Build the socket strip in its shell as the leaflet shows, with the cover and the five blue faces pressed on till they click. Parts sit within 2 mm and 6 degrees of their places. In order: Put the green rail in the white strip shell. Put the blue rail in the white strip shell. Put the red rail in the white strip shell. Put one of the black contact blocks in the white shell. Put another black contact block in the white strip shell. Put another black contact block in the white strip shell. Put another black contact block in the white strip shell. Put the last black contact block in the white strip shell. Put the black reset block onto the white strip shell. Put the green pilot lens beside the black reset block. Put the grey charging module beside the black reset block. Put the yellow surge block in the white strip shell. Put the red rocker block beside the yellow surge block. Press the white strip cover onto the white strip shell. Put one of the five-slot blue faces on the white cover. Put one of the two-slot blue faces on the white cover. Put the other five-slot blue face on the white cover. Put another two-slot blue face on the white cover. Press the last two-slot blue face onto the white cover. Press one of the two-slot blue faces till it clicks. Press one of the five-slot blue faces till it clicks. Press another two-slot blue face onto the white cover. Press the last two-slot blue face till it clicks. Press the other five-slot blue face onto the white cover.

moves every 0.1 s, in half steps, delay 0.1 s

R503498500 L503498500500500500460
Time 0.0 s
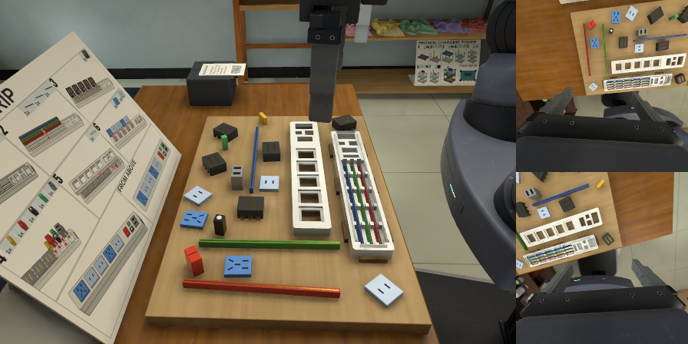C537 R547553427500600500525500597110e617477458 L518542343500600500525500597110e590478312

R505502514 L501514502500498500460
R510504537 L498538504500496500460
R516508565 L495566506500494500500
R520512587 L493588510500492500460
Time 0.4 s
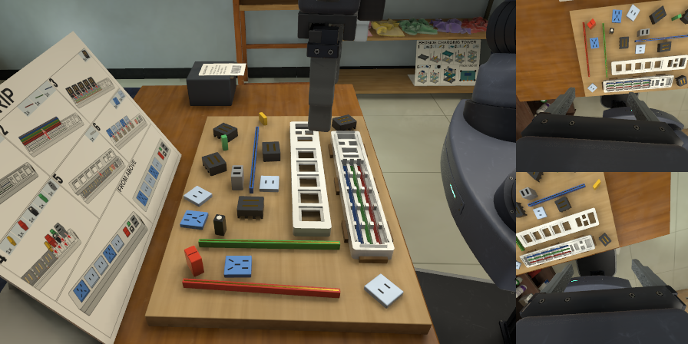C537 R548554432500600500525500597110e618477459 L517547343500600500523500597092e589478313

R522514598 L491600512500490500460
R523514602 L489606513501488502460
R524514604 L488606511501488502461
R524514607 L490608510501488502500
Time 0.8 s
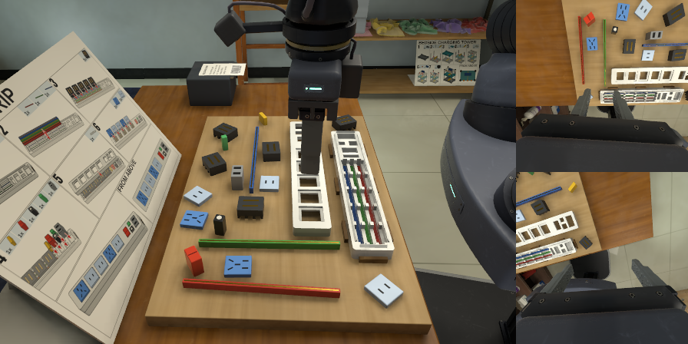C537 R552557452500600500525500597110e626477463 L515568346500600500516500599034e582479315

R523514602 L490600510498490501500
R522514601 L492596509498490501500
R521512589 L493580510501492502500
R518510576 L495562506501494502500
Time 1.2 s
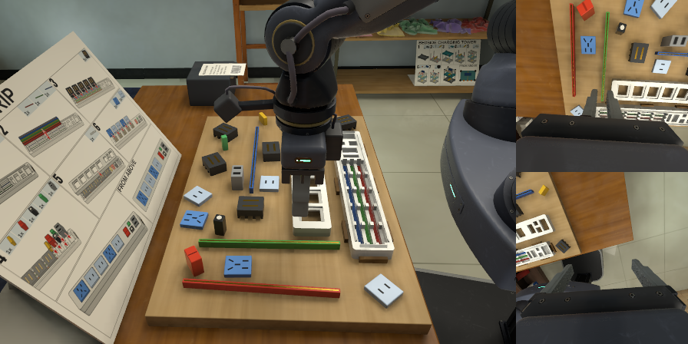C537 R557560473500600499525500597110e631478464 L513589348500600500509500600017e570482319

R513506552 L497538502
L500516500500498500500
R502500503
hold
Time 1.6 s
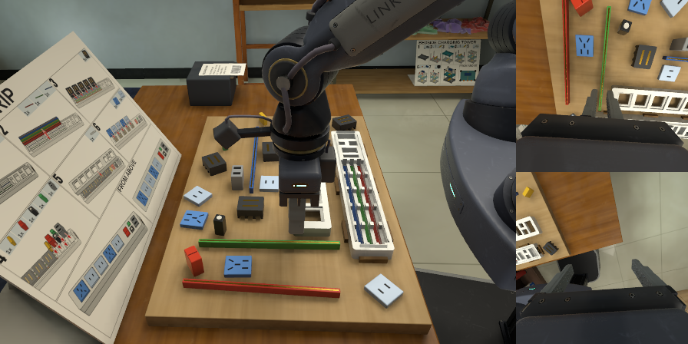C537 R559562481500600500525500597110e631478464 L512596349500600500506500600017e564485321

hold
hold
hold
R503498498 L503496500
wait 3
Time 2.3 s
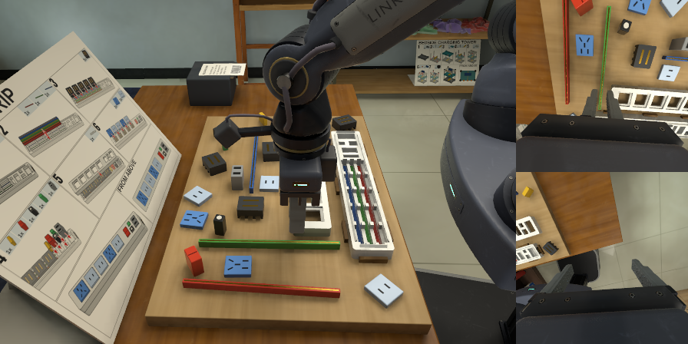C537 R559562481500600500525500597110e631478464 L512596349500600500506500600017e564485321

L502518499
L504536499
R502498499 L504544499
L502538499
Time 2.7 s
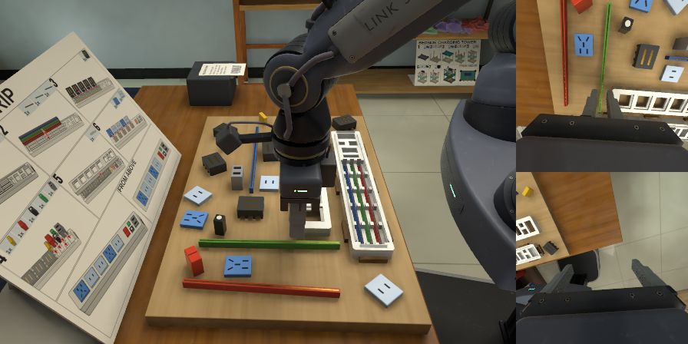C537 R559562481500600500525500597110e631478464 L512599349500600500506500600017e562486322

L502526499
L502516499
hold
L502502499
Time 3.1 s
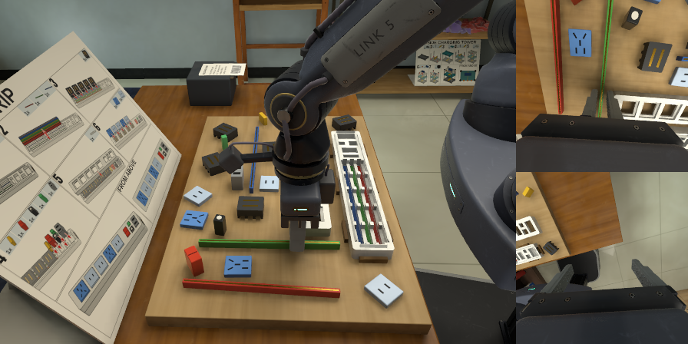C537 R559561481500600500525500597110e631478464 L513605349500600500506500600017e558488323

hold
L502498499500500500483
hold
hold
hold
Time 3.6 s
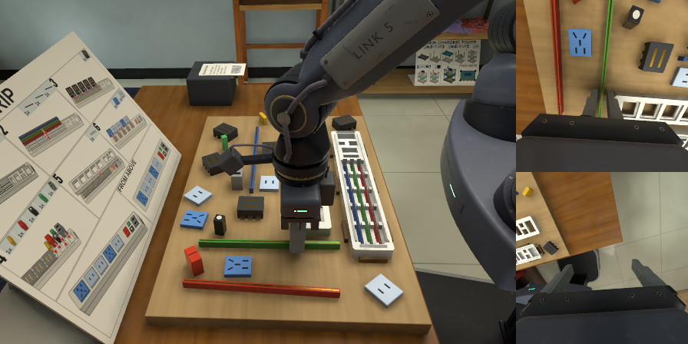C537 R559561481500600500525500597110e631478464 L513605349500600500506500600017e558488323

hold
hold
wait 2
L501476502
L503452500500502500500
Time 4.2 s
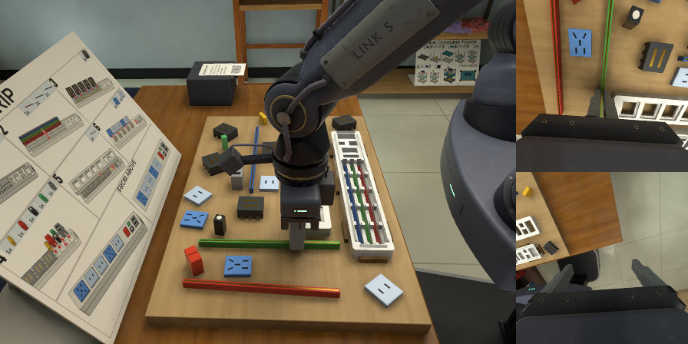C537 R559561481500600500525500597110e631478464 L513605349500600500506500600006e558488323

L510438503501518502500
L519442506500538500500
L531458512500556500500
L543476518500568500500
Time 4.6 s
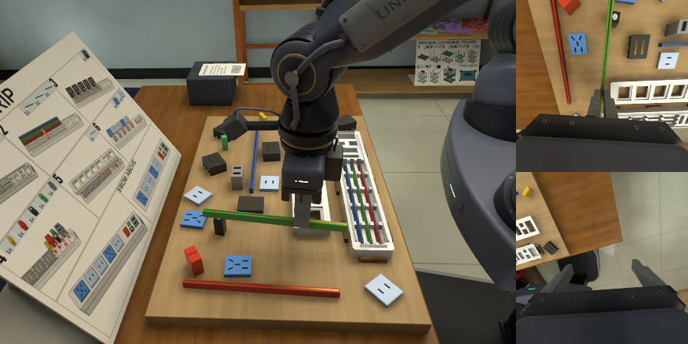C537 R559561481500600500525500597110e631478464 L515594350500600500523500597006e565484320

L550490521500574500500
L551494522500576500500
L550498521500574500500
L550500521500574500500
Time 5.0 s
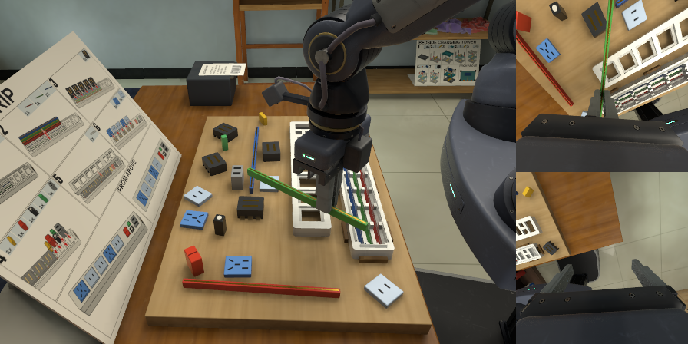C537 R559561481500600500525500597110e631478464 L524592354500600500569500573006e571482318

L553502521500574500500
L551504522500574500500
L550508521500574500500
L546516518500570500500
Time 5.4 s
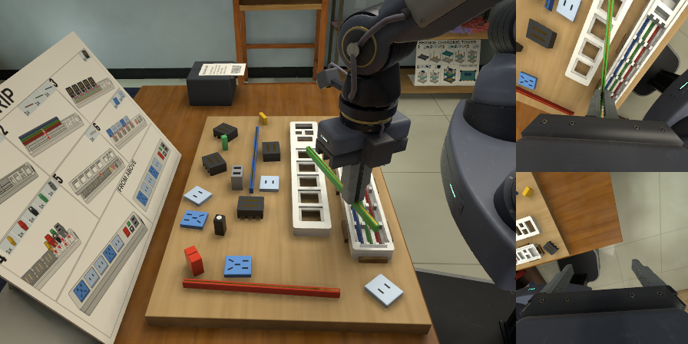C537 R559561481500600500525500597110e631478464 L535592358500600500596500528006e574481317

L531526512500552500500
L518534507502534499500
L507524502502516499500
hold
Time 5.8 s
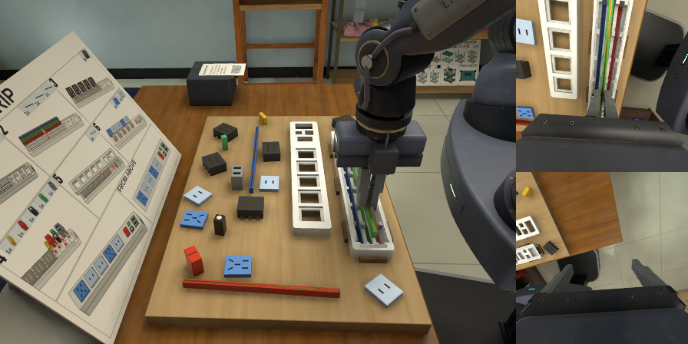C537 R559561481500600500525500597110e631478464 L540598361500600500600500494006e572482317

hold
L502502499
L503506500
L503510500
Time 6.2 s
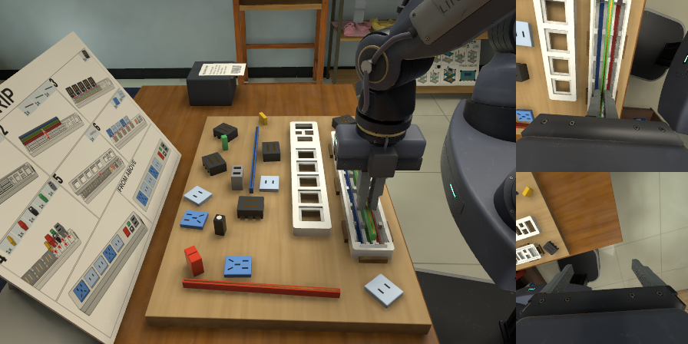C537 R559561481500600500525500597110e631478464 L540599361500600500600500494006e571482318

L502508499
L502508499
L502506499
hold
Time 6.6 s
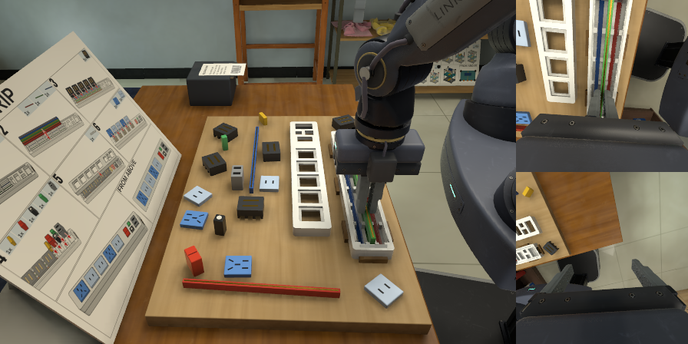C537 R559561481500600500525500597110e631478464 L540601361500600500600500494006e569483318

L502502499498500501500
hold
hold
L502508499
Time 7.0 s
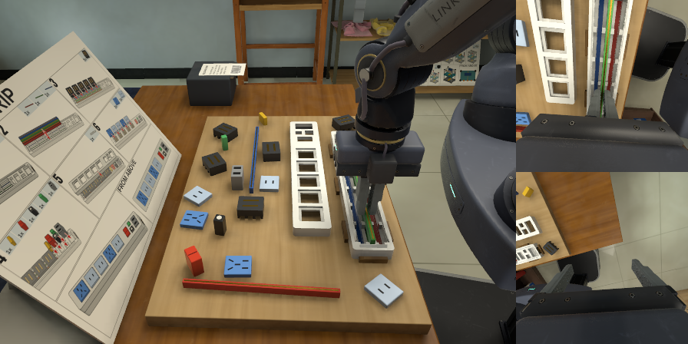C537 R559561481500600500525500597110e631478464 L540601361500600500600500494006e568483319

L502516499
L502516499
L501508502500500500510
L500502500500500500507
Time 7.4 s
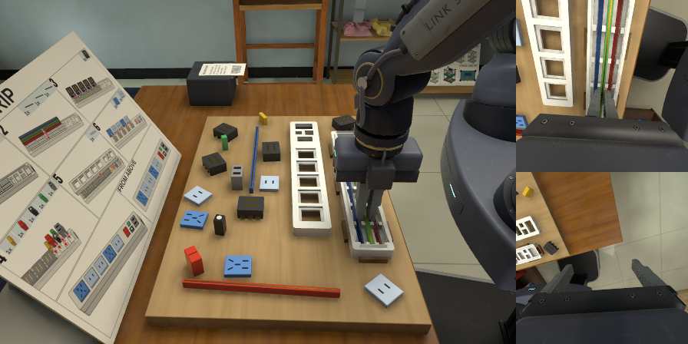C537 R559561481500600500525500597110e631478464 L540604361500600500600500494006e566484320

L502500499
L502500499
hold
hold
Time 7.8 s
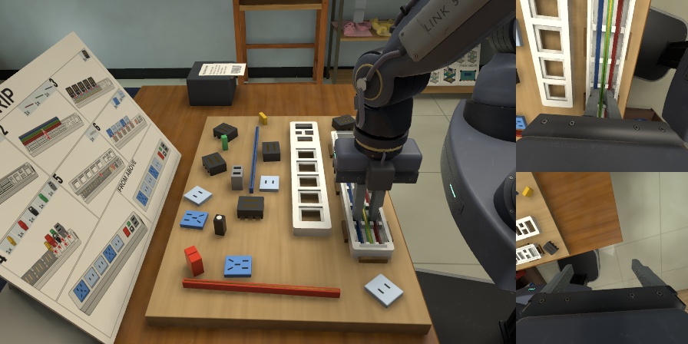C537 R559561481500600500525500597110e631478464 L540605361500600500600500494013e566484320

L502494499
L500474500
L495454506
L470452530
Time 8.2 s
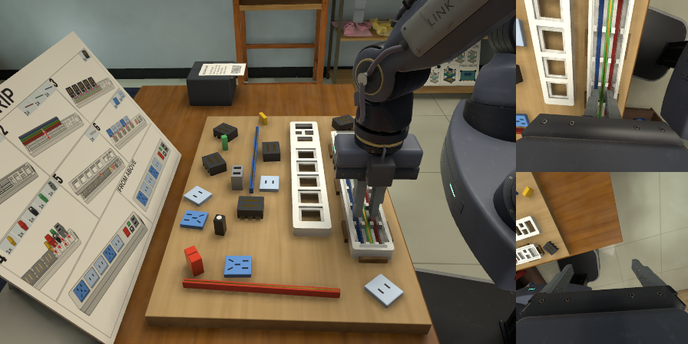C537 R559561481500600500525500597110e631478464 L540601361500600500600500494013e567483320

L443466551500500500504
L425484567
L422494572
L422498572
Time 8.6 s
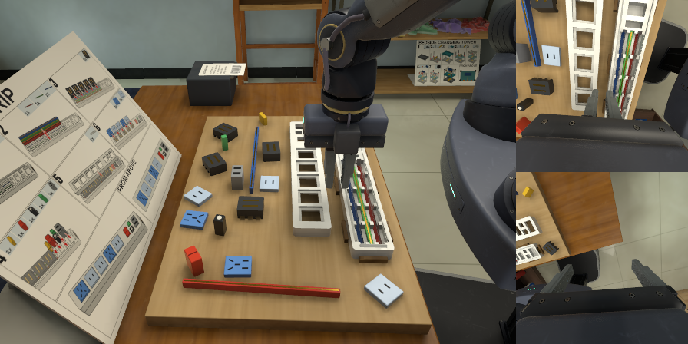C537 R559562481500600500525500597110e631478464 L528596372500600499600500494017e564484323

L420498574501500502500
L420500574
L422500572
L424498568
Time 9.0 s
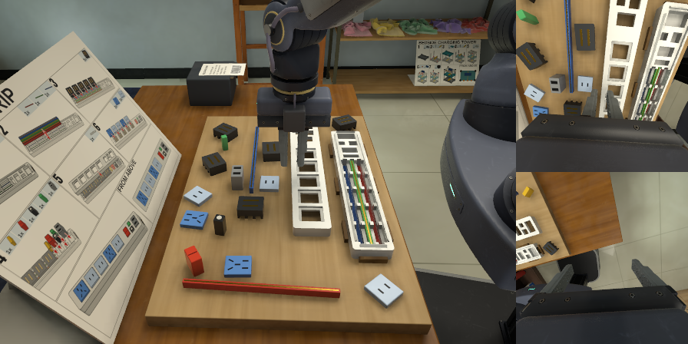C537 R559561481500600500525500597110e631478464 L511595387500600500600500494017e551492333

L433498561
L445498550
L462500536
L480498517
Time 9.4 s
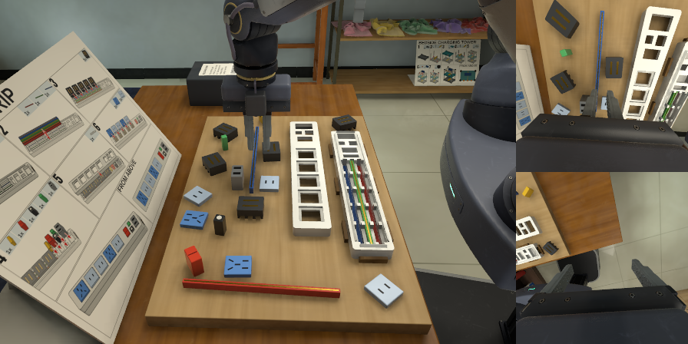C537 R559562481500600500525500597110e631478464 L499595399500600500600500494017e542500343

hold
L499498498
hold
L500502497
L503518498
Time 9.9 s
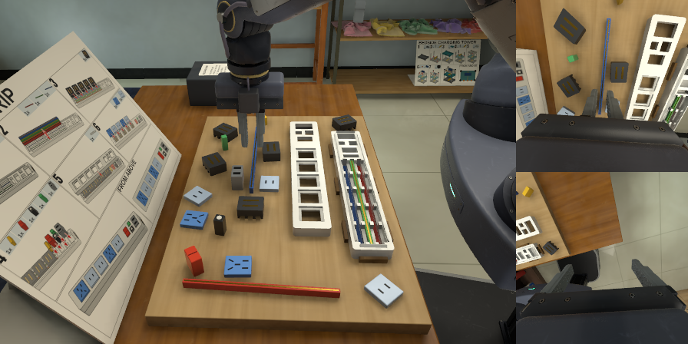C537 R559561481500600500525500597110e632478464 L497595401500600500600500494017e540502345

L503534498
L502542499
L502538499
L502528499
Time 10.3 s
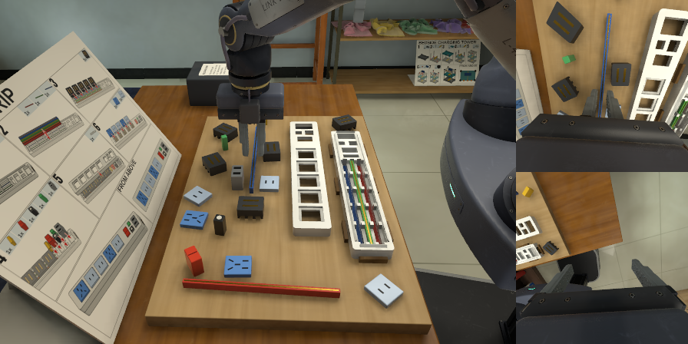C537 R559561481500600500525500597110e631478464 L497601401500600500600500494017e539504347

L500516497
hold
L502500499
L502498499500500500483
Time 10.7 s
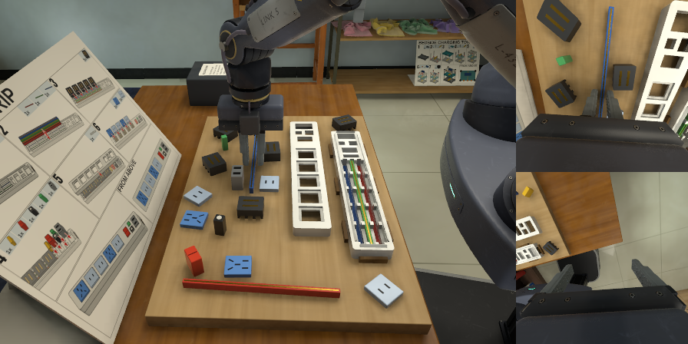C537 R559561481500600500525500597110e631478464 L497606400500600500600500494017e537506347

hold
hold
hold
hold
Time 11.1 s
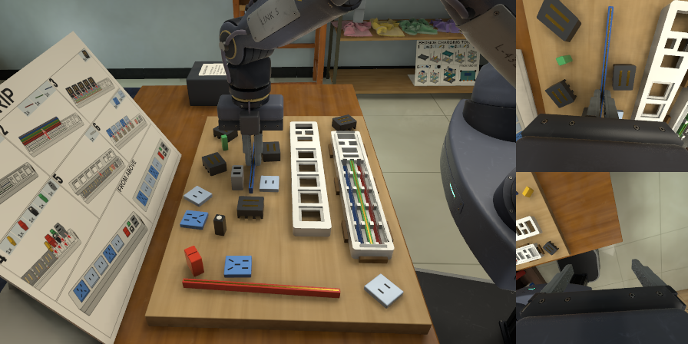C537 R559561481500600500525500597110e631478464 L497606400500600500600500494006e537506347

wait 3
L502474499
L505446496
L521430482e528464467
L544438462
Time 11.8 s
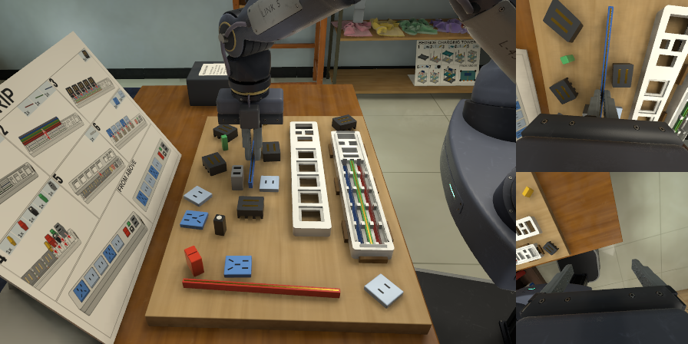C537 R559562481500600500525500597110e631478464 L497601400500600500600500494006e539503346

L566460441
L582480430
L589496425
L589500425
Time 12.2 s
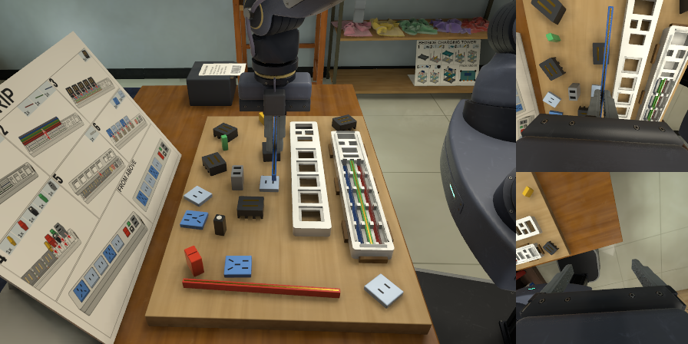C537 R559561481500600500525500597110e631478464 L509592390499600500600501494006e549493335

L589500422
L586500424
L582506430
L574516436
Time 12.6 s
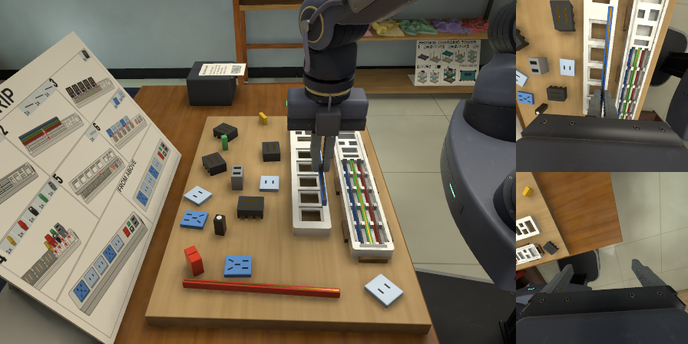C537 R559561481500600500525500597110e631478464 L526592374499600500600501494006e562485324

L550528456
L525536479
L508526494
L503510498
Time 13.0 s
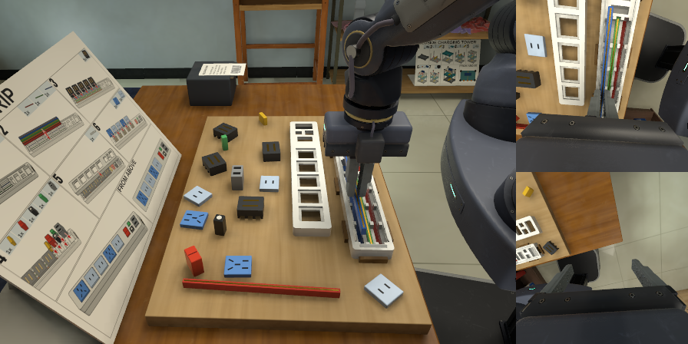C537 R559561481500600500525500597110e631478464 L537597365500600500600500494006e568483320

hold
hold
L503502500
L503506500
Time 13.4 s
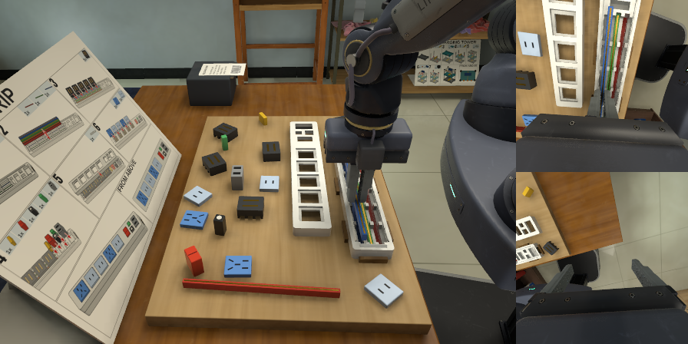C537 R559561481500600500525500597110e631478464 L537599365500600500600500494006e567483320

L503508500
L502508499
L500508500
L500508500
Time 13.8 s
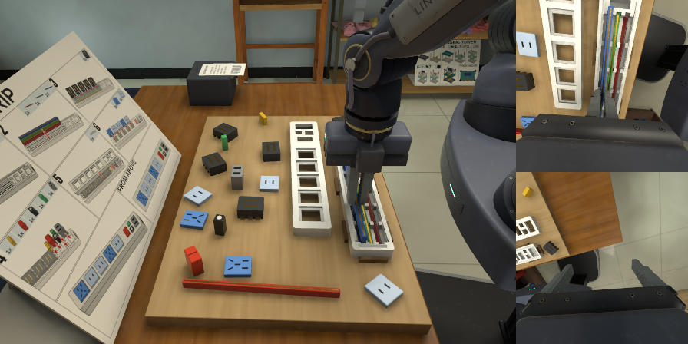C537 R559561481500600500525500597110e631478464 L537600365500600500600500494006e566484321

hold
hold
hold
L502498499501502502510
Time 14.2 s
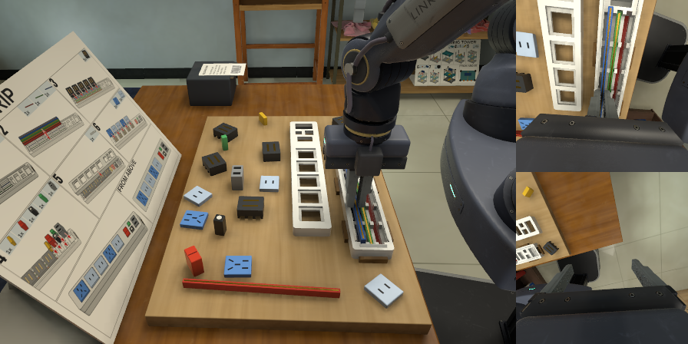C537 R559561481500600500525500597110e631478464 L537602365500600500600500494006e565484321

L502498499500502500507
L502498499500500500500
hold
L499490496500492500500
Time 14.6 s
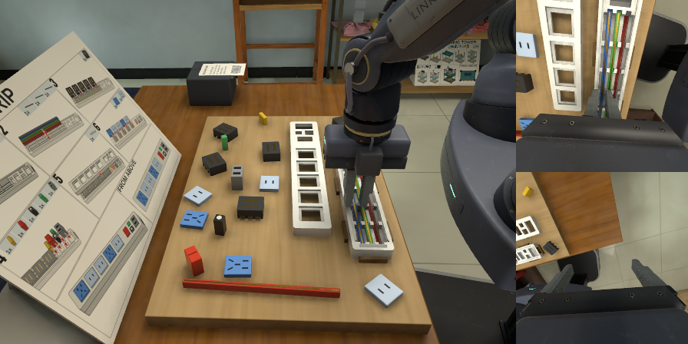C537 R559561481500600500525500597110e631478464 L537601365500600500600500494013e565484321

L492474489500480500500
L478466474500462500500
L462474456500444500500
L451486444500434500504
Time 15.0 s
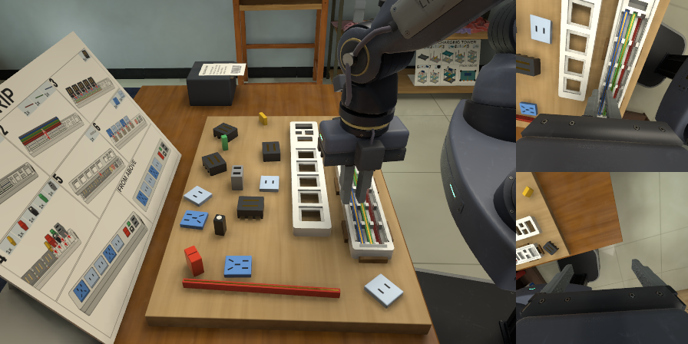C537 R559561481500600500525500597110e631478464 L535597363500600500600500507013e569483319

L448494439500430500500
L447498437501428502500
L448500439501428502500
L447500437500426500500
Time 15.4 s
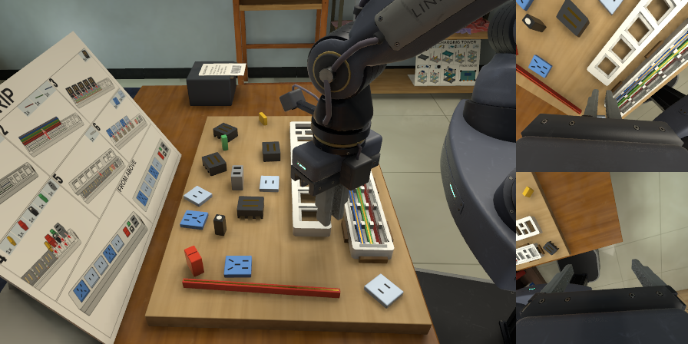C537 R559561481500600500525500597110e631478464 L523596349500600500581500558016e570483317

L447498437500428500500
L448498439500430500500
L448498439500430500500
L453500446498438501500
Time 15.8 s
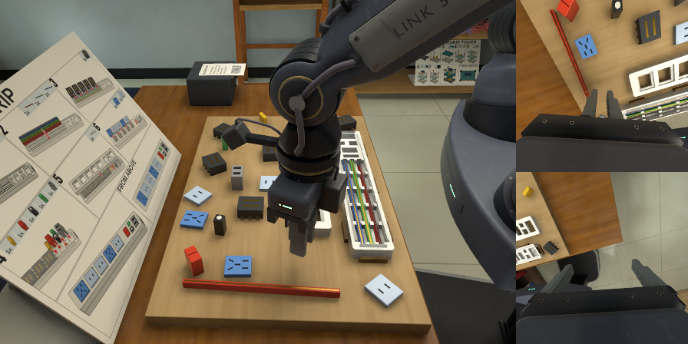C537 R559561481500600500525500597110e631478464 L512596337500600501542499591017e567484316

L462500456498450501500
L477498472500466500500
L491498487
hold
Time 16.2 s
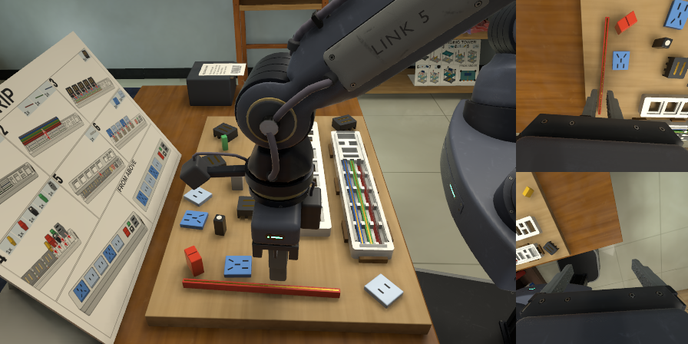C537 R559561481500600500525500597110e631478464 L505596329500600500511500599017e563486316

hold
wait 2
L503518500
L501536502
L503544500
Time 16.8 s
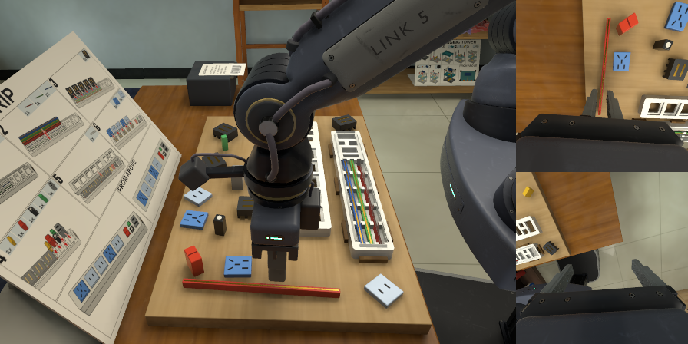C537 R559561481500600500525500597110e631478464 L505596329500600500511500599017e563487316

L500536500
L502526499
L502516499
L502508499
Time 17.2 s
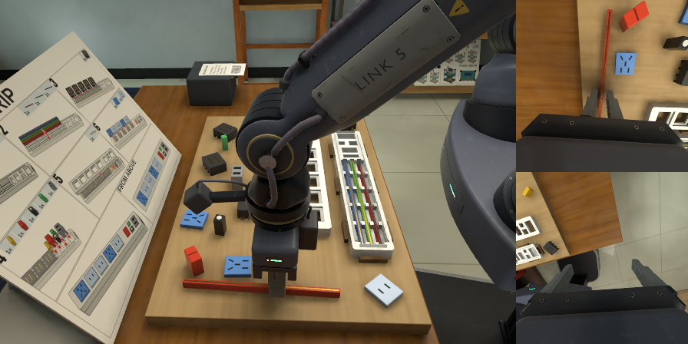C537 R559561481500600500525500597110e631478464 L505605329500600500511500599017e558490317

L503502500
hold
L501498502500500500483
hold
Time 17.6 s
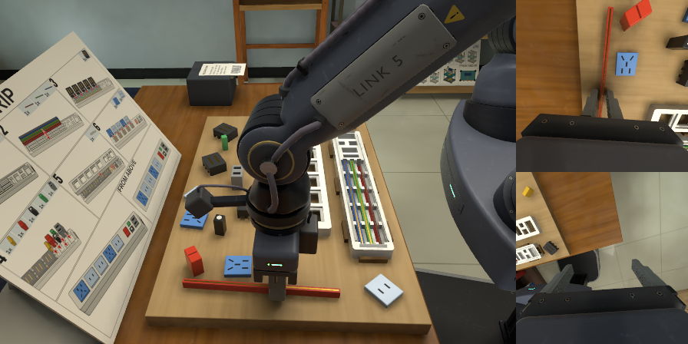C537 R559561481500600500525500597110e631478464 L505606329500600500511500599017e557490317

L502498499
L502498499
hold
hold
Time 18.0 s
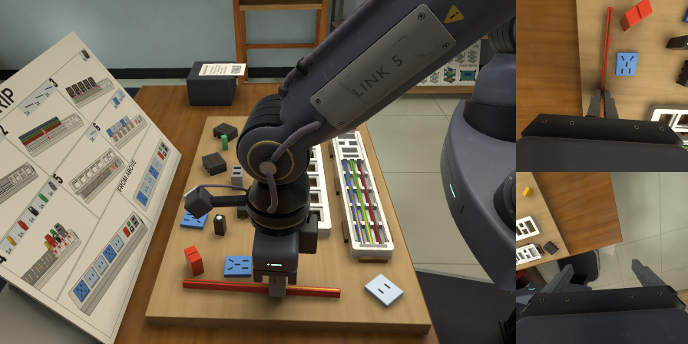C537 R559561481500600500525500597110e631478464 L505606329500600500511500599006e557490317

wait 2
L502474499
L504450502498504501500
L515434514498520501500
L532440526500538500500
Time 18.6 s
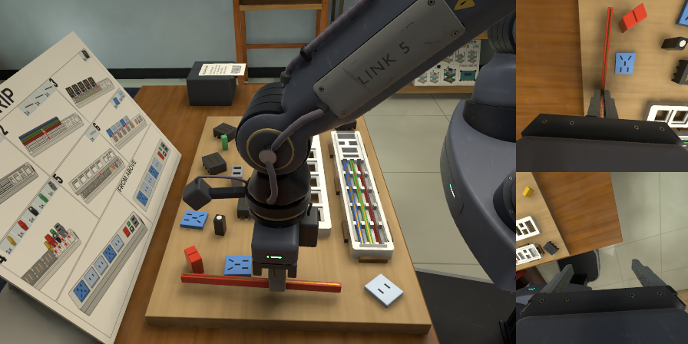C537 R559561481500600500525500597110e631478464 L505601329500600500512500599006e560488316

L549456543500558500500
L563480555500568500500
L569494563500572500500
L572498564502574499500
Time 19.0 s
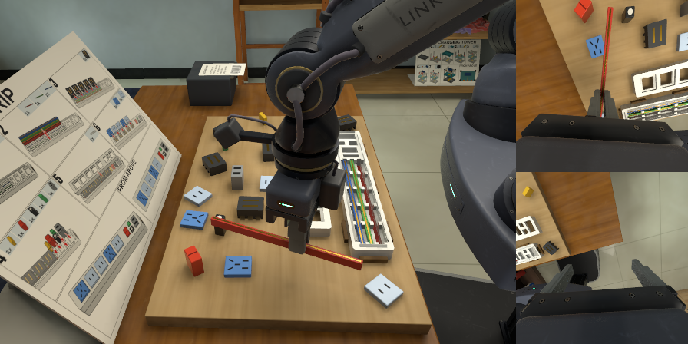C537 R559561481500600500525500597110e631478464 L512593336499600500541501591006e570483316

L572498564500576500500
L573500563500576500500
L571500562500574500500
L568502562499572498500
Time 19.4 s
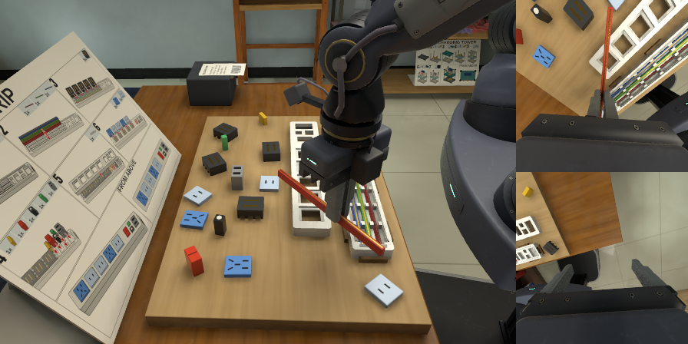C537 R559561481500600500525500597110e631478464 L528592351499600500585501552006e575481316

L568508562499570498500
L561516552502564499500
L543530535502548499500
L520536517502526499500
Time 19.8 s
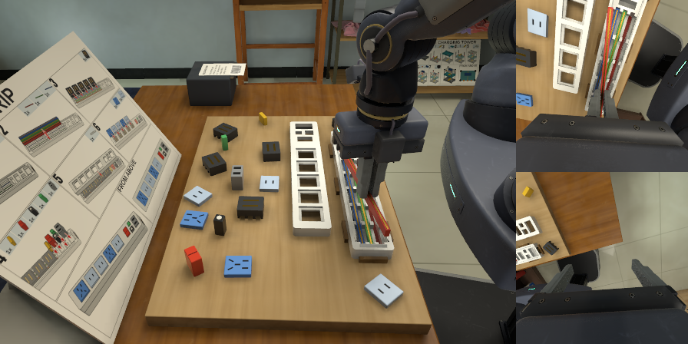C537 R559561481500600500525500597110e631478464 L541594363500600499600501506006e575480318

L506524505
L503508500500502500500
hold
hold
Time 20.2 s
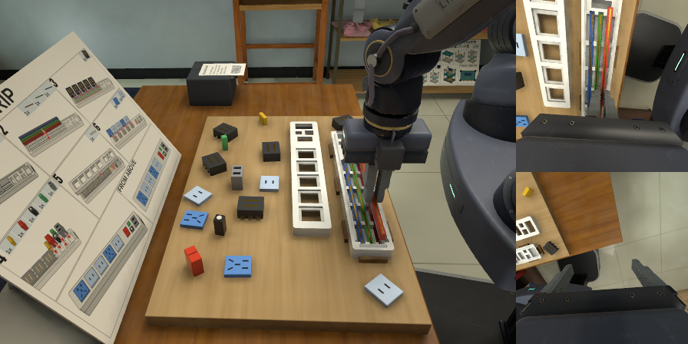C537 R559561481500600500525500597110e631478464 L544599365500600500600500494006e570482320

L499502498
L499506498
L502508499
L502508499
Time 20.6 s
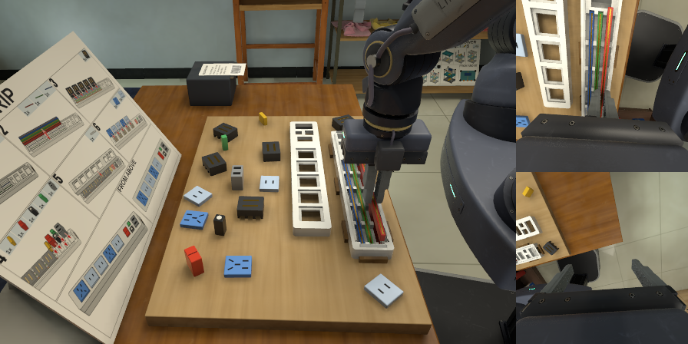C537 R559561481500600500525500597110e631478464 L544600365500600500600500494006e570482321

L502506499
L502506499
hold
L502502499501500502500
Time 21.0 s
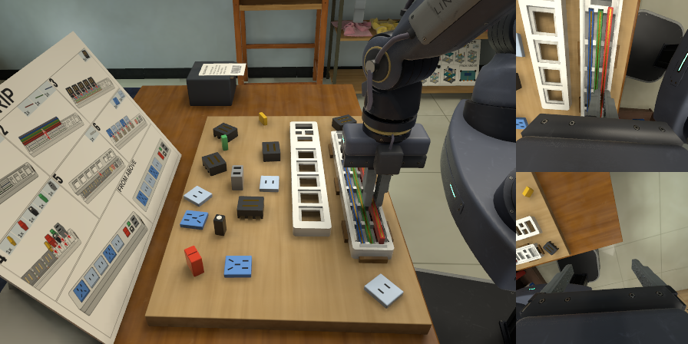C537 R559561481500600500525500597110e631478464 L544601365500600500600500494006e568482321

hold
hold
L502498499500500500510
L500498500500500500507
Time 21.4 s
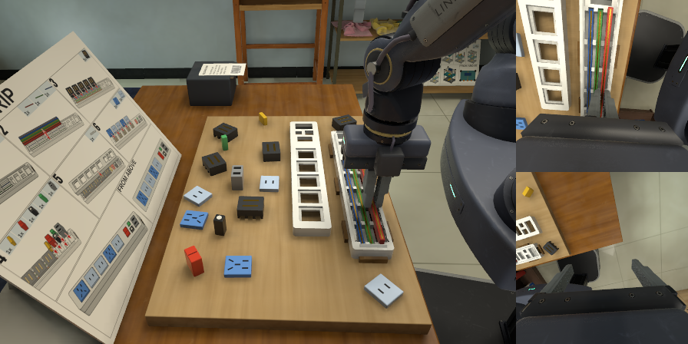C537 R559561481500600500525500597110e631478464 L544602365499600500600501494006e568482321

hold
hold
L503496500500502500500
L496482508500512500500
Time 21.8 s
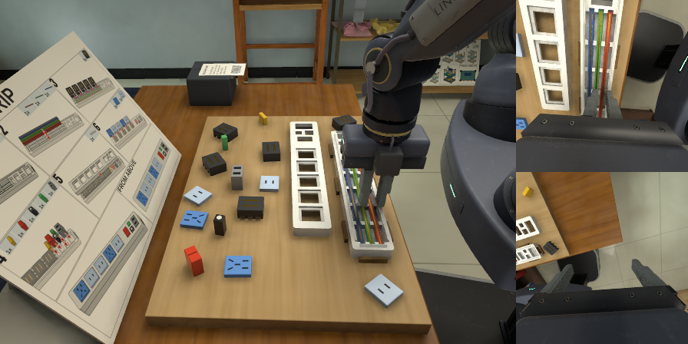C537 R559561481500600500525500597110e631478464 L544601365500600500600500494015e568482321

L486468518500524500500
L465468540500542500500
L445480560500560500539
L434492576500570500500e427534529
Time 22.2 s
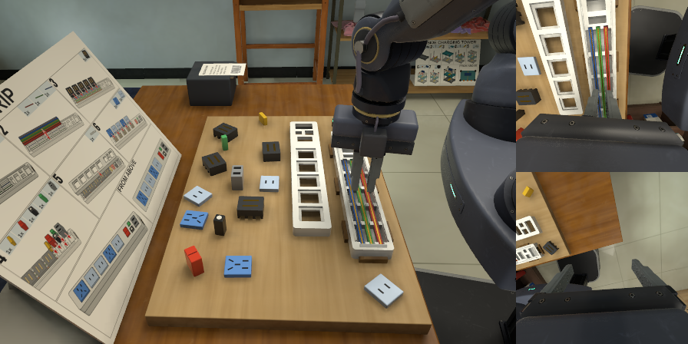C537 R559561481500600500525500597110e631478464 L539596371500600500596500472013e568482321

L434496576500572500500
L432498577500574500500
L434498576501574502500
L434500579501574502500
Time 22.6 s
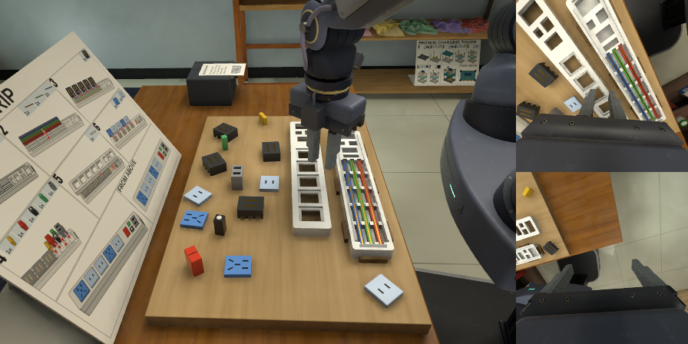C537 R559561481500600500525500597110e631478464 L524596387500600500569499428031e553490328

L434498576501572502500
L437498573500568500500
L443498564501562502500
L457500549501548502500
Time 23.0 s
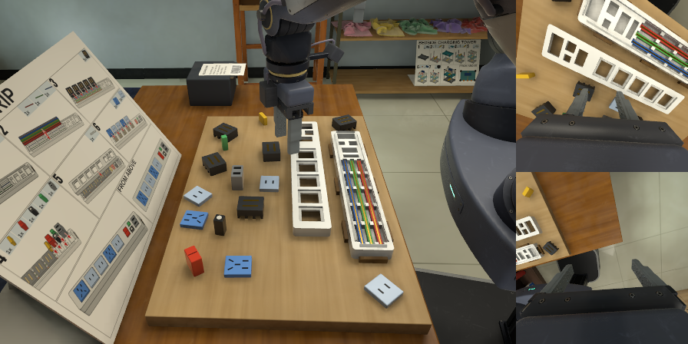C537 R559561481500600500525500597110e631478464 L511596402501600500526499403052e541501337

L467500536501536502500
L483498520501520502500
L495498506
hold
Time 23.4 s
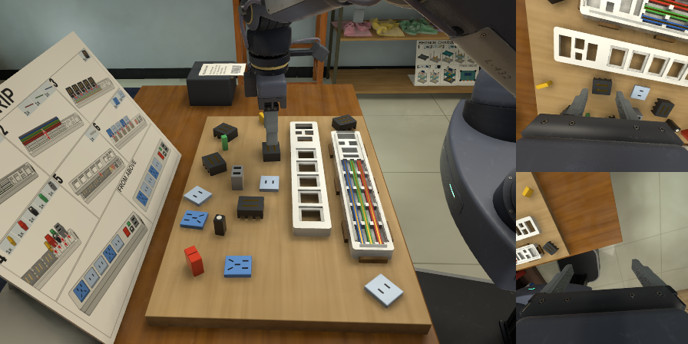C537 R559562481500600500525500597110e632478464 L505596409500600500504500400052e536507343

hold
L502498499500500500500
hold
L502508499
L504524499500504500500
L504534499
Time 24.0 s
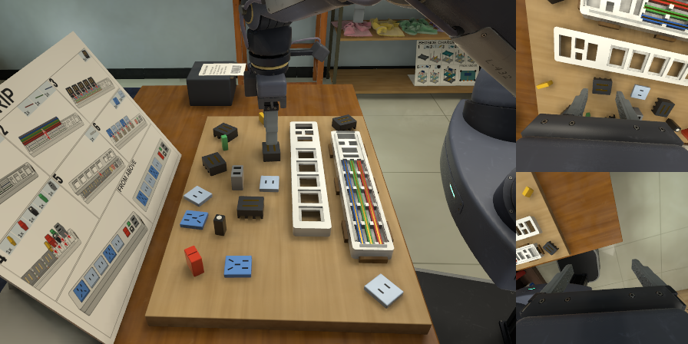C537 R559561481500600500525500597110e631478464 L505596409500600500504500400052e536507343

L503536500
L502528499
L500518497
L502510496
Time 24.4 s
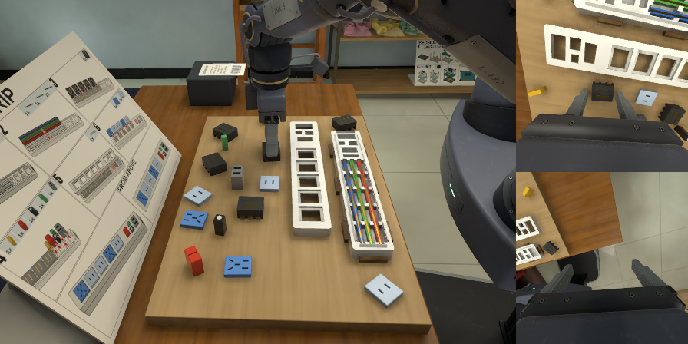C537 R559562481500600500525500597110e631478464 L505603409500600500502500400052e534510344

hold
L502500499
hold
L502498499500500500481
L502498499
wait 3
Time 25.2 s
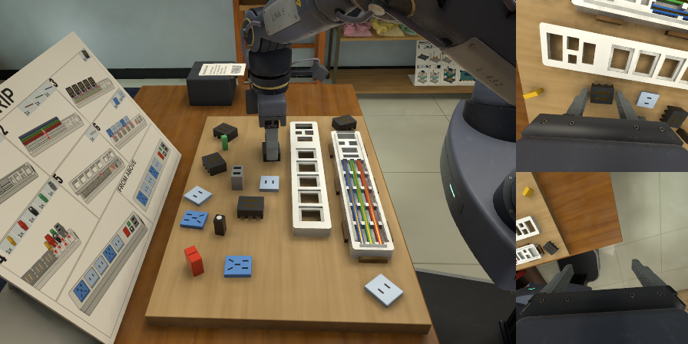C537 R559561481500600500525500597110e631478464 L505604409500600500502500400052e533511345

hold
hold
hold
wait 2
L502472499
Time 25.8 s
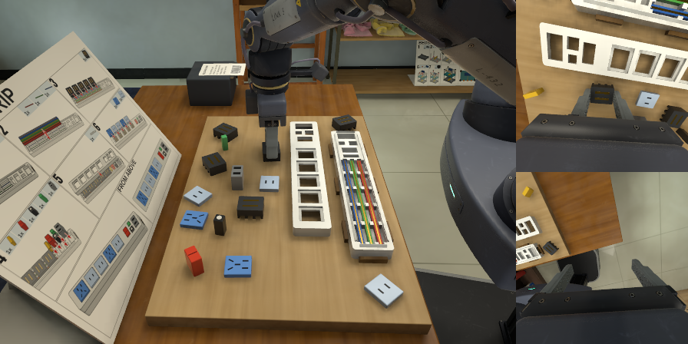C537 R559561481500600500525500597110e631478464 L505604409500600500502500400041e533511345

L505446496500496500500
L522434479503474500500
L542444459506450498500
L559464439509432498500
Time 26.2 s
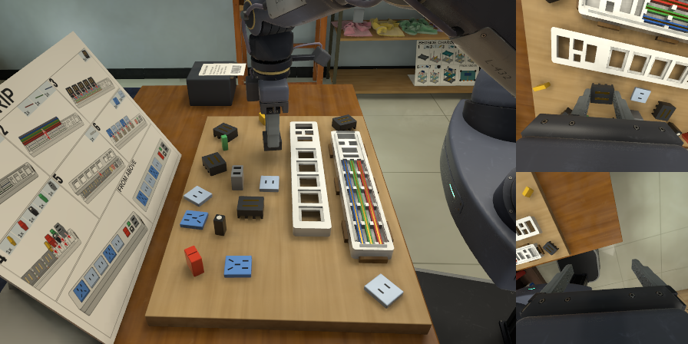C537 R559561481500600500525500597110e632478464 L506598409500600500505500400041e537506342

L570484429510424497500
L573496424510422500500
L573498424510418500500
L572498425508420501500
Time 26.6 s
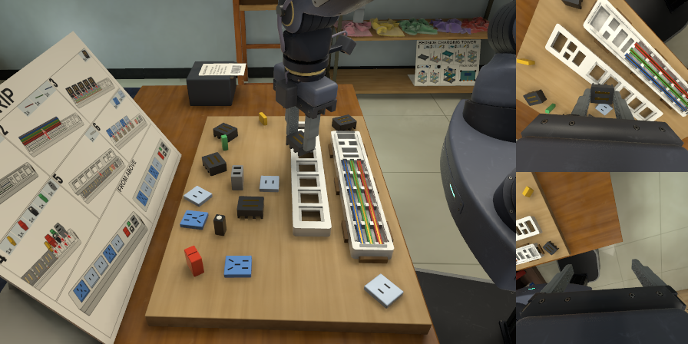C537 R559561481500600500525500597110e631478464 L520592394498600508557507418041e550493329

L572500425510420503500
L570502426508424504500
L565508430506428505500
L547520446504440505500
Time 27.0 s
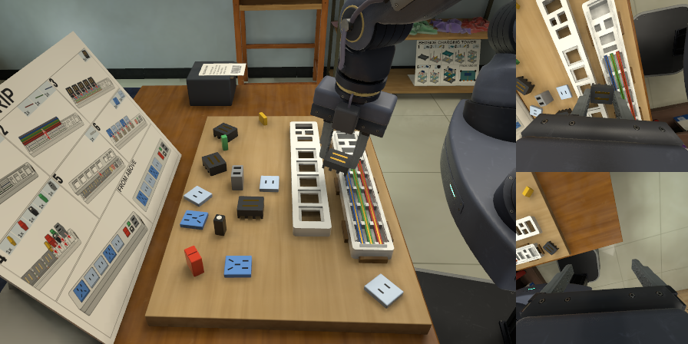C537 R559561481500600500525500597110e631478464 L534592379490599511591513462041e568483321

L530528466502458503500
L512520486501478502500
L506508495500492500500
hold
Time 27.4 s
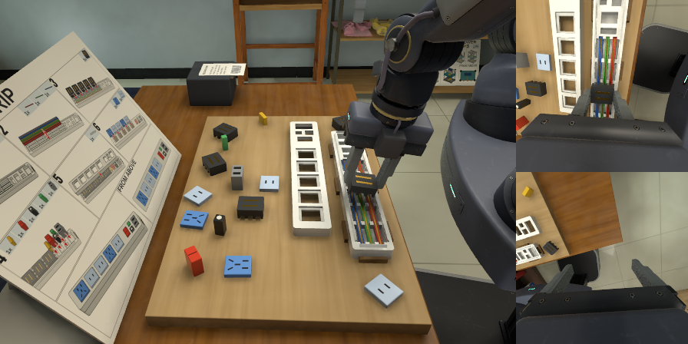C537 R559561481500600500525500597110e631478464 L541596371484598510598516493041e575480320

hold
L502506499
L502514499
L501512494
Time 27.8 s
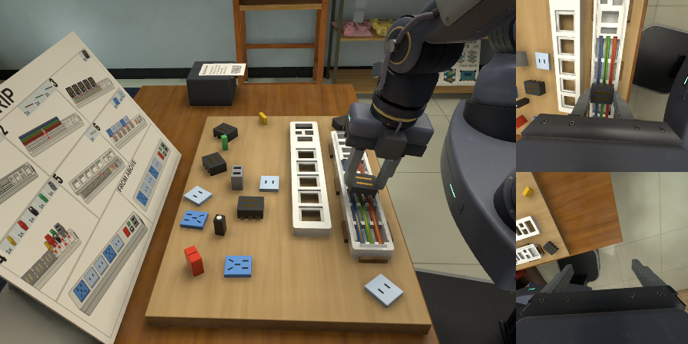C537 R559561481500600500525500597110e631478464 L541597371485598509598516493041e574480320

L501506492
L501502494491500502500
L502502499484498502500
L504502502484498499500
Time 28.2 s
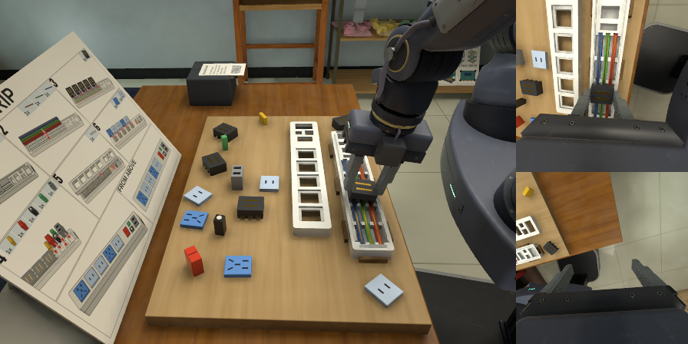C537 R559561481500600500525500597110e631478464 L541599370484598508598516493041e572481321

L506502501494498495500
L504502499498500484500
L502504499501500477500
L498506501500500480500
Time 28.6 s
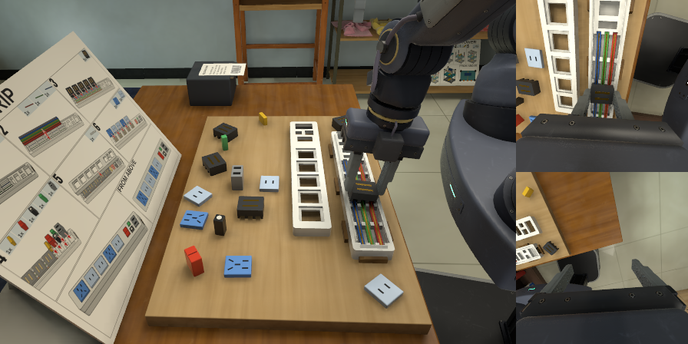C537 R559561481500600500525500597110e631478464 L541599371489599500599511493041e569482324

L497508502501498487500
L498512501498498494500
L498514501
L498516501
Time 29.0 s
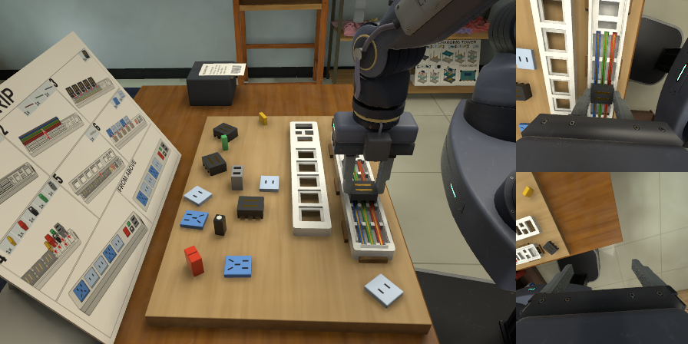C537 R559561481500600500525500597110e631478464 L541599371500600500600500493041e565483323

hold
hold
hold
L500500500
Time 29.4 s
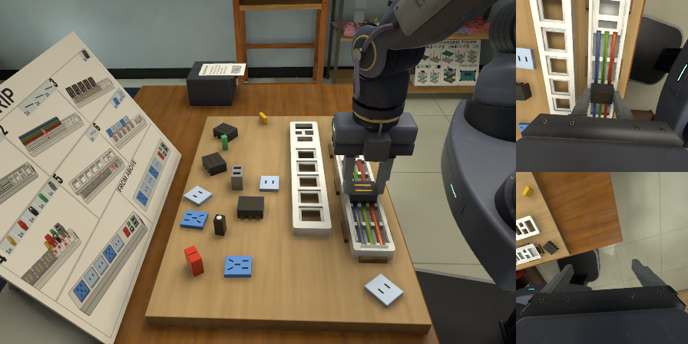C537 R559561481500600500525500597110e631478464 L541600371500600500600500493041e565484323

L500486500501498502500
L500480500506500508500
L501482502510502517500
L503490500512502523500
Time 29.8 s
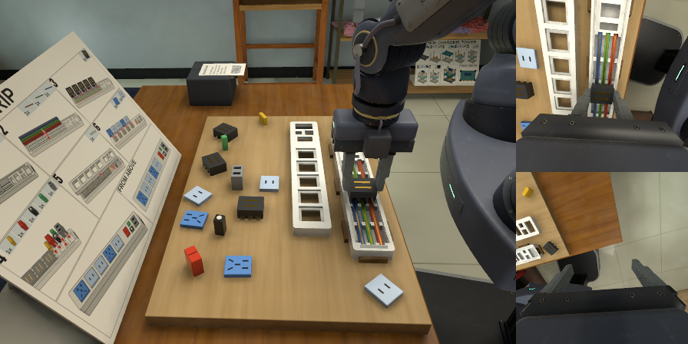C537 R559562481500600500525500597110e631478464 L541598371498600502600502494041e568483322

L504494499512502523500
L503496498
L502498499504500505500
L500498500
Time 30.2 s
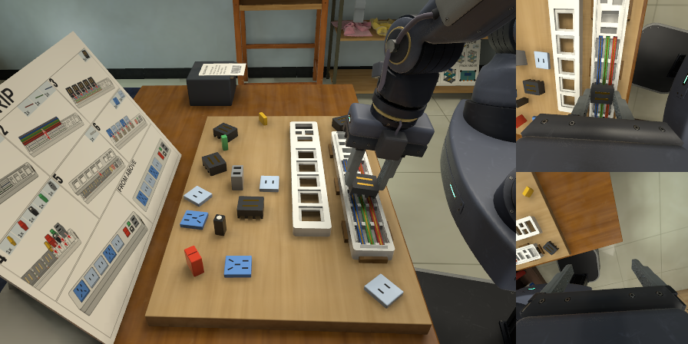C537 R559561481500600500525500597110e631478464 L541597371485598509598516493041e574480320

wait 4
L502500499
hold
hold
hold
L502508499
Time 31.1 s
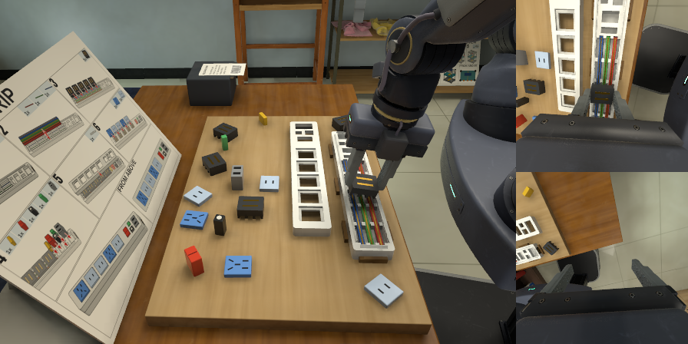C537 R559561481500600500525500597110e631478464 L541597371484598509598516493041e575480320

L502514499500502500500
L501512494
L501506492
L502502493491498502500
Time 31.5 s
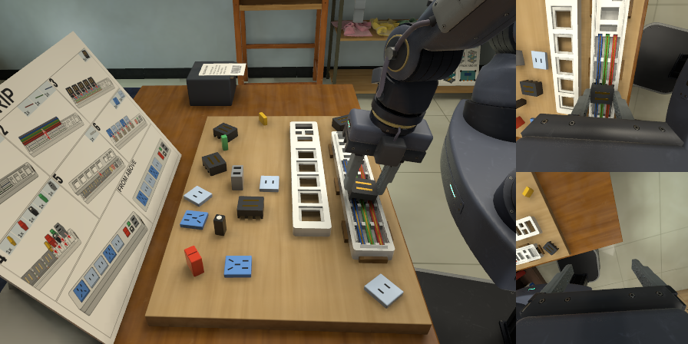C537 R559561481500600500525500597110e631478464 L541599370485598509598516492041e573481321

L503502498484496502500
L504504499486498498500
L507502500492500493500
L504504499498500484500
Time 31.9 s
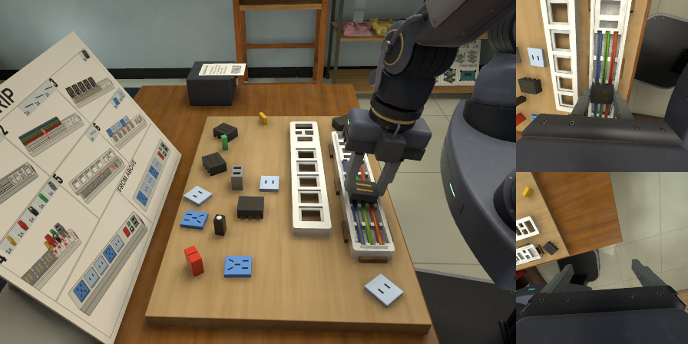C537 R559562481500600500525500597110e631478464 L541599370485599501599515493041e571481324

L502506499499500478500
L500506500500500480500
L498506501499498486500
L498506501
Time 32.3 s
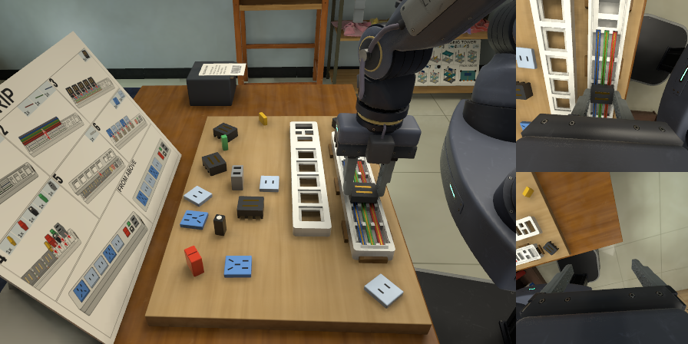C537 R559561481500600500525500597110e631478464 L541600370498600500600502493041e566483324

L500506500
hold
hold
hold
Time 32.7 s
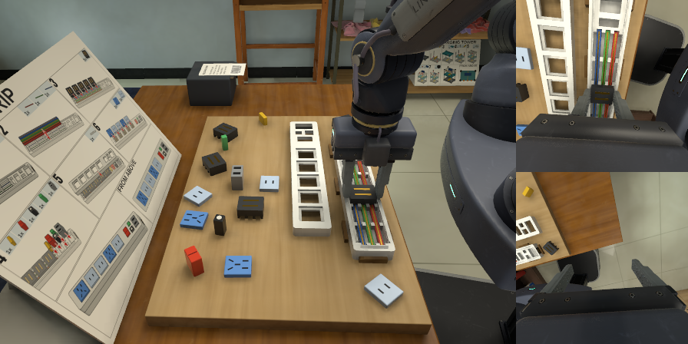C537 R559561481500600500525500597110e631478464 L541602371500600500600500494041e564484324

L500500500500500500510
L500500500500500500507
hold
hold
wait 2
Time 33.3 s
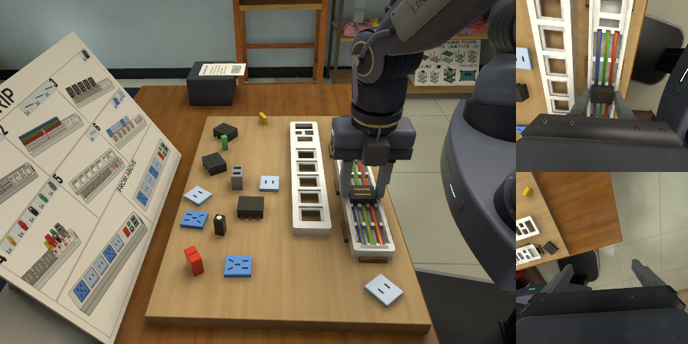C537 R559561481500600500525500597110e631478464 L541602371500600500600500494045e564484324

L500486500
L498464504500502500500
L479454523500508500500
L453462547500516500500
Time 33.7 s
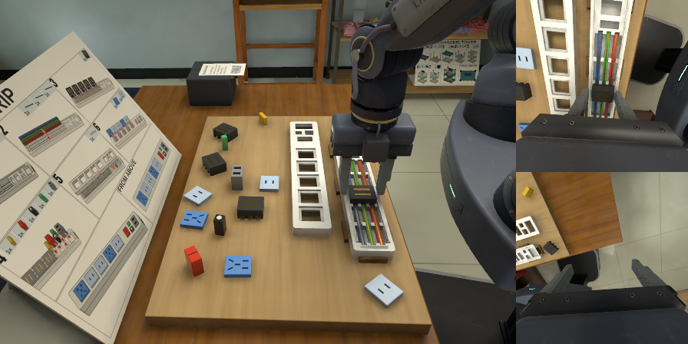C537 R559561481500600500525500597110e631478464 L541599371500600500600500493048e566483323

L433482567500522500504
L423494574500524500500
L422498577500524500500e430540544
L422498577501522502500
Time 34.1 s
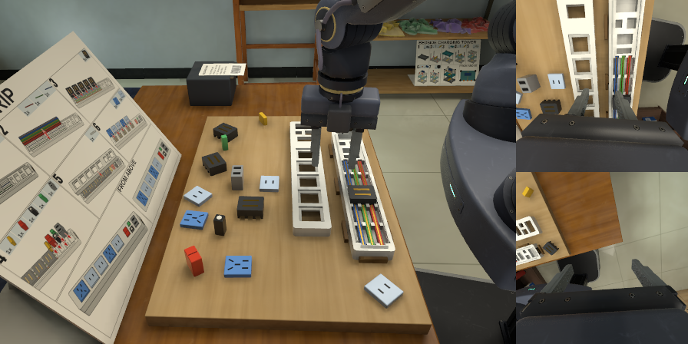C537 R559562481500600500525500597110e631478464 L528594383500600500598500480050e558487329

L422498577501522502500
L422498577501524502500
L421498575501524502500
L423500574501522502500
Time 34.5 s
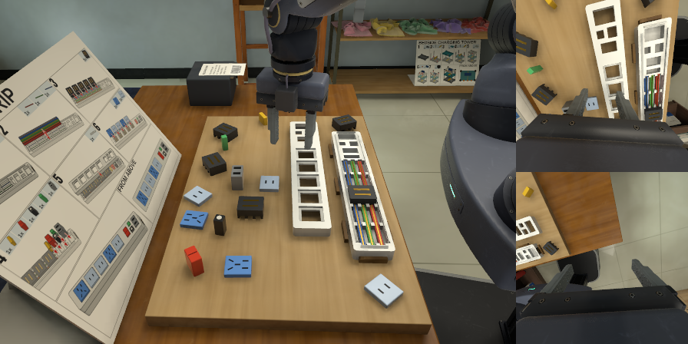C537 R559561481500600500525500597110e631478464 L512594399500600500593500464052e545497339

L424498576501522502500
L424498576501522502500
L424498573501522502500
L430502566501520502500
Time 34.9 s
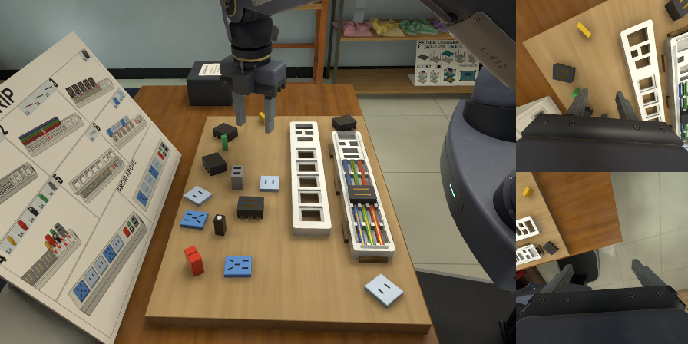C537 R559561481500600500525500597110e632478464 L496594415500600500586500449052e536509353

L440504557501518502500
L455510543501514502500
L472508526501508502500
hold
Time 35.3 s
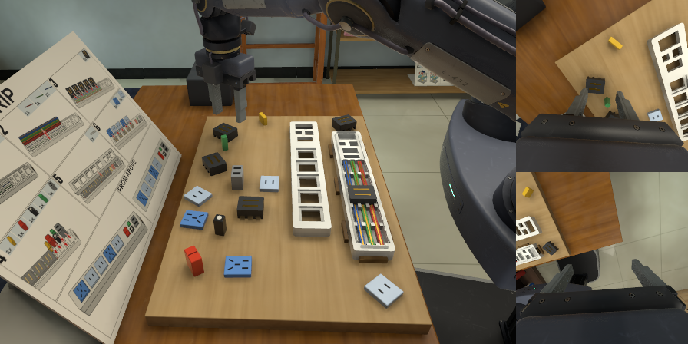C537 R559562481500600500525500597110e632478464 L484595427501600500579499438052e532522367

L497498500
L500498497
hold
L502508499
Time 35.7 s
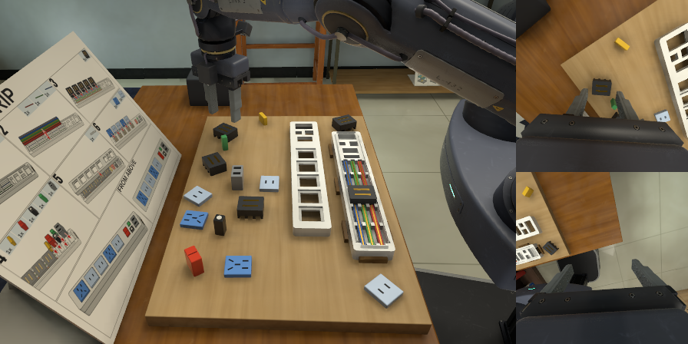C537 R559561481500600500525500597110e632478464 L482596429500600500578500437052e532525369

L502522499498502501500
L500534497
L499534498
L500528497
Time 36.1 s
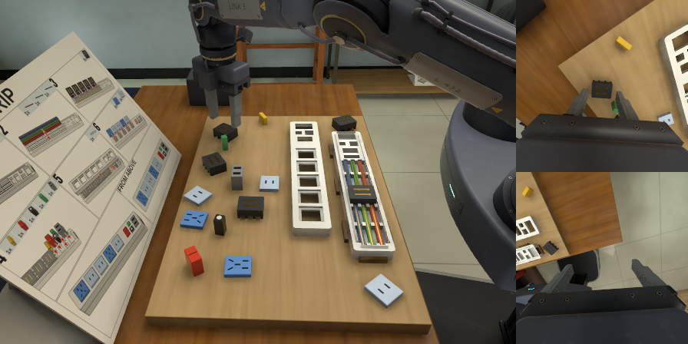C537 R559562481500600500525500597110e632478464 L482600429500600499577500437052e532527370

L502518499
L502508499
hold
hold
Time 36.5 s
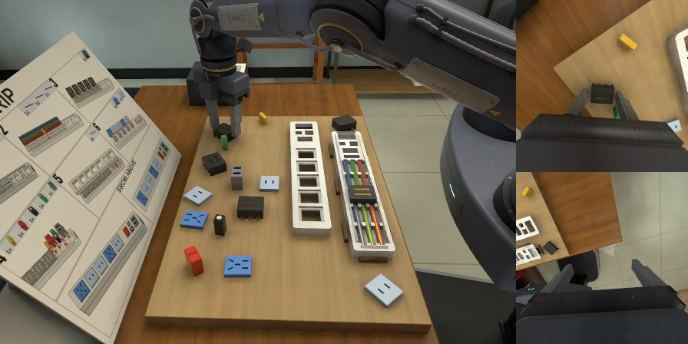C537 R559562481500600500525500597110e632478464 L482604429500600499577500437052e531528370

L502500499502500499481
hold
hold
hold
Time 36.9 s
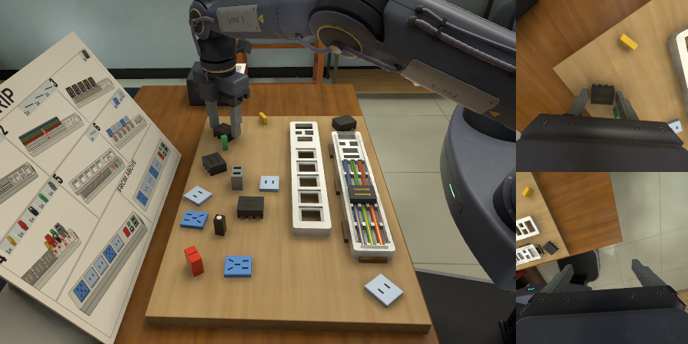C537 R559562481500600500525500597110e632478464 L482605429500600500577500437052e531529370

hold
hold
hold
hold
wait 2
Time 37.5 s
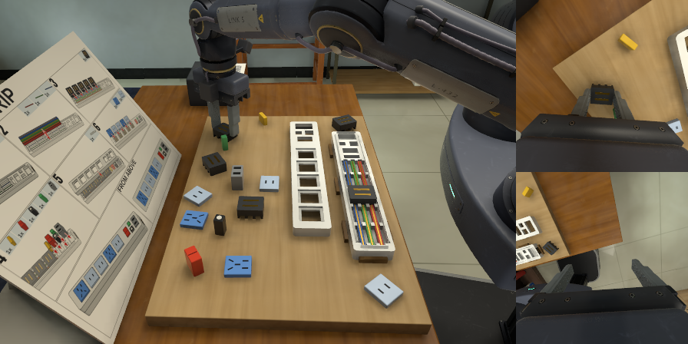C537 R559562481500600500525500597110e632478464 L482605429500600500577500437041e531529370

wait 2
L503472498
L505446496501498502500
L519426489502494503500
L539432476503488500500
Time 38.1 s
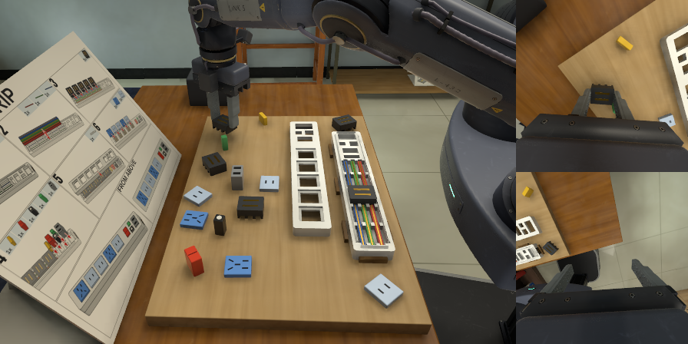C537 R559562481500600500525500597110e632478464 L482598429500600501578501438041e531526369

L563452461504482502500
L582478450505476504500e527418418
L596494442507474502500
L596498442507476502500
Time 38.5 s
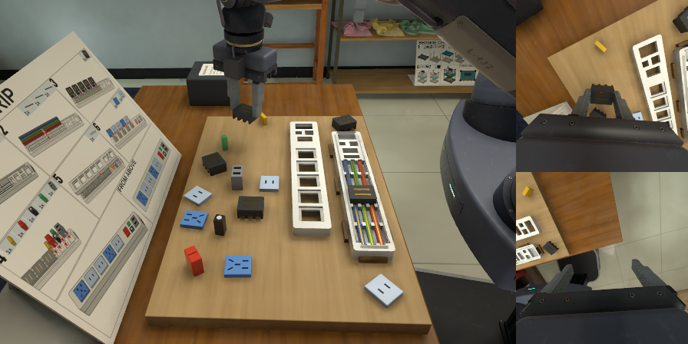C537 R559561481500600500525500597110e632478464 L496590421497600504586505449041e536510357

L595500443507476502500
L596498442505474504500
L596498442505474504500
L598500441505474504500
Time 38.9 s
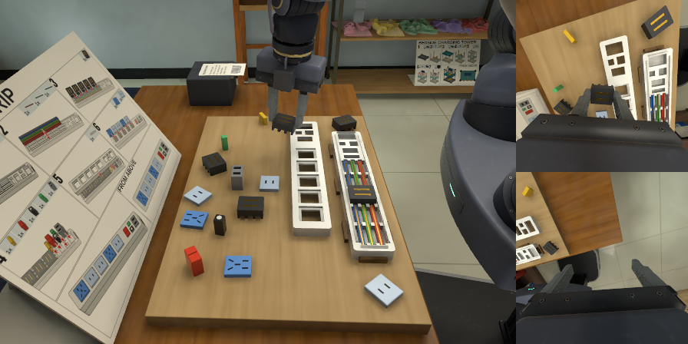C537 R559562481500600500525500597110e631478464 L515590409493599507593509466041e546496343

L598500441505474504500
L593502441504476505500
L588508448504478505500
L576516454504480505500
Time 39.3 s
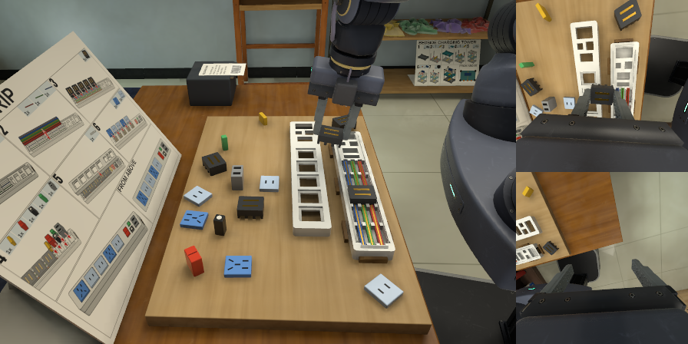C537 R559561481500600500525500597110e631478464 L534590397487599510598514483041e560485334

L551528468502484503500
L525536484
L508526497
L503510498500498500500
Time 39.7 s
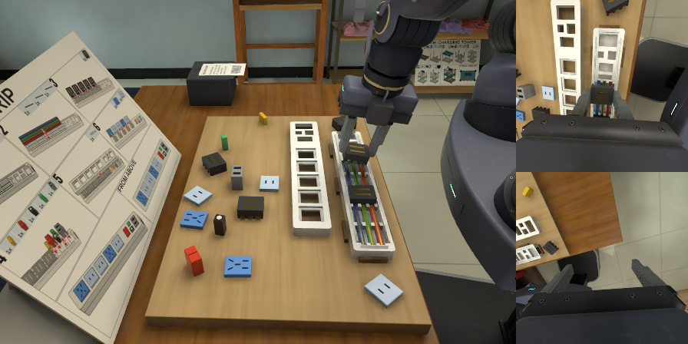C537 R559561481500600500525500597110e631478464 L543596392485598510598516492041e566482333

hold
L502498499
L500500500
L500506500
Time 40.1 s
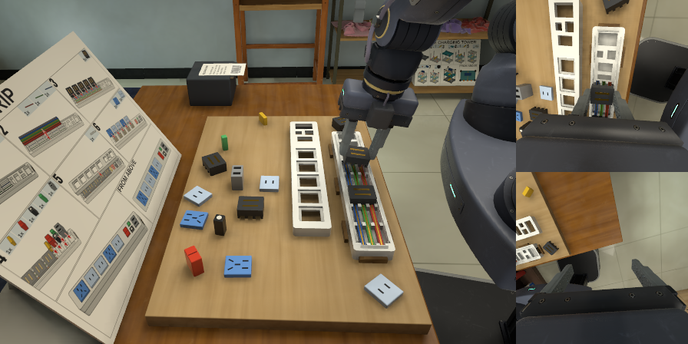C537 R559561481500600500525500597110e631478464 L543597392485598510598516493041e565482334

L500512497
L502512493
L501506492498500501500
L501502494491498502500
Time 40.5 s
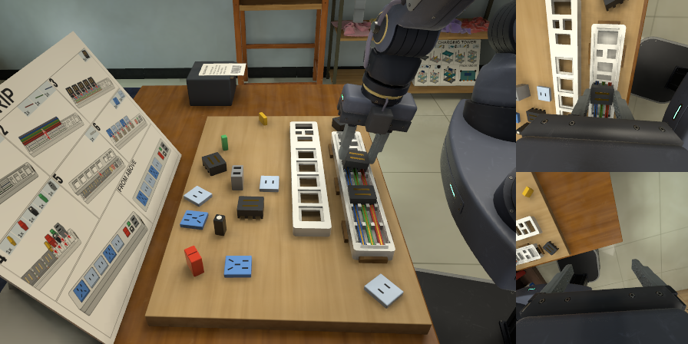C537 R559561481500600500525500597110e631478464 L543599391485598510598516493041e564482335

L503502498483498500500
L505504496483500497500
L508502497492500493500
L505502496499500486500
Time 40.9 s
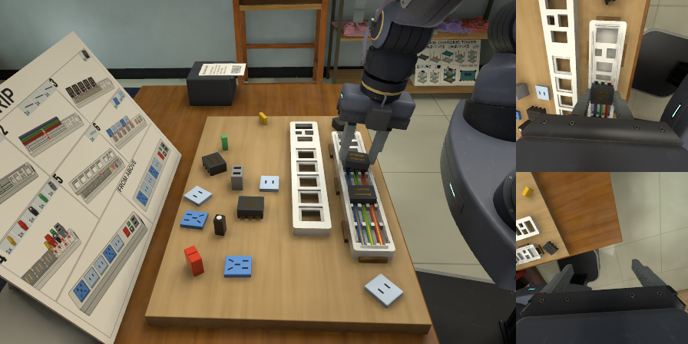C537 R559562481500600500525500597110e631478464 L543599392485599501599515493041e563483339

L502504496499500478500
L500506497497500480500
L499506498497498485500
L499506498
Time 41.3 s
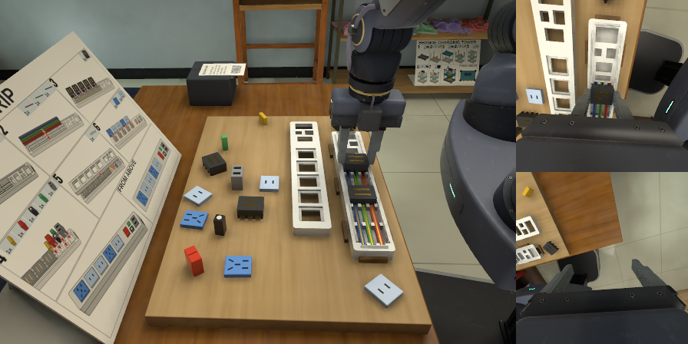C537 R559561481500600500525500597110e631478464 L543600392498600500600502493041e558486338

L500508497500500497500
L502506499
hold
hold
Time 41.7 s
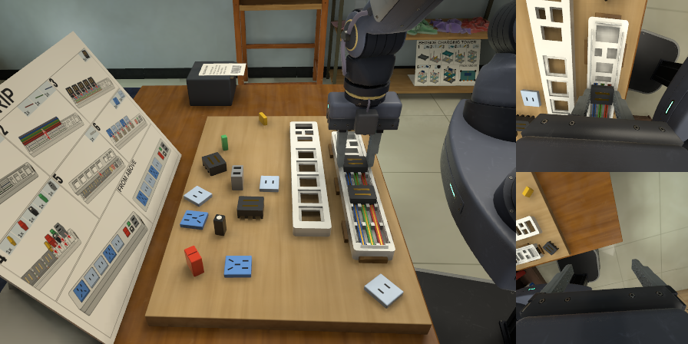C537 R559561481500600500525500597110e631478464 L542602392500600500600500494041e556487338

L502498499500500500510
L502498499500500500507
hold
hold
L502496499
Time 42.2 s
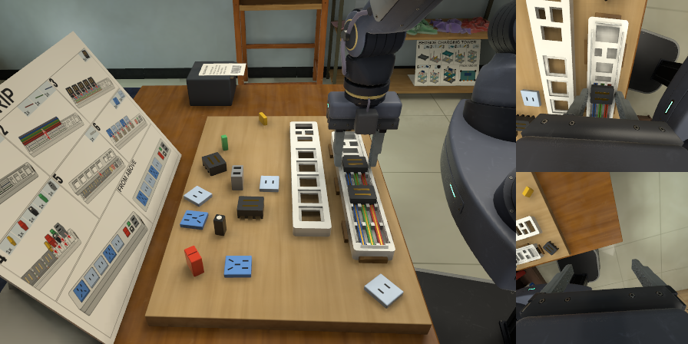C537 R559561481500600500525500597110e631478464 L543602392500600500600500494051e556487338

L501480502500498500500
L503462510500494500500
L505462541500486500500
L506474570500478500504
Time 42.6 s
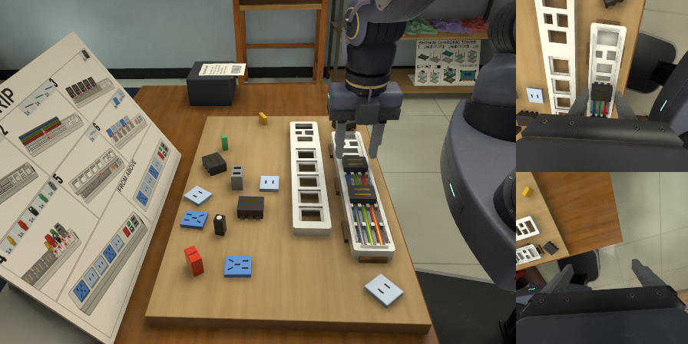C537 R559561481500600500525500597110e631478464 L543597393500600500600500496048e558486337

L507486591500474500500
L508494598500472500500
L509498597501472502500
L509500597501472502500
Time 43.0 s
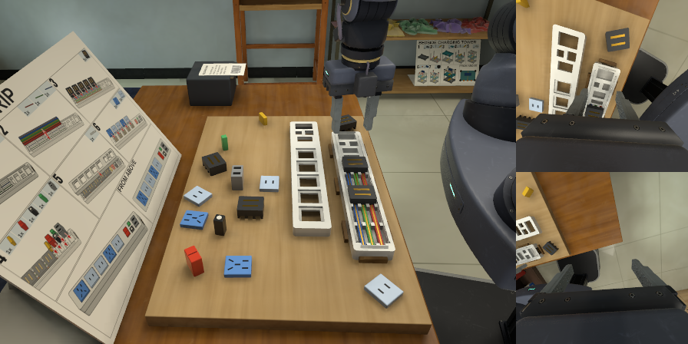C537 R559562481500600500525500597110e631478464 L544594412500600500599500515052e557488349

L509500590501474502500
L507502577500478500500
L505504561502482499500
L505508544502486499500
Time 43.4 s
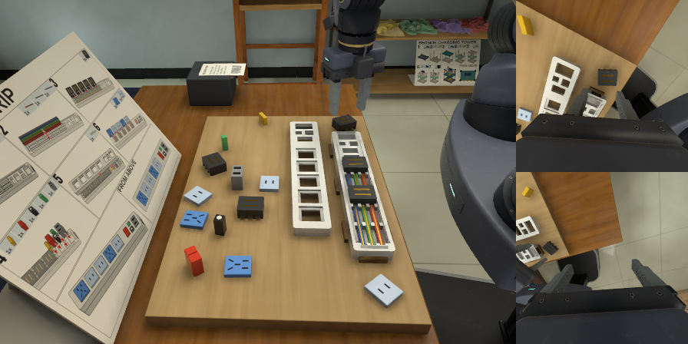C537 R559562481500600500525500597110e631478464 L546595430500600499595500532052e557492364

L504506522
L502502506501498502500
hold
L500498497
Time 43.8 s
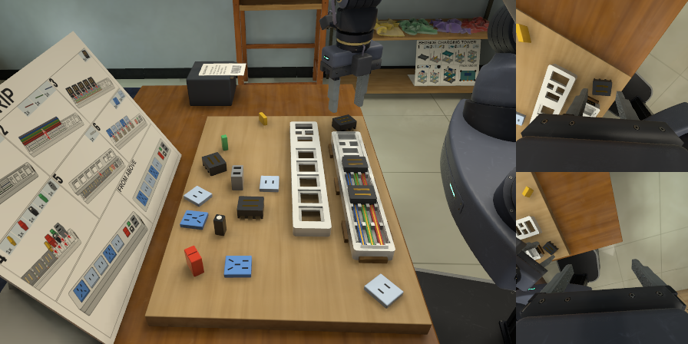C537 R559562481500600500525500597110e631478464 L546596434500600500593500536052e557494369

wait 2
L503514498
L503530498
L503536498
L500532497
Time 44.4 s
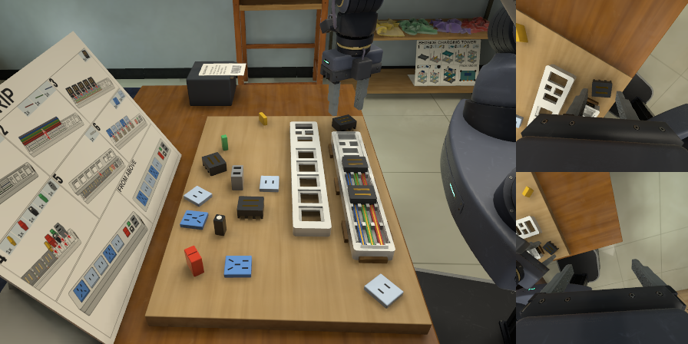C537 R559561481500600500525500597110e631478464 L546598434500600500593500536052e556495371

L500524497
L502514499
L502504499
hold
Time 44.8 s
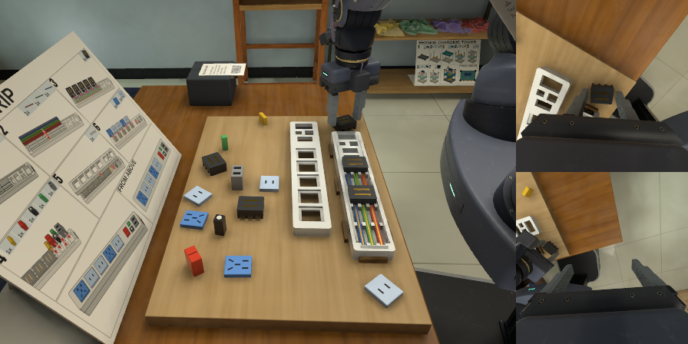C537 R559562481500600500525500597110e631478464 L546604434500600500593500536052e555497373

L500500497500500500481
hold
hold
hold
hold
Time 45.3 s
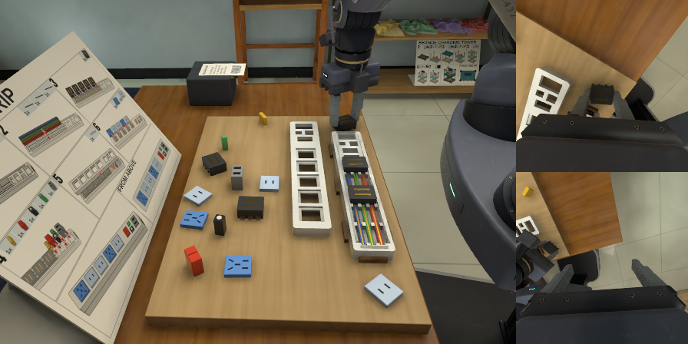C537 R559562481500600500525500597110e631478464 L546605434500600500593500536041e555497373

hold
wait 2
L502472499500500500490
L501446494
L500430473502506503500
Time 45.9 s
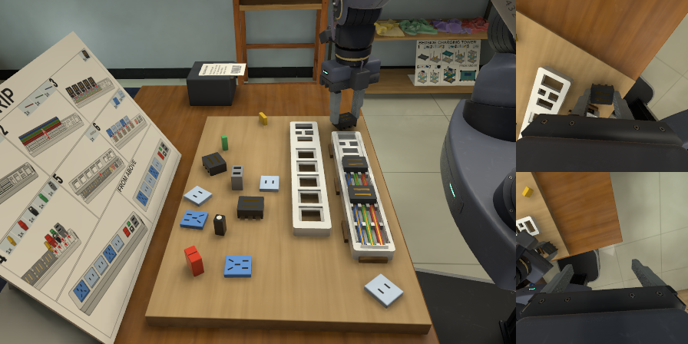C537 R559562481500600500525500597110e631478464 L546601434500600500593500536041e556497372

L497434445502514506500e514460431
L494456415502522509500
L493480396500524510500
L494496388502526509500
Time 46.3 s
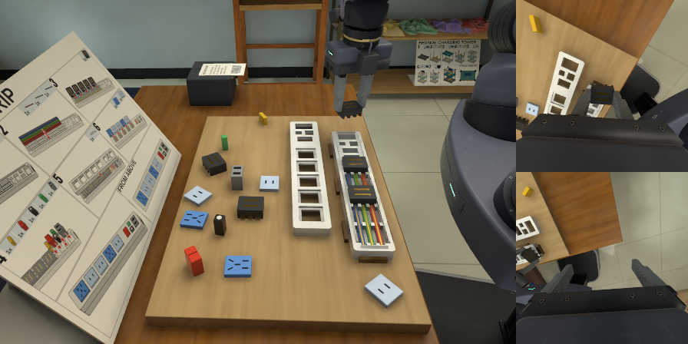C537 R559562481500600500525500597110e631478464 L545591422495600502597504526041e559489359

L494498383502526509500
L494500383503526510500
L493500389503526510500
L493506396504526509500
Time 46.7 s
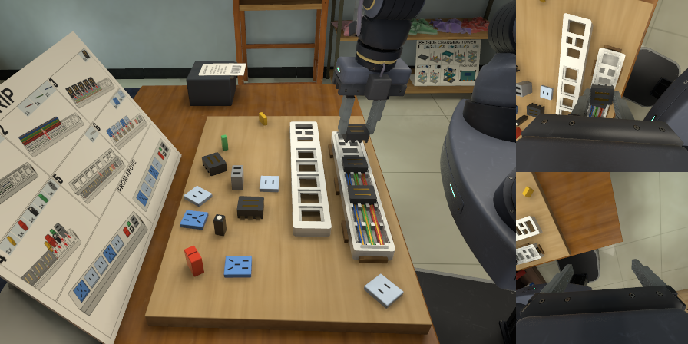C537 R559562481500600500525500597110e631478464 L543590401490599505599510510041e564482340

L495512405503524508500
L497526435502516506500
L500534466501508504500
L502524489
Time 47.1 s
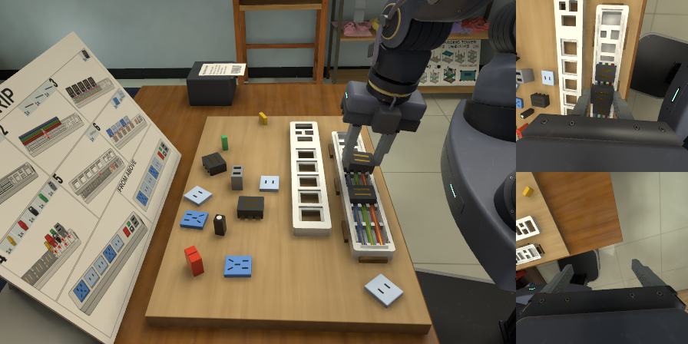C537 R559561481500600500525500597110e631478464 L542594382485598509599516493041e571480326

L502508499500502500500
hold
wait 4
L499498498
hold
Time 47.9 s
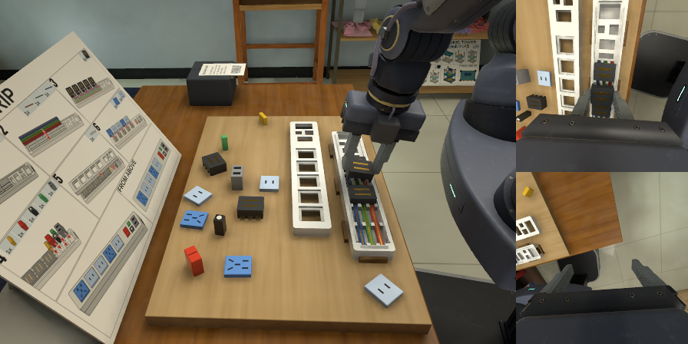C537 R559561481500600500525500597110e631478464 L542597382485598510598516492041e570481327

hold
hold
L502508499
L502514499500498500500
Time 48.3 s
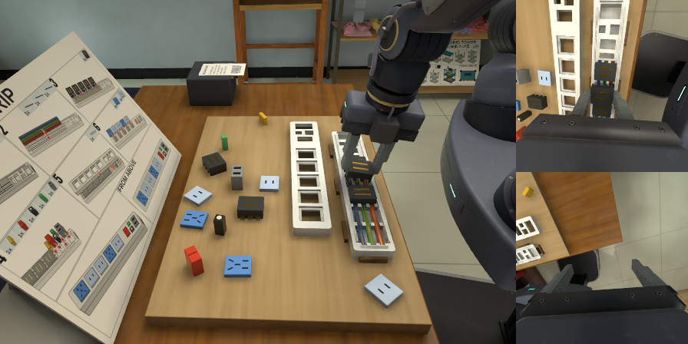C537 R559561481500600500525500597110e631478464 L542597381485598510598516492041e570481327

L502512496
L502506493498500501500
L502504493491498502500
L503502498484498502500
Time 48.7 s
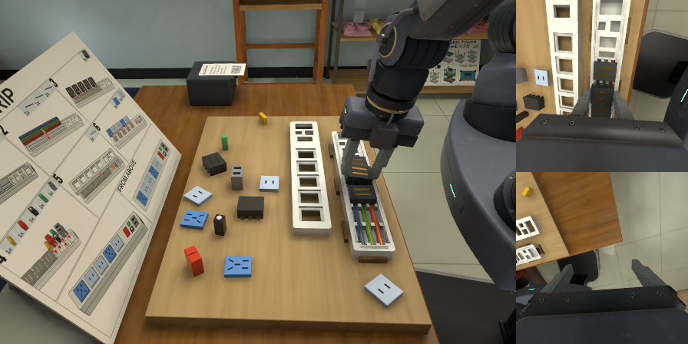C537 R559561481500600500525500597110e631478464 L542599381484598509598516493041e568481328

L506502498484498499500
L506502498492500493500
L503504498498500484500
L500506497499500478500
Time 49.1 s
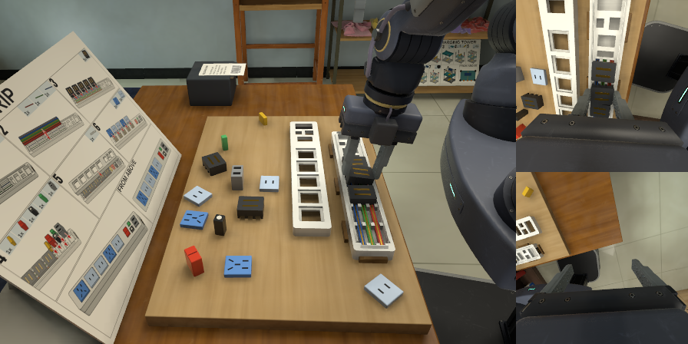C537 R559562481500600500525500597110e631478464 L542599381487599501599513493041e566482332

L499506498499498481500
L497506500499498486500
L498506501
L500506500
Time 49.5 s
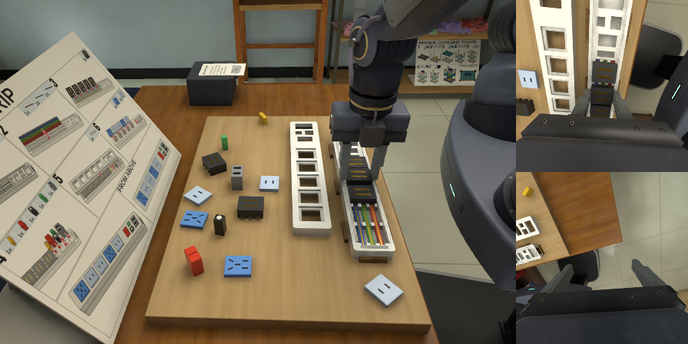C537 R559561481500600500525500597110e631478464 L542601381500600500600500494041e561485331

hold
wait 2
L500498500500500500510
L500498500500500500507
hold
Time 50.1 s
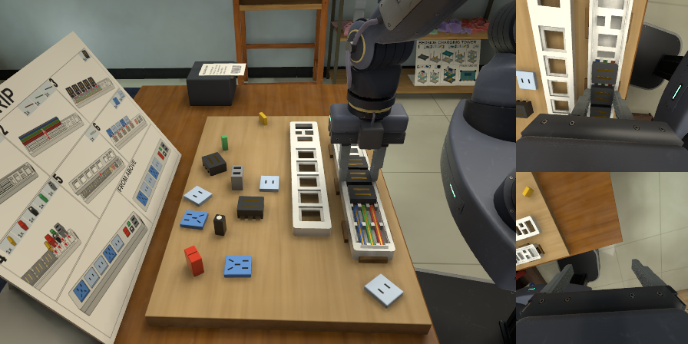C537 R559561481500600500525500597110e631478464 L542602381500600500600500494041e560485331

L502500499
hold
hold
L499486498500502500500
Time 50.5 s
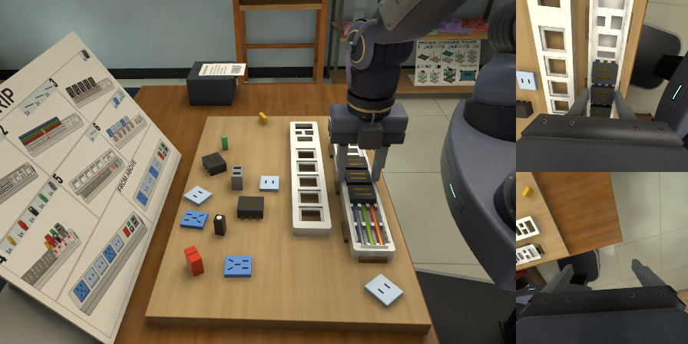C537 R559561481500600500525500597110e631478464 L542602381500600500600500494048e560485331

L496464501500506500500
L476454508500514500500
L449464515500526500500
L428482520500534500504
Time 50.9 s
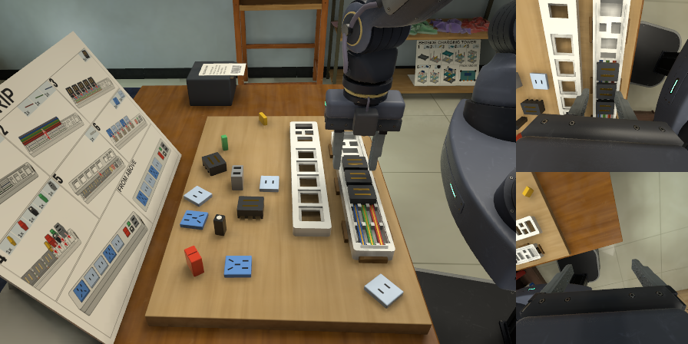C537 R559561481500600500525500597110e631478464 L538595382500600500599500487048e562484329

L419492522500538500500
L419498522498536501500
L418498523498536501500
L421500524500536500500
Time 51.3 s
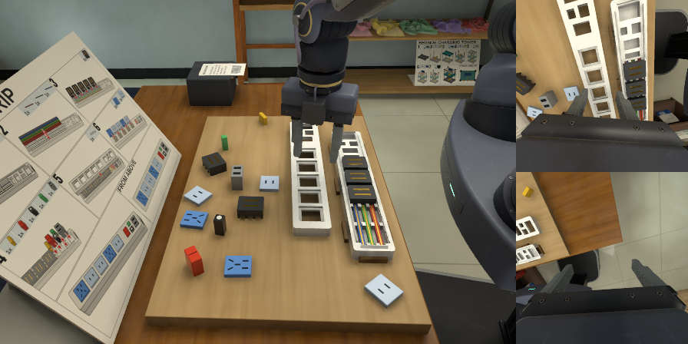C537 R559561481500600500525500597110e631478464 L522594387500600500592500462052e554489331

L419498522501538502500
L418500523501538502500
L419498522501538502500
L421500524500536500500
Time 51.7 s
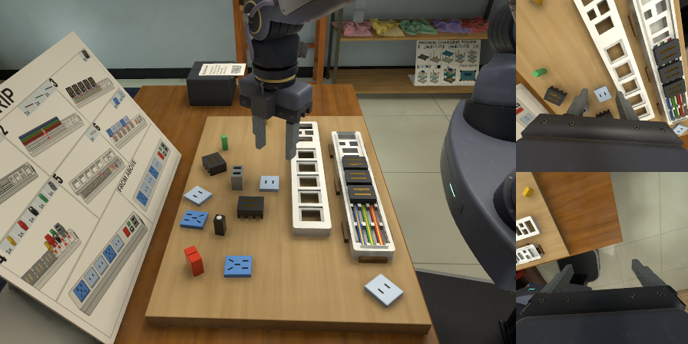C537 R559561481500600500525500597110e631478464 L505594392500600500579500439052e544497334

L419498522501536502500
L421500524501536502500
L421500524501536502500
L429506522498534501500
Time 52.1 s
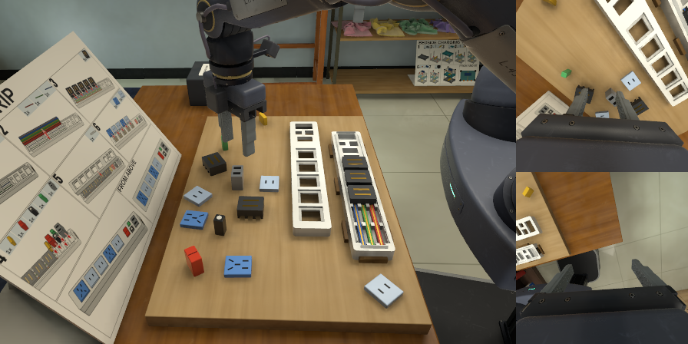C537 R559561481500600500525500597110e631478464 L488594397500600500561500421052e536507339

L445510516498528501500
L467508509501518502500
L485504503
hold
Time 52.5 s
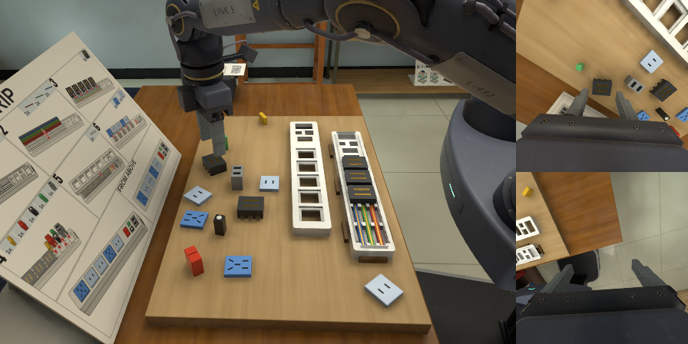C537 R559562481500600500525500597110e632478464 L478596400501600500547500412052e530516345

hold
hold
L502514499
L503530498500502500500
L503538498
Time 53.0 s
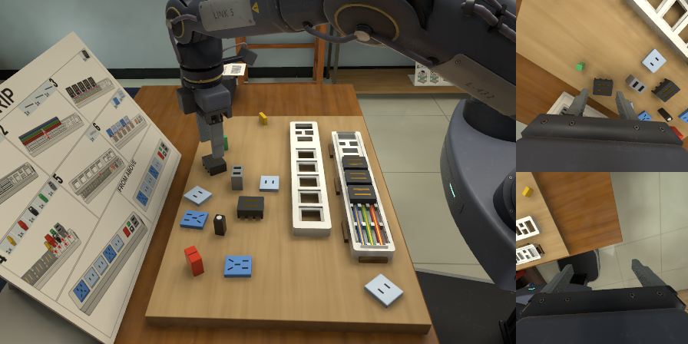C537 R559561481500600500525500597110e632478464 L478598401500600500546500411052e530517345

L503532498
L502522499
L500514497
L502506499
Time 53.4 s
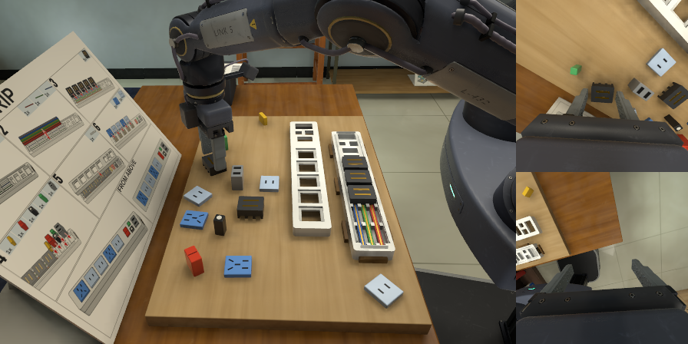C537 R559561481500600500525500597110e632478464 L478603400500600500546500411052e528519346

hold
hold
L502498499500500500481
hold
hold
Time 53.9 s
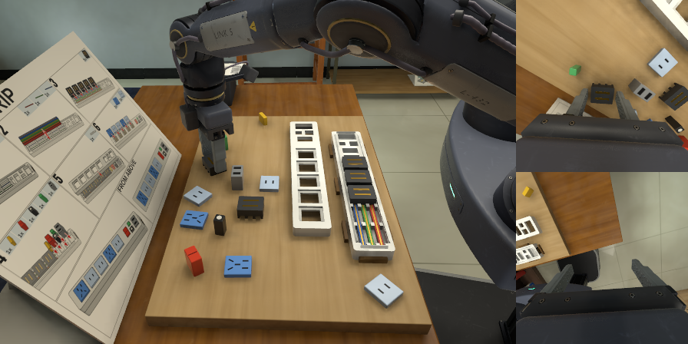C537 R559561481500600500525500597110e632478464 L478604400500600500546500411052e528520346

hold
hold
hold
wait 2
L502474499
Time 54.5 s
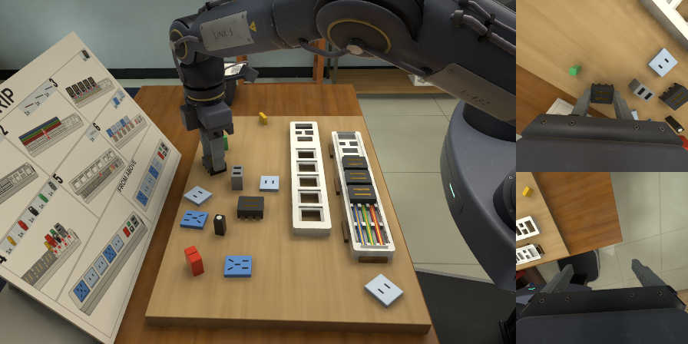C537 R559561481500600500525500597110e632478464 L478604400500600500546500411041e528520346

L503446498500498500500
L517428490501492502500
L535430480503482500500e527452463
L558450465506472501500
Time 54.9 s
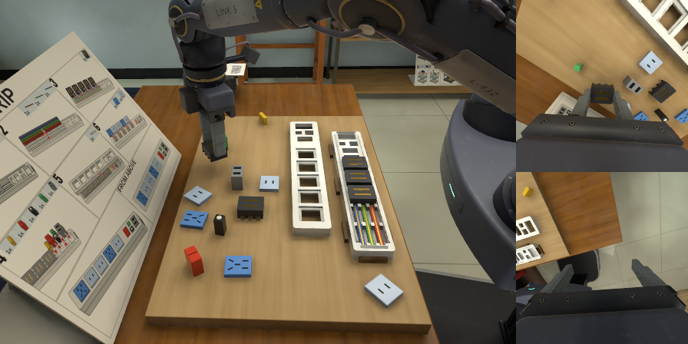C537 R559562481500600500525500597110e632478464 L480594399499600500549501413041e531515344

L574476453506466501500
L583494447506464501500
L585498447507462500500
L585500447507464500500
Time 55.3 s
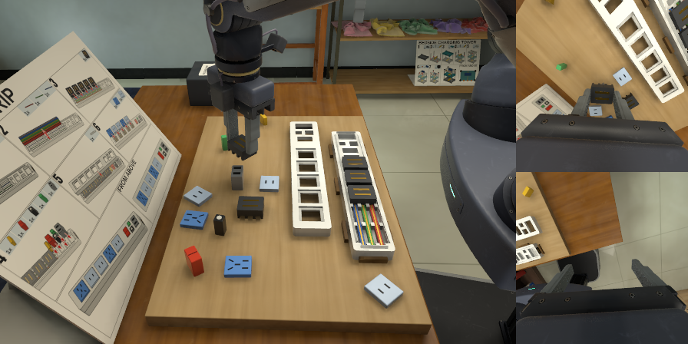C537 R559561481500600500525500597110e632478464 L495589390498600504568505427041e540502332

L584498448506464501500
L584498448507464502500
L585498447505462504500
L584500446505462504500
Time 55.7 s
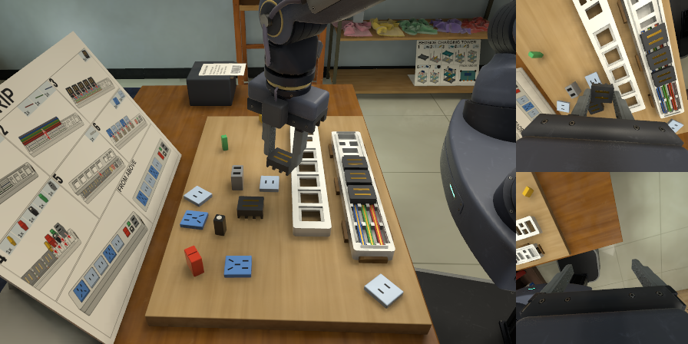C537 R559561481500600500525500597110e631478464 L511589379494599509585509448041e553491322

L583498447504464502500
L583500447504464502500
L581500448505464504500
L578508450505466504500
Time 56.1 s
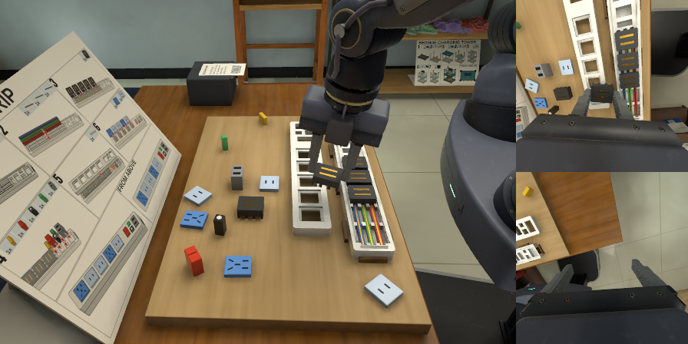C537 R559561481500600500525500597110e631478464 L526589370490599510594513469041e570483316

L573516454504468505500
L548528470502478503500
L524536485501486502500
L508528494
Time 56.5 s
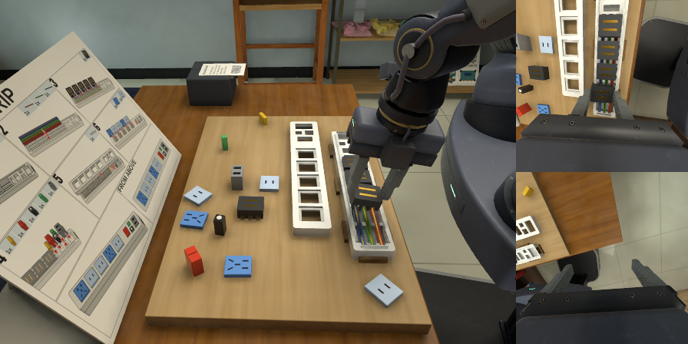C537 R559561481500600500525500597110e631478464 L540594361484598510598517491041e584479313

hold
hold
hold
L501506502
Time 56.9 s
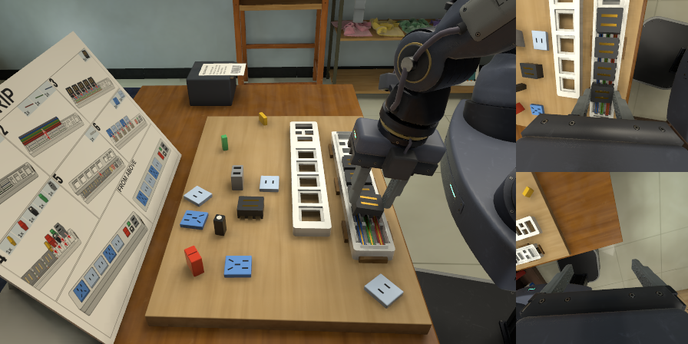C537 R559561481500600500525500597110e631478464 L541596360484598510598516493041e581480313

L501512502
L502512499
L502506493497500500500
L502506493490498500500
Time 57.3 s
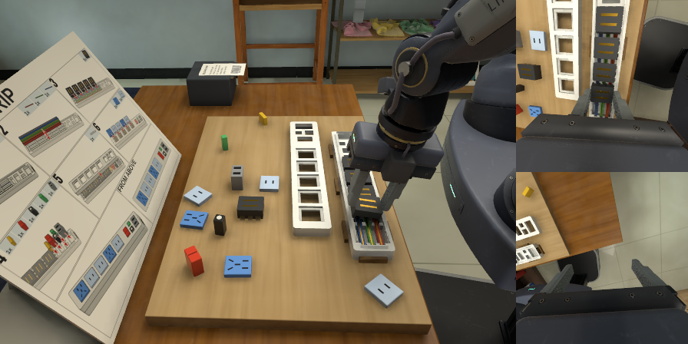C537 R559561481500600500525500597110e631478464 L541598361484598510598516493041e579480314

L502506496483496500500
L506508498484498499500
L506508498491500494500
L506512498497500485500
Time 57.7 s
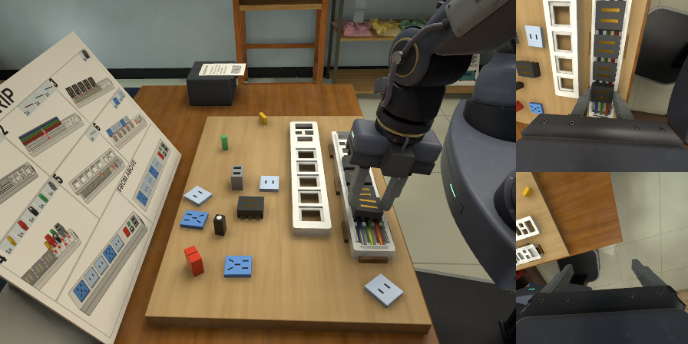C537 R559562481500600500525500597110e631478464 L541598360485599501599515493041e576480316

L502514499499500478500
L500514500499500478500
L500514500499498486500
L500514500498498494500
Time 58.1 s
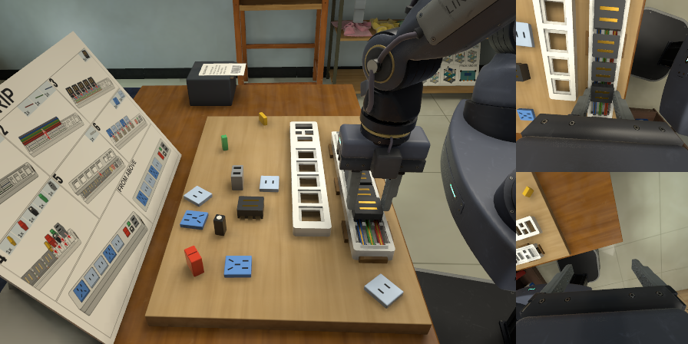C537 R559561481500600500525500597110e631478464 L541599360499600500600501493041e571482316

L500518500
hold
hold
L500502500
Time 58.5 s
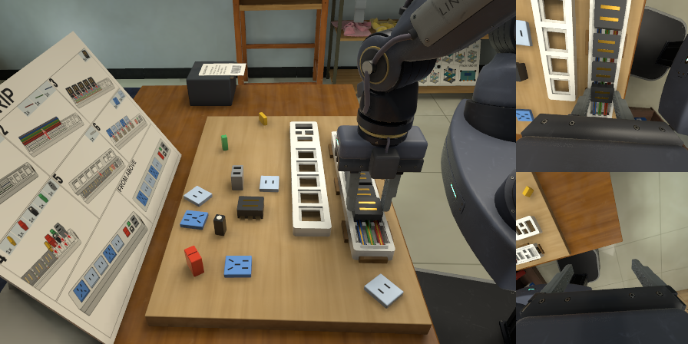C537 R559561481500600500525500597110e631478464 L541599360499600500600500494041e570483317

L501488502501500502500
L500482503506502508500
L501482502510502517500
L503490500513502521500
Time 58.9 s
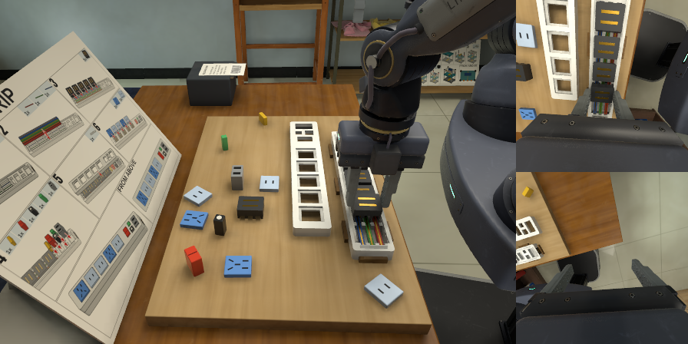C537 R559562481500600500525500597110e631478464 L540598361498600501600502493041e573482316

L504492499513502521500
L504496499509502513500
hold
hold
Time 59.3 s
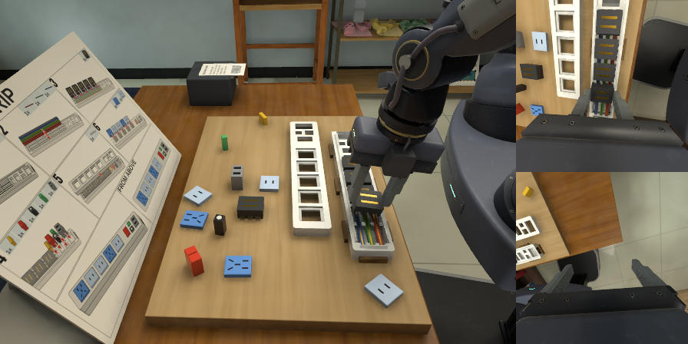C537 R559561481500600500525500597110e631478464 L541596361485598510598516493041e580480314

L502498499
L502500499
L502508499
L500514497
L499512496
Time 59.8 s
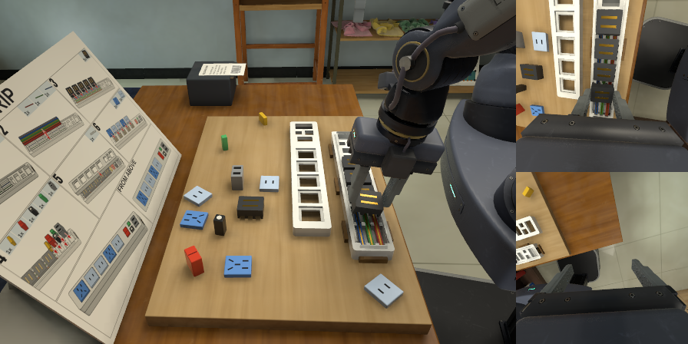C537 R559561481500600500525500597110e631478464 L541597361485598510598516493041e580480314

L500506493498500501500
L502506493490498500500
L505508496483496500500
L504508499486498498500
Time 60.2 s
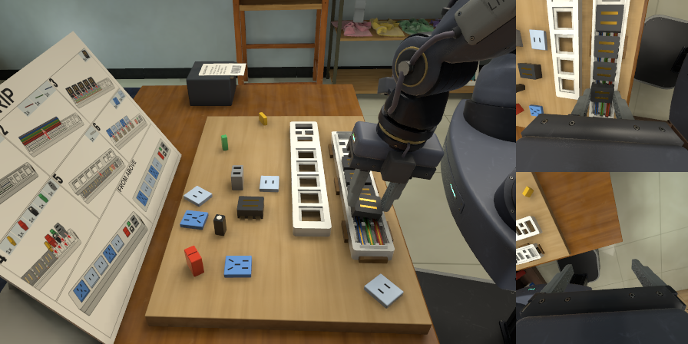C537 R559561481500600500525500597110e631478464 L540598360484598509598517492041e578480314

L506508501494500492500
L504510499498500484500
L502512499499500476500
L500516500501498477500
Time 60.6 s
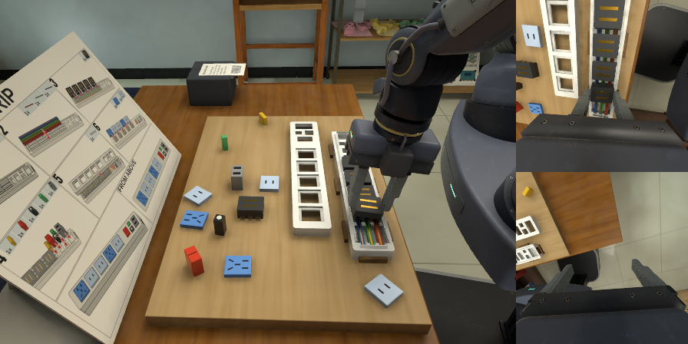C537 R559561481500600500525500597110e631478464 L541598360487599500599513492041e575481317

L500518500501498482500
L498512501501498492500
L500514500
L500514500
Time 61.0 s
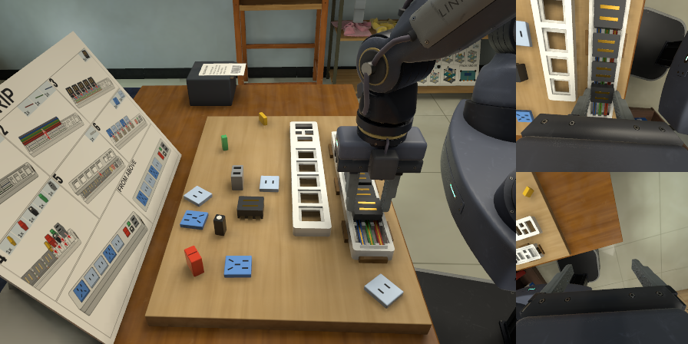C537 R559561481500600500525500597110e631478464 L540599360500600500600500493041e570483316

hold
hold
L501498502
L501486502498500501500
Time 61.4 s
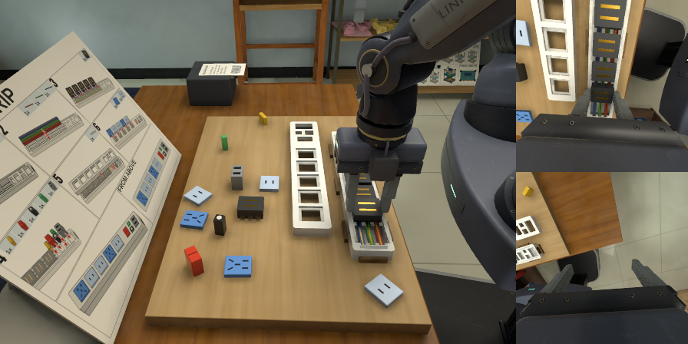C537 R559561481500600500525500597110e631478464 L540600360500600501600500493041e570483316

L500480503504500509500
L500482503510500517500
L503490500514502522500
L504494499513504521500
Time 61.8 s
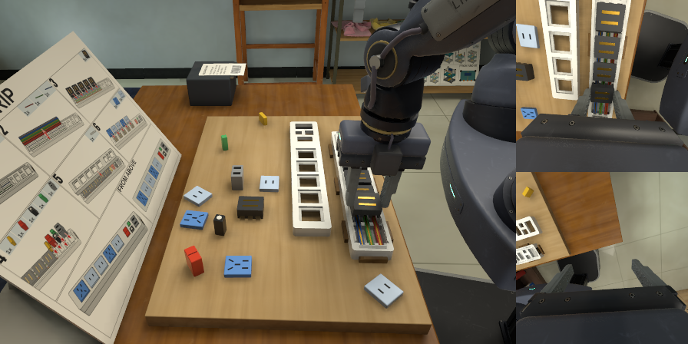C537 R559561481500600500525500597110e631478464 L540597361494600503600506494041e575481315

L504496499507502512500
L502496499504500505500
L502498499
L502500499500500500500
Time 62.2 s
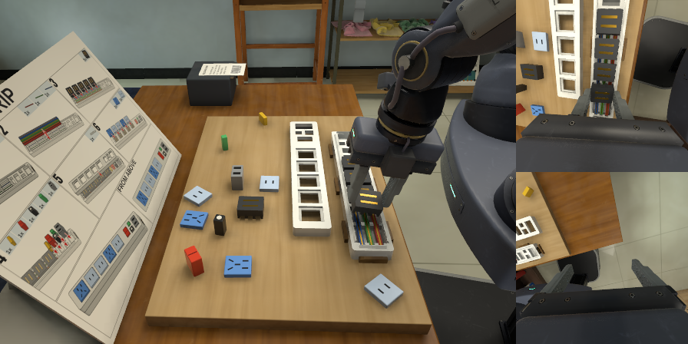C537 R559561481500600500525500597110e631478464 L540596361485598509598516493041e580480314

hold
hold
L502508499492500499500
L499514498484500499500
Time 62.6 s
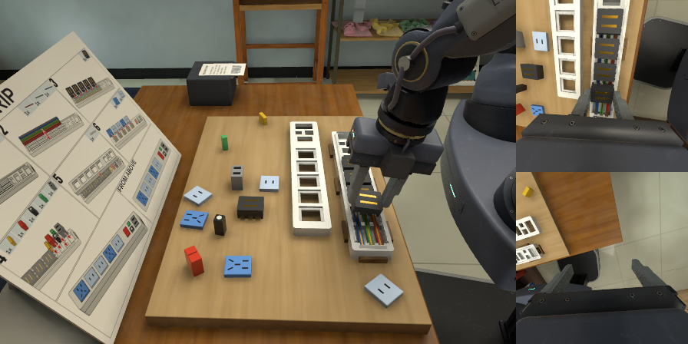C537 R559561481500600500525500597110e631478464 L540596361485598509598516493041e580480314

L498514497487500499500
L500506493493498500500
L502506493490498500500
L503506498483498500500
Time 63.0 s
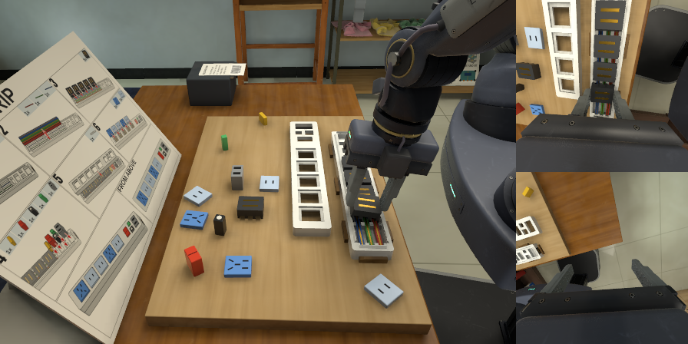C537 R559561481500600500525500597110e631478464 L540598360485599501599515492041e575481316

L504506499488498497500
L507506500496498491500
L507508500500500483500
L504512499501500477500
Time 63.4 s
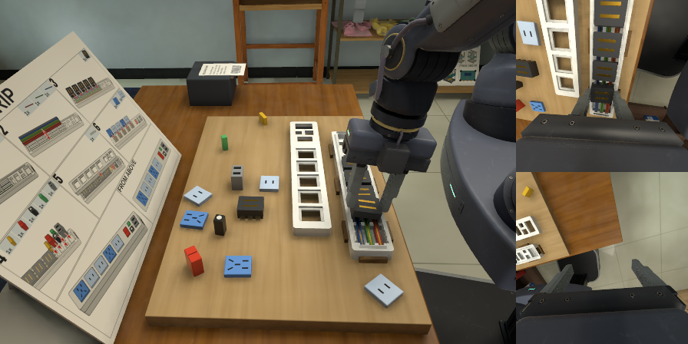C537 R559561481500600500525500597110e631478464 L540599360486599493599513492041e572481319

L498514501501498477500
L498512501499498486500
L498512501499498496500
L500516500
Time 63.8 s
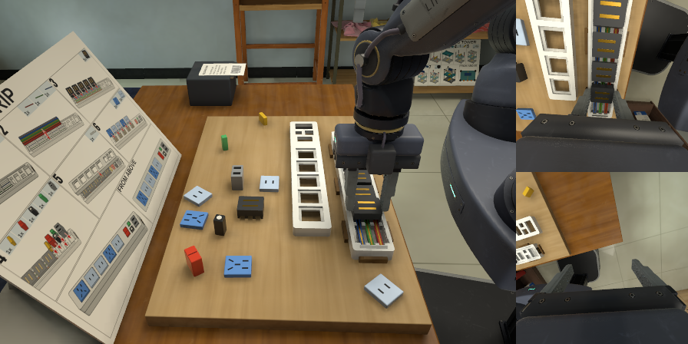C537 R559561481500600500525500597110e631478464 L540599360500600492600499493041e567483319

hold
hold
hold
L500500500
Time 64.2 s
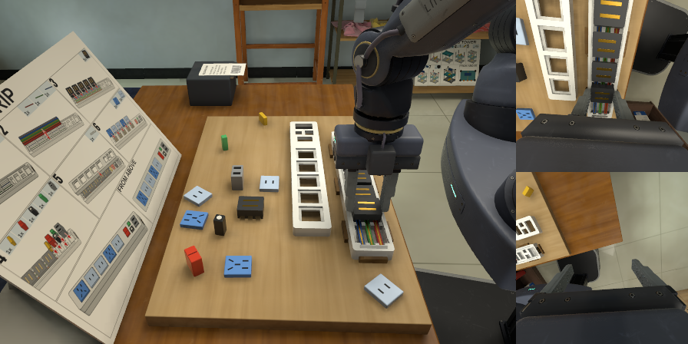C537 R559561481500600500525500597110e631478464 L540600360500600492600499493041e567484319

L500488500500500500500
L501484502505500506500
L502484503510502517500
L503488500514502522500
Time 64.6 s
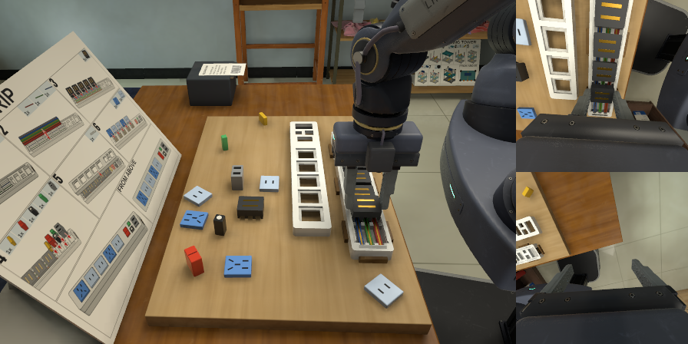C537 R559562481500600500525500597110e631478464 L540598361499600493600500493041e569483319

L504492499513502521500
hold
L503498500504502505500
hold
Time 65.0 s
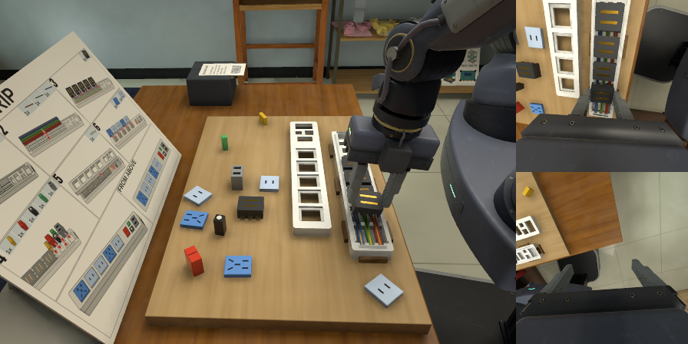C537 R559561481500600500525500597110e631478464 L540597361486599501599514492041e577480316

hold
hold
hold
L502508499498500501500
L500516497
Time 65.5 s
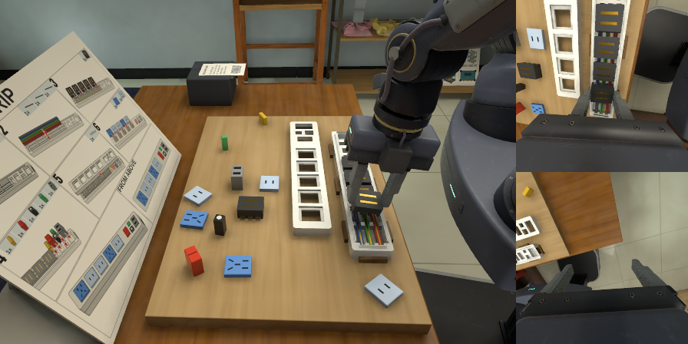C537 R559561481500600500525500597110e631478464 L540597361486599502599514492041e577480316

L499514496
L500506493498500501500
L501508494490498500500
L502508496483496500500
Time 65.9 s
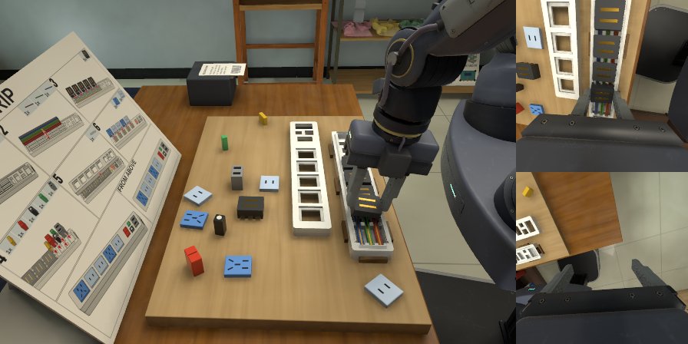C537 R559561481500600500525500597110e631478464 L540598361485599501598515492041e575481317

L504508499488498497500
L506508498496500491500
L506510498500500483500
L504514499499500476500
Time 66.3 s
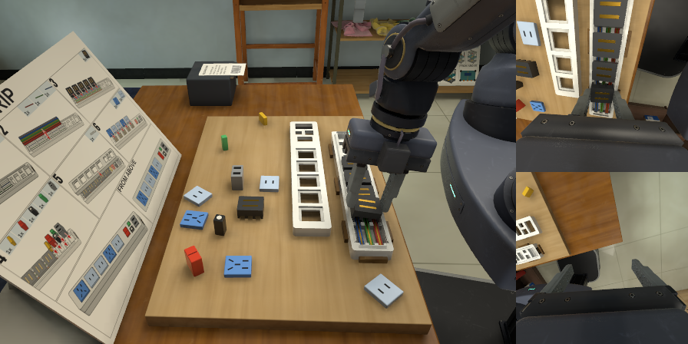C537 R559561481500600500525500597110e631478464 L540599360485599492599514491041e572481320

L503516500499498476500
L500520500501498482500
L502520499503498488500
L500520497
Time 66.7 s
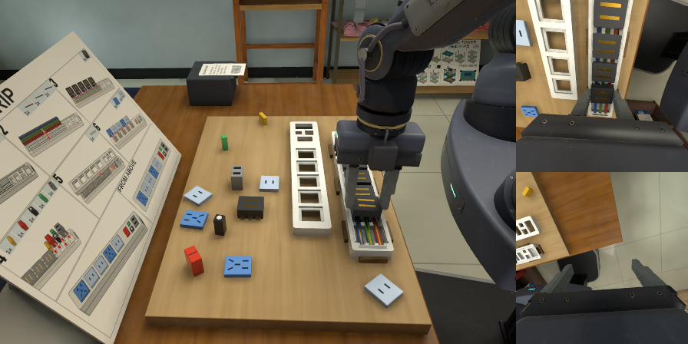C537 R559561481500600500525500597110e631478464 L540599361498600490600502492041e567483320

hold
hold
hold
L500506497
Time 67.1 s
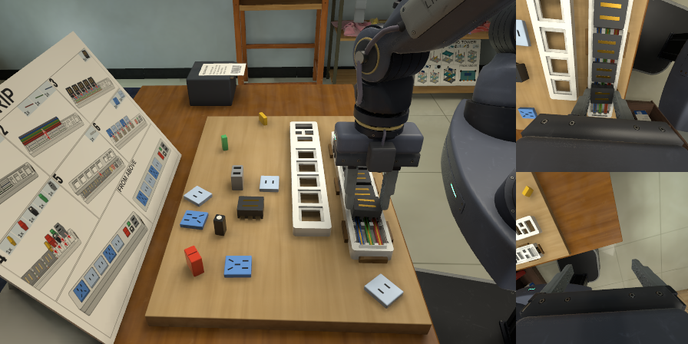C537 R559561481500600500525500597110e631478464 L540599361499600491600500493041e567483320

L499496496
L500490497505500504500
L501488502509500516500
L504490502514502522500
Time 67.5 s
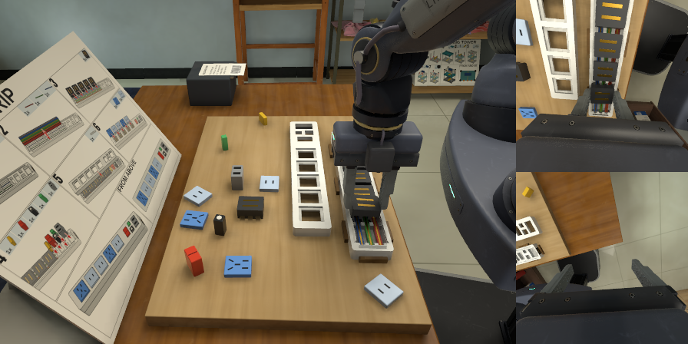C537 R559562481500600500525500597110e631478464 L540598360498600493600501493041e568483319

L504492499513502521500
L503494498509502513500
hold
hold
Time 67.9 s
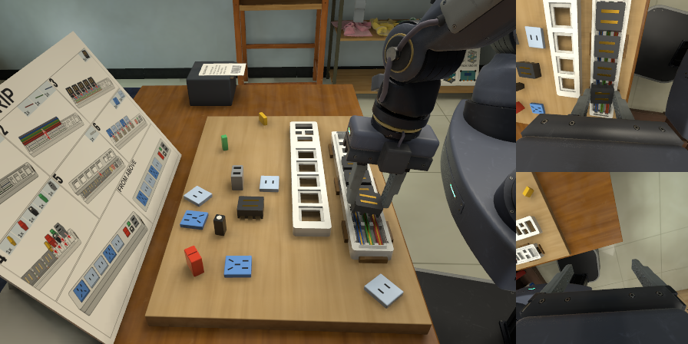C537 R559561481500600500525500597110e631478464 L540597361487599501599513492041e576481316

hold
L503504498498500501500
L503506498
L504508499
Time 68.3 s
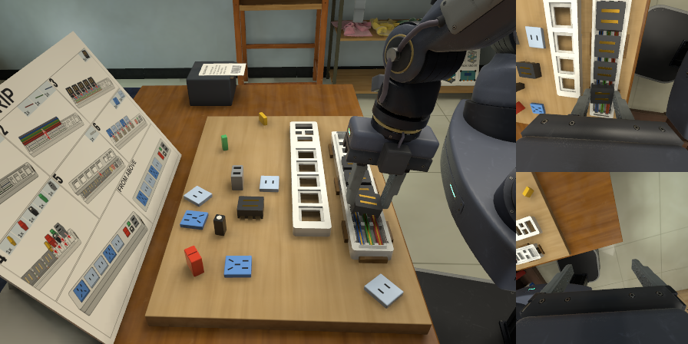C537 R559561481500600500525500597110e631478464 L540597361486599501599514492041e576481316

L503508498
L502506493
L503502490497500500500
L502502493487498499500
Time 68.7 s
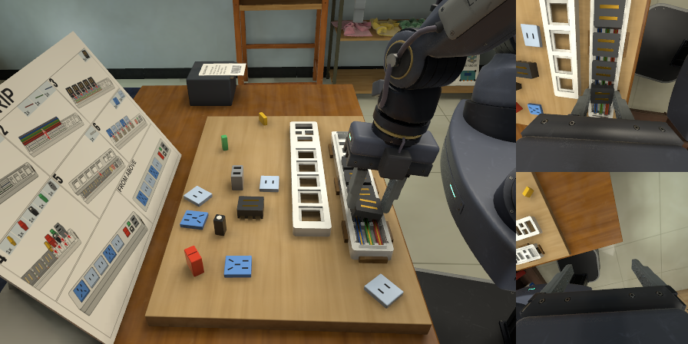C537 R559561481500600500525500597110e631478464 L540599360486599500599514492041e575481317

L503504498477496502500
L503504498480496503500
L504502499490498500500
L505500496498500494500
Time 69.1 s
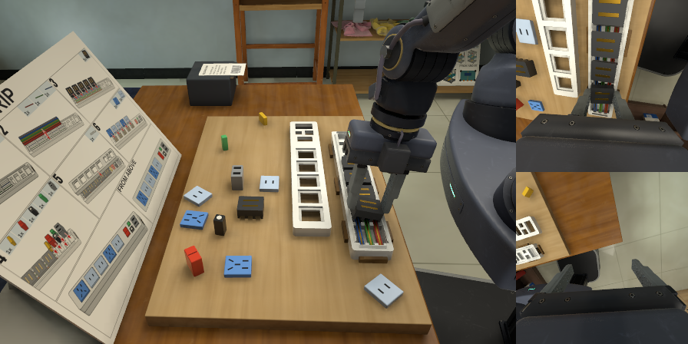C537 R559562481500600500525500597110e631478464 L541599360485598489599514493041e571481321

L503502498498500487500
L503504498499500478500
L500506497498500474500e464518494
L499506498499498478500
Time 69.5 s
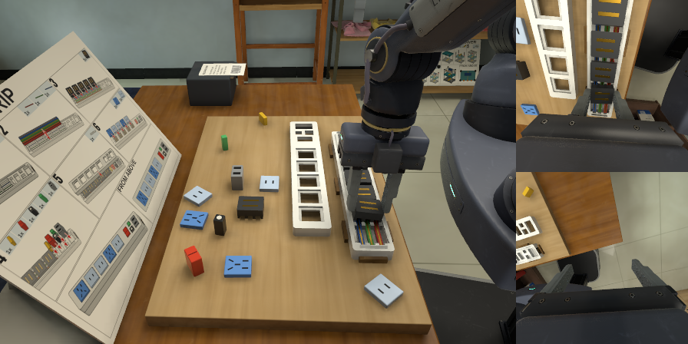C537 R559561481500600500525500597110e631478464 L541600360496599489600503493041e568483321

L496504498499498486500
L497502500498500494500
L497502500499500498500
hold
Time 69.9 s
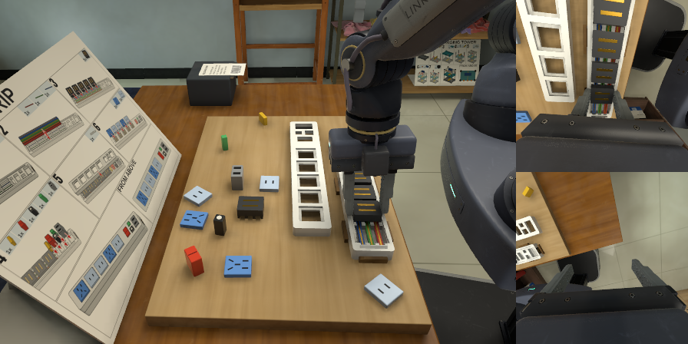C537 R559561481500600500525500597110e631478464 L540601360506599488600493494041e563485320

hold
L499500498501500502510
L500500500500500500507
hold
hold
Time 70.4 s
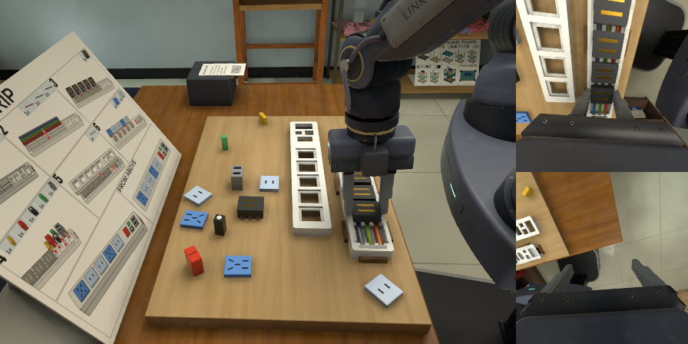C537 R559561481500600500525500597110e631478464 L540601360506599488600493494043e562486321

L497498500
L497480500501500502500
L487462502
L456462508505500504500
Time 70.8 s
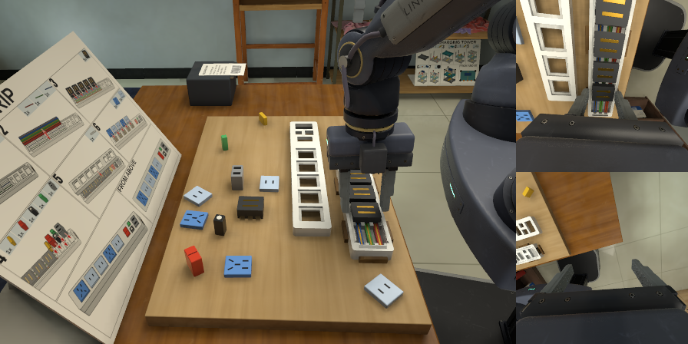C537 R559561481500600500525500597110e631478464 L539599360505599488600494494048e563485320

L426476514507500502504
L407488516507500502500
L400494519508500504500
L400498519508502504500
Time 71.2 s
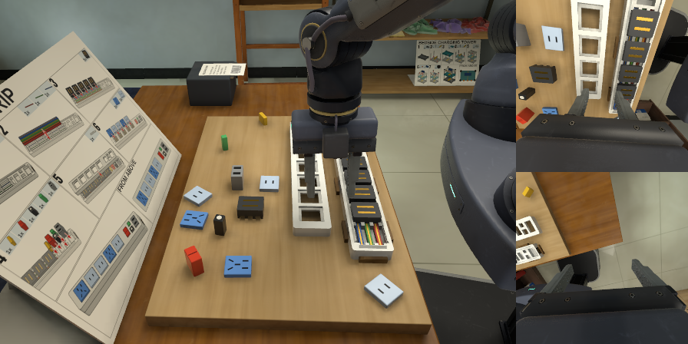C537 R559562481500600500525500597110e631478464 L524594363504600492600496493048e561486320

L400500519508502504500
L409500517506500505500
L417502516506500505500
L437506512
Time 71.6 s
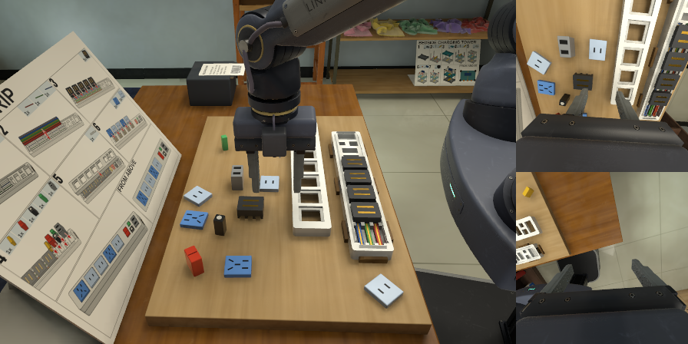C537 R559561481500600500525500597110e631478464 L504594367501600497600499493052e551493322

L454508509504500502500
L476504505502500503500
L493500500
hold
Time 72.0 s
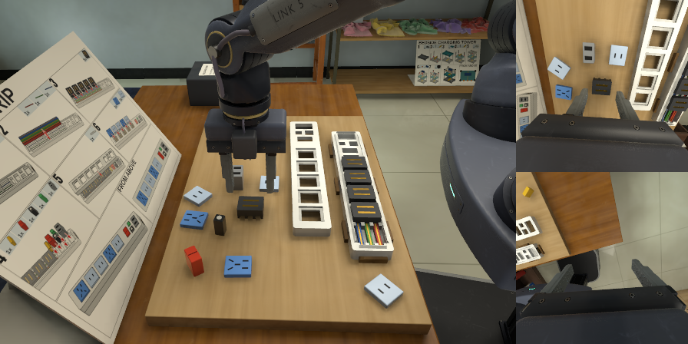C537 R559561481500600500525500597110e631478464 L496596369500600499600500492052e546497324

hold
L500516500500502500500
L500530500
L502538499
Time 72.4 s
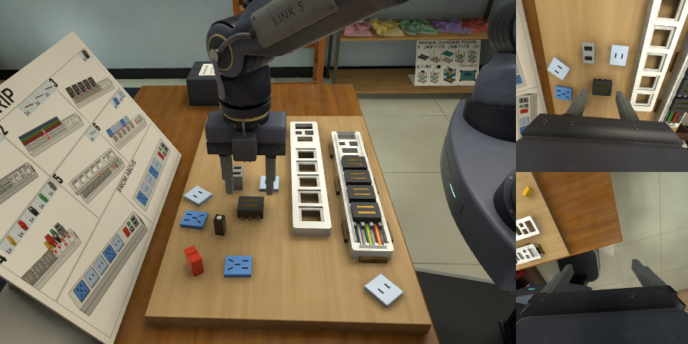C537 R559561481500600500525500597110e631478464 L496598369500600499600500491052e546497324

L502532499
L503524500
L503514500
L502506499
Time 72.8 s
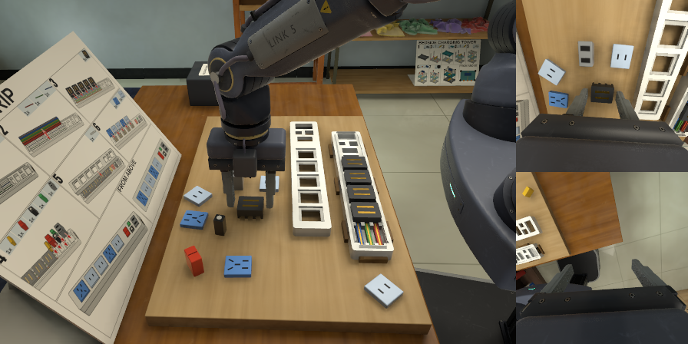C537 R559561481500600500525500597110e631478464 L495604369500600499600500491052e543500325

hold
hold
L500498500500500500481
hold
L503498500
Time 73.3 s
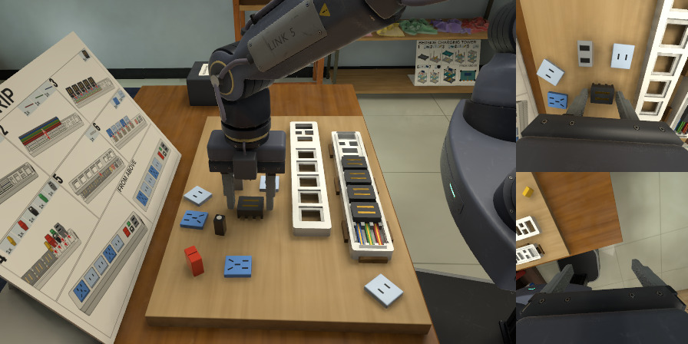C537 R559561481500600500525500597110e631478464 L495604369500600499600500491052e542501325

hold
hold
hold
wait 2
L502474499501500502490
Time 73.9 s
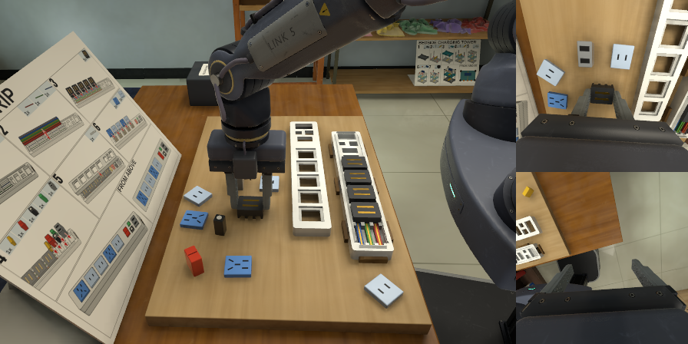C537 R559561481500600500525500597110e631478464 L496604369500600499600500491041e542501325

L503448498
L520430493502500503500
L540432483504500505500
L569450469506500508500
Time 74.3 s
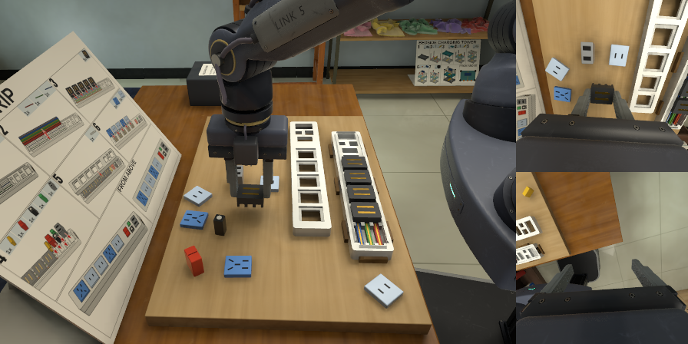C537 R559561481500600500525500597110e631478464 L496598369499600500600501492041e547496323

L589476462507500510500
L601494458507502510500
L600498457507502510500
L600500457507500510500
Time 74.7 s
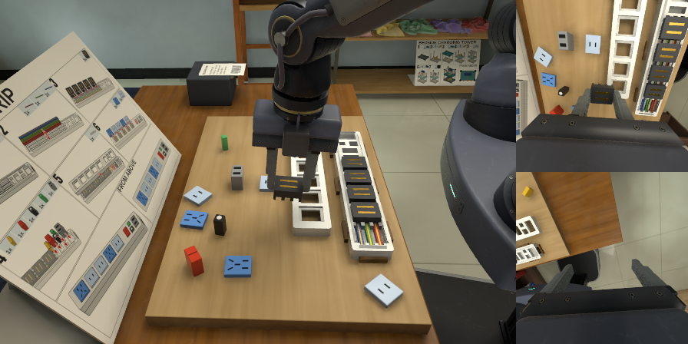C537 R559561481500600500525500597110e631478464 L513590362492600505599509491041e564486315

L598500458508500511500
L595506460507500510500
L582514467506500508500
L553528478504500505500
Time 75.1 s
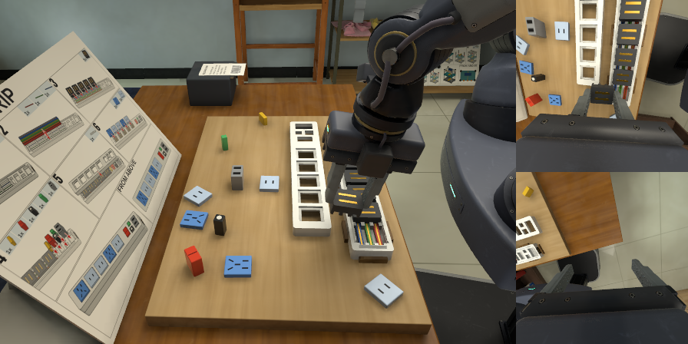C537 R559561481500600500525500597110e631478464 L533590353484598510598517492041e586479310

L528536487502500503500
L508526497
hold
hold
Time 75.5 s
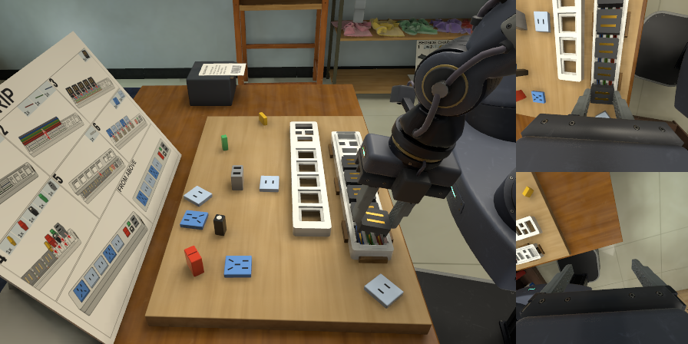C537 R559561481500600500525500597110e631478464 L540596350481597512598520492041e589479310

hold
L502506499
L503514498
L504512495
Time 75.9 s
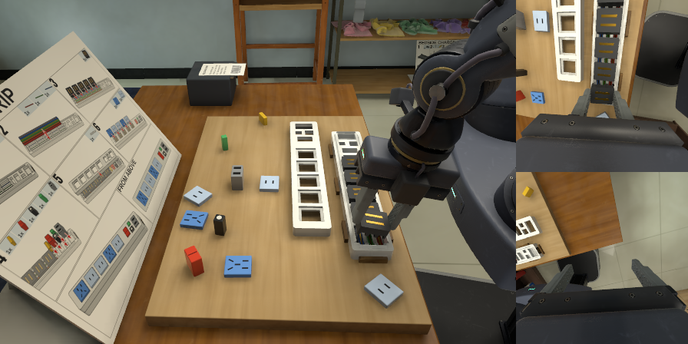C537 R559561481500600500525500597110e631478464 L540597350481597512598520492041e588479310

L502504493498498501500
L504502495488496501500
L503504498478496501500
L503502500481498501500
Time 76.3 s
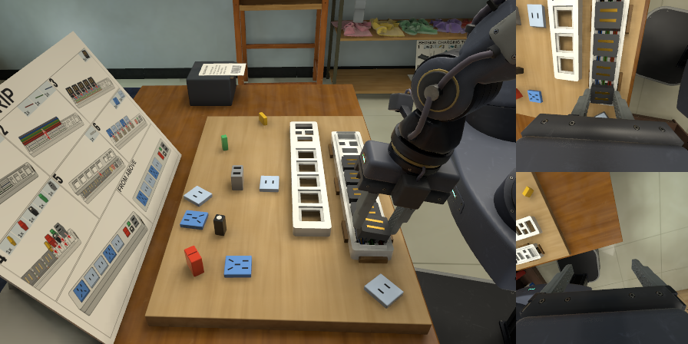C537 R559561481500600500525500597110e631478464 L540598349481598509598520493041e586479310

L504502499
L504502499498500494500
L504502499499500486500
L502504499499500478500
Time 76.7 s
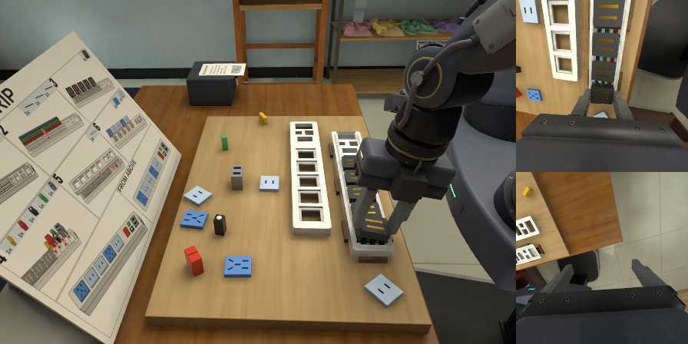C537 R559561481500600500525500597110e631478464 L540599350481598501598519492041e582480312

L499504498499500476500
L497504500499498478500
L497504500499498486500
L498506501
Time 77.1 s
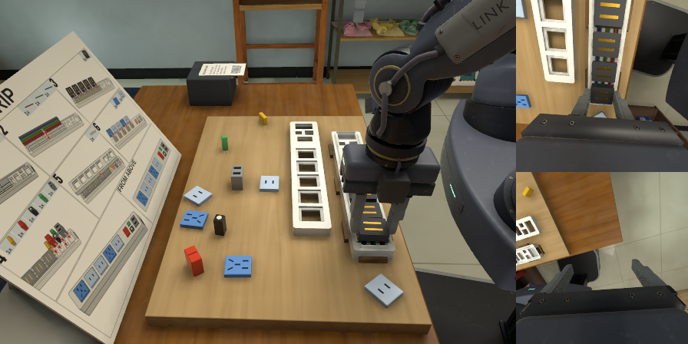C537 R559561481500600500525500597110e631478464 L540600350498600500600502493041e576482312

L498508501
hold
hold
hold
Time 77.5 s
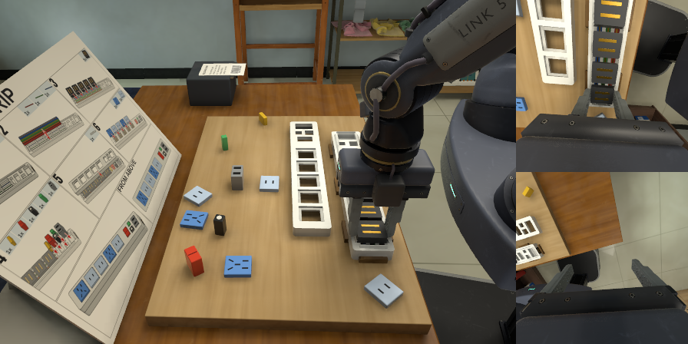C537 R559561481500600500525500597110e631478464 L539602350500600500600500493041e573483312

hold
L502498499500500500510
L502498499500500500507
hold
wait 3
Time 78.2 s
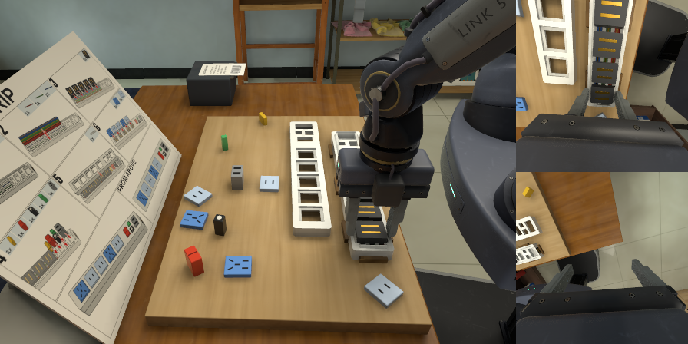C537 R559561481500600500525500597110e631478464 L539601350500600500600500493048e573483312

L500494500500498500500
L497474500500494500500
L484458502500486500500
L452462506500470500500
L419476512500454500477e460514502
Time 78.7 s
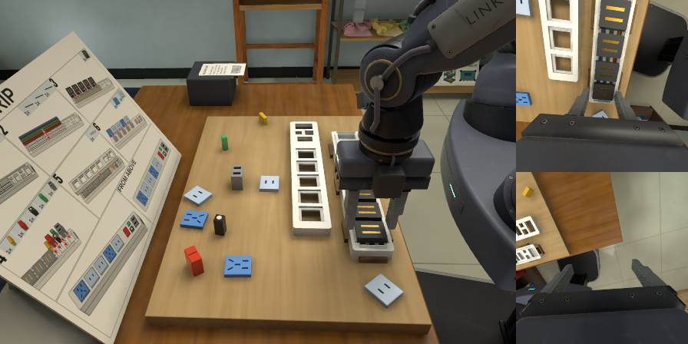C537 R559561481500600500525500597110e631478464 L538597350500600500600500498048e577482311

L401488513500446500500
L399496512500446500500
L398498513500444500500
L399500515498444501500
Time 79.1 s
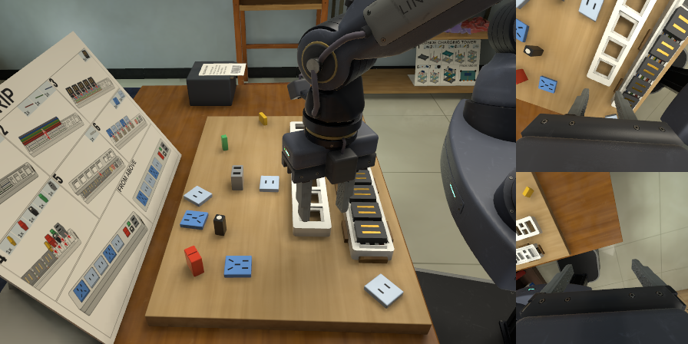C537 R559561481500600500525500597110e631478464 L522594352500600500596500528048e566486313

L396498514500444503500
L401500513500446503500
L409500512501450502500
L419502512501456502500
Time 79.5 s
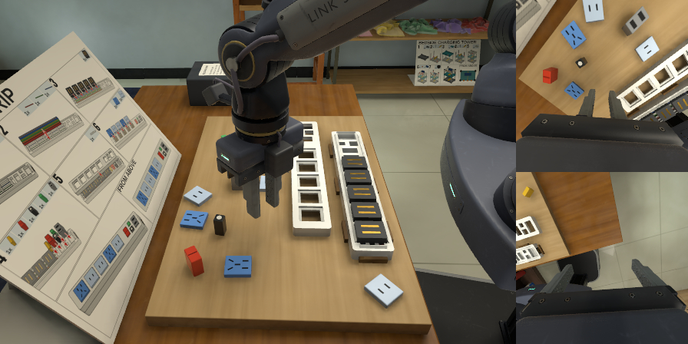C537 R559561481500600500525500597110e631478464 L498594355500600500574500567025e553492319

L439506508500464500500
L459510505498474501500
L481506501
hold
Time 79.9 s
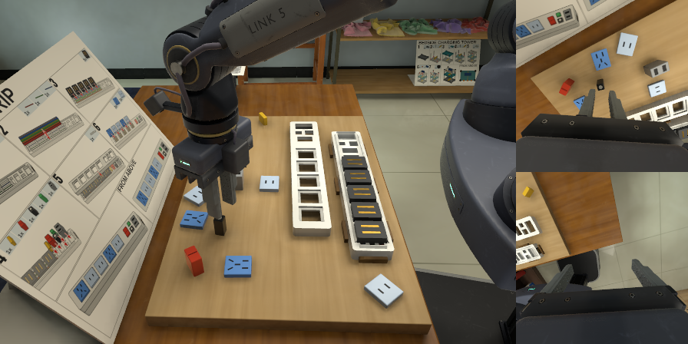C537 R559561481500600500525500597110e631478464 L485595357500600500554500584025e545498325

L502498499
hold
hold
L502502499500472500500
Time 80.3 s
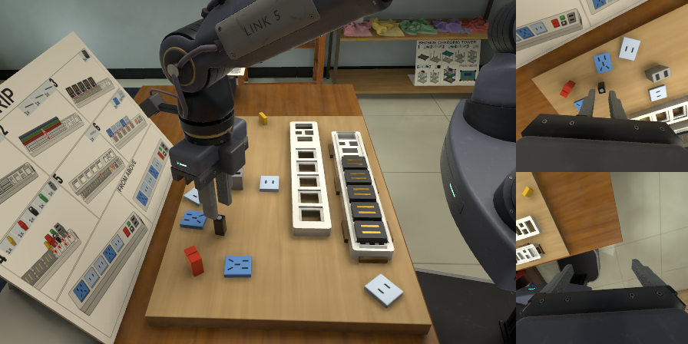C537 R559561481500600500525500597110e631478464 L484596358500600499553501585025e544499325

L499508498503448500500
L500514500503458500500
L502518499500482500500
L503522500
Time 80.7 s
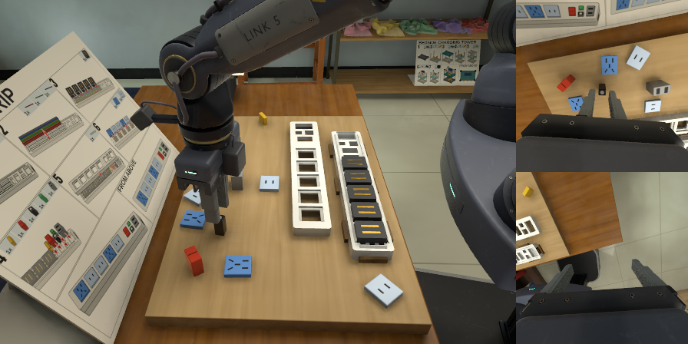C537 R559561481500600500525500597110e631478464 L484598358500600500530500595025e544499326

L502522499
L502518499
L502512499500500500483
L502506499
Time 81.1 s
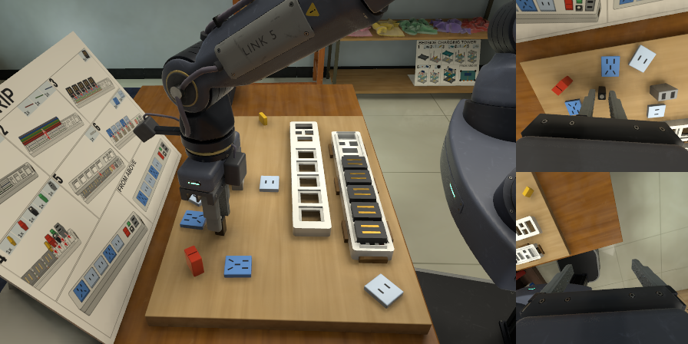C537 R559561481500600500525500597110e631478464 L484602358500600500530500595025e542500327

hold
hold
hold
hold
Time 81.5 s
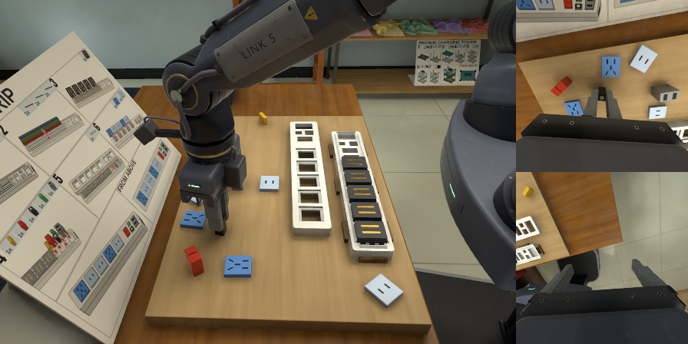C537 R559561481500600500525500597110e631478464 L484603357500600500530500595014e542501327

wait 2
L502476499
L504452502500502500500
L519436516501514502500
L538438532500526500500
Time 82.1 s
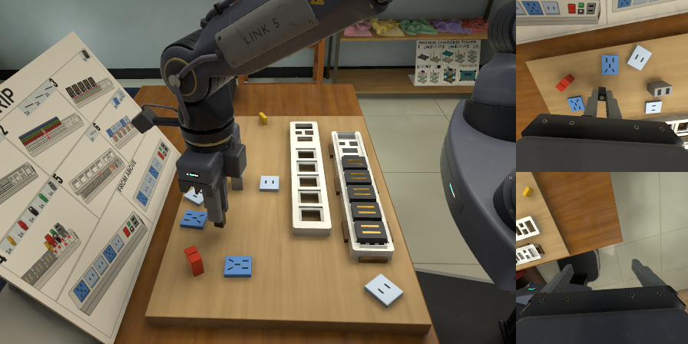C537 R559561481500600500525500597110e631478464 L484598358500600500530500595014e544499327

L561458549500538500500
L575482562500544500500
L583494568500548500500
L583498568500550500500e516486508
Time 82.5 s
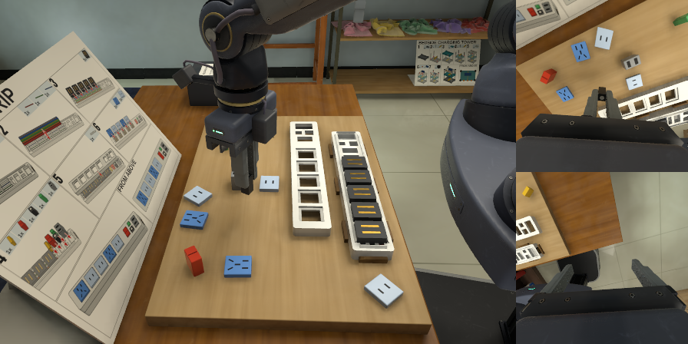C537 R559561481500600500525500597110e631478464 L496590368499600500556500583014e551492327

L584498570500550500500e512490509
L581500567500548500500
L583498568500548500500
L585498569499548498500
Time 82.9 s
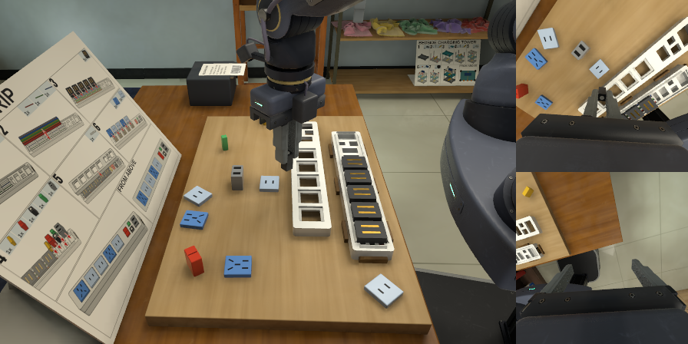C537 R559561481500600500525500597110e631478464 L513590383499600500581501559014e554489329

L584498567500548497500
L583500566502548499500
L583500568500548500500
L583502568500548500500
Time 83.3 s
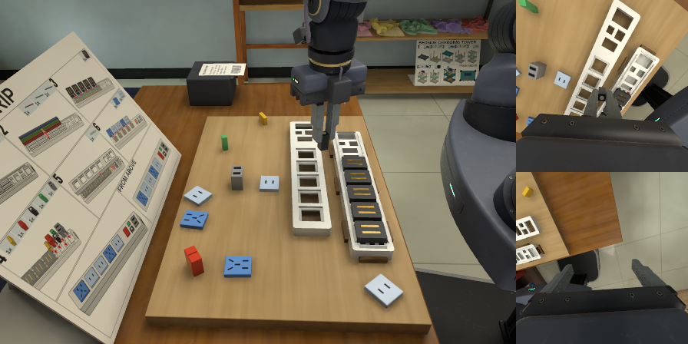C537 R559561481500600500525500597110e631478464 L530589396500600500596500528014e555488335

L575508562500544500500
L565516551502540499500
L543526535502528499500
L522532516500516500500
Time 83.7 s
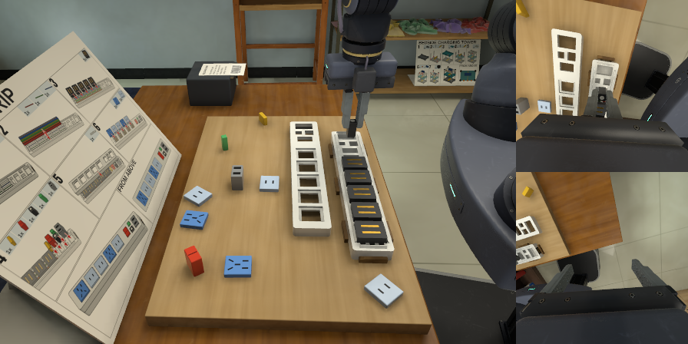C537 R559561481500600500525500597110e631478464 L545592409500600500600500498014e554489344

L507522502500506500500
L503508500
hold
hold
L500502497
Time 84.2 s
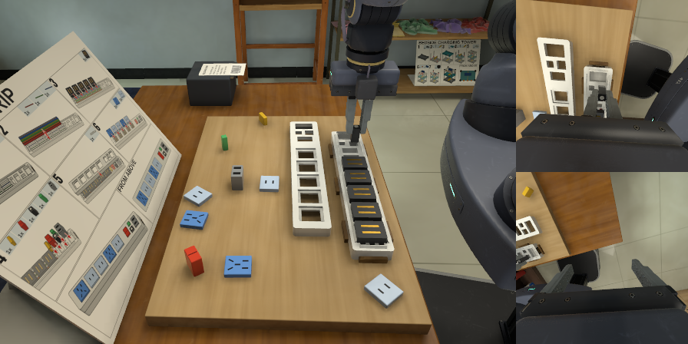C537 R559561481500600500525500597110e631478464 L546596410500600500600500493014e552491347

L499506498
L499508498
L500508500
L502510499
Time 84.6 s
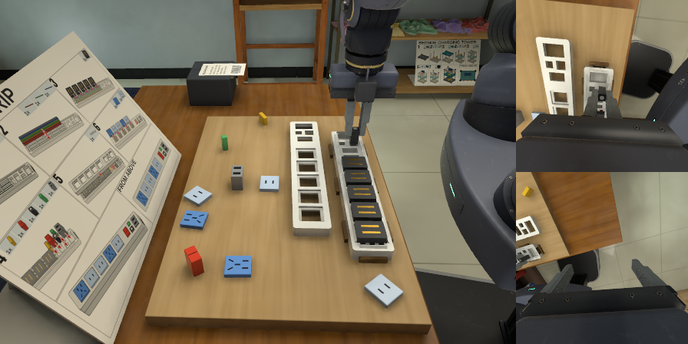C537 R559562481500600500525500597110e631478464 L546597410500600500600500493014e552491348

L503514498
L502516499
L502518499
hold
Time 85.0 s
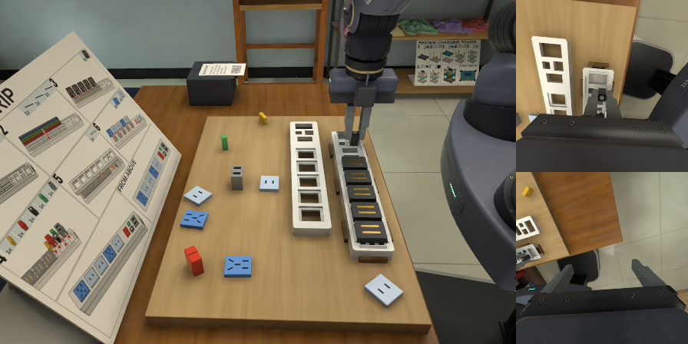C537 R559562481500600500525500597110e631478464 L546600410500600500600500493014e551492349

L502500499
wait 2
L502500499500500500510
L502500499500500500507
hold
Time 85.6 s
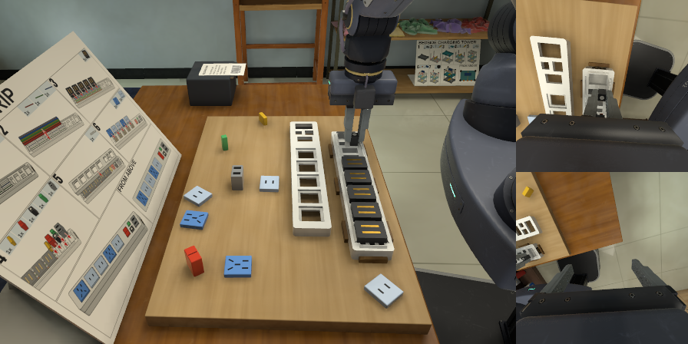C537 R559561481500600500525500597110e631478464 L546600410500600500600500493014e551492350

hold
L500494497
L499472498500494500500
L490450500500484500500
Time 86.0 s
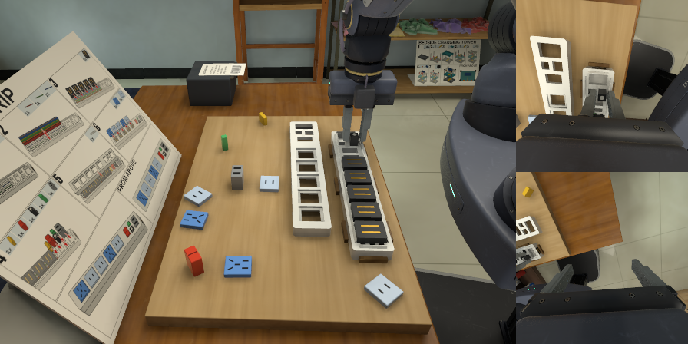C537 R559562481500600500525500597110e631478464 L546600410500600500600500494021e551492349

L460452502501458502500
L426468504501434502500
L408486506500422500500
L403494507500420500500
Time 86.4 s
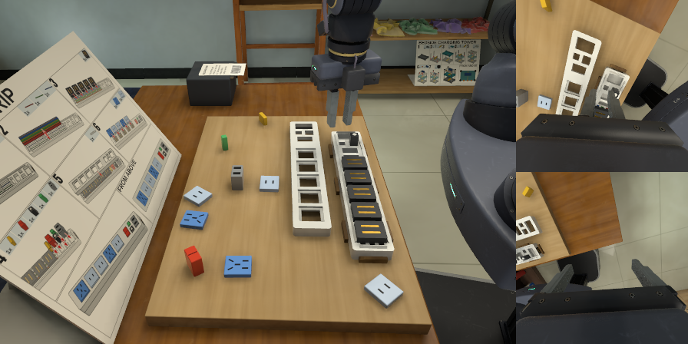C537 R559561481500600500525500597110e631478464 L535592411500600500596500528021e553490347

L405498505500420500500
L404500508500420500500e473528525
L403500507501418502500
L402500508501418502500
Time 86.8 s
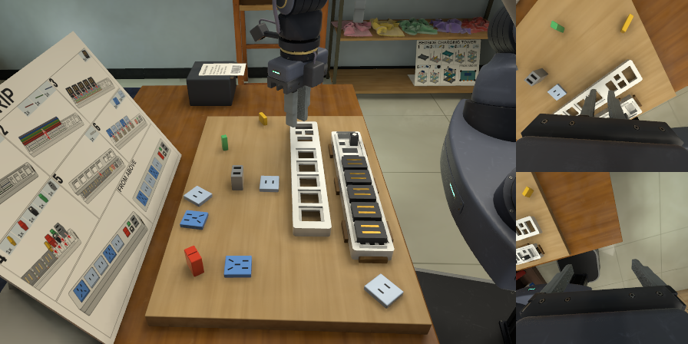C537 R559561481500600500525500597110e631478464 L518591413500600500571500570021e549494352

L402498508501418502500
L403500507500418500500
L405502505500420500500
L410506506501426502500
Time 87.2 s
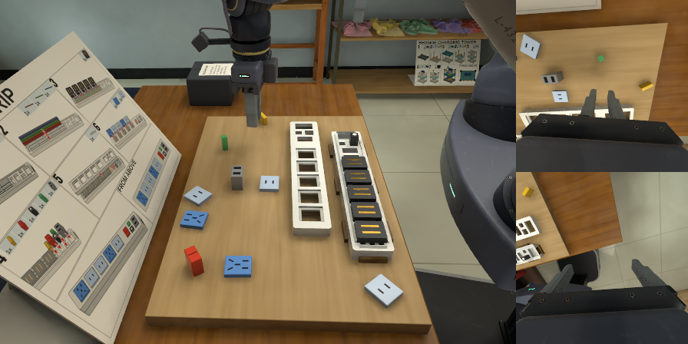C537 R559561481500600500525500597110e631478464 L495592415501600500514500599021e543502359

L430516506501438502500
L457524502501456502500
L480518500501476502500
hold
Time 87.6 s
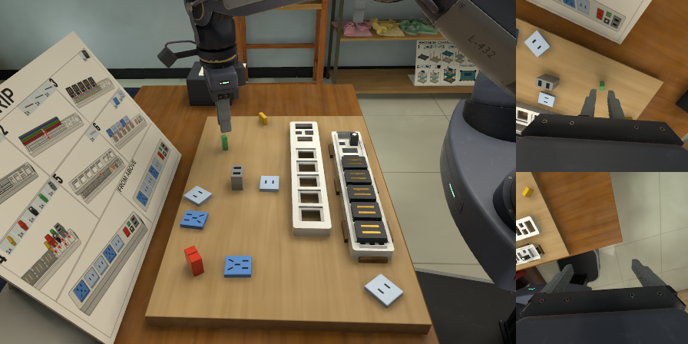C537 R559562481500600500525500597110e632478464 L482595416500600500474500597021e538511366

hold
L502496499498500501500
L502498499
L502498499500500500500
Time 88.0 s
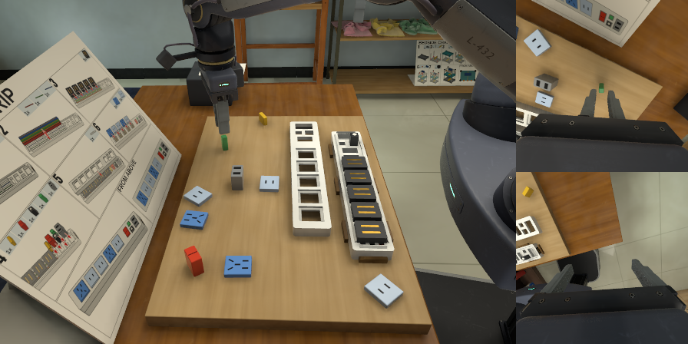C537 R559561481500600500525500597110e632478464 L482596416500600500472500596021e538512366

L502502496500498500500
L502510496500486500500
L503522498500476500500
L502526499502480499500
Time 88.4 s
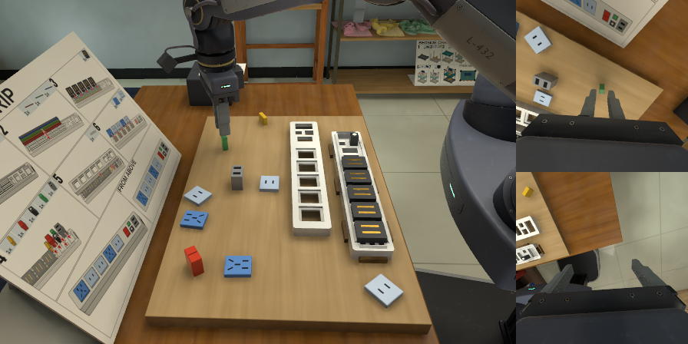C537 R559561481500600500525500597110e632478464 L482597416500600500466500594021e538512367

L500526497
L500520497500498500500
L502512499
L502504499
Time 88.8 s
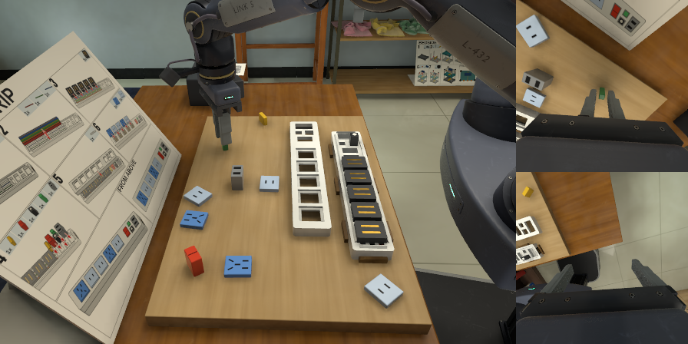C537 R559562481500600500525500597110e632478464 L482602416500600500460500592021e537514368

hold
hold
L502498499500500500479
hold
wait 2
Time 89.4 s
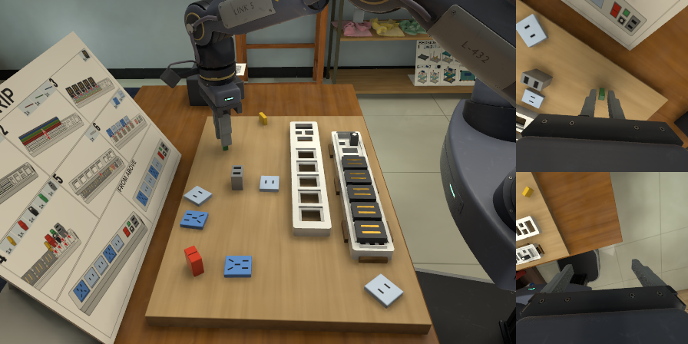C537 R559561481500600500525500597110e632478464 L482603416500600500460500592021e537515368

hold
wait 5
L503498498
hold
hold
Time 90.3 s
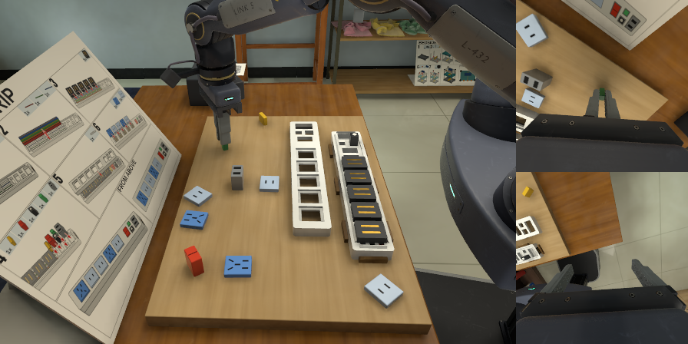C537 R559562481500600500525500597110e632478464 L482603416500600500460500592010e537515368

hold
L500474497
L505446496
L518426497501504502500
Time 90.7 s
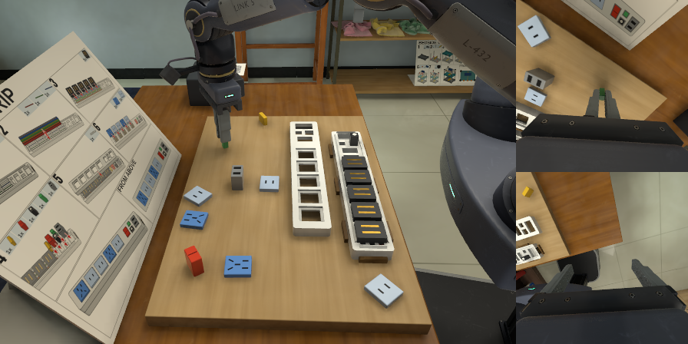C537 R559562481500600500525500597110e632478464 L482599416500600500460500592010e537514368

L539424496500510500500
L571444492500518500500e537438466
L599474489500522500500
L613492489500526500500
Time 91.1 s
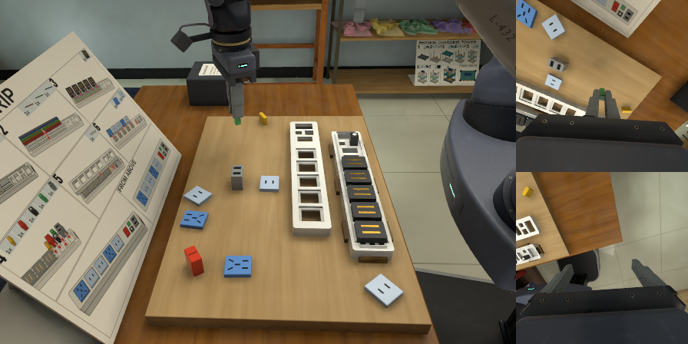C537 R559562481500600500525500597110e632478464 L492587415500600500468500595010e543504363

L613498489500524500500
L615500488499526498500
L613500489499524498500
L611500488499524498500
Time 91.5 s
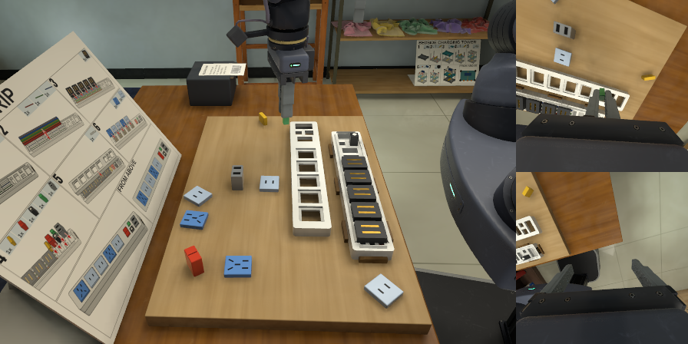C537 R559561481500600500525500597110e631478464 L515587413499600500486500599010e553492356

L612502487502524499500
L599514489502524499500
L586528492500522500500
L551538495
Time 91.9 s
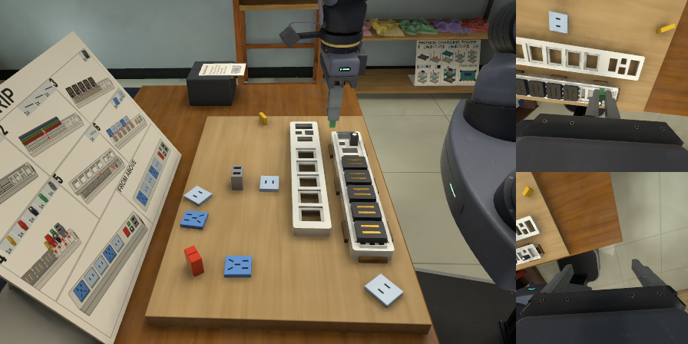C537 R559561481500600500525500597110e631478464 L536589411500600500503500600010e562485352

L520542497499504498500
L502528499
hold
hold
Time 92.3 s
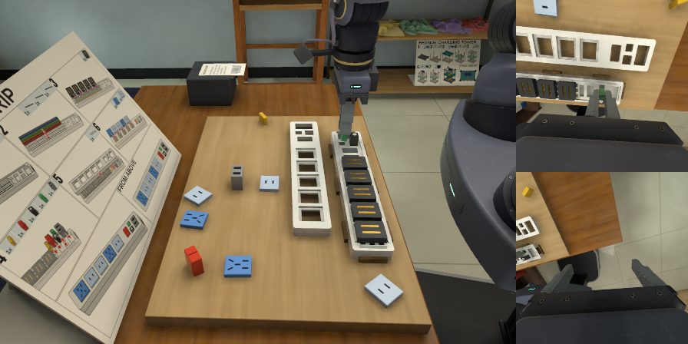C537 R559562481500600500525500597110e631478464 L541596410500600500506500600010e561486355

hold
L500502497
L499506496
L499510496
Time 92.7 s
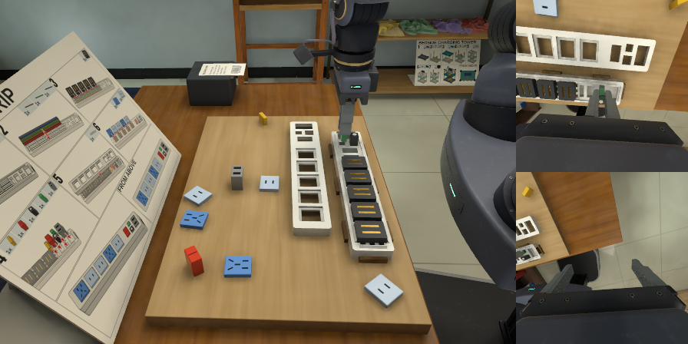C537 R559561481500600500525500597110e631478464 L541596410500600500506500600010e561486355

L500510497
L502512499
L502512499
L503514498
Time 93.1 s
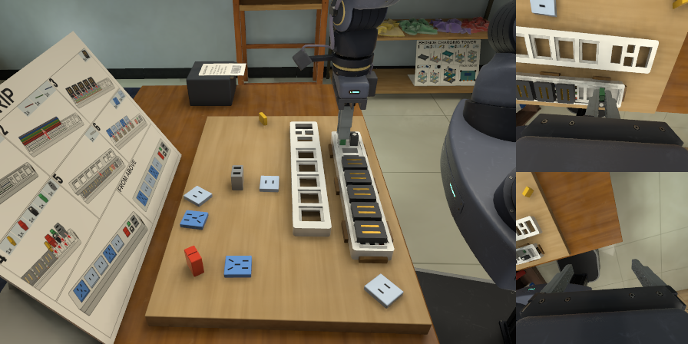C537 R559561481500600500525500597110e631478464 L540598410500600500506500600010e561487356

L503510498
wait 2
L502500499
hold
L502500499500500500510
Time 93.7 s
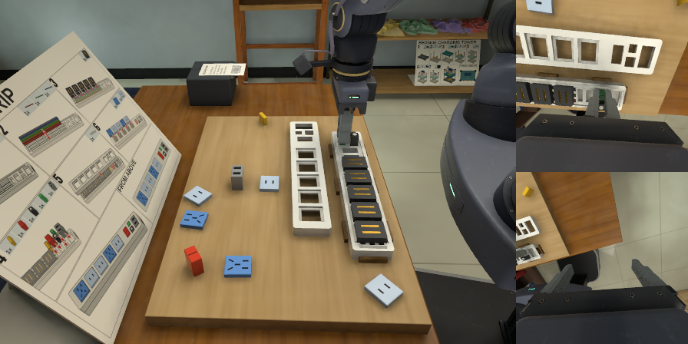C537 R559562481500600500525500597110e631478464 L540600410500600500506500600010e560487357

L502498499501500502507
hold
hold
hold
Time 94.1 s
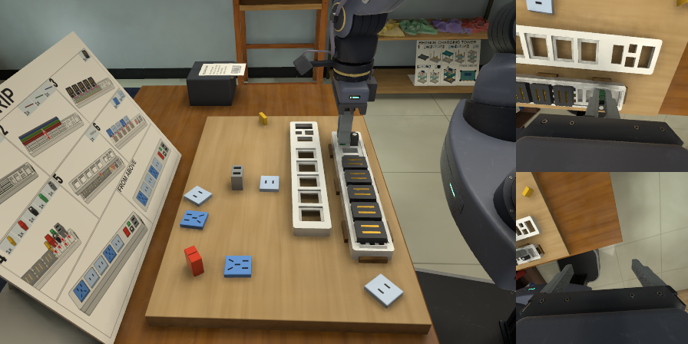C537 R559561481500600500525500597110e631478464 L540600410499600500506500600010e560487357

hold
L500494497
L500476497
L494456495
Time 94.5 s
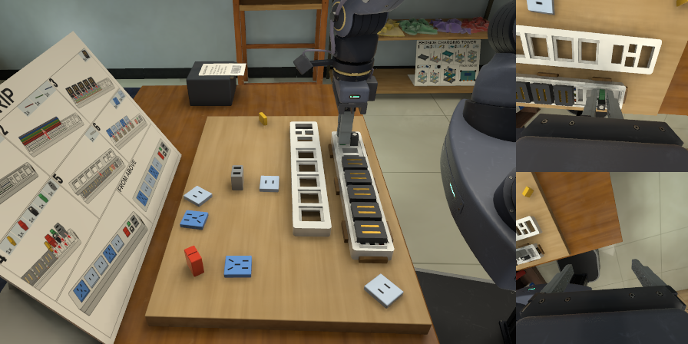C537 R559562481500600500525500597110e631478464 L540600410499600500506500600017e560487357

L464454482
L432466465499500498527
L412484455499498498500
L404492451e465518469
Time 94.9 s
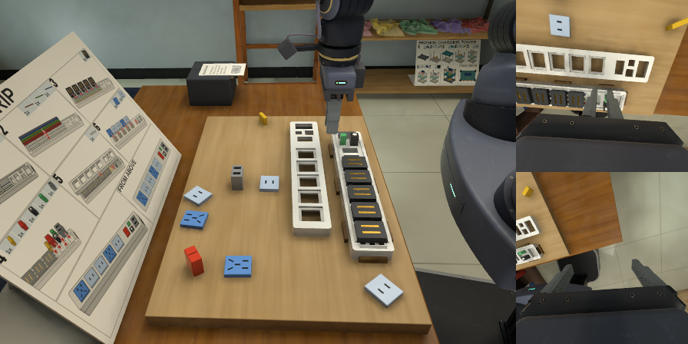C537 R559562481500600500525500597110e631478464 L531592406500600500506500600017e561486351

L403498452
L403498452501498502500
L404500454
L407500454
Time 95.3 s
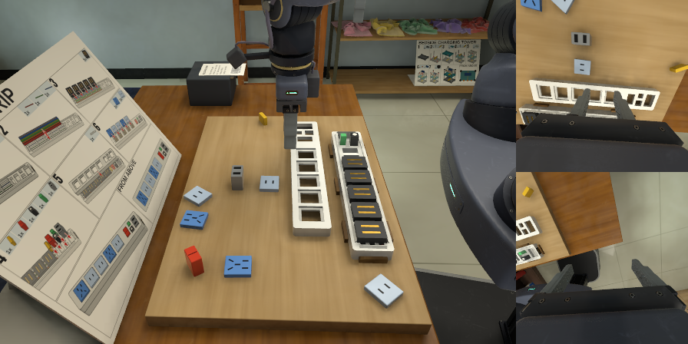C537 R559561481500600500525500597110e631478464 L511591396500600500505500600044e553490345

L411504456
L422508461500498500500
L441518471
L464522482
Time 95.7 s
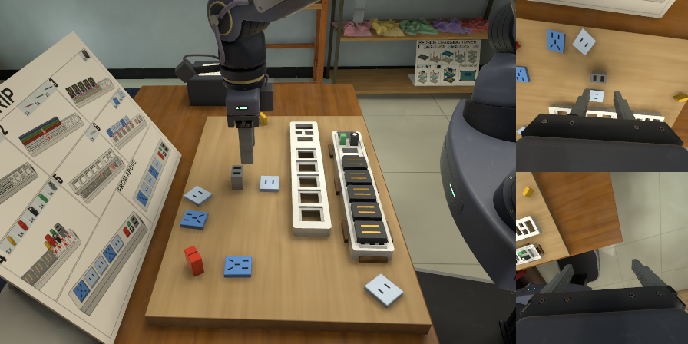C537 R559561481500600500525500597110e631478464 L493593388500600500504500600044e546495343

L484518492
hold
hold
hold
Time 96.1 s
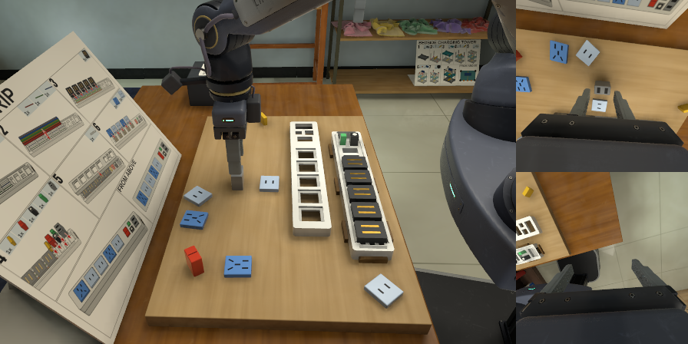C537 R559561481500600500525500597110e631478464 L490596387500600500504500600044e543499343

hold
L502512499
L500524500
L499528498
L499522498
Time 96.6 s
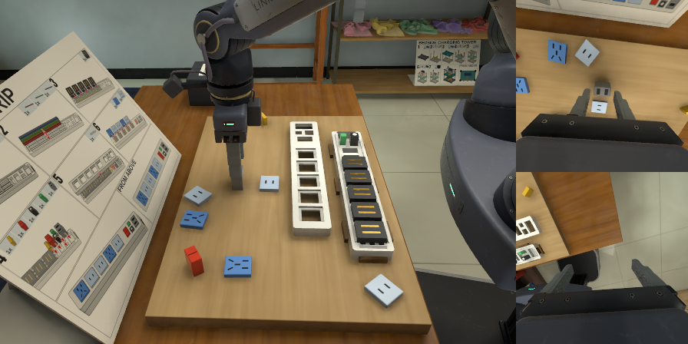C537 R559561481500600500525500597110e631478464 L490598387500600500504500600044e542500344

L502518499
L503512500
L502506499
hold
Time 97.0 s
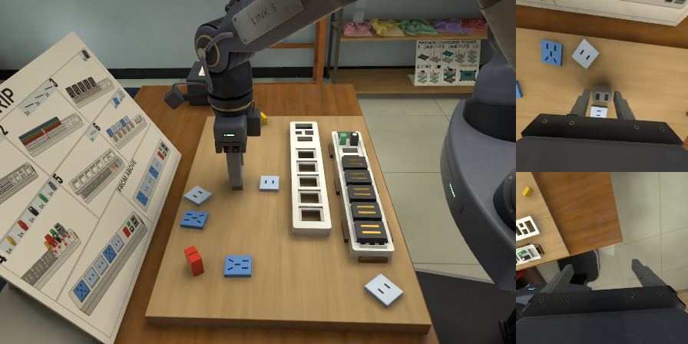C537 R559561481500600500525500597110e631478464 L490602387500600500504500600044e541501345

L502500499500498500481
L502498499
hold
hold
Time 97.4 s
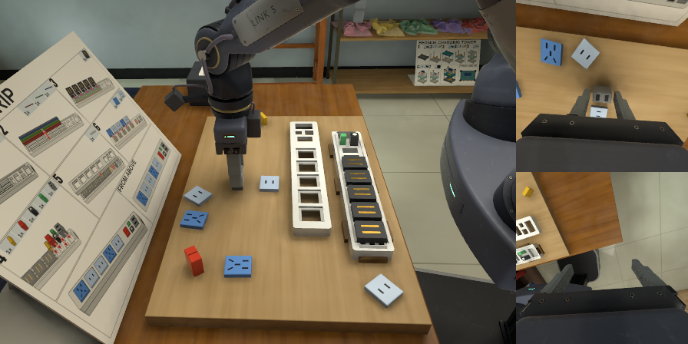C537 R559561481500600500525500597110e631478464 L490603387500600500503500600044e540501345

hold
hold
hold
hold
L502476499
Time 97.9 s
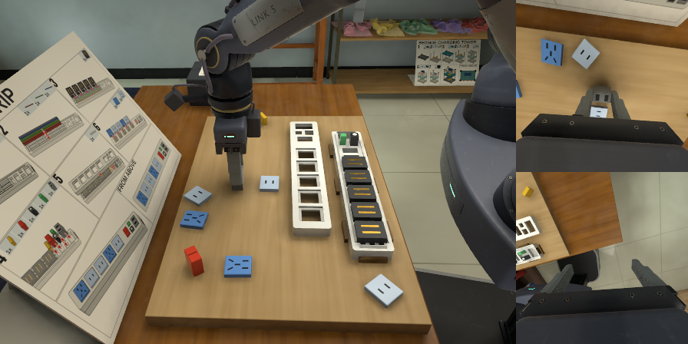C537 R559561481500600500525500597110e631478464 L489603387500600500503500600033e541501345

L503450500500502500500
L511428505501512502500
L525426511500526500500
L552444527500546500500
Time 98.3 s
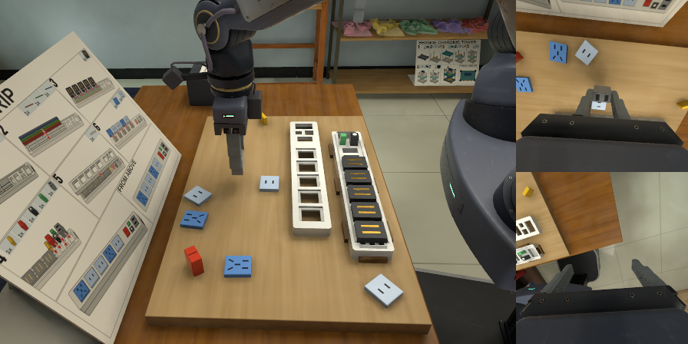C537 R559561481500600500525500597110e631478464 L490594387500600500506500600033e544498343

L575470542500562500500
L589490546500570500500
L592498547500574500500
L593500549500574500500
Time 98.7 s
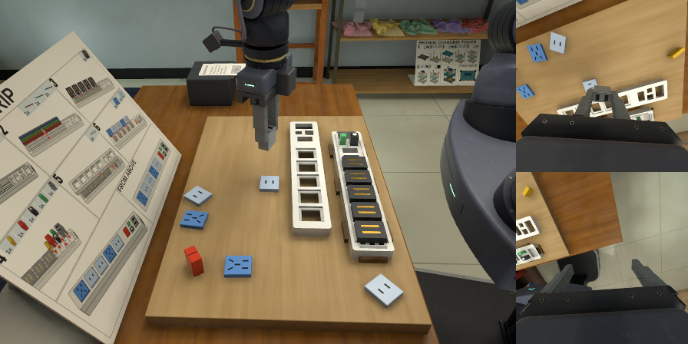C537 R559561481500600500525500597110e631478464 L506587396500600500550500586033e550492342

L587498548500572500500e508494504
L590498548500572500500
L592500547500572500500
L593500549500572500500
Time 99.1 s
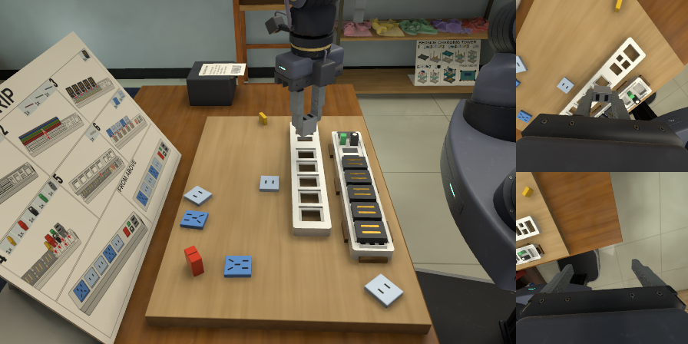C537 R559561481500600500525500597110e631478464 L524587406499600500587500550033e552490343

L590504548500572500500
L578518542500566500500
L561530532500556500500
L536540518499534498500
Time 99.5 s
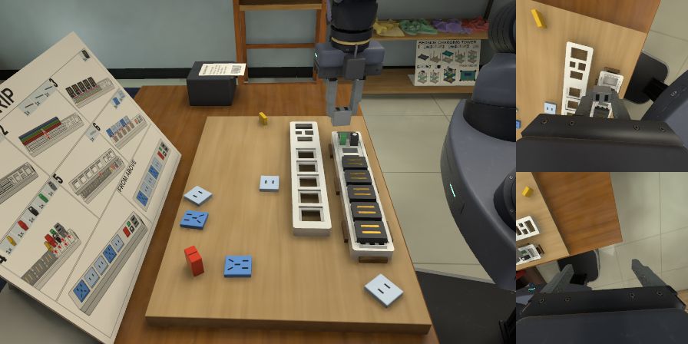C537 R559561481500600500525500597110e631478464 L541589415499600500600501504033e553490348

L515540507
L503526498
hold
hold
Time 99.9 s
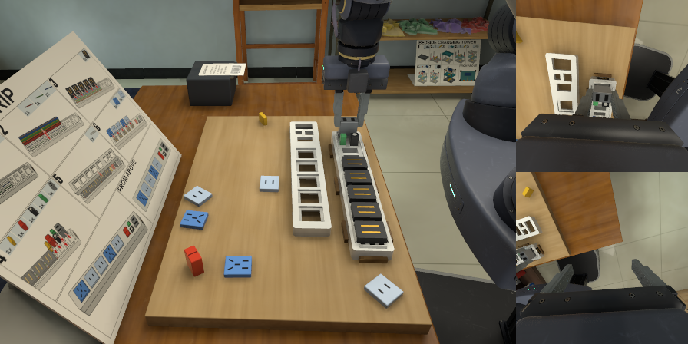C537 R559562481500600500525500597110e631478464 L544596417500600500600500493033e551493352

hold
L502502499
L502506499
L502508499
L502508499
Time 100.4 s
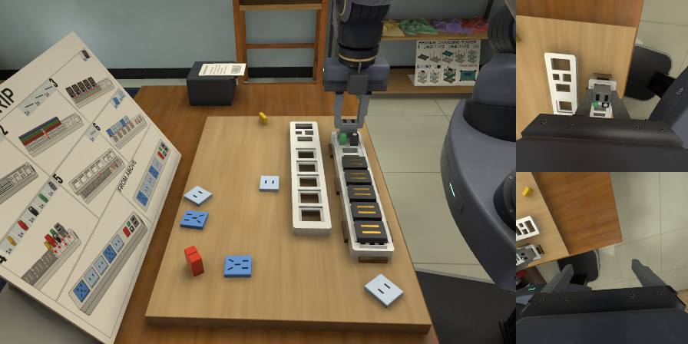C537 R559562481500600500525500597110e631478464 L544597416500600500600500494033e550493353

L502510499
L502512499
L502512499
L502510499
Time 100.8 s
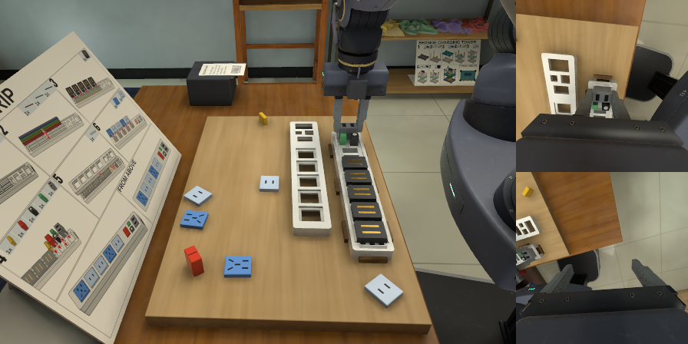C537 R559562481500600500525500597110e631478464 L544599417500600500600500494033e550494354

L502506499501502502500
hold
hold
hold
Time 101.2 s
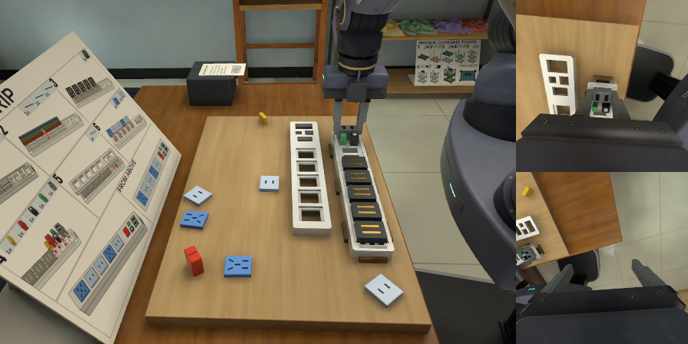C537 R559562481500600500525500597110e631478464 L544600417499600500600501493033e550494354

hold
L502500499500500500510
L502500499500500500507
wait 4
L500484497500502500500
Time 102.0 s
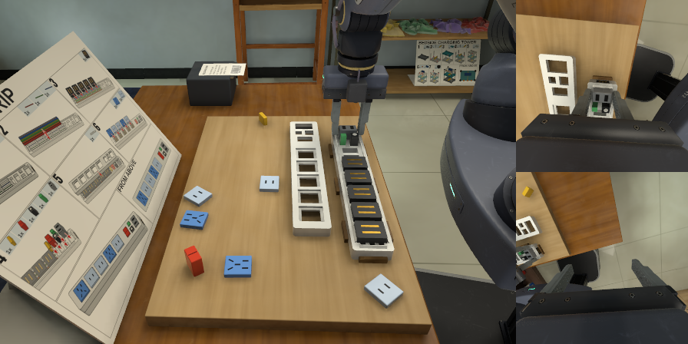C537 R559562481500600500525500597110e631478464 L544601417500600500600500493040e549494354

L497460500502506499500
L477448512502520499500
L444458531500544500500
L417476549498562501497
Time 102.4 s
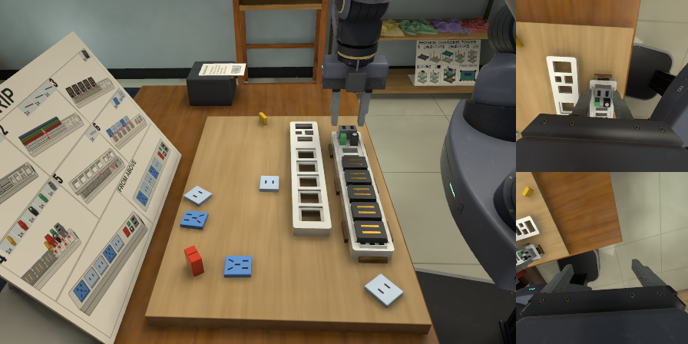C537 R559561481500600500525500597110e631478464 L542594418500600501599500487040e550493352

L404490555500570500500
L404498555501572502500
L403500554501572502500
L403500554501570502500
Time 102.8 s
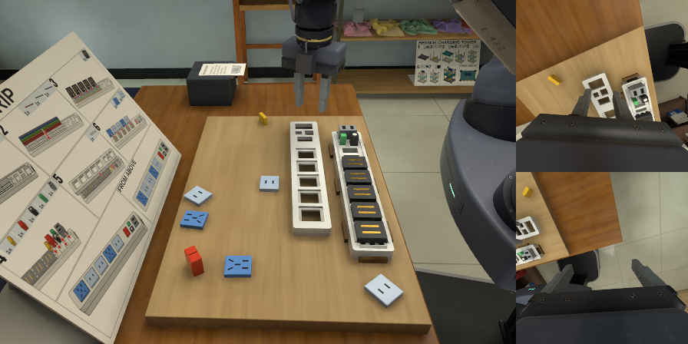C537 R559562481500600500525500597110e631478464 L524591429501600500583499444037e541504358

L412504552501566502500
L428512543501556502500
L450522529501544502500
L472522516501526502500
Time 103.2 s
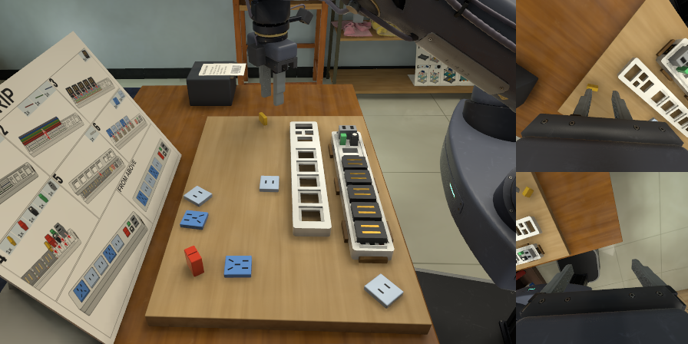C537 R559562481500600500525500597110e632478464 L506593439501600500549499413037e535518368

L489512505501512502500
hold
hold
L502498499501500502500
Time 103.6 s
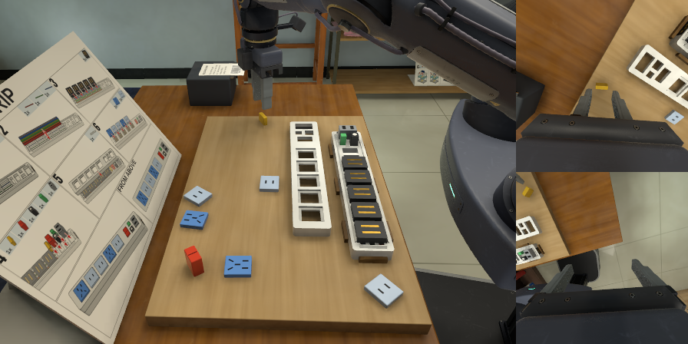C537 R559562481500600500525500597110e632478464 L502596441501600500538500407037e534523371

hold
hold
L503514498e493514500
L504528499500502500500
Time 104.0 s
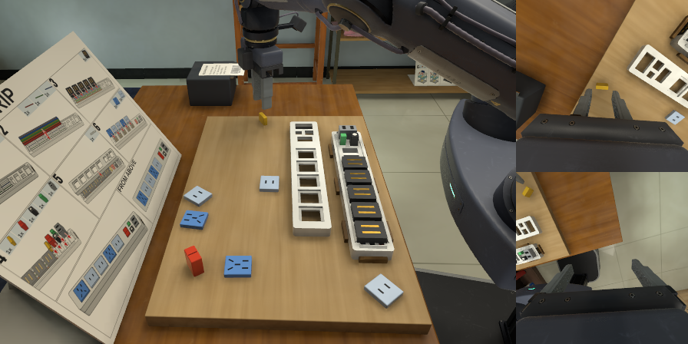C537 R559562481500600500525500597110e631478464 L502596442500600500538500407037e534522371

L504534499
L503528500
L502522499
L502514499
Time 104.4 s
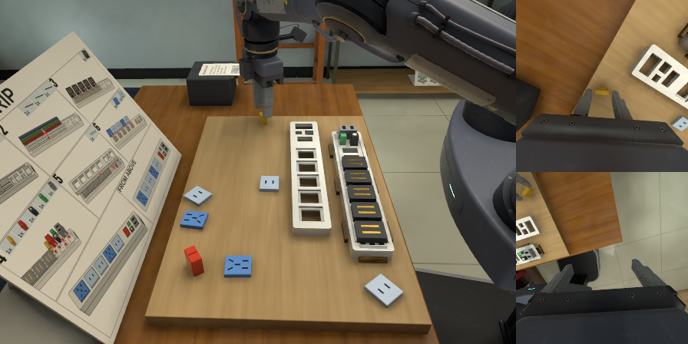C537 R559562481500600500525500597110e632478464 L502601442500600500537500407037e533526371

L502506499
hold
hold
L500498497500500500482
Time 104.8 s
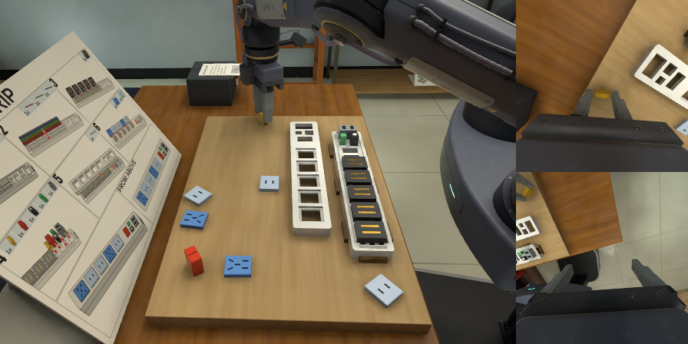C537 R559562481500600500525500597110e632478464 L502604442500600500537500407037e532527372

hold
hold
hold
hold
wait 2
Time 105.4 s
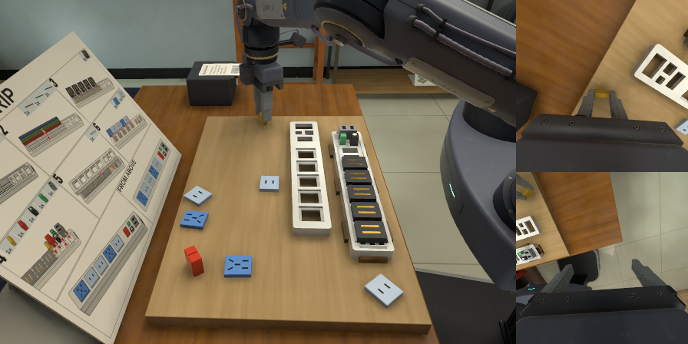C537 R559562481500600500525500597110e632478464 L502604442500600500537500407027e532527372

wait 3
L502472499
L505446496500498500500
L514424485501488502500
L528426470500476500500
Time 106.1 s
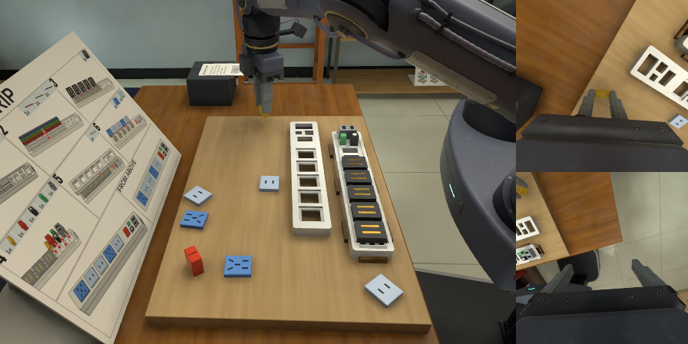C537 R559562481500600500525500597110e632478464 L503597442500600500538500408027e533524371

L550444446500460500500
L568476427499450498500
L577492416500442500500
L577498416500440500500e527438425
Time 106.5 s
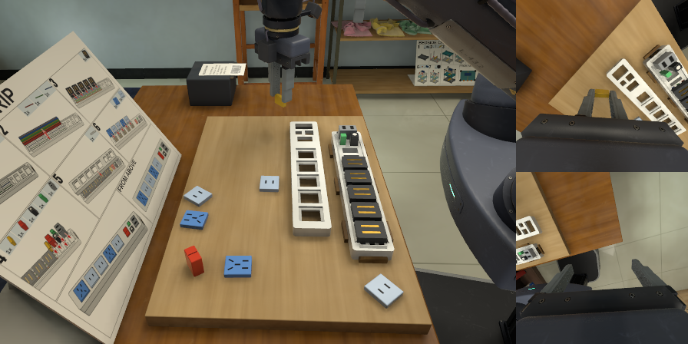C537 R559562481500600500525500597110e632478464 L511588432499600500559501420027e537510360

L580500416499440498500e534442431
L578500418500442497500
L580500416500442497500
L578504418500442500500
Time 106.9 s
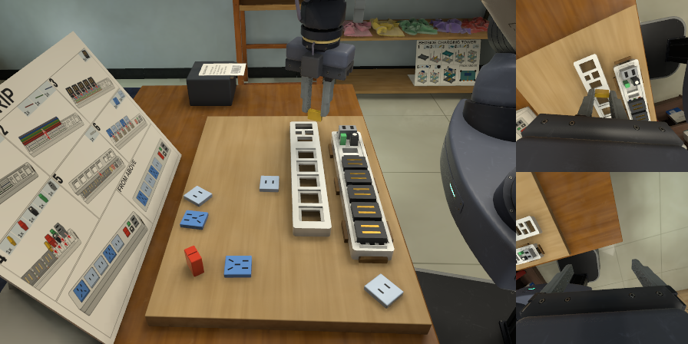C537 R559562481500600500525500597110e631478464 L529588413499600501590501456027e544497346

L570516426499444498500
L559528439499450498500
L537540463499468498500
L514542485500488500500
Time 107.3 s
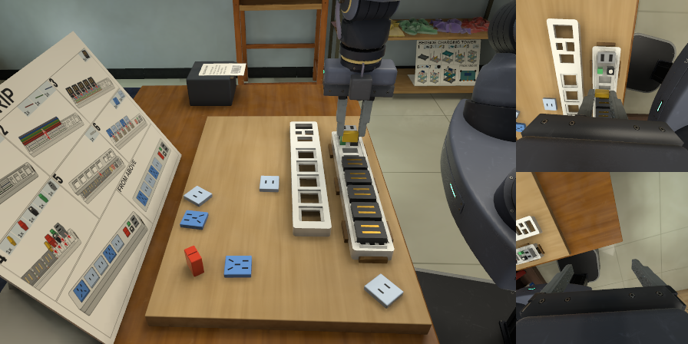C537 R559561481500600500525500597110e631478464 L542592400500600500600500491027e554489337

L503528498
L500510500
hold
hold
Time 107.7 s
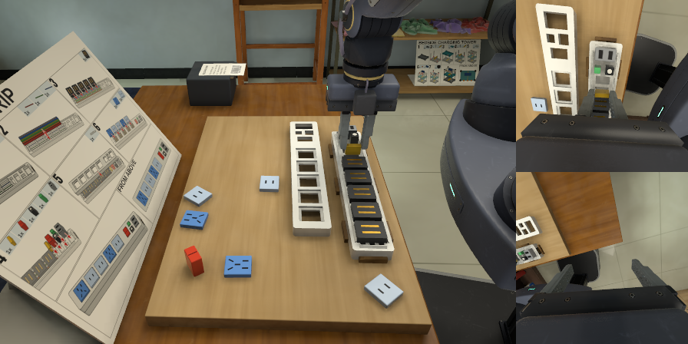C537 R559562481500600500525500597110e631478464 L543597399500600500600500493027e553489339

hold
hold
hold
L500500500
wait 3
L502502499
L502506499
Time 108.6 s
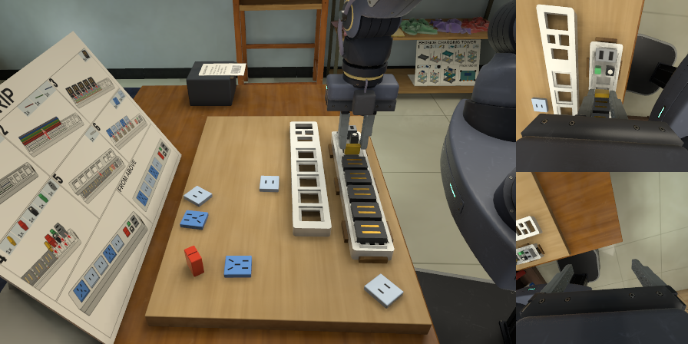C537 R559561481500600500525500597110e631478464 L543597399500600500600500493027e553490339

L502508499
L502508499
L502510499
L502512499
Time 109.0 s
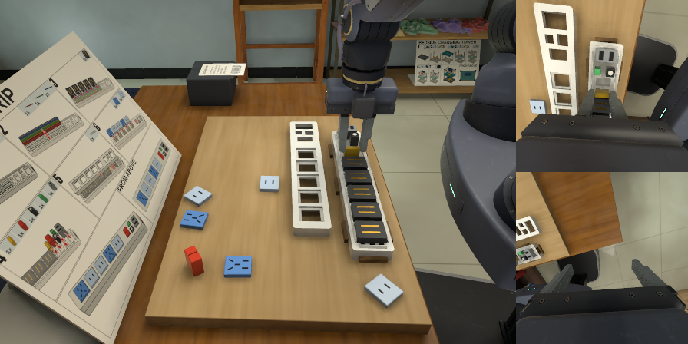C537 R559561481500600500525500597110e631478464 L543599399500600500600500493027e552490340

L502514499
L502518499
hold
hold
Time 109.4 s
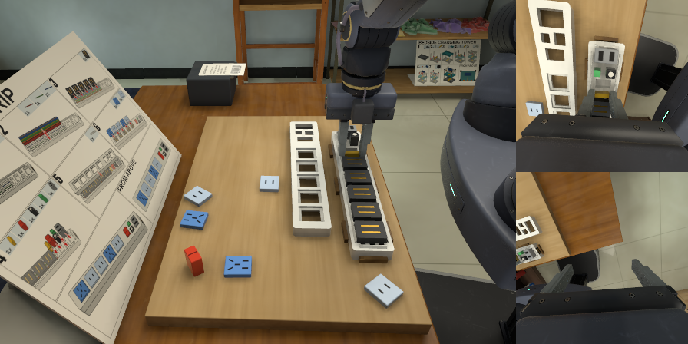C537 R559562481500600500525500597110e631478464 L543602399500600500600500493027e551491341

hold
hold
L502498499500500500510
L502498499500500500507
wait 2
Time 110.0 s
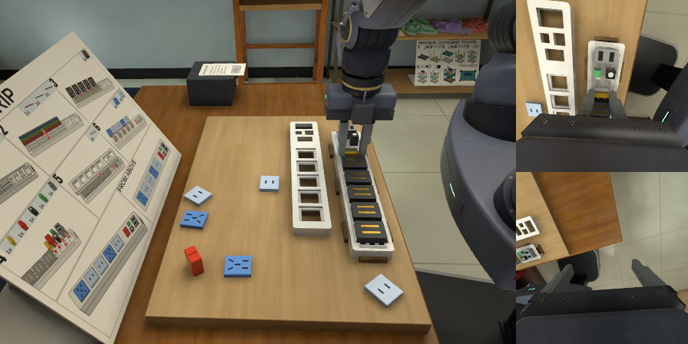C537 R559561481500600500525500597110e631478464 L543601399500600500600500493027e551491341

L502496499
L502474499
L496452495500494500500
L473448473500472500500
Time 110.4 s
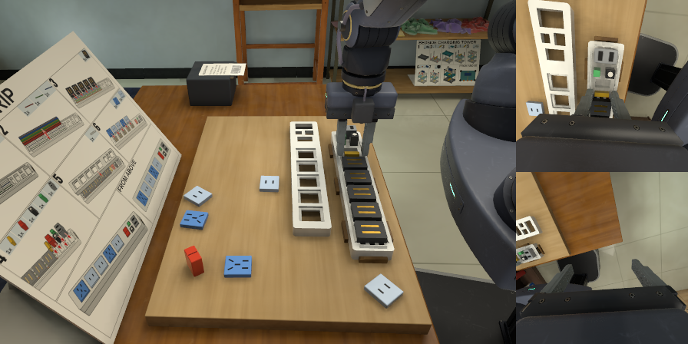C537 R559562481500600500525500597110e631478464 L543600399500600500600500493034e552490340

L446460450500446500504
L429480433500430500500
L420490428500426500500
L417498424500426500500
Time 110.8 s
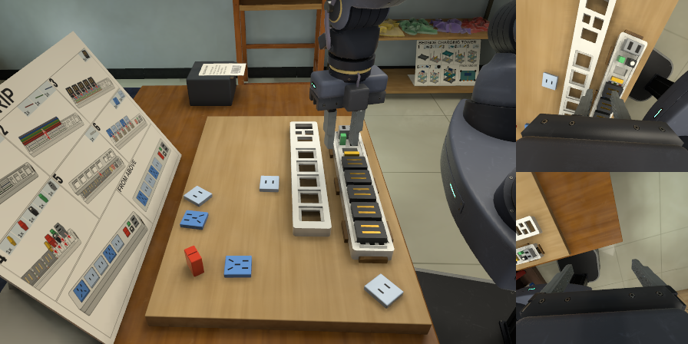C537 R559561481500600500525500597110e631478464 L533592391500600500597500525034e557487332

L420498428500428500500
L420500425500424500500
L421500426500426500500
L420500428501428502500
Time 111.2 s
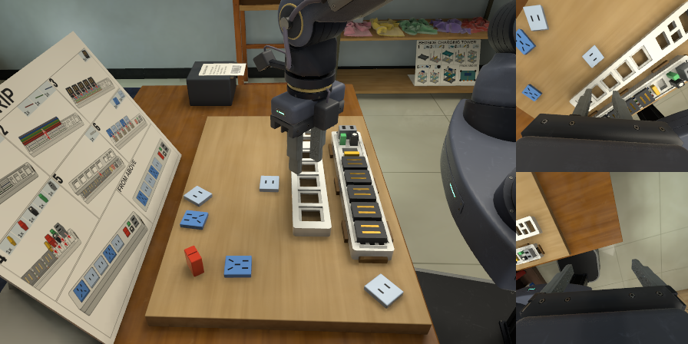C537 R559561481500600500525500597110e631478464 L516591376501600500571499570038e557487327

L421500429500428503500
L418498426498426501500
L421498426500428500500e473522490
L417498424500426500500
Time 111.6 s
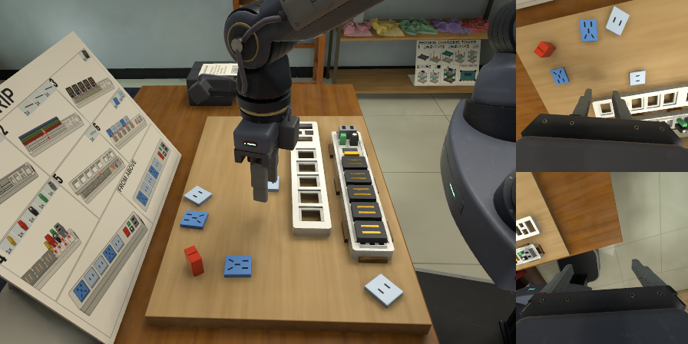C537 R559561481500600500525500597110e631478464 L500591362500600500527500596038e554490325

L421500426500428500500
L427504434500432500500
L433508440498438501500
L451518454498452501500
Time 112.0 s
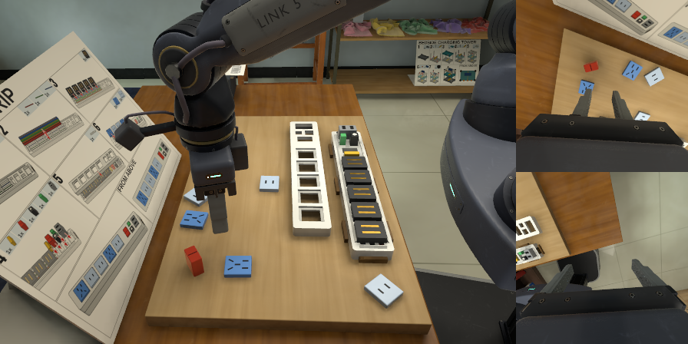C537 R559561481500600500525500597110e631478464 L485591349501600501482500598038e548495324

L471522474500466503500
L489516488501482502500
hold
hold
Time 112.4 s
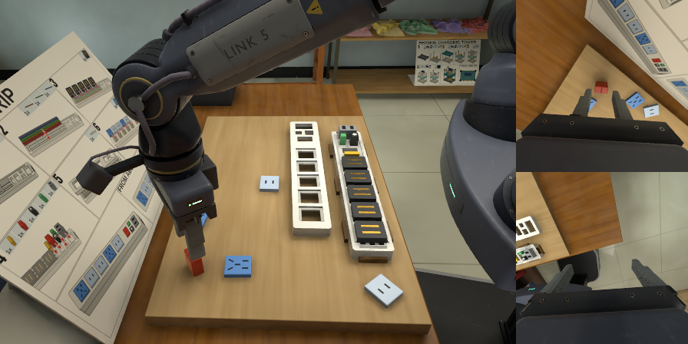C537 R559561481500600500525500597110e631478464 L476596340500600500451500587038e543500325

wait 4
L503498500
hold
hold
hold
L502512499500502500500
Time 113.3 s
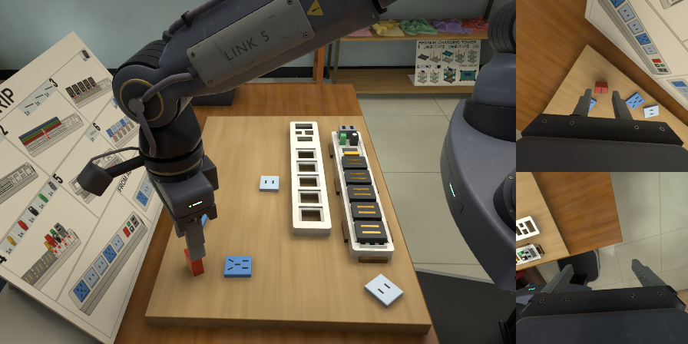C537 R559561481500600500525500597110e631478464 L476596340500600501451499587038e543500325

L502524499500504500500
L502528499
L502524499
L502518499
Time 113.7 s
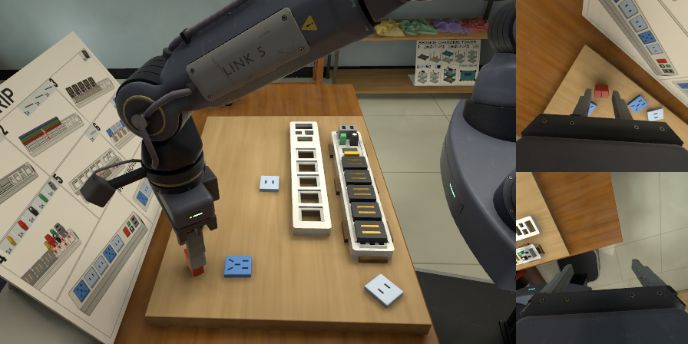C537 R559561481500600500525500597110e631478464 L476600340500600501452499588038e542501325

L503512500
L501506502
hold
L502498499
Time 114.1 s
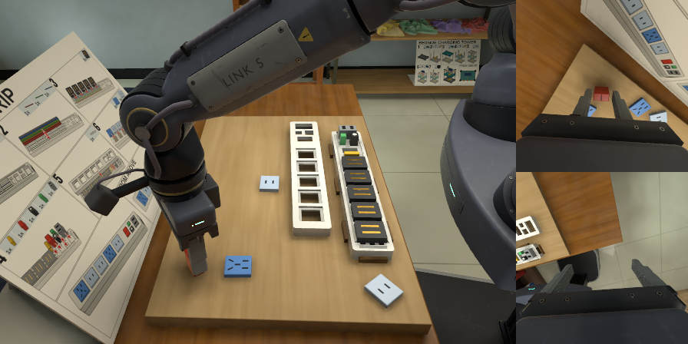C537 R559561481500600500525500597110e631478464 L476603340500600501452500588038e541502325

L502498499498500501481
L502498499
hold
hold
hold
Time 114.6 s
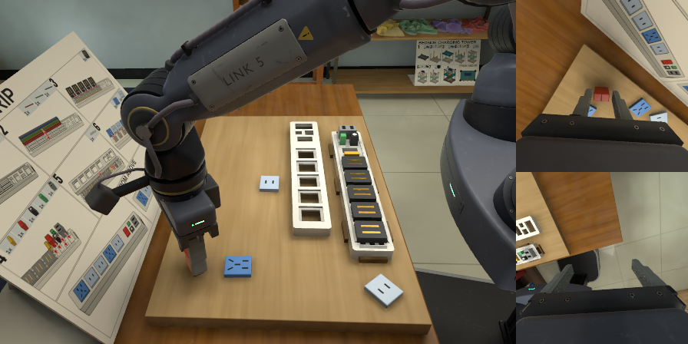C537 R559561481500600500525500597110e631478464 L476603340500600500452500588034e541502325

hold
hold
hold
L503472500500500500490
L504446502500502500500
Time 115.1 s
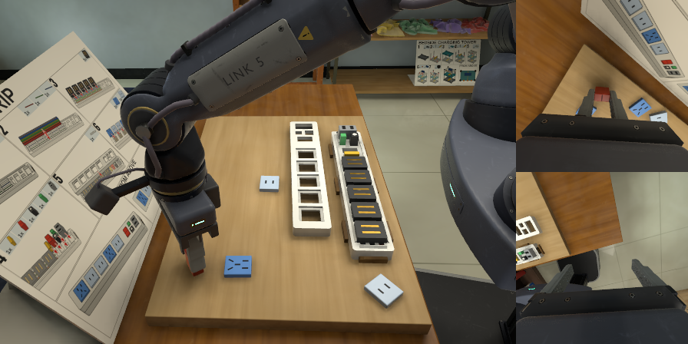C537 R559561481500600500525500597110e631478464 L476603340500600500452500588027e541502325

L514424512500514500500
L530428528500530500500
L553448548500550500500
L571474567499564498500
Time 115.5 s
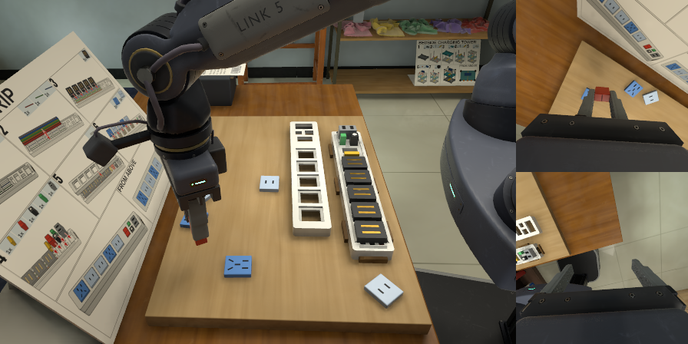C537 R559561481500600500525500597110e631478464 L479588344499600500466500594027e547496325

L580492575499570498500
L584498577500572500500
L584500577502572499500
L583498576502572499500
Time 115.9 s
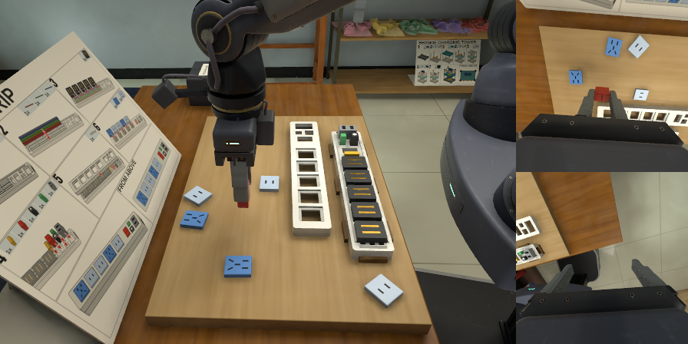C537 R559561481500600500525500597110e631478464 L496587359499600500515501599027e554490325

L581498577500572500500e512492503
L582498578500572500500
L580500575500570500500
L584500577502572499500
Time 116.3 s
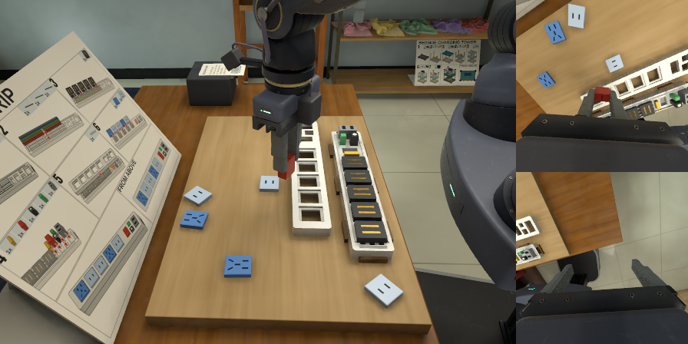C537 R559561481500600500525500597110e631478464 L512587375499600500561501579027e558487326

L584500577500572500500
L583498576499570498500
L581500577499570498500
L579504574502570499500
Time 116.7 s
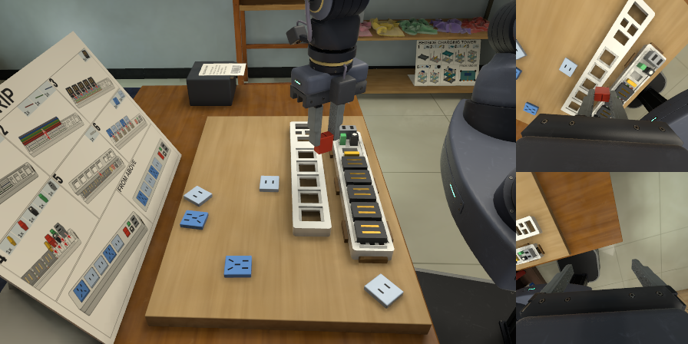C537 R559561481500600500525500597110e631478464 L527587389499600500590501544027e558486331

L574516567502566499500
L560528555500558500500
L535538531500536500500
L514542512
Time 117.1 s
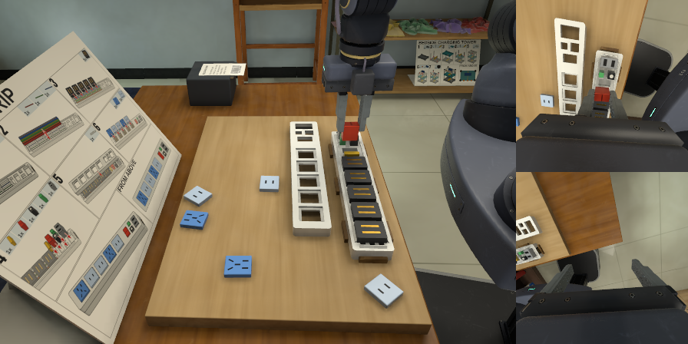C537 R559561481500600500525500597110e631478464 L542591404500600499600500496027e555488339

L503528498
L500510497
hold
hold
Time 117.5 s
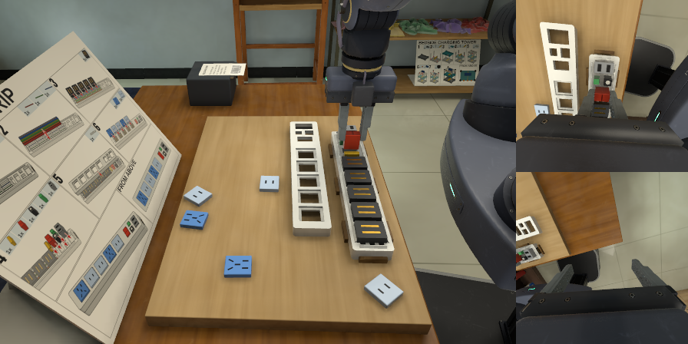C537 R559561481500600500525500597110e631478464 L543596404500600500600500493027e552490343

hold
hold
hold
L500500497
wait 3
L502502499
L500506497
L500508497
L500508497
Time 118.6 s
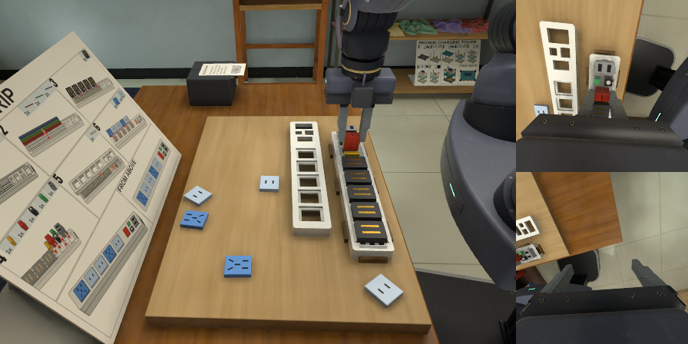C537 R559561481500600500525500597110e631478464 L543597404500600500600500493027e552490343

L502510499
L502512499
L502514499
L502510499
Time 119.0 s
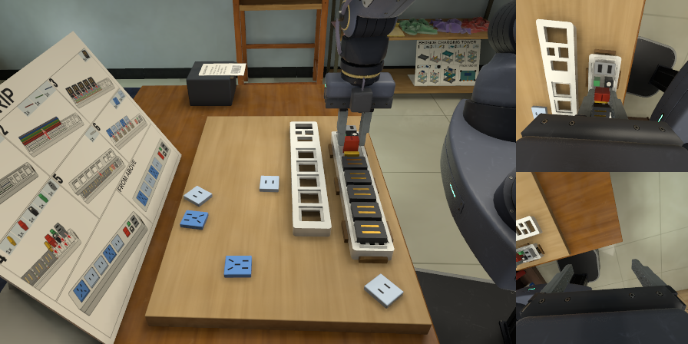C537 R559561481500600500525500597110e631478464 L543599404500600500600500493027e551491344

hold
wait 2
L502500499500500500510
L502500499500500500507
hold
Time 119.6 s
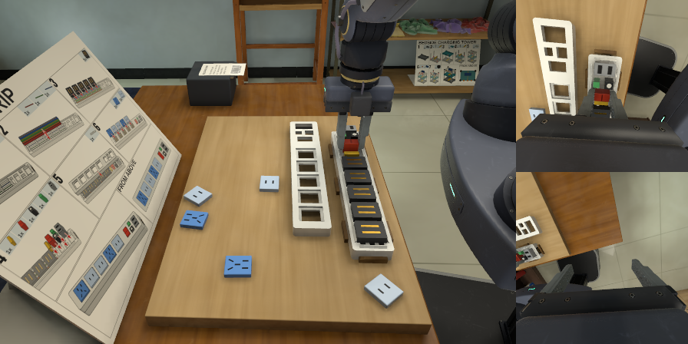C537 R559561481500600500525500597110e631478464 L543600404500600500600500493027e551492344

hold
hold
hold
L500486497
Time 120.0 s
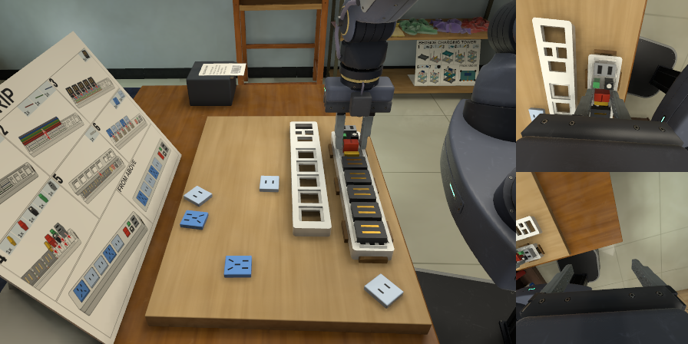C537 R559561481500600500525500597110e631478464 L543601404500600500600500493034e550492345

L498462497
L479450488
L444456471
L420476459500500500534
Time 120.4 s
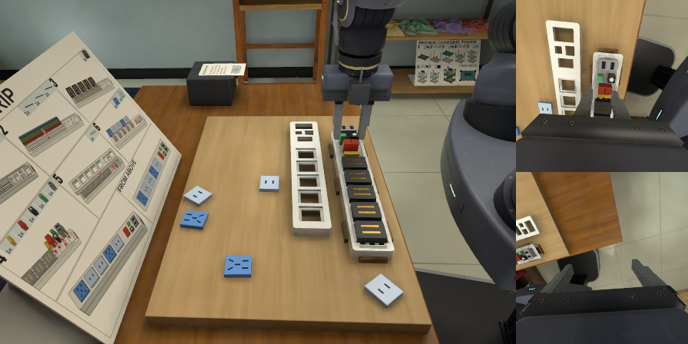C537 R559561481500600500525500597110e631478464 L540594403500600500600500493034e553490341

L412494455
L427510462
L447522472
L471522484
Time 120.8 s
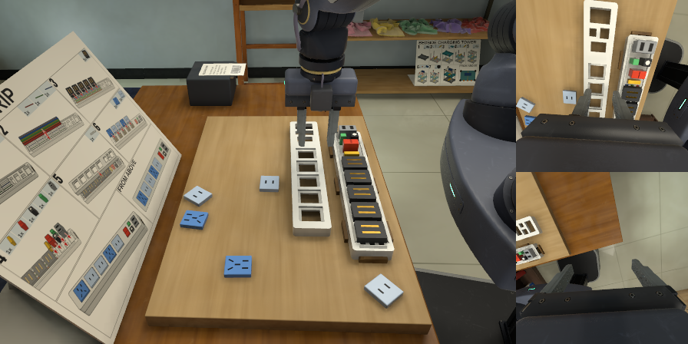C537 R559561481500600500525500597110e631478464 L524593395500600500600500493046e550492334

L488512494
hold
hold
hold
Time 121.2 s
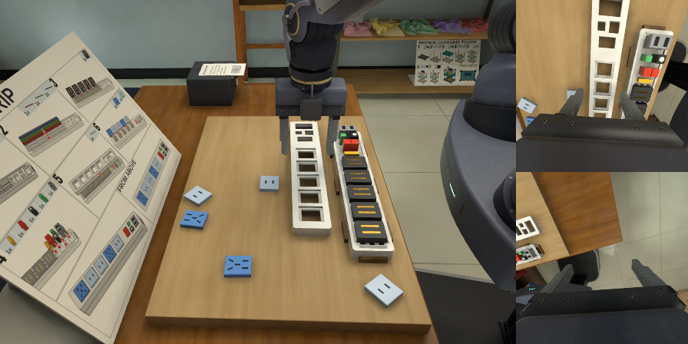C537 R559561481500600500525500597110e631478464 L521596394500600500600500493068e548494334

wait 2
L503518500
L503534500500498500500
L504542499
L502534499
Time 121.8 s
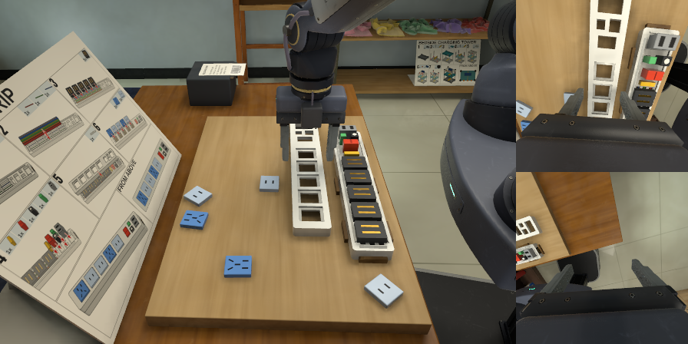C537 R559561481500600500525500597110e631478464 L521600394500600500600500494068e547495336

L502526499
L502516499
hold
hold
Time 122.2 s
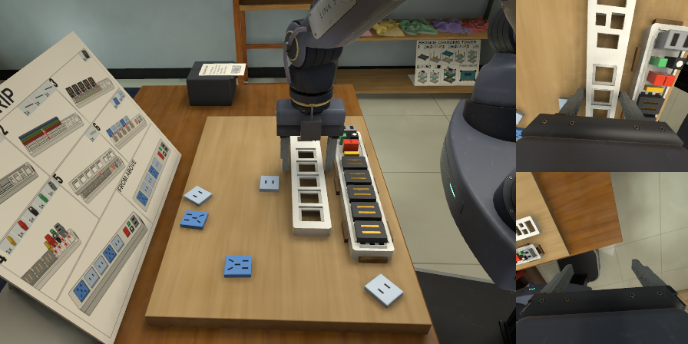C537 R559561481500600500525500597110e631478464 L521605394500600500600500494068e544497338

hold
L502498499500500500481
hold
hold
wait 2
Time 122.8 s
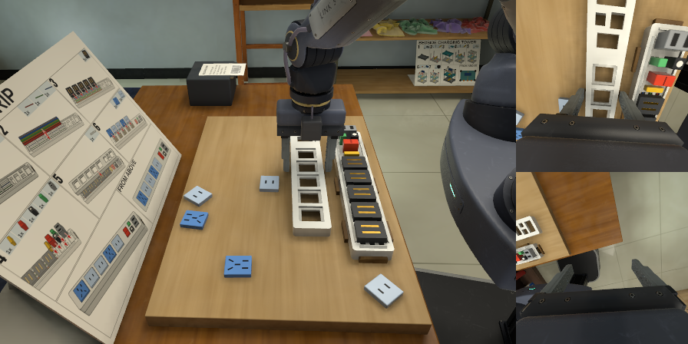C537 R559561481500600500525500597110e631478464 L521605394500600500600500494059e544497338

hold
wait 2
L502476499
L502450499
L506428491e530474466
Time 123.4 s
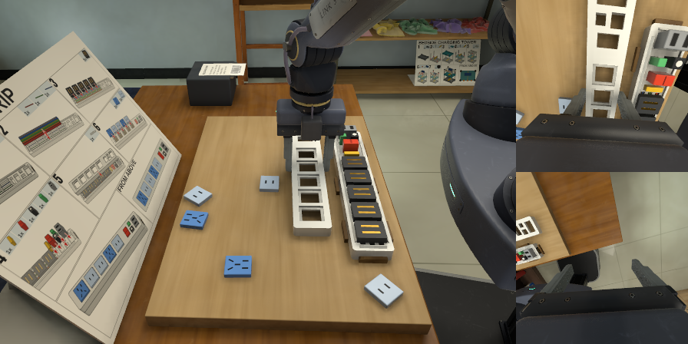C537 R559562481500600500525500597110e631478464 L522604394500600500600500494057e545497337

L516422481
L531444458
L545480442500502500500
L539510449
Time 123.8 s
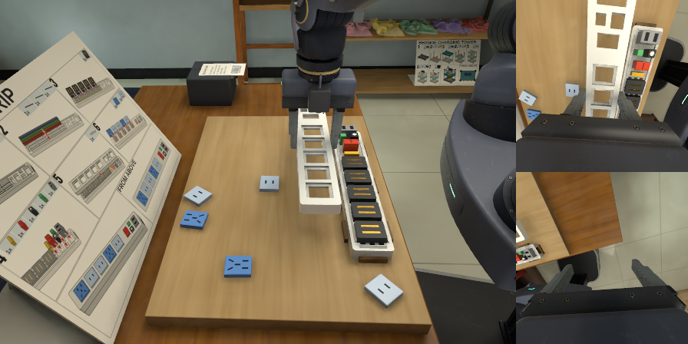C537 R559561481500600500525500597110e631478464 L524590390500600500600500494057e553490330

L527522465
L511518485
hold
hold
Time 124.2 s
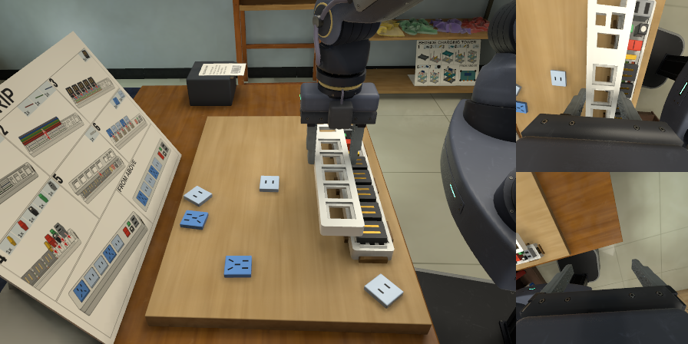C537 R559561481500600500525500597110e631478464 L530593382500600500600500493057e557488325

hold
L527500500
L550500498
L559500496
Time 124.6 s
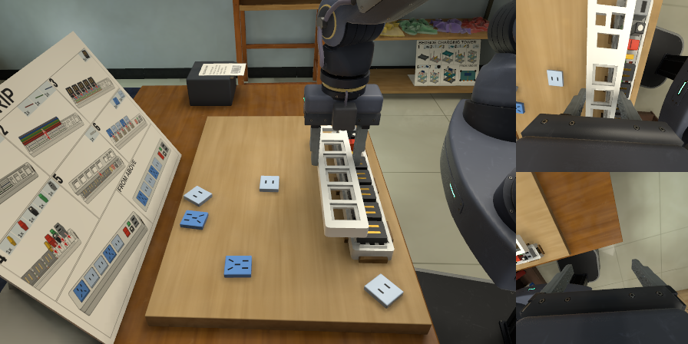C537 R559561481500600500525500597110e631478464 L531594382500600500600500493057e557488325

L548500494
L530506498502500499500
L514508499
L504514499
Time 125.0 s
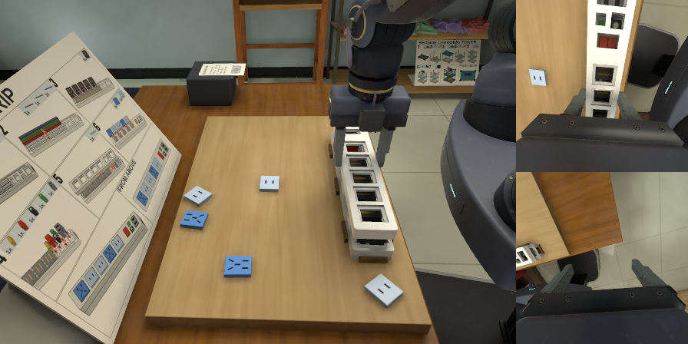C537 R559561481500600500525500597110e631478464 L541595382500600500600500493057e561485325

L502516499
L502516499
L503516498
L502516499
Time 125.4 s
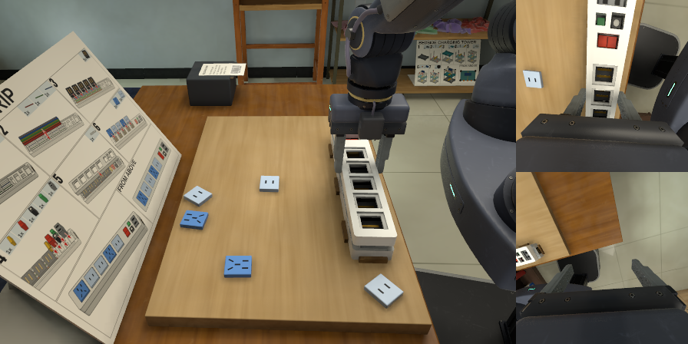C537 R559561481500600500525500597110e631478464 L541598382500600500600500493057e559486326

L502514499
L502508499
hold
hold
L502510499
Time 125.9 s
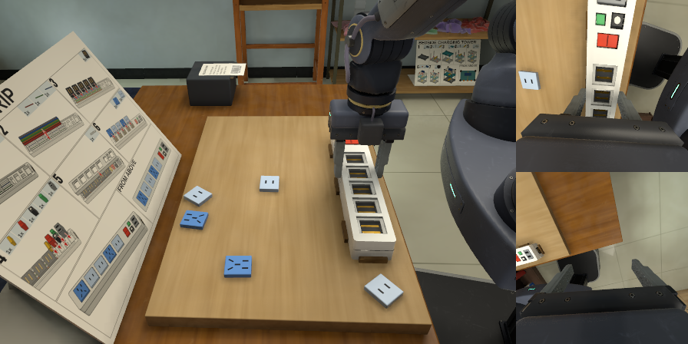C537 R559561481500600500525500597110e631478464 L542600382500600500600500493057e557487327

L502516499
L502522499
L502528499
hold
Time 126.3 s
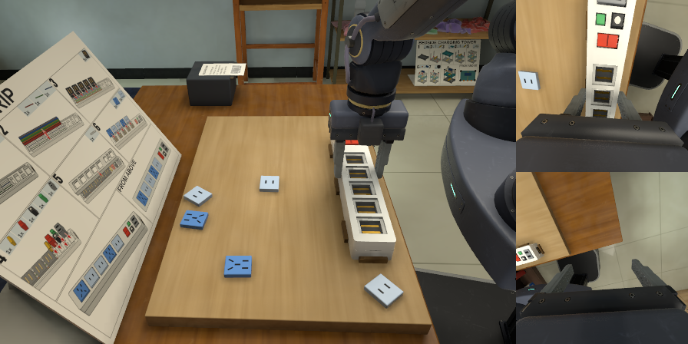C537 R559561481500600500525500597110e631478464 L542600382500600500600500493057e557487328

hold
hold
hold
L502514499
L502504499500500500510
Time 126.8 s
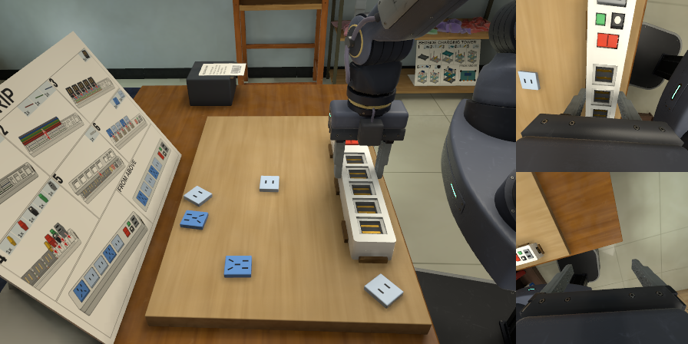C537 R559562481500600500525500597110e631478464 L542600382500600500600500493057e557487328

L502502499500500500509
hold
hold
L502494499
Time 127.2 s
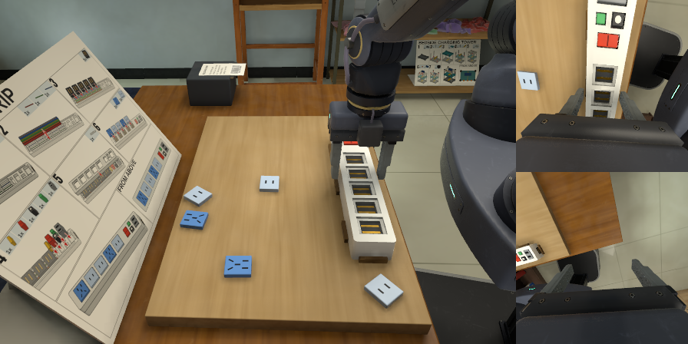C537 R559561481500600500525500597110e631478464 L541601382500600500600500493066e557488328

L499474498500496500500
L489454495500488500500
L456456488500468500500
L421470476500450500476
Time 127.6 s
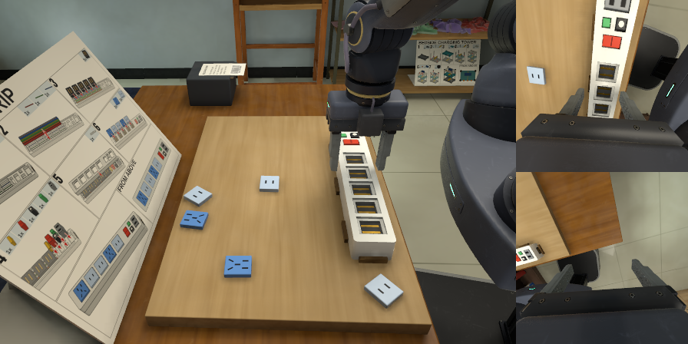C537 R559561481500600500525500597110e631478464 L540595381500600500600500499066e560486326

L399486470502440499500
L391496471500438500500
L394500471500438500500
L394500471498438501500
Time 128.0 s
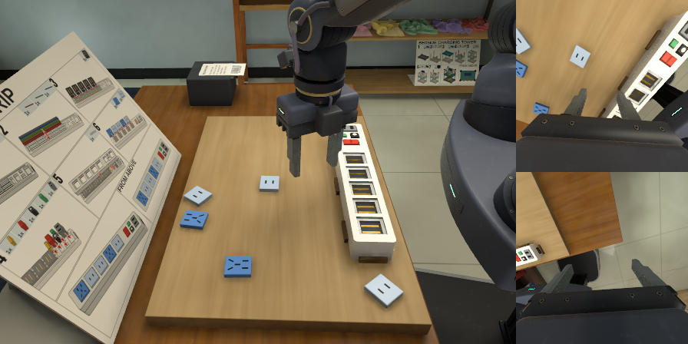C537 R559561481500600500525500597110e631478464 L522592377501600500593499535057e558488324

L394500471500438503500
L393500469500438503500
L396498470501438502500
L394498471500438500500e452542513
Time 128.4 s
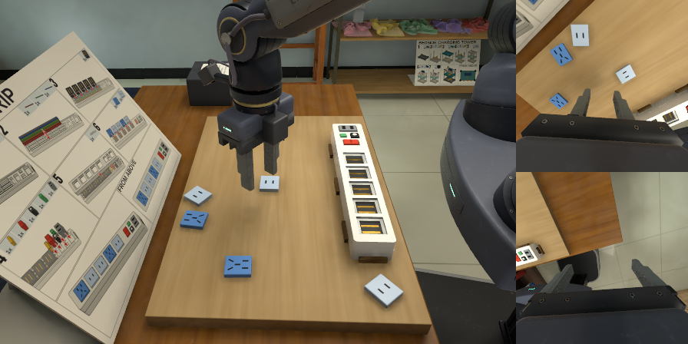C537 R559561481500600500525500597110e631478464 L497592370500600500565500576042e550493327

L398502473500442500500
L411508476500448500500
L431514481500456503500
L455520486500468503500
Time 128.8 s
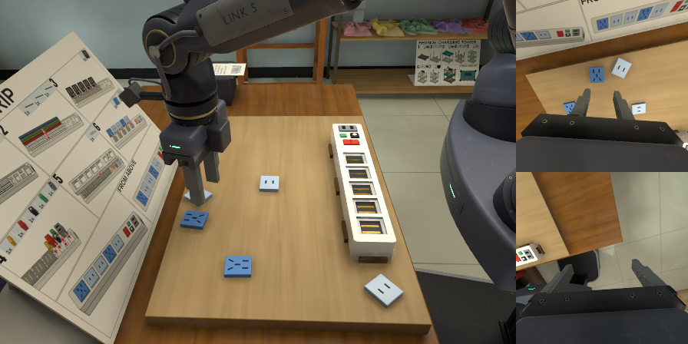C537 R559561481500600500525500597110e632478464 L477593365501600500530499595042e541502330

L478514494
L493506498500494500500
hold
hold
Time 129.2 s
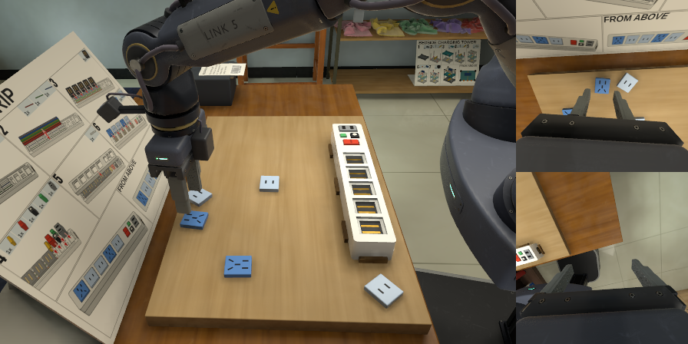C537 R559561481500600500525500597110e632478464 L472596364501600500519500598042e537506332

hold
hold
L502518499
L501538502
L501546502
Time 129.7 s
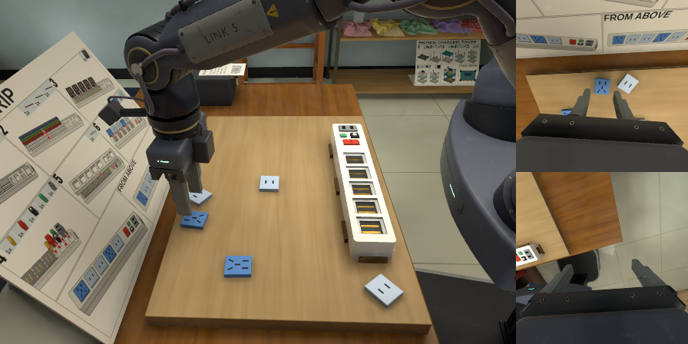C537 R559561481500600500525500597110e632478464 L472597364500600500520500598042e537506332

L503540500
L502528499
L502518499
hold
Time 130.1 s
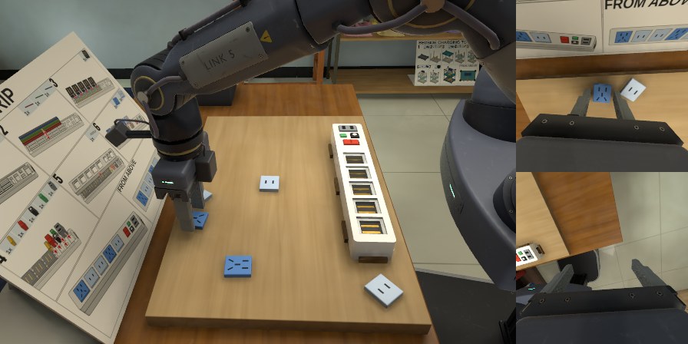C537 R559561481500600500525500597110e632478464 L472606364501600500520500598042e534509333

hold
hold
L503498500501500502483
hold
hold
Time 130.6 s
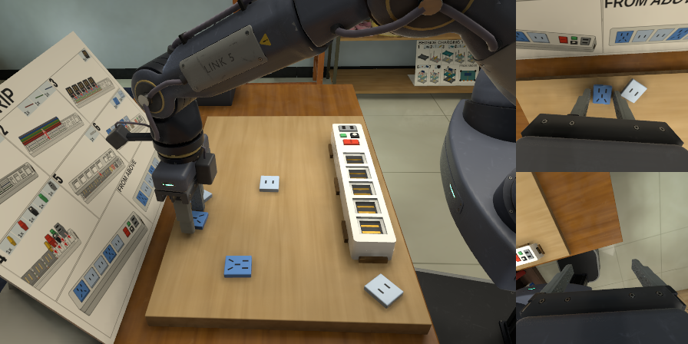C537 R559561481500600500525500597110e632478464 L472607364500600500520500598042e534510333

hold
hold
hold
hold
L502498499500500500490
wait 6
L502472499
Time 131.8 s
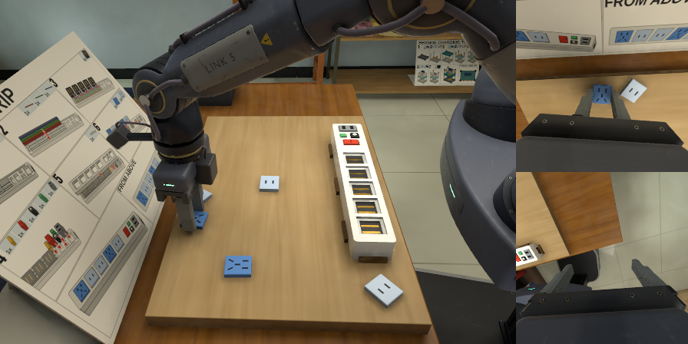C537 R559561481500600500525500597110e632478464 L473606364500600501520499598033e534510333

L504444499
L524426495
L552430489500498500500
L583452481500494500500
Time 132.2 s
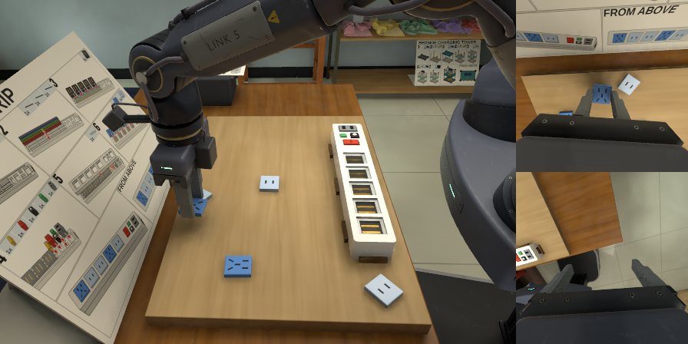C537 R559561481500600500525500597110e632478464 L474598364500600501520499598033e538505332

L605478477499492498500
L614496476499494498500
L615498475500494500500
L615500475500494500500
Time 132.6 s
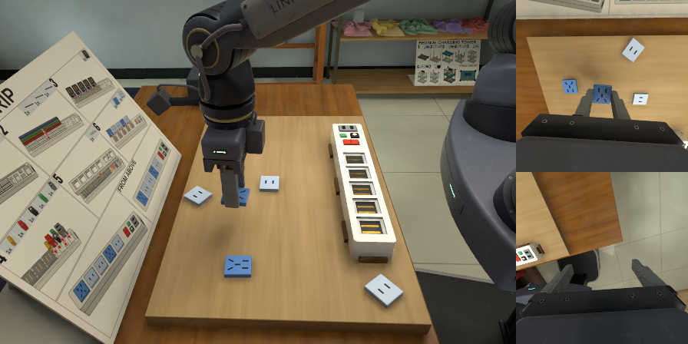C537 R559561481500600500525500597110e631478464 L493592360500600500516500599033e551492326

L618500475499494498500
L617498476499494498500
L614498476502494499500
L609502477502494499500
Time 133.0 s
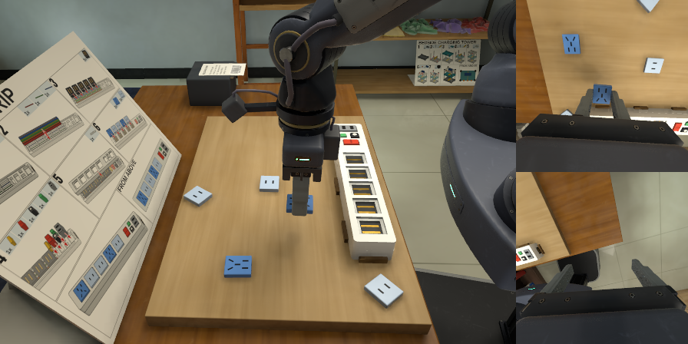C537 R559561481500600500525500597110e631478464 L517592355499600500511500599033e567483320

L601508478499494498500
L575516484499496498500
L550520491
L525516494
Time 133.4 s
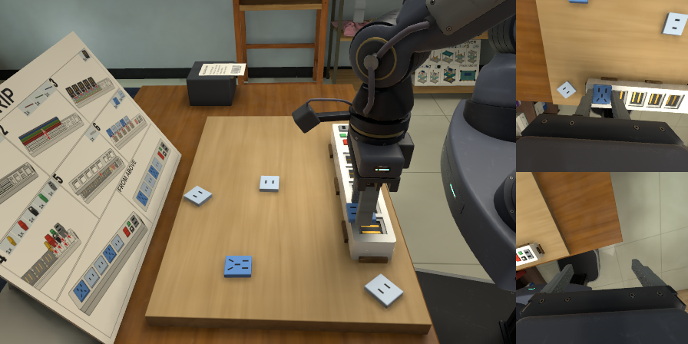C537 R559561481500600500525500597110e631478464 L536593350499600500507500600033e580479315

L510506497500498500500
hold
hold
L500502500
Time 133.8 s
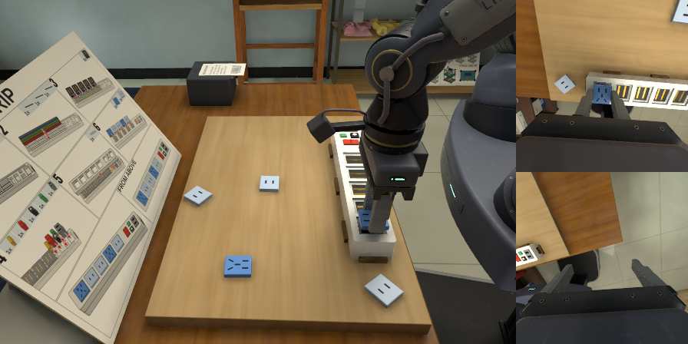C537 R559561481500600500525500597110e631478464 L540595350500600500507500600033e580479315

L499506498
L500510497
L502510499
L503510500
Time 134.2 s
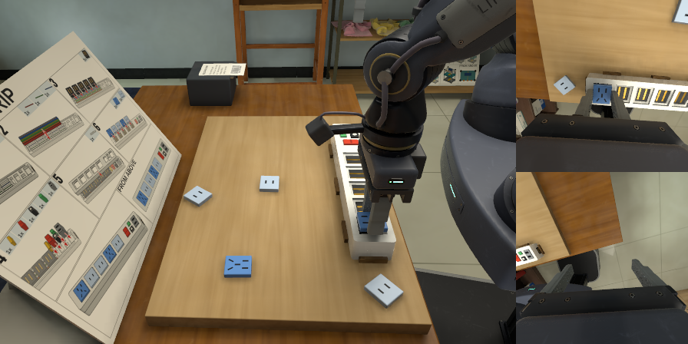C537 R559561481500600500525500597110e631478464 L539596350500600500506500600033e579480316

L502508499
L502506499
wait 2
L502504499
L502502499500500500510
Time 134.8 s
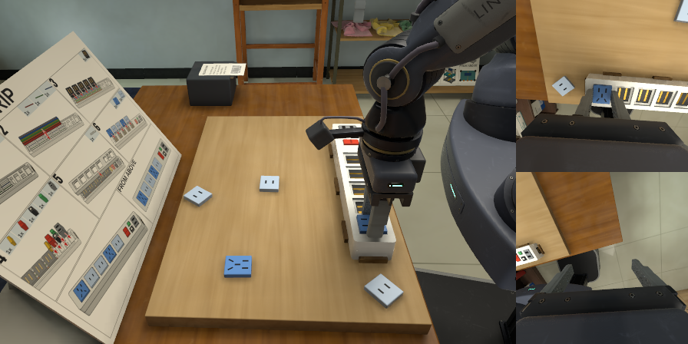C537 R559562481500600500525500597110e631478464 L539598350500600500507500600033e578480316

L502500499500500500507
hold
hold
L502496499500498500500
L502478493500490500500
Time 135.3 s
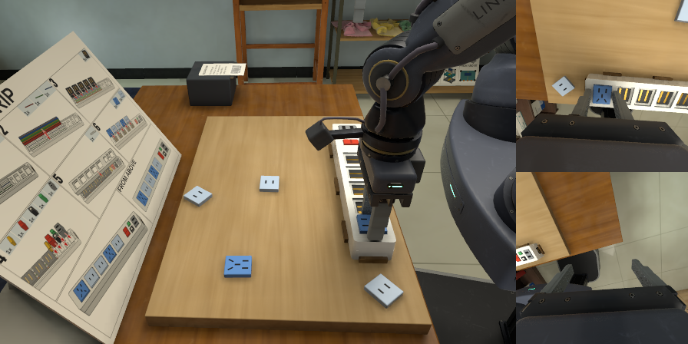C537 R559561481500600500525500597110e631478464 L539598350500600500507500600040e578480316

L503460483500480500500
L502462456500458500500
L500478428500440500508
L499494414500430500500
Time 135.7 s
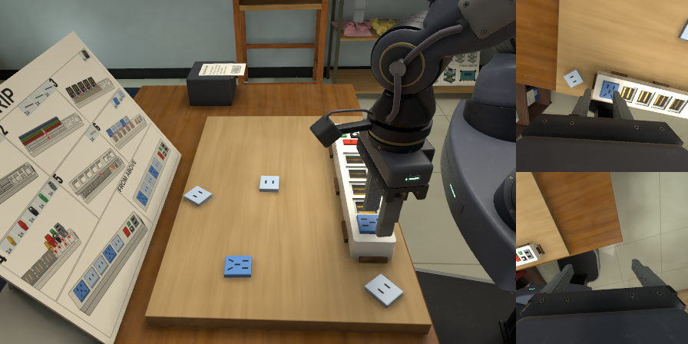C537 R559561481500600500525500597110e631478464 L539592344500600500485500599040e585479313

L500506418500434500500
L502520442500446500500
L503528463500462500500
L503520483500480500500
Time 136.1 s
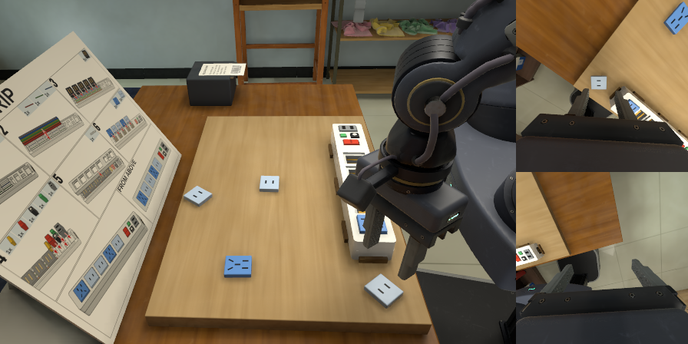C537 R559561481500600500525500597110e631478464 L539594329500600501445499584048e590478311

hold
L503500500498500501500
hold
hold
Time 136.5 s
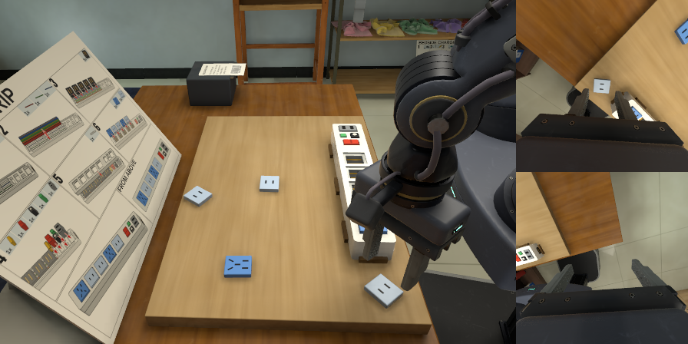C537 R559561481500600500525500597110e631478464 L539596328500600500441500580048e588479311

L500518500
L502538499500502500500
L502548499
L502542499
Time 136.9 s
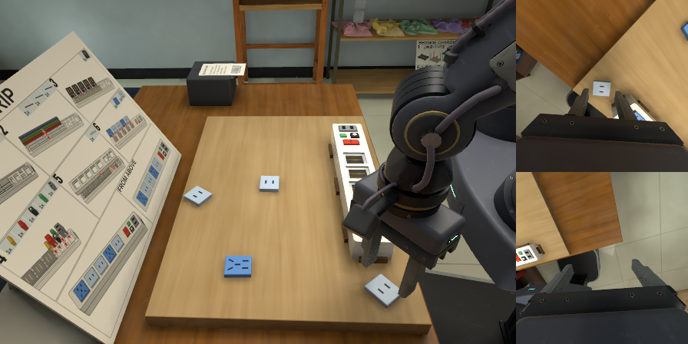C537 R559561481500600500525500597110e631478464 L539601328500600500441500581048e585479312

L503530500
L503516500
L502506499
hold
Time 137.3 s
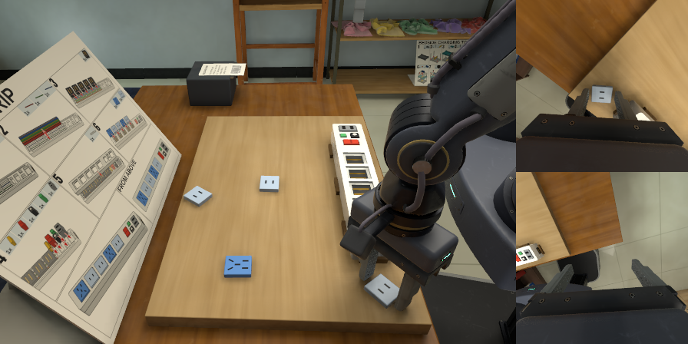C537 R559561481500600500525500597110e631478464 L539607328500600500442500581048e577481313

hold
L500498500500500500481
hold
L503500500
hold
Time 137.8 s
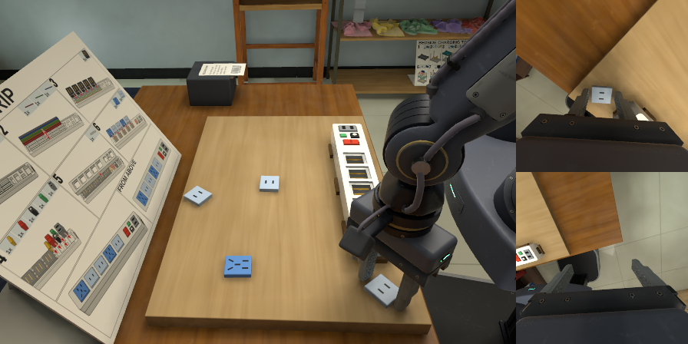C537 R559561481500600500525500597110e631478464 L539607328500600500442500581048e577481313

hold
hold
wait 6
L503478500
L504454502500498500500
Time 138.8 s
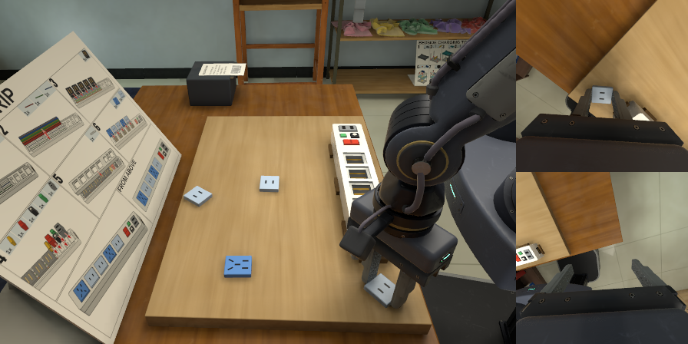C537 R559561481500600500525500597110e631478464 L539607328500600500442500581037e577481313

L503430508500492500500
L501424519500480500500
L501440549500460500500
L502468578500440500500
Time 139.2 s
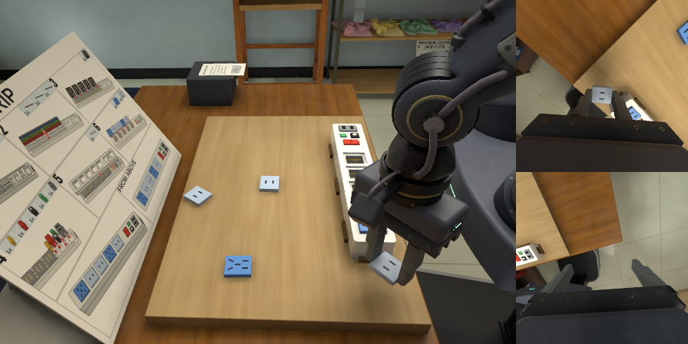C537 R559561481500600500525500597110e631478464 L539595330500600500436500577037e589478311

L503490592500432500500
L504498596502430499500
L503506592503432500500
L504512579501438502500
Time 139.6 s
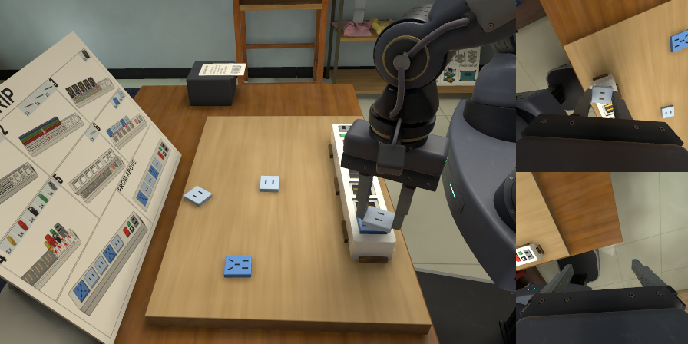C537 R559561481500600500525500597110e631478464 L540591347500600499409500542037e586478314

L503520555501454502500
L501526532502470499500e461506521
L502520513502484499500e474506509
hold
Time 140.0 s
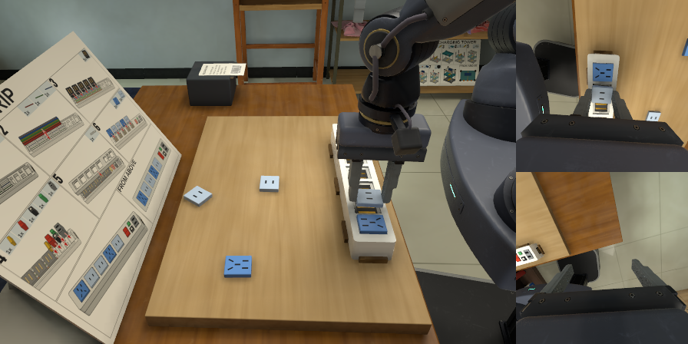C537 R559561481500600500525500597110e631478464 L540595360500600500400500509037e577479321

hold
hold
L500502497
L500506497
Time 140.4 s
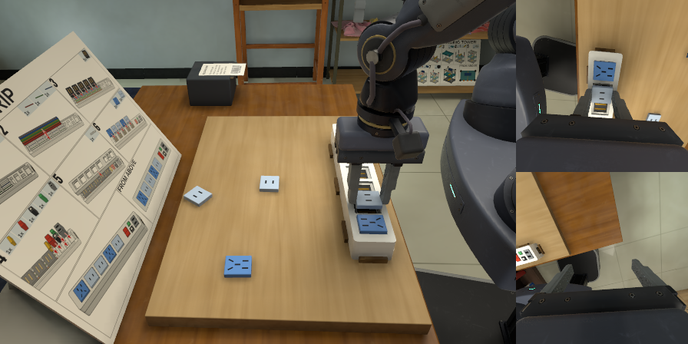C537 R559561481500600500525500597110e631478464 L540596360500600500400500507037e576479321

L503508498
L502508499
L502510499
L502510499
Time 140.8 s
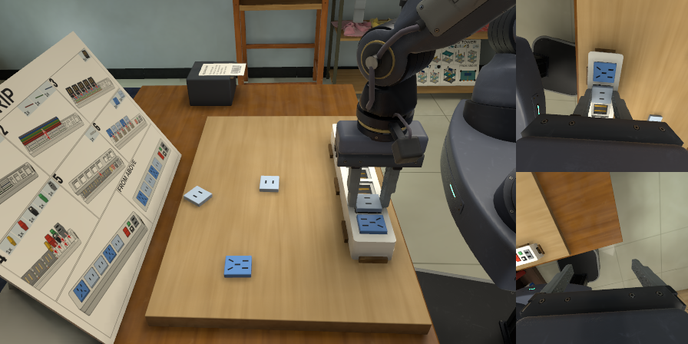C537 R559561481500600500525500597110e631478464 L540597360500600500400500507037e575480321

L502506499
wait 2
L502502499
L502500499500500500510
L502500499500500500507
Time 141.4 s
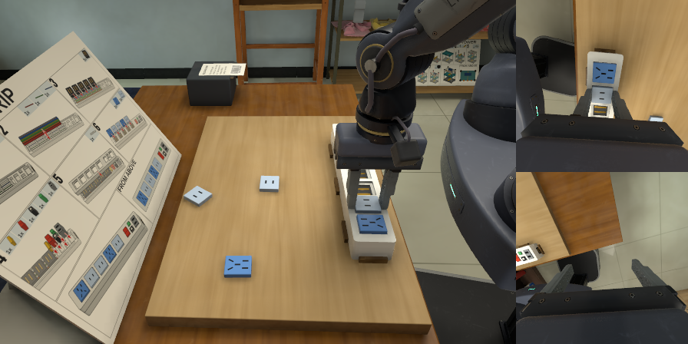C537 R559562481500600500525500597110e631478464 L540598360500600500400500507037e574480322

hold
hold
L502496499
L498478497
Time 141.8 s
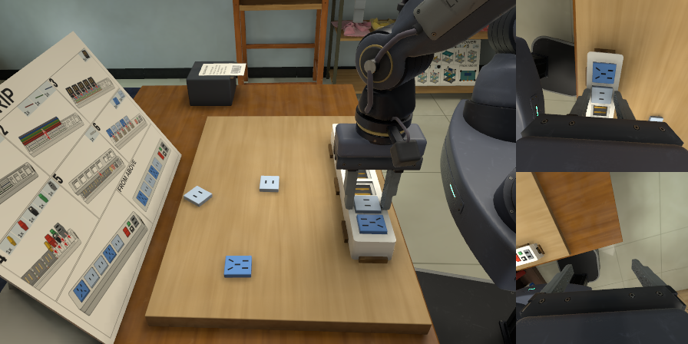C537 R559561481500600500525500597110e631478464 L540598360500600500400500507044e574480322

L488462494
L460462482
L431476471500498500504
L413488462500496500500
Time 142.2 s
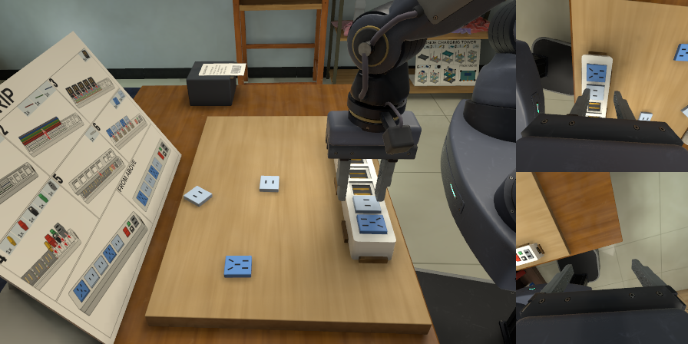C537 R559561481500600500525500597110e631478464 L535592358500600500400500507044e577479319

L408494459
L408498459498498501500
L409500460500498503500
L409500460
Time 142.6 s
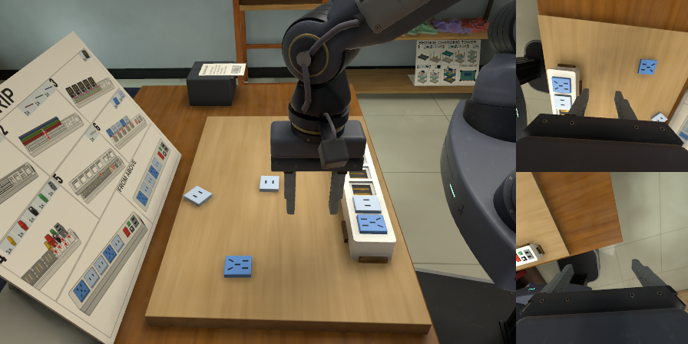C537 R559561481500600500525500597110e631478464 L515591350500600500400500505048e570482320

L410500462500498500500
L414504464500496500500
L425510468
L449520478
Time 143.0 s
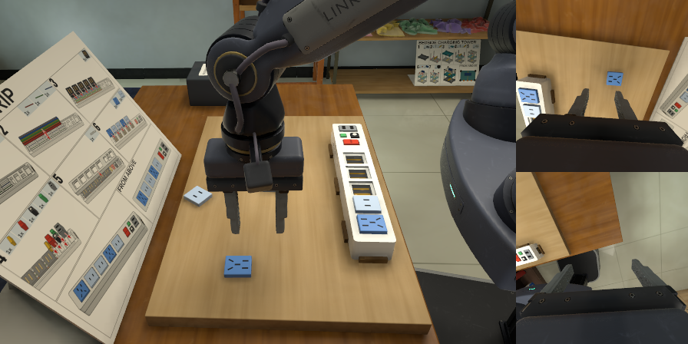C537 R559561481500600500525500597110e631478464 L497592342500600500400500503048e559488321

L471526487
L488518494
hold
hold
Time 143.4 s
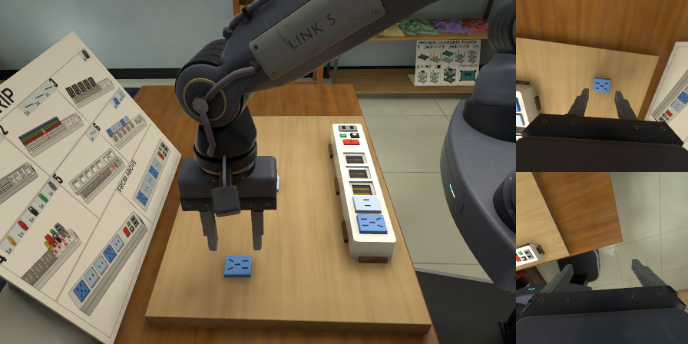C537 R559561481500600500525500597110e631478464 L491596340500600500400500503048e553492322

hold
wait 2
L502520499
L503540498
L503550498e476520498
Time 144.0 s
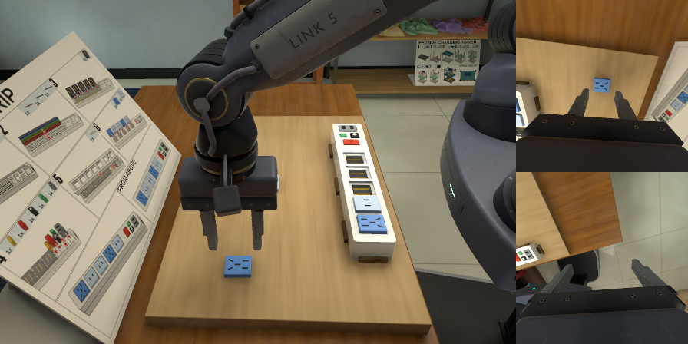C537 R559561481500600500525500597110e631478464 L491596340500600500400500503048e552492322

L502540499e478518497
L503528500
L503518500
hold
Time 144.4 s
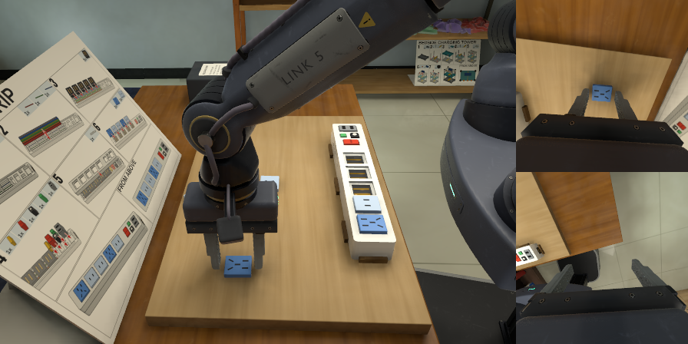C537 R559561481500600500525500597110e631478464 L491606340500600500400500503048e548496322

hold
hold
L503498500500500500481
hold
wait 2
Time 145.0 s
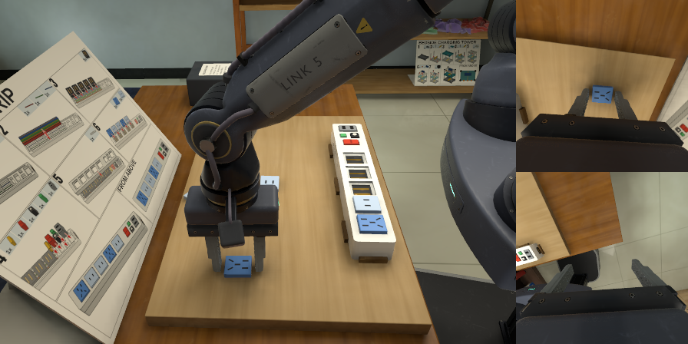C537 R559561481500600500525500597110e631478464 L491607340500600500400500503048e547496322

hold
hold
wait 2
L500472500
L503446500500504500500
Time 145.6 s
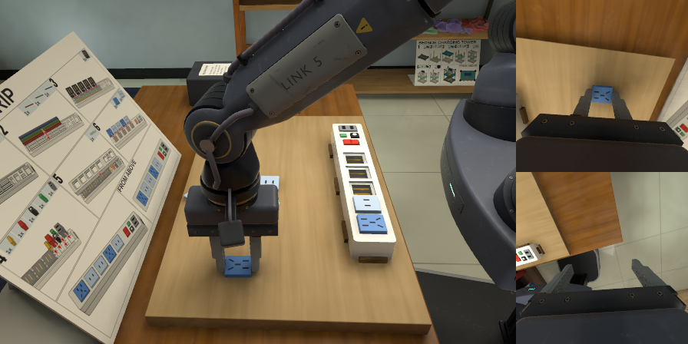C537 R559561481500600500525500597110e631478464 L491607340500600500400500503037e548496322

L506426505500516500500
L515428511500532500500
L528448521500554500500
L540474530500570500500
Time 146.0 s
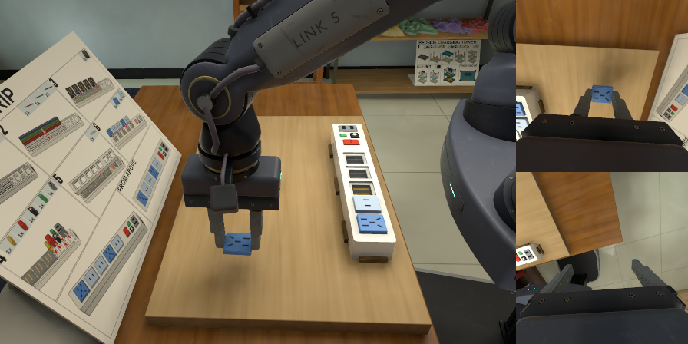C537 R559561481500600500525500597110e631478464 L492594341500600500401500514037e554491321

L545490534500578500500
L546494536500580500500
L548498539500580500500
L546498538500578500500
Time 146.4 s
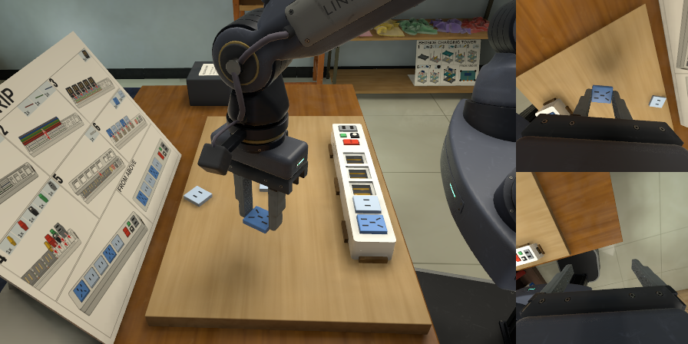C537 R559561481500600500525500597110e631478464 L501590347500600500422500562037e559488319

L548500539500580500500
L547498537500580500500e510498490
L547498537500580500500
L546498536500580500500
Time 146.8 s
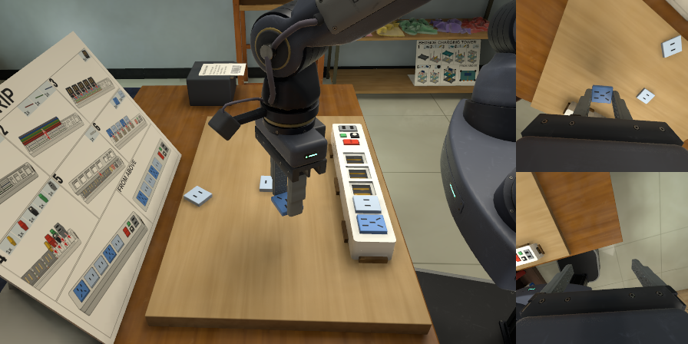C537 R559561481500600500525500597110e631478464 L510590355499600500468500595037e562486318

L547500537500580500500
L547500537499580498500
L546500536499578498500
L547498537502578499500
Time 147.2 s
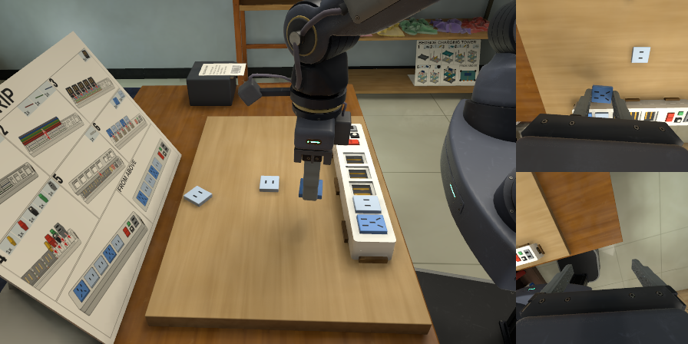C537 R559561481500600500525500597110e631478464 L520590363499600500524500597037e564486317

L548498539502582499500
L547498537500582500500
L547500537500580500500
L547502537500578500500e488506501
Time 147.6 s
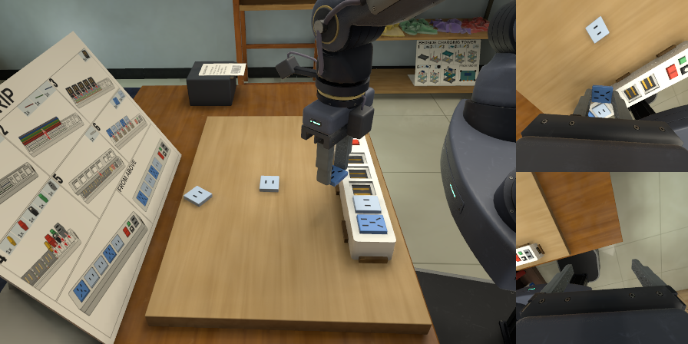C537 R559561481500600500525500597110e631478464 L529590371500600500573500568037e564486318

L547506537500580500500
L545510534500578500500
L536518528502568499500
L526526518502554499500
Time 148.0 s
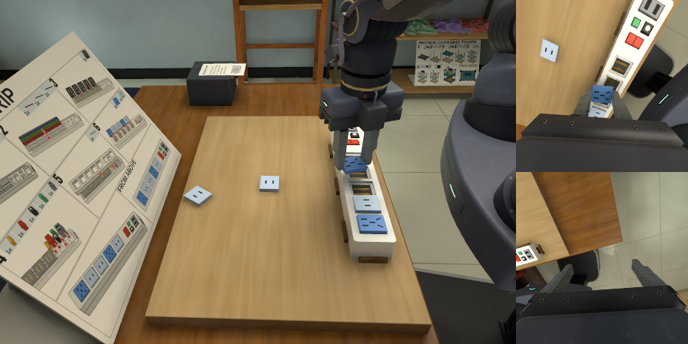C537 R559561481500600500525500597110e631478464 L538592378500600500598500519037e561487319

L514522509500532500500
hold
hold
hold
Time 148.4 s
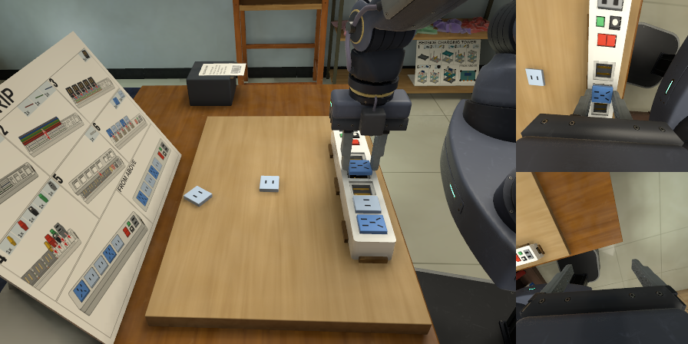C537 R559561481500600500525500597110e631478464 L542596381500600500600500493037e557489321

hold
L502502499
L503506500
L503508500
L502508499
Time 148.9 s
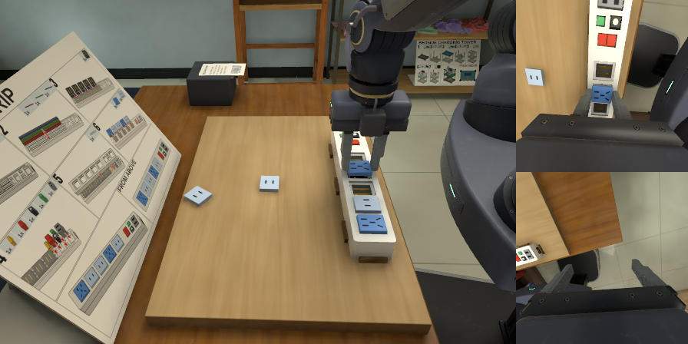C537 R559561481500600500525500597110e631478464 L542596381500600500600500493037e556489321

L502510499
L500510500
hold
hold
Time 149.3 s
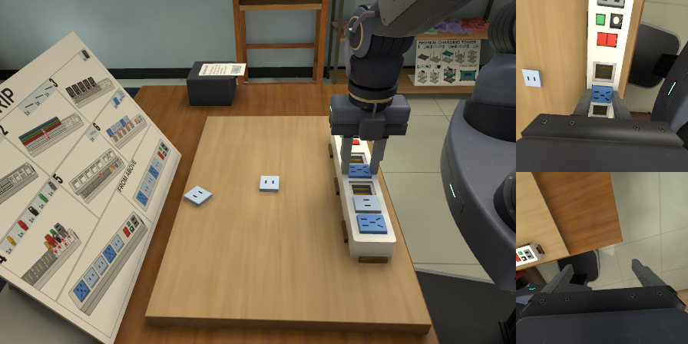C537 R559561481500600500525500597110e631478464 L542598381500600500600500493037e555490322

hold
L502502499
L502500499501500502510
L502500499500500500507
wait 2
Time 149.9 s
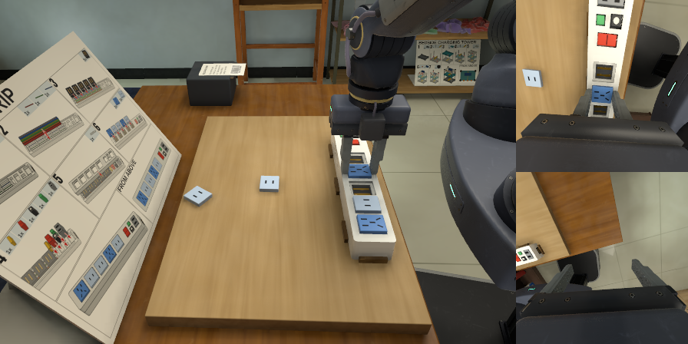C537 R559562481500600500525500597110e631478464 L542598381500600500600500493037e555490322

L500496500
L496478501501490502500
L488462501501476502500
L470464502500454500500
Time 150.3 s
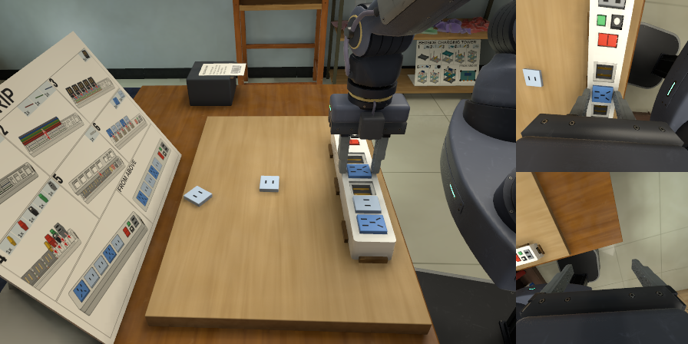C537 R559561481500600500525500597110e631478464 L541597381500600500600500494044e556489322

L448476506500436500504
L438490506500430500500
L435494506500428500500
L432496505500426500500e475514516
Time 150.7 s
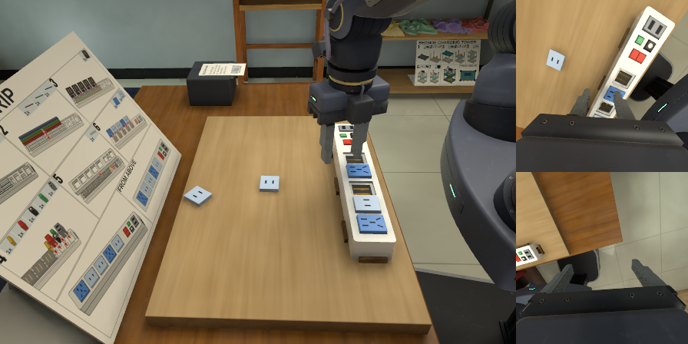C537 R559561481500600500525500597110e631478464 L532591383500600500594500534044e557488323

L433498507500426500500
L435500506501426502500
L435500506501426502500
L435504506501426502500
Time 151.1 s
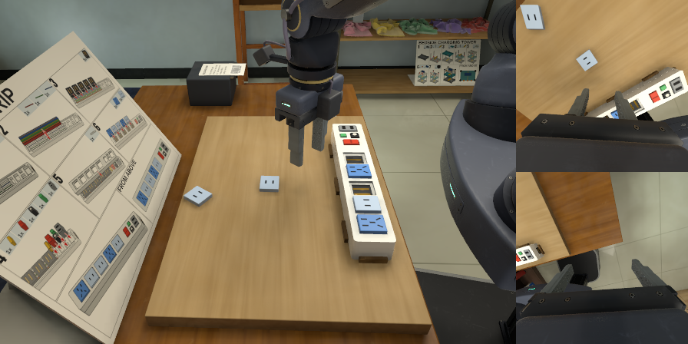C537 R559561481500600500525500597110e631478464 L518591384500600500564500577048e552491327

L438510506500430500500
L452520506500440500500
L470526502500454500500
L487518499501476502500
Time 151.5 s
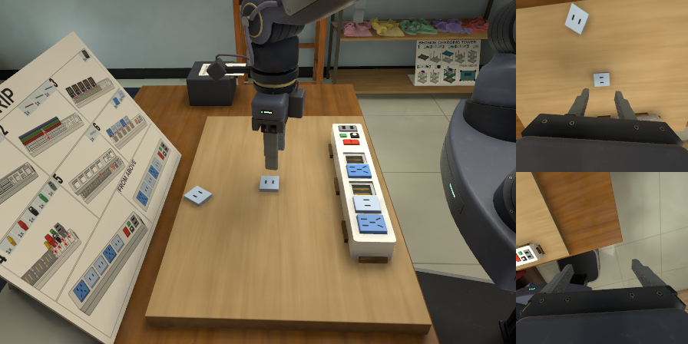C537 R559561481500600500525500597110e631478464 L505593385500600500520500598048e547494333

L494506499501490502500
hold
hold
L503520500
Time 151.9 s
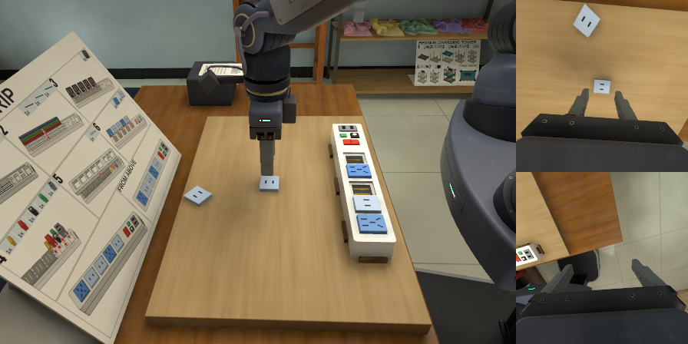C537 R559561481500600500525500597110e631478464 L503596386500600500508500600048e546496334

L503538500
L503548498
L502540499
L502530499
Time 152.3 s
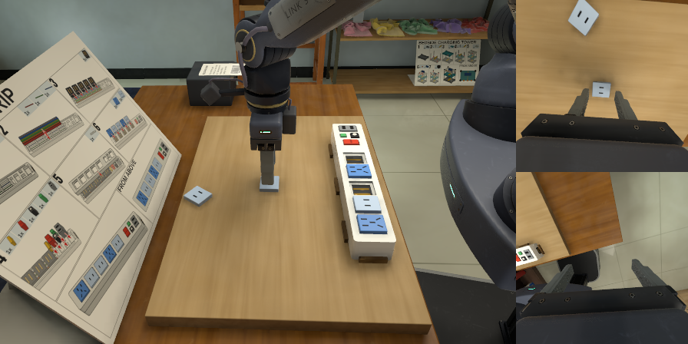C537 R559561481500600500525500597110e631478464 L504602386500600500509500600048e544498336

L502516499
L502506499
L502502499
hold
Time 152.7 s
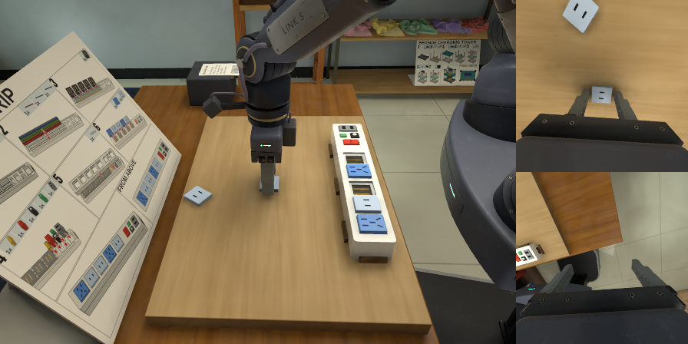C537 R559561481500600500525500597110e631478464 L504606386500600500509500600048e542500337

L502498499500500500481
hold
hold
hold
hold
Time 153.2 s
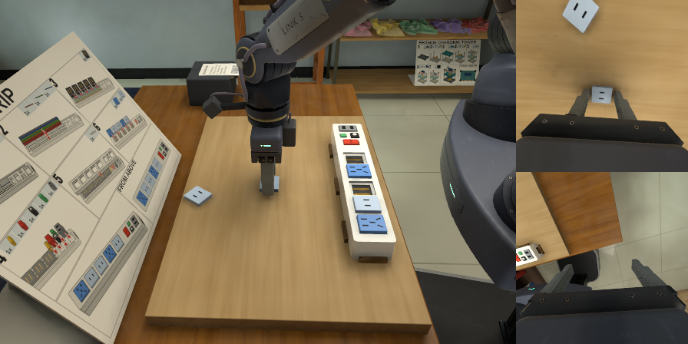C537 R559561481500600500525500597110e631478464 L504607386500600500509500600040e542500337

hold
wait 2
L502476499e506494491
L503450500e517484485
L507428500498510501500e526474481
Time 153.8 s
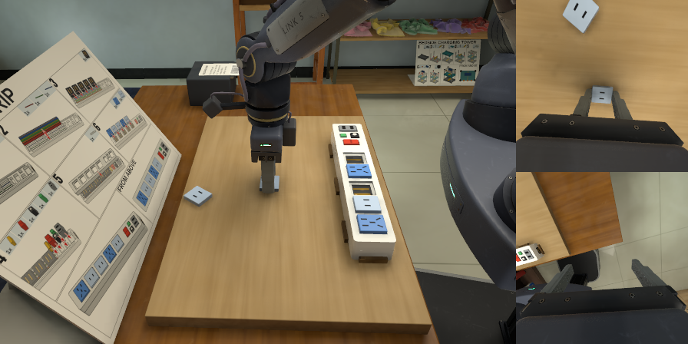C537 R559562481500600500525500597110e631478464 L504605386500600500509500600037e542499336

L517424503500524500500
L535444504500546500500
L558468507500564500500
L569488509500574500500
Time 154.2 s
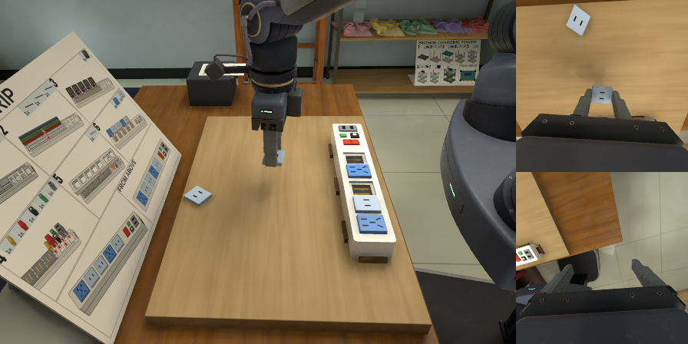C537 R559561481500600500525500597110e631478464 L507592386500600500525500597037e548494332

L570494511500574500500
L569498509499574498500
L572500510499574498500
L570500511500574500500
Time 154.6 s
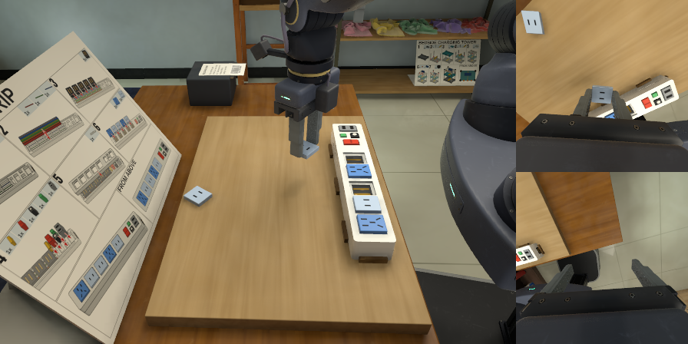C537 R559561481500600500525500597110e631478464 L521590388500600500570500571037e552491329

L570500511500574500500
L570504511500574500500e501502492
L566510509500572500500
L552522507500560500500
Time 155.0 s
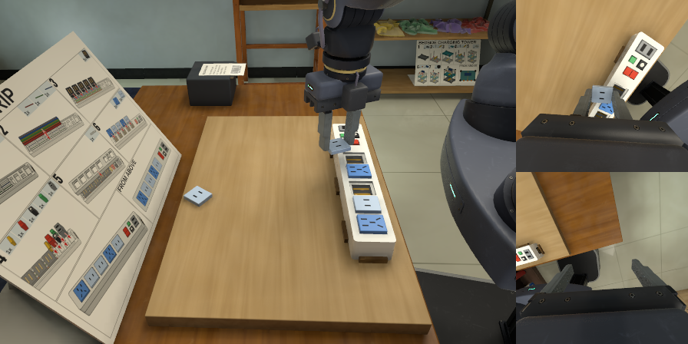C537 R559561481500600500525500597110e631478464 L533590390500600500594500533037e554490327

L535528504500546500500
L518520501502524499500
L507506500502508499500
L500500500500500500500
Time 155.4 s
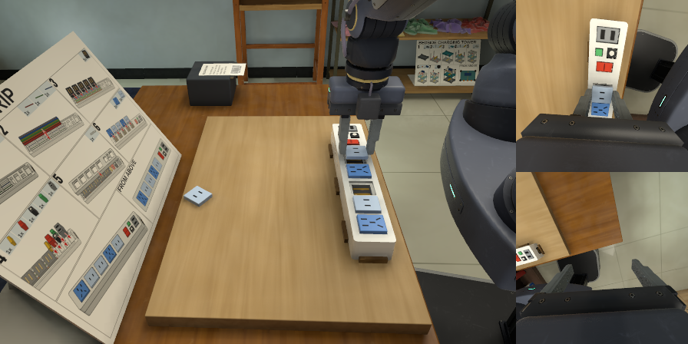C537 R559561481500600500525500597110e631478464 L542595392500600500600500493037e552491328

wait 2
L502498499
hold
L502500499
L502504499
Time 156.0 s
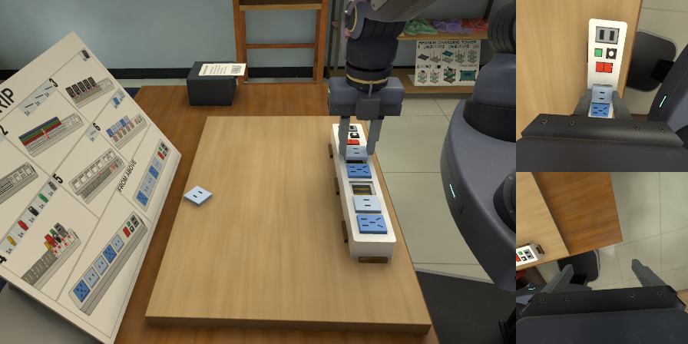C537 R559561481500600500525500597110e631478464 L542595392500600500600500493037e551492328

L502508499
L502508499
L502508499
L502510499
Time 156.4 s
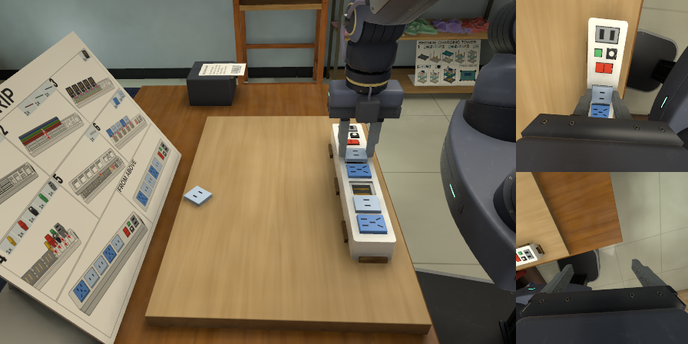C537 R559561481500600500525500597110e631478464 L542597392500600500600500493037e551492329

L502508499
L502504499
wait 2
L502502499
L502500499500500500510
L502500499500500500507
hold
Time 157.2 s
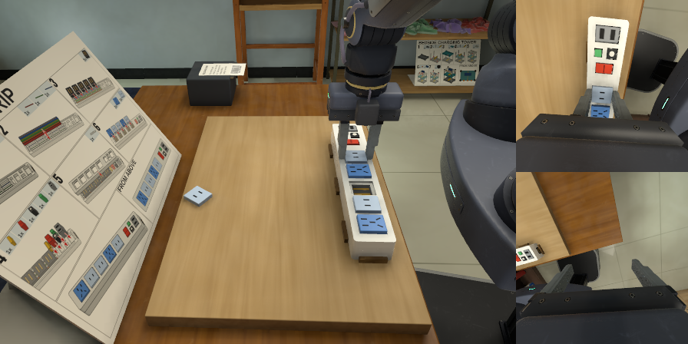C537 R559562481500600500525500597110e631478464 L542598392500600500600500493037e550493329

hold
hold
hold
L500494497
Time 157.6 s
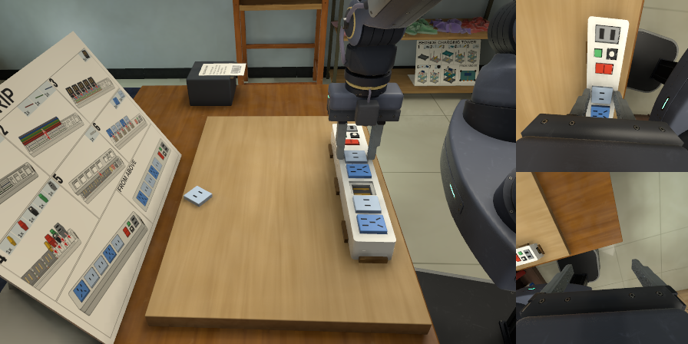C537 R559561481500600500525500597110e631478464 L542598392500600500600500493044e550493330

L492478496500502500500
L478460494500508500500
L447462489500516500500
L418476483500522500504
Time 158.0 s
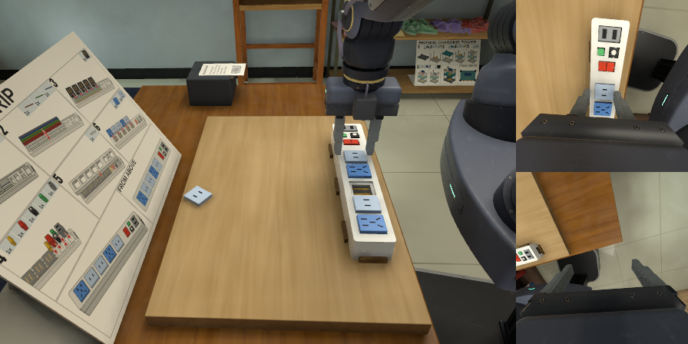C537 R559561481500600500525500597110e631478464 L540594391500600500600500491044e552492327

L397492479500524500500
L395498478500526500500
L392500478500526500500
L392498478501526502500e460542490
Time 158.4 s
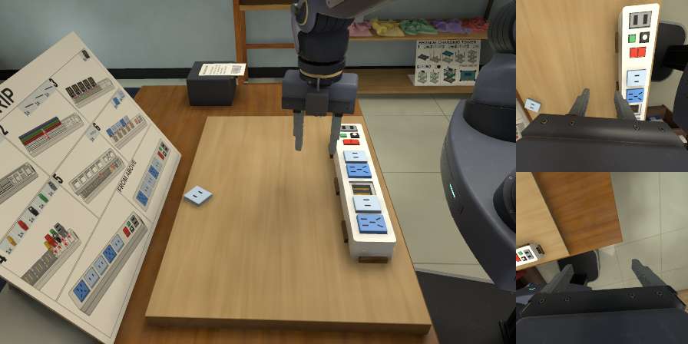C537 R559561481500600500525500597110e631478464 L521591388500600500597500474048e547496324

L392498478500526503500e460544492
L392500478500528503500
L393500479501528502500
L393500479500526500500
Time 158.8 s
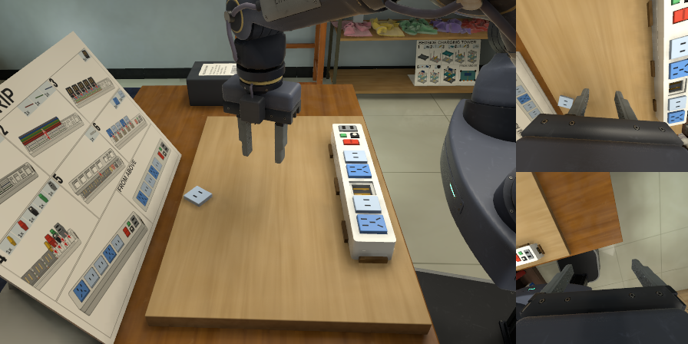C537 R559561481500600500525500597110e631478464 L501591384500600500591500459048e539505322

L400502482500524500500
L411510484500522503500
L435520486500518503500
L461526491500512503500
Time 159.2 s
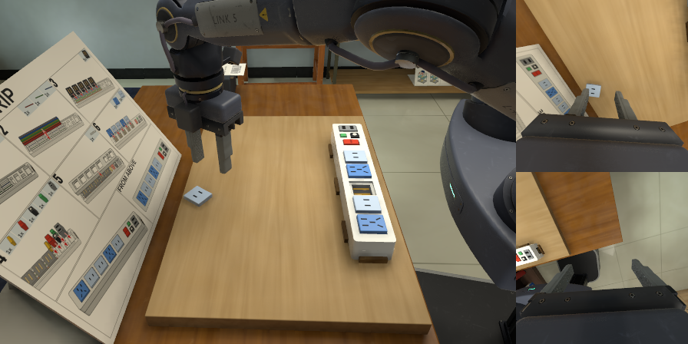C537 R559561481500600500525500597110e631478464 L478592380501600500581500442048e531515326

L483518497
L496506498501502502500
hold
hold
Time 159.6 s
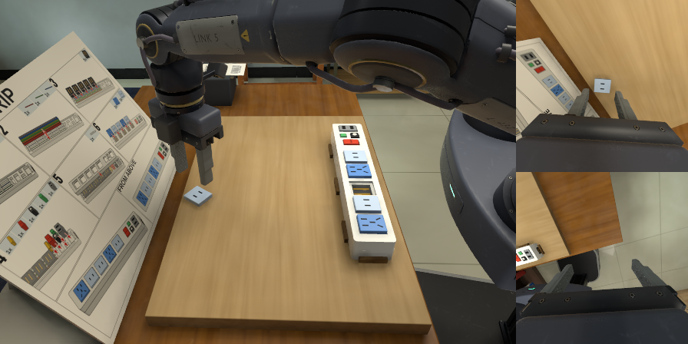C537 R559561481500600500525500597110e632478464 L472596379500600500578500437048e529519327

L503518500
L503538500
L503548498
L502540499
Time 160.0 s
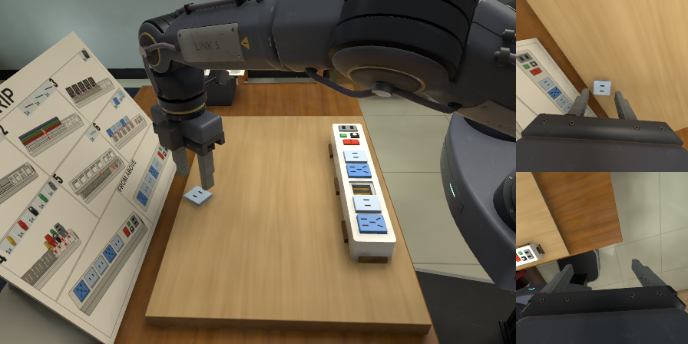C537 R559561481500600500525500597110e632478464 L473600379500600500578500437048e528521327

L503530500
L503516500
L502504499
hold
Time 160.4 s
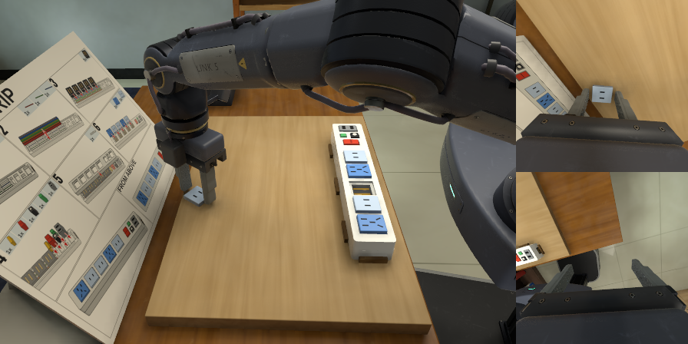C537 R559561481500600500525500597110e631478464 L473606379500600500578500437048e527523327

L502500499500500500481
hold
hold
hold
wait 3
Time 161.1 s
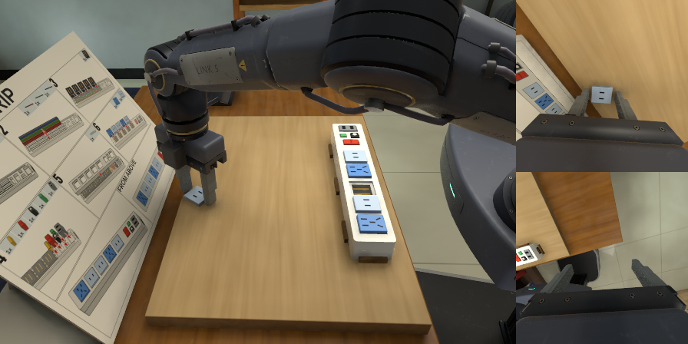C537 R559561481500600500525500597110e632478464 L473607379500600500578500437048e527523327

hold
hold
hold
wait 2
L502474499e502496499
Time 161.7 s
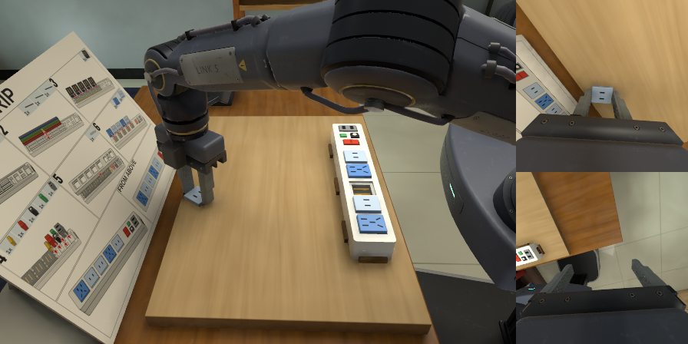C537 R559561481500600500525500597110e631478464 L473607379500600500578500437037e527523327

L503448500500498500500e508484497
L512424499500496500500e516466495
L529422496500492500500e525454489
L561442492500484500500e535446474
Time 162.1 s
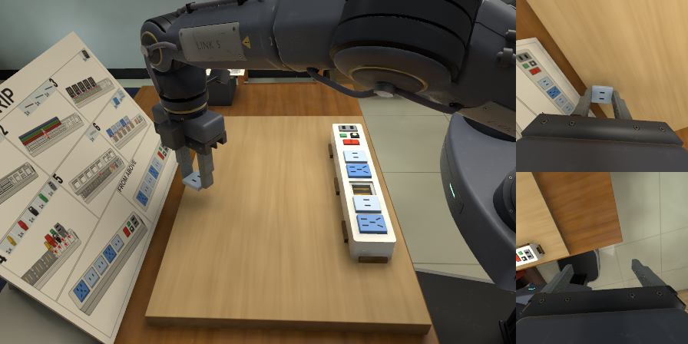C537 R559561481500600500525500597110e632478464 L474596379500600500579500439037e529520326

L589470489500478500500e544442462
L606490489500474500500e548444464
L608496488499474498500
L609500487499474498500
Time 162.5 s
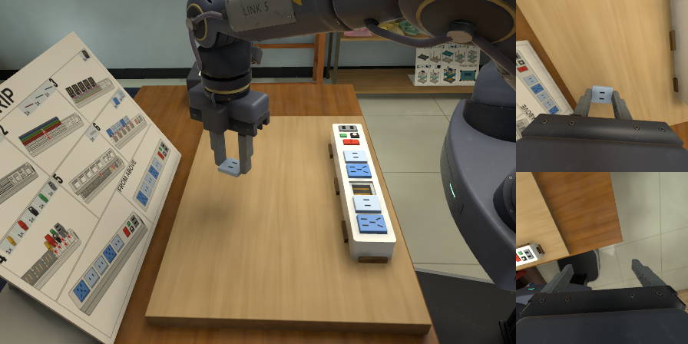C537 R559561481500600500525500597110e631478464 L492590377499600500588501452037e538508320

L608500488502474499500
L607500486502474499500
L607498486500474497500
L608498488499474498500
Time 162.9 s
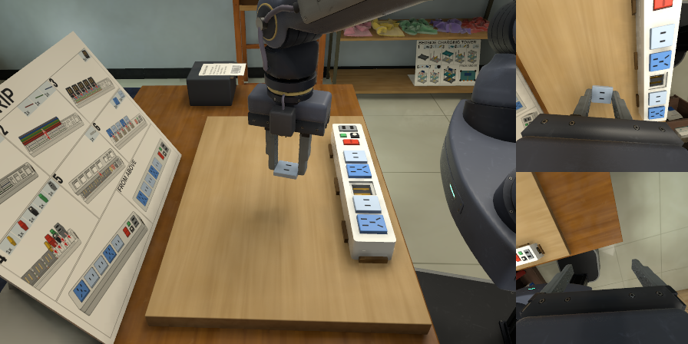C537 R559561481500600500525500597110e631478464 L513590374499600500595501469037e549497315

L608500488500474500500
L599504489500476500500
L586510492502478499500e535478494
L562520494502484499500
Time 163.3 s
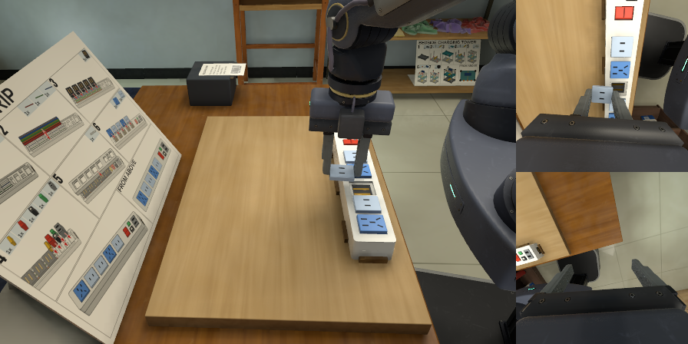C537 R559561481500600500525500597110e631478464 L534591372499600500599501486037e561489313

L535528494500490500500
L518522497
hold
hold
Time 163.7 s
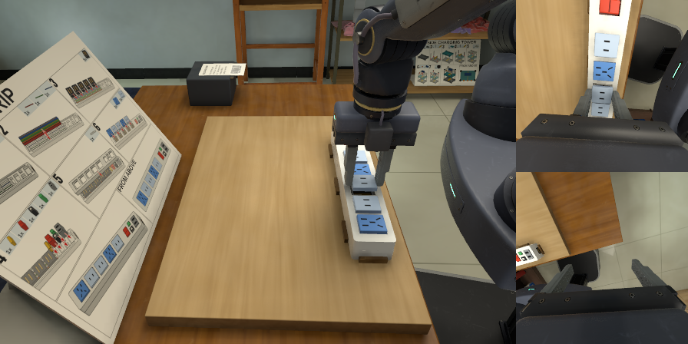C537 R559562481500600500525500597110e631478464 L541595371499600500600501493037e562487314

hold
L500498500
hold
L500498500
L500498500
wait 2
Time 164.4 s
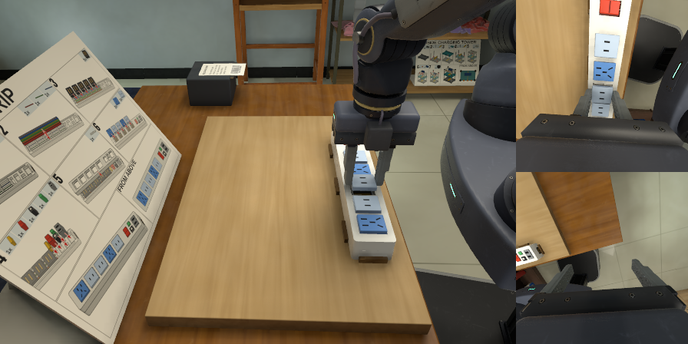C537 R559561481500600500525500597110e631478464 L541595371499600500600501493037e562487314

L500504500
L500508500
L503510500
L503508500
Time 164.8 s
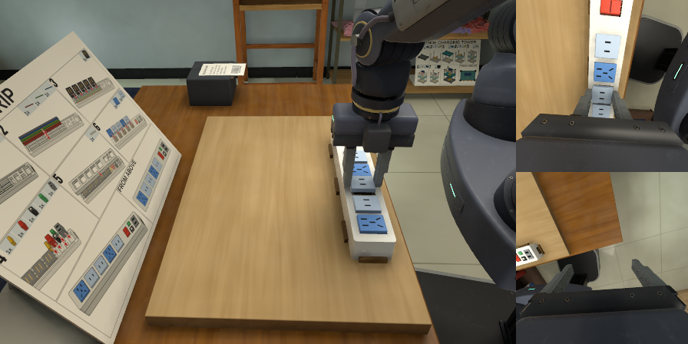C537 R559561481500600500525500597110e631478464 L540596371499600500600501493037e561488314

L502508499500500500500
L500508497
L500510497
hold
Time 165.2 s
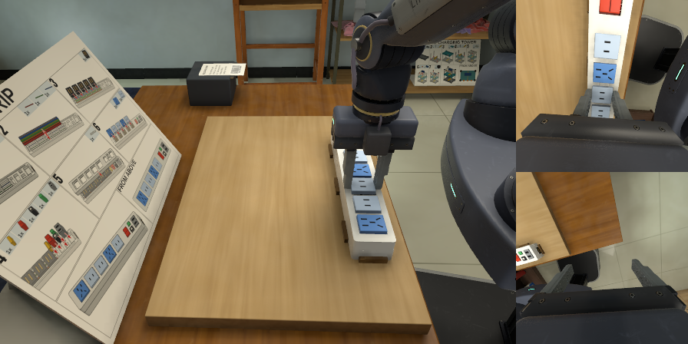C537 R559561481500600500525500597110e631478464 L541598371500600500600500493037e560488314

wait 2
L500500500
L500500500502500499510
L500500500502500499507
hold
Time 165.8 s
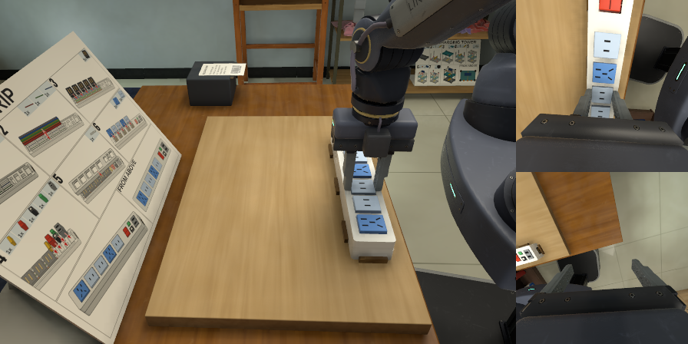C537 R559562481500600500525500597110e631478464 L541598371500600500600500493037e560489315

hold
hold
hold
L503496500
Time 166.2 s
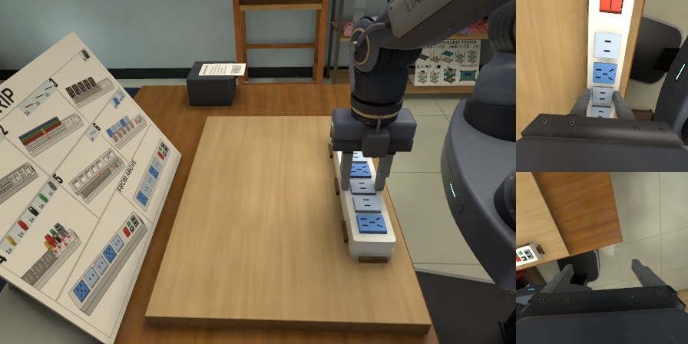C537 R559561481500600500525500597110e631478464 L541598371500600500600500493044e560489314

L503488500
L502478506
L504482539
L507494577500500500469
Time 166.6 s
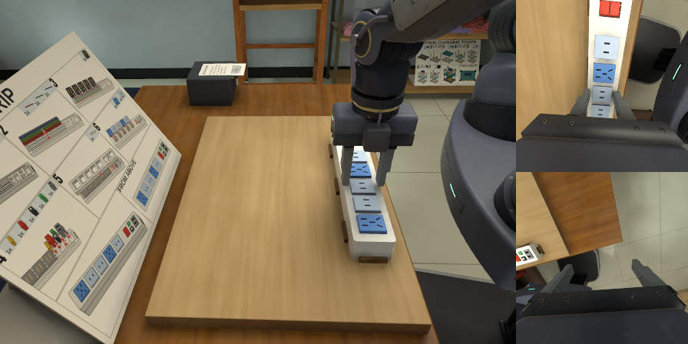C537 R559561481500600500525500597110e631478464 L541595372500600500600500493044e561488314

L506502600
L507502597
L507500560
L505500524
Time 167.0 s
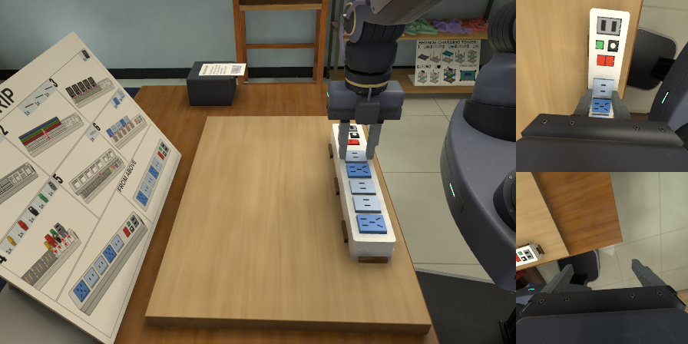C537 R559562481500600500525500597110e631478464 L542596391501600500600499493028e552491326

L501508502
L500516497
L502524499
L502528499
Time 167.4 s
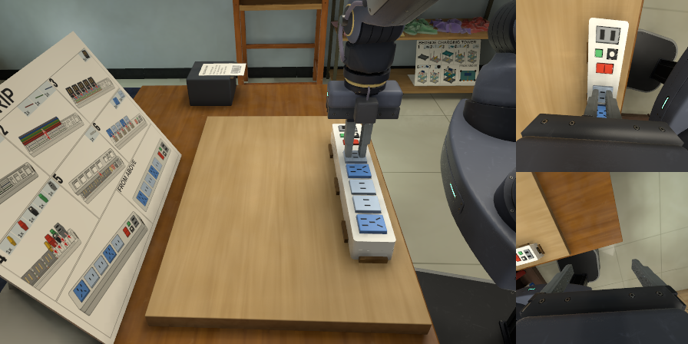C537 R559561481500600500525500597110e631478464 L542597392500600500600500493013e550493329

L502530499
hold
hold
hold
L502506499
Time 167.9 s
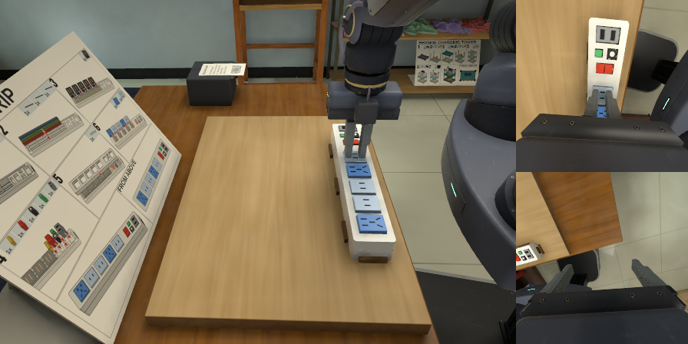C537 R559562481500600500525500597110e631478464 L542597392500600500600500493013e549493329

L501488492e508498484
L499486458e524490458
L498492427e536482441
L499506438e525488459
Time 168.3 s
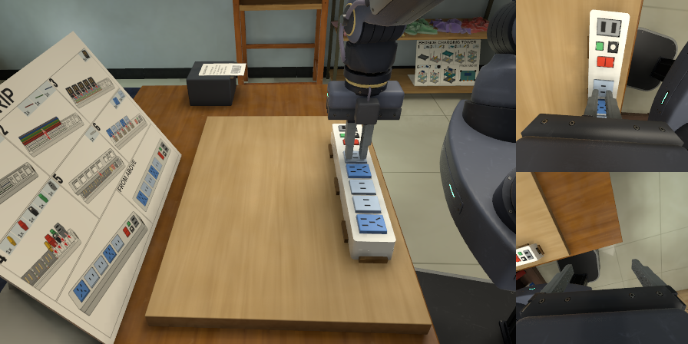C537 R559562481500600500525500597110e631478464 L542596387500600500600500493013e551492326

L500516473e500500490
L500524497e485508506
L500530500e478512511
L502530499e480514510
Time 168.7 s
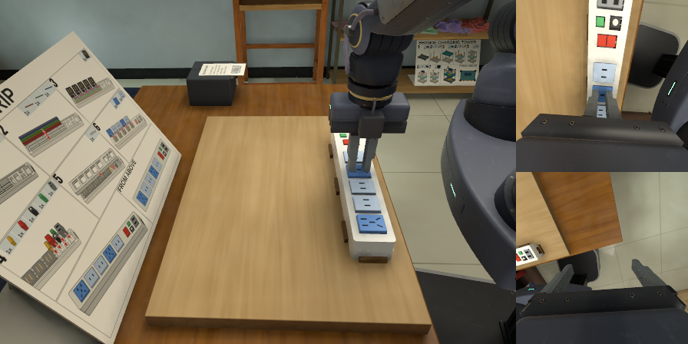C537 R559561481500600500525500597110e631478464 L541597382500600500600500493013e554491321

L502530499
hold
hold
L502506499
L501488492
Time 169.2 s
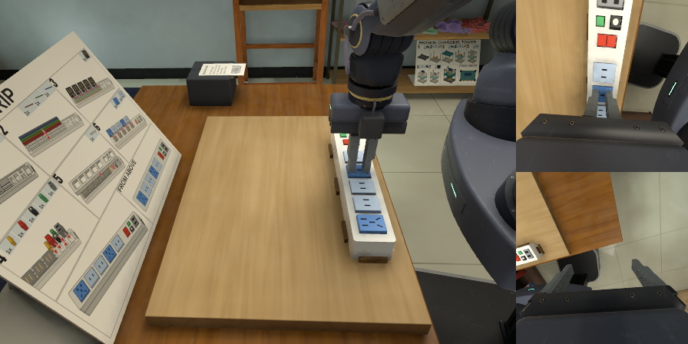C537 R559562481500600500525500597110e631478464 L541597382500600500600500493013e554491321

L499486458
L497490428
L499506441
L501516474
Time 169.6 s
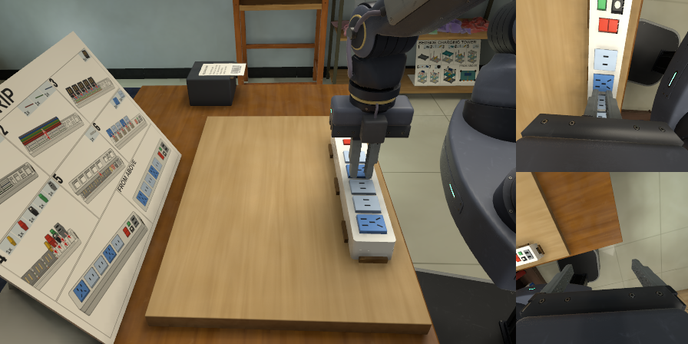C537 R559561481500600500525500597110e631478464 L541596374500600500600500493013e560489315

L500524497
L500526500
L500530500
hold
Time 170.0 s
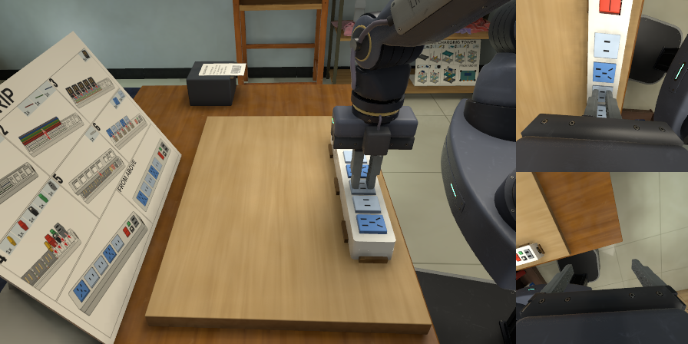C537 R559561481500600500525500597110e631478464 L541597371500600500600500493013e560488314

hold
hold
L502506499
L500488493
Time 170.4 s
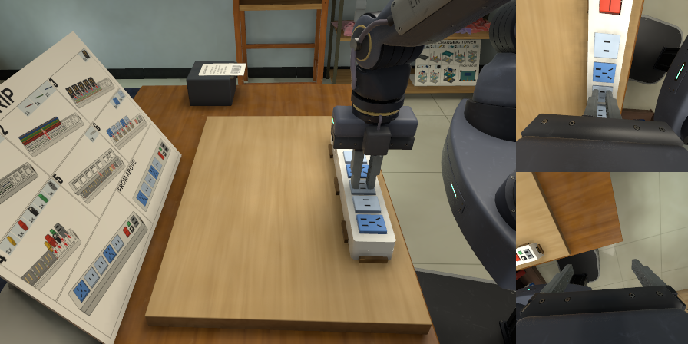C537 R559562481500600500525500597110e631478464 L541597371500600500600500493013e560489314

L498486460
L498490430
L501506440
L501516474
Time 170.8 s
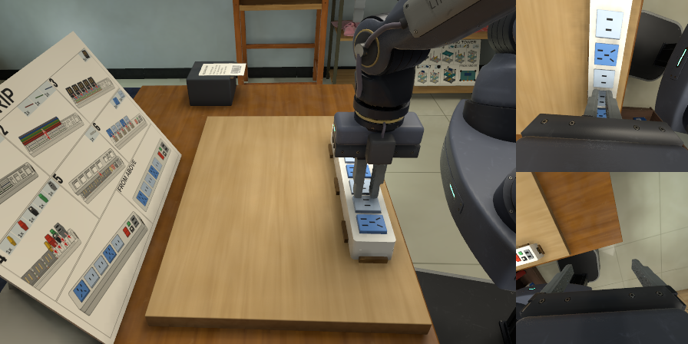C537 R559561481500600500525500597110e631478464 L540596362500600500600500493013e567486310

L500526497
L500528500
L500530500
hold
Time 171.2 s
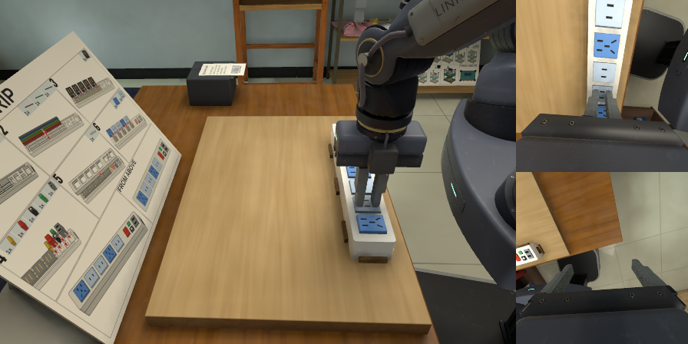C537 R559561481500600500525500597110e631478464 L540597360500600500600500493013e567486309

hold
hold
L500506500
L501488494
L498486460
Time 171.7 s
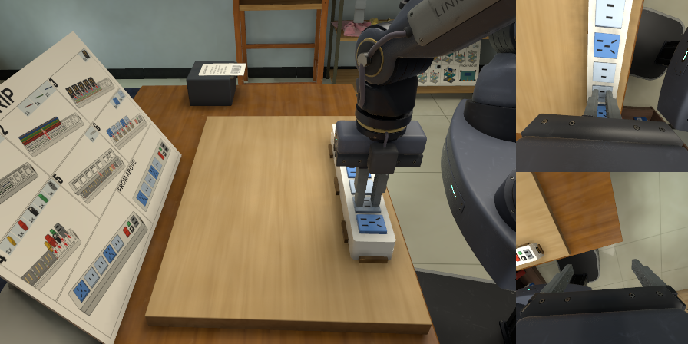C537 R559562481500600500525500597110e631478464 L540597360500600500600500493013e568486309

L498492430
L499506438
L501516474
L500524497
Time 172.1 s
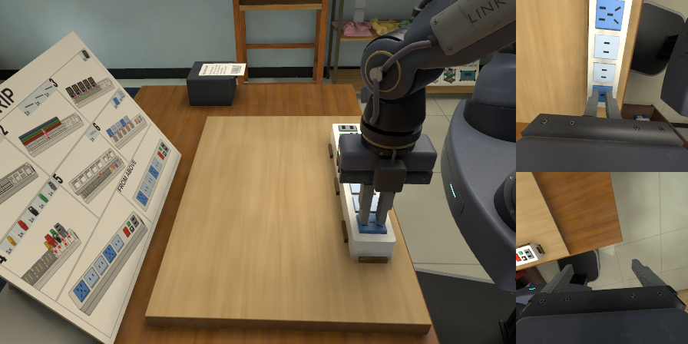C537 R559561481500600500525500597110e631478464 L539597350500600500600500493013e576484306

L501528502
L501530502
hold
hold
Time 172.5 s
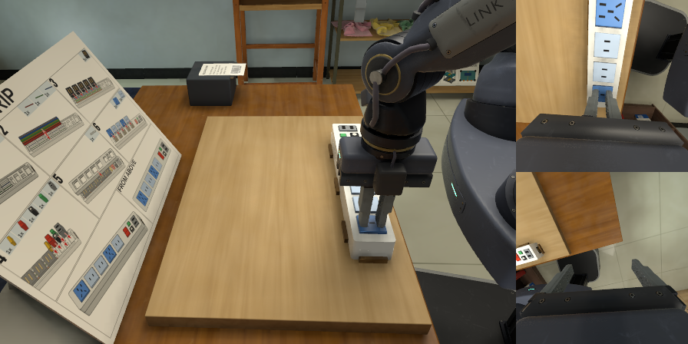C537 R559561481500600500525500597110e631477464 L539597350500600500600500493013e574484306

hold
L500500500
L502468496
L505434476
L510412453501500502540
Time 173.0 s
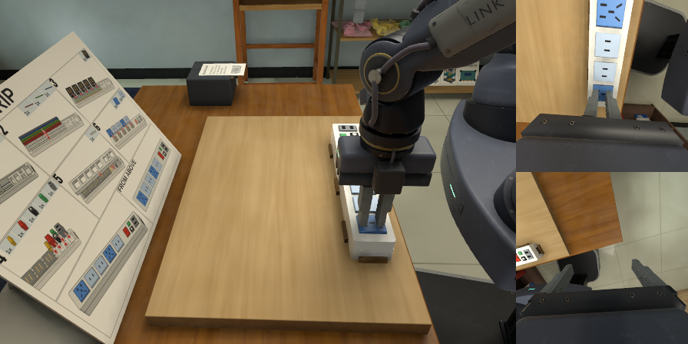C537 R559562481500600500525500597110e631478464 L539595350501600500600499493013e577484307

L513416436501500502540
L514426431500500500540
L513440436499500498540
L509454448500500500536
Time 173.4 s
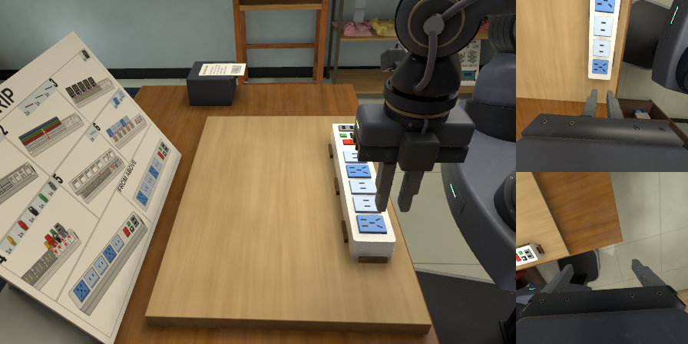C537 R559561481500600500525500597110e631478464 L541580340500600500600500493017e601477312

L506474471
hold
hold
L502502499
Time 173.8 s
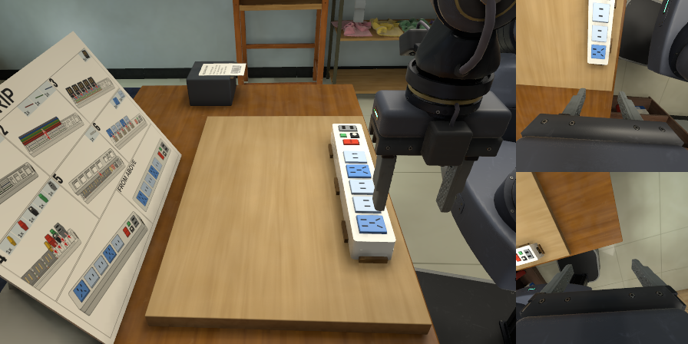C537 R559561481500600500525500597110e631478464 L542572331500600501600500493060e609476315

hold
hold
hold
hold
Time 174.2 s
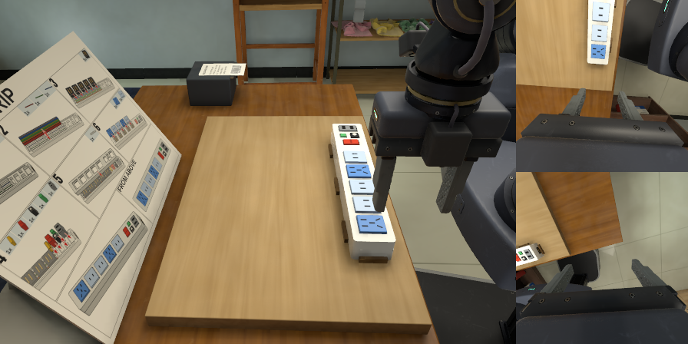C537 R559561481500600500525500597110e631478464 L542573331500600500600500493060e609476315

hold
hold
hold
L502500499
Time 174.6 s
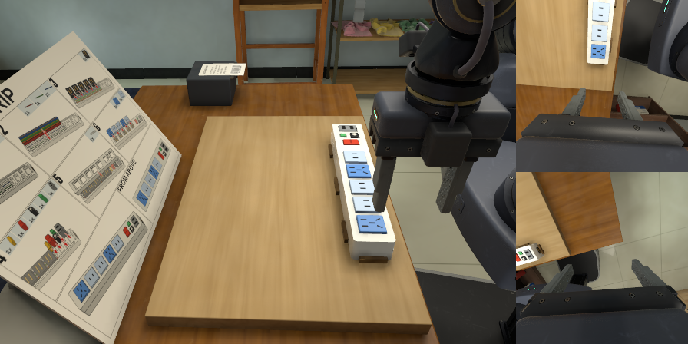C537 R559561481500600500525500597110e631478464 L542573331500600500600500493060e609476315

done
